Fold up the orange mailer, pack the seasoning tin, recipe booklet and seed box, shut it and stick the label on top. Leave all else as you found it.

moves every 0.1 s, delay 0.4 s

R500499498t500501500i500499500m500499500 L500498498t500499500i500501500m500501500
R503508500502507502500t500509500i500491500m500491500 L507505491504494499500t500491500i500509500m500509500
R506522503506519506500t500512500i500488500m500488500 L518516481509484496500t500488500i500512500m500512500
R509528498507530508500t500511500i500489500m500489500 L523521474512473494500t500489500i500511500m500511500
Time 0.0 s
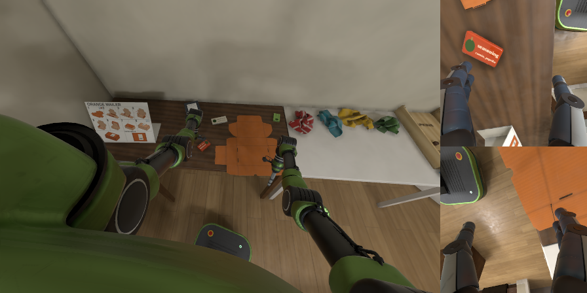C558 R580722345500600500535500594126t500425646i512574647m488574647e570636281 L461722391500600500465500406126t500575645i512426647m488426647e461629329 E521558

R510522487505537508500t500510499i500490499m500490499 L519516476511466493500t500489500i500511500m500511500
R509509476502540507500t500511500i500489500m500489500 L513507481509462493500t500489500i500511500m500511500
R506496471498542505500t500511500i500489500m500489500 L508501485506460492500t500489500i500511500m500511500
R502487470495542505500t500512500i500488500m500488500 L505498486505459492500t500489500i500511500m500511500
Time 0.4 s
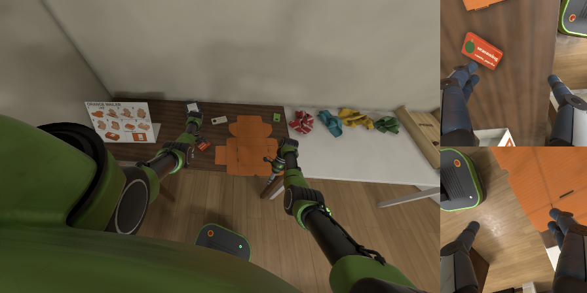C558 R582727346496600504549498587108t500437646i512562647m488562647e574636281 L465726387502600507478508403109t500564646i512438647m488438647e461637320 E521558

R500483471494542504500t500511500i500489500m500489500 L504496487505459491500t500489500i500511500m500511500
R500481471493542504500t500511500i500489500m500489500 L503495488505460492500t500489500i500511500m500511500
R500481471493542504500t500512500i500488500m500488500 L503493488505460492500t500489500i500511500m500511500
R501480471493542505500t500508500i500493500m500493500 L505487482501461491500t500489500i500512500m500512500
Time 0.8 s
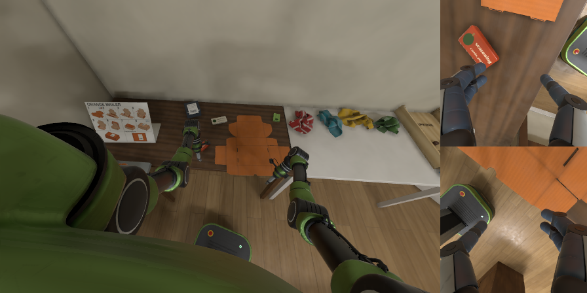C558 R583729339492599507583503556082t500450646i512549647m488549647e574644268 L468728383504598518523516404083t500551646i512451647m488451647e458645307 E521558

R501480471493542505500t500509498i500493499m500493499 L508478470494463489500t500492498i500507499m500507499
R501480471493542504500t500503500i500497500m500497500 L511467459487466486500t500497500i500503500m500503500
R501480472493542504500t500509498i500493499m500493499 L512460450482469484500t500492499i500506499m500506499
R501479471494542505500t500519495i500484497m500484497 L513456446479470483500t500483496i500514497m500514497
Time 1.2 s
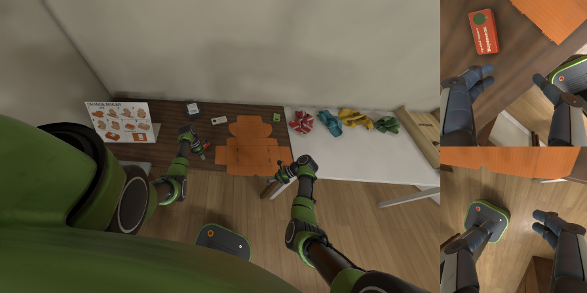C558 R584723330490599503599509511056t500463646i512536647m488536647e572651252 L470726379503597524564517425056t500537646i512464647m488464647e456651294 E521558

R501477469494541506500t500504500i500496500m500496500 L513455444478471482500t500495499i500504499m500504499
R503470461497538510500t500493502i500504501m500504501 L513454444477471482500t500506501i500496501m500496501
R506460449500533516500t500489503 L513454443477471482500i500493502m500493502
R508451439505529522500 L513454443477470481500
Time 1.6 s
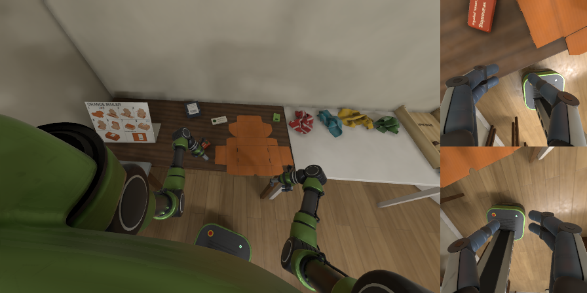C558 R584716321487599501592513464036t500474643i512528646m488528646e566655239 L474715365512599511588494453037t500526644i512472646m488473646e455654281 E521558

R509445433507527525500 L513455443477470481500
R509443432508526525500 L513455443477470481500
R509443432508525525500 L513455443477471482500
R507453444507520521500 L511462452480476485500
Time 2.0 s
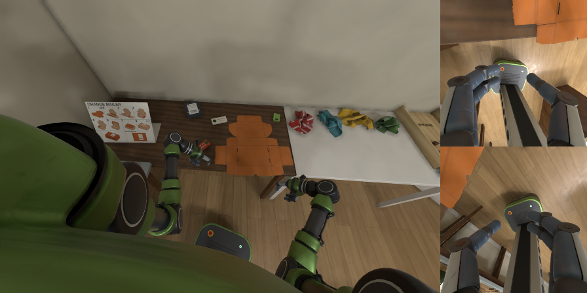C558 R586705307472596507568525431045t500469645i512531647m488531647e558656224 L479700347532595494594468489045t500532645i512470647m488470647e456656266 E521558

R505470464505513514500 L507476470487485490500
R502486483
L501497496
L500500499499499499500
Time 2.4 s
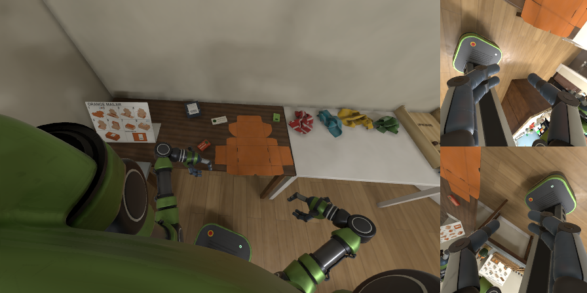C558 R589686287452584527536547419046t500468645i512531647m488531647e545654219 L484685330553584486583452528046t500532645i512469647m488469647e460654249 E521558

hold
hold
hold
hold
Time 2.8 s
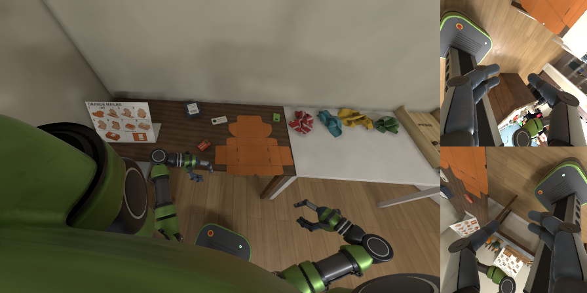C558 R589683282449580531529550418046t500468645i512531647m488531647e542654220 L485683326558580485579450536046t500532645i512469647m488469647e461654245 E521558

R500499498
R500499498 L499500499
hold
hold
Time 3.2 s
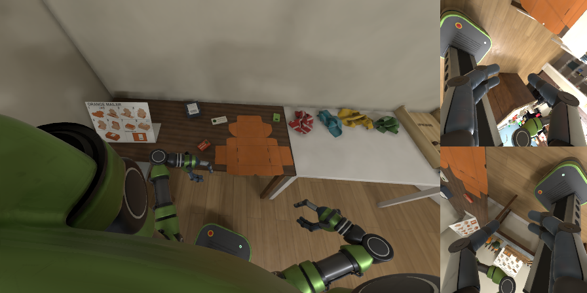C558 R589683282449580531529550418046t500468645i512531647m488531647e543654220 L485683326558580485578450536046t500532645i512469647m488469647e462654245 E521558

hold
B502499502
B508494507
B518488514
R502501501 B527482521
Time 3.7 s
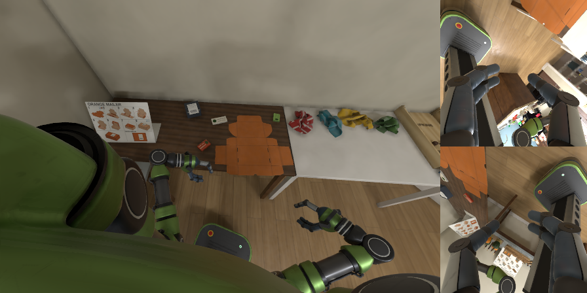C558 R589683282449580531529550418046t500468645i512531647m488531647e543654220 L484683326558580485578450536046t500532645i512469647m488469647e462654245 E521558

B536478528
L505501503 B543473535
B550469540
B554467543
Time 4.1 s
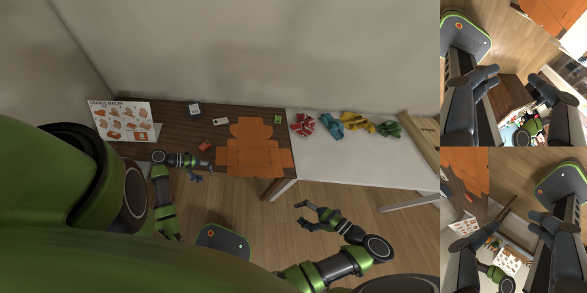C558 R590682283449580531529550419046t500468645i512531647m488531647e545654222 L485683327558580485578449536046t500532645i512469647m488469647e464654247 E521558

B556466545
B557465546
B557465545
B555466544
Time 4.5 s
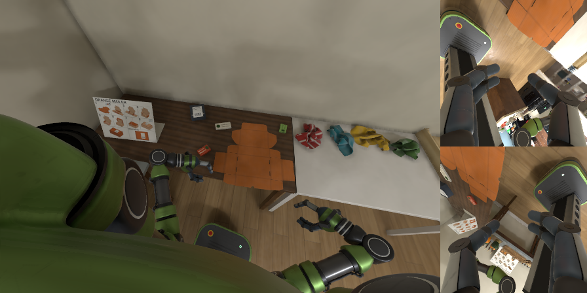C558 R589683282449580531529550418046t500468645i512531647m488531647e542654221 L484683326558580485578450536046t500532645i512469647m488469647e462654245 E521558

B551468541
B546471537
B539475531
B531480525
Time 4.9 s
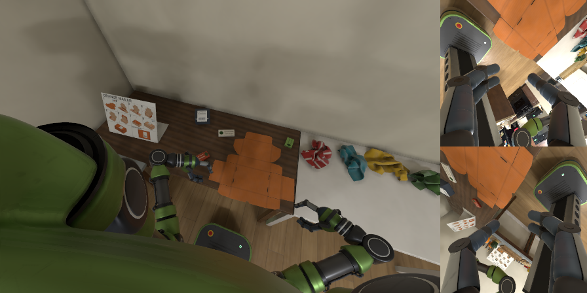C558 R589683282449580531529550418046t500468645i512531647m488531647e542654220 L484683326558580485579450536046t500532645i512469647m488469647e461653245 E521558

B522486518
B513492511
hold
L497499498
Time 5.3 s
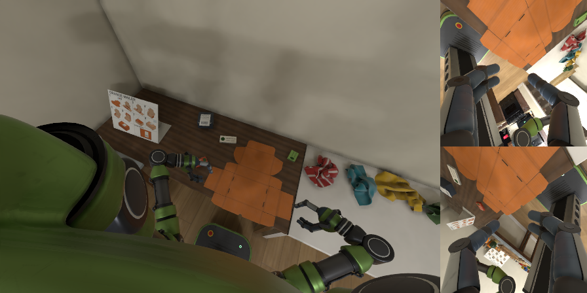C558 R588683281448580531529550418046t500468645i512531647m488531647e541654219 L484683325558580485579450537046t500532645i512469647m488469647e460653244 E521558

hold
hold
hold
hold
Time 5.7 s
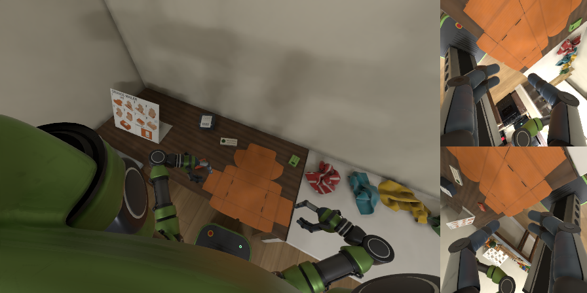C558 R589683281449580531529550418046t500468645i512531647m488531647e542654219 L484683325558580485579450536046t500532645i512469647m488469647e461653244 E521558

hold
hold
hold
hold
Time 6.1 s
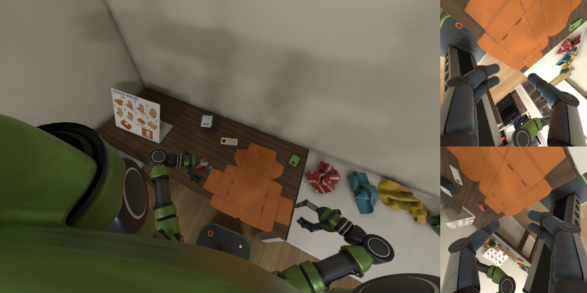C558 R589683282449580531529550418046t500468645i512531647m488531647e542654220 L484683326558580485579450536046t500532645i512469647m488469647e462653245 E521558

R499502499 L499502499
R500508499e500508500 L500508499e500508500
R500515500e500516500 L500515500e500516500
R500523500e500524500 L500523500e500524500
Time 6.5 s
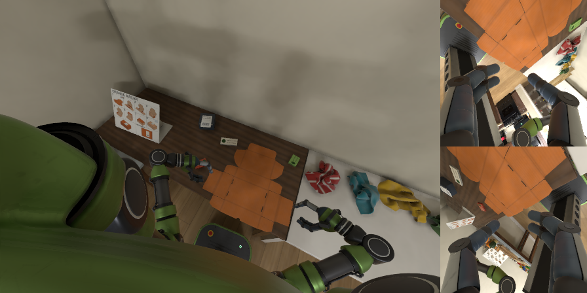C558 R589683282449580531529550418046t500468645i512531647m488531647e543654220 L484683326558580485579450536046t500532645i512469647m488469647e462653245 E521558

R500529500e500527500 L500529500e500527500
R500532499e500528500 L500532499e500528500
R500533499e500528500 L500533499e500528499
R500530499e500528500 L499531499e500528500
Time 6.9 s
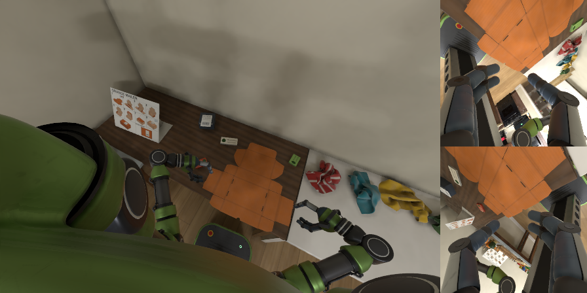C558 R589683282449580531529550418046t500468645i512531647m488531647e542653220 L484683326558580485579450536046t500532645i512469647m488469647e462652245 E521558

R500529499e500528500 L499529499e500528500
R499527499e500528500 L499527499e500528500
R499527499e500528500 L500527499e500528500
R499527499e500528500 L500527499e500528500
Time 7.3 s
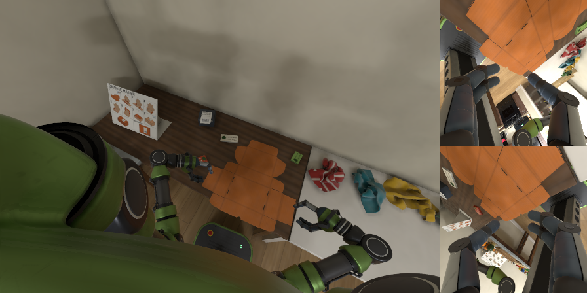C558 R589685282449580531529550418046t500468645i512531647m488531647e542654220 L485685326558580485579450536046t500532645i512469647m488469647e462653245 E521558

R500527499e500528500 L500527499e500528500
R500527499e500528500 L500527499e500528500
R500527500e500528500 L500527500e500528500
R500527500e500528500 L500527500e500528500
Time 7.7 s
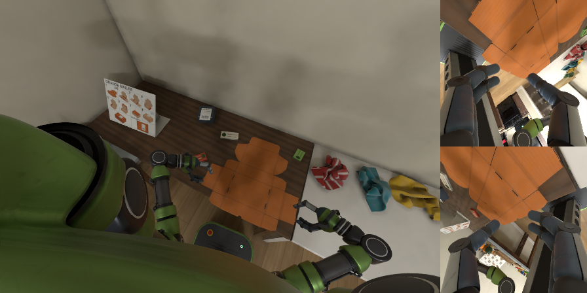C558 R589684282449580531529550418046t500468645i512531647m488531647e542654220 L484685326558580485579450536046t500532645i512469647m488469647e462653245 E521558

R500525500e500528500 L499525500e500528500
R500520499e500527500 L499520499e500527501
R499512499e500520500 L499512499e500520500
L500506499
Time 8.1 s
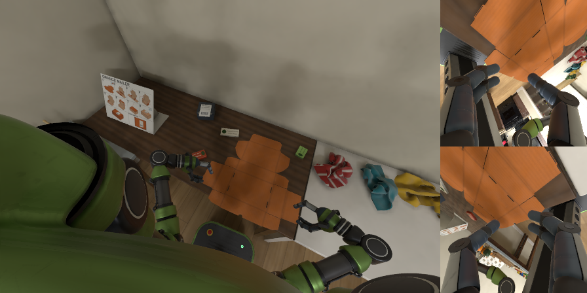C558 R589684282449580531529550418046t500468645i512531647m488531647e542654220 L484685326558580485579450536046t500532645i512469647m488469647e462653245 E521558

hold
hold
R500501499
E490500
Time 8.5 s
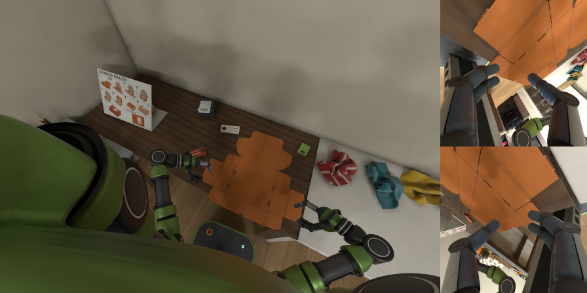C558 R589682282449580531529550418046t500468645i512531647m488531647e542654220 L484682326558580485578450537046t500532645i512469647m488469647e462653245 E521558

E466501
E438503
E421503
E428503
E453502
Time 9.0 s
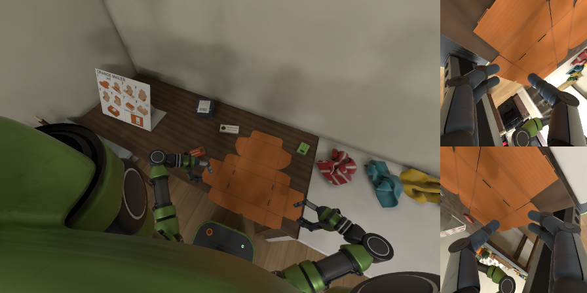C558 R587682285447580529532550420046t500468645i512531647m488531647e543654222 L481683325559580487577450540046t500532645i512469647m488469647e461653243 E519558

hold
hold
hold
hold
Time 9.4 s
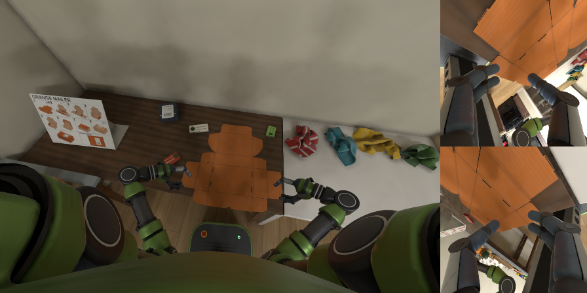C559 R569682308441580512554550433046t500468645i512531647m488531647e545654234 L455682315560580505562450560046t500532645i512469647m488469647e460653231 E502559

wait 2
R501523494 L501523496
R502545489 L502545493501501500500
R501558488500501500500 L502557492
R501554492 L502553495
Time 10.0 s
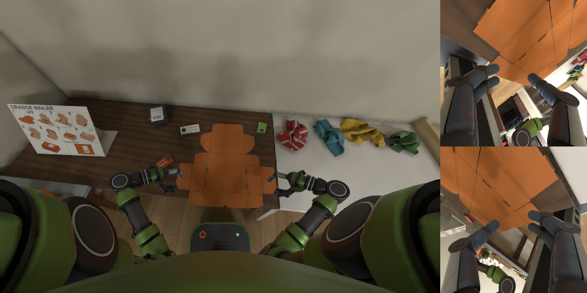C559 R567682310441580511556550434046t500468645i512531647m488531647e545654235 L453682313560580507560450562046t500532645i512469647m488469647e461653230 E500559

R500538499 L501538500
R501522506 L501522507
R501509514 L501510515
R501503521 L501503521
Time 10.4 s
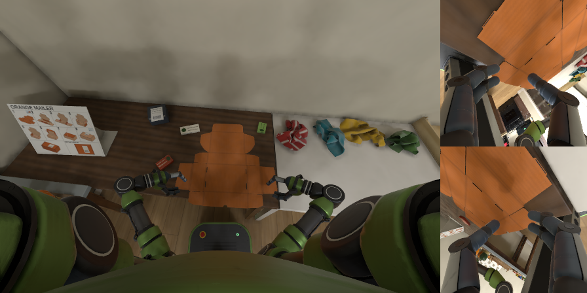C559 R567695307441580511556550434046t500468645i512531647m488531647e543654235 L454695312560580507561449561046t500532645i512469647m488469647e461653229 E500559

R501502529 L501502528
R501501535 L502501535i500496501
R502501541i500504501 L502501540500500500500
R502501543 L503500543i500495501
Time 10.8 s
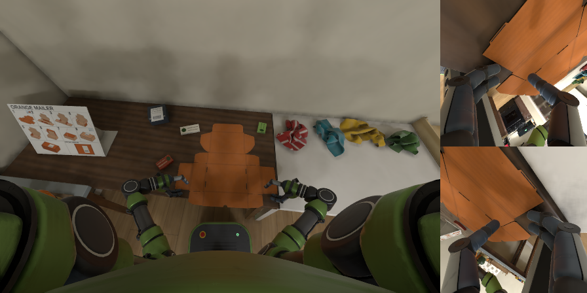C559 R567703310441580511556550434045t500468645i512529646m488531647e546654237 L454703314560580507561449561045t500532645i512471646m488469647e459654231 E500559

R502501543501500500500i500505502 L503500543i500494501
R501500541i500506502 L503500541
R501500537i500507502 L502501537i500494502
R501501532 L502501532i500494502
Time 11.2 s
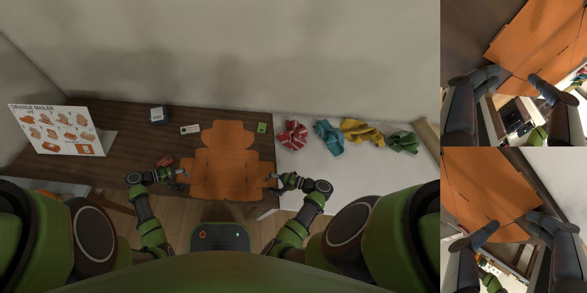C559 R568703321441580511556550434045t500468645i512528645m488531647e553655242 L454703325559580506561450561045t500532645i512472646m488469647e453655239 E500559

R501501525i500507502 L501501524i500493502
R500501517i500508502 L501501517
R500501510 Li500493502
Ri500508502 L501501505i500493502
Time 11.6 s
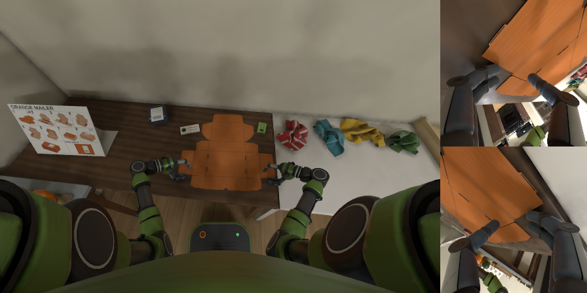C559 R568703333441580511556550434045t500468645i512529646m488531647e559656249 L455703338559580506561450561045t500532645i512471646m488469647e447656248 E500559

Ri500509502 Li500492502
hold
hold
R499493499i500509502 L500493499
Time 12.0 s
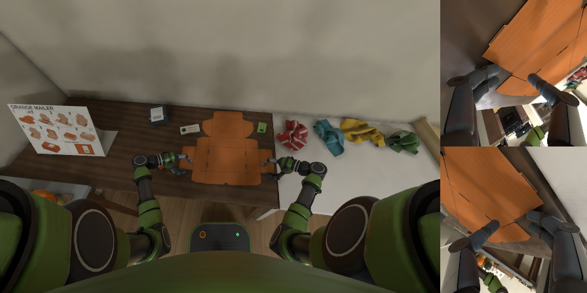C559 R569703338441580511556550434045t500468645i512529646m488531647e561655251 L455703343559580506561450561045t500532645i512470646m488469647e446655251 E500559

R496483499t500504500i500500501m500496500 L503484495
R481475503500499500500t500512500i500489500m500488500 L518479486
R463473511501498498500t500512500m500488500 L535480477501500500500i500501499
R449480520503495494500t500501500i500497499m500499500 L549487470504500501500i500505499
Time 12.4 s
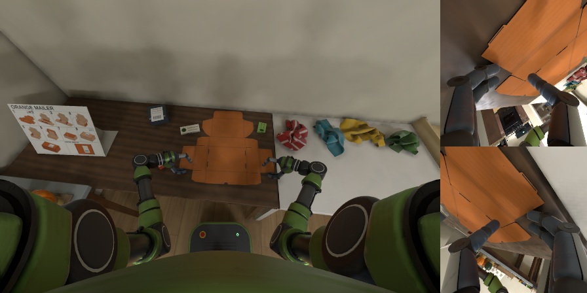C559 R569702339442580511556550434046t500468645i512531647m488531647e561655251 L455702344559580506561450561046t500532645i512469647m488469647e446655251 E500559

R444489529505492490500t500509497i500492497m500493498 L556493468506499502500i500505499
R443497536507490488500t500503500i500495500m500496500 L558499469508498502500
R443501540508489487500t500510497i500492498m500492498 L559502470509498502500
R442503541508489486500t500518492i500485495m500485495 L559503470510498502500
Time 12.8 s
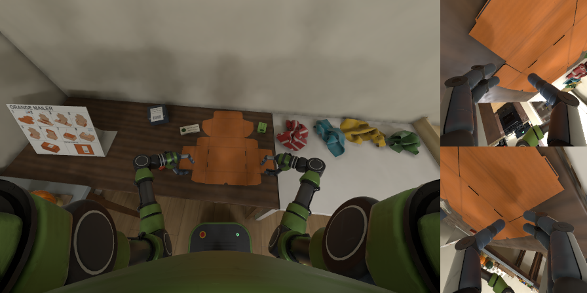C559 R559695341443582510559549435027t500478645i512522647m488521647e559656248 L464696338559581507561450561048t500532645i512465647m488469647e450655242 E500559

R442504541508489485500t500502500i500497500m500498500 L559503470510498502500
R442504540508488485500t500492503i500504502m500505502 L559503469510498502500
R443506540508489486500t500488505m500508503 L557503470510498502500
R446514537507490488500 L548503474508498502500
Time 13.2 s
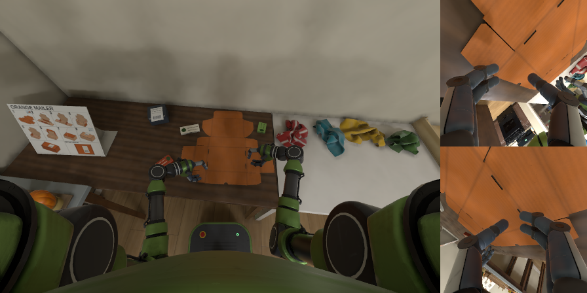C559 R541695353455588510572543446008t500489642i512514644m488513644e560655254 L483697329556582516562447557046t500532645i512468647m488469647e450653224 E500559

R452523532506492490500 L537503480507499501500
R466530522 L523501488
R480531512503497497500 L512501493
R492523504
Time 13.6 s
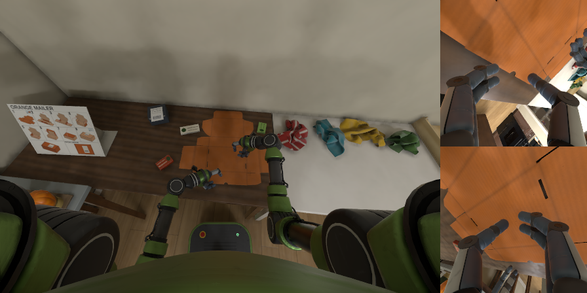C559 R523698366468594513585534459018t500482645i512517646m488517646e558654266 L501698320552581525563443553046t500532645i512468647m488469647e440649214 E500559

hold
Ri500504502
Ri500505503m500506504
Ri500507503m500508504
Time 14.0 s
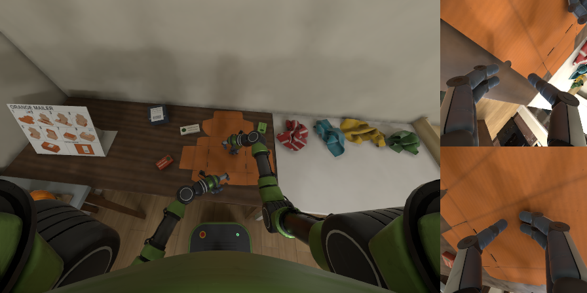C559 R515706372472595515588531465016t500481645i512515645m488514644e556652272 L507698317552581528563441551046t500532645i512468647m488469647e435649214 E500559

Ri500508504m500509505
Rm500510505
Ri500509504m500511505
Ri500510504m500511505 L500500503
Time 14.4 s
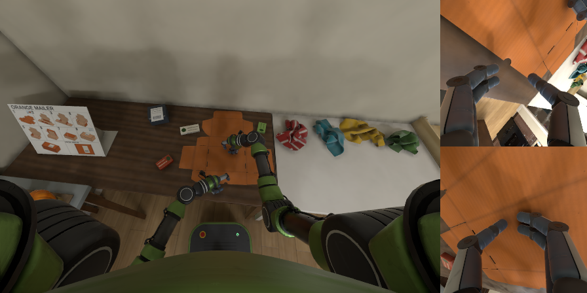C559 R515706373473595515588531465015t500481645i512514644m488513644e555652273 L507698317552580528563441551046t500532645i512468647m488469647e434649214 E500559

Ri500510505m500512506
Ri500511505m500513506 L500500503
Rm500514506
Ri500512504
Rm500515505
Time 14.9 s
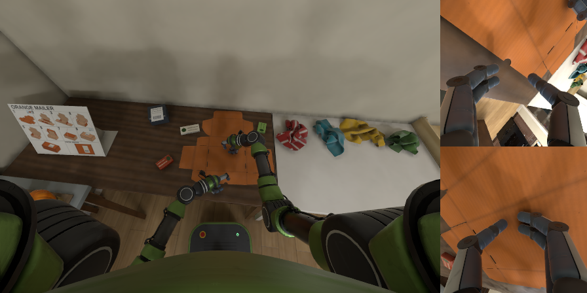C559 R515706373473595515588531465016t500481645i512515645m488514645e555652273 L507698318552580529563441551046t500532645i512468647m488469647e435649215 E500559

Ri500512504
R500513498i500513504m500516505 L499500501
R500514498 L499502501
R500515498m500517506 L499504502499499501500
Ri500514504 L499510503
Rm500518506 L499513504
Ri500515504m500519506 L500513504
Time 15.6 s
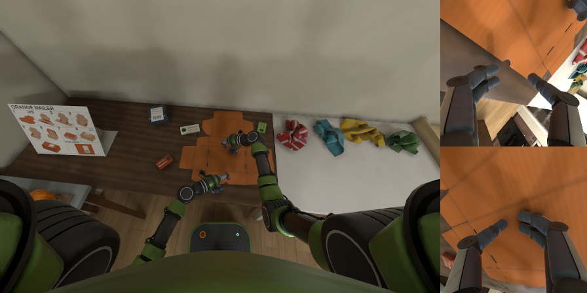C558 R514705373473595515588531465017t500481645i512516646m488515646e555652274 L507698318552580529563441551046t500532645i512468647m488469647e435649215 E500559

L500509506500500500500
Ri500516504m500520506 L500505509
Rm500521506 L500503512
Ri500517504 L500501511
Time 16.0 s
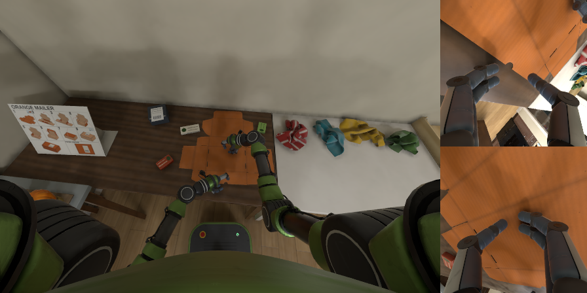C558 R514705373472595515588531465017t500481645i512516646m488515646e555652274 L507702319551581528563442552046t500532645i512468647m488469647e436650216 E500559

Rm500522506 L500499509
R500516498i500517504 L500496508i500501500
Ri500518504m500523506 L500491508i500502500
Rm500524506 L500485509i500504500
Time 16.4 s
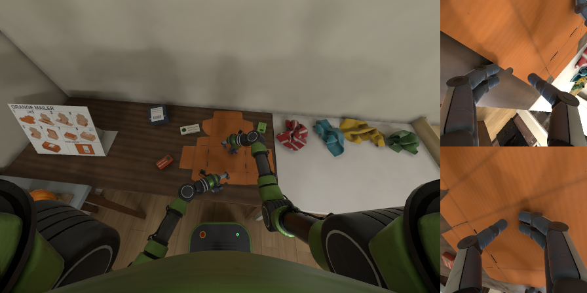C558 R514705374472595515588531465018t500481645i512516646m488515646e555652274 L507703321552581528563442552047t500532645i512468647m488469647e437650218 E500559

L500480511i500506499
Ri500519503m500525505 L501476514i500508499
L501474519i500511498
Rm500526505 L501474524i500514498
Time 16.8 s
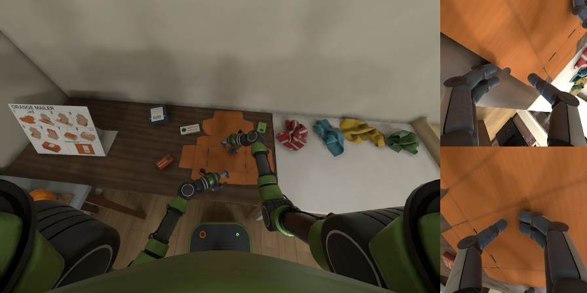C558 R514705374472595516588531465018t500481645i512516646m488515646e555652274 L507700322552581528563442552049t500532645i512463647m488469647e437651219 E500559

Ri500518504 L501474524i500518498
Ri500518504m500527505 L501477512i500522497
L501482497i500505500
Rm500527506 L500488490i500496501
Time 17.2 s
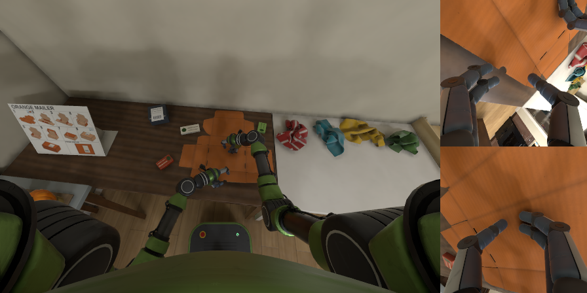C558 R514705375472595516588532466019t500481645i512518646m488516646e556652275 L507693326552581527562443553052t500532645i512456647m488469647e439651221 E500559

Ri500517505 Li500494501
Rm500528506
Ri500516505 Li500498500
L501500501
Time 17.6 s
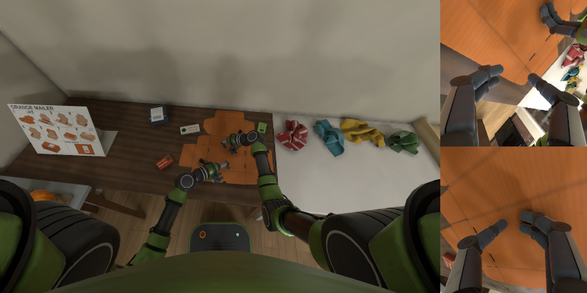C559 R514705374472595516588532465020t500481645i512519646m488516646e556652274 L507686327551581528563442552044t500532645i512472646m488469647e439652221 E500559

Rm500528505 Li500499500
Rm500529505 L499509495500501500500
L496521487500503500500
L494532482500504500500
Rm500530505 L494538482
Ri500515504 L496535488500502500500
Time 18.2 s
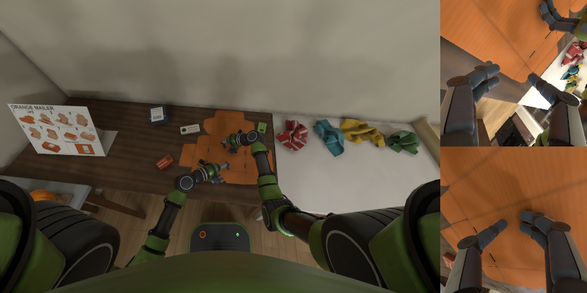C559 R514705374472595516588532465020t500481645i512519646m488517646e556652274 L507686327552581528563442552046t500532645i512469646m488469647e439651221 E500559

Ri500515505 L498530494
L500521500
Rm500531505 L501514503
L501508508
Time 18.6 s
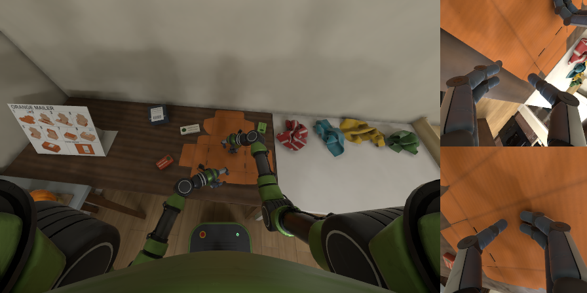C558 R514705374472595516588532465020t500481645i512519647m488517646e556652274 L506696321553581527565442549046t500532645i512469646m488469647e438650217 E500559

L501504512
Ri500514504 L501501513
Rm500532504 L501500511
L501497510
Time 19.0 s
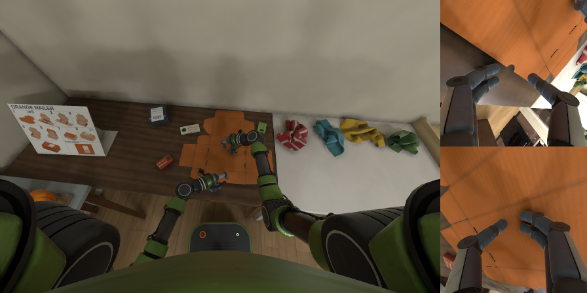C558 R514705374473595516588532465020t500481645i512519647m488517646e556652274 L506702321553581526565442549046t500532645i512469646m488469647e439650218 E500559

L501494509i500502501
L501489510
Rm500533504 L501483511i500506501
Ri500513504 L501478514i500508500
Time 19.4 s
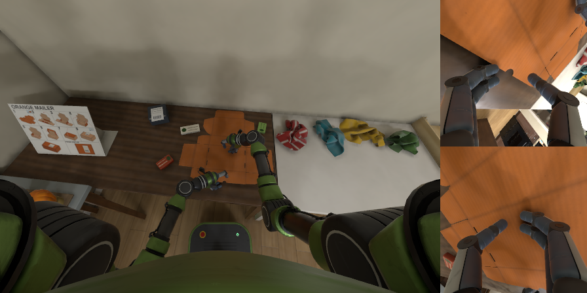C558 R514705375473595517588532465020t500481645i512519647m488517646e555652275 L506702324553581525565442550047t500532645i512466646m488469647e440651220 E500559

L501476518502501500500i500511499
L501476522i500513499
Rm500534504 L502476526i500516498
L502476519i500518498
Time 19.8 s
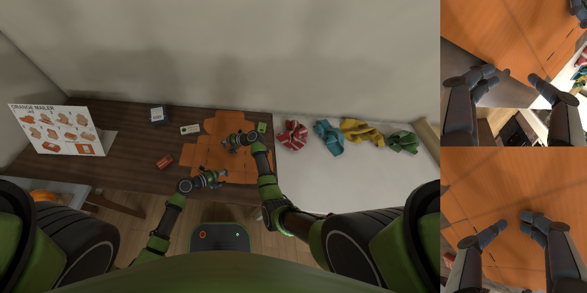C558 R514705375473595517588532465020t500481645i512519647m488517646e556652274 L506699324553581525565442550050t500532645i512461648m488469647e440651221 E500559

L501478506i500520498
L501484498i500518498
Ri500512503m500534504 L501489495i500516497
Li500506498
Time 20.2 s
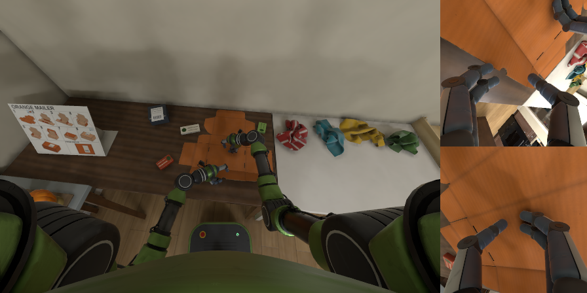C558 R514705375473595517588532466020t500481645i512519647m488517646e556652275 L506691329553581525564443551050t500532645i512461647m488469647e442653225 E500559

Li500493501
Li500490502
Rm500535504 L501500500
Ri500512503 L500505498
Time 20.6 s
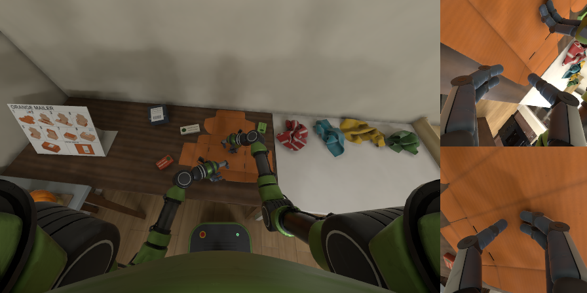C559 R514705374473595516588532465020t500481645i512519647m488517646e556652274 L506686329553581526565442549041t500532645i512479645m488469647e441652223 E500559

L499517491i500498500
L497531483500501500500
L496540478500502500500
Ri500511503m500536504 L496540482
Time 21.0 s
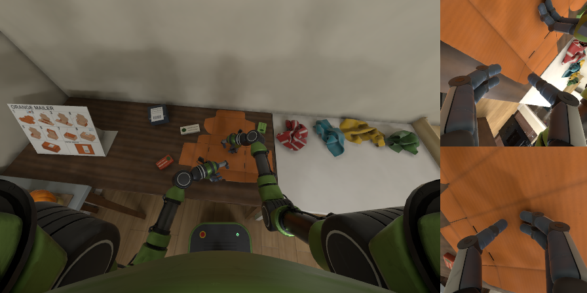C559 R514705374472595516588532465020t500481645i512519647m488517646e556652274 L506686328553581526565441549045t500532645i512471647m488469647e441652222 E500559

L498531499
L501517515
L503499522
L503485522
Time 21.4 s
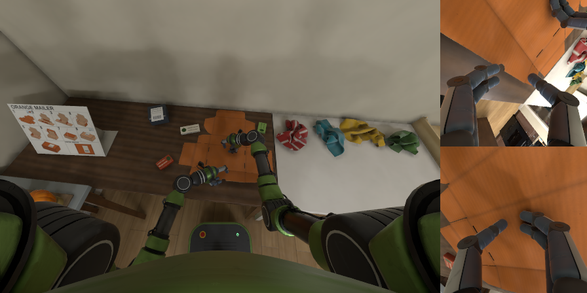C559 R514705374472595516588532465020t500481645i512519647m488517646e556652274 L505695323553581526565441548046t500532645i512469647m488469647e440651218 E500559

Rm500537504 L503476523
L503473525500502501500
L504478525499507503500
Ri500510503 L504484523498512505500i500504500
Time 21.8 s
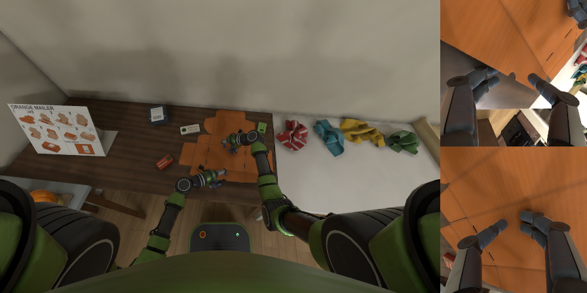C559 R514705374472595516588532465020t500481645i512519647m488517646e556652274 L505700326554580525566441547046t500532645i512469647m488469647e442652222 E500559

L504489522497516506500i500506499
Rm500537503 L504491523497516506500i500507499
Rm500538503 L504494529498511505500i500508499
L504498534i500508499
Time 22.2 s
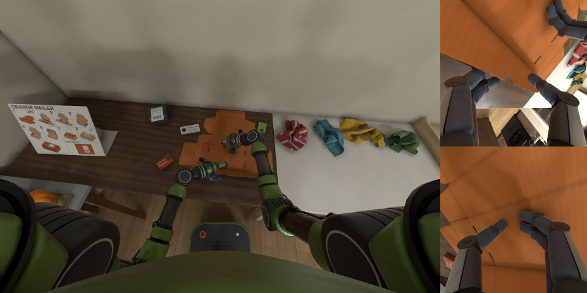C558 R514705374472595516588532465020t500481645i512519647m488517646e556652274 L506693333553581523568443545048t500532645i512464647m488469647e444654231 E500559

L504503535i500508499
Ri500509503 L504507532i500508499
L503508526501501500500i500509499
L503510520
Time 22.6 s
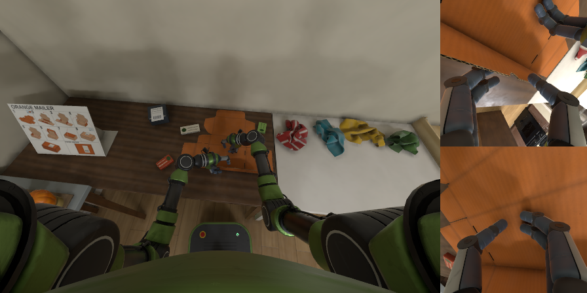C559 R514705374472595516588532465020t500481645i512519647m488517646e556652274 L507690340551585512577448536048t500532645i512466647m488469647e448656245 E500559

Rm500537504 L502510512
L501511507
L501511504i500502500
Ri500508503 L501512504
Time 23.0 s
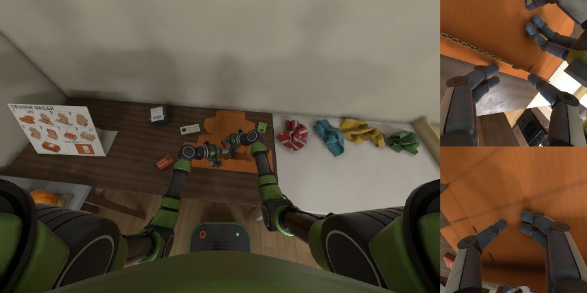C559 R514705374473595516588532465020t500481645i512519647m488518646e556652274 L508692349551585511578449536045t500532645i512471646m488469647e450655253 E500559

L502512503i500499502
L502512503i500497503
Li500494504
Li500492505
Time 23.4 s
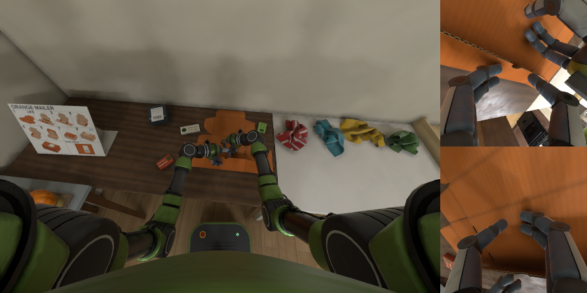C558 R514705375473595517588532465020t500481645i512519647m488517646e556652275 L508694352550586511578449536043t500532645i512475644m488469647e450655255 E500559

Li500490505
Li500488505
Ri500507503 Li500486506
Ri500507502 Li500484506
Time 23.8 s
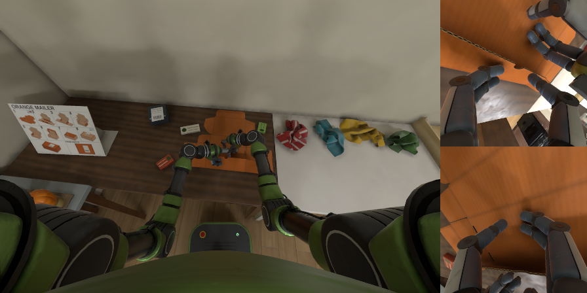C558 R515705375473595517588532465020t500481645i512519647m488518646e556652275 L508695352550586512579449536042t500532645i512477643m488469647e450655255 E500559

Li500482506
Li500481506
Li500480506
Ri500507502m500536504 Li500478506
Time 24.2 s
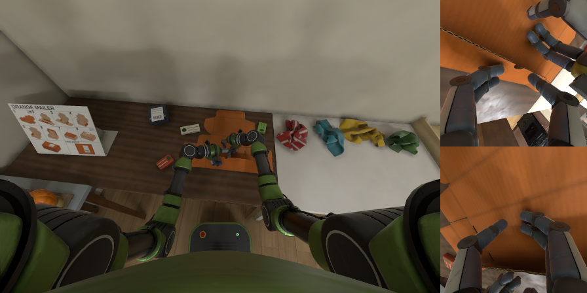C558 R514705375473595517588532465020t500481645i512519647m488517646e556652275 L508695352550586512579449535042t500532645i512477644m488469647e450655255 E500559

Ri500506502 L503510502i500477505
Li500476504
Li500475504
Li500474504
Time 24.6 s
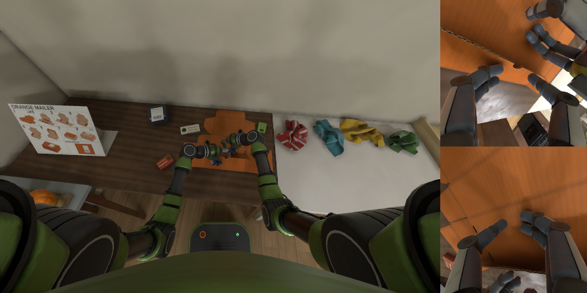C558 R514705375472595517588532465020t500481645i512519647m488517646e556652275 L508695352550586512579449535043t500532645i512475646m488469647e450655255 E500559

Li500473504
Li500472503
Li500471503
Ri500506503 Li500470503
Li500469502
hold
Li500468502
Li500468502
Li500467502
hold
Li500466501
Li500465501
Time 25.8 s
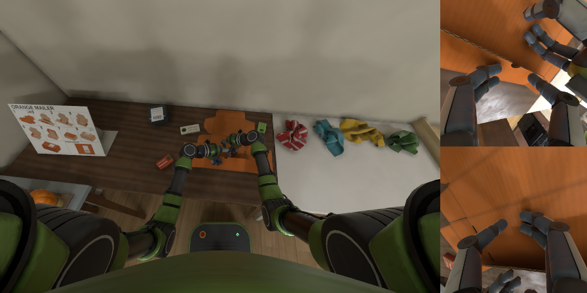C558 R514705375472595517588532465019t500481645i512518647m488517646e555652275 L508694352550586513579449535045t500532645i512472646m488469647e450655255 E500559

hold
Li500465500
Li500464500
hold
Li500464500
hold
hold
Rm500536504
Ri500507502
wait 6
L499509500
L499501498
L499492494
Rm500536505 L498488486i500471500
L497487478i500485499
Rm500535505 L497491470i500499500
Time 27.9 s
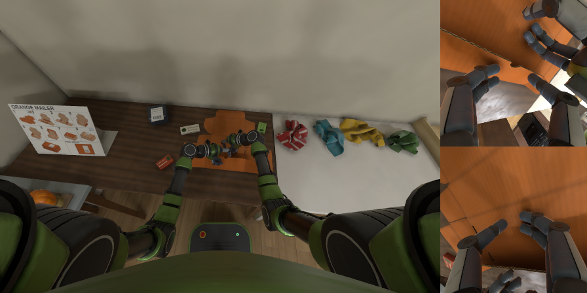C558 R514705375472595517588532465019t500481645i512518646m488517646e555652275 L508694352550586512579449535047t500532645i512468646m488469647e450655255 E500559

L497495467i500509501
L497501467i500515501
L497504471i500523500
L498505480i500521499
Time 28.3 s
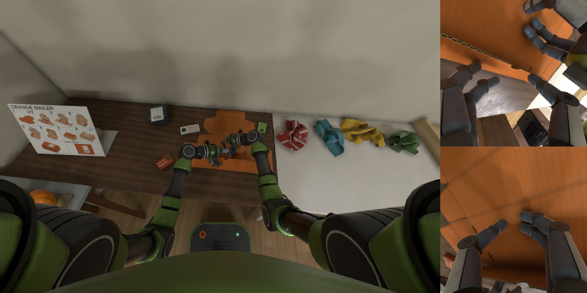C559 R514705374472595516588532465019t500481645i512518646m488517646e555652274 L508690347550586512578449535061t500532645i512439647m488469647e449656248 E500559

Ri500508503 Li500515499
hold
hold
hold
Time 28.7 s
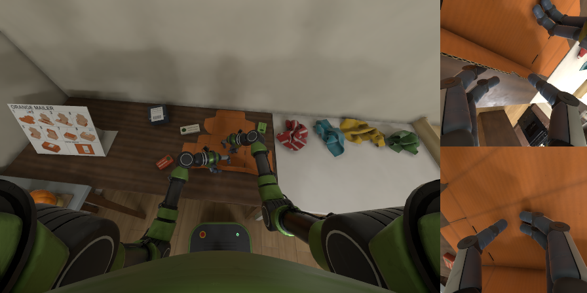C559 R514705374472595516588532465019t500481645i512518646m488517646e555652274 L507691336551585512578449535052t500532645i512458648m488469647e447655239 E500559

Li500501500
hold
L501501500
hold
hold
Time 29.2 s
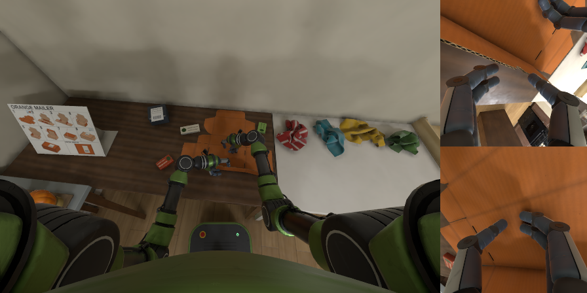C559 R514705374472595516588532465019t500481645i512518646m488517646e555652274 L507691335551585512578449535046t500532645i512469647m488469647e446655238 E500559

hold
L500498507
L499496515
L501495526
L502498533
L504502535
L503506532
Rm500534505 L503509526
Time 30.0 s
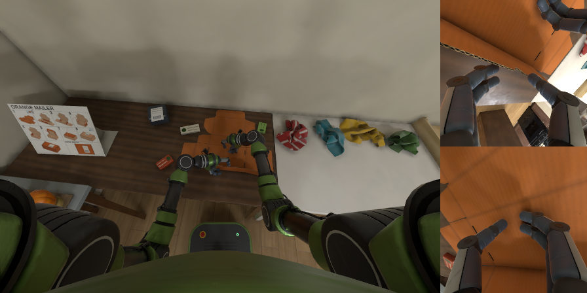C559 R514705374472595516588532465019t500481645i512518646m488517646e556652274 L507690337551585511578449535046t500532645i512469647m488469647e447655242 E500559

Ri500509504 L502510520i500502499
L501510513
L501510507i500502499
L501511503i500502500
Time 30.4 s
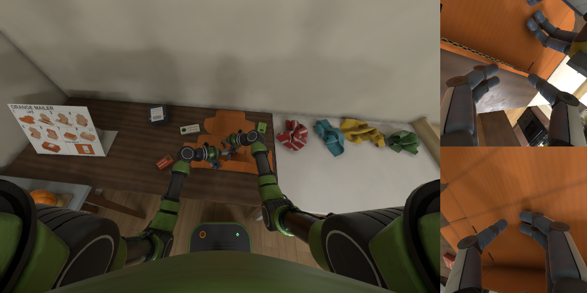C559 R514705374472595516588532465019t500481645i512518646m488517646e555652274 L508692349551585511578449535047t500532645i512467647m488469647e449655252 E500559

L501512502
Ri500509503 L501513502i500500502
R501517494498500500500 L502513501
Li500497503
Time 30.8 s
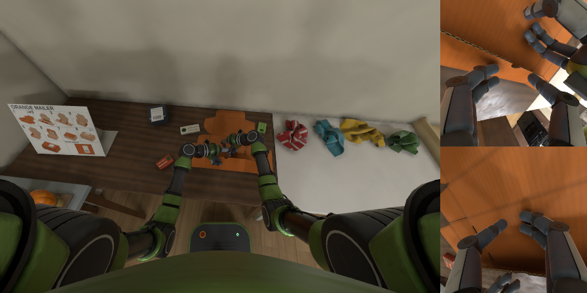C558 R514705374473595516588532465019t500481645i512518647m488517646e556652274 L508694352551585511578449535046t500532645i512469645m488469647e450655255 E500559

Li500495504
Li500493505
Li500492505
Li500490505
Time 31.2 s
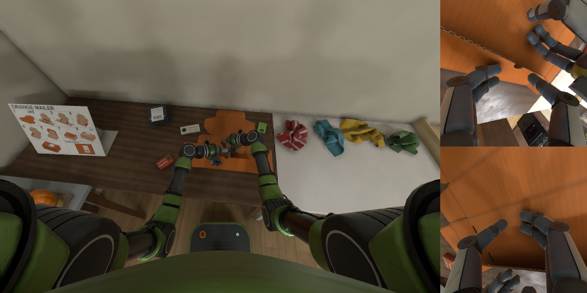C558 R515705375473595517588531465020t500481645i512518647m488517646e556652275 L507696352550586512579449535044t500532645i512474644m488469647e450655255 E500559

Li500489505
L504509502i500488506
Li500487506
Li500486506
Li500485505
Li500483505
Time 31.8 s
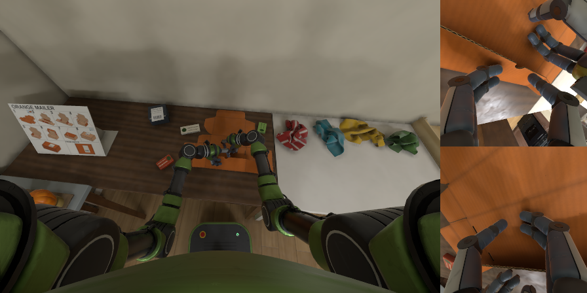C558 R515705375473595517588531465020t500481645i512518647m488517646e556652275 L507696352550586512579450535043t500532645i512474644m488469647e450655255 E500559

Ri500508502 Li500482505
Li500481505
Li500480505
Rm500533505
Li500479504
Li500478504
Li500477504
hold
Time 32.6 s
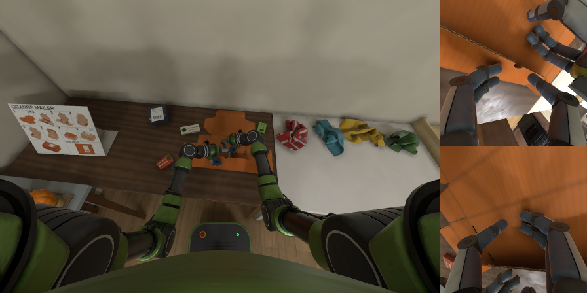C558 R514705375473595517588531465020t500481645i512518647m488517646e556652275 L507695352549586512579450535044t500532645i512472646m488469647e450655255 E500559

Li500476504
Li500475504
hold
Li500474503
Li500473503
hold
Li500472503
hold
Li500472502
Li500471502
hold
Li500471502
L502511501i500470502
L502502499
L501493496
Rm500532505 L500488487
L498487478
Rm500533505 L497490470i500492499
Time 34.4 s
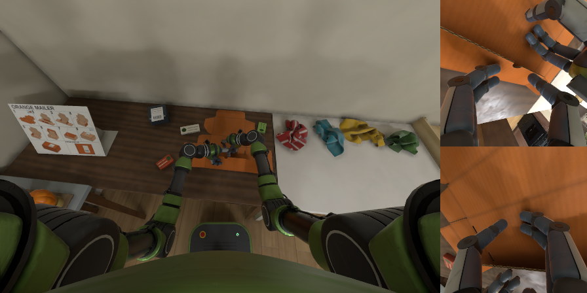C558 R514705375473595517588532465020t500481645i512518647m488517646e556652275 L508695352550586513579449535045t500532645i512471646m488469647e450655255 E500559

L496494467i500503499
L496500466i500509500
L497504469i500519499
Ri500509502 L498505478i500520499
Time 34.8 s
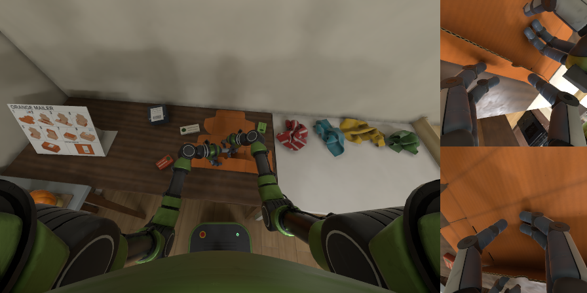C559 R514705374473595516588531465019t500481645i512518646m488517646e555652274 L507691347550586512579449535059t500532645i512444648m488469647e449656249 E500559

Li500516499
hold
hold
Ri500509503
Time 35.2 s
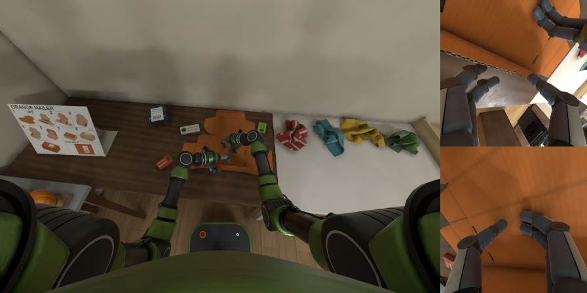C559 R514705374473595516588531465019t500481645i512518646m488517646e555652274 L506691337551585512578449535052t500532645i512457648m488469647e447655239 E500559

hold
L490501500501500500500
L471501500503501499500
L452502500504502498500
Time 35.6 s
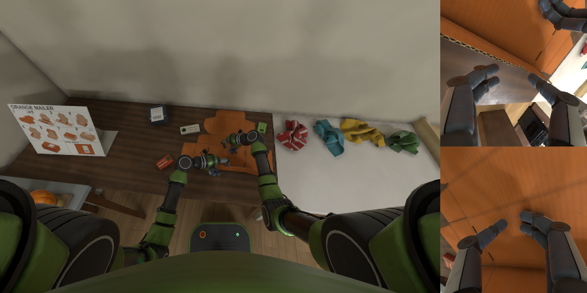C559 R514705374473595516588531465019t500481645i512518646m488517646e555652274 L506691335551585512578449535046t500532645i512468647m488469647e446655238 E500559

L442502500505502498500
L438502500506502498500
L437503500506502498500
L444502507505502499500
L457500520
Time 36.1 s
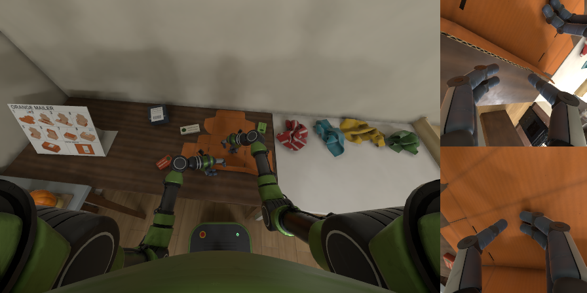C559 R514705374473595516588531465019t500481645i512518646m488517646e555652274 L496691335552584514578446532046t500532645i512469647m488469647e448655236 E500559

L474498534
L489497544
L504498548497500499500
L518498549492500498500
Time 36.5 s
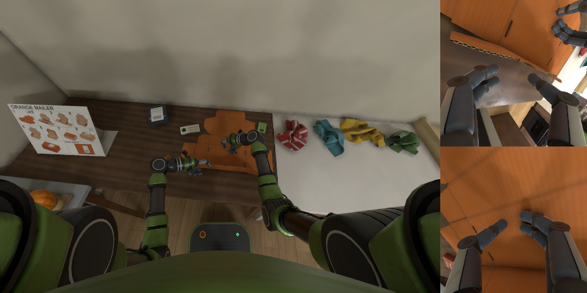C559 R514705374473595516588531465019t500481645i512518646m488517646e556652274 L477692336554582518577443527046t500532645i512469647m488469647e450655238 E500559

L527499543489500496500i500501499
L531500533487500496500
L532500521486500496500
L532500512486500496500
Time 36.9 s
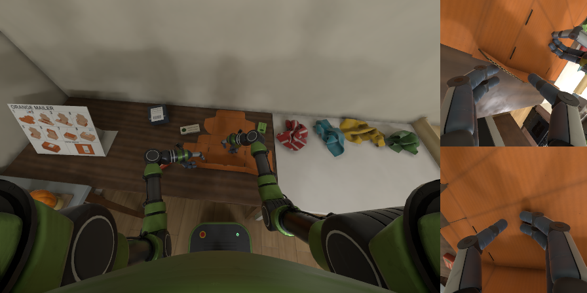C559 R514705374473595516588531465020t500481645i512518646m488517646e556652274 L474691349555582517577443527047t500532645i512468647m488469647e447655253 E500559

Rm500532505 L533500504487499495500
L533501496487499495500
L530501488489499496500m500503499
L525500481m500503499
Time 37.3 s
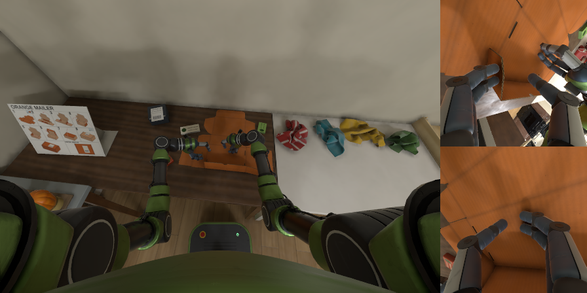C559 R514705374473595516588531465020t500481645i512518646m488517646e556652274 L484691359559581503574444537048t500532645i512469646m488466647e447654266 E500559

L518499476496500499500
L512498473m500502500
L507498476
L503498482
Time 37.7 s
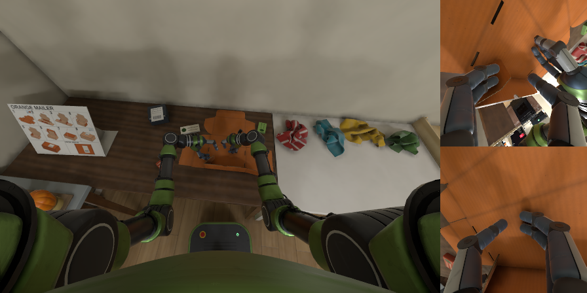C559 R514705374473595516588531465019t500481645i512518646m488517646e555652274 L493691358563578494572446544047t500532645i512469646m488468646e448653267 E500559

Ri500509503 L499499496
Ri500509504 L493498514
L484498526503500500500m500499500
L473498530508500502500m500498500
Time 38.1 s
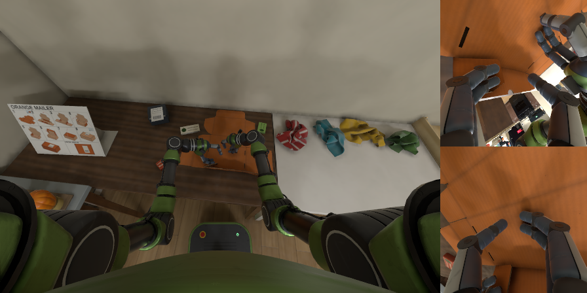C559 R514705374473595516588531465019t500481645i512518646m488517646e555652274 L497691350563577492572447545045t500532645i512469646m488470646e448655260 E500559

L465499522513500504500m500498501
L460499510516500506500
L464502492515500506500
L474505476513500505500
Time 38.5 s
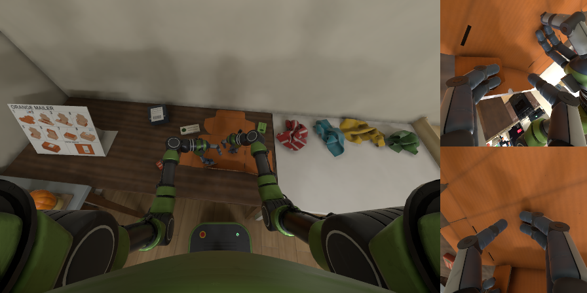C559 R514705374473595516588531465019t500481645i512518647m488517646e555652274 L494690354563577493571446544045t500532645i512469646m488471646e448654265 E500559

L485508464510500503500
L491510458508500503500
Ri500510503 L499509454506500502500
L510506451
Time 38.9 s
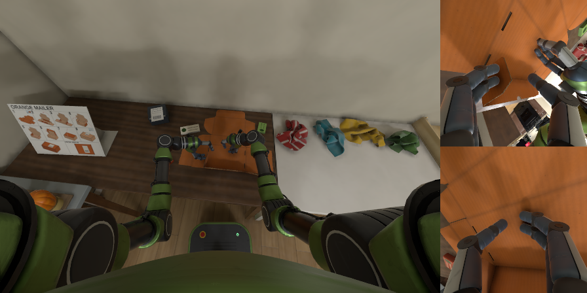C559 R514705374473595516588531465019t500481645i512518647m488517646e556652273 L482690356558581506575443535046t500532645i512469646m488469647e447655259 E500559

L524503455
L538501467
L539497487
L529491509
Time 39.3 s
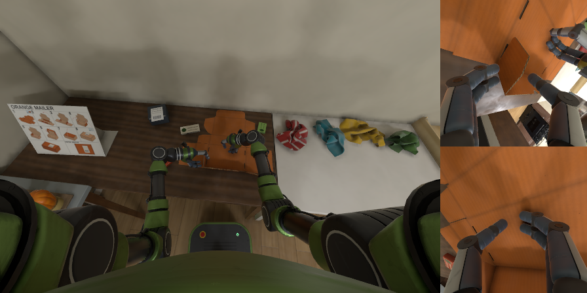C559 R514705374473595516588531465019t500481645i512518647m488517646e556652274 L480693341556582514576443530046t500532645i512469646m488469647e449656243 E500559

L516488522
L507489524
L500495513
L492501498
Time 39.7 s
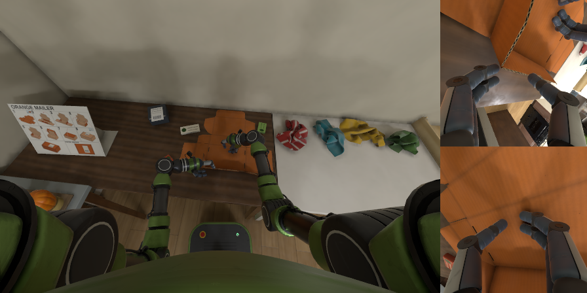C558 R514705374473595516588531465019t500481645i512518647m488517646e555652274 L490693334555582514577443530046t500532645i512469646m488469647e448655235 E500559

L477503492
L460503497
L451502513
L451501532
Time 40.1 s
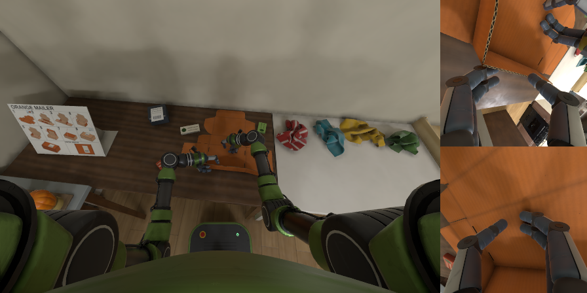C559 R514705374473595516588531465019t500481645i512518647m488517646e555652274 L492690339556582514577443530046t500532645i512469646m488469647e448655240 E500559

L459501548
L466501557500499501500
L475503562501497502500
Ri500511503 L483503565501495502500
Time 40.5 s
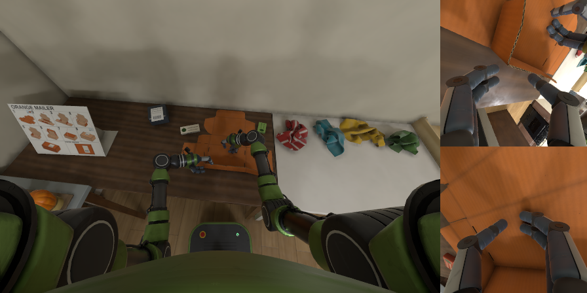C559 R514705374473595516588531465019t500481645i512518647m488517646e555652274 L480691340556582514576442530046t500532645i512469646m488469647e449656244 E500559

L491504567502493502500
L496505568502492502500
L498506568502492502500
L499506567502491502500
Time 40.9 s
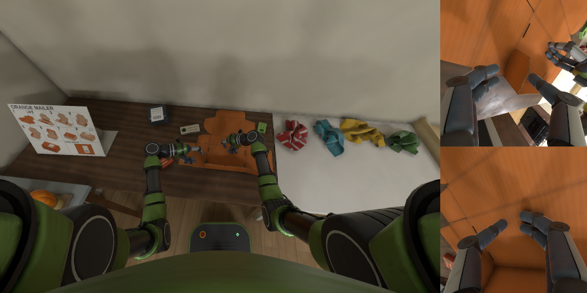C559 R514705374473595516588531465019t500481645i512518647m488517646e556652274 L469691360555582516576443531046t500532645i512469646m488469647e445654262 E500559

L499510564503492502500
L499519558502493502500
L499521545502495502500
L500516527
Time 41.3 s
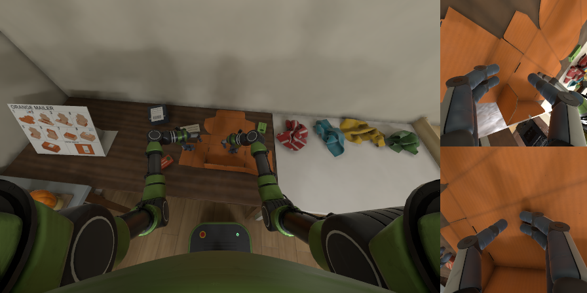C559 R514705374473595516588531465019t500481645i512518646m488517646e556652274 L467693382552582522574443536046t500532645i512469646m488469647e442649280 E500559

hold
hold
hold
hold
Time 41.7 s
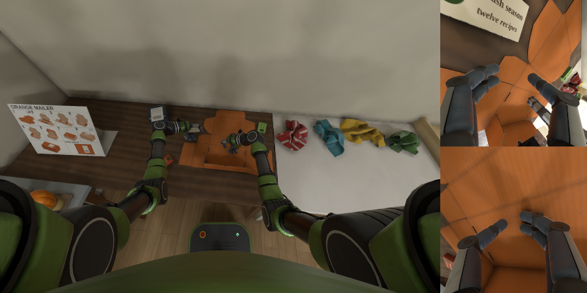C559 R514705374473595516588531465020t500481645i512518646m488517646e556652273 L467699398550583526573444540046t500532645i512469646m488469647e440642294 E500559

hold
L501501500
L502506499500499500500
L503511499
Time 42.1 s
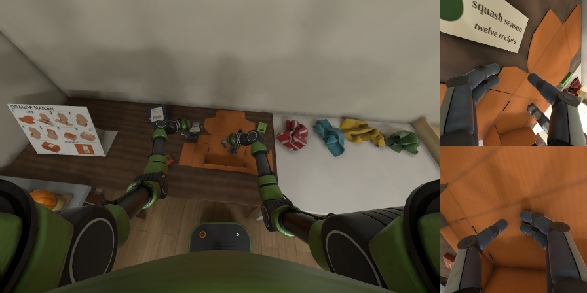C559 R514705374473595516588531465019t500481645i512518646m488517646e556652273 L467700399549583527573444540046t500532645i512469646m488469647e440642295 E500559

L504513499
L505510500
L507506500
L509503499
L509502498
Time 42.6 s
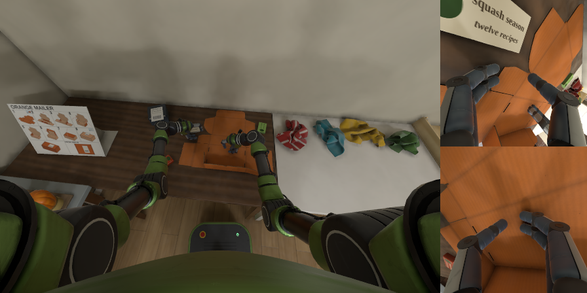C559 R514705374473595516588531465019t500481645i512518646m488517646e556652273 L468703399549583527572444541046t500532645i512469646m488469647e441642295 E500559

L509501498
L508498498
Rm500531505 L508493497
L510487497m500504499
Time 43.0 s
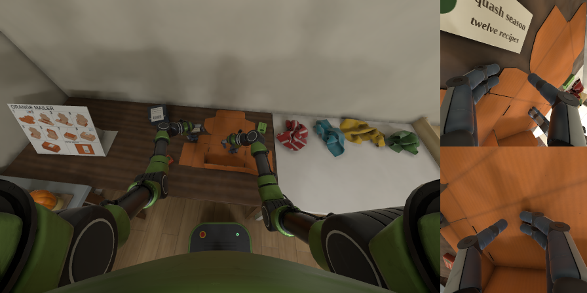C559 R515705374473595516588531465020t500481645i512518647m488518646e556652274 L469703399548583528573444540047t500532645i512469646m488468647e441642295 E500559

L511481497m500507498
L514477497m500511498
Ri500509503m500530505 L517477497m500514498
L521478496m500517498
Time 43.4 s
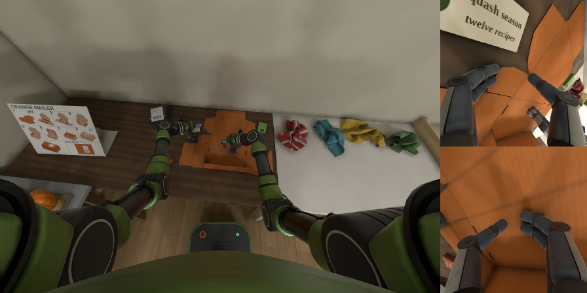C559 R515705374473595516588531465020t500481645i512519647m488518646e556652273 L470701399548583528573445540050t500532645i512469646m488461648e442643294 E500559

L522481495m500519498
L514484496m500521498
L503489498m500520498
Rm500529505 L497494501m500516499
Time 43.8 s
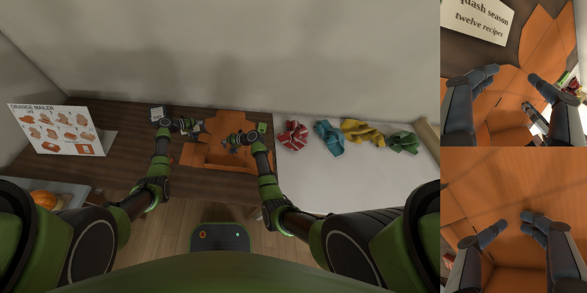C559 R515705374473595516588531465020t500481645i512519647m488518646e556652273 L473693399547584528574445540051t500532645i512469646m488459646e444644292 E500559

Lm500506500
Ri500509504 Lm500493502
Lm500490502
Lm500491501
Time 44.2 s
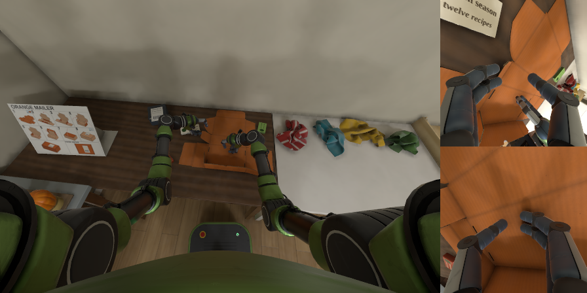C559 R514705374473595516588531465020t500481645i512518646m488517646e555652274 L475688398548583527573445540041t500532645i512469646m488478644e444644291 E500559

hold
L497507501
L490519502499501501500
L484531503499501502500
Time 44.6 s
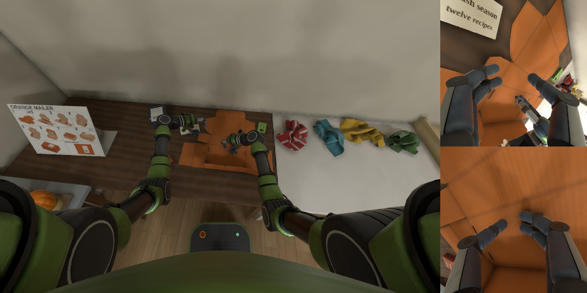C559 R514705374473595516588531465019t500481645i512518647m488517646e556652273 L474688398549583527572444541045t500532645i512469646m488472646e443645291 E500559

L481538503499501503500
Ri500510503 L490536501
L509527499499500502500
L522512497
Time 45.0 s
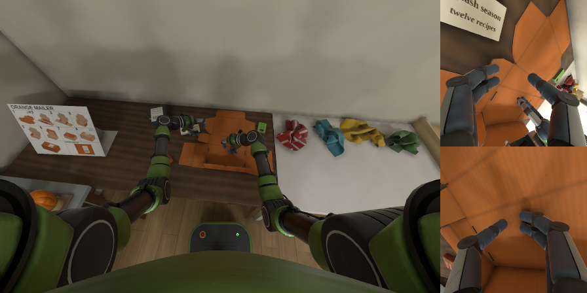C559 R514705374473595516588531465019t500481645i512518647m488517646e555652273 L471692399548583526573445540046t500532645i512469646m488470646e442644293 E500559

L525495497
L525481497
L530471496
L536472496
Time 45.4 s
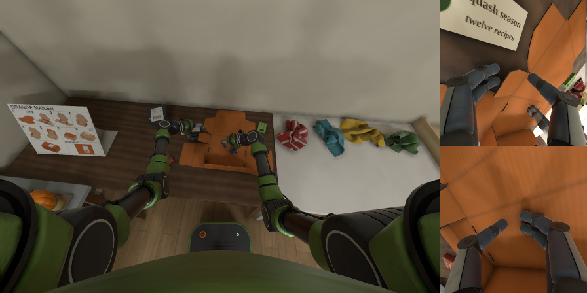C559 R514705374473595516588531465019t500481645i512518647m488517646e556652273 L473702399547585525574447541046t500532645i512469646m488470646e443642295 E500559

L541478495m500500501
L541488495
L540497495
L536506495m500502500
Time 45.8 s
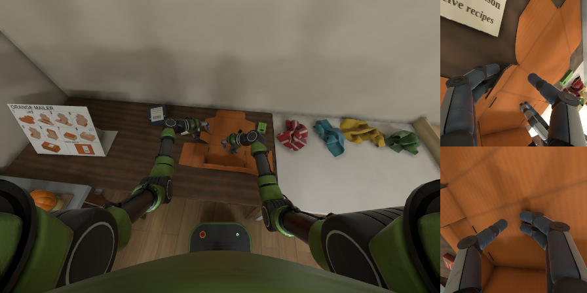C559 R514705374473595516588531465020t500481645i512518647m488517646e556652273 L482694398546585525575447541046t500532645i512469646m488468646e446644291 E500559

L533513496
L527519497m500503499
L521521498
L514519498
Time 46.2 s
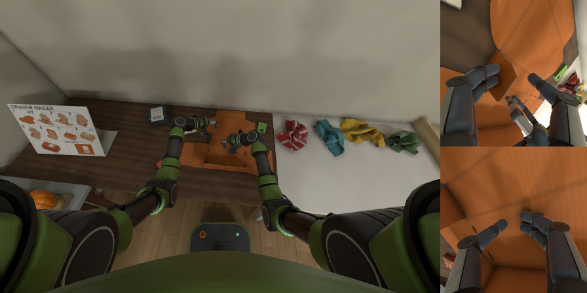C559 R514705374473595516588531465019t500481645i512518646m488517646e555652273 L495693396546585525575447541047t500532645i512469646m488467647e450645290 E500559

Rm500529506 L508514499m500502500
L504509499
hold
L497497500m500500501
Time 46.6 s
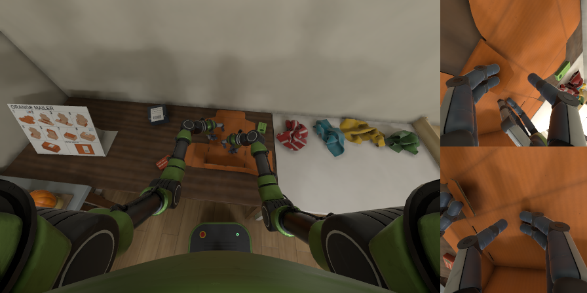C559 R514705374473595516588531465019t500481645i512518646m488517646e555652273 L501698396546585525575447541046t500532645i512469646m488469646e453645290 E500559

L491486501m500499500
L482477503m500498500
L473475504m500498500
L466479504
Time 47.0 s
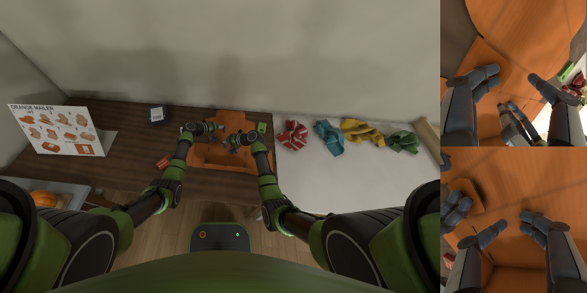C559 R514705374473595516588531465019t500481645i512518646m488517646e555652273 L502700395546585525574447541045t500532645i512469646m488471646e453645290 E500559

Ri500511504 L462488505
Rm500530505 L456495501
L450498494
L444501486
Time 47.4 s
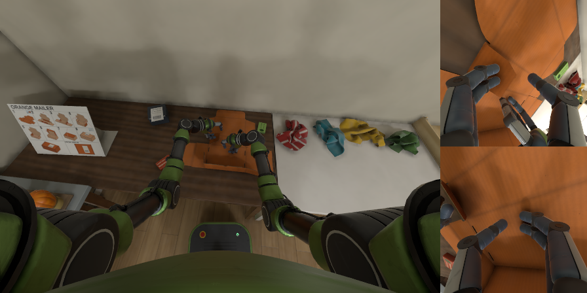C559 R514705374473595516588531465019t500481645i512518646m488517646e555652274 L493692396546585525574447541046t500532645i512469646m488470646e451645289 E500559

L442502479500500499500
L442503474
L443504471501500499500
L445504468501500499500
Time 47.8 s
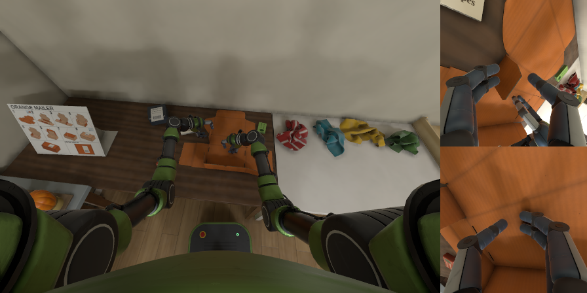C559 R514705374473595516588531465019t500481645i512518647m488517646e555652273 L479691395547585525574447541046t500532645i512469646m488470646e445646288 E500559

L446505467501500498500
Rm500530505 L449511469
Ri500511503 L454520472
L466523479
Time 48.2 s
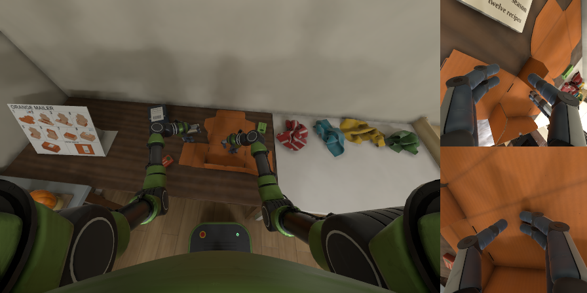C559 R514705374473595516588531465019t500481645i512518647m488517646e556652273 L460692386548584527574445540046t500532645i512469646m488470646e440649280 E500559

L480517488
hold
Rm500530505
hold
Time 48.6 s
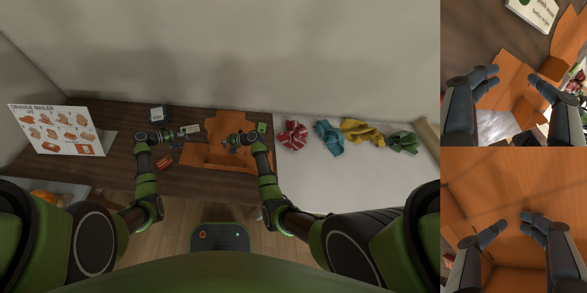C559 R514705374473595516588531465020t500481645i512518647m488517646e556652274 L445697376549583527572444540046t500532645i512469646m488470646e437651275 E500559

hold
L501500499
L502501499
L503506499
L504511499
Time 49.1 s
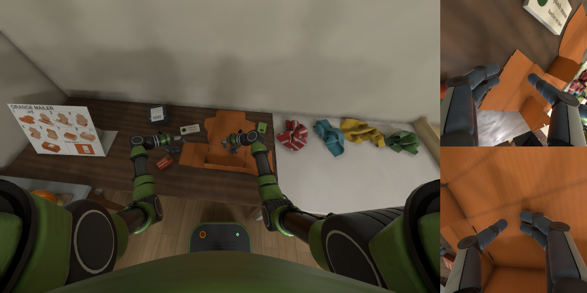C559 R514705374473595516588531465020t500481645i512518647m488517646e556652274 L443699375549583527573444540046t500532645i512469646m488470646e436651275 E500559

L505512500
L505510500
L508506500
L510503499
L510500499
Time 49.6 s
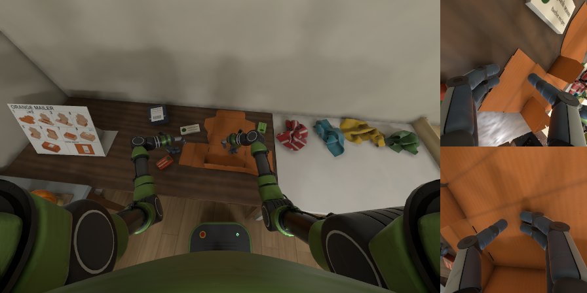C559 R514705374473595516588531465020t500481645i512518647m488517646e556652274 L444702375549583527573444540046t500532645i512469646m488470646e437651275 E500559

L508499499
L507496498
Ri500510503 L507491498
L509484497m500505500
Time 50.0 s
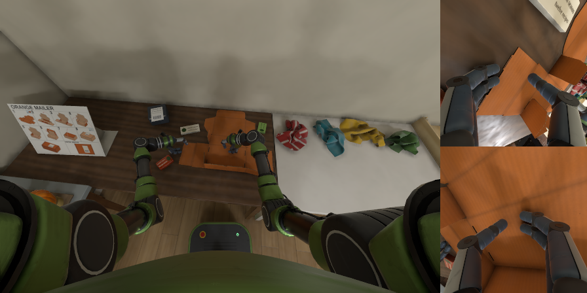C559 R515705374473595516588531465020t500481645i512518647m488518646e556652274 L446703375548583527573445540047t500532645i512469646m488467646e438651274 E500559

L511478498
L515475497m500510499
Ri500509503 L520475497m500513498
L524478496m500516498
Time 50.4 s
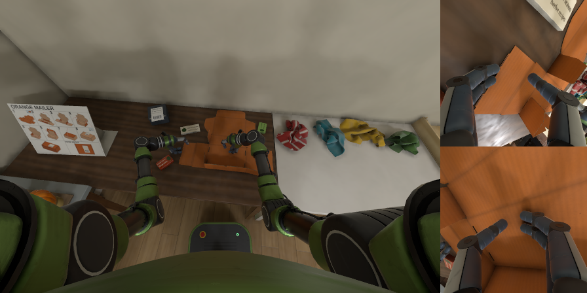C559 R515705374473595516588531465020t500481645i512519647m488518646e556652274 L448699375548583527573445540050t500532645i512469646m488461647e438651273 E500559

Rm500528505 L525481496m500519498
Ri500508503 L516483497m500521498
L505486498m500521498
L498491501m500518498
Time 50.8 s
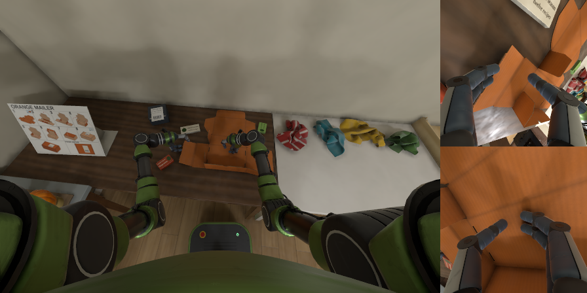C559 R515705374473595516588531465021t500481645i512519647m488519646e556652274 L451692375547584527574445539051t500532645i512469646m488458647e440652271 E500559

Ri500508503m500528506 Lm500501500
Lm500492502
Lm500490502
Lm500493501
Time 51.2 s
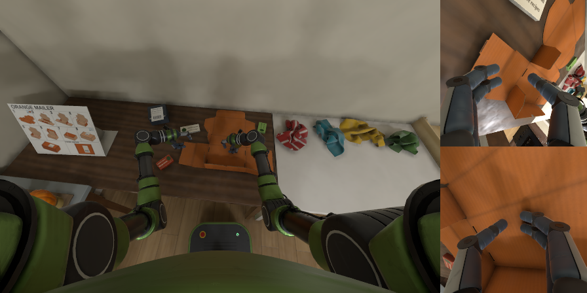C559 R514705374473595516588531465020t500481645i512518647m488517646e555652274 L453687374548584526573445540041t500532645i512469646m488478645e440652270 E500559

hold
hold
L490512501
Rm500529505 L480524502
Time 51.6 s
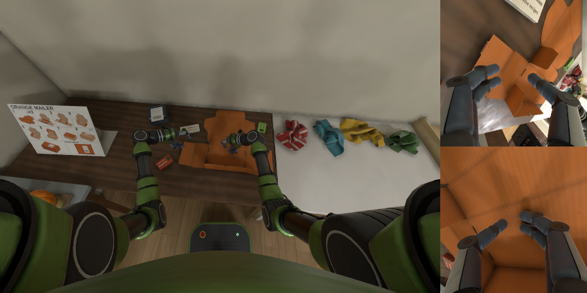C559 R514705374473595516588531465019t500481645i512518647m488517646e556652274 L452686374549583527573444540046t500532645i512469646m488470646e440652271 E500559

L474536502500499500500
L476540502
L485536500
Rm500530505 L493527500
Ri500509502 L500518500
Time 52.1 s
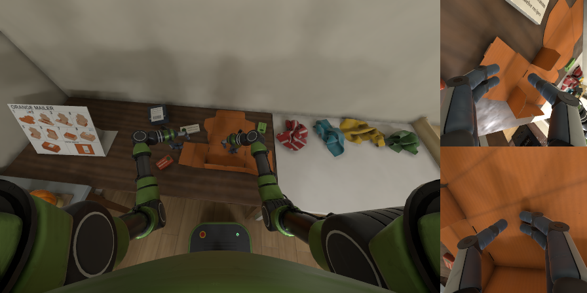C559 R514705374473595516588531465019t500481645i512518647m488517646e555652274 L449690374549583527573444540046t500532645i512469646m488469646e438652272 E500559

L504511500500500500500
L509506499
L512503499
Ri500509503 L512501499
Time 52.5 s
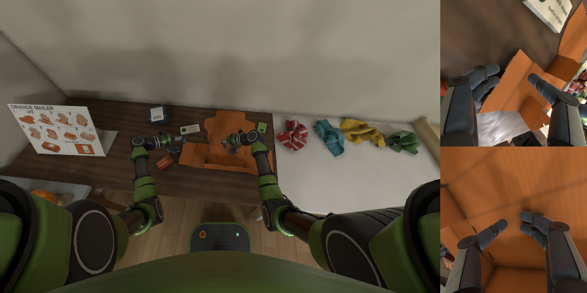C559 R515705374473595516588531465019t500481645i512518647m488517646e556652274 L444701374549583527572444541046t500532645i512469646m488469646e437651274 E500559

L509499499
L506495499
L504490500
L505484500
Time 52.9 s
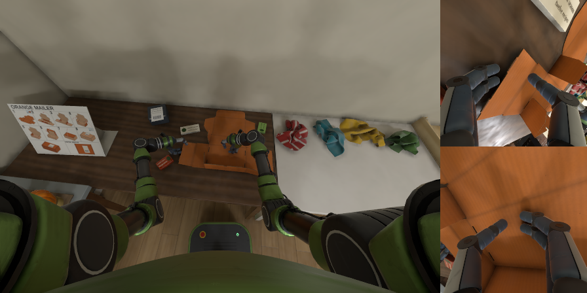C559 R514705374473595515588531465020t500481645i512518646m488518646e556652274 L447703374549583527572444541046t500532645i512469646m488469646e438651273 E500559

L508479499
L512476499
L516476498
Rm500529505 L519477498
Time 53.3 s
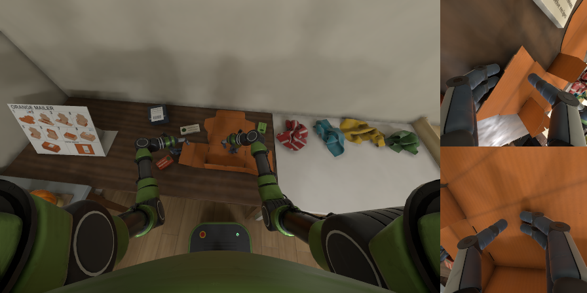C559 R514705374473595515588531465020t500481645i512518646m488518646e556652274 L448701374549583527572444541046t500532645i512469646m488469646e439652272 E500559

L519479498
L508480499
L495480501m500502500
Ri500508503 L490485502
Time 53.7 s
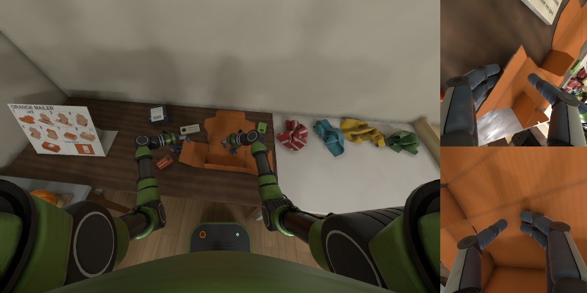C559 R514705374473595515588531465020t500481645i512518646m488518646e556652274 L452694374549583527572444541047t500532645i512469646m488468647e441652270 E500559

Lm500503500
hold
L500499500m500503500
hold
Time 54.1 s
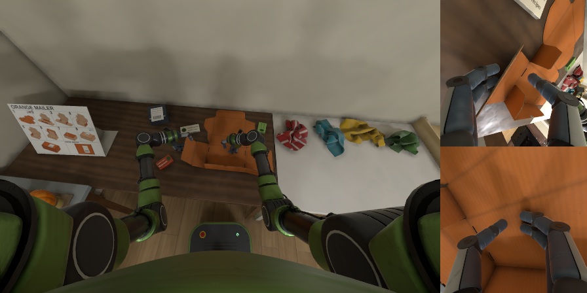C559 R514705374473595515588531465020t500481645i512518646m488518646e555652274 L454687373549583527572444540047t500532645i512469646m488467647e441653269 E500559

hold
Lm500503499
Rm500528505 L501503499
L505515492500500501500
L510529484
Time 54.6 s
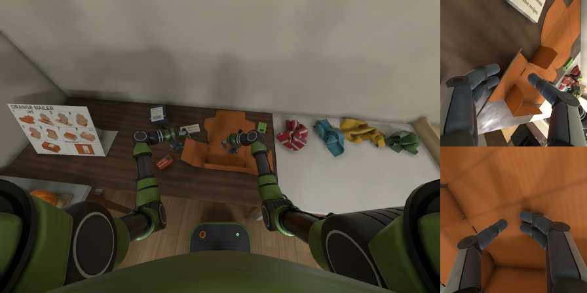C559 R514705374473595516588531465020t500481645i512518647m488518646e556652274 L453686373549583527572444540046t500532645i512469646m488468647e440652270 E500559

L517533479501501501500
L523524479504503501500
L531499483506505500500
L539475487507505500500
L548459490507506499500
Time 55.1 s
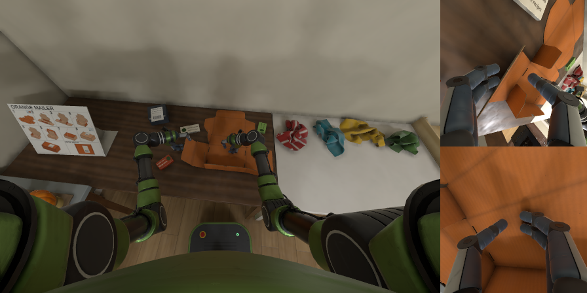C559 R515705374473595516588531465020t500481645i512518646m488517646e556652274 L454691371549583527573444540046t500532645i512469646m488470646e442654266 E500559

Rm500528506 L554457491507506499500
L557467491507506498500
L554477491506505499500t500497500i500502500m500501500
L535480494504503500500t500494499i500504500m500504500
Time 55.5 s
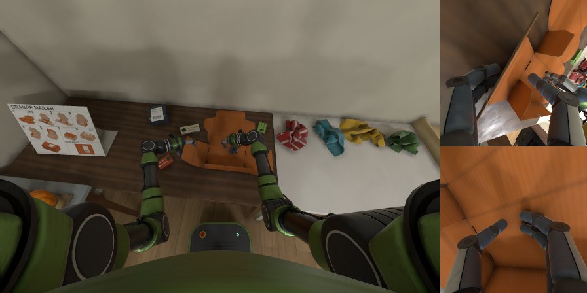C559 R515705374473595516588531465020t500481645i512518646m488517646e556652274 L464690365549582530575443533046t500532645i512469646m488468646e446655259 E500559

L515475497502501503500t500495499
L502462500500500506500i500502500
L503453501500499510500
L517456504501501514500
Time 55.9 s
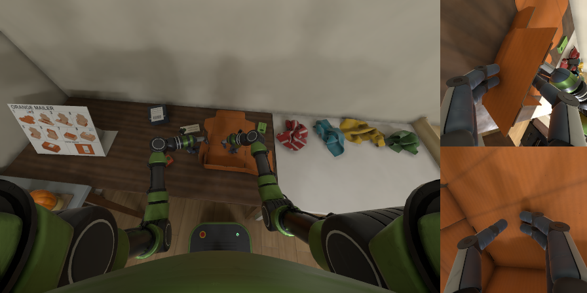C559 R514705374473595516588531465019t500481645i512518646m488517646e555652274 L482680363552579533576440524045t500531645i512470646m488469646e448655255 E500559

L533469506502503517500
L547493506502505517500
R503514495t500495500i500514503m500533504 L553515505502505515500t500496500i500504500m500505500
R515500500t500487500i500524501m500544501 L547538503502504512500t500495499i500505499m500505499
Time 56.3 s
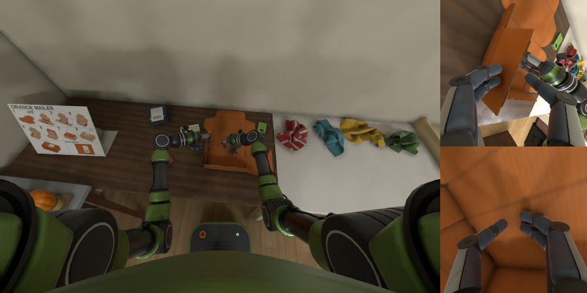C559 R514705374473595516588531465019t500481645i512518647m488517646e556652274 L484667362545583534581446523038t500527644i512473646m488471646e448655258 E500559

R532485505500502502500i500527501m500547500 L537554502502503510500t500498501i500504500m500504500
R550479512502506505500m500546499 L527564501502502508500t500498502i500504501m500504501
R562480517504510509500i500508499m500535497 L520568500502502506500m500503501
R568483519506513511500i500493499m500514497 L513570499t500496500i500504500m500504500
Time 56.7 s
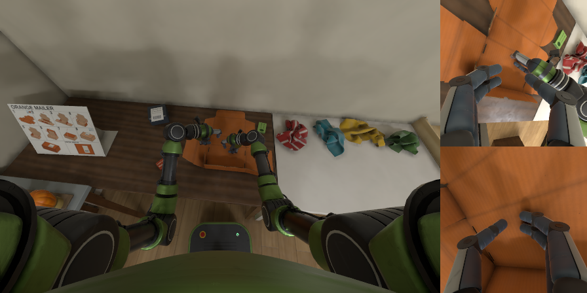C559 R514705374473595515588531465022t500479645i512518647m488517646e556652274 L498666364531589533590462518034t500525644i512475646m488474646e451654263 E500559

R571485520506514512500i500489499m500480501 L506569498t500492497i500506498m500506498
R571487520506515512500m500469501 L501560498t500481492i500514495m500515495
R569490520506515512500m500471501 L499547498t500496499i500503499m500503499
R563502519505513510500m500484499 L499529499t500493498i500506499m500507499
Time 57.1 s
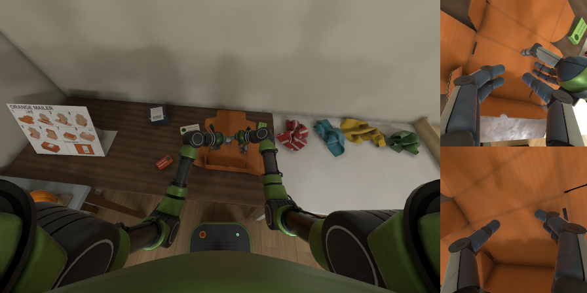C559 R529699377468593519584537459068t500468645i512542647m488564646e560652273 L507686364524591534594470515027t500523646i512479647m488479647e452654260 E500559

R554513517505511508500 Lt500509505i500494503m500494503
R536515511 Lt500508503m500492503
R520510505 Lt500508503m500488505
R507504501 Lm500486506
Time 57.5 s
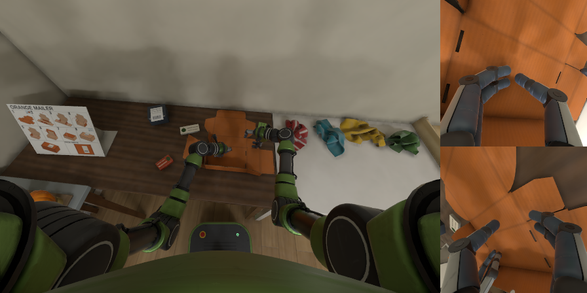C559 R552695384460586530570550450049t500468645i512532647m488536647e566651275 L508705364523591534594470515006t500511642i512487644m488488644e452654260 E500559

Lm500485506
Lm500483506
Lm500481507
Lm500479507
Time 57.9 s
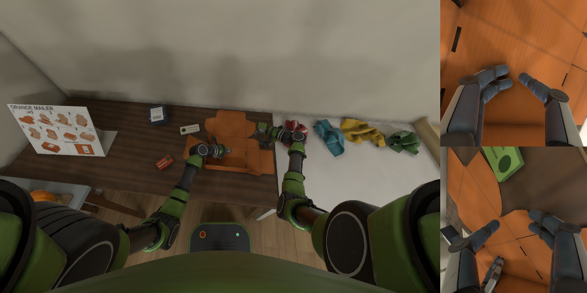C559 R563699388457583536563556446047t500468645i512532647m488532646e569649278 L507706365523591535594470515014t500519645i512483646m488491642e452654260 E500559

Lm500477508
R498500501 Lm500476508
L499506498m500474508
Lm500473507
Lm500472507
Lm500470507
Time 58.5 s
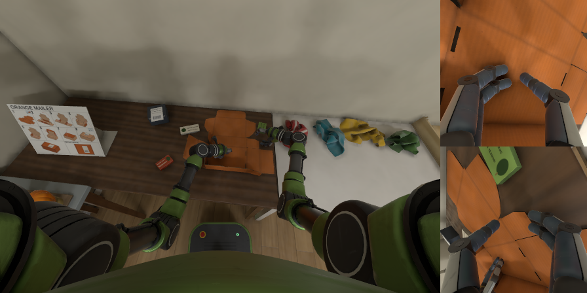C559 R563699389458583536563556446047t500468645i512532647m488532646e569649279 L508705365524591535594470515016t500519646i512482646m488490643e452654260 E500559

Lm500469507
Lm500467507
R501499499 L498509498m500466507
R503499499 L498512498m500465507
R504502499 L497514498m500464507
R501508500 Lm500463507
R499512500 Lm500462507
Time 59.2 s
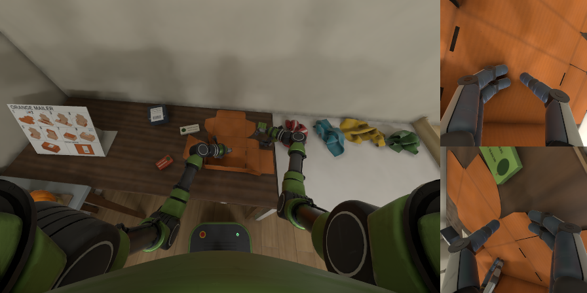C559 R563699389458583536563556446047t500468645i512532647m488532646e569649279 L508705365524591535594469515017t500519646i512482646m488488644e452654261 E500559

R496512501499500500500 Lm500461507
R494508501 Lm500460507
R491504501 L498513498m500459507
R490501501 Lm500458507
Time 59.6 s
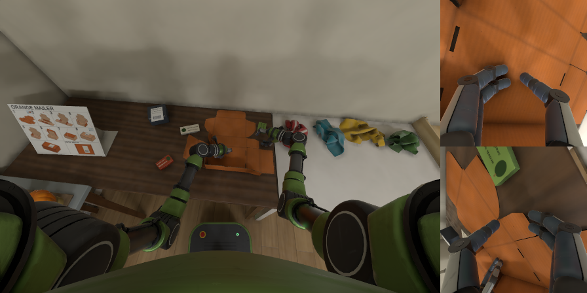C559 R564701389458583537563556446047t500468645i512532647m488532646e570649280 L508705365524591535594469515016t500519646i512482646m488489644e452654261 E500559

R492500501
R493498500500500501500m500498500 Lm500457506
R494494500m500496500 Lm500457506
R493488499m500494500 Lm500456506
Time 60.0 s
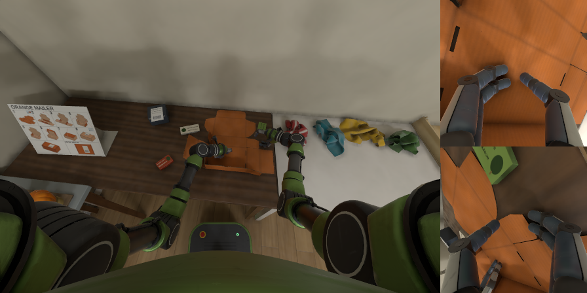C559 R562703390458583536563556446047t500468645i512532647m488533646e569649280 L508705365524591535594469515016t500519646i512482646m488489643e452654261 E500559

R491482500m500492500
R488478500m500490499 Lm500456506
R485477501m500488499
R481478501m500487498
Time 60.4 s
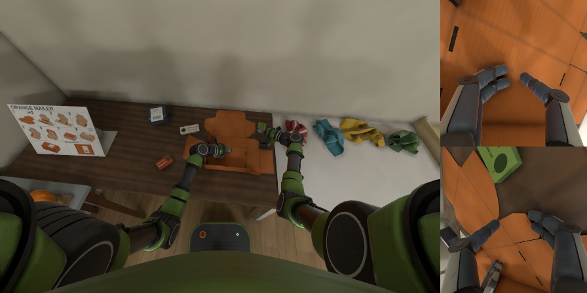C559 R561701390458583536563556446049t500468645i512532647m488537647e569649280 L508705365524591535594470515017t500519646i512482646m488487643e452654261 E500559

R477480501m500486498
R483482500m500486498
R498483500m500497500
R509486499m500504501
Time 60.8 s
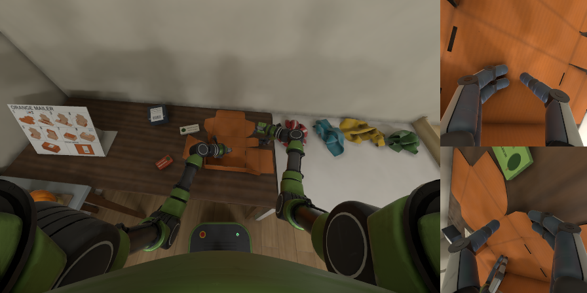C559 R557693391458583536564555447048t500468645i512532647m488534647e567650279 L507705366524591535594470515018t500519646i512482646m488485644e452654262 E500559

R510492499m500506501
hold
Lm500459506
hold
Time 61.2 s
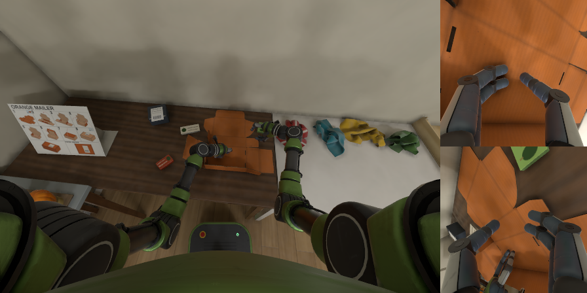C559 R556688390457583536563556446044t500468645i512532647m488526646e567650278 L508705366524591535594469515018t500519646i512482646m488485643e453654262 E500559

hold
hold
Lm500460506
R500500501
hold
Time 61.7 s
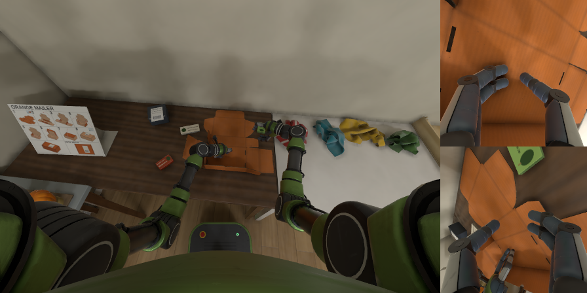C559 R557687390457583536563556446046t500468645i512532647m488530646e567650278 L508705366524591535594470515018t500519646i512482646m488485643e452654262 E500559

hold
R507511501 Lm500461506
R514523501500499499500
R517533501 Lm500461507
R515536501
R509532501
R504525501 Lm500462507
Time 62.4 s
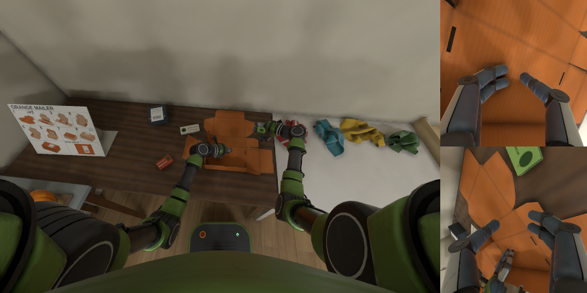C559 R560690390457583536563556446046t500468645i512532647m488530646e568650279 L508705366524591535594470515018t500519646i512482646m488485643e452654262 E500559

R498517500
R496511500
R492506501
R489503501
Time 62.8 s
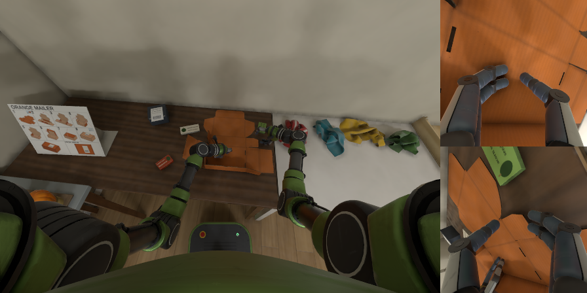C559 R563700391457583536564556447046t500468645i512532647m488530646e570649281 L508705366524591535594470515018t500519646i512482646m488485643e452654261 E500559

R489501501 Lm500463507
R491499501
R493496500
R495491501
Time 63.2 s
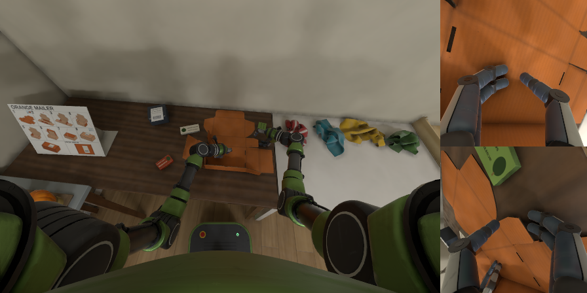C559 R562703391457583536564556447046t500468645i512531646m488531646e570649282 L508705366524591535594470515018t500519646i512482646m488485643e452654262 E500559

R495485501
R494481501 Lm500464507
R491478501
R488477501
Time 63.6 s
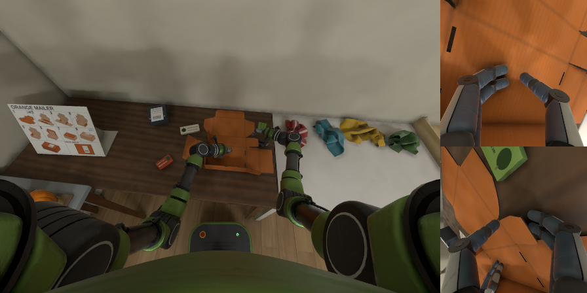C559 R559702391457583536564556447046t500468645i512531646m488531646e569649281 L508705366524591535594470515018t500519646i512482646m488485643e452654261 E500559

R484478502
R484479502
R495481501 Lm500465508
R507483499
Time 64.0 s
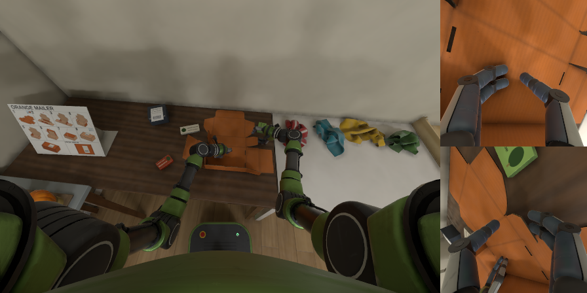C559 R557696391458583536564556447046t500468645i512531646m488532647e568650280 L508705366524591535594470515018t500519646i512482646m488485643e452654261 E500559

R511488499m500498500
R508493499
Rm500499500
hold
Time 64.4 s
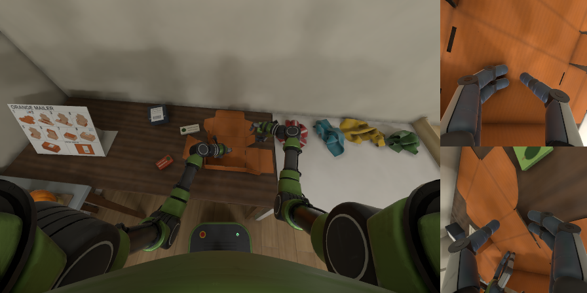C559 R555689391458583536564556447046t500468645i512531646m488532647e567650279 L508705366524591535594470515018t500519646i512482646m488486643e453654261 E500559

Rm500501500
hold
R503508500
R509520499499499499500
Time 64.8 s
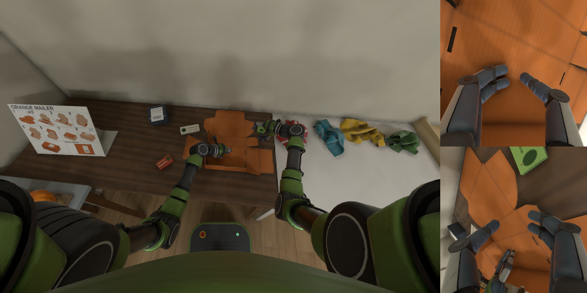C559 R557687391457583536564556447046t500468645i512531646m488531647e567650279 L508705366524591535594470515017t500519646i512482646m488486643e452654261 E500559

R514532498
R518539498498499498500
R508536499
R490527501
R477512502499500499500
R475496502
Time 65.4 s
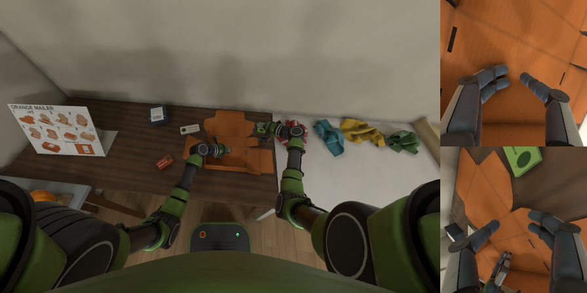C559 R560694391458584535564555447046t500468645i512531646m488531647e569649281 L508705366524591535594470515017t500519646i512482646m488486643e452654261 E500559

R475482502 Lm500464507
R470472502
R464471503 Lm500463507
R459477504m500499500
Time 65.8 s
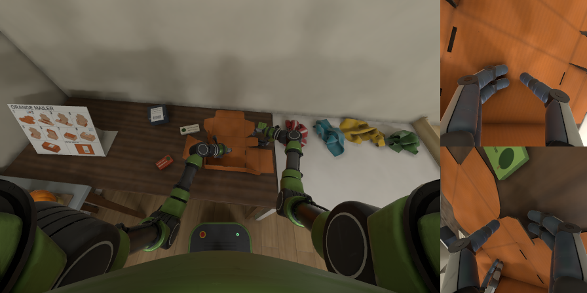C559 R557702391459585533565553446046t500468645i512531646m488531647e568649281 L508705365524591535594470515017t500519646i512482646m488486643e452654261 E500559

R458488504
R460497503m500498500
R463506503
R467514503m500497499
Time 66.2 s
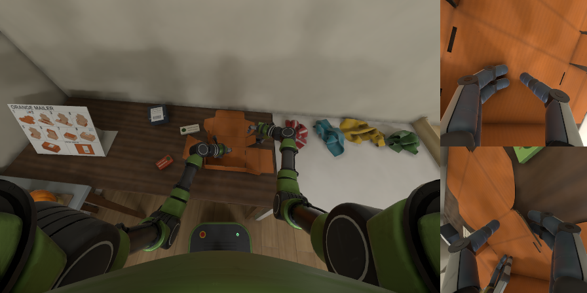C559 R546693392459585533566553446047t500468645i512531646m488533647e564650279 L508705366524591535594470515018t500519646i512482646m488486643e452654261 E500559

R473519502
R479521502m500497499
R486519501m500498500
R491514501
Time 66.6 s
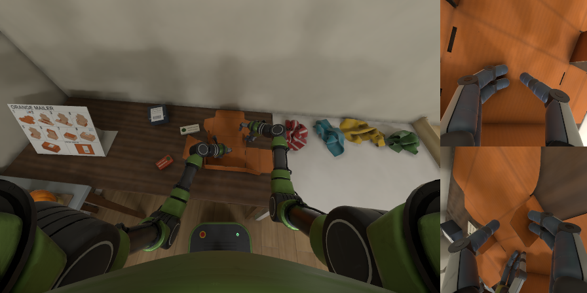C559 R535693392459585533566553446047t500468645i512531646m488533647e561650279 L508705366524591535594470515018t500519646i512482646m488486643e452654261 E500559

R496508501
hold
R503496500m500501501
R509486499
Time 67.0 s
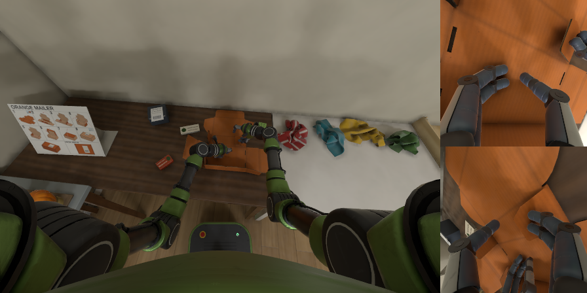C559 R528699393459585533566553446045t500468645i512531646m488530646e560650280 L508705366524591535594470515017t500519646i512482646m488486643e453654261 E500559

R518478498m500502501
R527475498
R534480498
R538488497
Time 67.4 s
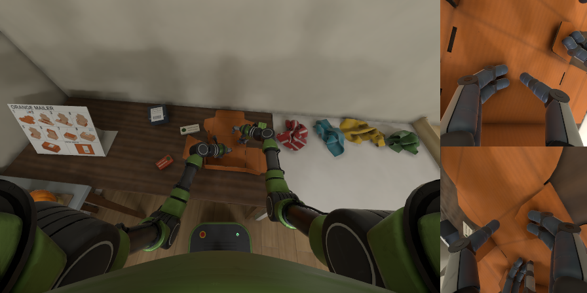C559 R529699393459585533566553446045t500468645i512531646m488529647e560650279 L508705366524591535594470515017t500519646i512482646m488486643e453654261 E500559

R533496497499497497500t500501500i500499500m500497499 Lm500462507
R521501498498492492500t500507499i500494499m500493498
R509504499497487487500t500513497i500490498m500489497
R501505500496484484500t500501500i500499500m500499500
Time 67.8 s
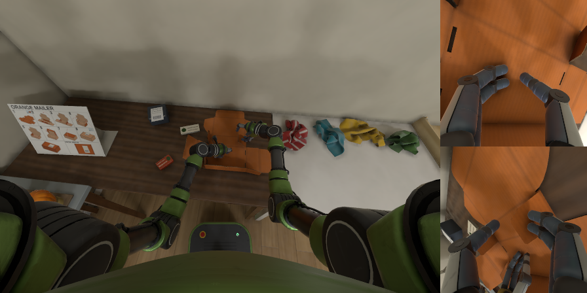C559 R537692392459585534565553446046t500468645i512531646m488531647e562650279 L508705366524591535594470515017t500519646i512482646m488486643e453654261 E500559

R499505500496482483500t500504500i500496500m500496500
R499505499495482482500t500498502i500499501m500501502
R499505499495482482500t500503501i500497501m500498501
R499505499495482482500t500500501i500500501m500500501
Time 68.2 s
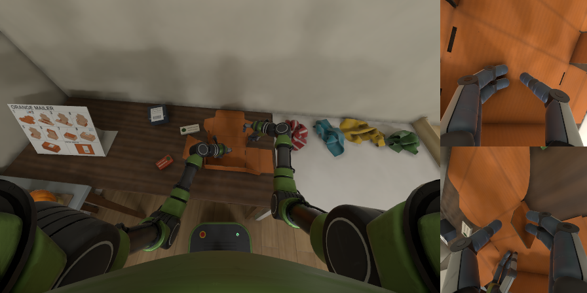C559 R544693391464589529574546452030t500477644i512525645m488523645e564649283 L508705366524591535594470515018t500519646i512482646m488486643e452654261 E500559

R498505499495482483500t500507498i500495499m500495499
R498505499496483483500t500501500i500498500m500499500
R498505499496484484500t500505499i500495499m500495499
R499505499496485485500t500501501i500498500m500498500
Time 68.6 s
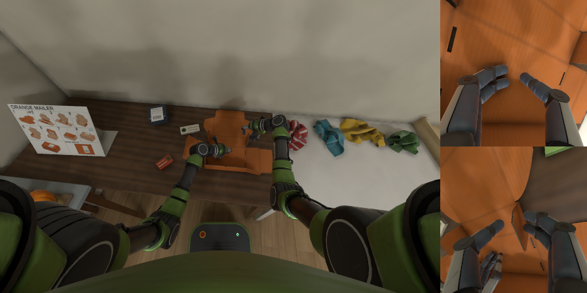C559 R544695391479596517592525469030t500477645i512524647m488523647e563645290 L508705365524591535594470515018t500519646i512482646m488486643e452654261 E500559

R499503499497488488500t500503501i500496501m500496501
Rt500502500i500498500m500498500
R499501500t500511496i500491497m500491497
Rt500503499i500498499m500498499
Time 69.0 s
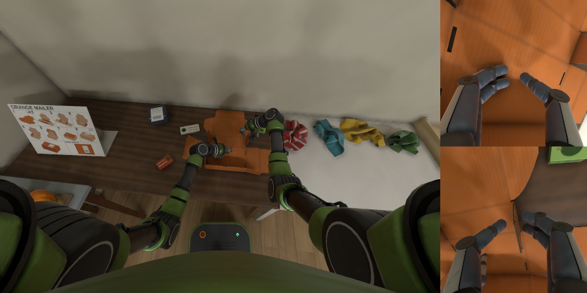C559 R544696390493599511598509484023t500480645i512520646m488520646e560642296 L508705365524591535594470515018t500519646i512482646m488486643e453654261 E500559

Rt500505498i500495499m500495499
Rt500496502i500503502m500503502
R500500500t500504499i500497499m500497499
Rt500498502i500500501m500500501
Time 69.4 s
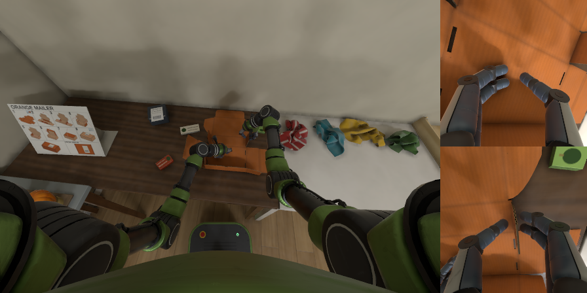C559 R544697390501600509600500492010t500487643i512514645m488514645e559641298 L508705365524591535594470515018t500519646i512482646m488486643e453654261 E500559

Rt500503499i500496499m500496499
Rt500497502i500500501m500501501
Rt500500501m500500501
Rt500506498i500496499m500496499
Rt500501500i500499500m500499500
Rt500508497i500494498m500494498
Rt500498502i500500501m500500501
Rt500502499i500498499m500497499
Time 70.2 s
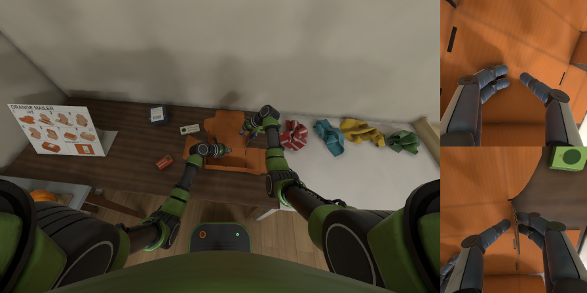C559 R544697390501600509600500492009t500487645i512513646m488512646e559641298 L508705365524591535594470515018t500519646i512482646m488486643e452654261 E500559

Rt500509496i500493497m500492497 Lm500461507
Rt500517491i500487494m500486494
Rt500515492
Rt500515492i500487495m500487494
hold
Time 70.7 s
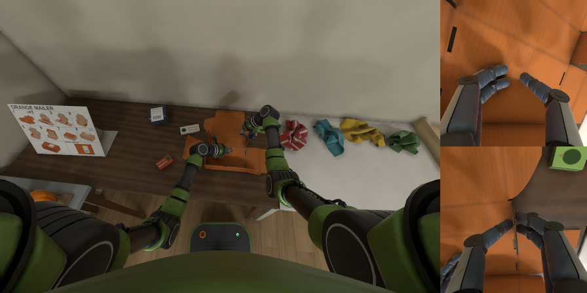C559 R544697390501600509600500492001t500491644i512510645m488509646e559641298 L508705365524591535594470515018t500519646i512482646m488486643e452654261 E500559

hold
R499498499501500500500
R498497496503500500500
R497494492505500500500
R497492488507500499500
R497491484509500499500
R497491480511500499500
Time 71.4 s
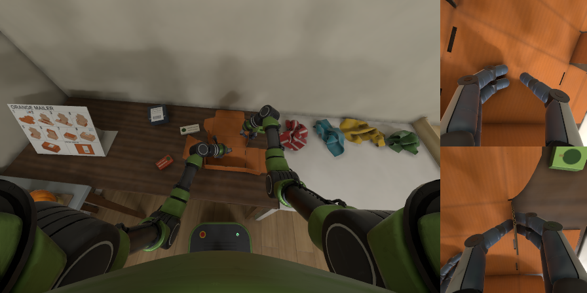C559 R544697390501600509600500492000t500493643i512508645m488508645e559642297 L508705365524591535594470515018t500519646i512482646m488486643e452654261 E500559

R497492475512500499500
R497494472513500499500
R497497470513499499500
R497501469514499499500
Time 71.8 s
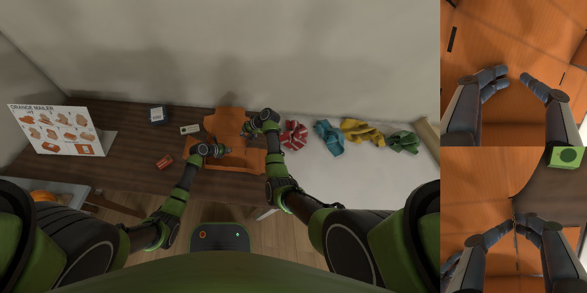C559 R543695386502598518600500492000t500493643i512508645m488508645e559647287 L508705365524591535594470515018t500519646i512482646m488486643e452654261 E500559

R497505469513500499500
R497508470513500499500
R497511473512500499500
R498513476511500499500
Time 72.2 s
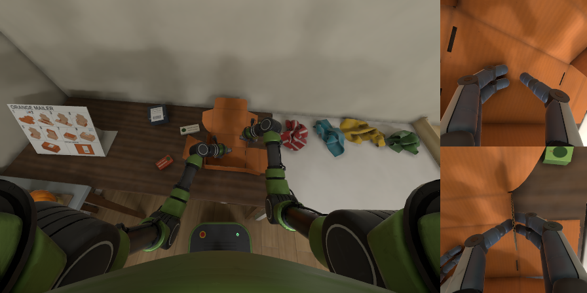C559 R543693379502594533600500492000t500493643i512508645m488508645e558652272 L508705365524591535594470515018t500519646i512482646m488486643e452654261 E500559

R498513479510500499500
R499513483508500499500t500514493m500486493
R499511487506500499500
R499509491
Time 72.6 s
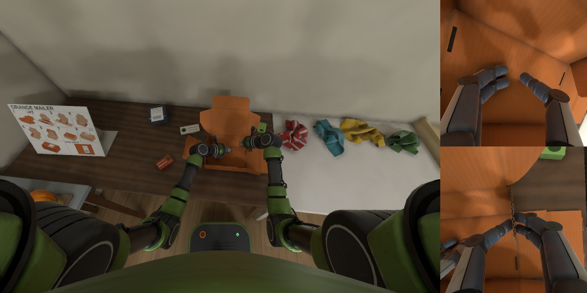C559 R542694371504588548600500492000t500493643i512507645m488508646e558655256 L508705365524591535594470515018t500519646i512482646m488486643e452654261 E500559

hold
R499505496500499500500
hold
hold
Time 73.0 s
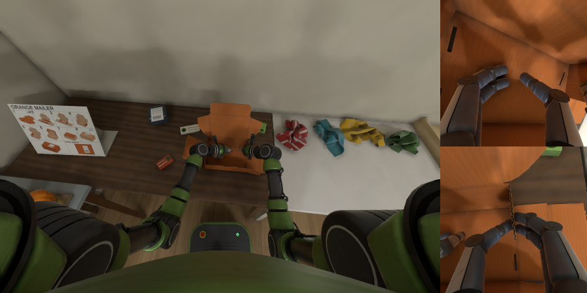C559 R542697367505583556600500492000t500493643i512507645m488508646e558656248 L508705366524591535594470515018t500519646i512482646m488486643e453654262 E500559

hold
Lm500460507
Rt500518490i500486494m500483491
Rt500524485i500481490m500478487
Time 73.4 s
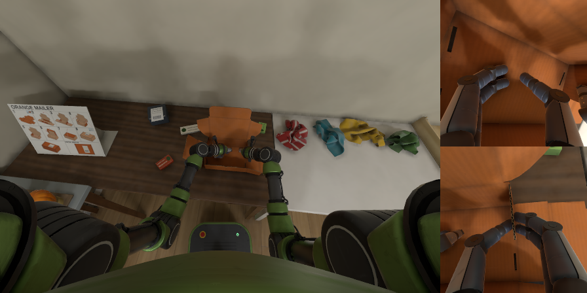C559 R542698366504582558600500492000t500493643i512507645m488508646e558656247 L508705366524591535594470515018t500519646i512482646m488486643e453654262 E500559

R500503498499500500500m500477487
R499505497501500500500t500525485i500480490
R499506496504500500500m500477487
R499508495507500499500
R499509494508500499500
R500510495
R500511497
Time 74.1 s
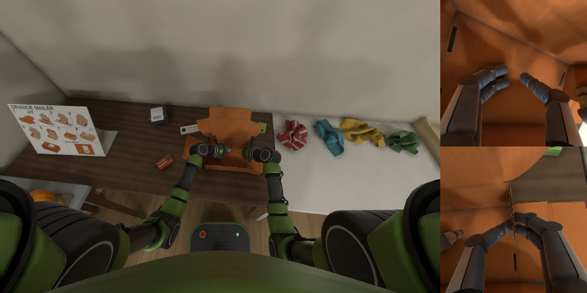C559 R542698366504580559600500492000t500494643i512507644m488508645e558656246 L508705366524591535594470515018t500519646i512482646m488486643e453654262 E500559

R500512498
R500513499
hold
Rt500525484i500480490m500478488
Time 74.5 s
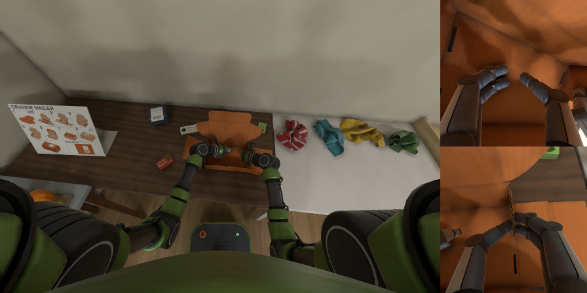C558 R542699365505575566600500492000t500494643i512507644m488508645e559655241 L508705366524591535594470515018t500519646i512482646m488486643e453654262 E500559

Lm500460506
hold
hold
R500513499 L498494498t500509500i500491500m500450503
L499475498t500513500i500486500m500443500
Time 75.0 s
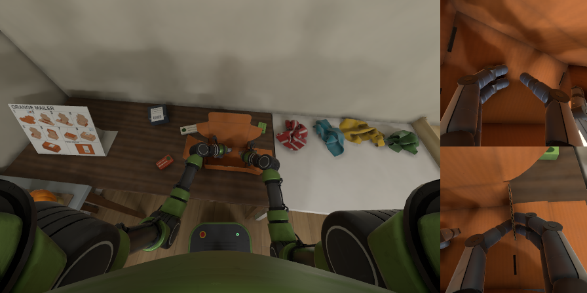C558 R542700365505574567600500492000t500494643i512507644m488508645e559655241 L508705366524590535594469515018t500519646i512482646m488486644e453654262 E500559

R500514499 L499457499i500488500m500443498
L500446501m500460494
L505439504502500501500m500511500
L510439505504500501500t500501500m500533503
L516442508508499502500m500535502
L522444512512499503500m500522500
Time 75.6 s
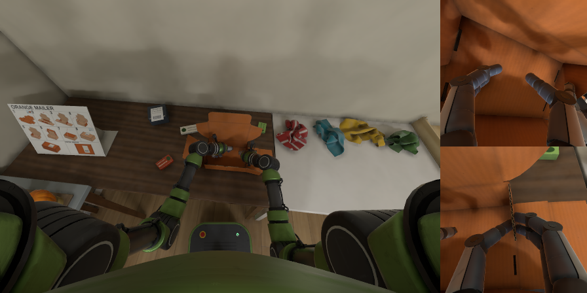C559 R542700365505574567600500492000t500494642i512507644m488508645e559655241 L508697365523591534594470515061t500531646i512470647m488435646e453654261 E500559

L527447514515499504500
L528451518515499504500
L523462530511500503500m500502500
L515475543507500502500
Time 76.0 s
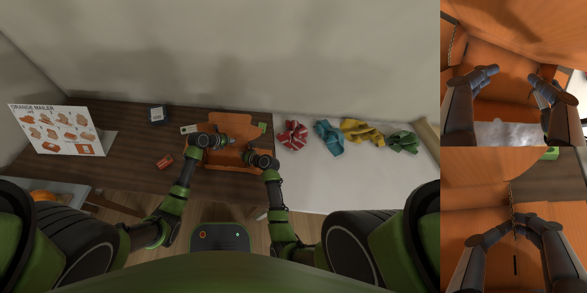C559 R542700365505574567600500492000t500494642i512507644m488508645e559655241 L511677367522589540595471514049t500532646i512469647m488462647e455654264 E500559

L509491553
L506501554501500500500
L503505541
L501503522
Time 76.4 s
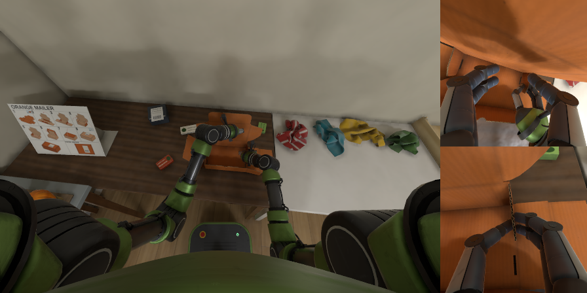C558 R542700365505574567600500492000t500494642i512507644m488508645e559655241 L519662374518583553596473510046t500532646i512469647m488468647e460652272 E500559

L499499489
L496497460500500499500
L490503444495500495500
L485511440490500490500
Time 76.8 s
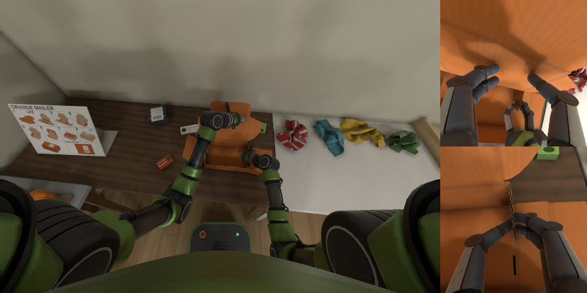C559 R542700365505574567600500492000t500494642i512507644m488508645e559655240 L521661389517583554596473510046t500532646i512469647m488469647e463647283 E500559

L481519442485500486500
L480522444483500484500
L480523444483500484500
L480523445483499484500
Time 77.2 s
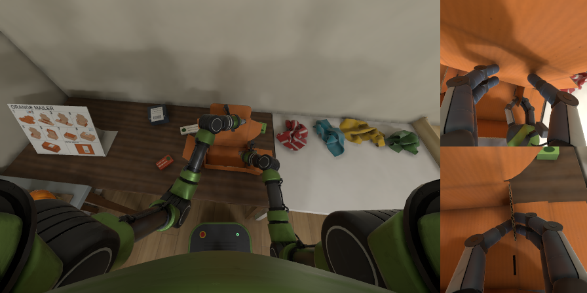C559 R542700365505574567600500492000t500494642i512507644m488508645e559655241 L519661378520583552595471510046t500532646i512469647m488469647e459652272 E500559

L481524445483499484500
L481525446483499484500
L482528448483500484500
L483533452485500485500
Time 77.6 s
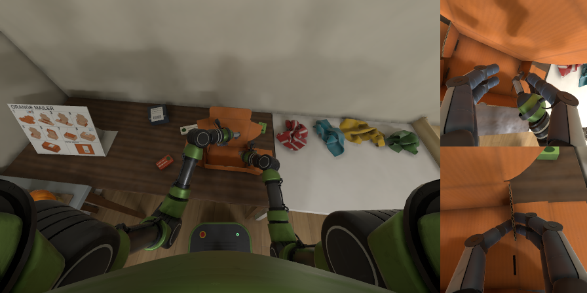C559 R542700365505574567600500492000t500494642i512507644m488508645e559655241 L513668359534586537589457517046t500532646i512469647m488469647e451655256 E500559

L487544465489500490500
L492551480
L497538499
L500518512
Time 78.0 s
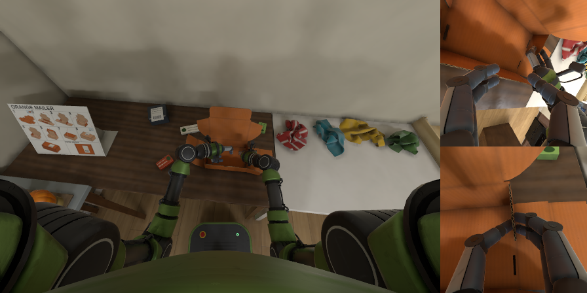C558 R542700365505574567600500492000t500494642i512507644m488508645e559655241 L507677339552583520578445528046t500532646i512469647m488469647e447655240 E500559

L502502519
L501498518
L495500505
L487500493
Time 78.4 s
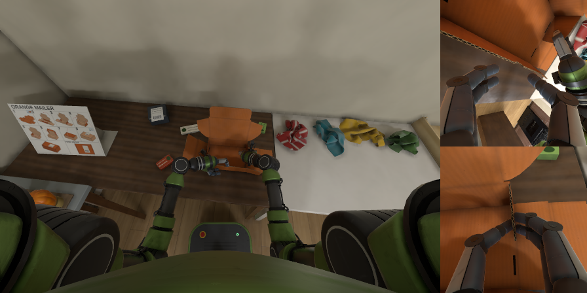C558 R542700365505574567600500492000t500494642i512507644m488508645e559655241 L505690335555582516576442531046t500532646i512469647m488469647e446655236 E500559

L478484492
L471464499
L464451511501499499500
L457452519502498499500
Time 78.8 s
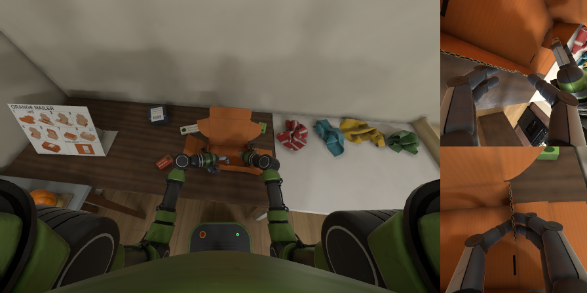C559 R542700365505574567600500492000t500494642i512507644m488508645e559655241 L505689338555582516576443531046t500532646i512469647m488469647e447655239 E500559

L449463526505496499500
L443476531508494498500
L439486535511492497500
L438492536512492497500
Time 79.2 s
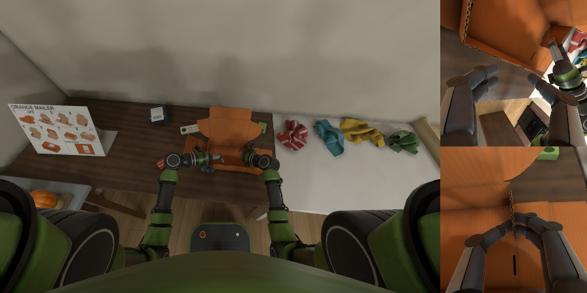C558 R542700365505574567600500492000t500494642i512507644m488508645e559655241 L495679338556581517575442531046t500532646i512469647m488469647e448655239 E500559

L438497538513491497500
L439503538512491498500
L447518539509493498500
L458531537
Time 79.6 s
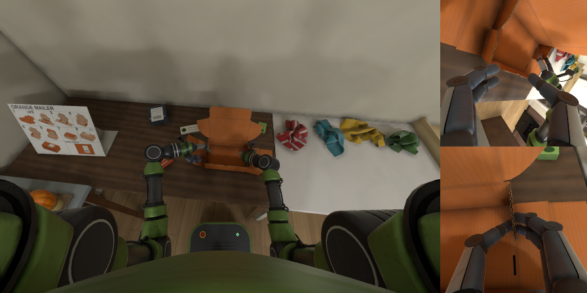C558 R542700365505574567600500492000t500494642i512507644m488508645e559655241 L477670348557577528571437530046t500532646i512469647m488469647e449656246 E500559

L474529527
L487518515
hold
hold
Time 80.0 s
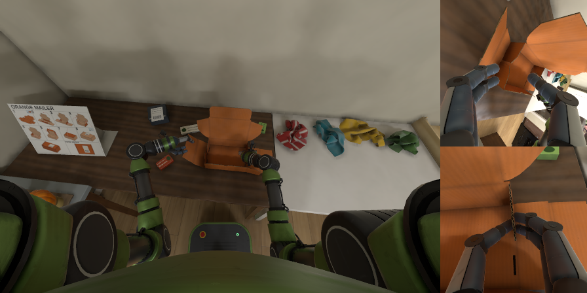C558 R542700365505574567600500492000t500494642i512507644m488508645e559655241 L458672360556571542567431528046t500532646i512469647m488469647e445655254 E500559

hold
hold
hold
hold
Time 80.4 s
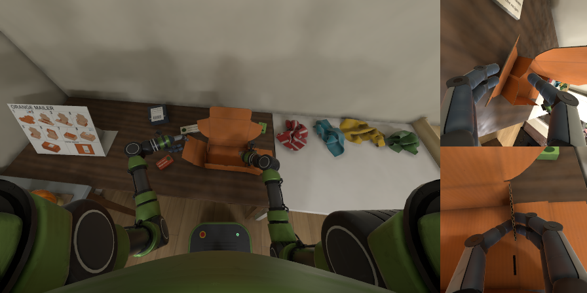C559 R542700365506574567600500492000t500494642i512507644m488508645e559655241 L453678365556571543566431528046t500532646i512469647m488469647e444655257 E500559

L501500501
hold
L501500502
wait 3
L491516505t500502500i500498500m500498500
L480532509501501500500
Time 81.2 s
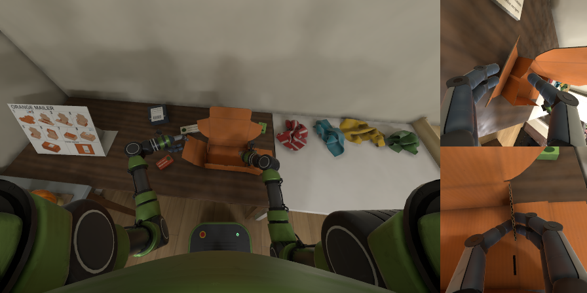C559 R542700365506574567600500492000t500494642i512507644m488508645e559655241 L453678366555571543567431528046t500532646i512469647m488469647e444655258 E500559

L472545512501501499500
L472546512t500502500i500498500m500498500
L490533508t500502500
L512518503500500500500
L530507498
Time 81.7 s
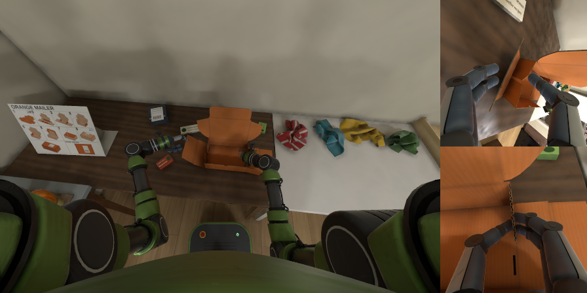C558 R542700365505574567600500492000t500494642i512507644m488508645e559655241 L449684367556571543567431527049t500533646i512467647m488467647e441654261 E500559

L540501497t500504500i500498500m500498500
L547493496500502501500t500505501
L551485496500504501500
L554483496500506503500t500503501
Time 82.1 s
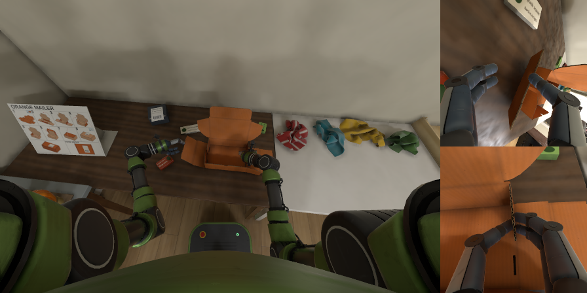C559 R542700365506574567600500492000t500494642i512507644m488508645e559655241 L446693369557569544566429526050t500533645i512466647m488466647e441654264 E500559

L554485497500508505500t500500499
L553492497500510508500t500499499
L551498497500511510500t500497500i500502500
L547502495500511514500t500495500i500504500m500505500
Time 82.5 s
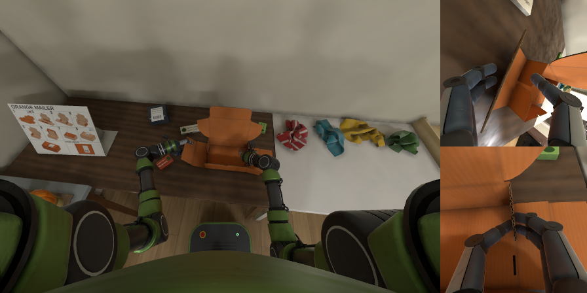C559 R542700365506574567600500492000t500494642i512507644m488508645e559655241 L460691368557570543567430525056t500538646i512464646m488464647e445655259 E500559

L542504493500511518500t500488498i500510499m500511499
L533505494499510521500t500479494i500516496m500519496
L524504497499509523500t500476492i500519495m500522495
L515505500498507522500t500507502i500495501m500501500
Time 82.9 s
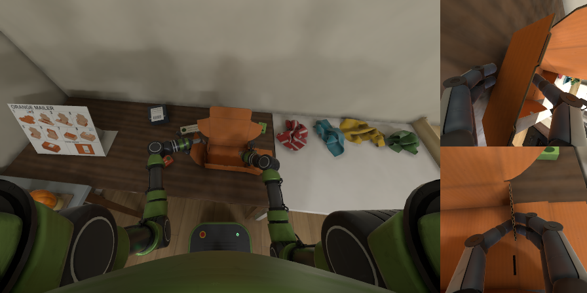C559 R542700365506574567600500492000t500494642i512507644m488508645e559655241 L477688367555575536576437517055t500536645i512465647m488463647e447655259 E500559

L510507502497506521500t500513506i500493503m500503501
L507509503496505520500t500517506i500492503m500503501
L504512503495505520500t500501502i500501501m500504500
L502514504494505521500t500483495i500512497m500512497
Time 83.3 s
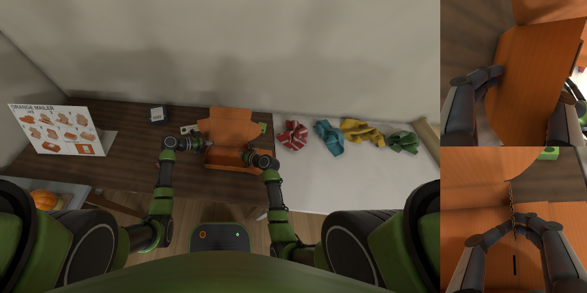C558 R542700365506574567600500492000t500494642i512507644m488508645e559655241 L487690365539587531590457508025t500516640i512478644m488470646e449655262 E500559

L500516503494506521500t500477492i500516496m500516496
L500516504493507520500t500474488i500520493m500521494
L500517503494508518500t500484492
L501517502494508513500t500491496i500515495m500515496
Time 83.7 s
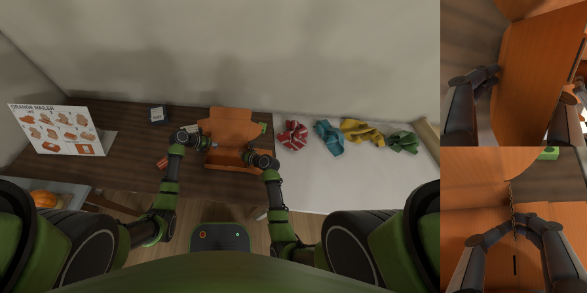C559 R542700365506574567600500492000t500494642i512507644m488508645e559655241 L488693366517596524598482503037t500526646i512473646m488470646e451653267 E500559

L501516501495508506500t500501502i500510498m500509498
L500514500495506498500t500493499i500519495m500517496
L498512501496504491500t500490496i500520494m500518495
L497511500496503485500t500489495i500521493m500519494
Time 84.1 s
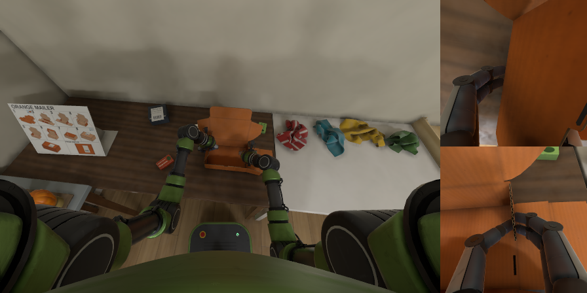C558 R542700365506574567600500492000t500494642i512507644m488508645e559655241 L487697367499598518600501497004t500502635i512482643m488481643e454652274 E500559

L496511500496503481500t500488494i500522493m500519494
L495511500496503478500
L494511501496503477500t500487492i500521492m500518493
L494511501496503477500
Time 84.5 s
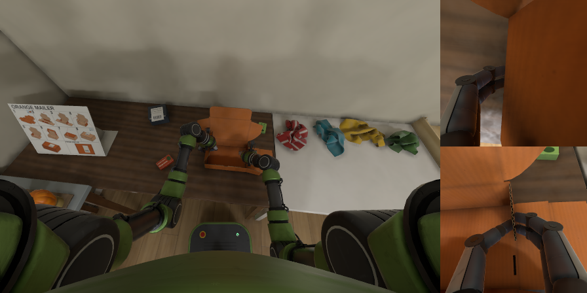C558 R542700366506574567600500492000t500494642i512507644m488508645e559655241 L486699367501599514600500491000t500502637i512484643m488484643e453651277 E500559

L494510501497503479500t500484490
L496510501497502485500t500481489i500520492m500517493
hold
hold
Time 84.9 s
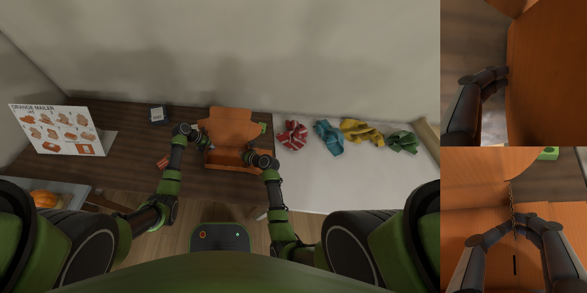C558 R542700366505574567600500492000t500494642i512507644m488508645e559655242 L484698367523597511597478488001t500505640i512487644m488486644e449651278 E500559

hold
hold
R500511499t500519489i500484493m500483492 L501510500499499506500
R500509499t500507497i500494498m500494498 L502510500500498513500
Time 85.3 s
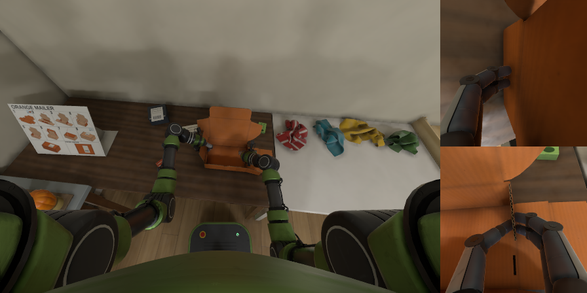C558 R542700366505574567600500492000t500494642i512507644m488508645e559655241 L483698367537592509592464486002t500508641i512489643m488489643e448650279 E500559

R500507499t500499500i500501500m500501500 L503510500500498519500
R500506499t500498500i500502500m500502500 L503510500501498521500
R500503500t500497500i500503500m500503500 L503511500501497522500
R500496500t500501500i500499500m500499500 L503511500501497521500t500479488i500520492m500516493
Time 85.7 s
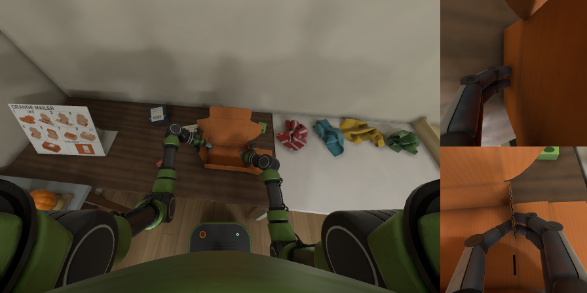C558 R542700365505575566600500492000t500494642i512508644m488508645e559655241 L484698367532594510594469487002t500508641i512489643m488489643e448650278 E500559

R497477497500500500500 L502511500501498515500
R492458492500500501500t500495503i500503502m500502501 L501511500500499508500
R477451489498497505500t500497501i500503501m500500499
R462457486495494511500t500499500i500501500m500497499
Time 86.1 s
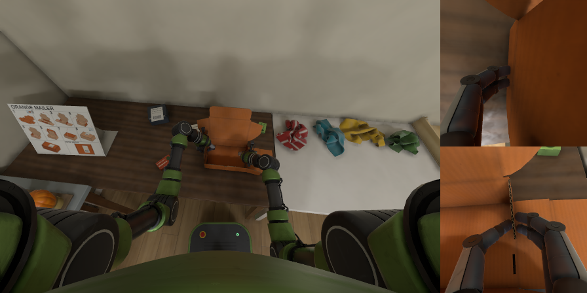C559 R541700364505576565600500492003t500491643i512510644m488511646e559655241 L484698367509599512599493489000t500505640i512488644m488488644e451651277 E500559

R449470486492491516500t500497501i500500501m500500499
R441481486491490519500t500497501m500501500 L499510500
R437487487491489520500
R436490487490488520500m500501501
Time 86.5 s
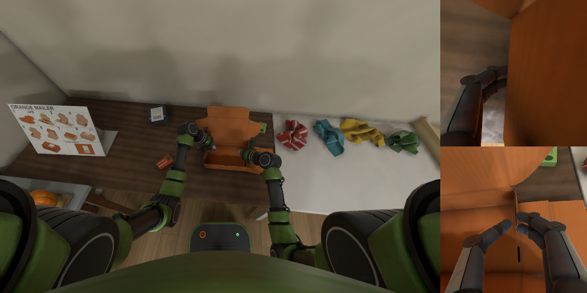C559 R536687361500577564600504495006t500489644i512512646m488512646e559655240 L484698367501599514600500490000t500504639i512487645m488487644e453651277 E500559

R436490487490488521500
R436491487490488521500
R435493487490488521500
R436497488491489520500
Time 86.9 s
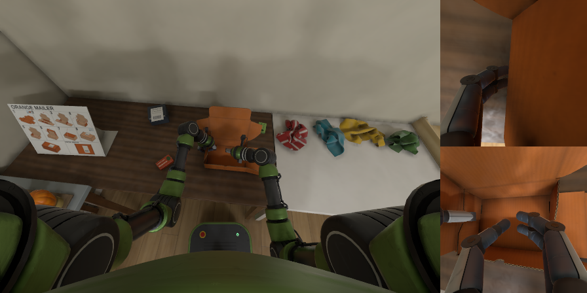C559 R516681356477581554597525504010t500486645i512513647m488512646e559656243 L484698367501599514600501490000t500504639i512487645m488487644e453651277 E500559

R444508491493492515500
R455520494496495510500
R469525496t500492503 L501510498
R481525498t500487506
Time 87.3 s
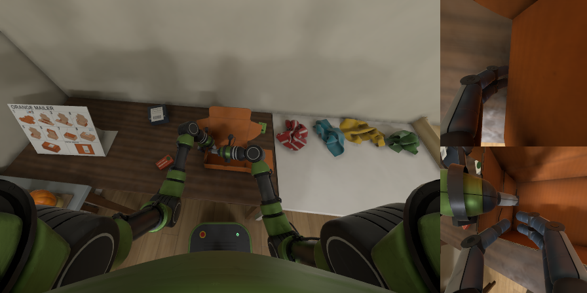C559 R494679351453578541588547512010t500486645i512513647m488513647e558656249 L484698367501599514600501490000t500504639i512487645m488487644e453651277 E500559

R490522500t500484507
R494520501t500483506
R496516502t500485504
R498510503
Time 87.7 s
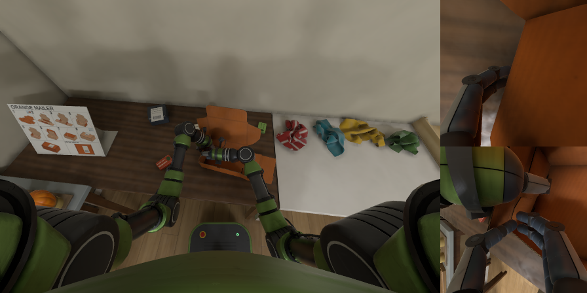C559 R484683349442574536581556515000t500496642i512513647m488513647e558656250 L483698367507599514599494487000t500504639i512490644m488486644e451651276 E500559

Rt500490502
R498504504t500492501
Rt500493501
Rt500494501
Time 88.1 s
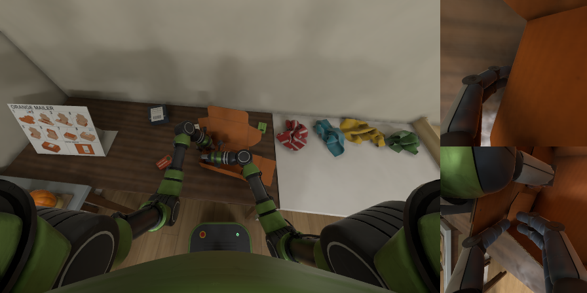C559 R483688348442573536581556515011t500484647i512513647m488513647e558656250 L484698367507599514599495486000t500504639i512490645m488485644e452651277 E500559

hold
Rt500495501
R498502504 Lt500487494i500515493m500516494
R498504504t500496501 Lt500492497i500511495m500512496
Rt500496501 Lt500494499i500509497m500510497
R498504504 Lt500496499i500507497m500508497
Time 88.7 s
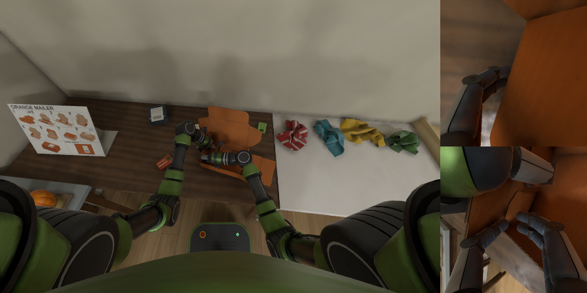C559 R483689348442574536581556516012t500484646i512513647m488513647e558656250 L484698367506599515599496486000t500504639i512490645m488485644e452651277 E500559

Rt500497501 Lt500497500i500506498m500507498
Lt500498500i500505498m500506498
Rt500497501 Lt500499501m500506499
Rt500497501 Li500504499m500505499
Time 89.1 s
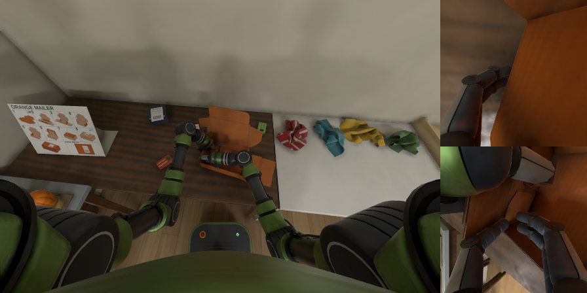C559 R483689348442574536581556516012t500484646i512513647m488513647e558656250 L484698367505599515599497486001t500505640i512489645m488485645e452651277 E500559

Rt500497501 Lt500499500
Rt500497501 Li500504499
Lt500497499i500505498m500506498
R499501504 Lt500498500i500505499m500506499
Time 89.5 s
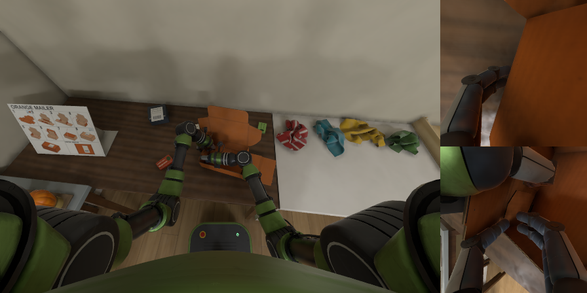C559 R483690348443574536582556516011t500485646i512513647m488513647e558656250 L484699367505599514599497487002t500506641i512489645m488484645e452651277 E500559

R499504504 Li500504499m500505499
R500505504 Lt500499500
Lt500499500i500504499m500504499
Rt500497501 Li500503499
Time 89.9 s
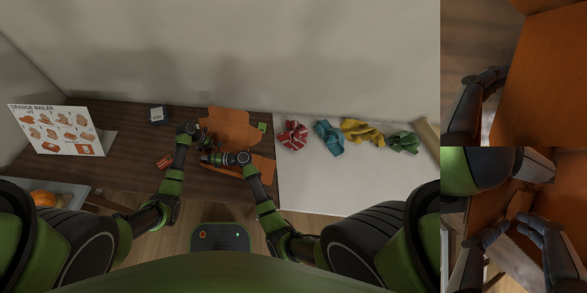C559 R483690348443574536582556516010t500486646i512513647m488513647e558656250 L484699367504599514599497487003t500507642i512488645m488484645e452651277 E500559

hold
hold
R499501503
hold
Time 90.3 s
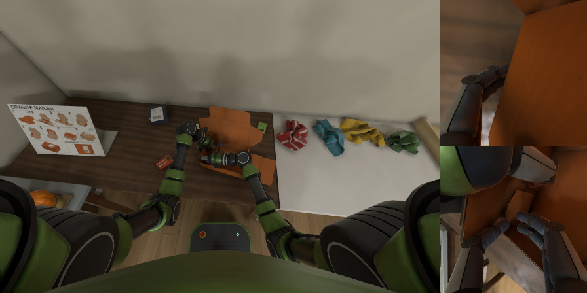C559 R483691348443574536582556516011t500485646i512513647m488513647e558656250 L484699367504599513599498487005t500508643i512488646m488483646e452650277 E500559

R499502503
R500504503t500498501
R500505503t500498500
hold
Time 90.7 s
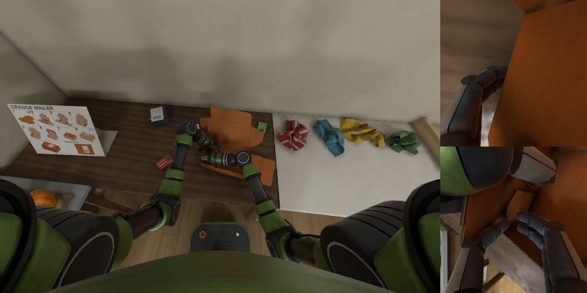C559 R483691348443574536582556515011t500485646i512513647m488513647e558656250 L484699367504599513599498487006t500508643i512487646m488483646e452650277 E500559

Rt500499500 Lm500504499
hold
hold
R515485498t500492501i500506500m500506500 Lt500495498i500506498m500506498
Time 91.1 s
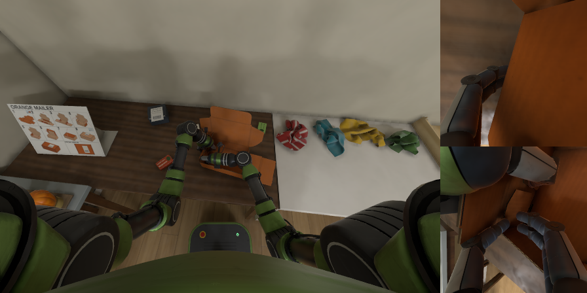C559 R483692348443574536582555515010t500486645i512513647m488513647e558656250 L484699367503599513599499488006t500508643i512487646m488483646e452650277 E500559

R531471494t500491501 Lt500486493i500513495m500514495
R548462490t500490501 Lt500476485i500522489m500522490
R557466487t500494500 Lt500477485i500522489m500522490
R558477489500504495500t500500499 Lt500479486i500523488m500521490
R554486495501507491500t500503500 Lt500480488
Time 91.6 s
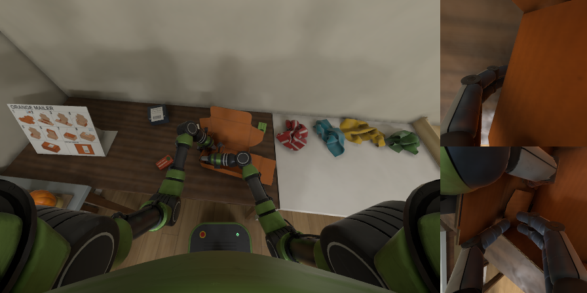C559 R485690348443574536582555515015t500483646i512515647m488515647e558656248 L484699367503599513599499488005t500508643i512488646m488484646e453650276 E500559

R548493501501511486500t500504500 L499504498
R542498506502513483500
R538500509502515481500
R536501510503515481500
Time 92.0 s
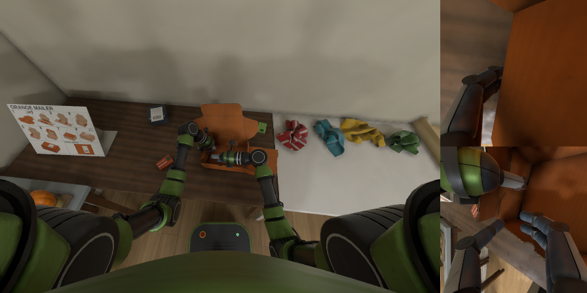C559 R502680344446575537583553513025t500477646i512519647m488518647e559655240 L484699366501599513599500489000t500504641i512489645m488486645e453651276 E500559

R536501511503515481500
R535501511503515481500
R535502511503516480500
R534502511503516480500
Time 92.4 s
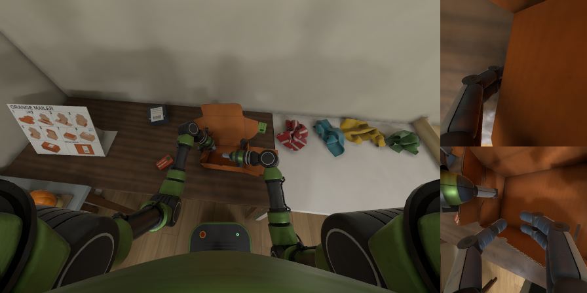C559 R516679347466583545593537502022t500480646i512519647m488519647e559655237 L484699366501599513599500490000t500504641i512489645m488487645e453651276 E500559

R533502511503515481500
R530502510503513484500
R520501507502509489500
R511500503
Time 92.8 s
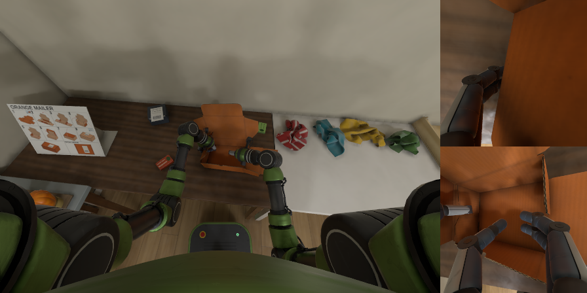C559 R528680351492586551598517487021t500480646i512519647m488519647e560655236 L484699366501599513599500490000t500504641i512489645m488487645e453651276 E500559

hold
hold
hold
hold
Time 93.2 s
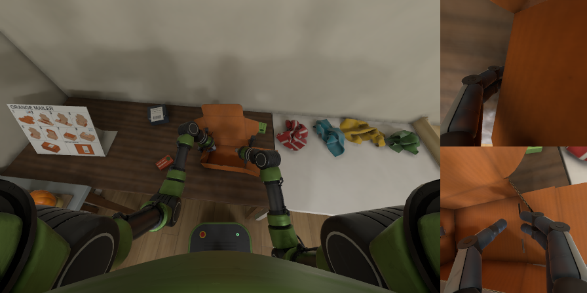C559 R538681354513584553596502474021t500480646i512518647m488519647e560655237 L484699366501599513599500490000t500504641i512489645m488487645e453651276 E500559

hold
hold
R500499499
Li500524488
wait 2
R490497499t500497500i500503500m500503500
R481493500
R477485501t500496500i500504500m500504500
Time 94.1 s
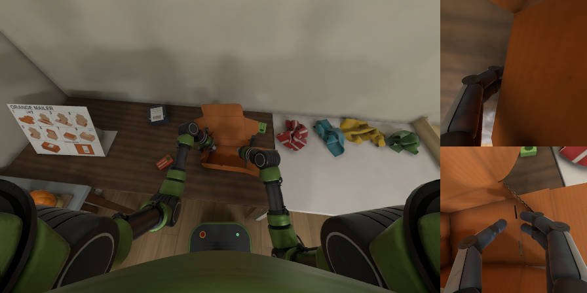C559 R538681354515584553596500473021t500480646i512518647m488519647e560655237 L484699366501599513599500490000t500504641i512489645m488487645e453651276 E500559

R480479503500500499500
R489477505499500495500
R497479506498499491500
R504482508497499486500
R509487508496498483500
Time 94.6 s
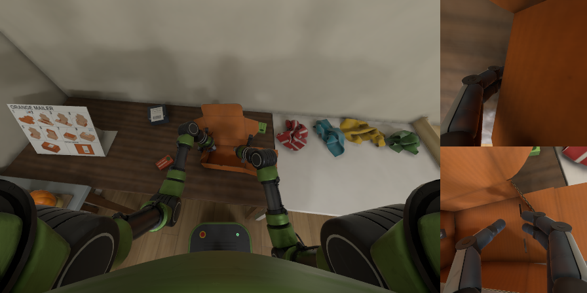C559 R533678354515583553596500473028t500477646i512522647m488522647e560655240 L484699366501599513599500490000t500504641i512489645m488487645e453651276 E500559

R514492507496498483500
R517495505496499486500
R514498502497499491500
R509499501499500495500
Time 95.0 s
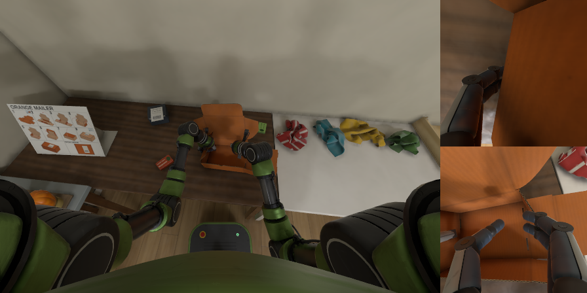C559 R532671357523582552596490474030t500476646i512523647m488523647e558656247 L484699366501599513599500490000t500504641i512489645m488487645e453651276 E500559

hold
hold
hold
R508504501500499502500 Lt500481489i500524487
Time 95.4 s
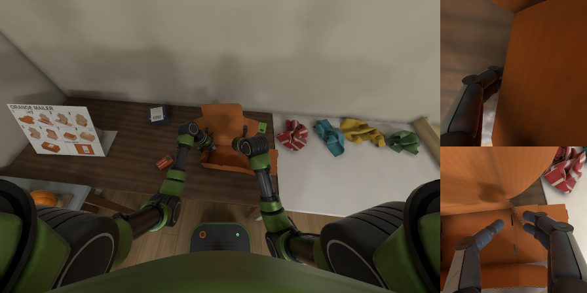C559 R537670358534580549594475476030t500476646i512523647m488523647e557655251 L484699366501599513599500490000t500504641i512489645m488487645e453651276 E500559

R515509502500498503500
R518518502500498503500
R515525500t500501500i500499500m500499500
R510529499
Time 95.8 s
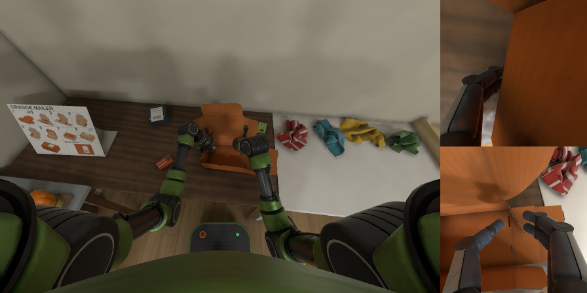C559 R538670358535580549593474476030t500476646i512523647m488523647e557655251 L484699366501599513599500490000t500504641i512489645m488487645e453651276 E500559

R506529498t500504500i500496500m500496500
R501523498t500506498i500495499m500495499
R496516499t500504500i500496500m500496500
R492509500t500506498i500495498m500495498
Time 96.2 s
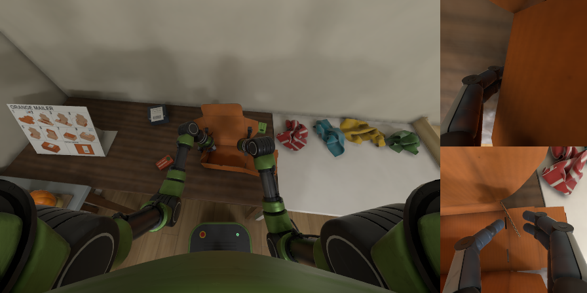C559 R543677359532581550595476478029t500476646i512522647m488522647e558656247 L484699366501599513599500490000t500504641i512489645m488487645e453651276 E500559

R490505500t500513495i500490496m500490496
R491502500t500502500i500498500m500498500
R492501500t500505498i500495499m500495499
R494501500t500496503i500502502m500502502
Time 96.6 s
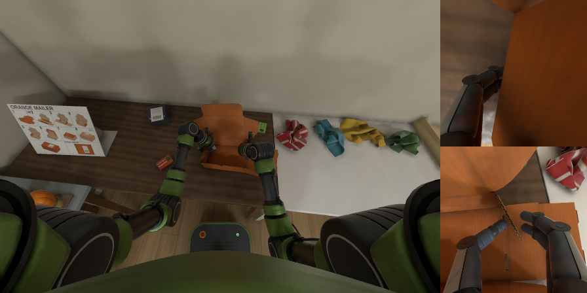C559 R543683359532581550595476478020t500481645i512518647m488518646e559656245 L484699366501599513599500490000t500504641i512489645m488487645e453651276 E500559

R495501500t500500502i500498501m500498501
hold
R498500500t500503501i500497501m500497501
Rt500504500i500496500m500496500
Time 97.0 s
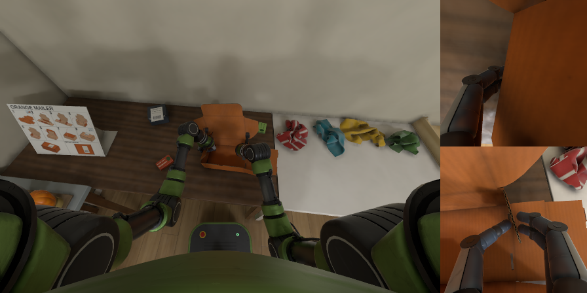C559 R540684359532581550595476478007t500488643i512512645m488513645e559656246 L484699366501599513599500490000t500504641i512489645m488487645e453651276 E500559

Rt500504500i500496500m500496500
R500501500501499501500t500505500i500495500m500495500
R501503501501498502500t500504500i500495500m500495500 L499504497
R502508503501497504500t500505497i500496498m500496498 L499503497500498499500
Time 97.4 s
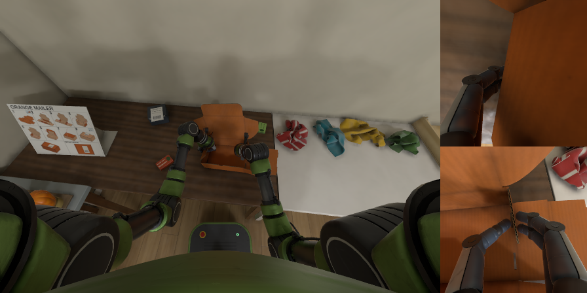C559 R539685359532581550595476478006t500488645i512511647m488512647e559656246 L484699366501599513599500490000t500504641i512489645m488487645e453651276 E500559

R504511505501496506500t500517490i500487493m500487493 L498502496
R505515507502494508500t500527482i500479488m500479488 L498502495500498499500
R505517508502493509500t500529480i500476486m500477487 L498501494500498499500i500525486
R504519509502492510500t500528481 L498500494500498499500
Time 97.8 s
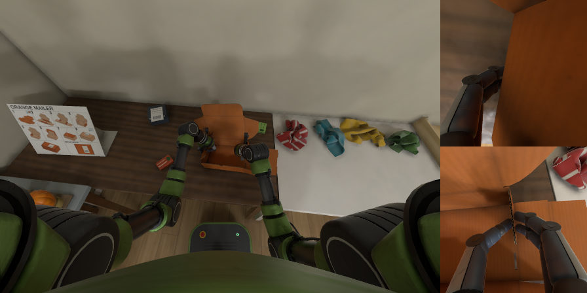C559 R539685360530581551595478479000t500491646i512508647m488508647e559656246 L484699366501599512599500490000t500504641i512489645m488487645e453651276 E500559

R503519509502492510500t500527482m500477487 L498500494500498499500
R503518509502493509500 L498499495501498499500
R502516508501493508500 L498499495501498499500
R502513507501495507500
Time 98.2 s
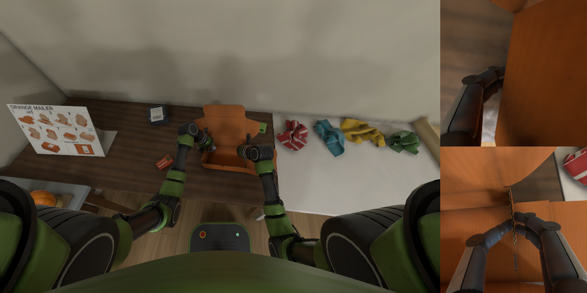C559 R541690362520582553598486485000t500494644i512507646m488507646e559656245 L484699365500599512600501492000t500505641i512489645m488487645e453651275 E500559

R501509505500496505500 L499500496501499498500
R500508502
R500508501
R500508500
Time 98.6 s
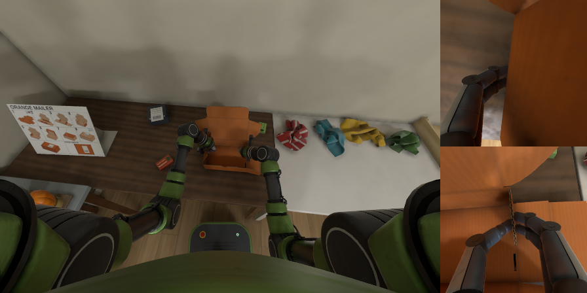C559 R541696365507583556600496493000t500494644i512507646m488507646e558656247 L484698364499599512600502495000t500505642i512489645m488487645e453651273 E500559

R500508499
R500508499
hold
hold
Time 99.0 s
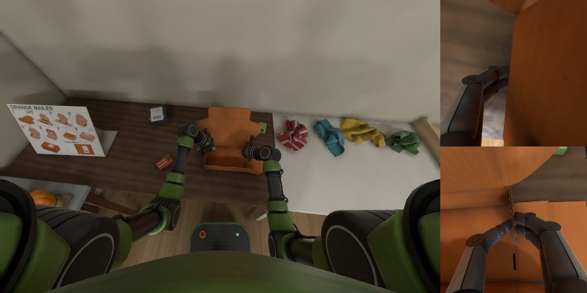C559 R541699366503583556600499495000t500494644i512507646m488507646e558656248 L483698364499599511600501496000t500505642i512488646m488487645e452651273 E500559

hold
R500509499 L498498499502502498500t500489494i500514493m500510496
R501511499 L497495499t500501500i500501500m500501500
L496493499503502498500t500501500i500499500m500499500
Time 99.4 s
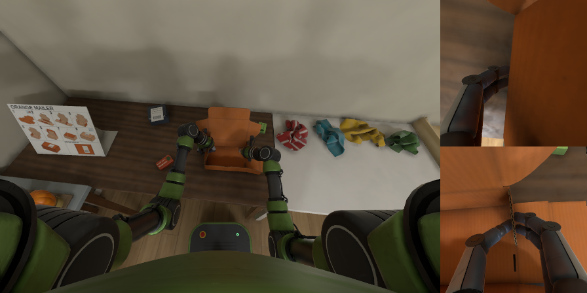C559 R541699367503582556600499495000t500494643i512507645m488507645e559656248 L484699364499599511600501496000t500505642i512488646m488488645e453651274 E500559

L496490499504501498500
L495486499505501499500t500500499i500499500m500498500
L494481499506500499500t500497499m500499500
L492475499506500500500t500508500i500491500m500491501
L490469499507500499500t500505499i500495500m500495500
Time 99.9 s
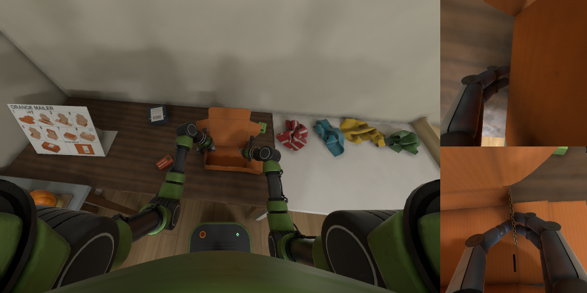C559 R541699367503582557600500495000t500494643i512507645m488507645e559656249 L483697364501599512600500494006t500509644i512486646m488486645e452652274 E500559

L489464498507500499500t500510499i500492500m500492501
R499510498499500500500 L488462497506500498500i500496500m500497500
L482464498504500498500t500507501i500495500m500496501
L474466500502500498500m500497500
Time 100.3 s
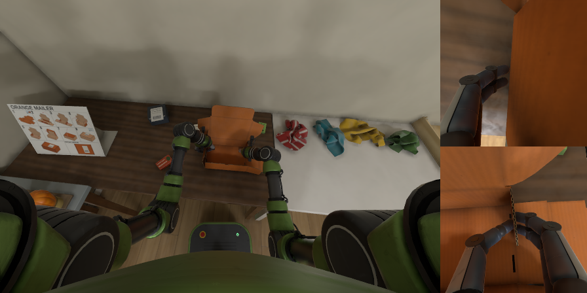C559 R541699367503582557600500495000t500494643i512507645m488507645e558656249 L480688364502598520600500494021t500518644i512481646m488480646e451652271 E500559

L467466502500500495500
L466464502499499491500t500503501i500497500m500497500
L472469497498496487500i500498500
L480477491496492486500t500502500m500498500
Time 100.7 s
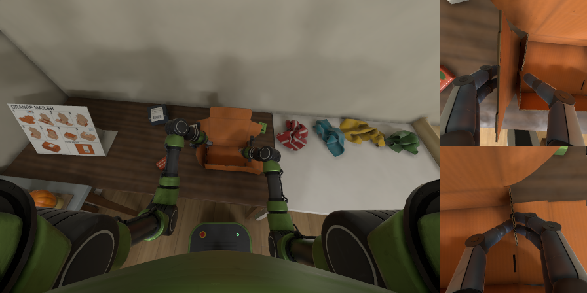C559 R541699367503582557600500495000t500494643i512507645m488507645e559656248 L476678363504597524600498494033t500526645i512475647m488476647e450653270 E500559

L486484487495489485500
L490487486495488486500
L493491490496491490500
hold
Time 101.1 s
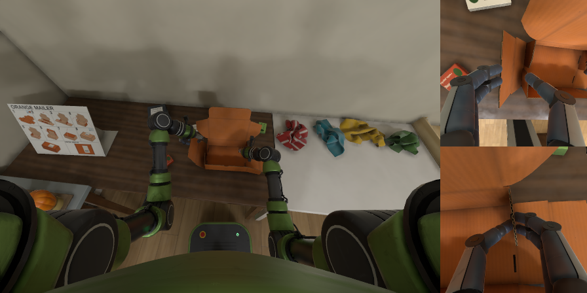C559 R541699367503582557600499495000t500494643i512507645m488508645e559656248 L466668362515596523599485498038t500528646i512473647m488474646e447652272 E500559

hold
hold
L501500500
hold
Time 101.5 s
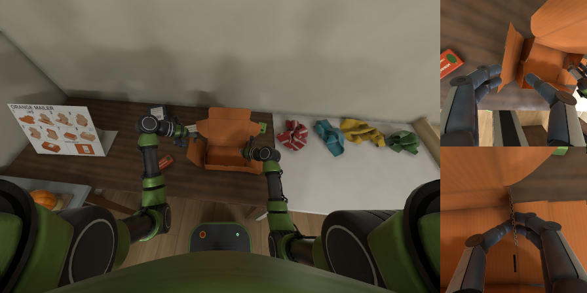C559 R541699367503582557600499495000t500494643i512507645m488508645e559656249 L464664359524595521596473509038t500528645i512473647m488473646e445653269 E500559

hold
hold
L501500499
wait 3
R501512499 L493505503502495494500t500504500i500495500m500495500
L485511506504491487500t500506500i500494500m500494500
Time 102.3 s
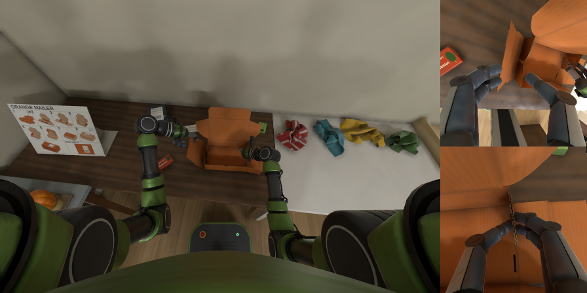C559 R541699367503582557600499495000t500494643i512507645m488508645e559656248 L464664358525595521596473510038t500528645i512473647m488473646e445653268 E500559

R501513498 L478516508505487483500
L476518509505486481500
L476519510505485481500
L476519510505485481500
L478521509505485481500
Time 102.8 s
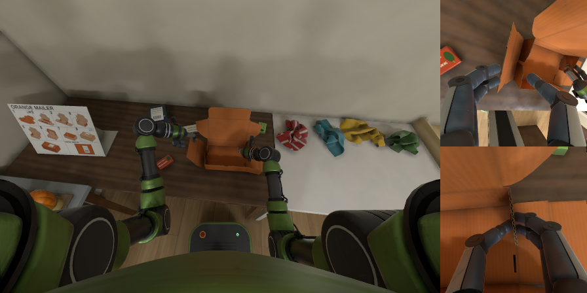C559 R541699367503582557600500495000t500494643i512507645m488507645e559656249 L461666360531592524593465514047t500533645i512469647m488469647e444654265 E500559

L479524508506486482500
L480538507506490485500
L483550506505494488500
L496545504
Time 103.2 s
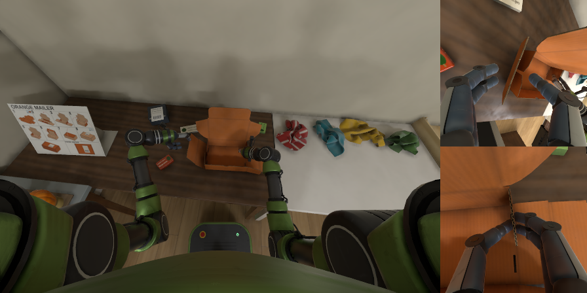C559 R541699367503582557600499495000t500494643i512507645m488508645e559656249 L454672363545582535580445526050t500534645i512467647m488467646e444655259 E500559

L510532502t500501500i500498500m500498500
L521517499
L526509498t500503500i500497500m500497500
L533503498500502500500t500502500i500498500m500498500
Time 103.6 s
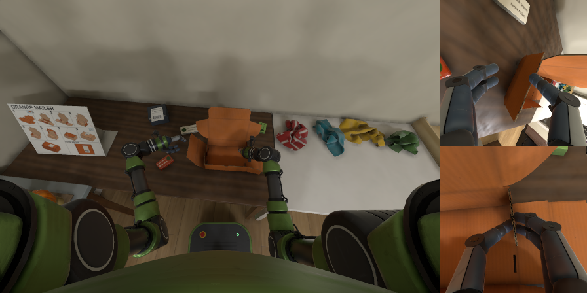C559 R541699367503582558600499495000t500494643i512507645m488508645e559656249 L447684365554571545566431530050t500534645i512467647m488467646e443655258 E500559

L542499498500504501500
L550495499500506502500
L554493499500508505500
L553495500500509508500
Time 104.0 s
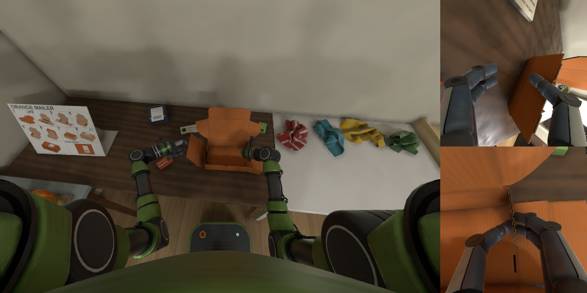C559 R541699367503582557600499495000t500494643i512507645m488508645e559656249 L455690365555570546565430529054t500536645i512465647m488465646e445655255 E500559

L550499500500511511500
L546503498500512515500t500496500i500503500m500503500
L543505495500512518500t500490498i500508499m500508499
L534505495498511521500t500481495i500517497m500516497
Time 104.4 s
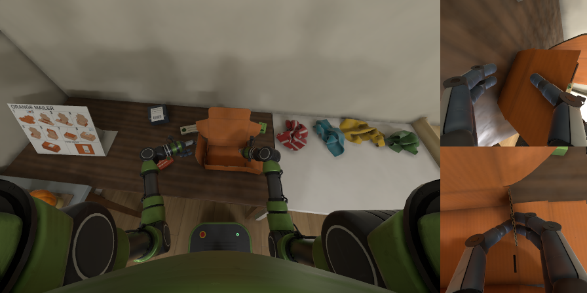C559 R541699367503582557600499495000t500494643i512507645m488508645e559656249 L469688365555572542569432525055t500536645i512464647m488465646e447655254 E500559

L525505498497509523500t500475492i500522495m500522495
L515504501496507523500t500507503i500497501m500497501
L511506502496506522500t500512505i500493502m500500501
L509509503495505521500t500517506i500492503m500500502
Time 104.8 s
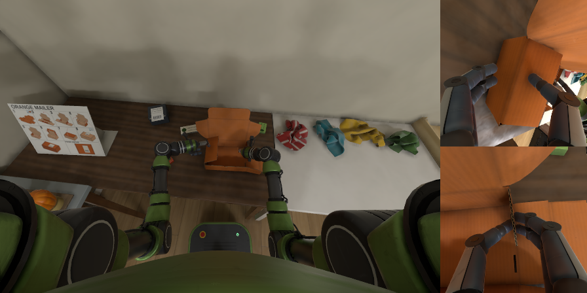C559 R542699367503582557600499495000t500494643i512507645m488508645e559656249 L483689364548580536582445516043t500529644i512469646m488469646e448655256 E500559

L505513504494505520500t500504502i500498501m500500501
L502515504493505520500t500488497i500508498m500509498
L500517504493506520500t500476492i500517496m500517496
L499518503493507520500t500482494i500513497m500513497
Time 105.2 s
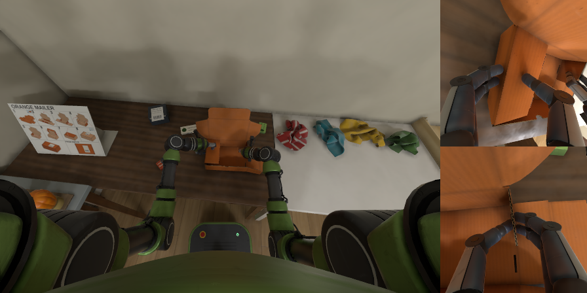C558 R542699368503582558600499495000t500494643i512507645m488508645e559656249 L487690363528591529594468510041t500528645i512472646m488468646e450655261 E500559

L499518503493508519500t500491497
L499518502494508513500t500497500i500510498m500508499
L498516501495508507500t500496500i500513497m500510498
L497514500496506498500t500495500i500514497m500510498
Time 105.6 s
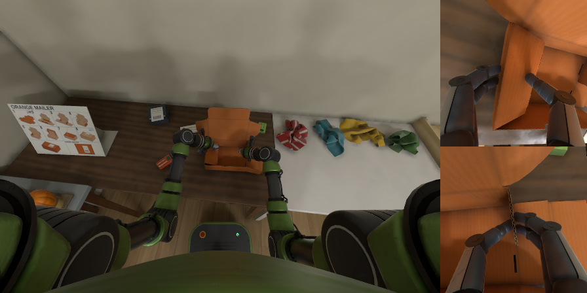C558 R541699368503582558600499495000t500494643i512507645m488508645e559656249 L487694364508597521599490506029t500520643i512475645m488472645e452653268 E500559

L496511500496504491500t500494499i500514496m500509498
L495511500496503485500t500493499i500514496m500509498
L494510500496503481500t500492498i500515496m500509498
L494508500497503479500t500490497
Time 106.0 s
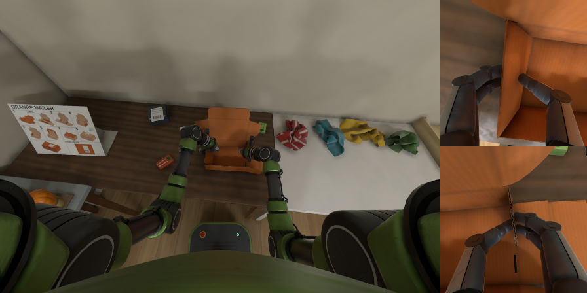C558 R541699368503582558600499495000t500494643i512507645m488508645e559656249 L486699365496599516600504497019t500515642i512479645m488478644e453652273 E500559

L493507499497503478500t500487495i500511498m500508499
L493506500498503479500t500485494m500507499
L493504500498502481500t500483493i500510498
L495504500499502486500t500481492
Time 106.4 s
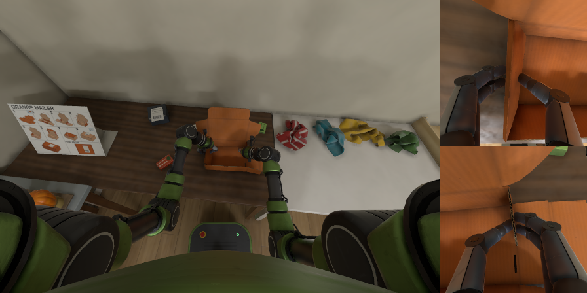C558 R541699368503582558600499495000t500494643i512507645m488508645e559656249 L485699365512598513599488494015t500515643i512483644m488482644e451652274 E500559

L497503500499501492500t500480490m500505499
Lt500478489
hold
Lt500476488i500509498m500506499
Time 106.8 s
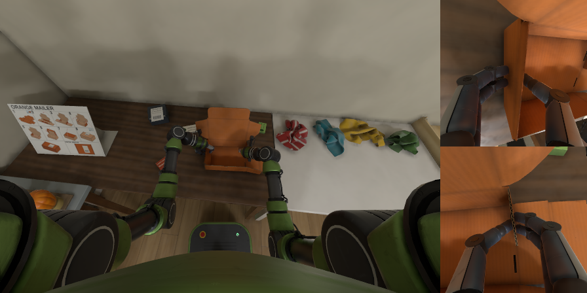C559 R541699368503582558600500495000t500494643i512507645m488508645e559656249 L483699365534594511594467491014t500517644i512486643m488485643e448652275 E500559

L498503499
Lt500475486i500511497m500507498
hold
L499503499499500502500t500486494i500506499m500504499
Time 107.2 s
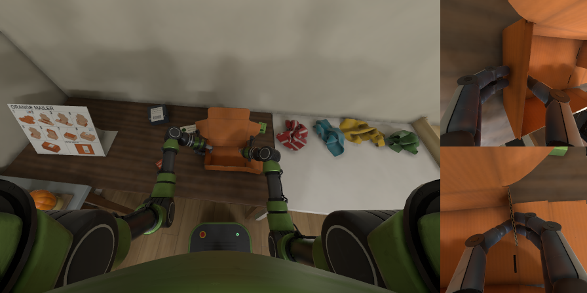C559 R541699368503582558600500495000t500494643i512507645m488508645e559656249 L483699365538592510593463491014t500517644i512486643m488486643e448651275 E500559

L500504499500499507500t500500501i500500501m500500501
L502507499500498514500t500502500i500498500m500498500
L503511499500498519500i500497500m500497500
L504514499500497522500i500498500m500498500
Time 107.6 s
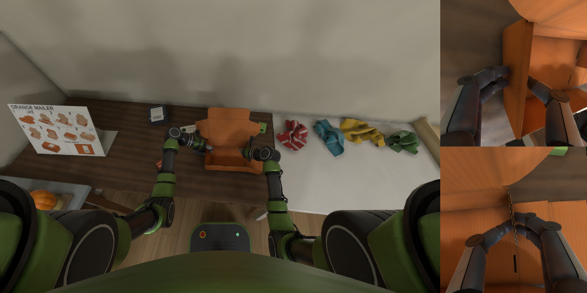C559 R541699367503582557600500495000t500494643i512507645m488508645e558656249 L483699365537592510593464491014t500517644i512486643m488486643e448651275 E500559

L503514500501497522500
L503513500501497521500t500496500i500497503m500497503
L502511501502498519500t500490497i500502501m500502501
L501508501501498515500t500481493i500510498m500510498
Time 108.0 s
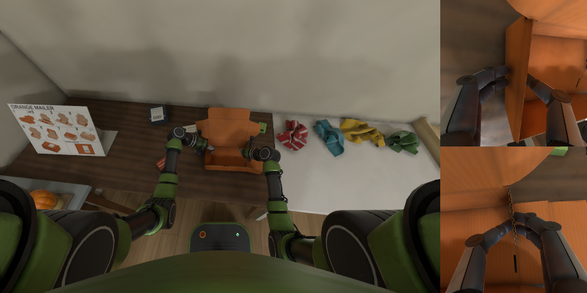C559 R541699368503582558600499495000t500494643i512507645m488508645e559656249 L484701364523597511597478492020t500522645i512484643m488484643e450652274 E500559

L499505501t500472486i500519492m500519492
L498503501500499502500t500474486i500520491m500520491
L497501501500500496500t500475487i500521491m500521491
L498500501499501490500t500482492i500516495m500516495
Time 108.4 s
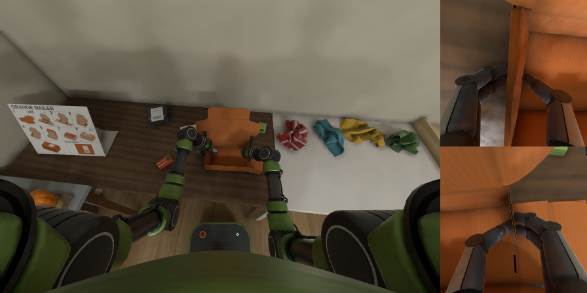C559 R541699368503582558600499495000t500494643i512507645m488508645e558656249 L484705364498599513600503495017t500517644i512483645m488484645e453652274 E500559

L499499500499502485500t500485493i500513496m500513496
L499498500499502483500t500481490i500514495m500514495
L499498500499502481500t500478487i500516493m500516493
L499499500499503481500
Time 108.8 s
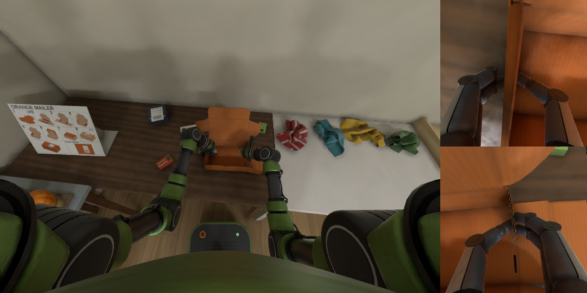C559 R541699367503582557600499495000t500494643i512507645m488508645e559656249 L484706364497599513600504496005t500511642i512489642m488489642e453652273 E500559

L499499500499503480500t500476486i500517493m500517493
L499499501499502483500i500516494m500516494
hold
hold
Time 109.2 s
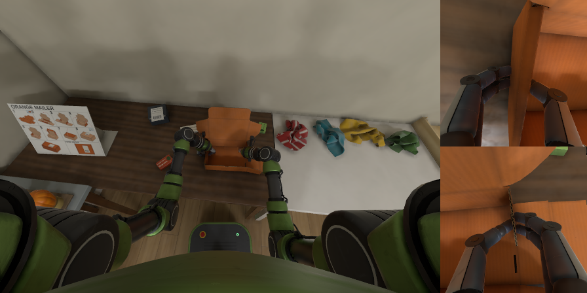C559 R542699367503582557600499495000t500494643i512507645m488508645e559656249 L483705364515598511599486494004t500511642i512490642m488490642e450652273 E500559

hold
R501513498
Lt500474485i500514495m500514495
hold
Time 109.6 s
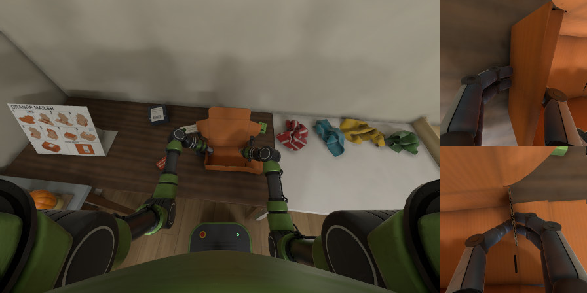C559 R542699367503582557600499495000t500494643i512507645m488508645e559656248 L483705364530595510595471492004t500513643i512491642m488492642e449652274 E500559

hold
R501510498t500521488i500482492m500482492 L503499501501500504500
R501508498t500507497i500494498m500494498 L504498501501499510500
R501507498t500499500i500501500m500501500 L505498501501498515500
R501505498t500498500i500502500m500502500 L505498501501498516500
R500503499t500497500i500503500m500503500 L505498500501498517500
R499494498t500500499i500499500m500499500 L504498499502498517500t500477487i500513495m500514495
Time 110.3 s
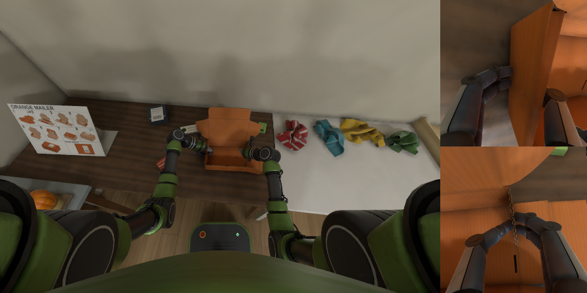C559 R542699367503582557600499495000t500494643i512507645m488508645e559656249 L483705364528595510596473492004t500512643i512491642m488491642e449652274 E500559

R496476493i500499500m500499500 L502498498501498512500t500483491i500509497m500510497
R492457489500500501500t500501500 Lt500484492m500509497
R478452484498497505500i500499499 Lm500510496
R463458481497494511500 Lt500483491i500513495m500513494
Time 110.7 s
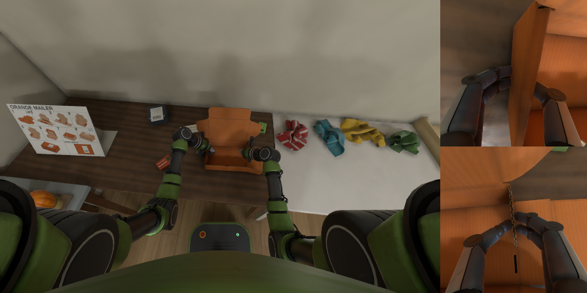C559 R541700366503583556600500495003t500491643i512510646m488511645e558656247 L483705364507599512600494494003t500511643i512490643m488491643e451652272 E500559

R449471479495492516500
R441480479494490519500 Lt500481490i500516493m500518492
R436487478493489520500t500503499i500490497 L501499500501500500500t500480489i500520491m500523490
R433490477493488521500t500505498i500482495 Lt500479488i500523488m500526487
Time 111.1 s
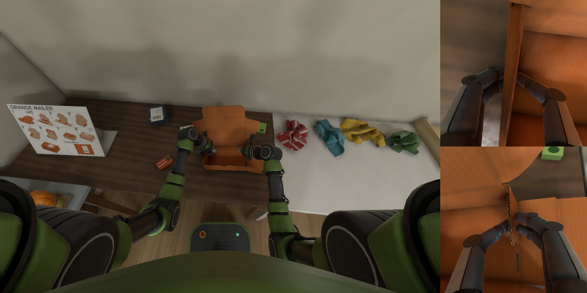C559 R536687362498584555600504497003t500490644i512511646m488510646e558656246 L484705364501599512600499495004t500510642i512489644m488488645e452652272 E500559

R434491478494488521500t500501499i500491497 Lt500478487i500524488m500523488
R435491478494489522500t500497501i500501500m500502500 Lt500478487i500520490m500519490
R435492479494489522500t500495502i500505502m500502501 Lt500482491i500513494m500514494
R437496480494489521500t500495502m500503501 Lt500483492i500512495m500513495
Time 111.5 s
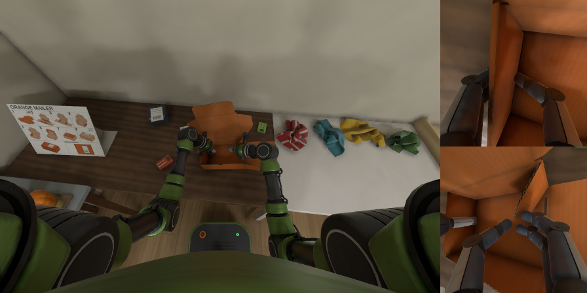C559 R518682356478585549597522505003t500491643i512512646m488510646e559656246 L484705364501599512600500495003t500509642i512488645m488489645e452652272 E500559

R444507484496492515500
R456519489497495509500t500498501 Lt500483491
R473523493i500501500
R487520497
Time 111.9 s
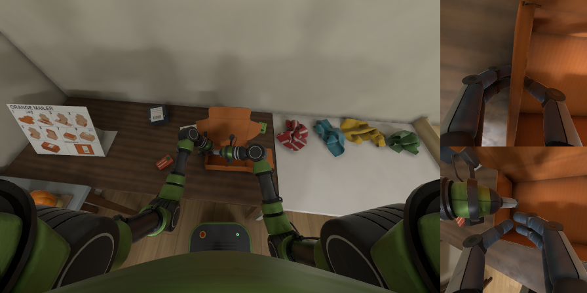C559 R497679349454580539588544515005t500489644i512510646m488511646e558656247 L484705364501599513600500495003t500511643i512490644m488490644e452652272 E500559

R497516498
R501514499
R502513498m500505502
R501512498m500509504
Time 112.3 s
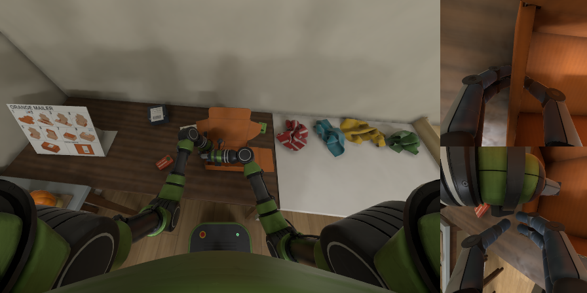C559 R483684345444576533582554518009t500486645i512512646m488512646e558656249 L484705364501599513600500495004t500511644i512490644m488490645e452652272 E500559

R500510498500500500500m500513506
Rm500517508
R500507497m500520509
Rm500524510
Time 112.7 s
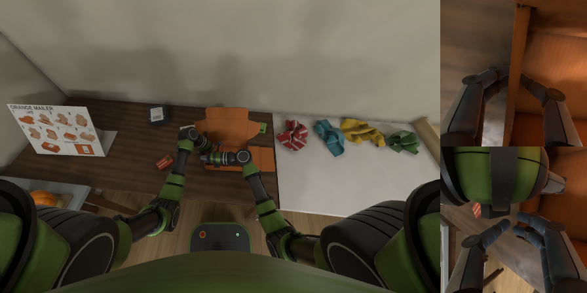C559 R483687346443575533582554518005t500486645i512512646m488503641e558656249 L483705364501599513600500495003t500511643i512490644m488490645e452652272 E500559

Rm500527510
Rm500529511 Lt500484492i500513494m500515493
Rm500532511
Rm500534511
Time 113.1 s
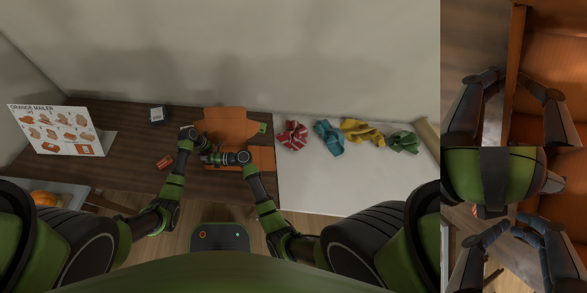C559 R483687346442574534582555518004t500486645i512513646m488501640e558656249 L483705364501599513600500495003t500510643i512490645m488490645e452652272 E500559

Rm500536511 L499500499
Rm500539510
Rm500541510
Rm500543510
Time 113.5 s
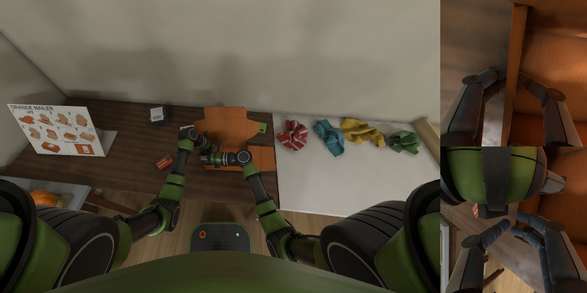C559 R483687346442574534581555518004t500486645i512513646m488502642e558656249 L483705364501599513600500495003t500510643i512490645m488490645e452652273 E500559

Rm500544509
Rm500545509 Lt500483491i500515493m500516492
Rm500546508 Lt500480489i500517492m500518491
R500512498m500546508 Lt500481490i500516492m500517491
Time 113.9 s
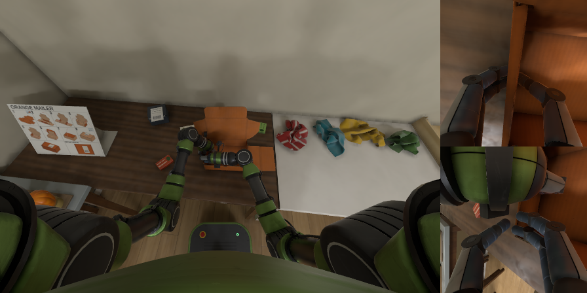C559 R483687346442574533581555518005t500486645i512513646m488503643e558656249 L483705364501599513600500495003t500510643i512490645m488490645e452652273 E500559

R501514498m500547508 Lt500485493i500513494m500513494
Rm500548507 Lt500488495i500510496m500511495
Lt500490496i500508496m500509496
R500514498m500550507 Lt500491496i500507497m500508496
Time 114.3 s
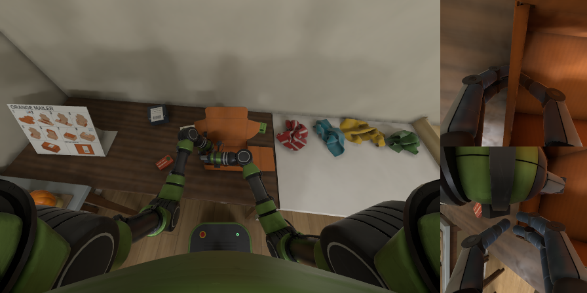C559 R483686346442574533581555518006t500486645i512513646m488505643e558656249 L483705364501599513600500495003t500510643i512490644m488490645e452652273 E500559

Lt500492497i500506498m500507497
Rm500550507 Lt500493497i500505498m500506497
Rm500550507 Lm500506498
Rm500550507 Lt500492497
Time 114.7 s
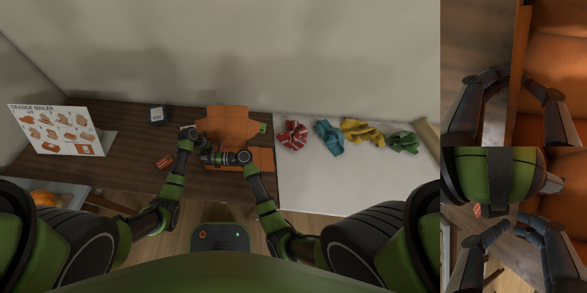C559 R483687346442574533581555518006t500486645i512513646m488506643e558656249 L483705364501599513600500495004t500512644i512490644m488490644e452652273 E500559

Rm500550507 Li500505499
R500511498 Lt500489496i500507498m500508497
R502501499 Lt500479489i500515494m500516493
R505490500 Lt500480489i500514493m500515493
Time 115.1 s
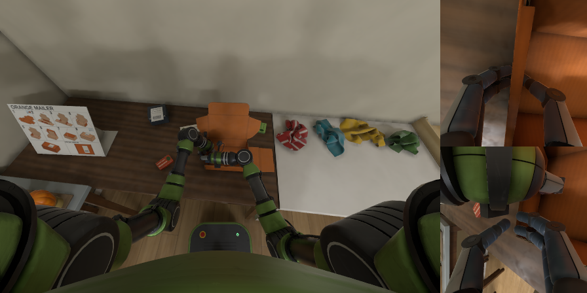C559 R483687346442574533581555518007t500486645i512513646m488507642e558656249 L483705364501599513600500495005t500512645i512490644m488490644e452652273 E500559

R507479502 Lt500493497i500504498m500505498
R511469502500501500500t500495500i500506500m500513500 L500499499t500501500i500498500m500498500
R527471495496506501500t500486500i500514500m500484497 Lt500503500i500497500m500497500
R546482487491511502500t500483500i500518500m500481497 Lt500504500i500496500m500496500
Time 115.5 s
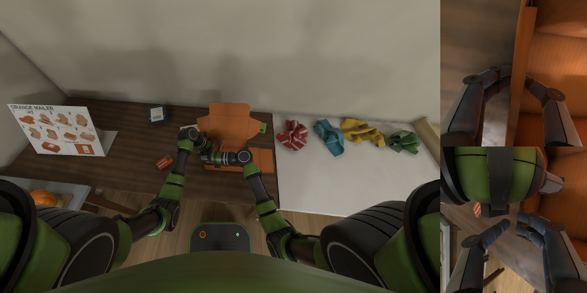C559 R483686346442575533581555518010t500486645i512512646m488513645e558656249 L483705364501599513600500495004t500512645i512491644m488491644e452652273 E500559

R560490482487515503500m500487497 L500499499t500504500i500495500m500495500
R566494480486517504500m500494498 L500497499t500512500i500488501m500488501
R567495480485518503500 L500493500i500488502m500489502
R567496480485518503500i500501500 L500486500m500491502
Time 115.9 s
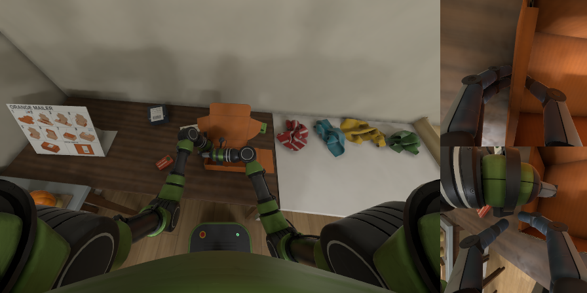C559 R489678345444576533582555514036t500478646i512521646m488540649e559655245 L483705363501599513600500495009t500515645i512489645m488488644e452652271 E500559

R567496480485518503500 L500469500i500495501
R567499480485517503500 L500452499
R563511479487514502500 L500438499
R558525479490511502500 L501436499500499499500t500497500i500504500m500504500
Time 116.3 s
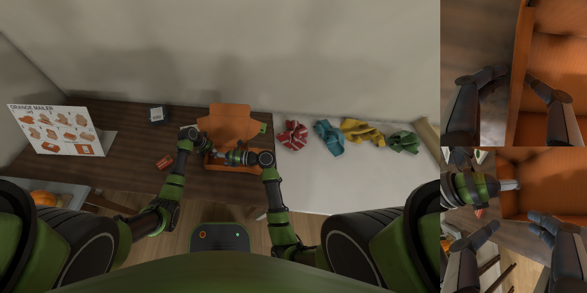C559 R510676340446578531580559490046t500468646i512531646m488532647e559655234 L483704364501599513600500495031t500526645i512478646m488478646e452652272 E500559

R547541480 L511450499503495495500t500496501m500505500
R536550483 L522469498507490490500i500505500m500505500
R522540487 L531484497510487486500t500496500i500504500m500504500
L534491497511485484500i500501500m500501500
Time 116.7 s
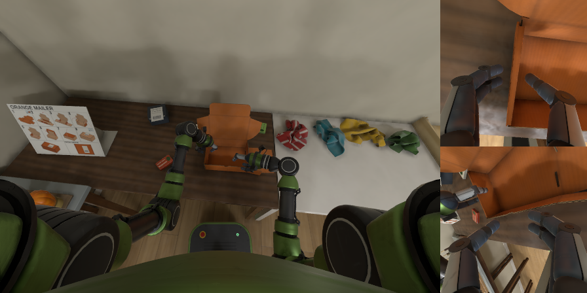C559 R531677334449581528574558467046t500468646i512531646m488531646e554654228 L483689364501599513600499495035t500527645i512475646m488475647e452651274 E500559

R504509496 L535495497512484483500t500492498i500505499m500506499
L534503498511485484500t500497500i500502500m500501500
L528523498509489488500t500494498i500505498m500506498
R500500500 L521544499t500502500i500499500m500499500
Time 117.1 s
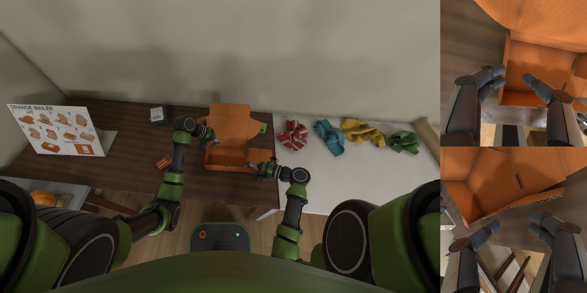C559 R543691328449581527572558462046t500468646i512531646m488531646e550653227 L490678364510597521599489505025t500522645i512480646m488481647e452653269 E500559

L512561499503497497500t500501501i500499501
R501499502 L506568499
R509498511 L501561499t500501501
R516497523 L499549498
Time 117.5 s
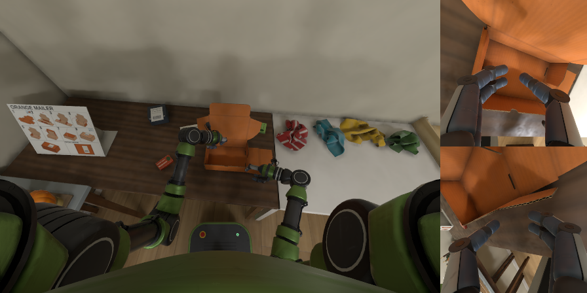C559 R543692328449582527572558462046t500468646i512531646m488531646e550653227 L501681364521592534594472518016t500517644i512484645m488484646e452654260 E500559

R516496535499500500500 L499530498
R509496544498500501500
R496497549495500502500 L500508498m500496503
R486499550492500504500 Lm500493504
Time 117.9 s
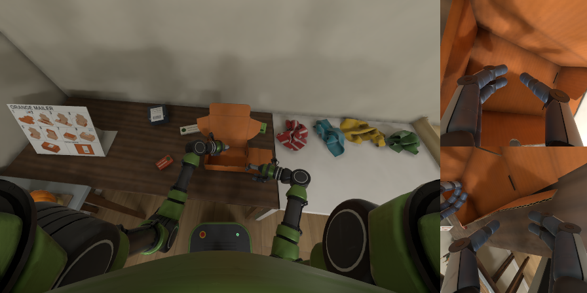C559 R545692330449582527572557462046t500468646i512531646m488531646e551654231 L504701364521591535594471519020t500519645i512482647m488482646e451655258 E500559

R478499542489500506500i500499500 Lm500490505
R474499532488501507500i500498500 Lm500488506
R471499521487501507500 Lm500487506
R470500513488501507500i500499500 Lm500485507
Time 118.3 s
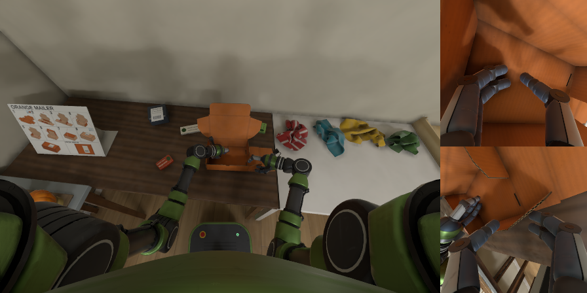C559 R547691344448582524572557460047t500468646i512532646m488531646e558656246 L503706365521591536594470519016t500519645i512482647m488489643e451655259 E500559

R468500504488500507500m500497500 Lm500484507
R468501497489500507500m500496500 Lm500482507
R470500491491500505500 Lm500481507
R475500487m500497500 Lm500480507
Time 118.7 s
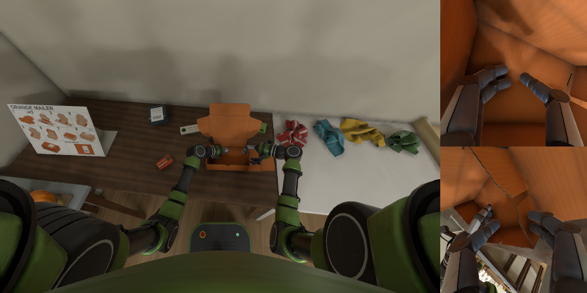C559 R538691354442581513567556451047t500468646i512531646m488534647e561655256 L503705365521591536594470519016t500519645i512482647m488489643e451655258 E500559

R482500485 Lm500478508
R488499485 Lm500477508
R493499489 Lm500476508
R497499494 Lm500475507
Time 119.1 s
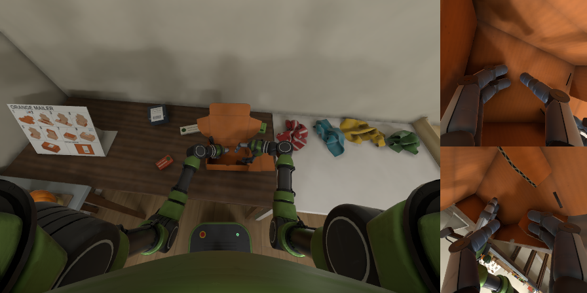C559 R528691354437578503564554445046t500468646i512531646m488531647e560655257 L504705365522591536594470519017t500519645i512482647m488488644e451655258 E500559

R506500506m500501500 L499508499500500500500m500474507
R517500516501500500500 Lm500473507
R528500519505501497500m500502500 Lm500472507
R535500515510500495500m500502500 Lm500471506
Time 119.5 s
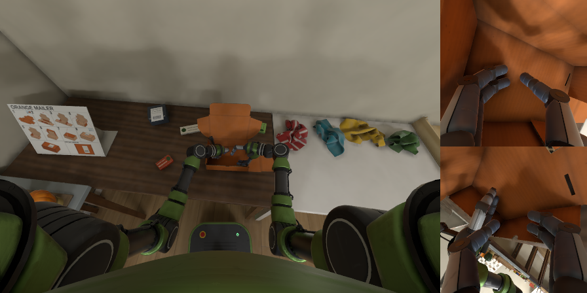C559 R524691350437577502564554445045t500468646i512531646m488529647e559655254 L504705365522591536594470519017t500519645i512482647m488487645e451655259 E500559

R537500503513500493500m500502500 Lm500470506
R539499496514500492500 Lm500469506
R546499495510500494500 Lm500468506
R556500501506501496500 Lm500467506
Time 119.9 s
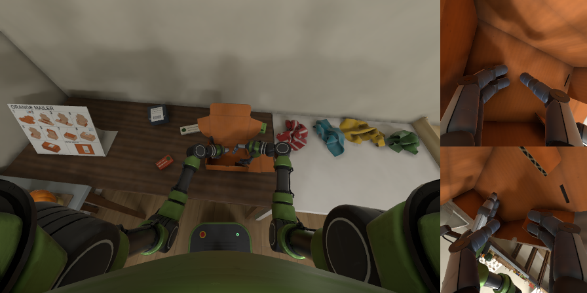C559 R530691354438578505564554446045t500468646i512531646m488530647e560655258 L504705365522591536593470519018t500519645i512482647m488487645e451655259 E500559

R564501508504503497500 Lm500467506
R567503512504506496500 Lm500466506
R567505515506509494500 Lm500465506
R565508516507512493500 Lm500465505
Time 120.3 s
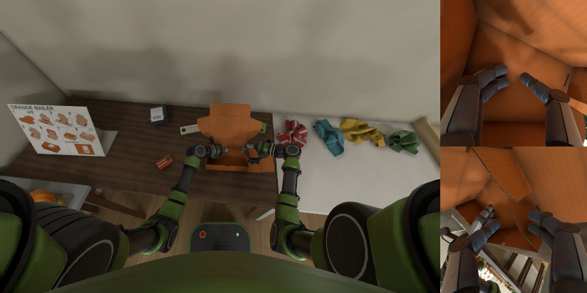C559 R544691354443581516568557454046t500468646i512531646m488531647e561655256 L504705365522591536593470519018t500519645i512482647m488486645e451655259 E500559

R559517516507511493500 Lm500464505
R550525514506509494500
R533522510504506496500 Lm500464505
L497510499m500464505
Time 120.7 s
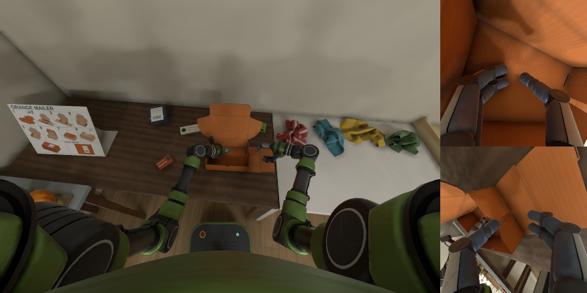C559 R565692358448582524567557452046t500468646i512531646m488531647e566654261 L504704365522591536593470519018t500519645i512482647m488485646e451655259 E500559

Lm500463505
hold
hold
Lm500462504
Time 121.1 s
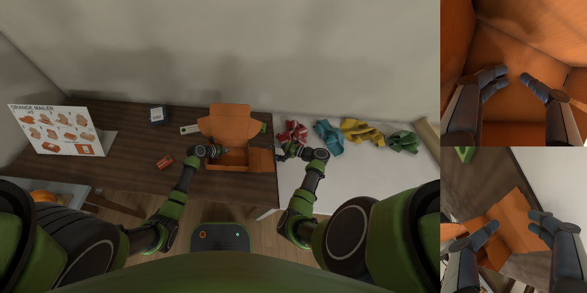C559 R581699363455583534565556449046t500468646i512531646m488531647e569653264 L504704365522591536593470519019t500519645i512482647m488484646e451655259 E500559

hold
hold
R498500501 Lm500462504
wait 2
Lm500462505
hold
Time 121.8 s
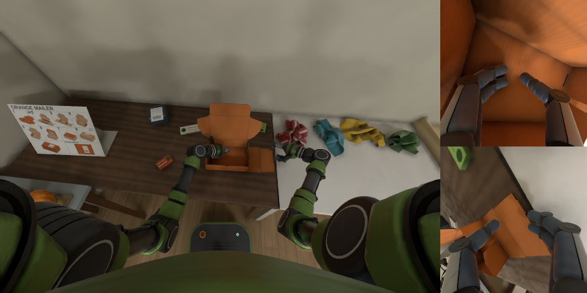C559 R581699363456583535565556449046t500468646i512531646m488531647e569653264 L504704365522591536593470519019t500519645i512482647m488484645e451655259 E500559

hold
R500498499503500497500 L496512499
R500498499505500495500 L496514499
R499504499505500495500
R498510499
R496512500
R495510501
R491506502
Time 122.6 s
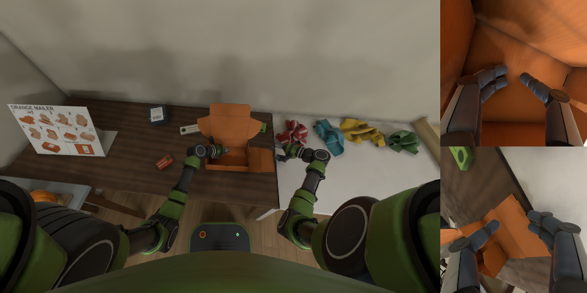C559 R582699363458583537567556451046t500468646i512531646m488531647e568654263 L504705365522591536593469519019t500519645i512482647m488484645e451655259 E500559

R487503501
R487501501
R489499500
R490496500m500496500
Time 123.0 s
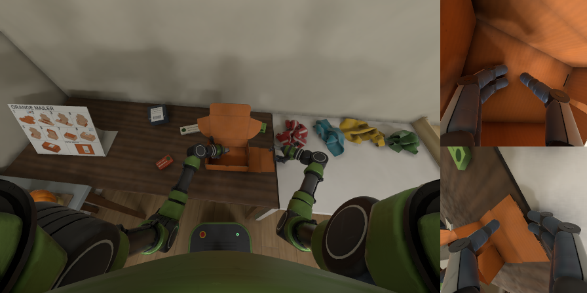C559 R581702363460583539568555452046t500468646i512531646m488531647e568654262 L504705365522591536593470519019t500519645i512482647m488485645e451655259 E500559

R491492500m500494500
R491485500m500491500
R489480500m500488499 L498514498
R485477500m500485498 Lm500463505
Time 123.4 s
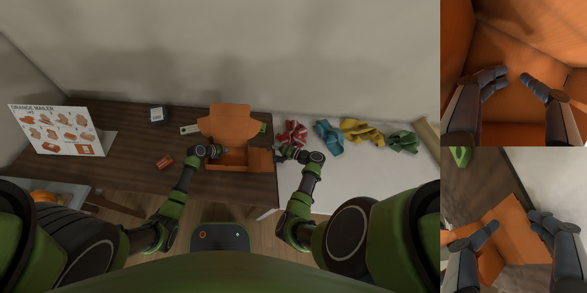C559 R578702364461583539569555452049t500468646i512531646m488537647e566654261 L503705365522591536593470519019t500519645i512482647m488484645e451655259 E500559

R480477501m500482498
R476479501500501502500m500480497 Lm500465505
R475480502m500477497 Lm500467505
R486482501m500475496
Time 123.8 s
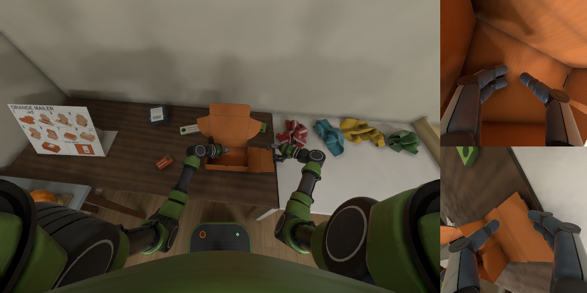C559 R576697364461583539569555452051t500468646i512531646m488542648e565655260 L503704365522591536593470519020t500519645i512482647m488483645e451655259 E500559

R498484500m500475496 Lm500470506
R504489501m500480496 Lm500471506
Rm500503501 Lm500471506
Rm500512503 Lm500471507
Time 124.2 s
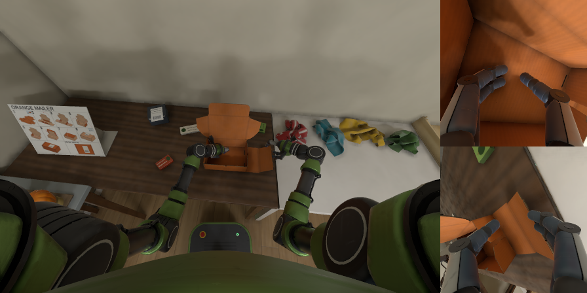C558 R571689364462584539569554452050t500468646i512531646m488539647e563655259 L503704366521591536594470519021t500519645i512482647m488480645e451655260 E500559

Rm500513503
Lm500472507
R500500501
Lm500473507
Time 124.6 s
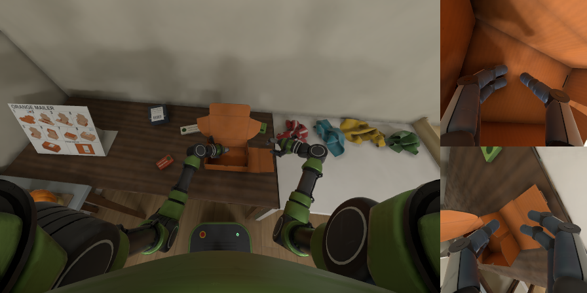C559 R573685364460583539568555452041t500468646i512531646m488520644e565655259 L504704365521591536594470519020t500519645i512482647m488482645e452655259 E500559

hold
R502501501 Lm500473507
Lm500474507
hold
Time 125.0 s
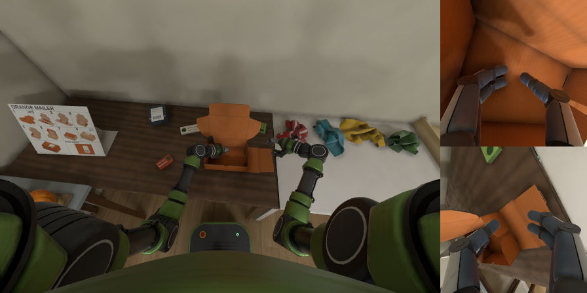C559 R573685364460583539568556452046t500468646i512531646m488530646e565655259 L503704365521591536594470519020t500519645i512482647m488482645e452655259 E500559

hold
Lm500475507
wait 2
R509513500 Lm500476507
R518526498500501500500
R523537497
R522541497 Lm500476507
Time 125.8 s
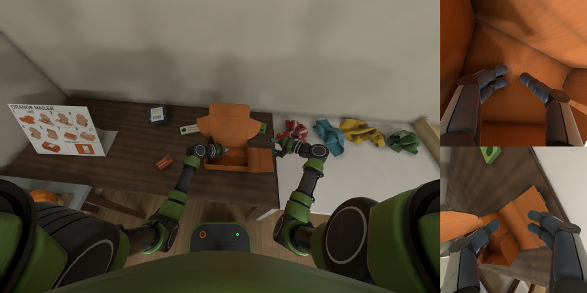C559 R573685364460583539568556452046t500468646i512531646m488531646e565655259 L503704365521591536594470519020t500519645i512482647m488483645e452655259 E500559

R514536498 Lm500477507
R506528499
R499518500
R496512501
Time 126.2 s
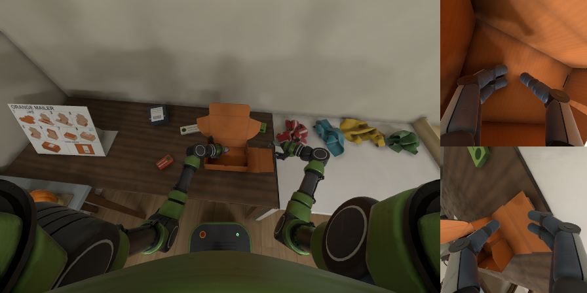C559 R579695363460583540567556451046t500468646i512531646m488531646e567654260 L503704365521591536594471519020t500519645i512482647m488483645e452655259 E500559

R491507501 Lm500478507
R488503501
R488501501
R490499501
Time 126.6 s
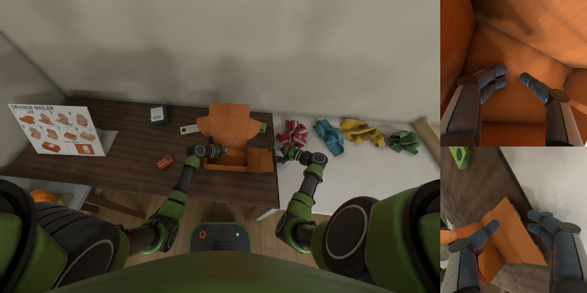C559 R580702363460583540567556451046t500468646i512531646m488531646e567654261 L503705365521591536594471519019t500519645i512482647m488483645e452655259 E500559

R493495501
R496490502 Lm500478508
R496484502 Lm500479508
R493480502
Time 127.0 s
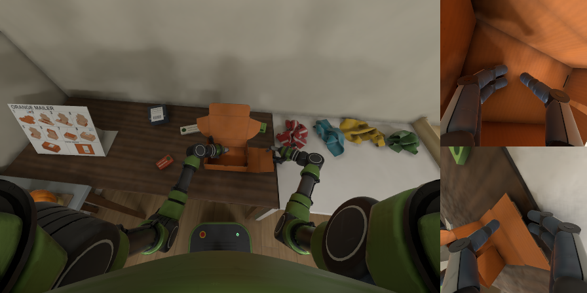C559 R576703363460583540567556451046t500468646i512531646m488531646e566655260 L503705365521591536594471519019t500519645i512482647m488483645e452655259 E500559

R489478502
R485477502 Lm500478507
R482479502
R482480502 Lm500477507
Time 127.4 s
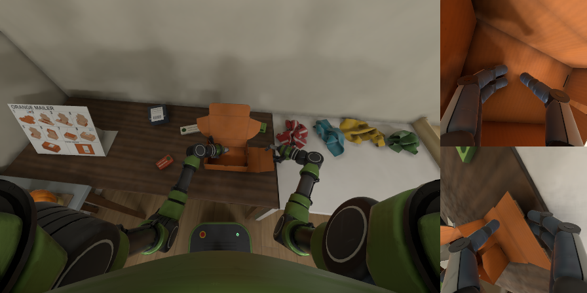C558 R575698363460583540567556451046t500468646i512531646m488531646e565655259 L503704365521591536594471519019t500519645i512482647m488484646e452655259 E500559

R494480501
R506479500m500498500
R511485500m500497500 Lm500476507
R509491501
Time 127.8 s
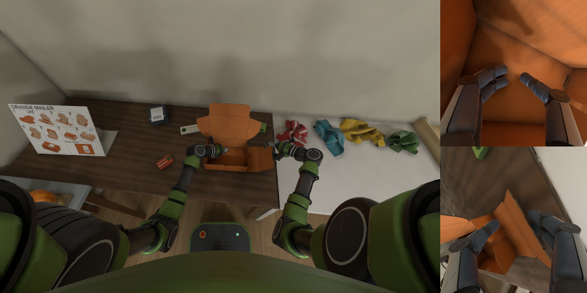C558 R569690363460583540567555451047t500468646i512531646m488533647e563655257 L503704365521591536594471519019t500519645i512482647m488484646e452655259 E500559

hold
Rm500497500 Lm500475506
hold
Rm500497500
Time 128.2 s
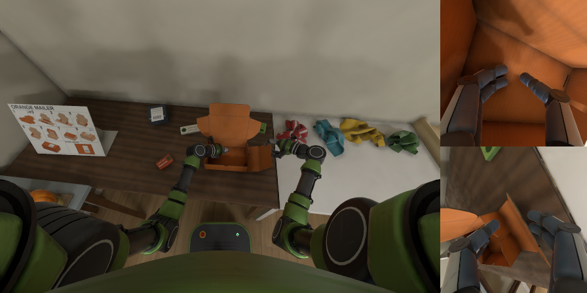C558 R572686363460583540567556451047t500468646i512531646m488532647e564655258 L503704365521591536594471519019t500519645i512482647m488484646e452655259 E500559

R498509498497501501500 Lm500475506
R493524493494500503500 Lm500475506
R486533488494499503500m500497499
R479533486498497502500 Lm500475506
R471514488503496501500m500498499
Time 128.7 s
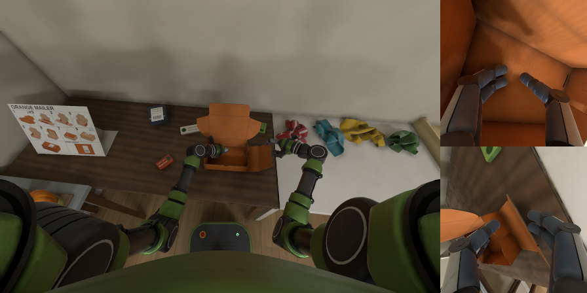C558 R572686363460583539567556451046t500468646i512531646m488531647e564655258 L503704365521591536594471519019t500519645i512482647m488483646e452655259 E500559

R463487492505495500500
R456466498507495500500m500499500
R448457501507494500500
R444462502507494500500
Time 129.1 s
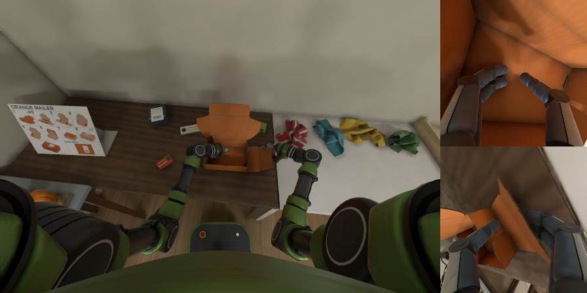C559 R566695359457583536567556451045t500468646i512531646m488530646e562655254 L503704365521591536594471519020t500519645i512482647m488483646e451655259 E500559

R442473502507494500500
R455484501506495500500
R479492500
R509494499503499503500
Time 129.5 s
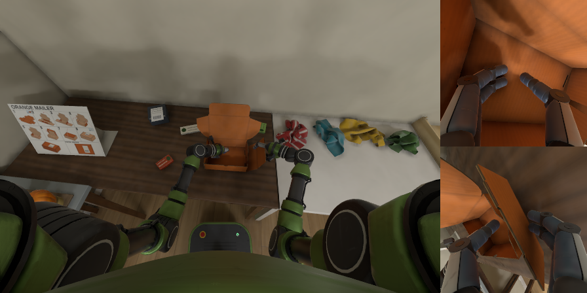C558 R551683358456581539570559459046t500468646i512531646m488532647e559656249 L503704365521591536594471519020t500519645i512482647m488483646e452655259 E500559

R536493498504502506500
R553493497505504507500
R562493496505506507500
R563497496504507505500
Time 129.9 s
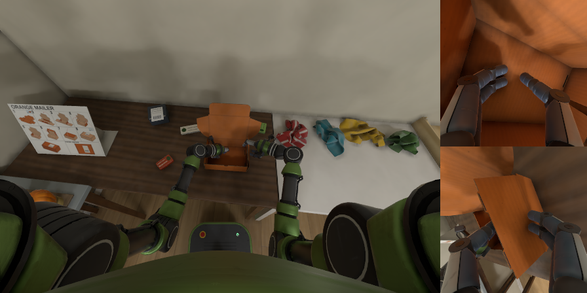C558 R541679358454578542572560465046t500468646i512531646m488531647e558656246 L503704365521591536594470519019t500519645i512482647m488483645e452655259 E500559

R561504497502507503500m500499500
R549508498500506501500m500501500
R531507499
hold
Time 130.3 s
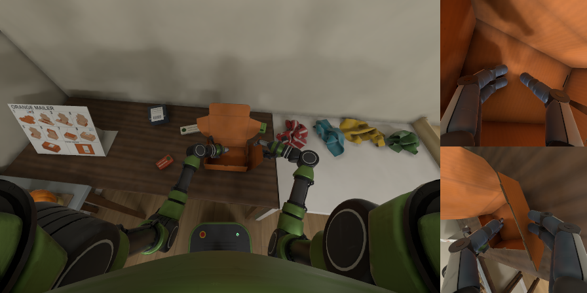C558 R559676357450572548565568465045t500468646i512531646m488530647e559656248 L503704365521591536594470519019t500519645i512482647m488483645e452655259 E500559

hold
hold
R501501501500500500500
hold
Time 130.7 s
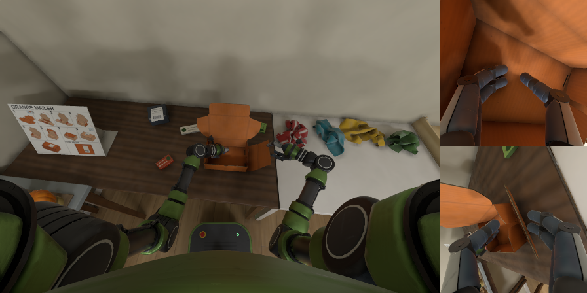C558 R571678356452571551562569462046t500468646i512531646m488531647e560656251 L503704365521591536594471519019t500519645i512482647m488483645e451655259 E500559

hold
R519509503499501499500t500498500i500502500m500502500
R535518504499501498500
R540534504500501500500t500498500m500502500
R531545503502500502500
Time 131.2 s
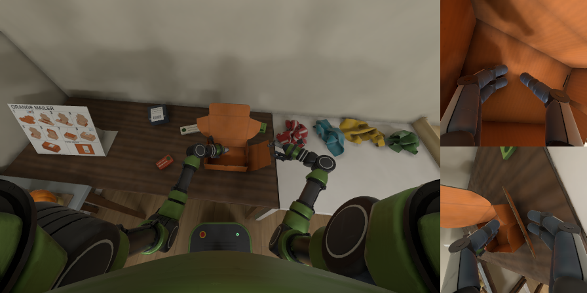C558 R572678356452571551562569462046t500468646i512531646m488531647e561656251 L503704365521591536594471519019t500519645i512482647m488483645e452655259 E500559

R510542502502499503500 Lm500476507
R490529502t500498500i500502500m500502500
R469514503
R454505504t500497500i500503500m500503500
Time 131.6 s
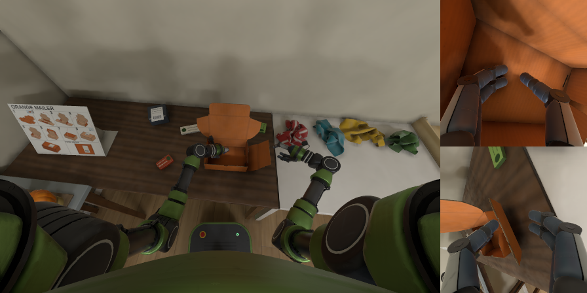C558 R582687357452571552562569462049t500466646i512532646m488533647e565655256 L503704365521591536594471519020t500519645i512482647m488483645e452655259 E500559

R447494505500499500500t500498500
R446485505500497500500
R446483506500495498500
R447486506499492496500
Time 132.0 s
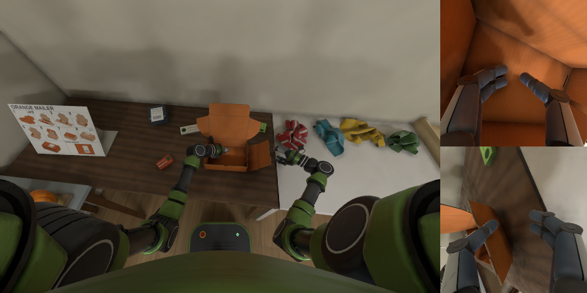C558 R576694358451570552561570464053t500464646i512534646m488534647e563655254 L503704365521591536594471519019t500519645i512482647m488483646e451655259 E500559

R448493507499490492500
R451498507499489489500
R454503504498489485500t500504500i500497500m500497500
R458505501497489482500t500511498i500492499m500492499 Lm500475507
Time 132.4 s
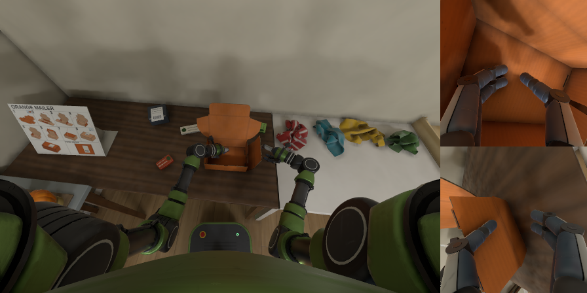C558 R558689359450571549564569466055t500463645i512535646m488536647e559656249 L503704365521591536594471519019t500519645i512482647m488483646e452655259 E500559

R467506500495489480500t500519495i500483497m500483497
R476506501494491478500t500525492i500479495m500478495
R486506503493492478500t500493502i500503501m500503501
R491507504493494479500t500487505i500508503m500503502
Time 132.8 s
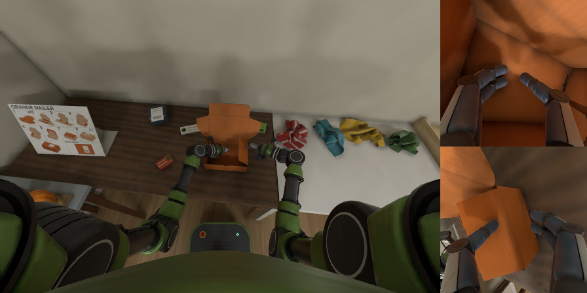C558 R543689361456579542577557473047t500469645i512533646m488533646e559656249 L503704365521591536594471519019t500519645i512482647m488483646e451655259 E500559

R494510504492495480500t500482506i500510503m500503502 Lm500475506
R497512505492495480500t500495502i500502501m500501501
R500515504491495480500t500510498i500494499m500493499
R501516504490494481500t500522493i500485496m500485496
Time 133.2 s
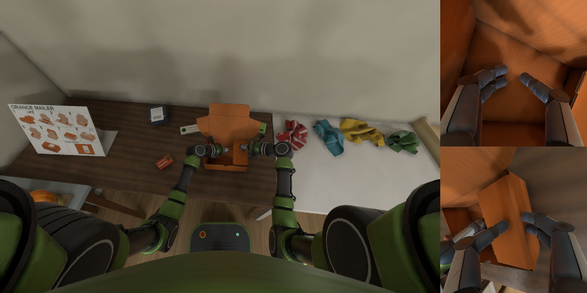C558 R537690361473590533591535478036t500474644i512526646m488529646e559656254 L503704366521591536594471519020t500519645i512482647m488483646e451655260 E500559

R502517504490493481500t500517495i500489497m500488497 Lm500474506
R503517504490492483500t500510497i500491498m500490497
R503517502492492488500t500506499i500491498m500491498
R503516501494493495500t500505499i500490498m500491498
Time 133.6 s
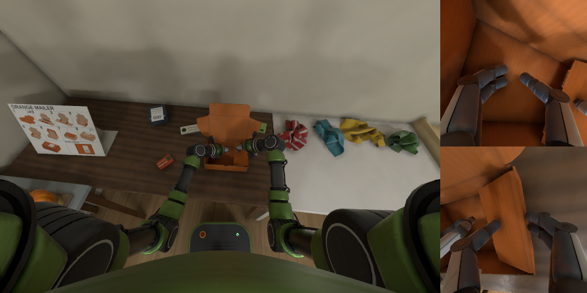C558 R537694361492597524598512482033t500476644i512524646m488527646e559655260 L503704365521591536594470519019t500519645i512482647m488483646e452655259 E500559

R504513500496494503500t500505500i500489498m500491499
R505511500497496510500t500506500i500489498m500492499
R507510499498497515500t500507499i500488497m500492499
R507510499499497518500t500509497m500492498
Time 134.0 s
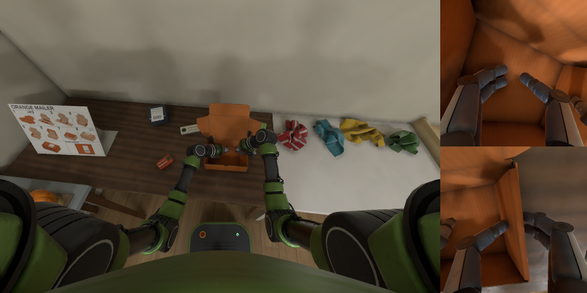C558 R539699362506599515599496490017t500485642i512518644m488519644e558654267 L503704365521591536594470519019t500519645i512482647m488483646e452655259 E500559

R508510499500497520500t500513495i500490497
R508509499501497521500m500493498
R509507499501498521500t500515494i500491498m500493498 Lm500473506
R509505499501498520500t500517493i500491498
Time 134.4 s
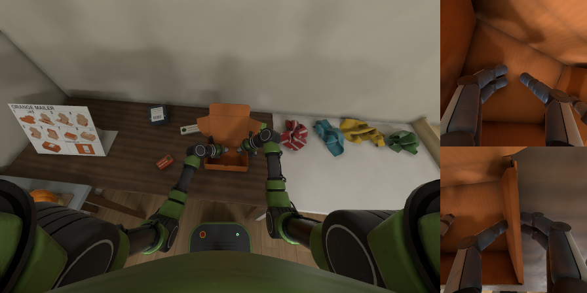C558 R540699362492599514599509494016t500483643i512516644m488516644e559654268 L504704366521591536594470519019t500519645i512482647m488483646e452655260 E500559

hold
R505504500500499508500t500520491i500492498
Rt500522490m500495499
hold
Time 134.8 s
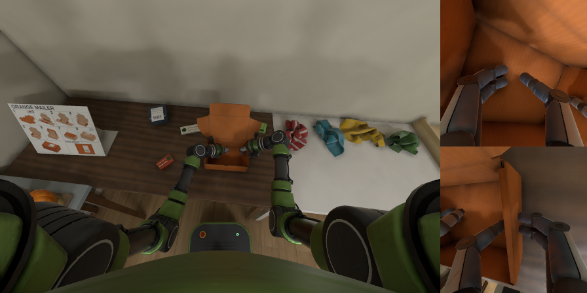C558 R541700362470594515595531497015t500481644i512513643m488513643e562653268 L504704366522591536594470519019t500519645i512482647m488483645e452655260 E500559

Rt500524489i500492498m500494499
hold
Rt500525488i500491497m500493498
hold
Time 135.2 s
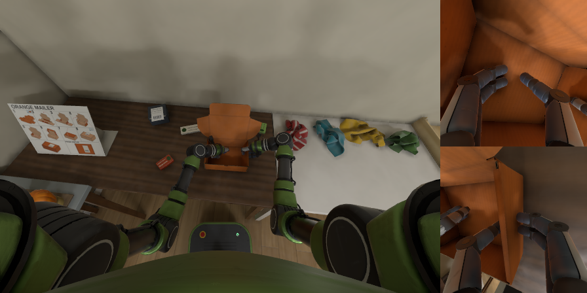C558 R541700362464592514593537498015t500480644i512512643m488512643e563653269 L504704365522591536593470519019t500519645i512482647m488484645e452655259 E500559

R503504500499500498500t500514495i500495499m500496499 Lm500472506
R502505500499501492500t500500501i500500501m500500501
R500508500498502486500t500499500i500502500m500502500
R498512500498503481500
R497514501498503478500t500502499
R497514502499503478500
R498513502499503479500i500505503m500505503
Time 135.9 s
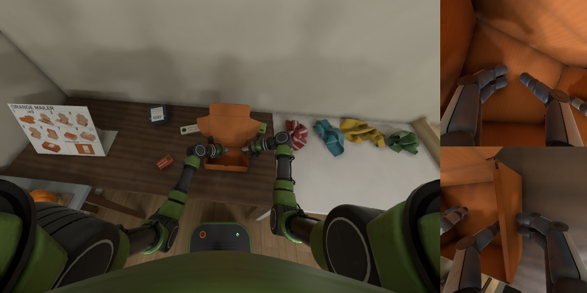C558 R541700361471595514595530497018t500477646i512512643m488512643e562653269 L504704366521591536594470519019t500519645i512482647m488483645e452655259 E500559

R499511501499503481500t500511497i500500502m500500502
R501509501499502485500t500521492i500491498m500491498
Rt500531486i500481493m500481493
R505506501499501497500t500532485i500479491m500479491
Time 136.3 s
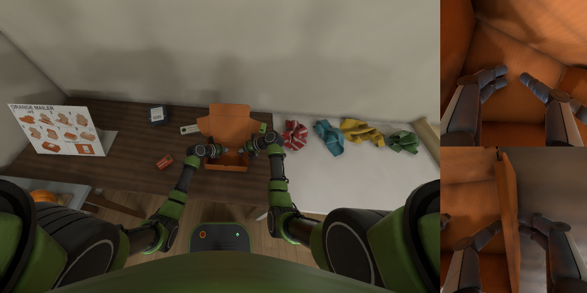C558 R540704362494599513600507494024t500474645i512515643m488515644e559654268 L504704365521591536594470519019t500519645i512482647m488483645e452655259 E500559

R506505500500500503500 Lm500473507
R505503500500499509500t500524489i500479491m500479491
R503501500501498514500t500517493i500481491m500480491
R504501500501498517500
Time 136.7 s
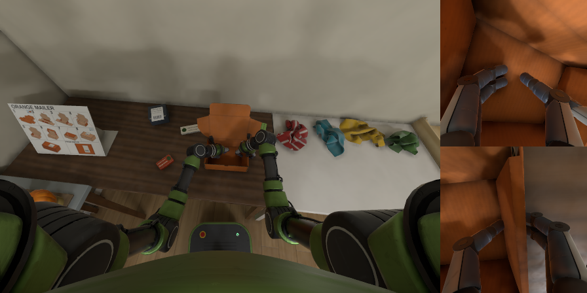C558 R540705362507599512600494492013t500483642i512513644m488513644e558653268 L504704366522591536593470519019t500519645i512482647m488483645e452655260 E500559

R504501500502498519500
R504501500502498520500t500521490i500481492
R503501500502498520500
R503501500501498516500
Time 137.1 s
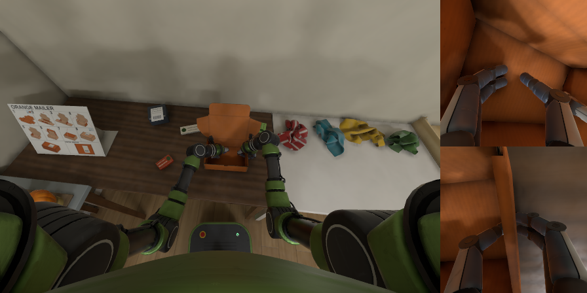C558 R541705362495599513600506494004t500488641i512509643m488509643e559654268 L503704365521591536594470519019t500519645i512482647m488483645e452655259 E500559

Rt500523488m500482492
hold
R500500501500500503500t500525486i500483492m500483492 Lm500474507
hold
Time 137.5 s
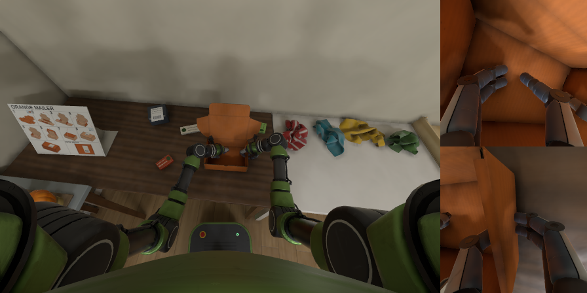C559 R541705361474596514596526497004t500487643i512508643m488508643e561653268 L503704365521591536594470519020t500519645i512482647m488483645e452655259 E500559

hold
hold
R499501501500501495500 L501493495t500496500i500504500m500490505
R498500501499501489500 L502471493t500495500i500505500m500500503
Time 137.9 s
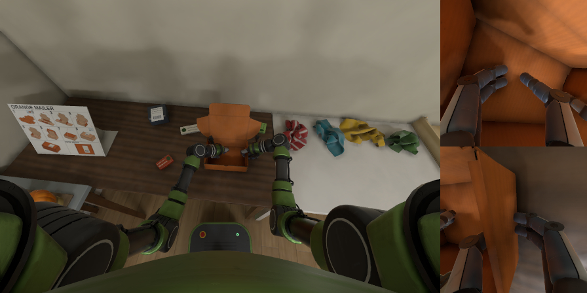C559 R542705361470595514595530497004t500486643i512507643m488507643e562653268 L503704365521591536594470519019t500519645i512482647m488483645e452655259 E500559

R497500500499502484500 L505452489500501499500t500499500i500501500m500499500
R497500499499502482500 L510439486501502498500t500493497i500506498m500511496
R497500498499503482500 L519447480502507495500t500486494i500511496m500515494
R497501499499503483500 L529461477503513492500t500498499i500502499m500503499
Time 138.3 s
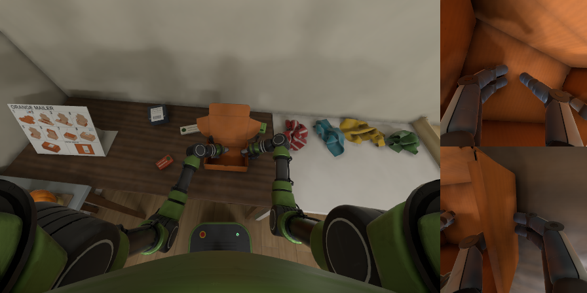C559 R541705361475596514597526497004t500486643i512507643m488507643e561653267 L503702364521591535594471519017t500516645i512485647m488479649e451655258 E500559

R498501499499502488500 L536475475504517489500t500496499i500504499m500504499
Rt500522488i500482491m500482491 L540483474505519488500t500507503i500495502m500496502
L542487474505520487500t500505503i500496502m500497502
R500501499500500499500 L544489473505520487500
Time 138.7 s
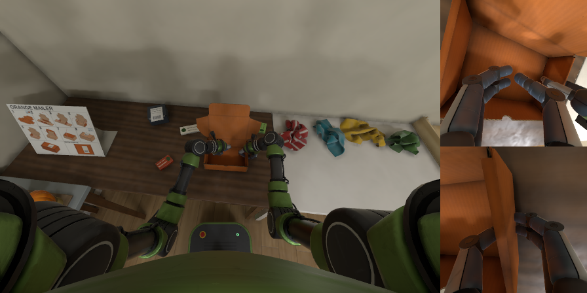C559 R541705361495599513600506494003t500488642i512508644m488508644e559654266 L509685358527589536593466513000t500507642i512492644m488491644e451655255 E500559

L544491474505520487500
L544495475505519488500
L540506479504514491500
L535518484502509494500
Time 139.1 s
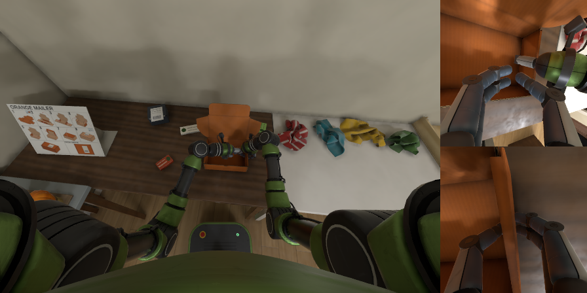C559 R541705361500599512600500493003t500488642i512508644m488508644e558654266 L523680350546583532588454491008t500513645i512488646m488488646e451655254 E500559

L523522490
Rt500521489i500481490m500481490 L511520495
L502515497
L498513499
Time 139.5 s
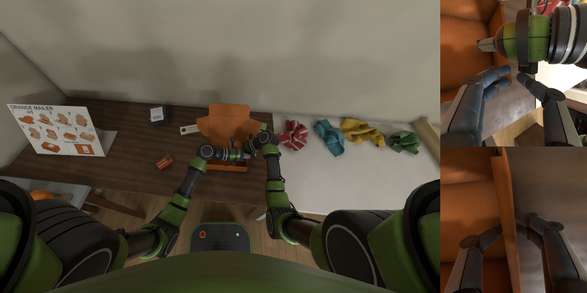C559 R541705361501599512600500493003t500488642i512508644m488508644e558654266 L537681343560576527580446474009t500514646i512487646m488487647e452655255 E500559

L498513498
L498512498m500494502
Lm500490504
Lm500487506
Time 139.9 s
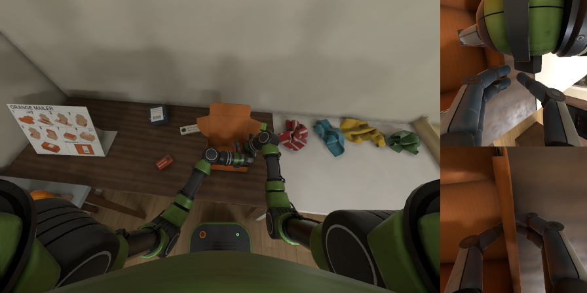C559 R541705361501599513600500493003t500488642i512508644m488508644e558654266 L539686342561574527579445472007t500514646i512487646m488492645e453655255 E500559

L500507497m500484507
Lm500481508
Lm500479509
Lm500477509
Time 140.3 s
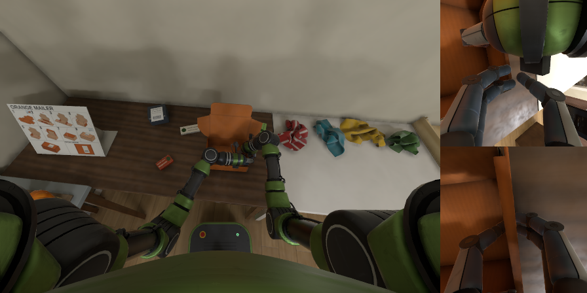C559 R541705361501599512600500493003t500488642i512508644m488508644e558654266 L539687343562574527579445472004t500514646i512487646m488497641e453655255 E500559

R500501500t500511495i500490495m500490495 L497500497t500505500i500495500m500469509
R500501501t500501500i500499500m500499500 L491489498500501501500m500466508
Rt500499500i500501500m500501500 L485477498m500464508
Rt500498500i500503500m500503500 L481469500t500502500m500467505
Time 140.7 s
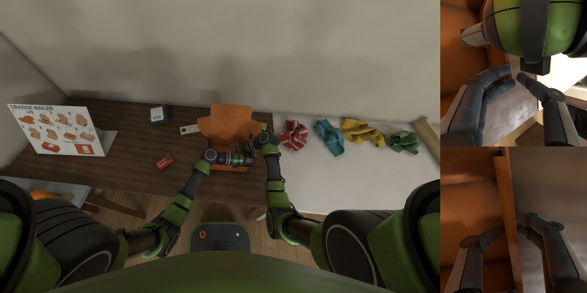C559 R541705361501599513600500493003t500488642i512508644m488508644e559654266 L539687343562574526579445472004t500514646i512487646m488497642e453655256 E500559

R500500501t500497500i500504500m500504500 L483468500500501500500i500499500m500502499
R500498501t500491501i500512501m500512501 L488479499m500517497
R500494500t500487502i500513502m500513502 L494490499m500519497
R500490499t500490502i500511502m500511502
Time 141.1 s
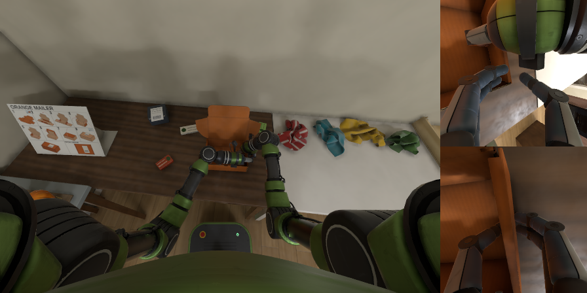C559 R541705361501599512600500493008t500485643i512510644m488510644e558653267 L535681342561575526579445472028t500518646i512483646m488463650e452655254 E500559

R500478499t500496501i500507501m500507501
R500460499t500499501i500504501 Lm500502499
R500444500
R500435499
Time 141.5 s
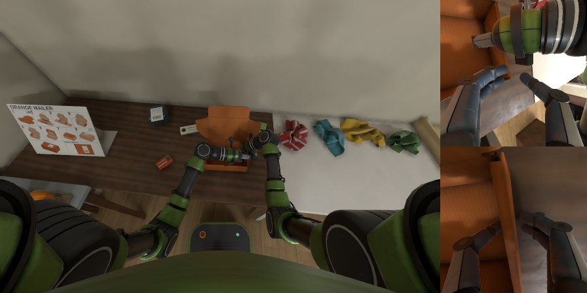C559 R541704361501599512600500493031t500474644i512522646m488522646e558653267 L532676342561575525578445471021t500519646i512482647m488480647e451655254 E500559

R502432502498502503500t500491500i500510500m500509500 L494502503501497502500
R506430508496506509500t500483500i500518500m500518500 L484508509501492506500
R510429515494510515500t500484500 L476513514500487509500
R513429518493513518500m500511500 L475514516497483512500
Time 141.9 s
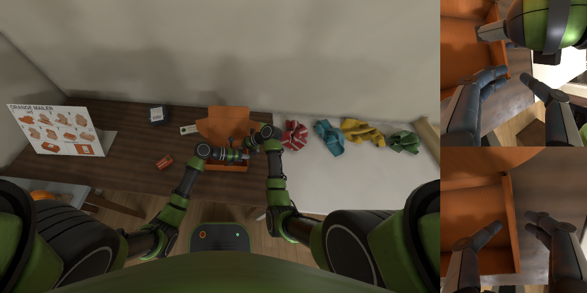C559 R541686361500599513600501493036t500472645i512526646m488526646e558653269 L532676342561575525579445471020t500519646i512482647m488482646e451655254 E500559

R514429519493514519500 L476515518495482514500
R514429519493514519500i500502500 L475516521493483515500
R513430522493513520500 L480526524493486513500
R510433528493513520500 L490542525495490510500
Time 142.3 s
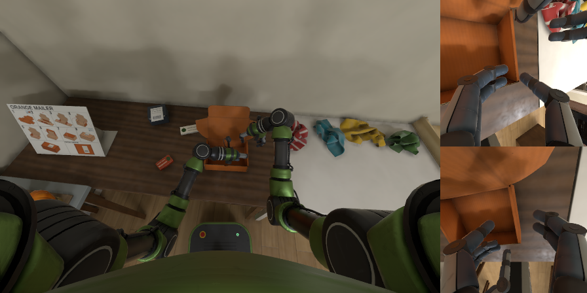C559 R543666365488599508598513484069t500456645i512542647m488542646e561650279 L526680346552580531585452481020t500519646i512482647m488482646e451655253 E500559

R507442533491513519500 L501552521497494506500
R503457536489513518500 L509552516
R499472538488514518500 L509542509
R496484539487514517500 L506530504
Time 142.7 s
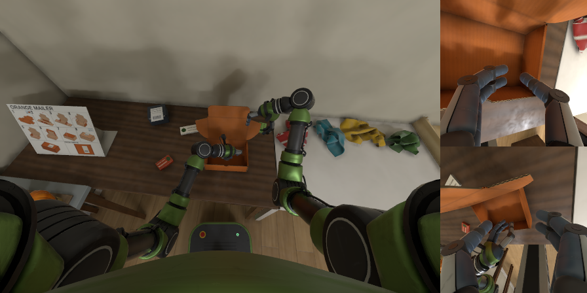C559 R547644373468595504589531467071t500455645i512543647m488544646e567643293 L519688354534588532593464499020t500519646i512482647m488482646e452655256 E500559

R494491539486513517500 L502519500
R493496540486513517500 L500513499
R494501532486513517500
R497507517486514516500 L500508498m500496503
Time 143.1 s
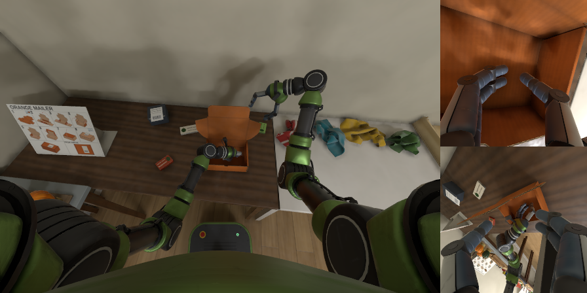C559 R547632384450586498575542450071t500455645i512543647m488544646e571635304 L522703358531590531594467502020t500519646i512482647m488482646e454654260 E500559

R494516497487513514500 L501507498m500494504
R486527479489511512500 Lm500492505
R475534472492508508500 Lm500489506
R466537477 Lm500487506
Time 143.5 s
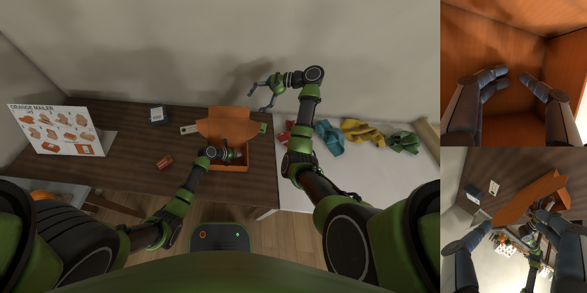C559 R545631396434574492559545433071t500455645i512543647m488544646e574630310 L522705359531589532594467502017t500519646i512482647m488487643e455654261 E500559

R468531486498502502500 Lm500485507
R478520494 Lm500483507
Lm500481507
Lm500479507
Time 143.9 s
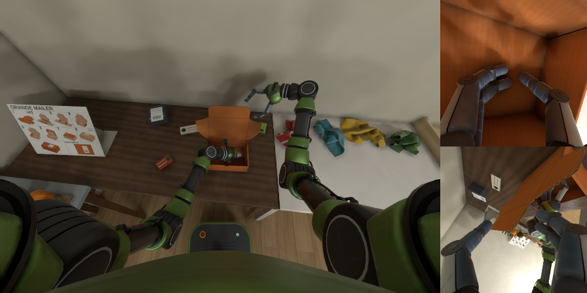C559 R538641389425566492546543422071t500455645i512543647m488544646e570638300 L522705359531589532594467502016t500519646i512482646m488490643e454654261 E500559

Lm500477507
L500506498500500501500m500476507
Lm500475507
Lm500473507
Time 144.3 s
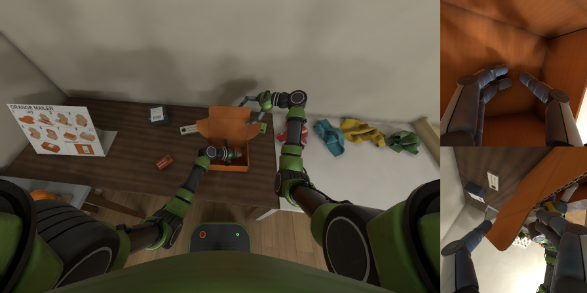C559 R533646388425566492546543422071t500455645i512543647m488544646e568641297 L522705359531589532594466502016t500519646i512482646m488490644e455654261 E500559

Lm500472507
Lm500471507
Lm500469507
R498499499 Lm500468507
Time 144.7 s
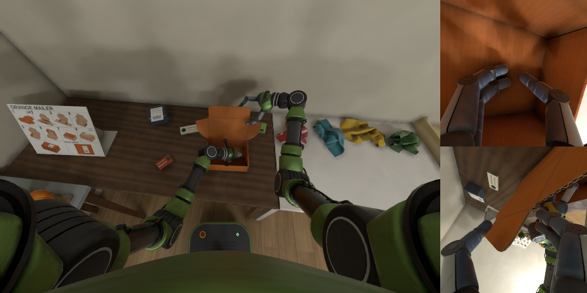C559 R533646388425565492546543422071t500455645i512543647m488544646e567641297 L522705359531590532594467502017t500519646i512482646m488488644e454654262 E500559

Lm500467507
R498499498 Lm500466507
Lm500465507
R499499499
Lm500464506
Lm500464506
R499500500501499500500 Lm500463506
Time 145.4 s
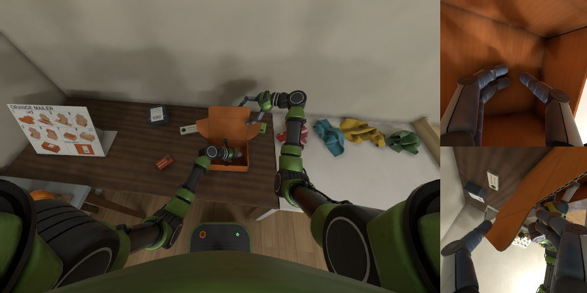C559 R532646388425565492546543422071t500455645i512543647m488544646e567641297 L523705359531590532594467502017t500519646i512482646m488487645e454654262 E500559

R499501499506495500500 L497511499m500462505
R499502497511490501500 L497513499
R498502496516486501500 Lm500461505
R498503496518484502500 L497513498m500460506
R498503497519484502500 Lm500459506
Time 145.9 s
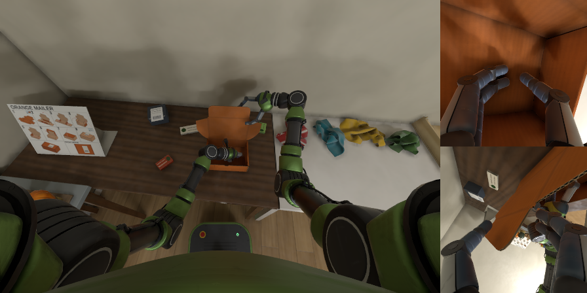C559 R532646388425566492547544423071t500455645i512543647m488544646e567641297 L523705359531590532594467502017t500519646i512482646m488487645e454654262 E500559

R499503497518484502500 Lm500458506
R499502496516486501500
R500501495514488501500 Lm500457506
R500500495512489501500 Lm500456505
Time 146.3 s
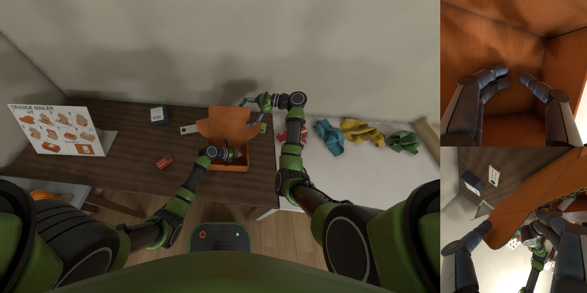C559 R532647386425566492557558441071t500455645i512543647m488544646e568640298 L523705359531590532594467502017t500519646i512482646m488488644e455654262 E500559

R500500495511489501500
R500501495511490501500 Lm500455505
R500502494512490501500
R500503494512489501500 L497512498m500455505
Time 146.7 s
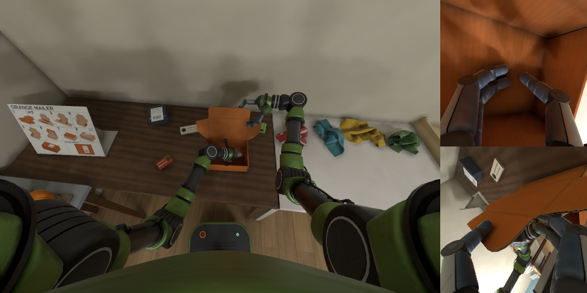C559 R532647385425566492563567461072t500455645i512544647m488544646e568639299 L523705359531590532594467502017t500519646i512482646m488487644e455654262 E500559

R499504493513488501500t500501500
R499507493515486502500t500502500 Lm500454505
R498511491517485502500
R497516490517485503500i500503500
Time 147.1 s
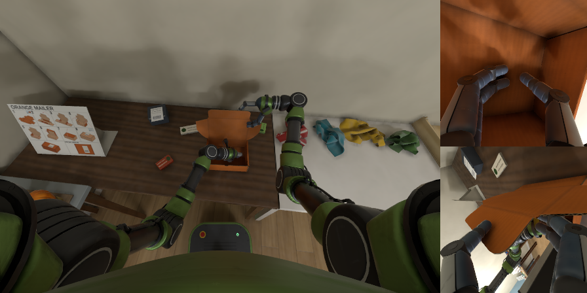C559 R532648383426566492566571476072t500454645i512543646m488544646e569639300 L523705359531590532594467502017t500519646i512482646m488487644e455654262 E500559

R497520490515486502500t500503500i500504501
R497523491511488502500
R497525493507491501500t500504500 Lm500454505
R498527494503495501500i500505500
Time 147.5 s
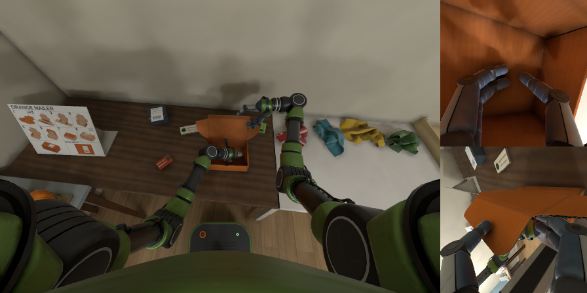C559 R532650381426567493567574497072t500453645i512541646m488544646e569639300 L523705360531589532594467502018t500519646i512482646m488486644e455654263 E500559

R498528496499499500500t500505500
R499528498495503500500i500505500 Lm500453504
R499526500492505499500t500506500i500505500
R499522502491507499500
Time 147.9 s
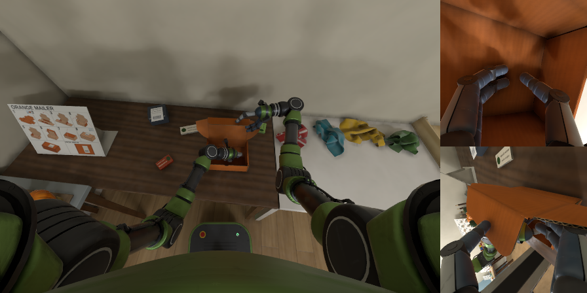C559 R532656378425566493566575510073t500453645i512542647m488544646e568639300 L523705360531589532594467502018t500519646i512482646m488486644e455654263 E500559

R499518503490508498500
R499513502t500505500i500499499m500498500
R499507501496503499500t500507500i500494499m500495500
R499499499503497500500
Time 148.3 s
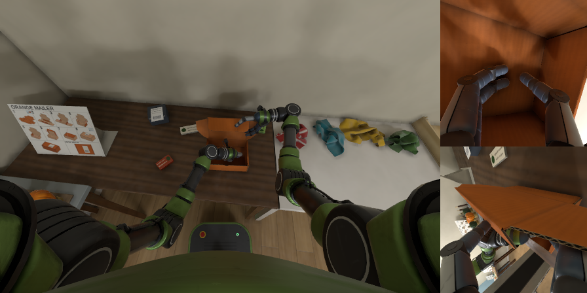C559 R532663378425566493566575502074t500453645i512545647m488544646e568640298 L523705360531589532594466502018t500519646i512482646m488486643e455654263 E500559

R499491497508493500500t500501500i500499500m500502500 Lm500454505
R499483497510491500500i500502500
R498478498510491500500
R498476501
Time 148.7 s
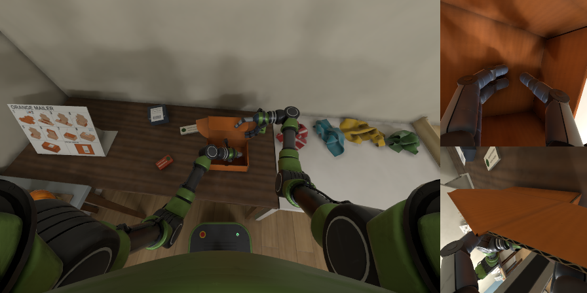C559 R532666378425565492566575496069t500455645i512542646m488540646e568641297 L523705359531590532594467502018t500519646i512482646m488486643e455654263 E500559

R499475503
R501477503497502500500t500502501
R503480502493505499500
R506483501490508499500
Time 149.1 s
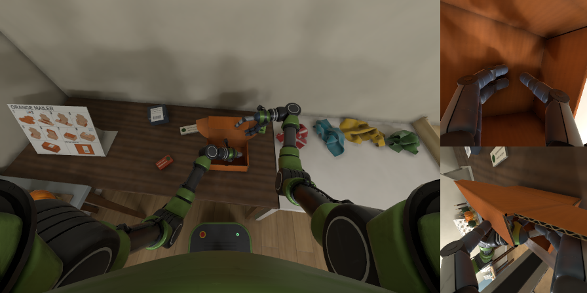C559 R531660377425566492565575510072t500454645i512543646m488544646e568640299 L523705359531590532594467502018t500519646i512482646m488486643e454654263 E500559

R509483501490509499500 Lm500455505
R519481500
R530478499496505499500t500504499i500495500m500496500
R536478499496507495500m500495500
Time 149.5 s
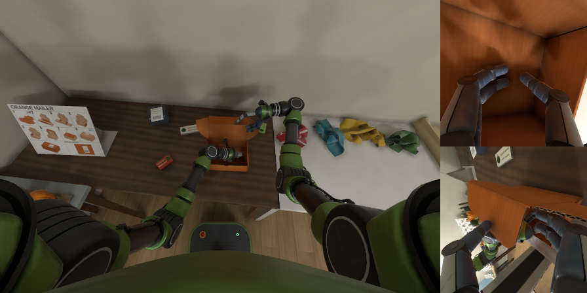C559 R533653378425566492566575504071t500456646i512543646m488544646e569639300 L523705359531590532594467502018t500519646i512482646m488486643e455654262 E500559

R537481500494511490500t500505499i500495500m500495500
R536487504492514486500t500505500i500495500m500495500
R534493508492516485500t500505500i500495500m500495500
R532503516491517486500t500504500i500497500m500497500
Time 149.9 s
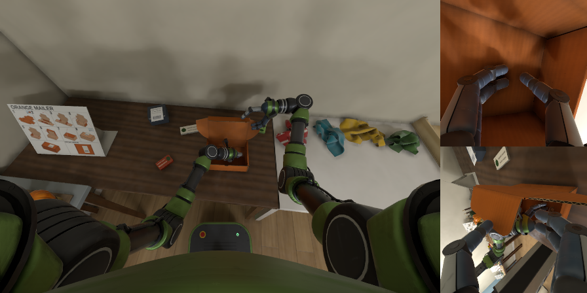C559 R541646378426567493567574494065t500459645i512540646m488541646e572639299 L523705359531590532594467502018t500519646i512482646m488486643e454654262 E500559

R529513522490519489500t500513498i500490499m500490499
R523522527489520492500t500503500i500497500m500497500 Lm500456505
R518528530488521495500t500497501i500501501m500500501
R513531532488521496500i500504501m500503501
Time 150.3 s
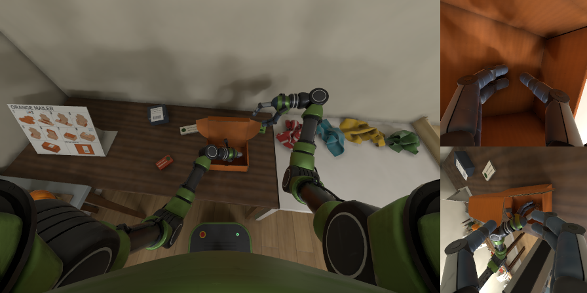C559 R554644382438578499575560473054t500465645i512535646m488536646e575638300 L523705359531590532594467502018t500519646i512482646m488486643e454654262 E500559

R511533532488522496500 Lm500456506
R509534532489522495500
R506536531489522496500
R497537527489521497500
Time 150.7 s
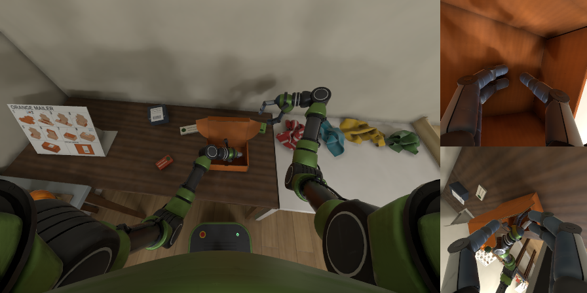C559 R560652390442581501571551452051t500466646i512533647m488533647e577636302 L523705359531590532594467502018t500519646i512482646m488486643e454654262 E500559

R486537519489520498500
R472528504489518500500
R464517491490515502500
R470507487
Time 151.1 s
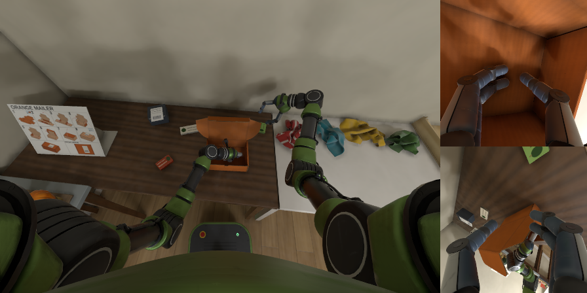C559 R562665401446584503556539427053t500464646i512534647m488534647e576634304 L523705359531590532594467502018t500519646i512482646m488486643e454654262 E500559

R482502491497505502500 Lm500457506
hold
hold
hold
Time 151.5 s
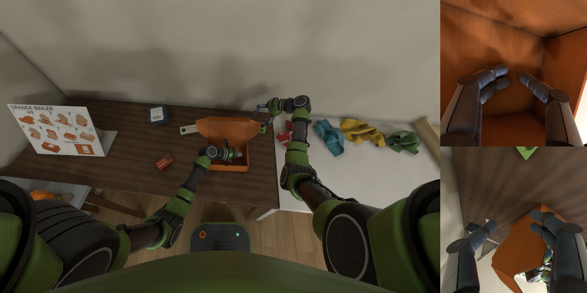C559 R554670400445584503545532416053t500464646i512534647m488534647e571638300 L523705359531590532594467502018t500519646i512482646m488486643e454654262 E500559

hold
hold
R498501496499500499500 L496513498
R499502490497500499500 L496515498
R500499478
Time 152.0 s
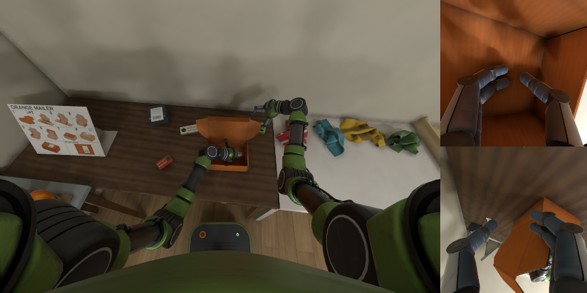C559 R552670399445583503543532415053t500464646i512534647m488534647e570639299 L523705359531590532594467502018t500519646i512482646m488486643e454654262 E500559

R502495468
R499493462
R494493462t500499500i500501500m500502500
R486493467
R480494473m500503500
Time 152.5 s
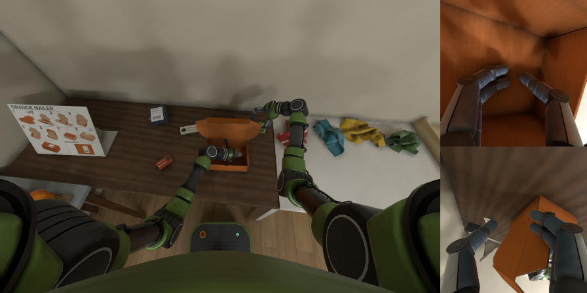C559 R552670393445584502543530415053t500464646i512534647m488534647e570642295 L523705359531590532594467502017t500519646i512482646m488487643e455654262 E500559

R474495480
R471496486t500501500i500499500m500500499
R471498493t500506499i500496499m500496499
R472500498t500512497i500491498m500490498
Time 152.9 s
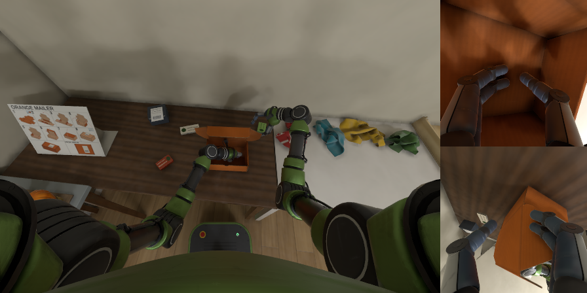C559 R548668381445584502543530415054t500464646i512535647m488534647e567647285 L523705360531590532594467502017t500519646i512482646m488487643e454654263 E500559

R473500503t500522494i500483496m500484497
R473501506t500524492i500480496m500482496
R477501508t500522492i500481495m500484496
R481501508t500511497i500488498m500490498
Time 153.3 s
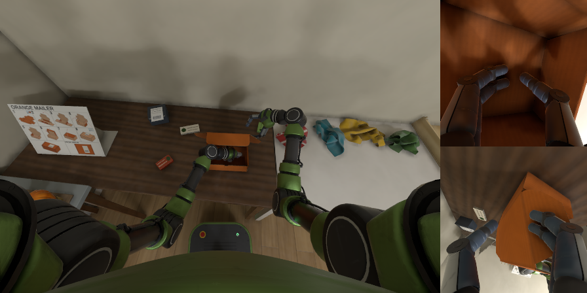C559 R541667379446584501544529415044t500469645i512531646m488528645e564649282 L522705360531590532594467502017t500519646i512482646m488487643e454654263 E500559

R486501508t500485507i500509504m500511505
R489502507t500484509i500510506m500512506
R492503507i500508504m500512505
R493504506t500499502i500499501m500501502
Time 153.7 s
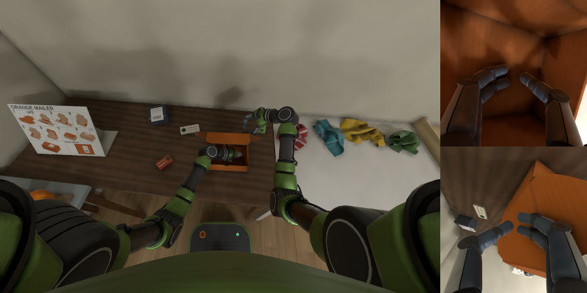C559 R534667381445584501543529415000t500495636i512510641m488509641e562649283 L523705360531590532594467502017t500519646i512482646m488487643e455654263 E500559

R495504506t500499500i500499500m500499500
R496504506t500508497i500494498m500492497
Rt500518493i500486495m500485494
Rt500525488i500480492m500480492
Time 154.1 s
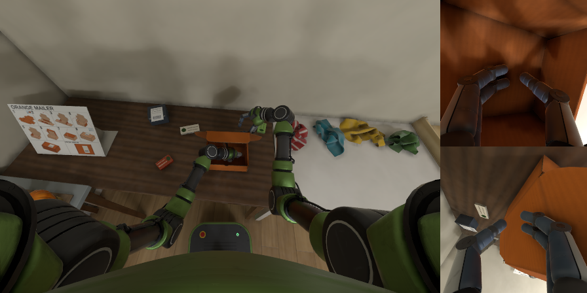C559 R531667383445584501543529415023t500480645i512519646m488520647e561648285 L523705360531590532594467502017t500519646i512482646m488487643e455654263 E500559

R499501501t500518491i500485494
Rt500506498i500493498m500493498
R499501501t500486508i500511505m500513506
Rt500482508i500515505m500520507
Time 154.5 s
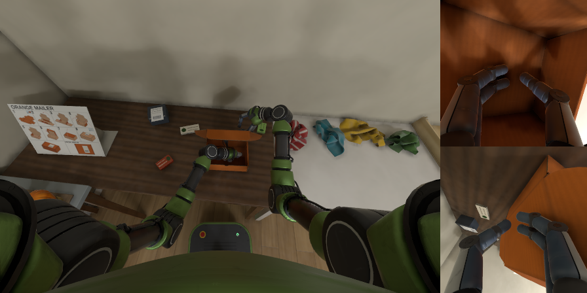C559 R530668384445584501543529415000t500496639i512506642m488506642e561648286 L523705360531590532594467502017t500519646i512482646m488487643e455654263 E500559

R501500499m500521506
R503498496t500493502i500506502m500515503
R505496493t500493500i500507500m500515500
R508496491t500496500i500504500m500509499
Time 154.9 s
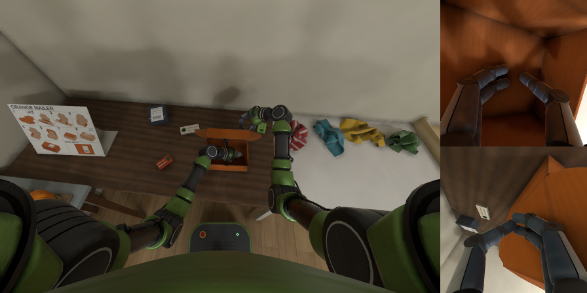C559 R530669385445584501543529415013t500485645i512514646m488516647e561647286 L523705360531590532594467502017t500519646i512482646m488487643e455654263 E500559

R511496491t500492500i500508500m500513498
R515496491t500496500i500504500m500509499
R520496493t500493500i500507500m500512499
R524498495
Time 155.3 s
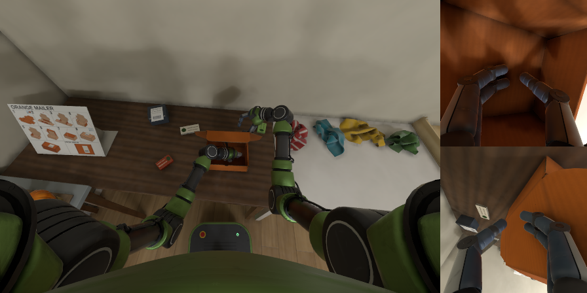C559 R532667383445584501543529415030t500477646i512521646m488527647e562648284 L523705360531590532594467502017t500519646i512482646m488487643e455654263 E500559

R528499499t500493500i500507500m500514499
R531499503
R536498504
R538496502m500505500
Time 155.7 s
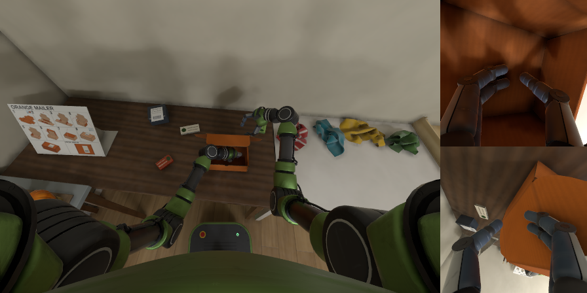C559 R537666381445584501543529415042t500471646i512528647m488532646e564649283 L523705360531590532594467502017t500519646i512482646m488487643e455654263 E500559

R529497500m500501501
Rm500499501
Rm500497501 Lm500456506
R501500500m500496501
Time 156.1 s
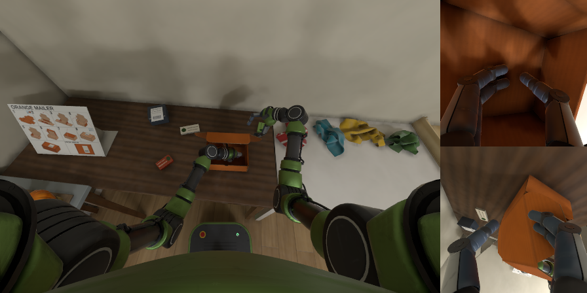C559 R548666382445584501543529415053t500466646i512532647m488541646e567647285 L523705360531590532594467502017t500519646i512482646m488487643e455654263 E500559

Rm500496501
Rm500496500
Rm500496500
hold
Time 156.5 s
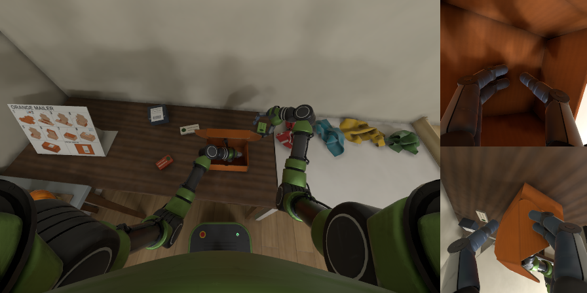C559 R552665381445584501543529415052t500466646i512532647m488538647e569647286 L523705360531590532594467502017t500519646i512482646m488487643e455654263 E500559

R498501501m500497500
hold
hold
hold
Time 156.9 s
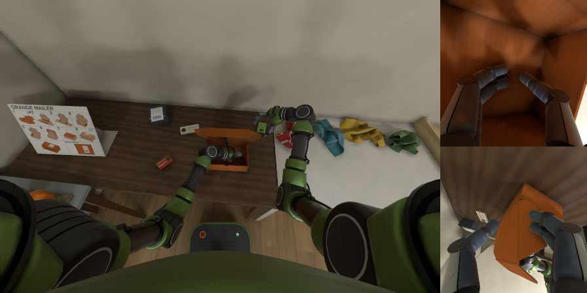C559 R553665381445584501543529415050t500466646i512532647m488533647e569647286 L523705360531590532594467502017t500519646i512482646m488487643e455654263 E500559

R501500503507500500500t500498500i500502500m500502500
R502500506514500499500m500502499
R504501508519500499500i500502500
R504501509521500499500m500502500
R504501509521500499500m500502500 Lm500455506
R502501509521501499500
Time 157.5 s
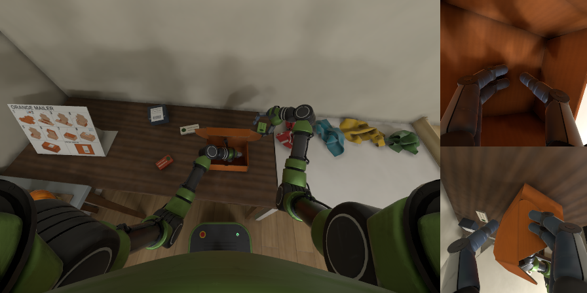C559 R553665382445584504543532416050t500465646i512533647m488533647e568647285 L523705360531590532594467502017t500519646i512482646m488487643e455654263 E500559

R495501506519501499500
R489501503516501499500
R488501501510500499500
R492501498
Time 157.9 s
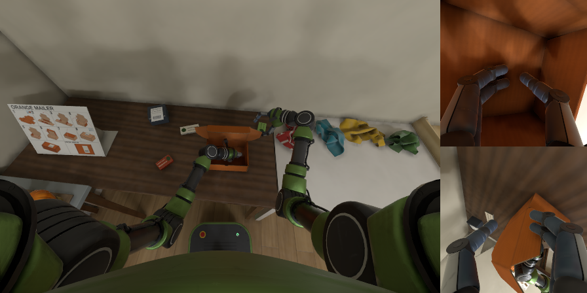C559 R554665385446581523544550425053t500465646i512534647m488534646e568650279 L523705360531590532594467502017t500519646i512482646m488487643e455654263 E500559

R497504487
R500507473m500499500
R498510464
R494509462t500499500i500501500m500501501
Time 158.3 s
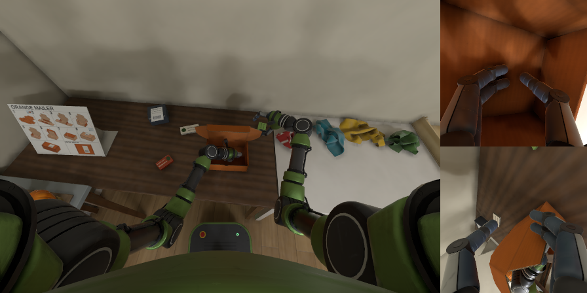C559 R552665387447577536544561434053t500465646i512534647m488535646e566652274 L523705360531590532594467502017t500519646i512482646m488487643e455654263 E500559

R487508467
R481507473m500503501
R476505480i500501500
R472503486t500501500i500499500m500500499
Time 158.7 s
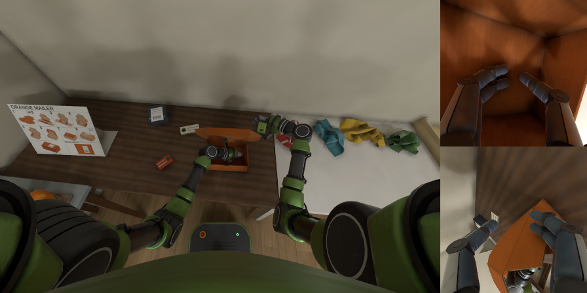C559 R551667379447577537544562435052t500465646i512534647m488533646e563654265 L523705360531590532594467502017t500519646i512482646m488487643e455654263 E500559

R470502492t500505499i500497499m500497499
R471501498t500511498i500492499m500492499
R473499503t500520495i500484497m500484497
R474497506500500501500t500529489i500477494m500475493
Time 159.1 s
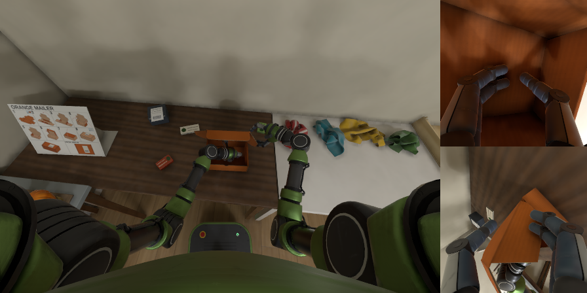C559 R546669370447577537544562435053t500464646i512535646m488533647e560655256 L522705360531590532594467502017t500519646i512482646m488487643e455654263 E500559

R477496507t500525490i500480494m500475492
R480497508t500520492i500482494m500474491
R483498508t500510498i500483495m500483495
R486498508t500506500i500481494m500491499 Lm500459506
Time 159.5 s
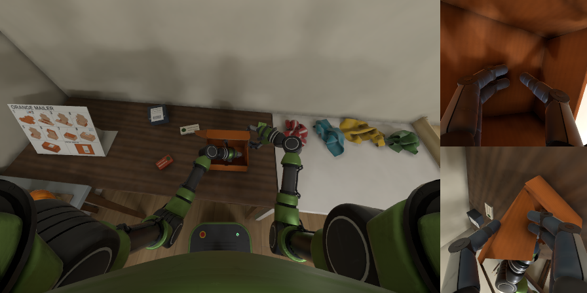C559 R537670369447577537544562435031t500478643i512524645m488527646e559655255 L522705360531590532594467502017t500519646i512482646m488487643e455654263 E500559

R488499508t500504501i500479494m500497502 Lm500461506
R489500508t500507499i500478492m500496500 Lm500464506
R490502508t500511496i500475490m500493498 Lm500467506
R490503508t500513495i500474489m500492498 Lm500469507
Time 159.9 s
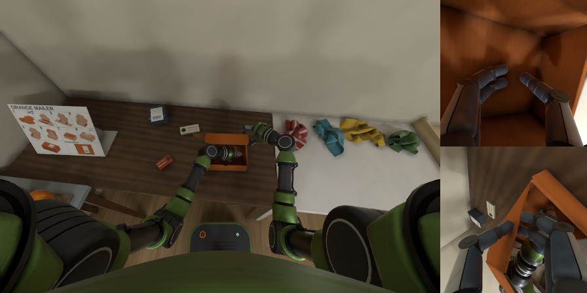C559 R532669371447577537544562435003t500492638i512518643m488507641e559655256 L522705360530590532594467502020t500519646i512482646m488482643e454654263 E500559

R491503508t500514493i500480493m500489495 Lm500471507
Ri500481494m500490496 Lm500473507
Rt500512494i500482494m500491496 Lm500475507
Rt500511495m500492496 Lm500476508
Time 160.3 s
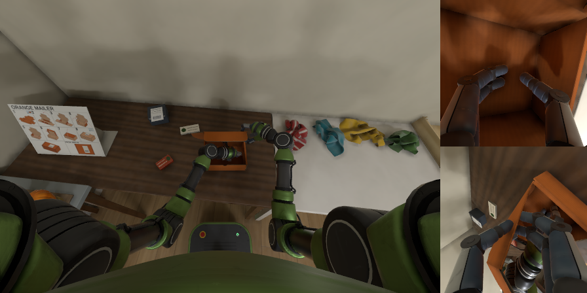C558 R531668374447577537544562434003t500492640i512517644m488506643e559655259 L522704361530590533595468502022t500519646i512482646m488478644e454654264 E500559

Rt500510496i500483495m500492497 Lm500478508
Lm500479508
Rm500493497 Lm500480508
Rt500509496i500483495 Lm500480508
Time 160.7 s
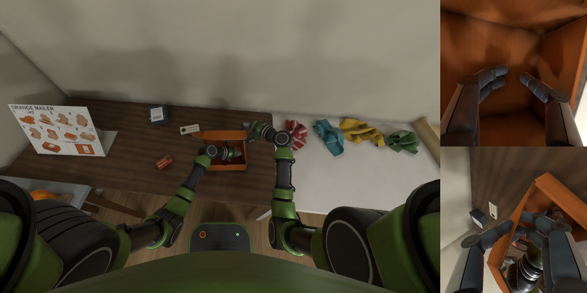C558 R531668375447577537544561434003t500492640i512518645m488507643e559655260 L521704361529590533595468502021t500519646i512482646m488479644e454654264 E500559

Ri500484495 Lm500481508
Rt500508497m500494498 Lm500481508
Ri500484496 Lm500482508
Rt500506498i500488497m500495499
R493504500t500502499i500496499m500498499 Lm500482507
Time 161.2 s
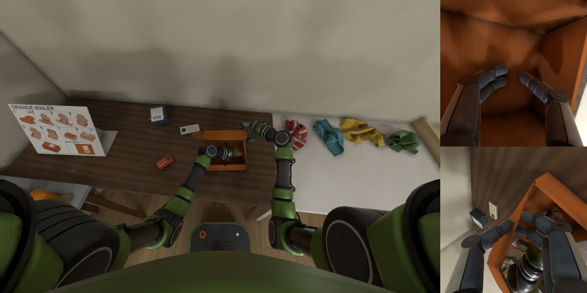C558 R531668375448577537544561434004t500492641i512518645m488507643e559655260 L521704361529590533595469502020t500519646i512482646m488482645e454654264 E500559

R495504497t500499500i500500499m500501500 L503519496m500482507
R498504495t500498500i500501500m500502500 Lm500482507
R504502493t500500499m500500499
R511501492t500499500i500501500m500501500
R517501491t500497500i500504500m500503500
R523499492t500485502i500510501m500517502
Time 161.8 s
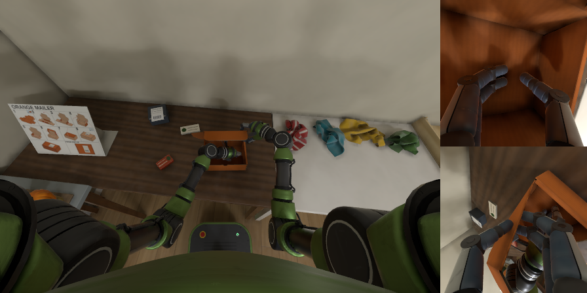C558 R531668373447577537544562435008t500490641i512520645m488509643e560655258 L522704360529590532595468502019t500519646i512482646m488484645e455654263 E500559

R527499495t500488502i500504501m500514502 Lm500476508
R530497500t500480502i500509501m500521502 Lm500474508
R532497504t500483501i500505500m500511501 Lm500473508
R537496504t500486501m500506501 Lm500472508
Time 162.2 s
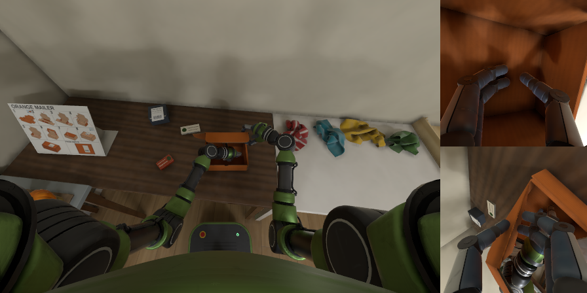C559 R535669370447576537544562435022t500482643i512524646m488516644e560655255 L522705360530590532595468502017t500519646i512482646m488488645e455654263 E500559

R540496502i500502500 Lm500471508
R531497500t500502500 Lm500470507
R518498500t500507500 Lm500469507
Rt500508500 Lm500469507
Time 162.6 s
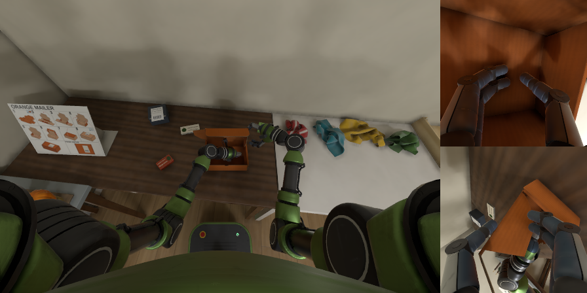C559 R545667371447576537544562435055t500460645i512531646m488533646e562655258 L522705360530590532595467502017t500519646i512482646m488488645e455654263 E500559

Lm500468507
R501501501
Lm500468507
hold
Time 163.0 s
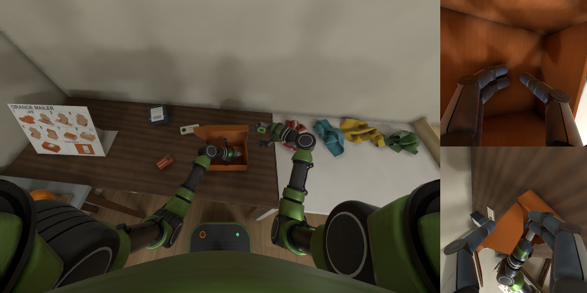C559 R552666371447576537544562435052t500464645i512532646m488533647e563655260 L522705360530590532595467502018t500519646i512482646m488486644e455654263 E500559

Lm500467507
R502501501
Lm500467507
hold
R501501501 Lm500466507
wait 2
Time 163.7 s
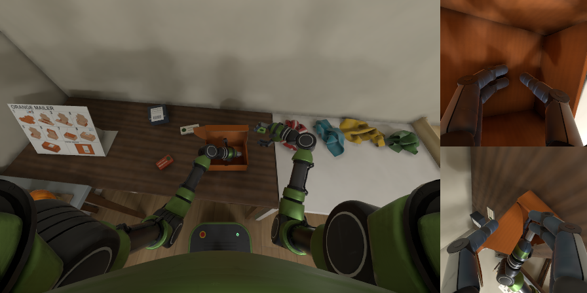C559 R552666371447576537544562435050t500466645i512532646m488533647e563655260 L522705360530590532594467502018t500519646i512482646m488486644e455654263 E500559

L497496497499495500500
L493475497499491500500m500465507
L488454495500491499500
R500500498501499499500t500504500i500496500m500496500 L482441492500493498500t500504500i500496500m500470501
R501501491504495494500t500512500i500488500m500488500 L466446485498493494500t500512500i500488500m500498496
R503503483507490489500t500512500m500488500 L450461479495490489500t500516500i500484500m500509496
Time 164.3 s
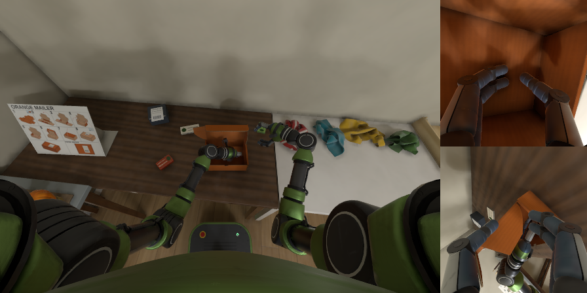C559 R552667371447576537544562435050t500466645i512532646m488533647e563655259 L522704360529590532594468504019t500519646i512482646m488483647e454654261 E500559

R500505476508487485500i500493500m500492500 L437475475493487485500m500513496
R494507470508486483500t500508497i500493498m500493498 L432481475492486483500m500509498
R484508459505487483500t500503500i500497500m500496500 L429482479492486482500
R473510449501489483500t500508497i500494498m500493498 L428482485492486483500
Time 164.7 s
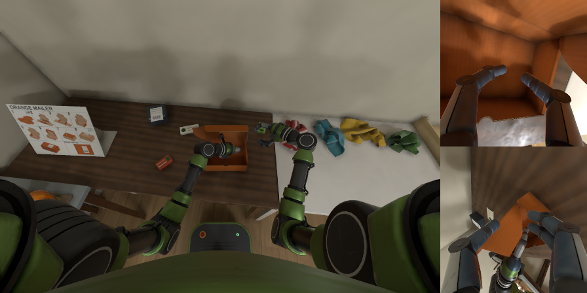C559 R553667369448577537548562437036t500473646i512526647m488526647e562655258 L514687356530589534593464513044t500526646i512476647m488454649e450655253 E500559

R463511443498491483500t500517493i500487495m500486495 L429483497495486489500
R455513446498491483500t500501500i500499500m500498500 L430483509497486496500
R447517462500489485500t500505499i500495499m500495499 L433484522499486501500
R441521482503486488500t500490505i500507503m500508503 L436484532500486504500
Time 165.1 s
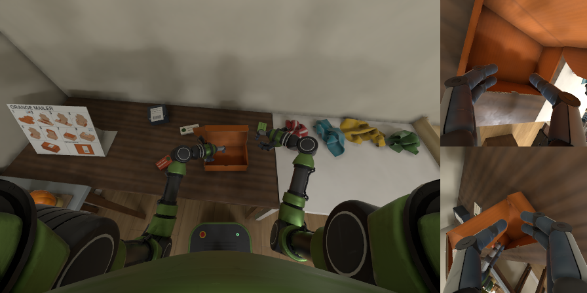C559 R551670359457583536567556451020t500481644i512519646m488518646e559656249 L493681349541585531581450530053t500535646i512466647m488465647e448655240 E500559

R438523505505483490500 L440485540501486505500
R438525521507481492500i500505502m500506502 L446486547500486505500
R440528530508480493500 L460487555498488501500
R443533533508480494500 L475489563495490495500
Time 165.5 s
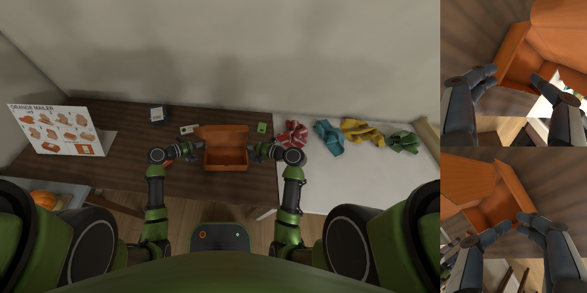C559 R537674344470590531581541458006t500489642i512512644m488511644e558655236 L471675353542584535572446544053t500536646i512466647m488465647e449656243 E500559

R450541531507485495500 L493491568492492489500
R458549527 L508493569491493486500
R469550521502496499500 L526493561490494485500
R479546515 L541492549490496485500
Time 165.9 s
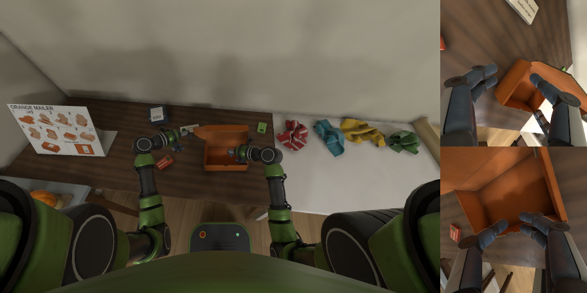C559 R515684351473591532592534482019t500482645i512517646m488517646e559656245 L454670371534585539565448556053t500536646i512466647m488465647e445655259 E500559

R489534508 L550491525491498486500
R496524503501500501500 L551491504493500487500
R500515500 L537493493
R501512499
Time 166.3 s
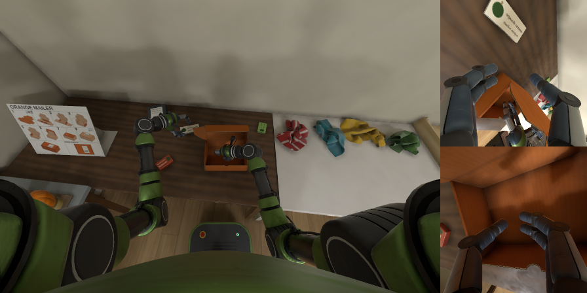C559 R503700358473590533594532491019t500482645i512517646m488517647e557655254 L459668391546583532552446566053t500536646i512466647m488465647e442649278 E500559

Rm500505502
Rm500507504 L502500499
Rm500509505
Rm500511506
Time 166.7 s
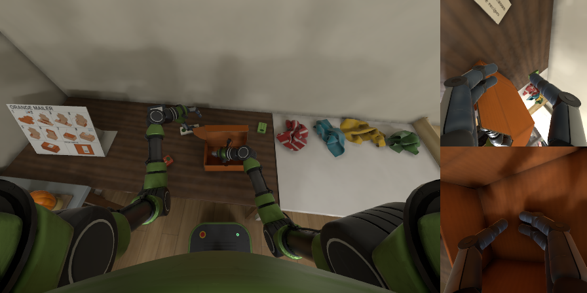C559 R501705360472590534594532491017t500482645i512517646m488513644e556655256 L472666393554580527547445569053t500536646i512466647m488465647e444649281 E500559

Rm500513507
Rm500514507
R498509498m500516508 L498500498499500500500
R498513498m500517508 L497501494498500500500
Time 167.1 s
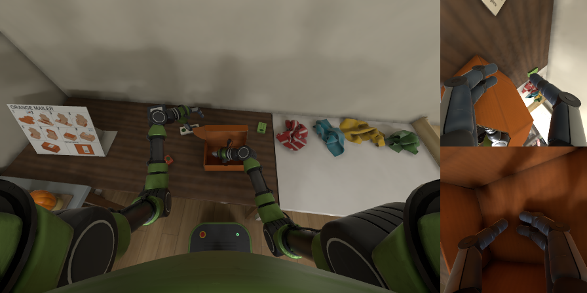C559 R502705360472590534594532491016t500482645i512517646m488511643e556655256 L473666393555579527546444569053t500536646i512466647m488465647e444649281 E500559

R498514498m500518508 L495502485
Rm500520508 L493504472
R498514498m500522509 L495504464
Rm500524509 L499505460
Rm500526509 L506504463t500501500i500499500m500498500
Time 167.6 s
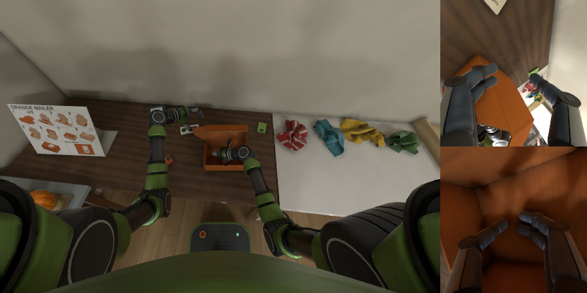C559 R502706360472590534594532491016t500482645i512517646m488511643e556655257 L472666391555580526546445570053t500536646i512466647m488466647e444649280 E500559

Rm500528509 L513504468499501499500m500497500
L520503475m500496500
Rm500529509 L525502482i500499500m500495500
Rm500530509 L528501488t500498500i500502500m500501500
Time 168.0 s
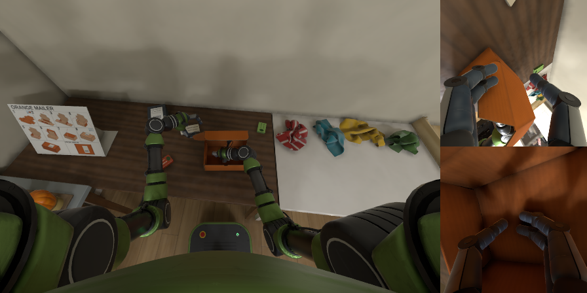C559 R502706361472590534594532491016t500482645i512517646m488511643e556655257 L472668379554580526546445570052t500536646i512466647m488467647e445653270 E500559

Rm500530509 L530500493t500492498i500506499m500506499
Rm500531509 L528499498t500484496i500512498m500513498
L526497503t500474492i500521495m500522495
Rm500532509 L523497506t500482495i500515497m500516497
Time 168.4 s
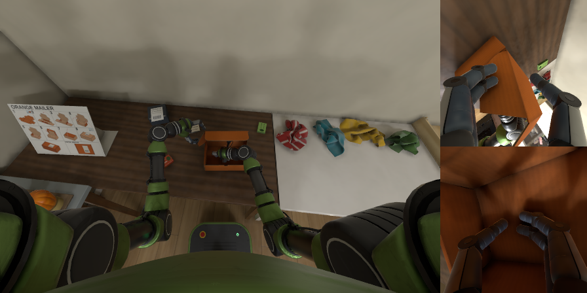C559 R502705360472590534594532491016t500482645i512517646m488511643e556655257 L479668373555580526547445570053t500536646i512465647m488466646e447654263 E500559

L521497508t500486496i500513497m500519495
Rm500533508 L518498508t500491498i500512497m500519494
Rm500533508 L516499507t500491498i500516496m500514496
Rm500533508 L514501507t500492498i500520494m500507499
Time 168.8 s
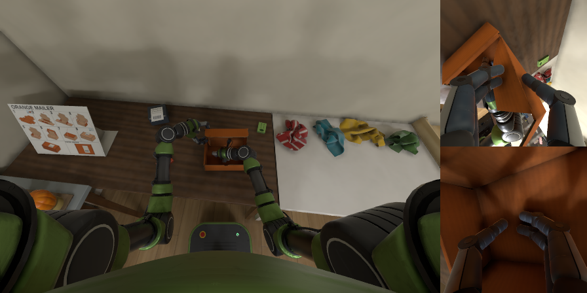C559 R502705361472590534594532491016t500482645i512517646m488512643e556655257 L487668373555580525547446570017t500515640i512482643m488478645e448654263 E500559

Rm500533508 L512502508t500492499i500522493m500502502
L511502508t500491497i500524491m500504500
L511503508t500489496i500526490m500507499
L510504507t500486493i500522493m500512495
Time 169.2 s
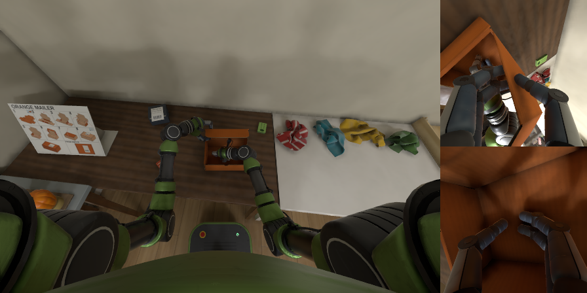C559 R502705361473590535594532491018t500482645i512517646m488514644e556655258 L491667375555580525546446570005t500509639i512481644m488492641e449654265 E500559

L510504506t500485493
L508504503t500492497i500511497m500506498
L506504499t500500499i500500499m500499500
Rm500530507 L503503496t500501500i500499500
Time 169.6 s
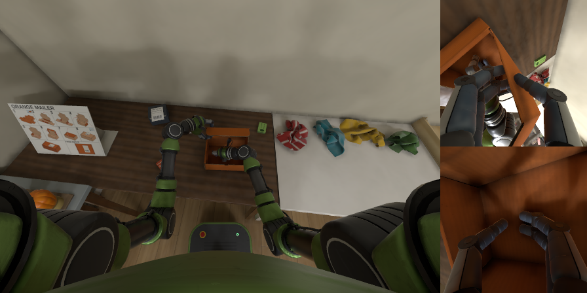C558 R502705362473590535594532492018t500482645i512517646m488516644e557655258 L492667377555580525546446571004t500508640i512481645m488493643e450653268 E500559

L500503493t500503500i500498500m500498500
L494501492t500501500i500501500
Rm500531508 L487500492t500501500i500499500m500499500
Rm500531508 L481499493t500511503i500491501m500486502
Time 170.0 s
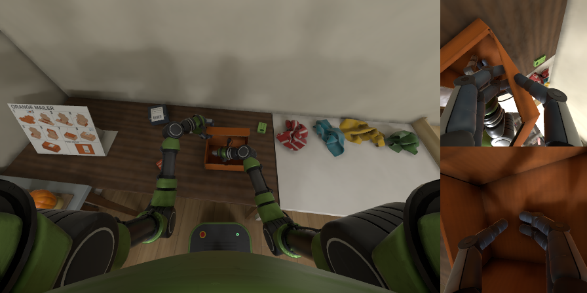C559 R502705361473590535594532492018t500482645i512517646m488515644e556655258 L492667376555579525546446570008t500510640i512479645m488491643e449653267 E500559

R499516496 L475498495t500517503i500490501m500481502
Rm500532508 L472498498t500517503i500491501m500480502
L470497504t500518502i500493501m500486501
L467497506t500514501i500497501m500495501
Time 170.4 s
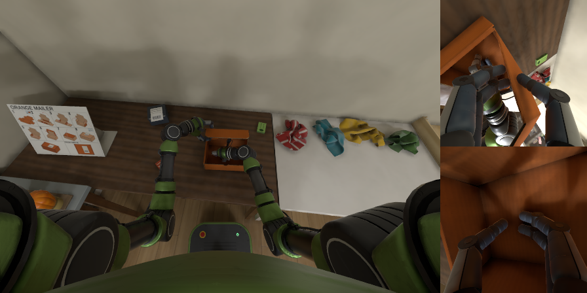C559 R501705361472590535594532491017t500482645i512517646m488514644e555655257 L489667374555579525546446570018t500516642i512477645m488486644e448654264 E500559

L461496506t500507501
Rm500533507 L465496503t500497500
L476498501t500494500
Lt500494500
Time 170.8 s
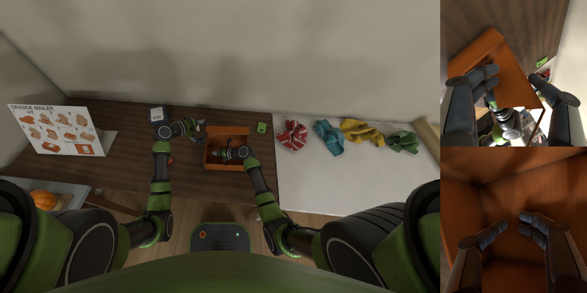C559 R502705361472590535594532491017t500482645i512517646m488514644e556655258 L480666374555579525546445570054t500538645i512467646m488467646e446654265 E500559

hold
hold
hold
hold
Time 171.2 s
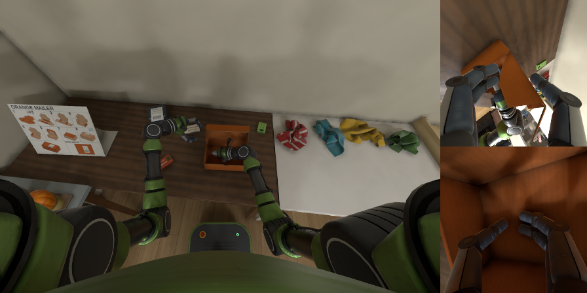C559 R502705361473590535594532491018t500482645i512517646m488515644e556655258 L471665375556579525546445570051t500535646i512467647m488467646e445654266 E500559

hold
L499500501
L499500502
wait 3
R501497496499503500500 L487506494498501507500t500504500i500496500m500496500
R503477496499505501500 L474512488495502514500t500513500i500488500m500488500
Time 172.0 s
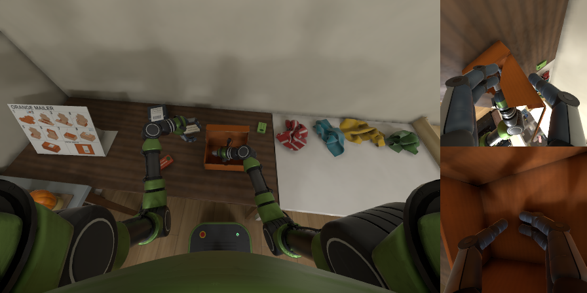C559 R502705361473590535594532491018t500482645i512517646m488515644e556655258 L471665375555579525546446570049t500534646i512467647m488467646e445653267 E500559

R507455494499505501500 L461517481493503519500t500520500i500480500m500480500
R515442491500504500500t500495500i500505500m500528502 L455519476492504520500t500525500i500475500m500475500
R531446484499503499500t500487500i500513500m500505497 L451520473492504521500t500520500i500479500m500479500
R548462477498503498500t500479500i500521500m500498496 L449523472492504521500t500512499
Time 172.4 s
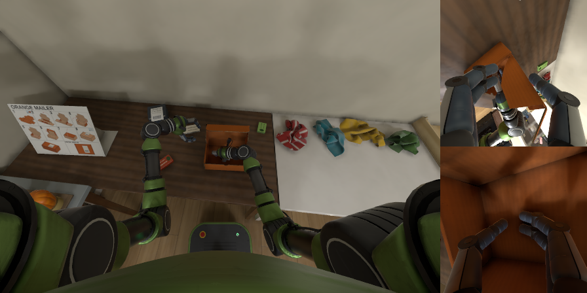C559 R502703360473590534594532489022t500482645i512517646m488523648e556655256 L467667373551583523550450571058t500538646i512463647m488463647e445653266 E500559

R561476473497503497500t500481500i500519501m500495497 L448524473492504521500i500495499
R567482474496502496500t500488500i500512500m500497498 L447525474492504520500
R570486477496502495500 L447525474493504520500
R572488481496502495500 L447526474493503518500
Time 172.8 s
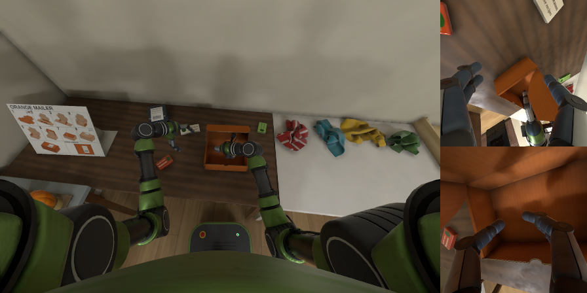C559 R510687356475591534594531485050t500470646i512529646m488544649e558655250 L452674365532594514562469572109t500563646i512438647m488438647e443654265 E500559

R574490486496501494500i500501500 L452524475494503516500
R575491491497501493500 L458521479494502514500
R576492495497501493500 L472514485496502510500
R572493496497501493500
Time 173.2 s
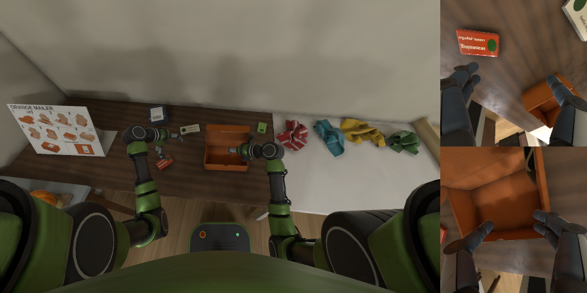C559 R532681349480593532595527482066t500458646i512540647m488541647e559656244 L434682356511599505570489571111t500565645i512436647m488436647e442654263 E500559

R553495497
R530497498498500496500
L500500499
hold
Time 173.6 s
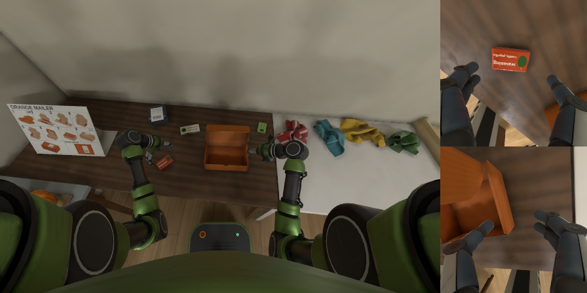C559 R556679347486595529596520480066t500458646i512541647m488541647e559656247 L423688351499600500572501569111t500565645i512436646m488436647e442654261 E500559

R501500499
hold
hold
hold
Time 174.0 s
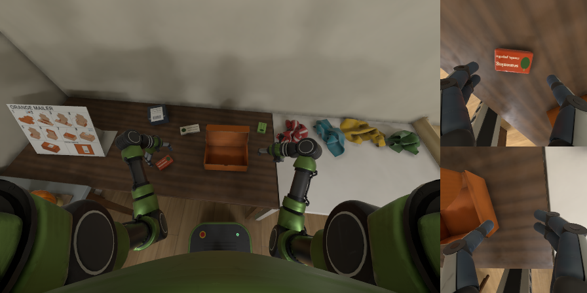C559 R563678346489596527596517480066t500458646i512541647m488541647e560655250 L422688351498600500572502569111t500565645i512436646m488436647e442654261 E500559

R500499498 L501499498
hold
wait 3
L499518499
L499535499500501500500
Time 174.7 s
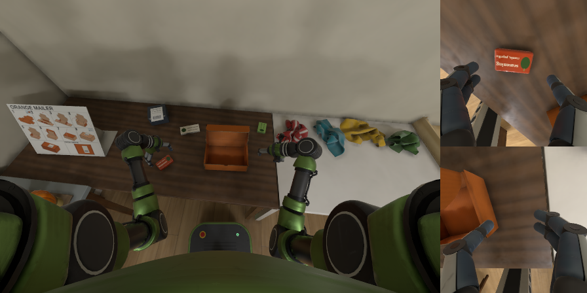C559 R563678346490596527597516480066t500458646i512541647m488541647e560655250 L423688350498600500572502569111t500565645i512436646m488436647e442654261 E500559

L499546499
L500544499
L500535499
L500525499
hold
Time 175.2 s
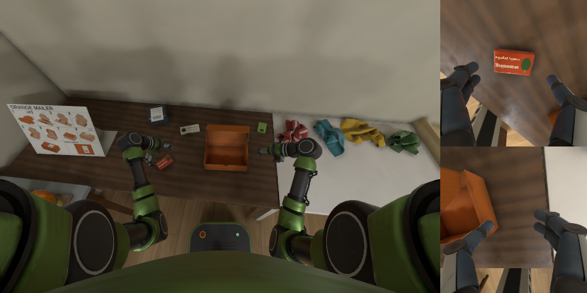C559 R563678346490596527597516480066t500458646i512541647m488541647e560656250 L422695350498600499572502569111t500565645i512436646m488436647e443654260 E500559

L500506499
hold
Lt500495500i500505500m500503500
Lt500494500m500504500
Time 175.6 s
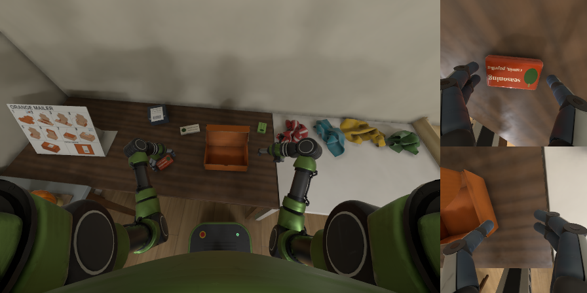C559 R563678346490596527597516480066t500458646i512541647m488541647e560655250 L422706350498600499573502569111t500565645i512436646m488436647e443655259 E500559

Lt500494500i500505500m500504500
Li500503500m500504500
Lt500496501i500503501m500501500
Lt500492501i500507501m500505501
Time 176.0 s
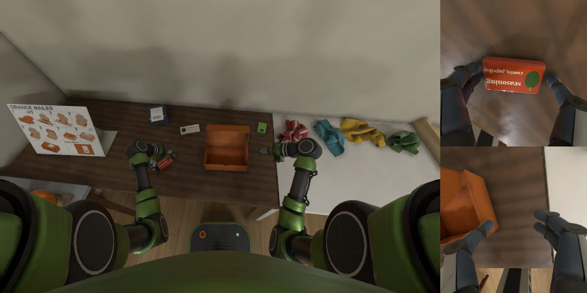C559 R563678346490596527597516480066t500458646i512541647m488541647e560655250 L422707350498600500573502569107t500562645i512439646m488438647e443655258 E500559

Lt500495500i500504500m500503500
Lt500489500i500511500m500511500
Lt500496500
Lt500499500i500499500m500503500
Lt500493500i500503500
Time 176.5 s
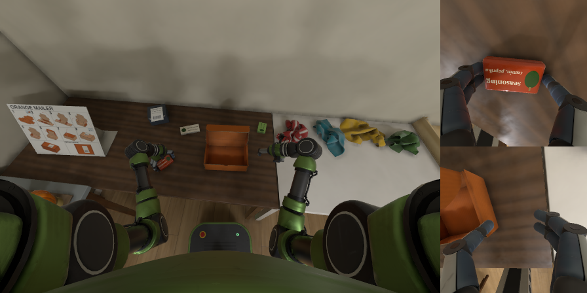C559 R563678346490596527597516480066t500458646i512541647m488541647e560656250 L422707350498600500573501569091t500554646i512447647m488444647e443655258 E500559

Lt500485500i500508500m500505500
Lt500480499i500514500m500510500
Lt500482500
Lt500481499i500517499m500514500
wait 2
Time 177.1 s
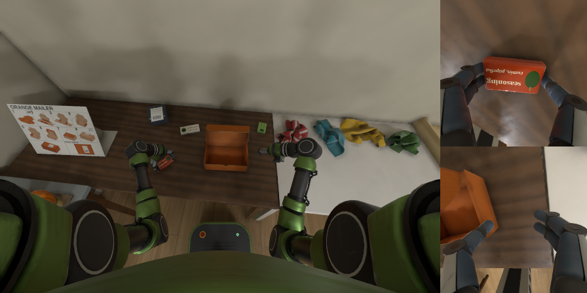C559 R563678346490596527597516480066t500458646i512541647m488541647e560655250 L422707350498600500573501569085t500550645i512448647m488448647e443655258 E500559

L500494499
L500487499
L500474500
L504464499501501500500
L522463496501504500500
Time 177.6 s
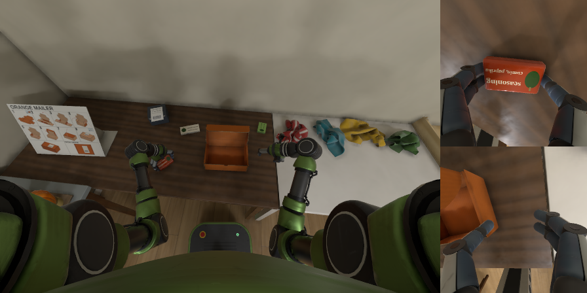C559 R563678346490596527597516480066t500458646i512541647m488541647e560656250 L422707350498600500573501569085t500550645i512449647m488448647e443655258 E500559

L543467493502507501500
L559472491502509501500
L566475489503510502500
L568476489503511501500
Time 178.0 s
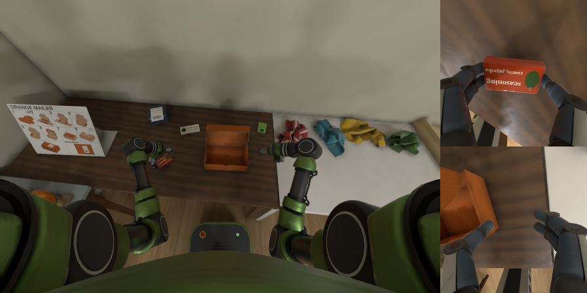C559 R563678346490596527597516480066t500458646i512541647m488541647e560655250 L426696350498600501574501567085t500550645i512449646m488448647e443655258 E500559

L570478489503511501500
L570480490503512501500
L571484491503512501500
L572488492504512501500
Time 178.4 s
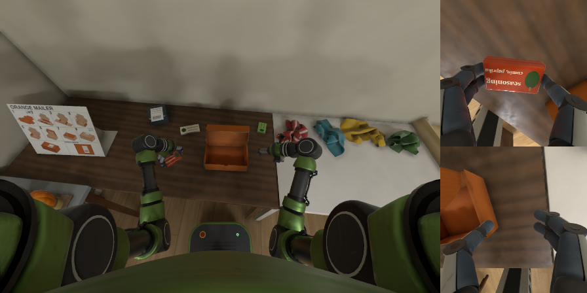C559 R563678346490596527597516480066t500458646i512541647m488541647e559655250 L444689348496600503580501559084t500550645i512449646m488448647e447655253 E500559

L573492494504513501500
L573495498504513501500
L573498502504513501500
L572501508504513501500
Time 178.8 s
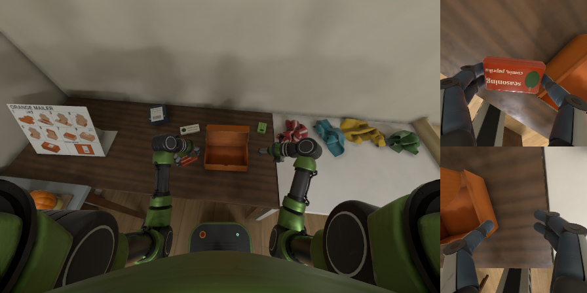C559 R563678346490596527597516480066t500458646i512541647m488541647e560655250 L467683345495600507588501548084t500550645i512449646m488448647e448655251 E500559

L570504514504513501500
L565510521503512501500
L557520526503509500500
L539536525502506500500
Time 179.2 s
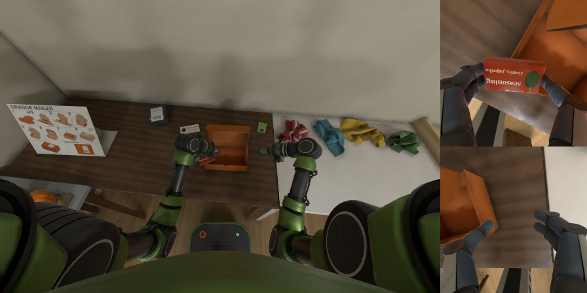C559 R563678346490596527597516480066t500458646i512541647m488541647e559655250 L493683347494599513594502533084t500550645i512449646m488448647e451655255 E500559

L521550522
L507553516
L501546510t500486500i500512500m500510500
L498530505t500495500i500504500m500503500
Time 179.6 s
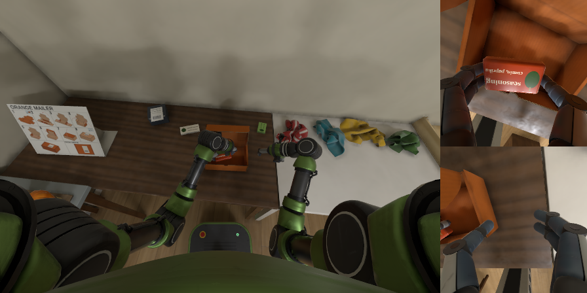C559 R563678346490596527597516480066t500458646i512541647m488541647e559655250 L509688353494598516597502524084t500550645i512449646m488448647e458653265 E500559

L498516502t500501500i500499500m500499500
Lt500502500i500498500m500498500
Lt500503500i500497500m500497500
Lt500504500i500496500m500496500
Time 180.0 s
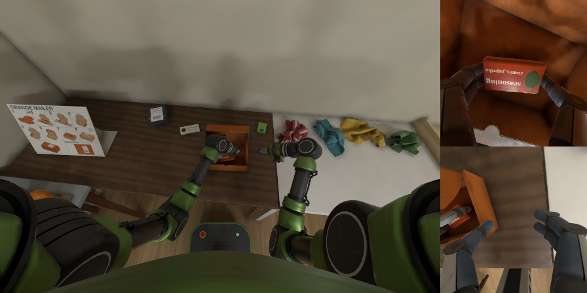C559 R563678346490596527597516480066t500458646i512541647m488541647e559655250 L512704358494598516597502523085t500550645i512448646m488448647e459652267 E500559

Lt500510500i500492500m500491500
Li500494500m500494500
hold
Lt500502500
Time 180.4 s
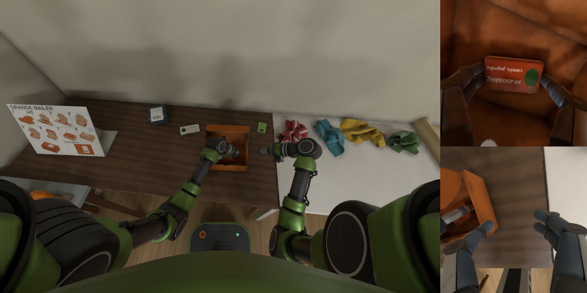C559 R563678346489596527597516480066t500458646i512541647m488541647e559655250 L512705358494598517597502523092t500554645i512445646m488445647e459652267 E500559

hold
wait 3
L499499499
hold
hold
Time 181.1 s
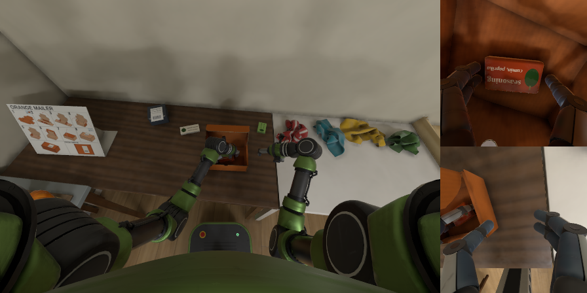C559 R563678346489596527597516480066t500458646i512541647m488541647e559655250 L511705358494598517597502523106t500563645i512439646m488439647e459652267 E500559

R500501512508488493500t500492500i500509500m500508500 L499492499
R502504525515476487500t500483500i500517500m500517500 L499484499
R503506536521467481500t500484500i500517500m500516500 L499470496
R503506538523463479500 L498458491
R502505534523461478500 L494451483
R502504529521460478500 L487450477
R502504524520460478500m500501500 L479461475
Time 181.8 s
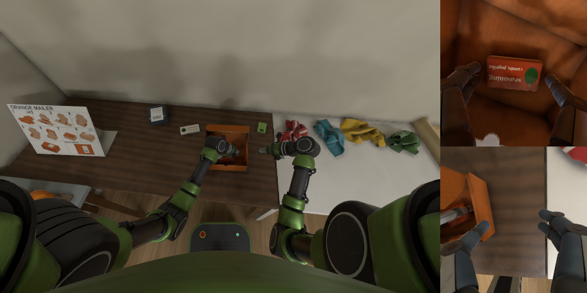C559 R564679353494592538600507501094t500444646i512555647m488555647e560655253 L511701358494598517597502523106t500563645i512439646m488439647e459652267 E500559

R502504523520460478500 L471475477
R502505522520460477500 L466485480
R502504523520460477500 L462490483
R503504523520460477500 L451492487
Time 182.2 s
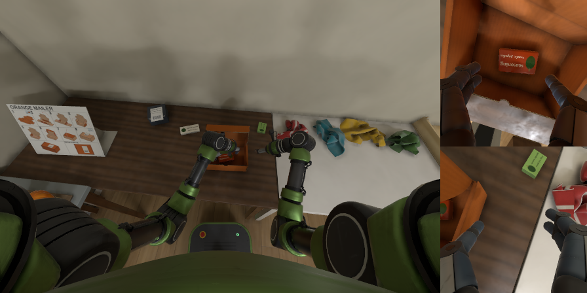C559 R565681364494582557588478541101t500441646i512559647m488558647e562655259 L508686352495598517597501523106t500563645i512439646m488439647e457653263 E500559

R503504522520460477500 L439493491
R504504523520460477500 L429494496
R503504522519460477500 L427495503500502501500t500495500i500505500m500504500
R504504523519460477500 L439495517506513505500t500487500i500512500m500511500
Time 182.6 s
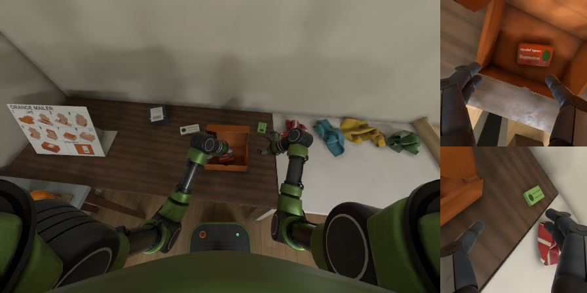C559 R566682372484570570554447566101t500441646i512559647m488559647e563654263 L496682346495598517597501523106t500563645i512439646m488439647e452655257 E500559

R504504524519460476500 L454495531512527510500i500512500m500511500
R505504524518460476500 L469496539516537514500t500497500i500502500m500502500
R505503523517459476500 L478497539518542517500t500491500i500507500m500506500
R505502522512458476500 L485499530518543518500t500497500i500502500m500501500
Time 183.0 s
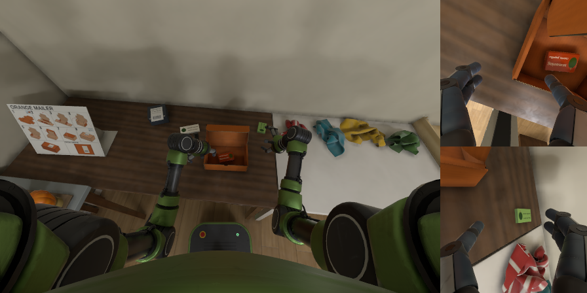C559 R567684381466559573501422563101t500441646i512559647m488559647e564653268 L472680348494598521599503517091t500554645i512447646m488446647e449655253 E500559

R504501522508458475500 L489499522519543519500t500491500i500507500m500507500
R503500522505458474500 L492500516519543519500t500502500i500499500m500502500
R503500522504458474500 L494501514519543519500i500499500m500501500
R503500522504458474500 L495503513518543519500
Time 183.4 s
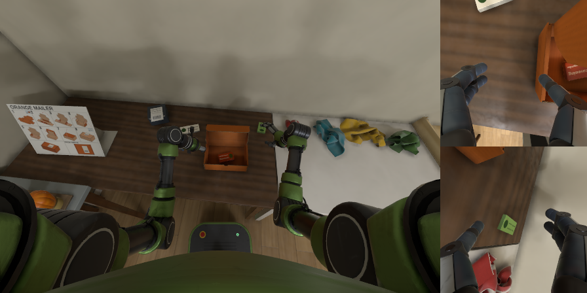C559 R568685387450557566460418541101t500441646i512559647m488559647e566651275 L465679359491591540596519479079t500547645i512452646m488450647e449654260 E500559

R503500522504458473500 L495504513518542520500
R503500522504458473500 L494504513518542520500
R502499522503458473500 L494504514519542520500
R502499522503458473500 L494503514519543519500
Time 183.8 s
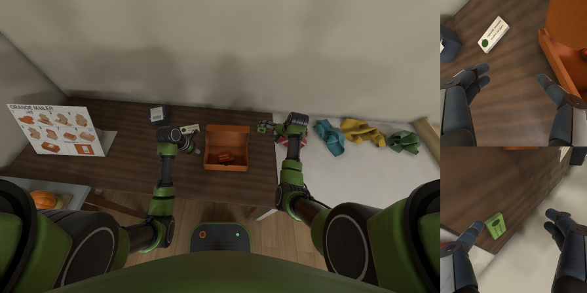C559 R569686394442569543426433509101t500441646i512559647m488559647e568645288 L463679365497579561570545445079t500549645i512452647m488452647e448655259 E500559

R502499522504458473500 L494504514518543519500
R501500522504457473500 L494504515517543520500
R501500521504457474500 L494503516516543520500
R501500521504458474500 L494503519513544521500
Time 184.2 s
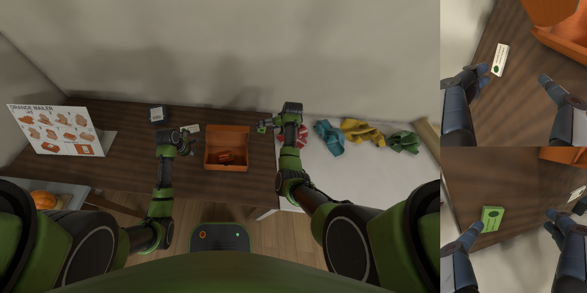C559 R570686401450585520415458468101t500441646i512559647m488559647e568639300 L461680371514566574527569433080t500549645i512452646m488452647e448655258 E500559

R502500521504458474500 L493503521509544522500
R501501521504458473500 L493503524505544523500
R501500520504460475500 L493503524504544524500
R500500513503471482500 L493503525503544524500
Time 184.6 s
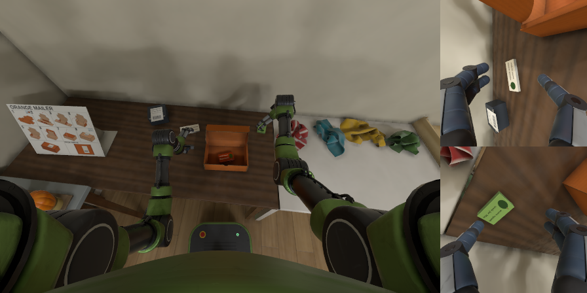C559 R571687408471596504432483428101t500441646i512559647m488559647e565633307 L460682376536558573480581445080t500549645i512452646m488452647e447654261 E500559

R501499507502484490500 L494503524503544524500
L494502525503544524500
L495502524503544525500
L495502525503544525500
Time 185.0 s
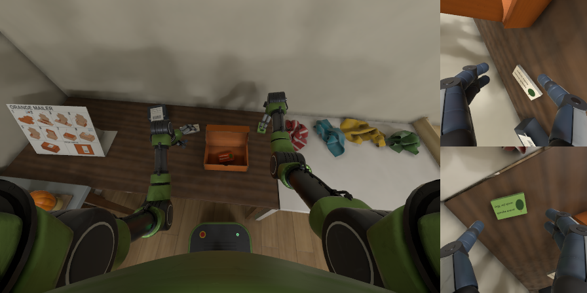C559 R572688415499600501470501405101t500441646i512559647m488559647e562630311 L458683385553568551434571475080t500549645i512452646m488452647e446651274 E500559

L495502525504544524500
L495502525504544524500
L495502524504544524500
L495502524504544524500
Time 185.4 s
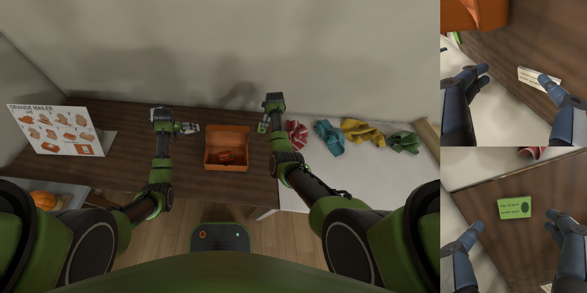C559 R572688415501600502473502404101t500441646i512559647m488559647e562630311 L456685392553580529416552511080t500549645i512452646m488452647e446645288 E500559

L496502524504544524500
L497503524504544524500
L497503524504544524500
L496503523504543524500
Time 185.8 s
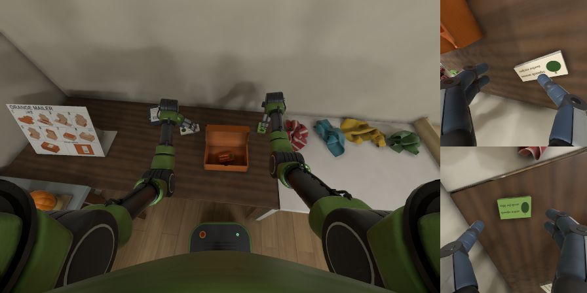C559 R572688415501600502473502404101t500441646i512559647m488559647e562630310 L454686399540591508421529554080t500549645i512452646m488452647e447639299 E500559

L496503521504541523500
L497502515503529517500
hold
L499499502501506503500
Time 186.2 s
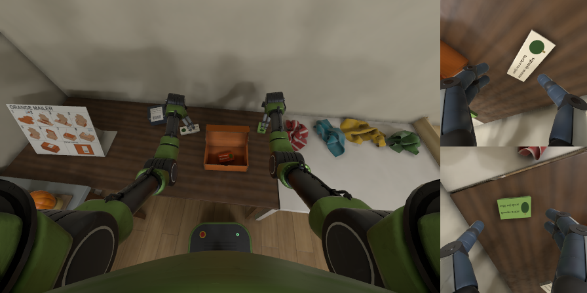C559 R572688415501600502473502404101t500441646i512559647m488559647e562630310 L453688407515599498452509587080t500549645i512452646m488452647e450633306 E500559

hold
hold
hold
hold
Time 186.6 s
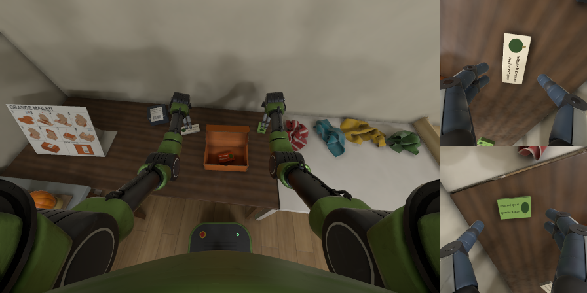C559 R572688415501600502473502404101t500441646i512559647m488559647e562630310 L451688411500600498476502597080t500549645i512452646m488452647e451631308 E500559

hold
R499498498
hold
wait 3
L502518499
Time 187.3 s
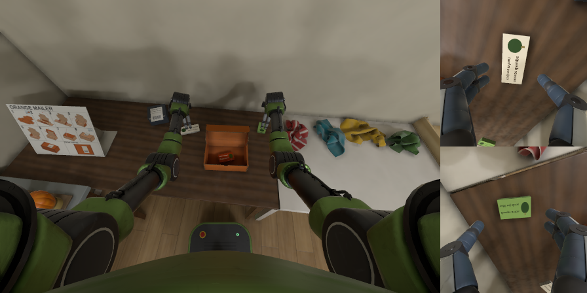C559 R572687415501600502473502404101t500441646i512559647m488559647e562630310 L451688411500600498476502597080t500549645i512452646m488452647e451631308 E500559

L503535499501501501500
L503546498
L502543499
L501534499
L500523498
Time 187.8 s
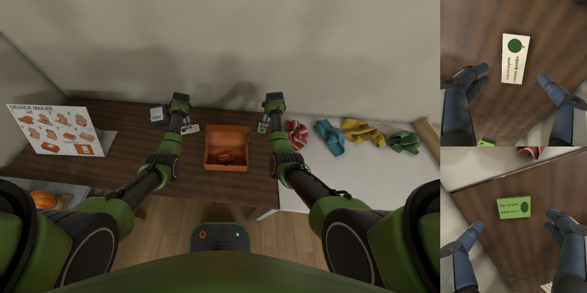C559 R572687415501600502473502404101t500441646i512559647m488559647e562630310 L452691411500600498476502597080t500549645i512452646m488452647e451631309 E500559

L500513498
hold
hold
Lt500495500i500504500m500504500
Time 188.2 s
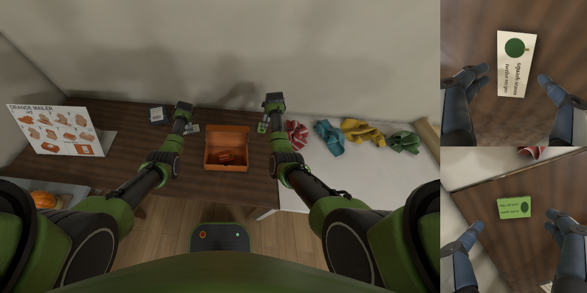C559 R572687415501600502473502404101t500441646i512559647m488559647e562630310 L452704412499600498476501597080t500549645i512452646m488452647e452629310 E500559

R500499499 Li500505500m500505500
Lt500494500i500505500
L499500498i500504500m500505500
Lt500496500m500503500
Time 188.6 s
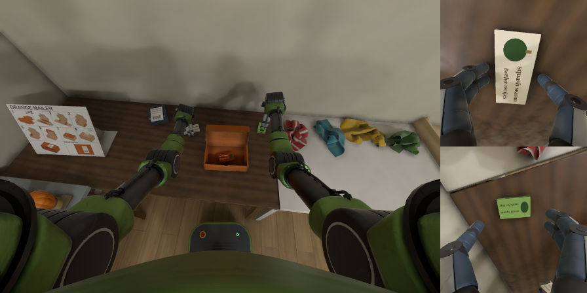C559 R572687415501600502473502404101t500441646i512559647m488559647e562630310 L452707412499600499477501597080t500549645i512452646m488452647e452629311 E500559

Lt500489500i500508500m500508500
Lt500483498i500513499m500513499
Lt500485498m500513499
Lt500487498i500511499m500512499
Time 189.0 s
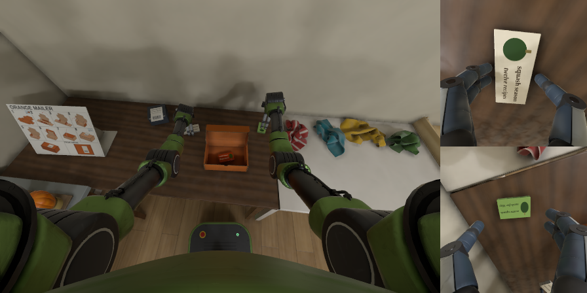C559 R572687415501600502473502404101t500441646i512559647m488559647e562630310 L452707412499600499476501597070t500544645i512458646m488456647e452629311 E500559

Lt500486498i500514498m500511499
Lt500484497i500516497m500513498
hold
hold
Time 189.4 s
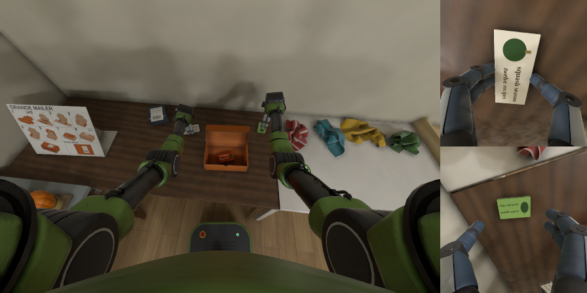C559 R572687415501600502473502404101t500441646i512559647m488559647e562630310 L452707412499600499476501597053t500534645i512464646m488464646e452629311 E500559

hold
L500494499
L500487499
L500474499
L500465495
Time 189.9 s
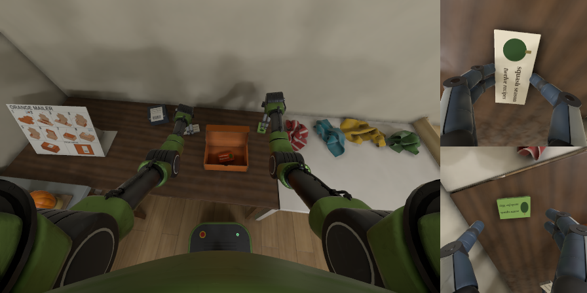C559 R572687415501600502473502404101t500441646i512559647m488559647e562630310 L452707412499600499476501597053t500534645i512465646m488464646e452629311 E500559

L503464476499500500500
L507469454499500499500
L510476436498499499500
L511478428
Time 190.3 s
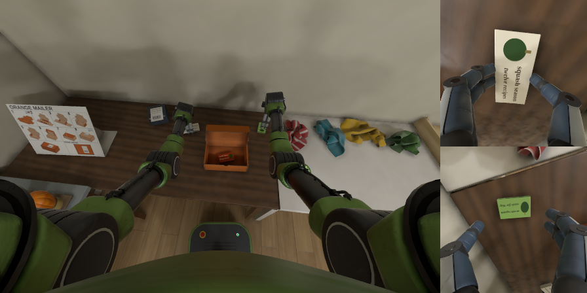C559 R572687415501600502473502404101t500441646i512559647m488559647e562630310 L452701411499600499476501597052t500534645i512465646m488464646e452631308 E500559

L511479426498499499500
L511480426498499498500
L512480426
L515481427498500498500
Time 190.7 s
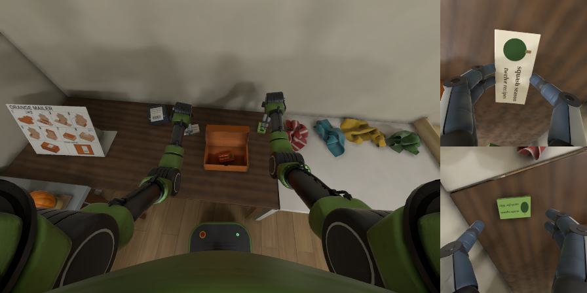C559 R572687415501600502473502404101t500441646i512559647m488559647e562630310 L456691392500600498476502597052t500534645i512465646m488465646e452643292 E500559

L522482429
L530485433499502499500
L541488439501504499500
L550491445503506499500
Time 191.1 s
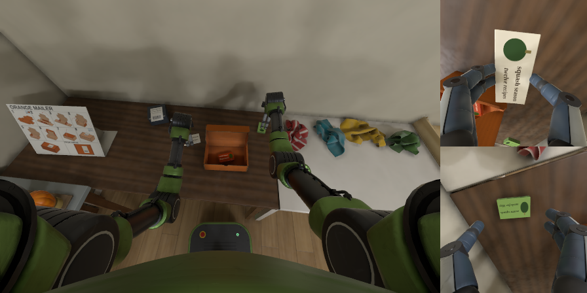C559 R572687415501600502473502404101t500441646i512559647m488559647e562630310 L459685372502600498475503597052t500534645i512465646m488465646e452651273 E500559

L558494453504507499500
L563497461504508499500
L567501477502506500500
L569504494500504501500
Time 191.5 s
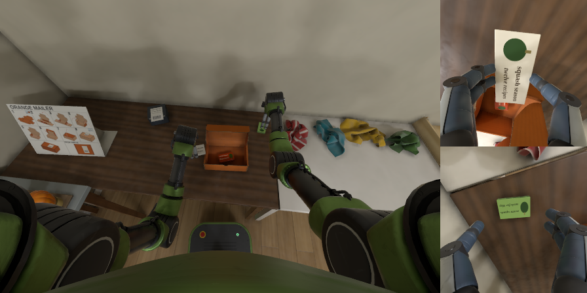C559 R572687415501600502473502404101t500441646i512559647m488559647e562630311 L471681352503600499478502598052t500534645i512465646m488465646e451655257 E500559

L568509515498501502500
L562515529496500503500
L548528535
L532541533
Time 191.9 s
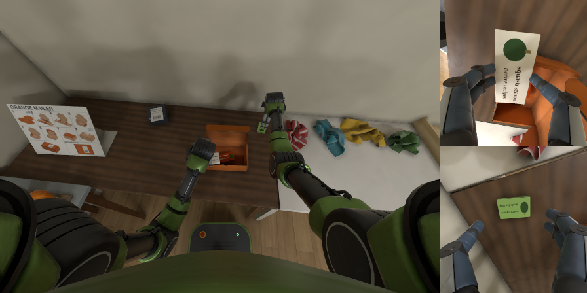C559 R572687416501600502473502404101t500441646i512559647m488559647e562630311 L492681343502600502485498599052t500534645i512465646m488465646e453655254 E500559

L516546524500500500500
L506542515t500488498i500511499m500509499
L500529507t500496500i500504500m500503500
L499516503t500501500i500499500m500499500
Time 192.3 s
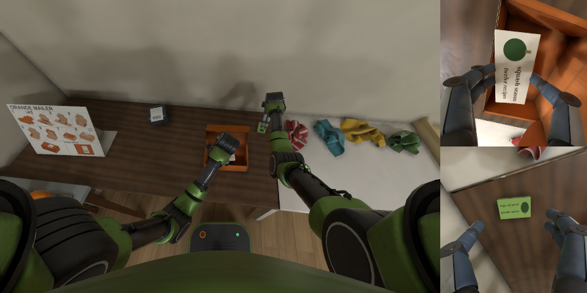C559 R572688415501600502472502404101t500441646i512559647m488559647e561630310 L509689353499600498485502599052t500534645i512465646m488465646e463652267 E500559

Lt500502500i500498500m500498500
Lt500503500i500497500m500497500
Lt500504500i500496500m500496500
Lt500509500i500492500m500492500
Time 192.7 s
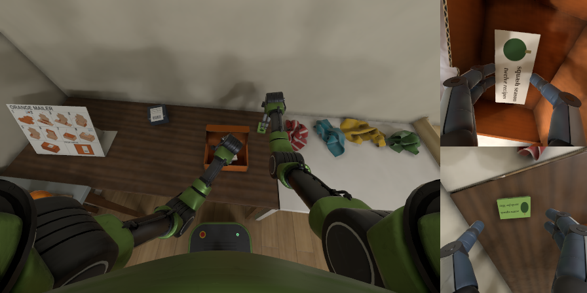C559 R572687415501600502473502404101t500441646i512559647m488559647e562630310 L511700357499600498485501599056t500536645i512463647m488463647e465651270 E500559

Li500494500m500494500
hold
hold
hold
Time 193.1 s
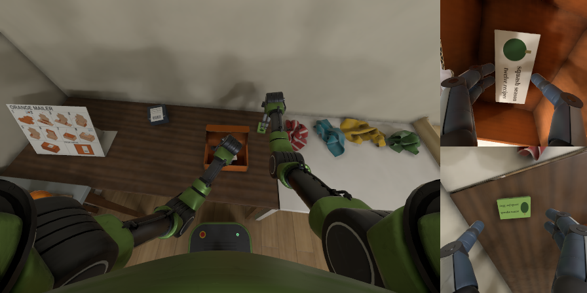C559 R572687415501600502473502404101t500441646i512559647m488559647e562630311 L511701358499600499485501599068t500542645i512458647m488457647e465651270 E500559

hold
R498517500501499499500 L499492499
R497535501501498499500 L498483498501499500500
R497547501 L491466495506495498500
R498544500 L482452491510490497500
R499534499 L473446482510486497500
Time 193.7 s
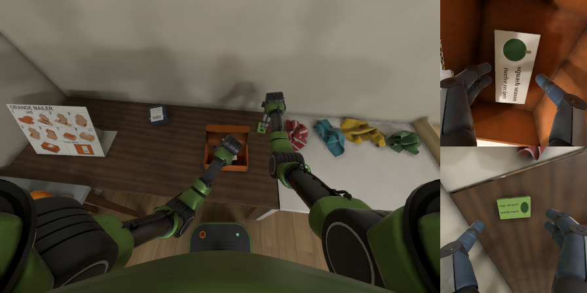C559 R572688415501600502473502404101t500441646i512559647m488559647e562630311 L511701358499600499485501599073t500546645i512456647m488455647e465651270 E500559

R499523498t500503500i500497500m500496500 L466449474504484499500
Rt500504500i500496500 L462463465496483501500
R499506498t500508500i500492500m500492500 L458478461489483503500
Rt500511500i500489500m500488500 L452490463487482506500
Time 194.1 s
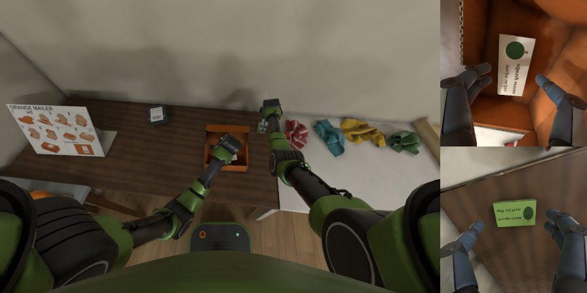C559 R571702416502600502474502403101t500441646i512559647m488559647e561628313 L508690356501600506479495598073t500546645i512456647m488455647e461652265 E500559

Rt500511500i500489500m500488500 L445497467488481509500
R500499499t500510500i500488500m500488500 L439501474490480511500
Rt500503500i500497500m500497500 L438503480493480512500
Rt500509499i500494500m500494500 L454503487496486510500
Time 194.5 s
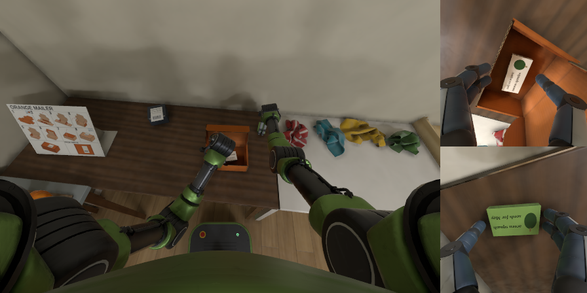C559 R571706416502600502474503403090t500446646i512553647m488553647e562626314 L496678346500600503461498592073t500546645i512456647m488455646e458654260 E500559

Rt500516499i500489500m500489500 L474502493
Rt500516498i500488499m500488499
Rt500518498i500485499m500485499 L497500498499499502500
Ri500484499m500484499
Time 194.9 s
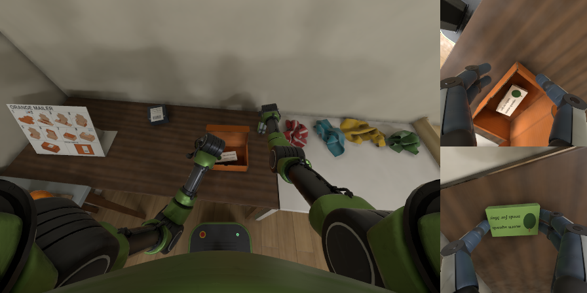C559 R571706416502600502474503403077t500453646i512547647m488546647e562626314 L477678337490599491442501582073t500546645i512456647m488455646e454655257 E500559

hold
hold
R499493499 L495493512503493497500t500491500i500508500m500509500
R499486499 L491486525507486494500t500487500i500512500m500512500
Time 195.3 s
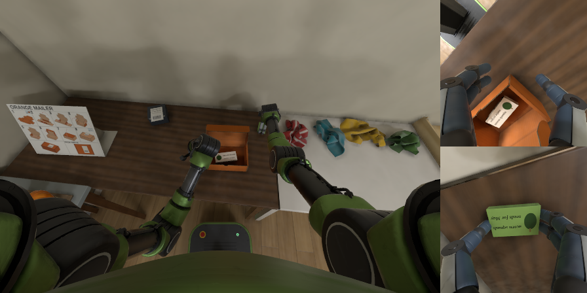C559 R571706416502600502474503403074t500456645i512547647m488546646e562626314 L473679336486598490439500579073t500546645i512456647m488455646e454655256 E500559

R499474499 L487481535510481492500i500512500m500512500
R498466495 L486479539511479492500t500496500i500503500m500503500
R492466477500500499500 L485478539511479492500t500498500i500503500m500502500
R485471456499500499500 L486479538510478491500t500496500i500504500m500503500
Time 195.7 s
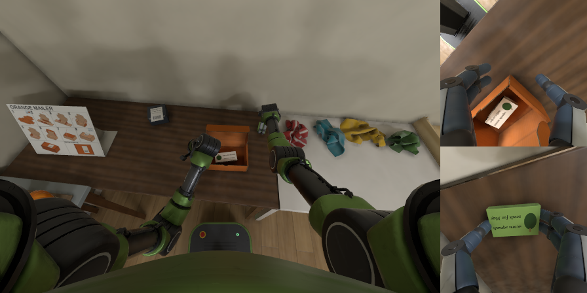C559 R571705416502600503474503403074t500455645i512546647m488546647e562627314 L472678338488599490436500577065t500541645i512459647m488459647e454654259 E500559

R479478438499500498500 L488482530509479489500t500490498i500509498m500508498
R476480431 L491487522508480487500t500497500i500503500m500503500
R475482429498500498500 L494492513506482485500t500502500i500499500m500499500
R475482429 L495495508506483483500t500505501
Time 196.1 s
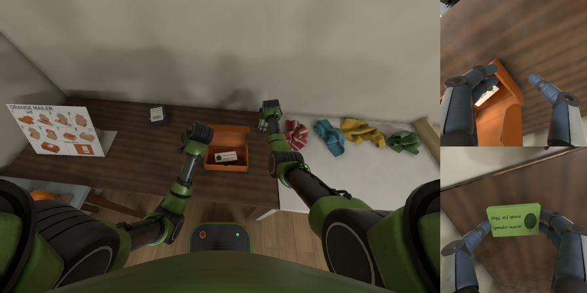C559 R570696413502600503474503403074t500455645i512546647m488546647e560635305 L468671351498600500420498560050t500534645i512467647m488467647e456653267 E500559

R475482429498501498500 L496497505505483482500
R475482429498501498500 L496498503505483481500
R475483429 L497498503505483481500
R475483429498500498500 L497498503505483481500
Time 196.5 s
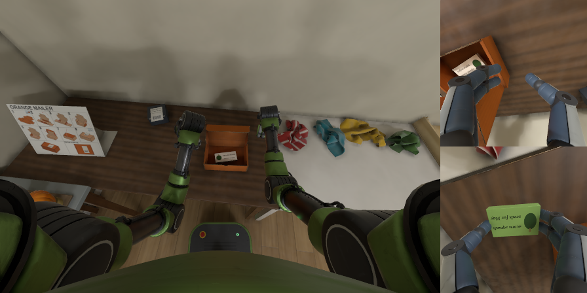C559 R562689389504600502474503403074t500455645i512546647m488546647e557647285 L465667359514598511408509539044t500531645i512470646m488470646e455651272 E500559

R475483429 L497497503505484482500
R476482430498500498500 L497498503505484482500
R477482434501498496500 L498499503505484481500
R477483442505495494500 L498499503505483481500
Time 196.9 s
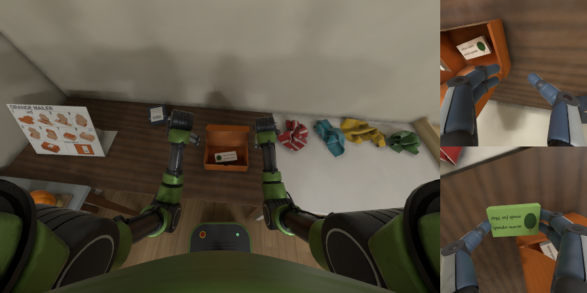C559 R555684369506600502474503404074t500455645i512546647m488546647e556653266 L465667360529594519406525524046t500532645i512470646m488469646e452652270 E500559

R470489460507493494500 L499498503505483481500
R460496480507491495500 L499498503504483481500
R449506501503492500500 L499498503503482482500
R441514516499494505500 L499498503501482483500
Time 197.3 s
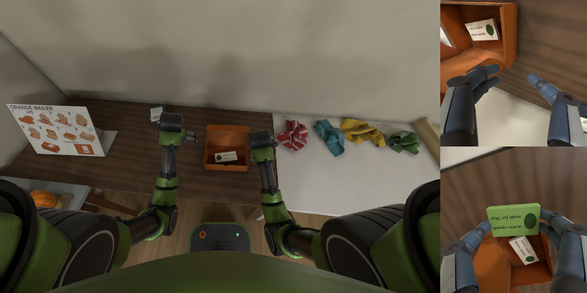C559 R548678348509600502475505403074t500455645i512546647m488546647e558656249 L465666362544584531410543509046t500532645i512470646m488469646e450653267 E500559

R437519525495496509500 L499497503499481484500
R438522529494496510500 L500496502498480485500
R447530532495497508500 L500495501497480485500
R460536533497498506500 L501495500497480485500
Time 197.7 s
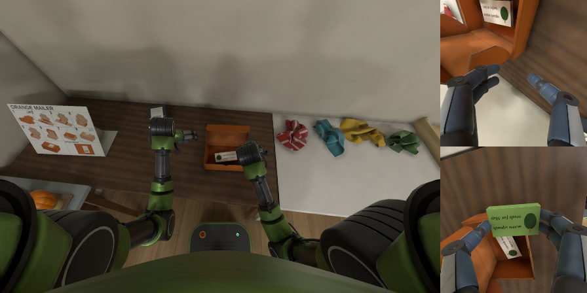C559 R535677342513599510484512402074t500455645i512546647m488546647e558656248 L464665364552573544421561494046t500532645i512470646m488469646e448654264 E500559

R476537527 L501495501497480485500
R489532520 L501495501497480485500
R497524511 L501495502496480485500
R501517506t500513499i500488499m500488499 L502496502496480485500
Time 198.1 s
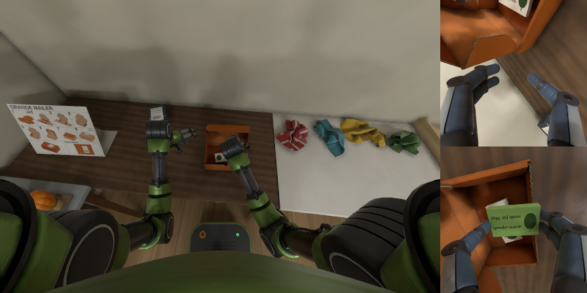C559 R516685351504600504487505401074t500455645i512546647m488546647e551654260 L465664365553564555436573477046t500532645i512470646m488469646e448654261 E500559

R501509502t500504500i500496500m500496500 L502496502497480485500
R501505501500500500500t500499500i500501500m500501500 L502496502497481485500
Rt500498500i500502500m500502500 L501497501498486489500
R500500499t500498500i500503500m500503500 L501498500
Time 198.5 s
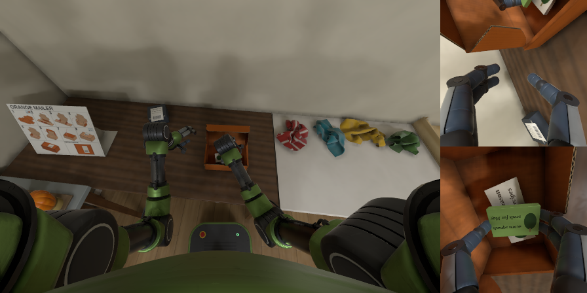C559 R511696358502600503487503401074t500455645i512546647m488546647e549653264 L465663366550558564456581462046t500532645i512470646m488469646e448655259 E500559

Rt500497500i500504500m500504500
Rt500491500i500507500m500507500
Rt500492500i500504500m500505500
Rt500495500
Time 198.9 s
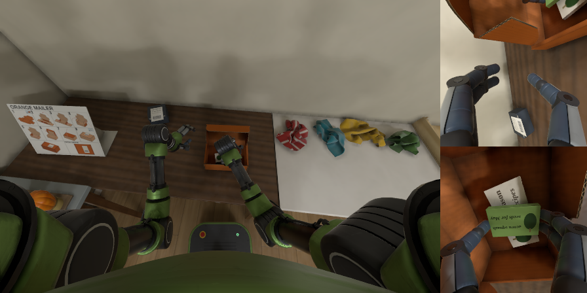C559 R511698359502600503487503401079t500453645i512548647m488548646e549653264 L465662367545553572477585452046t500532645i512470646m488469646e448655258 E500559

Rt500499500
hold
L501499499
hold
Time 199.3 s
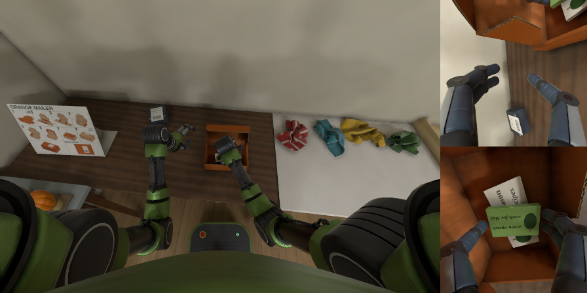C559 R511698358502600503487503401092t500445645i512554647m488554647e549653264 L465662367545552573478585452046t500532645i512470646m488469646e448655257 E500559

hold
R501491499 L503493502499494495500
R503481499501500499500 L504488506498488490500
R514466496505501494500 L506484509496483486500
R526457491509503488500t500504500i500496500m500496500 L506483510496482484500
R534456479508508488500t500505500i500495500m500495500 L506482510496482483500
R535461467505515491500t500505500m500495500 L506482510496482483500
R531469455500520495500t500505500i500495500m500495500 L506481510496481483500
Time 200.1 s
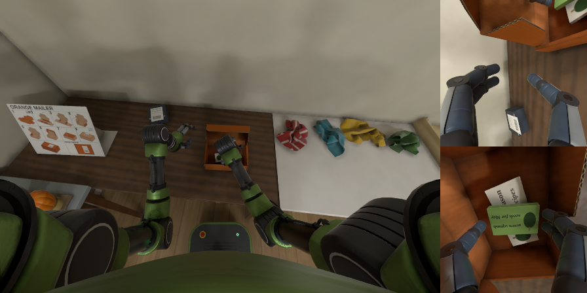C559 R512694358502600504487504401092t500445645i512554647m488554647e549654264 L466659368542551575487585450046t500532645i512470646m488469646e448655259 E500559

R526476449497524497500t500505500i500495500m500495500 L507482510496481484500
R520483453493524499500t500501500i500499500m500499500 L507482510496481484500
R515486462491524499500t500506500i500496500m500495500 L507482510496482484500
R511489469488524499500t500502500i500498500m500498500 L508481510496482483500
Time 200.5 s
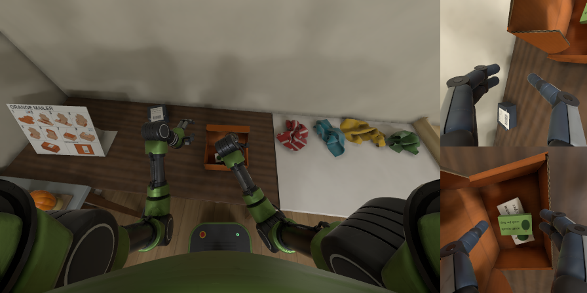C559 R522681352514598511478514403083t500449645i512549647m488549647e552655257 L467654372535547581514583446046t500532645i512470646m488469646e448654261 E500559

R508488476489524501500t500507500i500495500m500495500 L508481510495483483500
R511486486495526511500t500499500i500499500m500499500 L509481511493486482500
R515482497504528522500t500499500m500501500 L511480511490490481500
R519480505511530530500i500501500m500501500 L515482509488493480500
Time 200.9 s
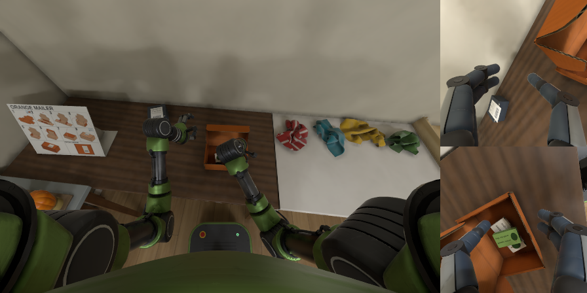C559 R529675338517599500454508411074t500454645i512545647m488545646e553655255 L469648376526545585540575448046t500532645i512470646m488469646e448654264 E500559

R521479508514530533500 L519486507487495480500
R521479509516530534500 L523492504486494481500
R520480509516530534500 L525497503485492484500
R519480509517531534500 L527502502483490488500
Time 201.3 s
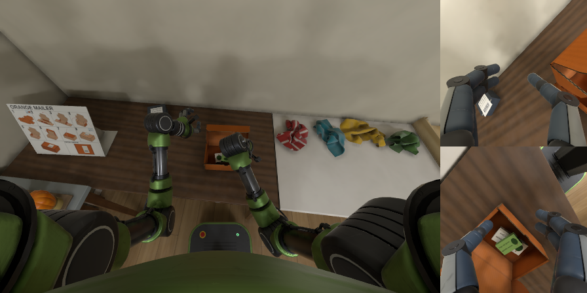C559 R532670333501600494430496428071t500455645i512543647m488544647e554655256 L472642380522548585562560450046t500532645i512470646m488469646e449652271 E500559

R519480509517531535500 L528504502482488492500
R519480508517531535500 L528506502481487495500
R518480509517531535500 L528507502480486496500
R516480509517531534500 L528508502480485496500
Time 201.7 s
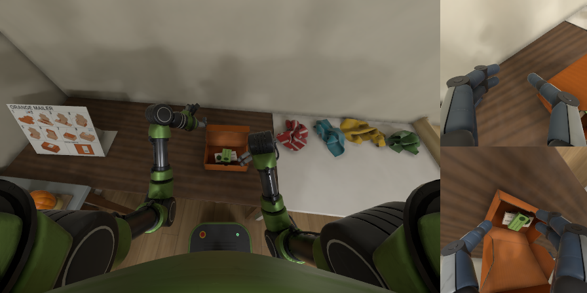C559 R537664337465592516415476453072t500455645i512544647m488544647e558656248 L479640382526556578576538448046t500532645i512470646m488469646e449650277 E500559

R514480509515531534500 L528508502480485496500
R512482509506530535500 L528508502480485496500
R510484508497528536500 L527508501480486496500
R509486508489525538500 L527509502480486497500
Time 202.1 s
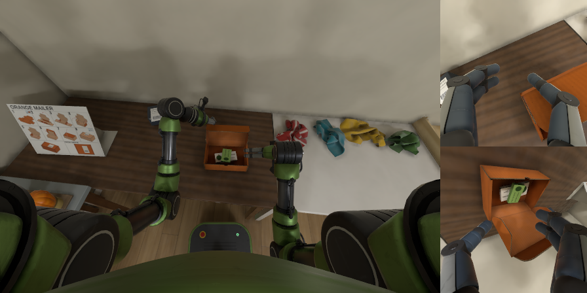C559 R543657342444568548417449476072t500455645i512544647m488544647e558655235 L488643383519571568586521453046t500532645i512470646m488469646e453648283 E500559

R508487508484524538500 L527509502480486497500
R507487508482523539500 L527509502480486497500
R506487507481522539500 L525508501482487496500
R505487507481522539500 L517505500487490497500
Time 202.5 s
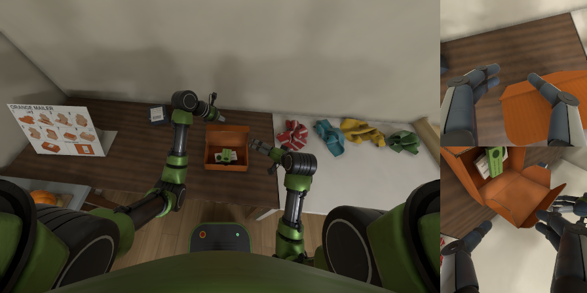C559 R547651345443542570439421497072t500455645i512544647m488544647e556654231 L497646384513584553593508465046t500532645i512470646m488469646e458644290 E500559

R504487507481522539500 L509502499
R502487508481522539500 L503500499
R501487508481522539500
R500486508481522539500
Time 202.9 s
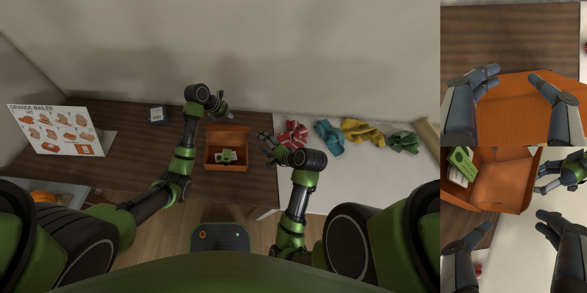C559 R549647348446532578481405526072t500455645i512544647m488544647e556655238 L506649384509593535598498479046t500532645i512470646m488469646e463640296 E500559

R500487509481522539500
R499487509481522540500
R498487510481523539500
R497484513478523536500
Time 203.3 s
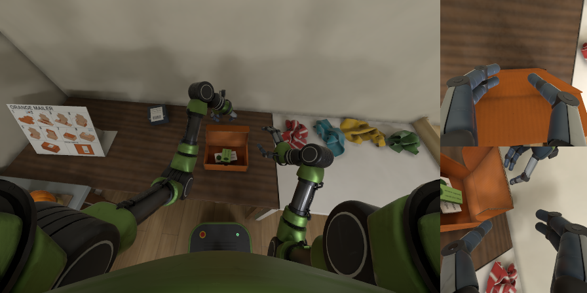C559 R550642351454527584530416544072t500455645i512544647m488544647e557655242 L507650384509595531598497483046t500532645i512470646m488469646e463639297 E500559

R495481516475523533500
R493478520470522529500
R491477523466522527500
R489476525464521525500
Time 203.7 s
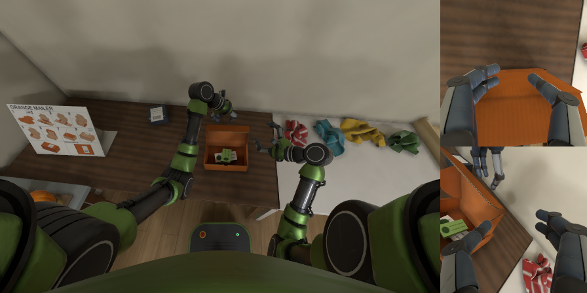C559 R550638355464529589573449546072t500455645i512544647m488544647e557655243 L507650384509594532598497483046t500532645i512470646m488469646e463639297 E500559

R488475526463521525500
R488475525463521524500
R487475525463521524500
R487477525463521524500
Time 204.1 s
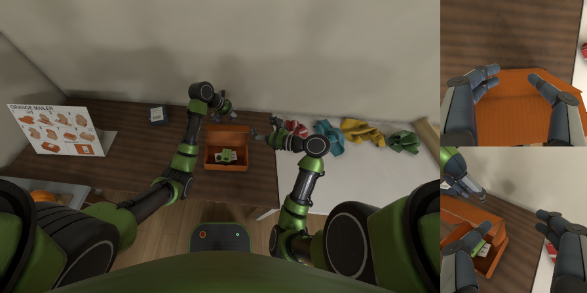C559 R548632362474548584593491534072t500455645i512544647m488544647e561655257 L507650384509594532598497483046t500532645i512470646m488469646e463639297 E500559

R486479526463522525500
R483483525463521525500
R480489523464520526500
R479500517466516530500
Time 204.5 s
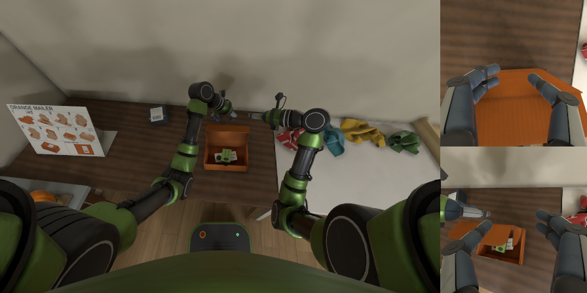C559 R544625370475573564596526508072t500455645i512544647m488544647e564649279 L507650384509594532598497483046t500532645i512470646m488469646e463639296 E500559

R480510510468513533500
R484518502470511536500
R486523497471511538500
R488525494471511538500
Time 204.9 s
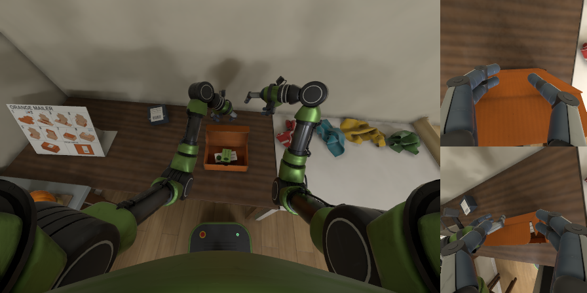C559 R539621378464586537583547471072t500455645i512544647m488544647e565643293 L507650384509594532598497483046t500532645i512470646m488469646e463639296 E500559

R489527493471510538500
R488527492471510538500
R489526492473510536500
R492519493481507526500
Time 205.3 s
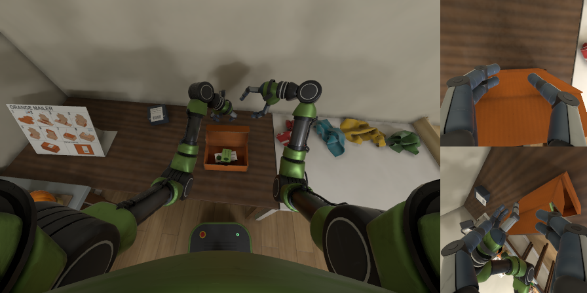C559 R533626379435574514556560442072t500455645i512544647m488544647e566645289 L507650383509594532598497483046t500532645i512470646m488469646e463639296 E500559

R496510496489504514500
R498503498
hold
hold
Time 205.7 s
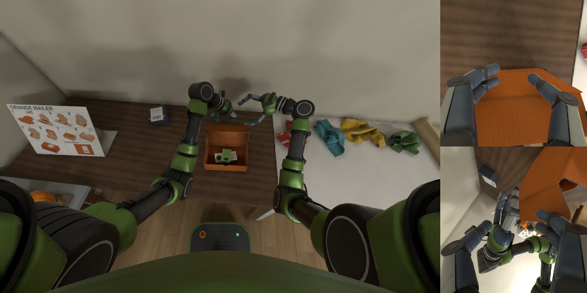C559 R528635376409542503521552418072t500455645i512544647m488544647e565649280 L507650384509594532598497483046t500532645i512470646m488469646e463639296 E500559

hold
R499499498501500500500
hold
L498500499
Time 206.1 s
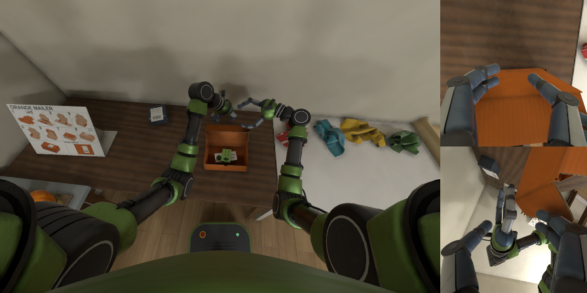C559 R528636376407537503518550415072t500455645i512544647m488544647e565650279 L507650384509594532598497483046t500532645i512470646m488469646e463639296 E500559

hold
hold
hold
L499499499
hold
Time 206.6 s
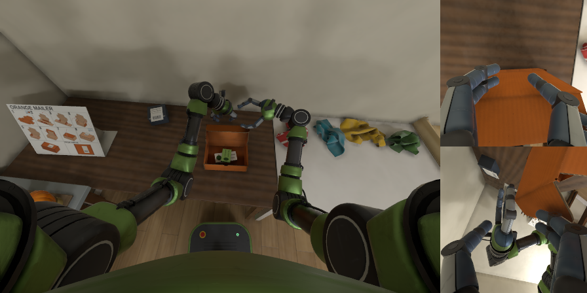C559 R528636376407537503518551416072t500455645i512544647m488544647e565650278 L507650384509594532598497483046t500532645i512470646m488469646e463639296 E500559

hold
R504512499499500500500m500499500 L499508492
R509524497498500500500t500501500i500499500 L500517484500501500500
R509529486496500500500t500505500i500497500m500496500 L499518474
R505527472495500500500t500509500i500493500m500493500 L499513467
R501525462495500500500t500515498i500490499m500489499 L498508464
R499527457494500500500t500499500i500503500m500501500 L498508463
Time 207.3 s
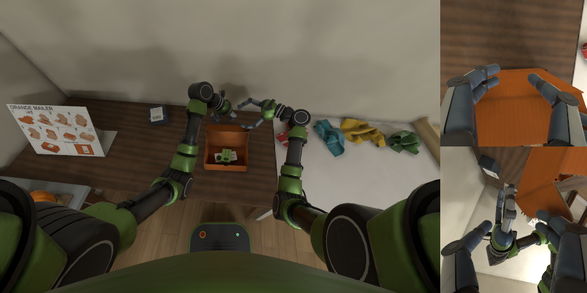C559 R529638376407537503518550415072t500455645i512544647m488544647e565650278 L507651383509595531598497483046t500532645i512470646m488469646e463641294 E500559

R498531458493500500500i500508500m500504500 L497511464
R497536459493500500500t500492501i500512501 L497514466
R497540462493500500500i500511500 L498517468
R496543464493500500500t500497500i500509500m500502500 L498520472t500503500i500497500m500497500
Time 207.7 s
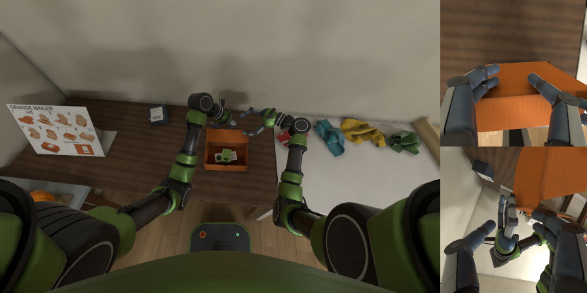C559 R530646368407537501517546413051t500466645i512532646m488536646e564653268 L507656373509594532598497482046t500532645i512470646m488469646e461646285 E500559

R494543470494500500500t500498500i500507500 L497527487
R493541476495499500500 L496533506t500504500i500495500m500496500
R493536484 L497537527t500503500i500496500m500497500
R494532490498500500500i500498500 L499538542t500504500i500495500m500495500
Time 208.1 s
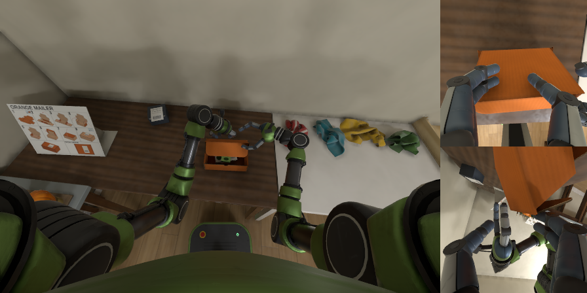C559 R530658355407537498517538409066t500458646i512542646m488541646e561655256 L506660362509594532598497482046t500532645i512469646m488469646e458650275 E500559

R495526496498500500500t500503500m500497500 L504537551t500504500i500496500m500494500
R496521498t500507499i500494500m500494500 L510535553t500504500i500496500
R497515499503500500500t500514498i500489500m500490499 L519535549t500504500i500496500m500496500
R499511499508500499500t500517497i500485499m500488498 L526536540
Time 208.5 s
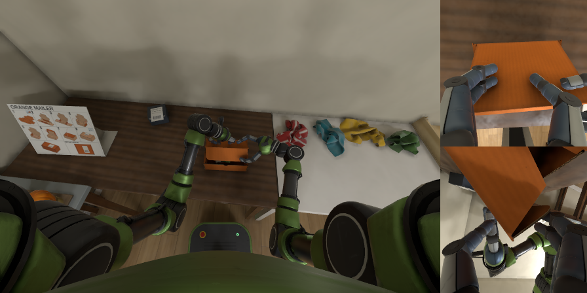C559 R528672348407536496517533407071t500457646i512548646m488542646e559656251 L505673367509595531598497482056t500537645i512464646m488464646e458650276 E500559

R500509500512500499500t500512498m500492499 L528534522m500499500
R501507500514500499500t500511499i500486499m500491500 L525529505
R501506500515500499500t500507500i500490500m500495501 L516518496
R501505499513500499500t500505500i500491499
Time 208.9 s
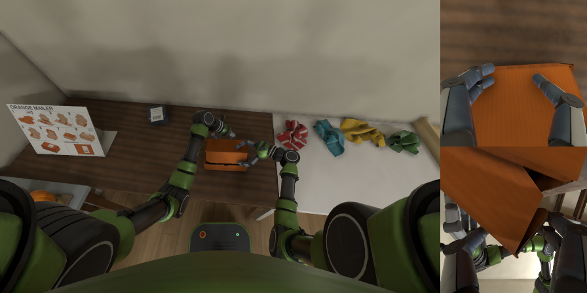C559 R527677347407536496517534407058t500464645i512544646m488535646e559656250 L509683382509595531598497482064t500541645i512460646m488459646e461645288 E500559

R501506498507500499500t500504500i500493500 L502502497
R501506496498500500500t500502500i500496500
R500506495490500501500t500501500i500499500
R500505494484500501500t500499500i500502500m500501500 L500500499
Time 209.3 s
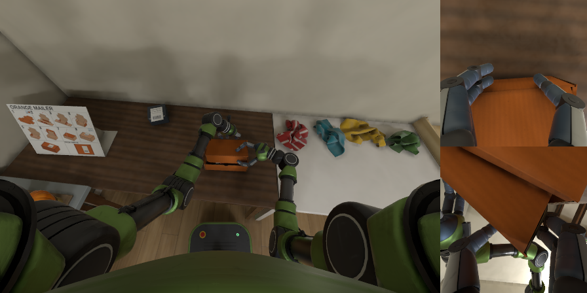C559 R527680347407537501518547414042t500471644i512535646m488526646e559656249 L516692385509595531598497482066t500542645i512459646m488459646e464643289 E500559

R500504494481500501500t500498500i500503500m500503500
R500504494480500501500t500501500i500499500m500501500
R500506493480500500500t500500499i500500499m500502500
R500508491482500500500t500497500i500503500m500504500 L499496500t500496500i500504500m500504500
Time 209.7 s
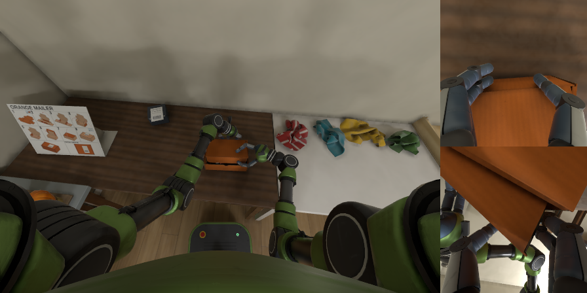C559 R527682346407537501518546413043t500470645i512535647m488525646e559656248 L517692385509595531598497482066t500542645i512459646m488459646e464643289 E500559

R500511490486500500500t500490500i500508500m500513500 L493481503t500488500i500512500m500512500
R500513490491500500500t500494500i500502500m500508500 L483464507t500488500i500512500m500512500
R500515491t500488500i500506500m500512500 L466458506t500488500i500512500m500512500
R500515493t500491500i500502500m500506500 L451463503t500499500i500501500m500501500
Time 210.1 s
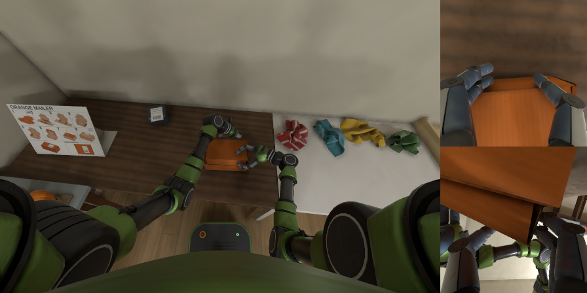C559 R527684344407535492517523404049t500467645i512538646m488528646e559656249 L517692384509595531598497482065t500541645i512460646m488459646e464643289 E500559

R499513495t500490500m500507500 L440471499t500494498i500505499m500505499
R499510497t500493500i500501500 L439476497t500495500i500505500m500504500
R499507498 L454483497t500496500i500504500
Rt500498500 Lt500498501i500503501m500503501
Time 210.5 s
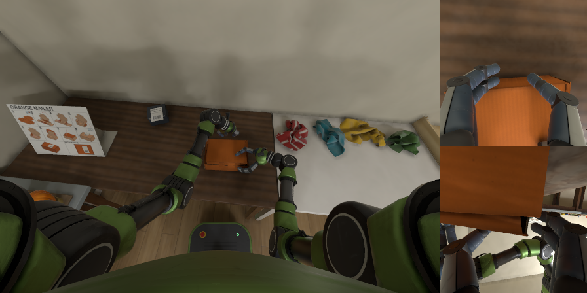C559 R527688341407534489517516403067t500457645i512543646m488539646e559656249 L510683386509594532598497482040t500529645i512472646m488472646e461643290 E500559

Lt500496499i500504499m500503499
Rt500501500 Lt500499500i500501500m500502500
Rt500502500 Lt500496499i500504499m500503499
Rt500503500 Lt500501501i500499501m500500501
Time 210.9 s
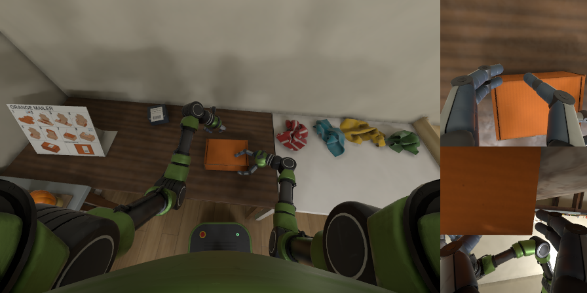C559 R528691341407534489517516403077t500450645i512544647m488543646e559656249 L493675386510594532598496482032t500525645i512476646m488475646e456645289 E500559

Rt500503501
Rt500503501
Rt500504501 L489501501504503504500
L469505506510510512500t500501500
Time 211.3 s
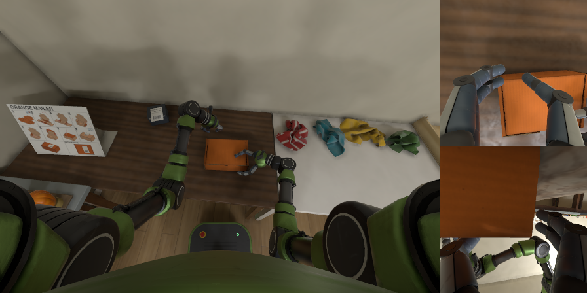C559 R528691341407534489517516403076t500451645i512544647m488544646e559656249 L492675386509595531598497482027t500522645i512478646m488478646e455645289 E500559

Rt500504500 L450509509516516520500
Rt500505500 L438512512519520524500
L432513513519521525500
L427514514519521525500
Rt500504500 L424514515519520525500
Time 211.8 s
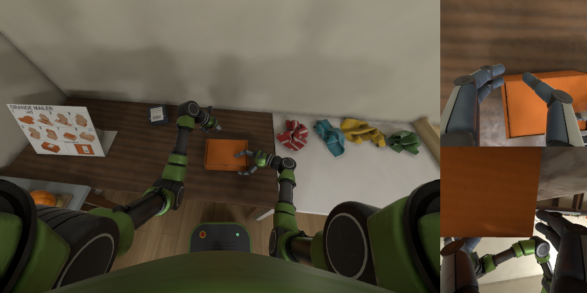C559 R528691341407534489517516403075t500452646i512544647m488544646e559656249 L486676387504593537597505476029t500524645i512477647m488477647e454646287 E500559

L423515515519520525500
L422515515519520525500
Rt500503499 L421515515518520525500
Rt500502499 L421516515518520525500
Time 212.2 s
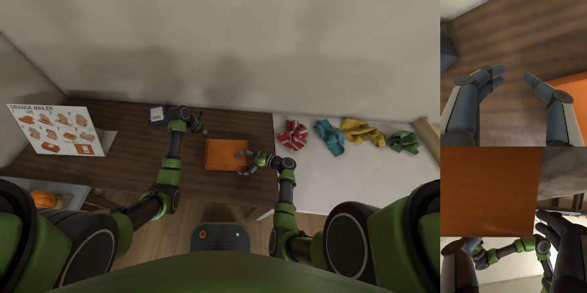C559 R528691341407534489517516403073t500454646i512544647m488544646e559656249 L464680392491582556584537459030t500524645i512477647m488477647e449648283 E500559

L420516516519519524500
L427516514519520525500
L438513511520520525500
Rt500500501 L450511508520521526500
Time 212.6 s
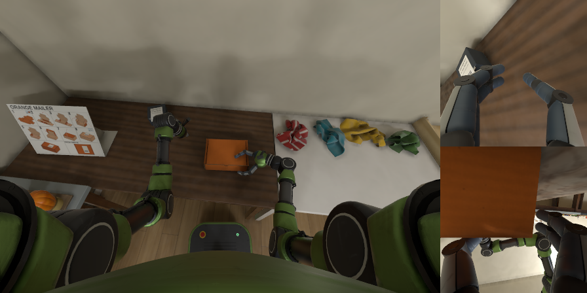C559 R528691341407534489517516403071t500456645i512544647m488544646e559656249 L439685398486565575559566454030t500524645i512477647m488477647e444650279 E500559

L457510507521521526500
Rt500499500 L467508505517517522500
Rt500499500 L479505502511510514500
hold
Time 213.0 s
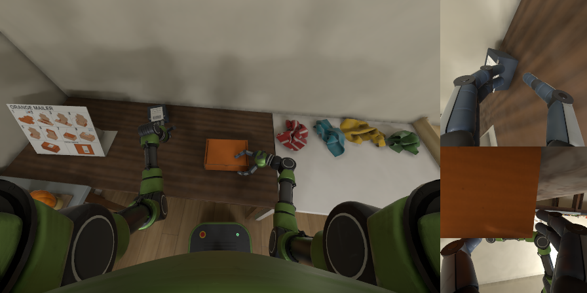C559 R528691341407534489517516403071t500457645i512544647m488544646e559656249 L416690403490544589528587460030t500524645i512477647m488477647e439650276 E500559

L497499500
Rt500499500
hold
hold
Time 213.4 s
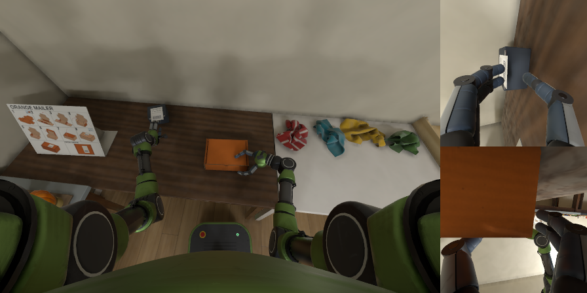C559 R528691341407534489517516403071t500456645i512544647m488544646e559656249 L406692405499527596501596473030t500524645i512477647m488477647e437650275 E500559

Rt500499500
L501499500
Rt500498500
L502499500
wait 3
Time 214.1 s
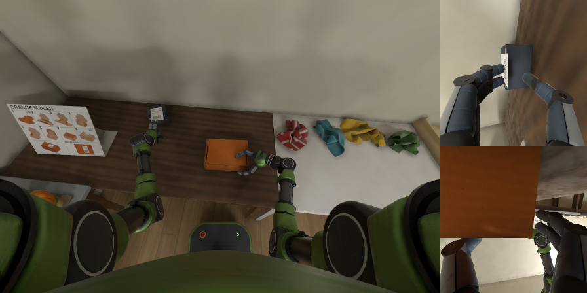C559 R528691341407534489517516403072t500455645i512544647m488544646e559656249 L406692405498526597500597474030t500524645i512477647m488477647e437650275 E500559

L494499516500501500500t500497500i500503500m500503500
L489499531500502500500t500497499i500503499m500503499
L487498539t500497500i500504500m500503500
L489499534t500496500i500505500m500505500
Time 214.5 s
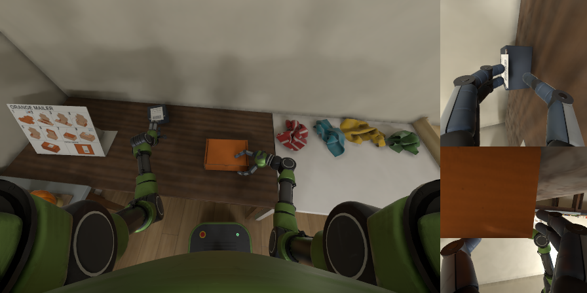C559 R528691341407534489517516403073t500454645i512544647m488544646e559656249 L406692405498526597500597474030t500524645i512477647m488477647e437650275 E500559

L493499522i500505500
L497498510t500496500i500505500m500505500
Lt500496500i500505500m500505500
Rt500500501 Lt500496500i500505500m500505500
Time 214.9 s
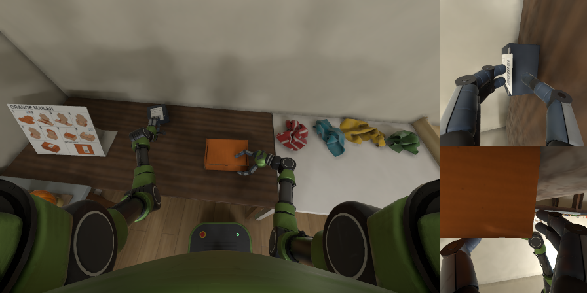C559 R528691341407534489517516403073t500454645i512544647m488544646e559656249 L403692415500526597500597474022t500520645i512481647m488481647e433645286 E500559

Lt500496500i500505500m500505500
Lt500496500i500505500m500505500
Lt500496500i500505500m500505500
Lt500496500i500506500m500505500
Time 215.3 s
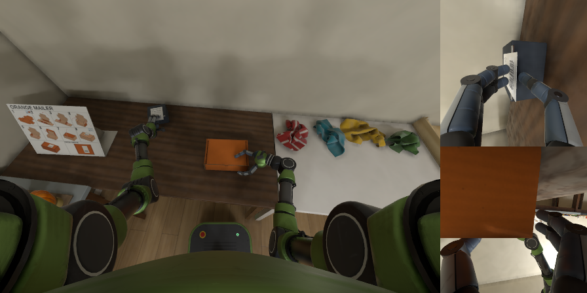C559 R528691341407534489517516403073t500454646i512544647m488544646e559656249 L402692418500526597500597474012t500516645i512487647m488487647e432643289 E500559

Rt500500499 Lt500496500m500505500
Lt500496500i500500499m500502499
Rt500501499 Lt500495500m500500499
Lt500496498i500506498m500505498
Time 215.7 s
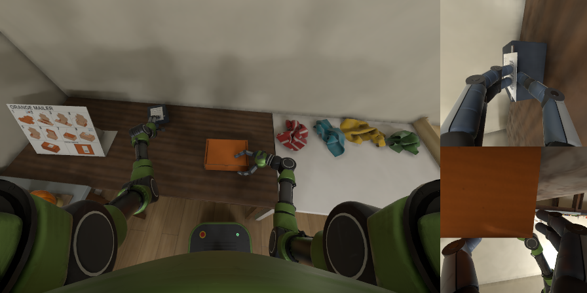C559 R528691341407534489517516403073t500454646i512544647m488544646e559656249 L402692418500526597500597474002t500511645i512492647m488492647e432643289 E500559

Lt500493496i500511496m500510496
Lt500490494i500514495m500513495
L501498497
L502496495i500511495
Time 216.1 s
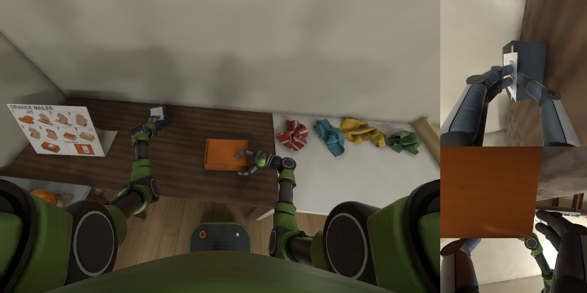C559 R528691341407534489517516403073t500454645i512544647m488544646e559656249 L402692418500526596500596474000t500508646i512492647m488492647e432643289 E500559

L502492491m500510496
R501498499 L503488487
R501494498t500500501 L504480483
R502487498 L504471484
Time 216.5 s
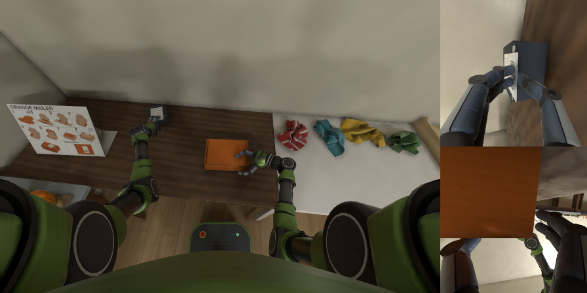C559 R528691340407534489517516403073t500454645i512544647m488544646e559656248 L402691418500526597500597474000t500508645i512494647m488495646e432643289 E500559

R508476499 L504462485
R513468501501499499500t500504500i500496500m500495501 L508455485
R514468509509493494500t500511499i500488500m500488500 L524453479501501500500
R510473519519486488500t500511499i500488500m500488500 L545456472501503500500
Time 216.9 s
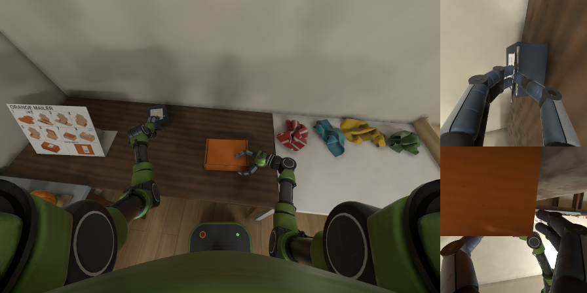C559 R528690340407534489517516403072t500455646i512544647m488544646e559656248 L403686414500526596500596474000t500507644i512495647m488495647e433646284 E500559

R506479526527481484500t500504500i500498500m500498500 L562465466500504500500
R504483528530478483500t500505500i500496500m500496500 L571474463500506500500
R504486527532477483500t500503500 L575484461500507500500
R504487526532477484500t500505500i500495500m500495500 L577492460500508500500
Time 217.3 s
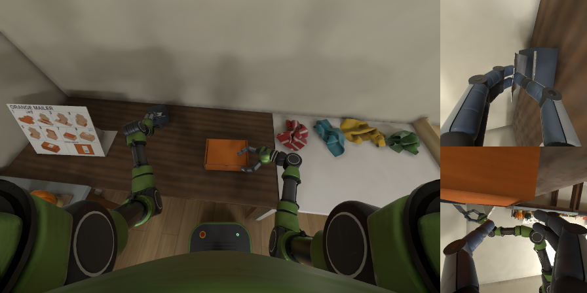C559 R532681343410540487524522405055t500463645i512535647m488535646e560655252 L409672408501526597500597474000t500507644i512495647m488495647e437649277 E500559

R503489525533477485500m500497500 L577496460500509500500
R503491524533477486500t500510498i500493499m500493499 L577498460500509500500
R503493524533476486500t500503500i500497500m500498500 L577498460500509500500
R504494524533476487500t500499500i500499500m500501500 L577499460500509500500
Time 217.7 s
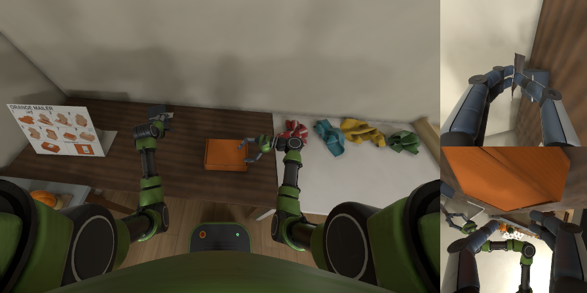C559 R533677352423562483552545427047t500467645i512532647m488531646e563654264 L432665396507527596498596473000t500507644i512495647m488495647e444654264 E500559

R505495524533476488500i500502500 L577500460500508500500
R505496523531476489500 L577500460500508500500
R503498516522483492500i500501500 L577501460500507499500
R501498509 L577501460500506499500t500491496m500511495
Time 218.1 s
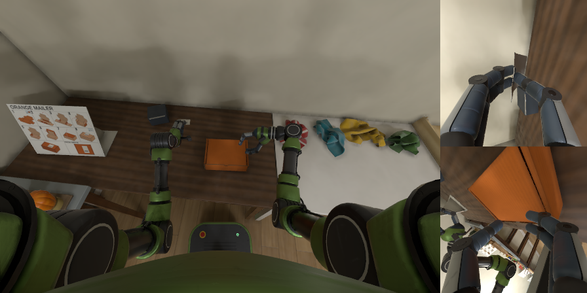C559 R534675360438578491575555463039t500472645i512528646m488528646e564651275 L458665384516527595495596473000t500507644i512495647m488495647e448655252 E500559

L577502460500505499500
L576502461500505500500
L570502464500504500500
L559502469500504500500
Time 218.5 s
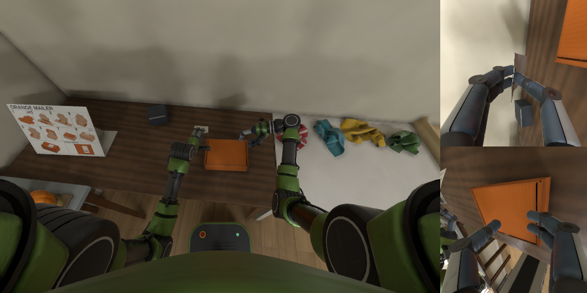C559 R536674367447584502584554495042t500470645i512529646m488530646e565649281 L483665371523528593493596473000t500507644i512495647m488495647e447656244 E500559

L540501479
hold
hold
hold
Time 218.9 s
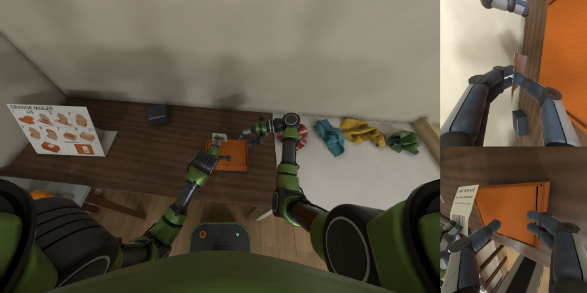C559 R536674367447585502585553497042t500470645i512529646m488530646e565649281 L507666360526528592492596473000t500507644i512495647m488495647e446656244 E500559

hold
hold
hold
hold
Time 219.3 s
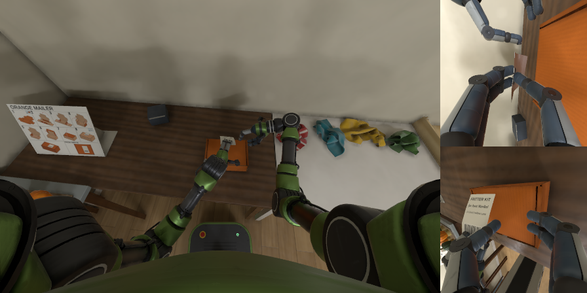C559 R536674367447585502585553496042t500470645i512529646m488530646e565649281 L512666357528528592492596473000t500507644i512495647m488495647e447656244 E500559

L499500498
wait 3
L500505500
R498499500501499500500 L500511500
R485499502 L500517498498499501500
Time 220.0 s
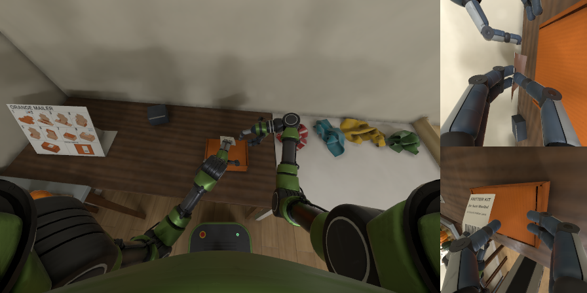C559 R536674367447585502585553496042t500470645i512529646m488530646e565649281 L512666357528528592492596473000t500507644i512495647m488495647e446656244 E500559

R471498505 L499520494496499501500
R458498505 L499522490495500501500
R452499504 L499524487494500502500
R450500501 L499523486494500502500
R451503500 L500522486493500502500
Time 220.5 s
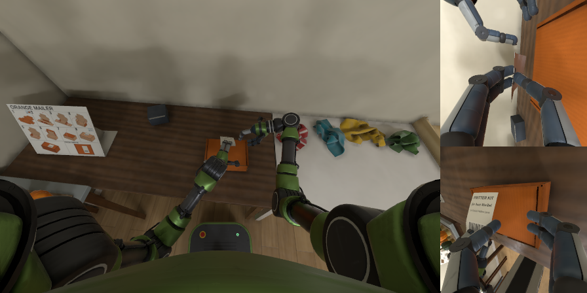C559 R533674367447585502585553497042t500470645i512529646m488530646e564649282 L512670357527529592492596473000t500507644i512495647m488495647e446656244 E500559

R458507500 L500521488492500502500
R466512500500500500500 L500518491493500502500
R477516500 L500512495
R487518500
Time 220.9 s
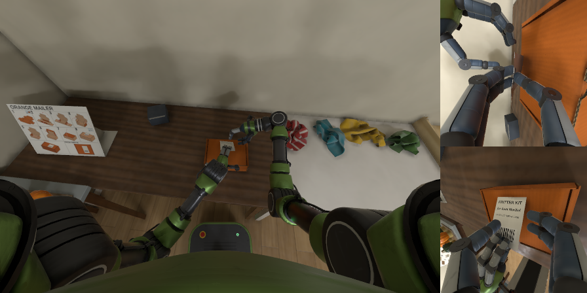C559 R519674369447585502585553498042t500470645i512529646m488530646e559649282 L512678353527535590490594466000t500507644i512495647m488495647e445655242 E500559

R494518499 L500502498
R498517499
R499515499
R500514499
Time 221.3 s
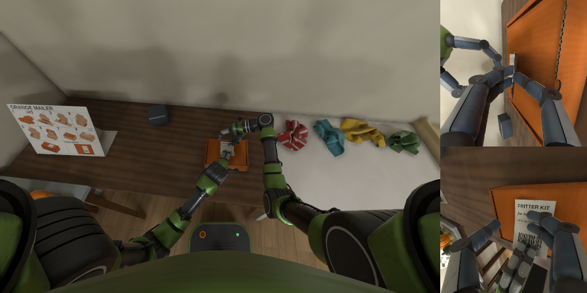C559 R508678369447585502585553498042t500470645i512529646m488530646e557649282 L512684351526542587488591460000t500507644i512495647m488495647e445655243 E500559

R500512499
R500511499
Ri500503501
Ri500506502m500504502 Lt500493497i500509496m500507496
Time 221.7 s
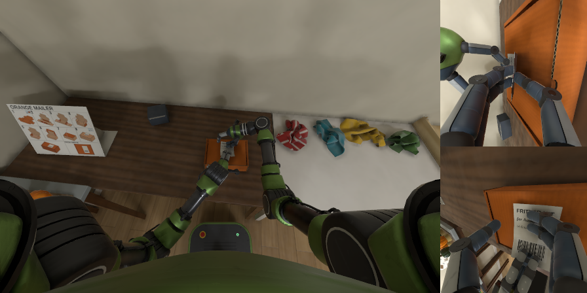C559 R507684369447585502585553498042t500470645i512529646m488529646e556649281 L512684350526542587488591460000t500507644i512495647m488495647e445655243 E500559

Ri500508503m500506503 Lt500498499i500503499m500502499
Ri500509503m500507503 Lt500501500i500499500m500499500
Ri500510503m500509503 Lt500502500i500498500m500497500
Ri500511503m500510503 Lt500503500i500497500m500496500
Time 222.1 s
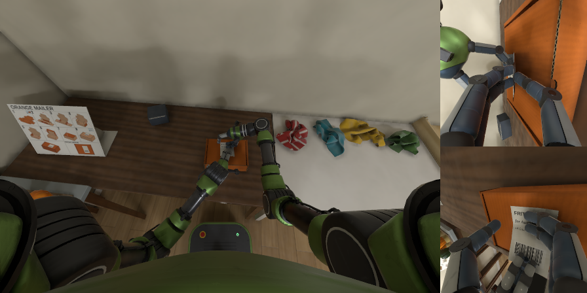C559 R507685370447585502585553498037t500470645i512524645m488525645e556649282 L512684351526542587488591460000t500508644i512494647m488497646e445656243 E500559

Ri500513503m500510503 Lt500504500i500496500m500495500
Ri500513503m500511503 Lt500508500i500492499m500490500
Ri500514503m500512503 L499500500t500509501i500493500
Ri500515503m500513503 Lt500509501
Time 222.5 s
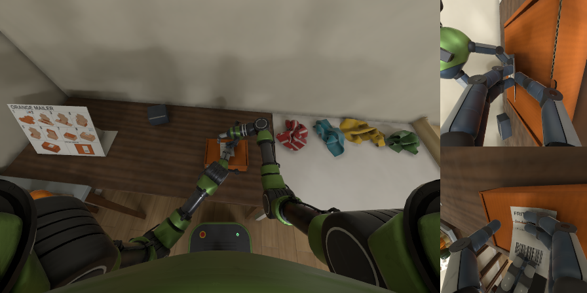C559 R507685370448585502585552498038t500470645i512524645m488525645e556649283 L512684351526542587488591460000t500510645i512492647m488495646e445656243 E500559

Ri500516503m500513503 Lt500509501i500498500m500497501
Ri500516503m500514503
Ri500517503m500514503 Lt500507501
Ri500518503m500515503 L498502499
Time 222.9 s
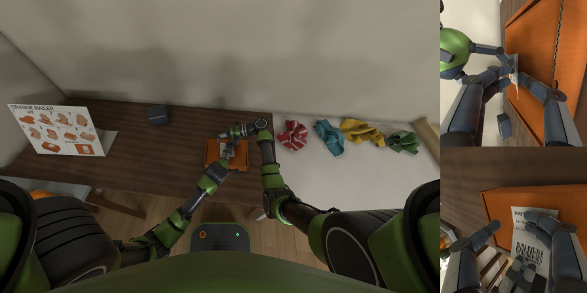C559 R507685370448585502585552498039t500470645i512525646m488526646e556649283 L512683351526542587488591460014t500516645i512485647m488485646e446656244 E500559

Ri500518502 L498502497
Ri500519502m500516502 L497501495
L496502492
Ri500520502m500517502 L495502489
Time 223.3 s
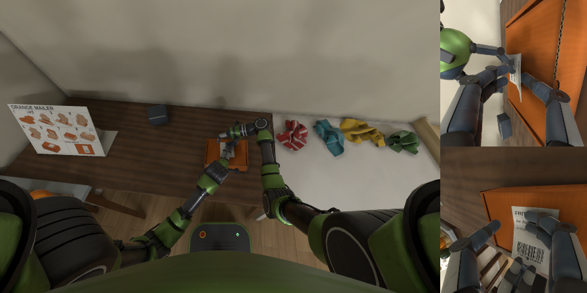C559 R507685370447585502585553498039t500470645i512526646m488527646e556649283 L512683351526542587488591459018t500519645i512484646m488484647e446656244 E500559

Ri500521502 L494503485t500502500
L493503482t500500499
Ri500522502m500518502 L493504480
L493505478t500499499
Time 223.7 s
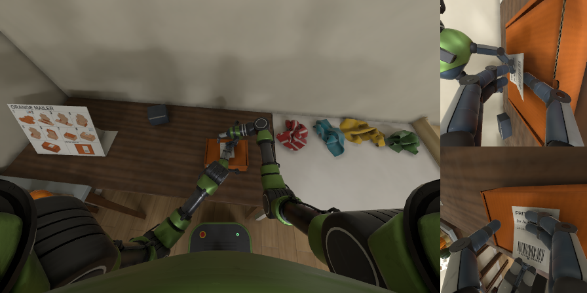C559 R507685370447585502585553498040t500470645i512526646m488527646e556649282 L512683350526542587489591460021t500522646i512484646m488484647e445655243 E500559

Ri500522502m500518502 L493504477t500499499
R500510499i500522502m500518502 L492504476t500499498
Ri500522502m500518502 L492503475t500499498
Ri500522502 L493503477
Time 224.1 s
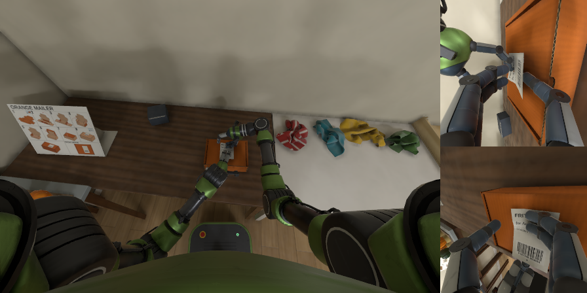C559 R507685370447585502585553497041t500470645i512527646m488528646e556649282 L511683347526541587489591460021t500522647i512484646m488484647e442655240 E500559

Rm500518502 L495501485t500499499
Rm500518502
L499500496t500498499
hold
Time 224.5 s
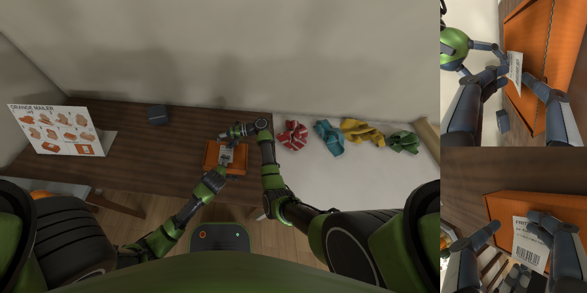C559 R507684370448585502585552497042t500470645i512529646m488529646e556649282 L509684341526542587488591460019t500520646i512484646m488484647e438654236 E500559

Lt500498500
Rm500518502 Lt500498501
Lt500498501
Ri500522502
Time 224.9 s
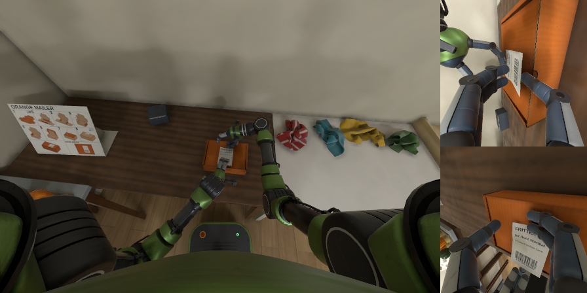C559 R507684370448585502585552498042t500470645i512529646m488529646e557649283 L508684339526542587488591460018t500520645i512484646m488484647e437654235 E500559

L501502502
hold
hold
hold
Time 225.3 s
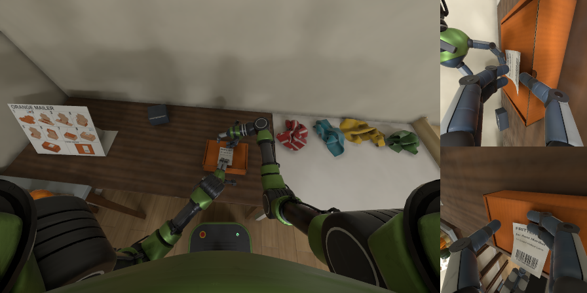C559 R507684370448585503585553498042t500470645i512529646m488529646e557649283 L508684338526542587488591460016t500517646i512484646m488484647e437654235 E500559

hold
R500506499
R500503499
R501501499
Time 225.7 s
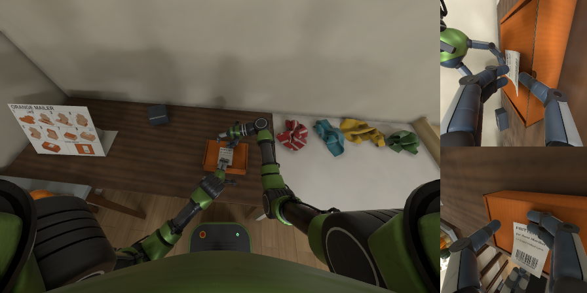C559 R507684370448585503585553498042t500470645i512529646m488529646e557649283 L508685339526542587488591460016t500517646i512484646m488484647e437654235 E500559

R501500499
Ri500519501
R502501498i500517501m500512501
Ri500514501m500510501
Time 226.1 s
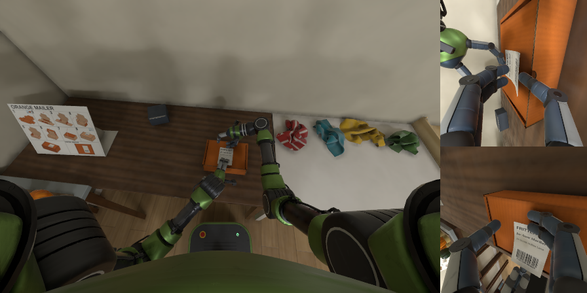C559 R507684370447585502585553498045t500470645i512532647m488532647e557649283 L508685338526542587488591460015t500517646i512484646m488484647e437654235 E500559

Ri500512501m500505501
Ri500510500m500503500
Ri500509501m500502500
Ri500507500m500500499
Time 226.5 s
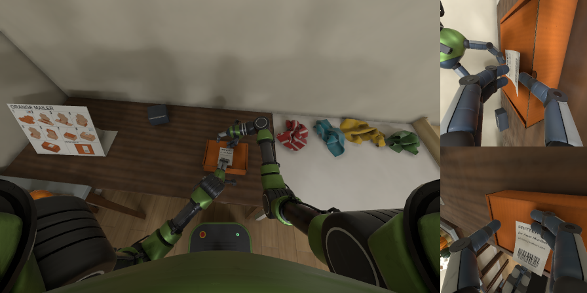C559 R507683370447585502585553498050t500470645i512536648m488537648e557649282 L508685338526542587488591460015t500517646i512484646m488484647e437654235 E500559

Ri500506500m500499499
Ri500505500m500498499 Lt500495500i500505500m500506500
Ri500505501m500497500 L500500501
Ri500504501m500497500 Lt500495500m500506500
Ri500503501m500496500 L500500501499500500500t500494500i500505500m500506500
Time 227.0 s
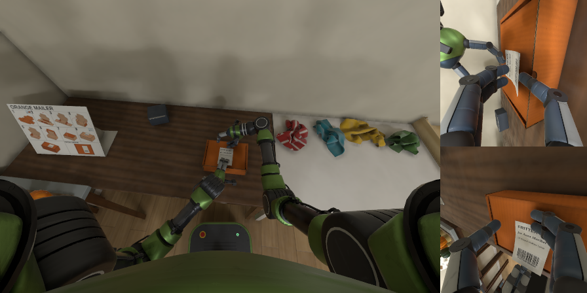C559 R507683370447585502585553498048t500470645i512535648m488536647e557649282 L508685338526542587488591460015t500517646i512484646m488484647e437654234 E500559

Ri500503500m500496499 Lt500495500i500505500m500506500
Ri500502500 Lt500494500i500505500m500505500
Ri500501500 Lt500498500i500502500m500502500
Ri500501500m500499500 Lt500495497i500504498m500504497
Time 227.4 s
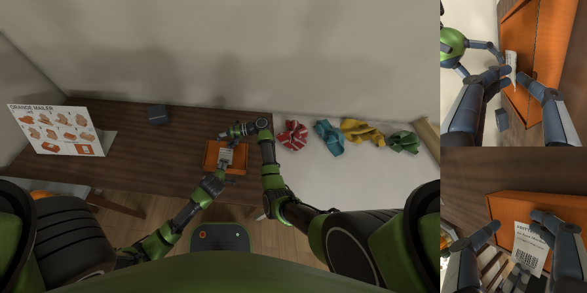C559 R507683369447585502585553498046t500470645i512534647m488533647e556649282 L508685338526542587488591460004t500511646i512489646m488491647e437654234 E500559

Ri500499500 L500497499501500500500t500490494i500507496m500508495
L500494500503500500500t500487493i500510495m500510495
Ri500499500 L500489500505500499500i500509496
Ri500499500 L500483502507500498500
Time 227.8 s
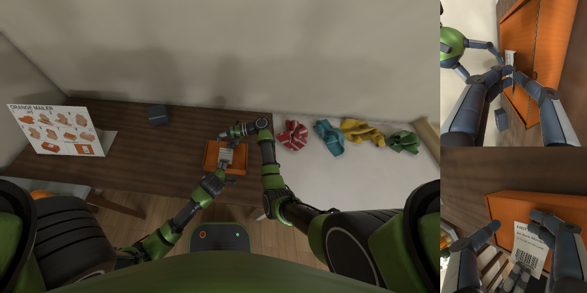C559 R507683369447585502585553498045t500470645i512533647m488530646e556649281 L508685338526543587488590459000t500508646i512492647m488493647e437654234 E500559

R500496500i500499500 L501478505509500497500
R500491502i500499500 L501474509509500497500t500489495
R506485511500502500500i500499500 L502474515508500498500
R517480524500506500500 L503477521507500498500
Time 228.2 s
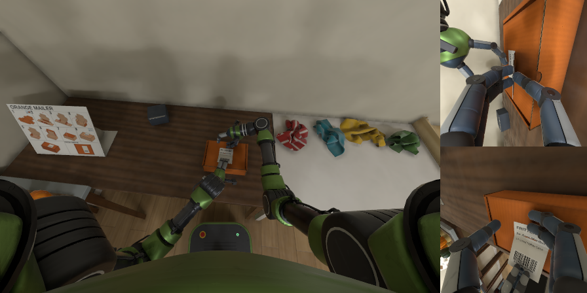C559 R507684369447585502585553498044t500470645i512531647m488530646e556649281 L508682339526539588489592463000t500507645i512493646m488494646e437654234 E500559

R524478530500508500500i500499500 L503483526
R525479529 L504490528
R518484519 L503495524
R511491510
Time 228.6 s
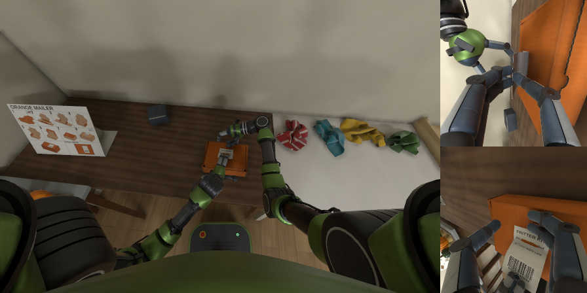C559 R510679374447585504585553495043t500470645i512530647m488530646e557648284 L509673345527529592492596472000t500506645i512492646m488495646e438654235 E500559

L500499506
R501498500
hold
hold
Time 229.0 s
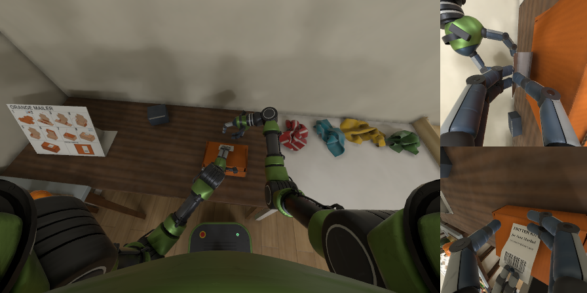C559 R515675380447585505584553491043t500470645i512530647m488530646e559645289 L510671351527528592492596473000t500506645i512493646m488495646e442655239 E500559

hold
L500500499
L500500498
R500500500 L500499497
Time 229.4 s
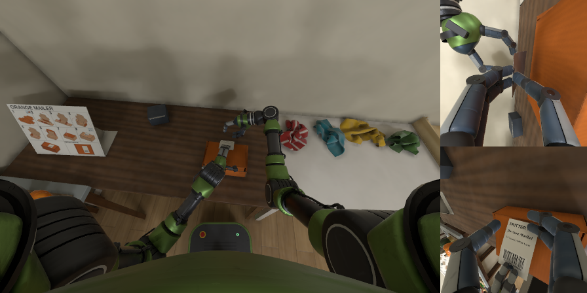C559 R516674380447585506584553491043t500470645i512530647m488530646e559645290 L510671352527528592492596473000t500506645i512493646m488494646e443655239 E500559

hold
hold
hold
R511500492501500501500t500503500i500496500m500496500
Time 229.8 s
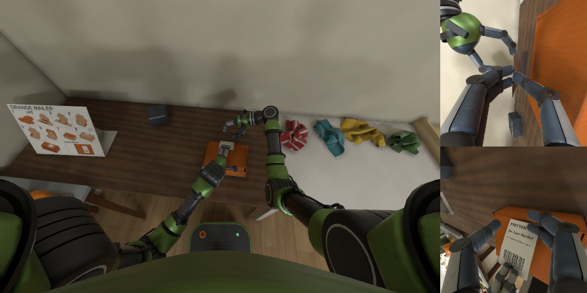C559 R516674380447585506584553491043t500470645i512530647m488530646e559645290 L510671352527528592492596473000t500506645i512493646m488494646e443655239 E500559

R522501485501501502500t500507500i500493500m500493500
R531501479500501503500t500503500i500497500m500497500
R534501476500501503500t500501500i500497500m500498500
R534502467500500505500t500504500i500495500m500495500
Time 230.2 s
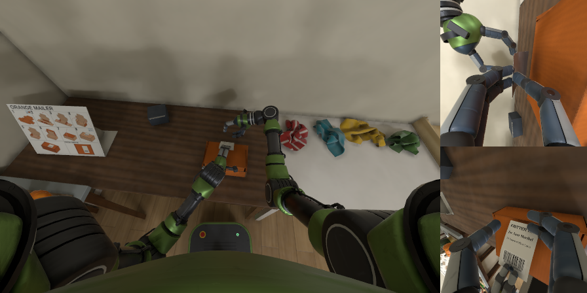C559 R516674380447585506584553491042t500471645i512529647m488529646e559645290 L510671352527528592492596473000t500506645i512493646m488494646e443655239 E500559

R532504457501500506500
R520508449501500505500i500496500
R508512448t500502499i500497499
R499517458t500507498i500493498m500494498
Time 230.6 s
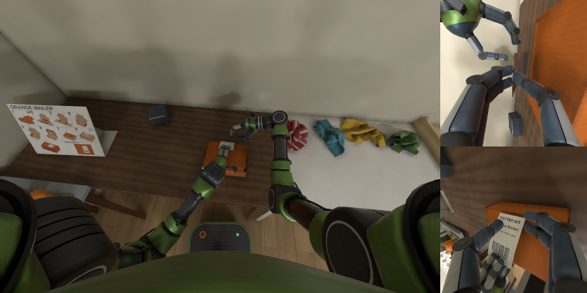C559 R527675373444583507582556491032t500475645i512524647m488524646e562648282 L510671352527528592492596473000t500506645i512493646m488494646e442655239 E500559

R497520472t500501500i500498500m500499500
R498522486t500504499i500496499m500496499 L499500499
R499520494t500497502i500503501m500502501
R500515497
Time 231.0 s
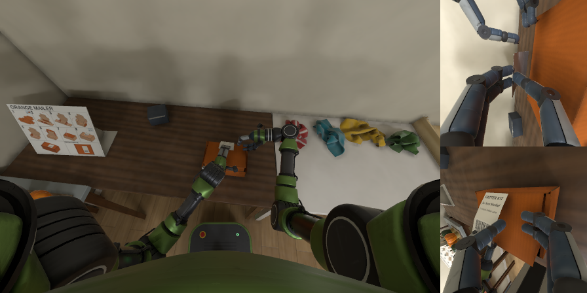C559 R531679357441580508580560491019t500482644i512517646m488518646e562653268 L510671352527528592492596473000t500506645i512493646m488494646e442655239 E500559

Rm500504502
R500503499m500504502
Lt500490496i500510496
Ri500503501m500504501
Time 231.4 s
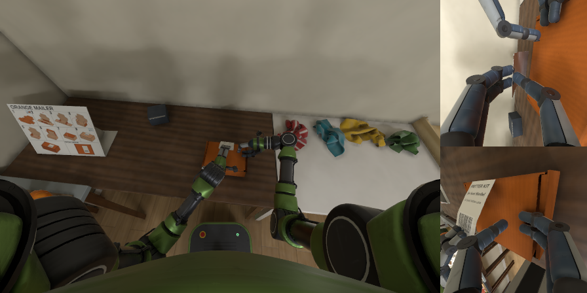C559 R531685354441580508580560491020t500480645i512518646m488517646e562654264 L510671352527528592492596473000t500506645i512493646m488494646e442655239 E500559

Rm500505501
hold
Ri500504501
R500497500m500506501 L500500496
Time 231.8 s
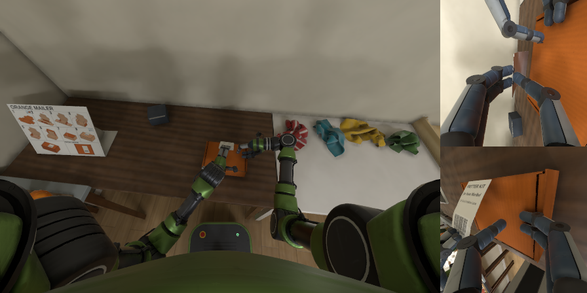C559 R531686355441580508580560491021t500479646i512518646m488517646e562654264 L510671352527528592492596473000t500506645i512493646m488494646e442655239 E500559

R502489502 L500501489500499500500
R503480505t500498500i500507501m500509501 L499505485
R501472508500500498500i500504500m500504500 L499508485499499500500
R493471510499500495500t500492500i500507500m500506500 L499512488497500501500
R482473512499500493500t500491500i500506500 L499515491495500502500
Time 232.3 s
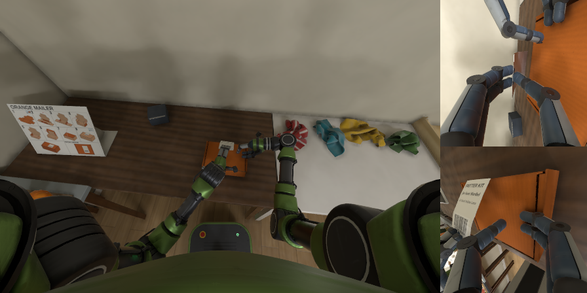C559 R532685355441580507580560491024t500479646i512520647m488521647e562654264 L510672351527528592492596473000t500506645i512493646m488494646e442655239 E500559

R470480512499500493500 L498517492493500502500
R462488509 L498518492492500502500
R457495507 L498519492492500502500
R455500505 L499518492492500502500
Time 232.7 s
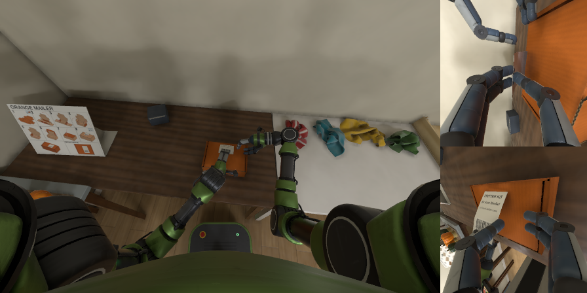C559 R530676358444583507582556491038t500473646i512527647m488528647e562653268 L509675347526531591491595471000t500506645i512493646m488494646e440655237 E500559

R457505504 L499515493494500502500
R463510503
R473515502
R483517501
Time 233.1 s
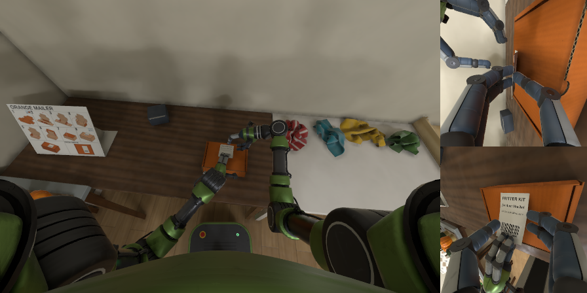C559 R517674361448585506584553490043t500469646i512529647m488529647e559652271 L509682344525539588489592462000t500506645i512493646m488494646e440655237 E500559

R491519500
R496518499
R498517499
R500514499
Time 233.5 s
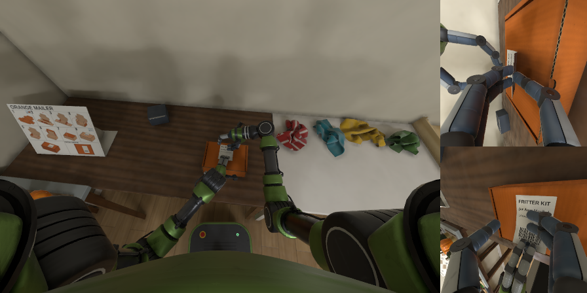C559 R507679362448585506584553490043t500469646i512529647m488529647e557652271 L509684343525542587488591459000t500506645i512493646m488494646e441655237 E500559

R500513499
R500511499m500502500
R499512498i500502500m500504500
R499512499m500507501
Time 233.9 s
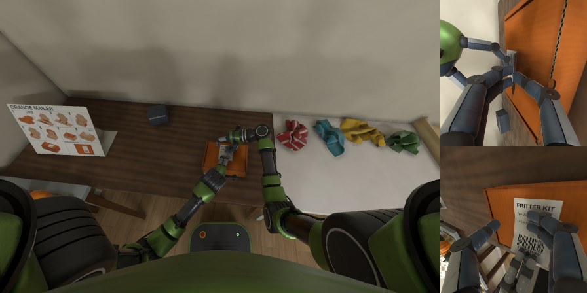C559 R506684362447585506584553490042t500469646i512529647m488527647e557652271 L509684343525542587488591459000t500506645i512493646m488495646e440655237 E500559

R498512499i500506501m500509502 Lt500495498i500505498m500504498
Ri500508502m500511503 Lt500499500i500501500m500499500
Ri500510503m500514504 Lt500501500i500499500m500498500
Ri500511504m500515504 Lt500502500i500497500m500497500
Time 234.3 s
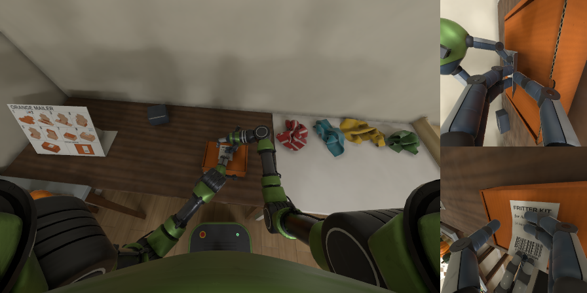C559 R507685363448585507585553490037t500469646i512524644m488522644e557652271 L509684344525542587488591459000t500507645i512493647m488495646e440655238 E500559

Ri500513504m500517504 Lt500503499i500496500m500496500
Ri500514504m500518504 Lt500506499i500492500m500492500
Ri500515504m500519504 Lt500506498i500494500m500493500
Ri500516505m500520504 Lt500505499
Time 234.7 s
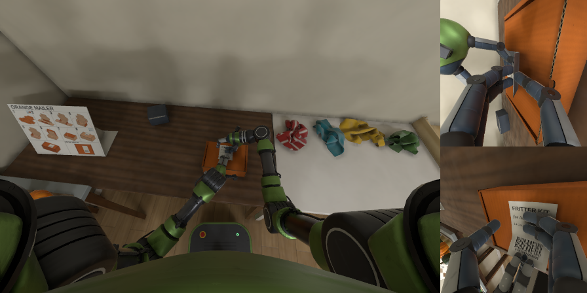C559 R507686363448585507585552490037t500469646i512523644m488522644e557652272 L509684344525542587488591459001t500510647i512492647m488493646e441655238 E500559

Ri500517505m500521504 Lt500503499
Ri500518504m500522503 Lt500502499m500498500
Ri500518504m500522503
Ri500519504m500523503 L499501499
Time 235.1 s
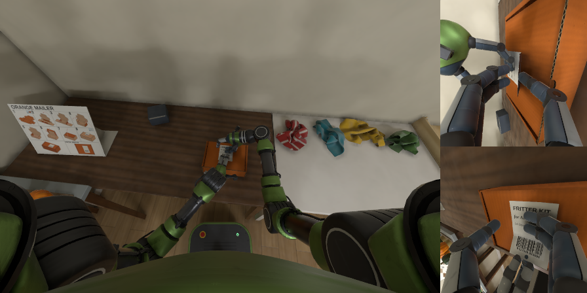C559 R507685363448585507585552490038t500469646i512525645m488524645e557652272 L509684344525542587488591460015t500517645i512485647m488486646e441655239 E500559

Ri500520504m500524503
Rm500525503 Lt500499500
Ri500521503m500525502 Lt500499500
Ri500521503m500526502 L499501500
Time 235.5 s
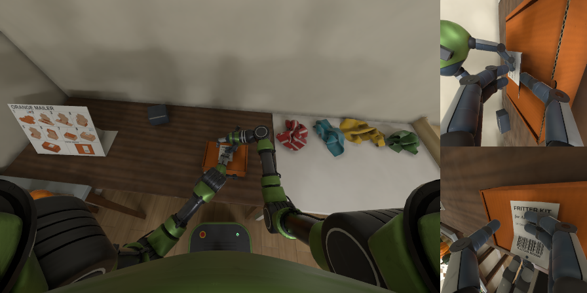C559 R506685363448585507585553490039t500469646i512525646m488525646e557652272 L509683344525542587488591460017t500518645i512484647m488484646e441655239 E500559

Ri500522503m500527502
Ri500523503m500527502 Lt500499500
Rm500528502 L499500500499500500500
Ri500524502m500528501 L499500501495499502500
Rm500529501 L500499502490499503500
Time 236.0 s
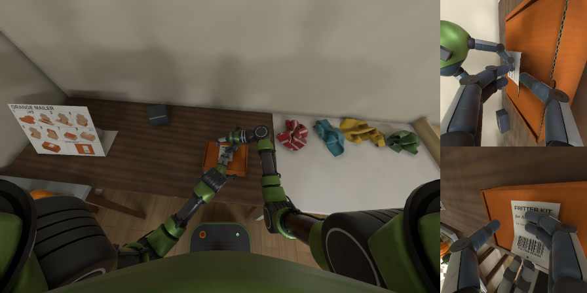C558 R506685363448585507584553490040t500469646i512526646m488526646e557652272 L509684344525542587488591460016t500518645i512484647m488484646e441655239 E500559

Ri500524502m500529501 L500498502486499504500t500499500
Ri500524502m500529501 L500498502484500505500
Ri500524502m500530501 L501499501483500505500
Ri500525502 L501499500484500505500t500498500
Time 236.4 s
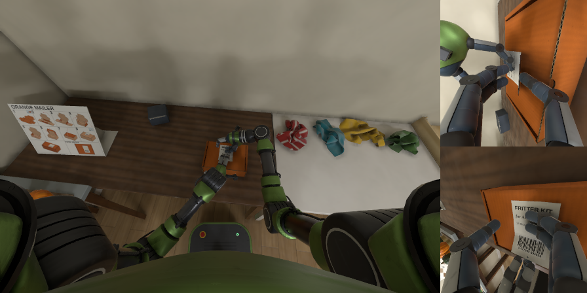C558 R506685363448585508584553491041t500469646i512527646m488527646e557652272 L509684344524545586488590457016t500518645i512484647m488484646e442655240 E500559

Rm500530501 L501499499486500504500
Ri500525502m500531501 L500499497489500503500
L500499495492500502500
Ri500526502 L500499493494500502500t500498499
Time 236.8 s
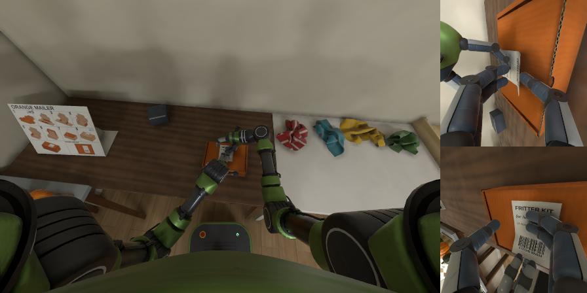C559 R506685363448585507584553490042t500469646i512528646m488528646e557652272 L509684344521560577484580442016t500518646i512484647m488484646e448656247 E500559

Rm500532501 L499499491
L499499490t500499499
L499501491t500501500
Ri500526502 L500501492
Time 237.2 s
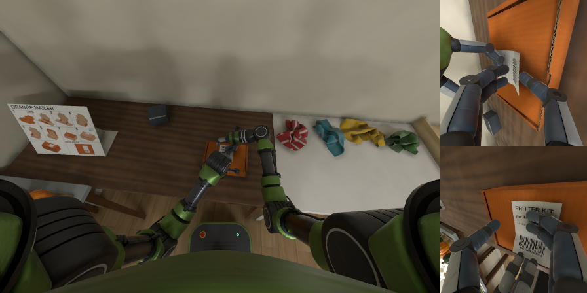C559 R506684363448585507584553490042t500469646i512528646m488528646e557652272 L509684343519569570482572433016t500517646i512484647m488484646e451655251 E500559

Rm500532501 L500501494
Ri500527502m500533501
Rm500533500
hold
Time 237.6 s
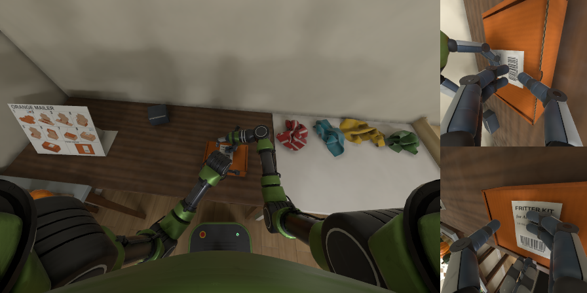C558 R506684364448585507584553491042t500469646i512529646m488528646e557652272 L509684340518571568481571432015t500516645i512484647m488484646e450656250 E500559

Rm500533500
Rm500533500
hold
Ri500527501m500534500
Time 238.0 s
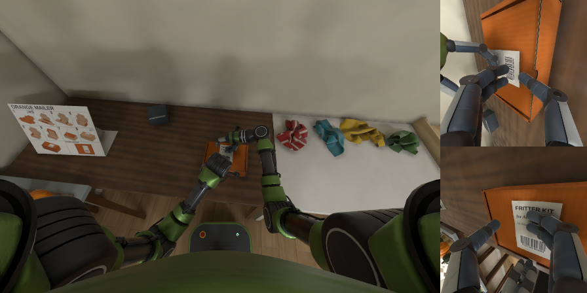C558 R506684364448585508584553491043t500469646i512529646m488529646e557652272 L509684339518571568481571432015t500516645i512484647m488484646e450656249 E500559

L501501502
L501501503
Ri500527501
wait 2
R501510498m500534500 L499502486506501498500
R500506498499499500500i500527501 L497506471511502496500
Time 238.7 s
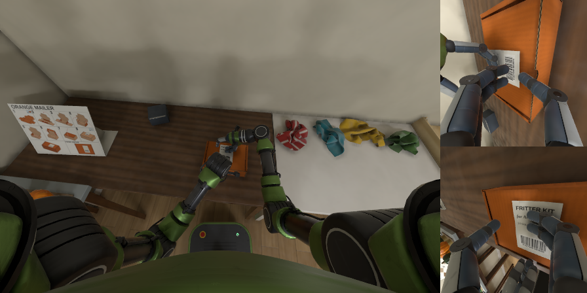C558 R506684364448585507584553491043t500469646i512529647m488529646e557652272 L509684339518571568481571432015t500516645i512484647m488484646e450656249 E500559

R500503498 L494520456516503495500
R501502498 L492533454518503494500
R502503498i500523501 L494540467518503494500
R503504498i500519500m500526499 L496539486516503494500
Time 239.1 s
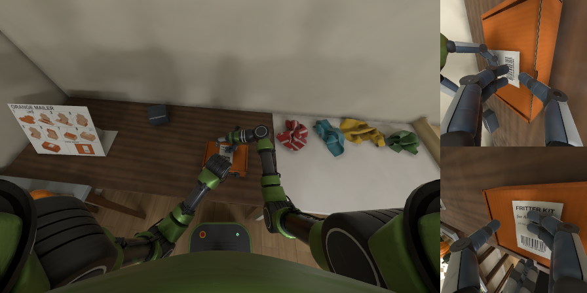C559 R506684363448585507584553491045t500469646i512531647m488531647e557652272 L508684336520567571482574435015t500516645i512484647m488484646e446656244 E500559

R503505499i500515500m500522499 L500528501511503496500
R503505499i500512500m500518499 L501518509506502498500
Ri500509501m500515500
Ri500507500m500512500 L501504505
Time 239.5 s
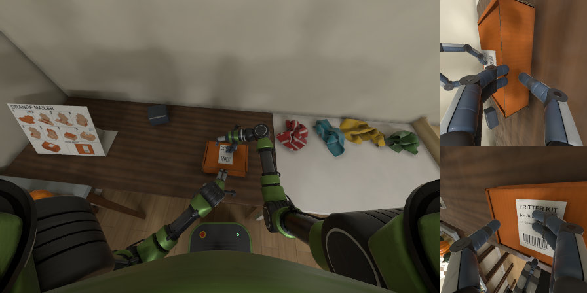C559 R506682363448585507585553491054t500469646i512539648m488540648e557652273 L507695325526551582485586452015t500516645i512484647m488484646e431653231 E500559

Ri500505500m500510500
Ri500503500m500508501
Ri500502500m500506501
Ri500501500m500504501
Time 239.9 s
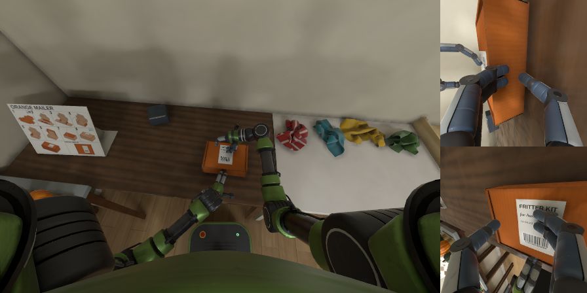C559 R505682363448585506584553491054t500469646i512539648m488541648e557652272 L507699327528546584486589457015t500516645i512484647m488484646e430652230 E500559

Ri500499500m500503501
Ri500498500m500502501
Ri500497500m500500501 L500500498
Ri500496500m500499501
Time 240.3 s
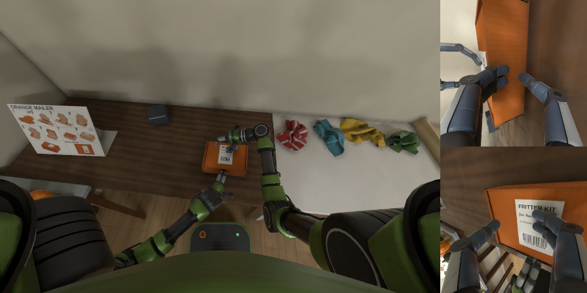C559 R506683363448585506585553491052t500469646i512538648m488539648e557652272 L507700327528546584486589457015t500516645i512484647m488484646e430652230 E500559

Ri500495499m500498500 L499499498
Ri500495499m500498500
Rm500498500
Rm500498500
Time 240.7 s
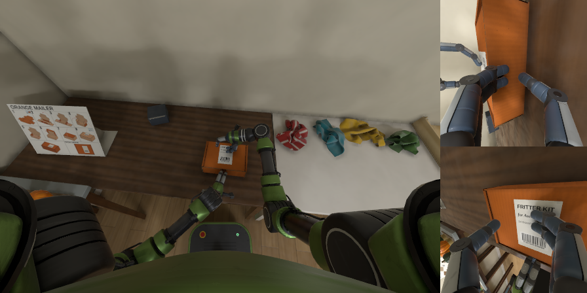C559 R506683363448585506585552491048t500469646i512534648m488535648e556652272 L507700327528546584486589456015t500516645i512484647m488484646e430652230 E500559

hold
R500498499m500498500
R500494499m500498499 L500500500
R500492493
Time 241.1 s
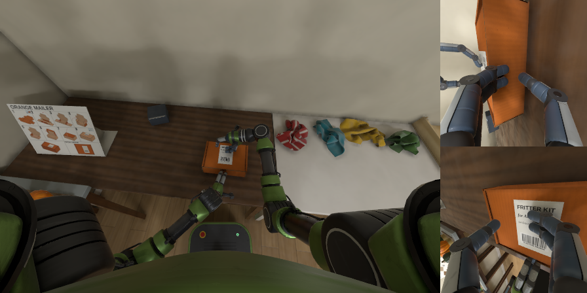C559 R506684362448585506585553491045t500469646i512530647m488532648e557652271 L507699326528546584486589456015t500516645i512484647m488484646e429652229 E500559

R499493483
R499498478 L501500500
R499505480
R499508488
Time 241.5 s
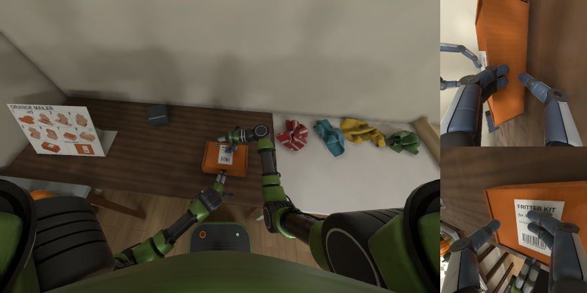C559 R506682362448585506584553491044t500469646i512530647m488530647e557652271 L507699326528546584486589456015t500516645i512484647m488484646e430652229 E500559

R499508494
R500506498
R500504499
R500504499
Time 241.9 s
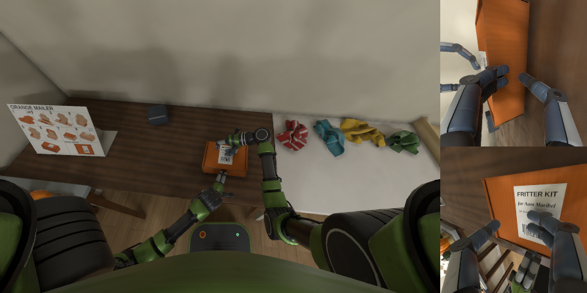C559 R505683356448585506584553491044t500469646i512530647m488530647e557654266 L507699327528546584486589457015t500516645i512484647m488484646e430652230 E500559

R500504499
R499505492
R497506481
R493506471i500503501
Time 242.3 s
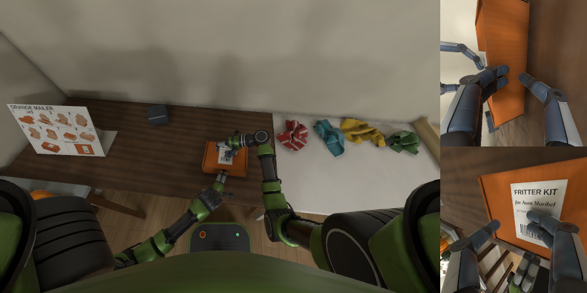C559 R505684356448585506584553491043t500469646i512529646m488529646e557654265 L507699327528546584486589456015t500516645i512484647m488484646e430652230 E500559

R488505468i500505501m500503501
R484504478m500505502
R483503498i500507502
R487502517i500508502m500506502
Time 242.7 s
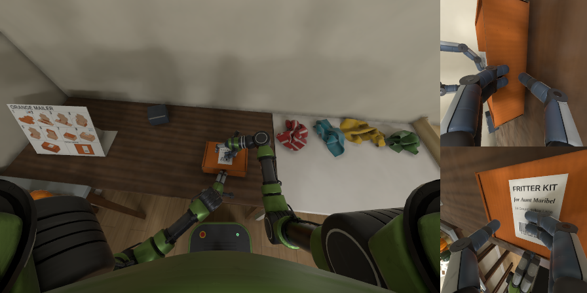C559 R505685352448585507585553491040t500469646i512525646m488526646e557654261 L507700327528546584486589456015t500516645i512484647m488484646e430652230 E500559

R493502530i500508502m500506502
R499502537m500506502
R503502540i500508502m500507502
R509502536i500509502m500507501
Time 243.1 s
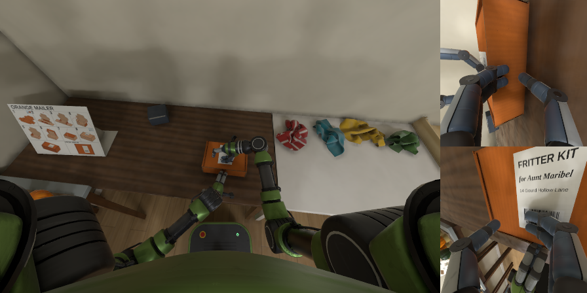C559 R500685351448585506585552491041t500469646i512527646m488527646e557655260 L507699327528546584486589457015t500516645i512484647m488484646e430652231 E500559

R517503528m500508501
R526503516i500510502m500508501
R532503504i500511502m500509501
R529504490
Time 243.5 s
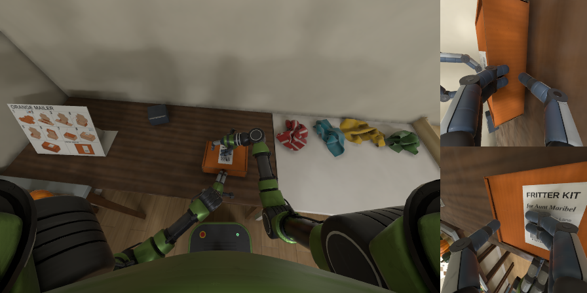C559 R501685361448585506584553491041t500469646i512527646m488527647e556653271 L507699327528546584486589457015t500516645i512484647m488484646e430652230 E500559

R519504477i500512502m500510501
R508505466i500512502
R500505460i500513502
R497506458m500509502
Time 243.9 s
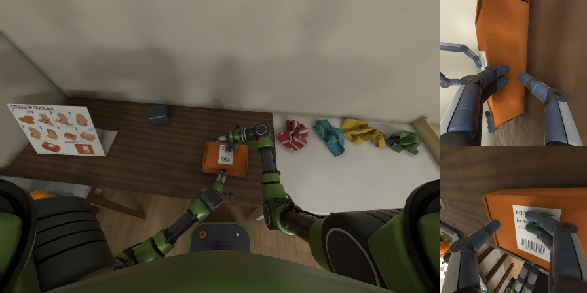C559 R509684364447585507584553491041t500469646i512527646m488528646e557652273 L507700327528546584486589456015t500516645i512484647m488484646e430652230 E500559

R495506457
R495503464i500512502 L495493493t500509500i500492500m500492500
R496498476 L488481482t500517500i500483500m500483500
R498490487t500492499i500520500m500517500 L478470475t500507500i500493500m500493500
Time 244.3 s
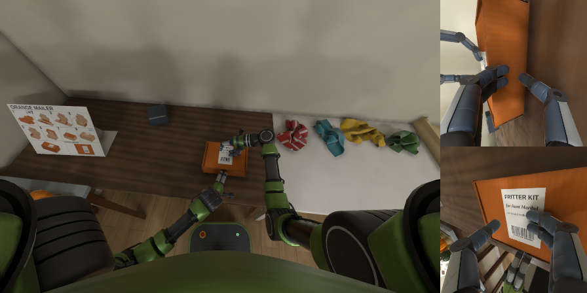C559 R511685353448585507585553491043t500469646i512529647m488530646e558654263 L507699327528546584486589457015t500516645i512484647m488484646e430652230 E500559

R499481494t500485500i500528499m500525499 L467465476t500509500i500490500m500490500
R508472496499501500500t500493500i500518499m500515499 L458464482t500514500i500486500m500486500
R525464496500502499500t500490500i500514498 L453466487t500522500i500478500m500478500
R543466495502503496500t500486500i500505499m500505500 L451467491t500522500i500477500m500477500
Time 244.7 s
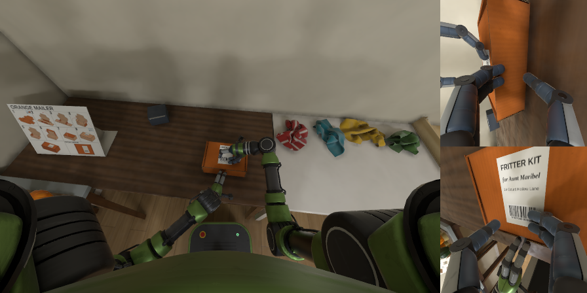C559 R510684345448585507585552491051t500468646i512535647m488535648e558655254 L504695323528546584486589456038t500528646i512473647m488473646e426651227 E500559

R556476493504506493500i500501500m500504500 L450468493
R564487493506508490500i500498501m500503500 L449468493i500492499
R567494493506510488500 L449468493
R568497493507510486500 L458474494m500499500
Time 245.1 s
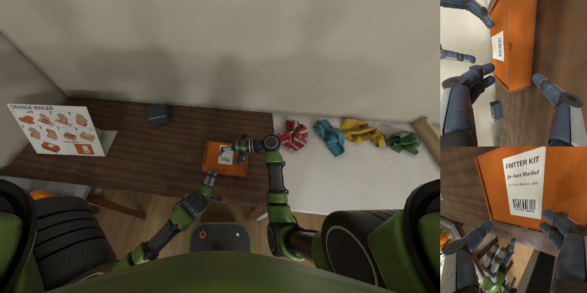C559 R516674344449586508585552490084t500453646i512556646m488551647e559655254 L490684318528546584486589456077t500548646i512454647m488454647e420645214 E500559

R568498493507510486500i500499500 L474483496
R557499494505509488500 L488492498
R537499496503506492500
hold
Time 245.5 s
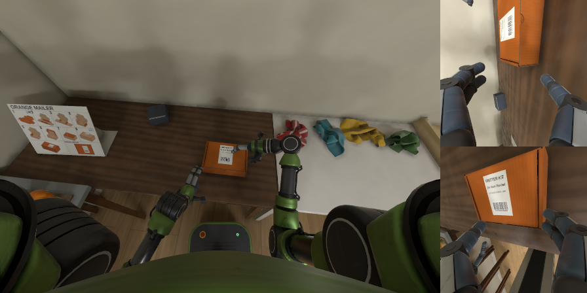C559 R537670343460590518589543484093t500445646i512555647m488554647e559656250 L473674316528546584486589456092t500555646i512446647m488446647e429639197 E500559

hold
hold
hold
hold
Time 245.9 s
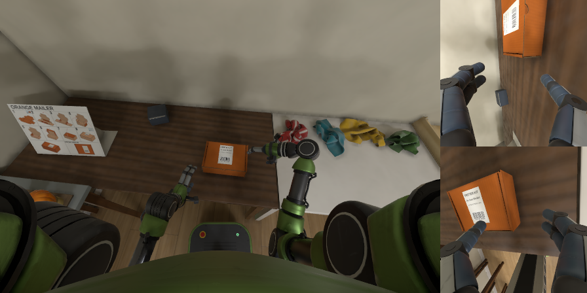C559 R552670342471592526592534479092t500445646i512554647m488554647e559656248 L470672316528546584486589456092t500555646i512446647m488446647e432638194 E500559

hold
hold
hold
hold
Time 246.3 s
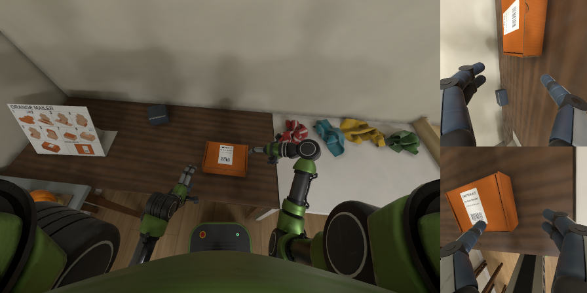C559 R552670342472593526592534479092t500445646i512554647m488554647e559656248 L470672316528546584486589457092t500555646i512446647m488446647e432638194 E500559

hold
hold
hold
hold
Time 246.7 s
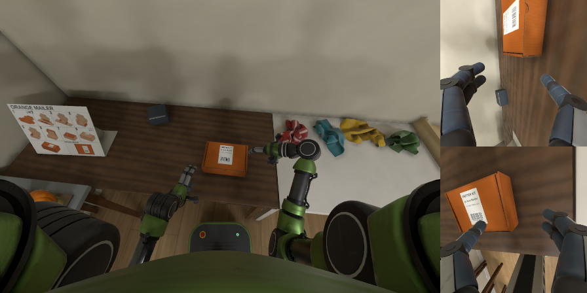C559 R552670342472593525592534479092t500445646i512554647m488554647e559656248 L470672316528546584486589456092t500555646i512446647m488446647e432638194 E500559

hold
hold
hold
hold
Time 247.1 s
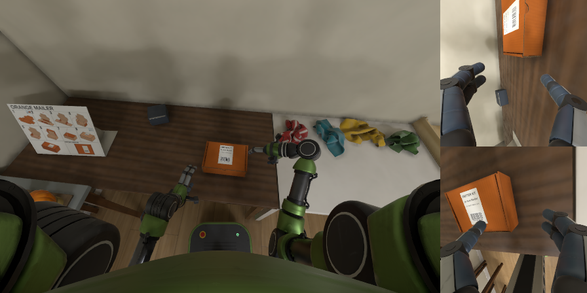C559 R552670342472593525592534479092t500445646i512554647m488554647e559656248 L470672316528546584486589456092t500555646i512446647m488446647e432638194 E500559

done
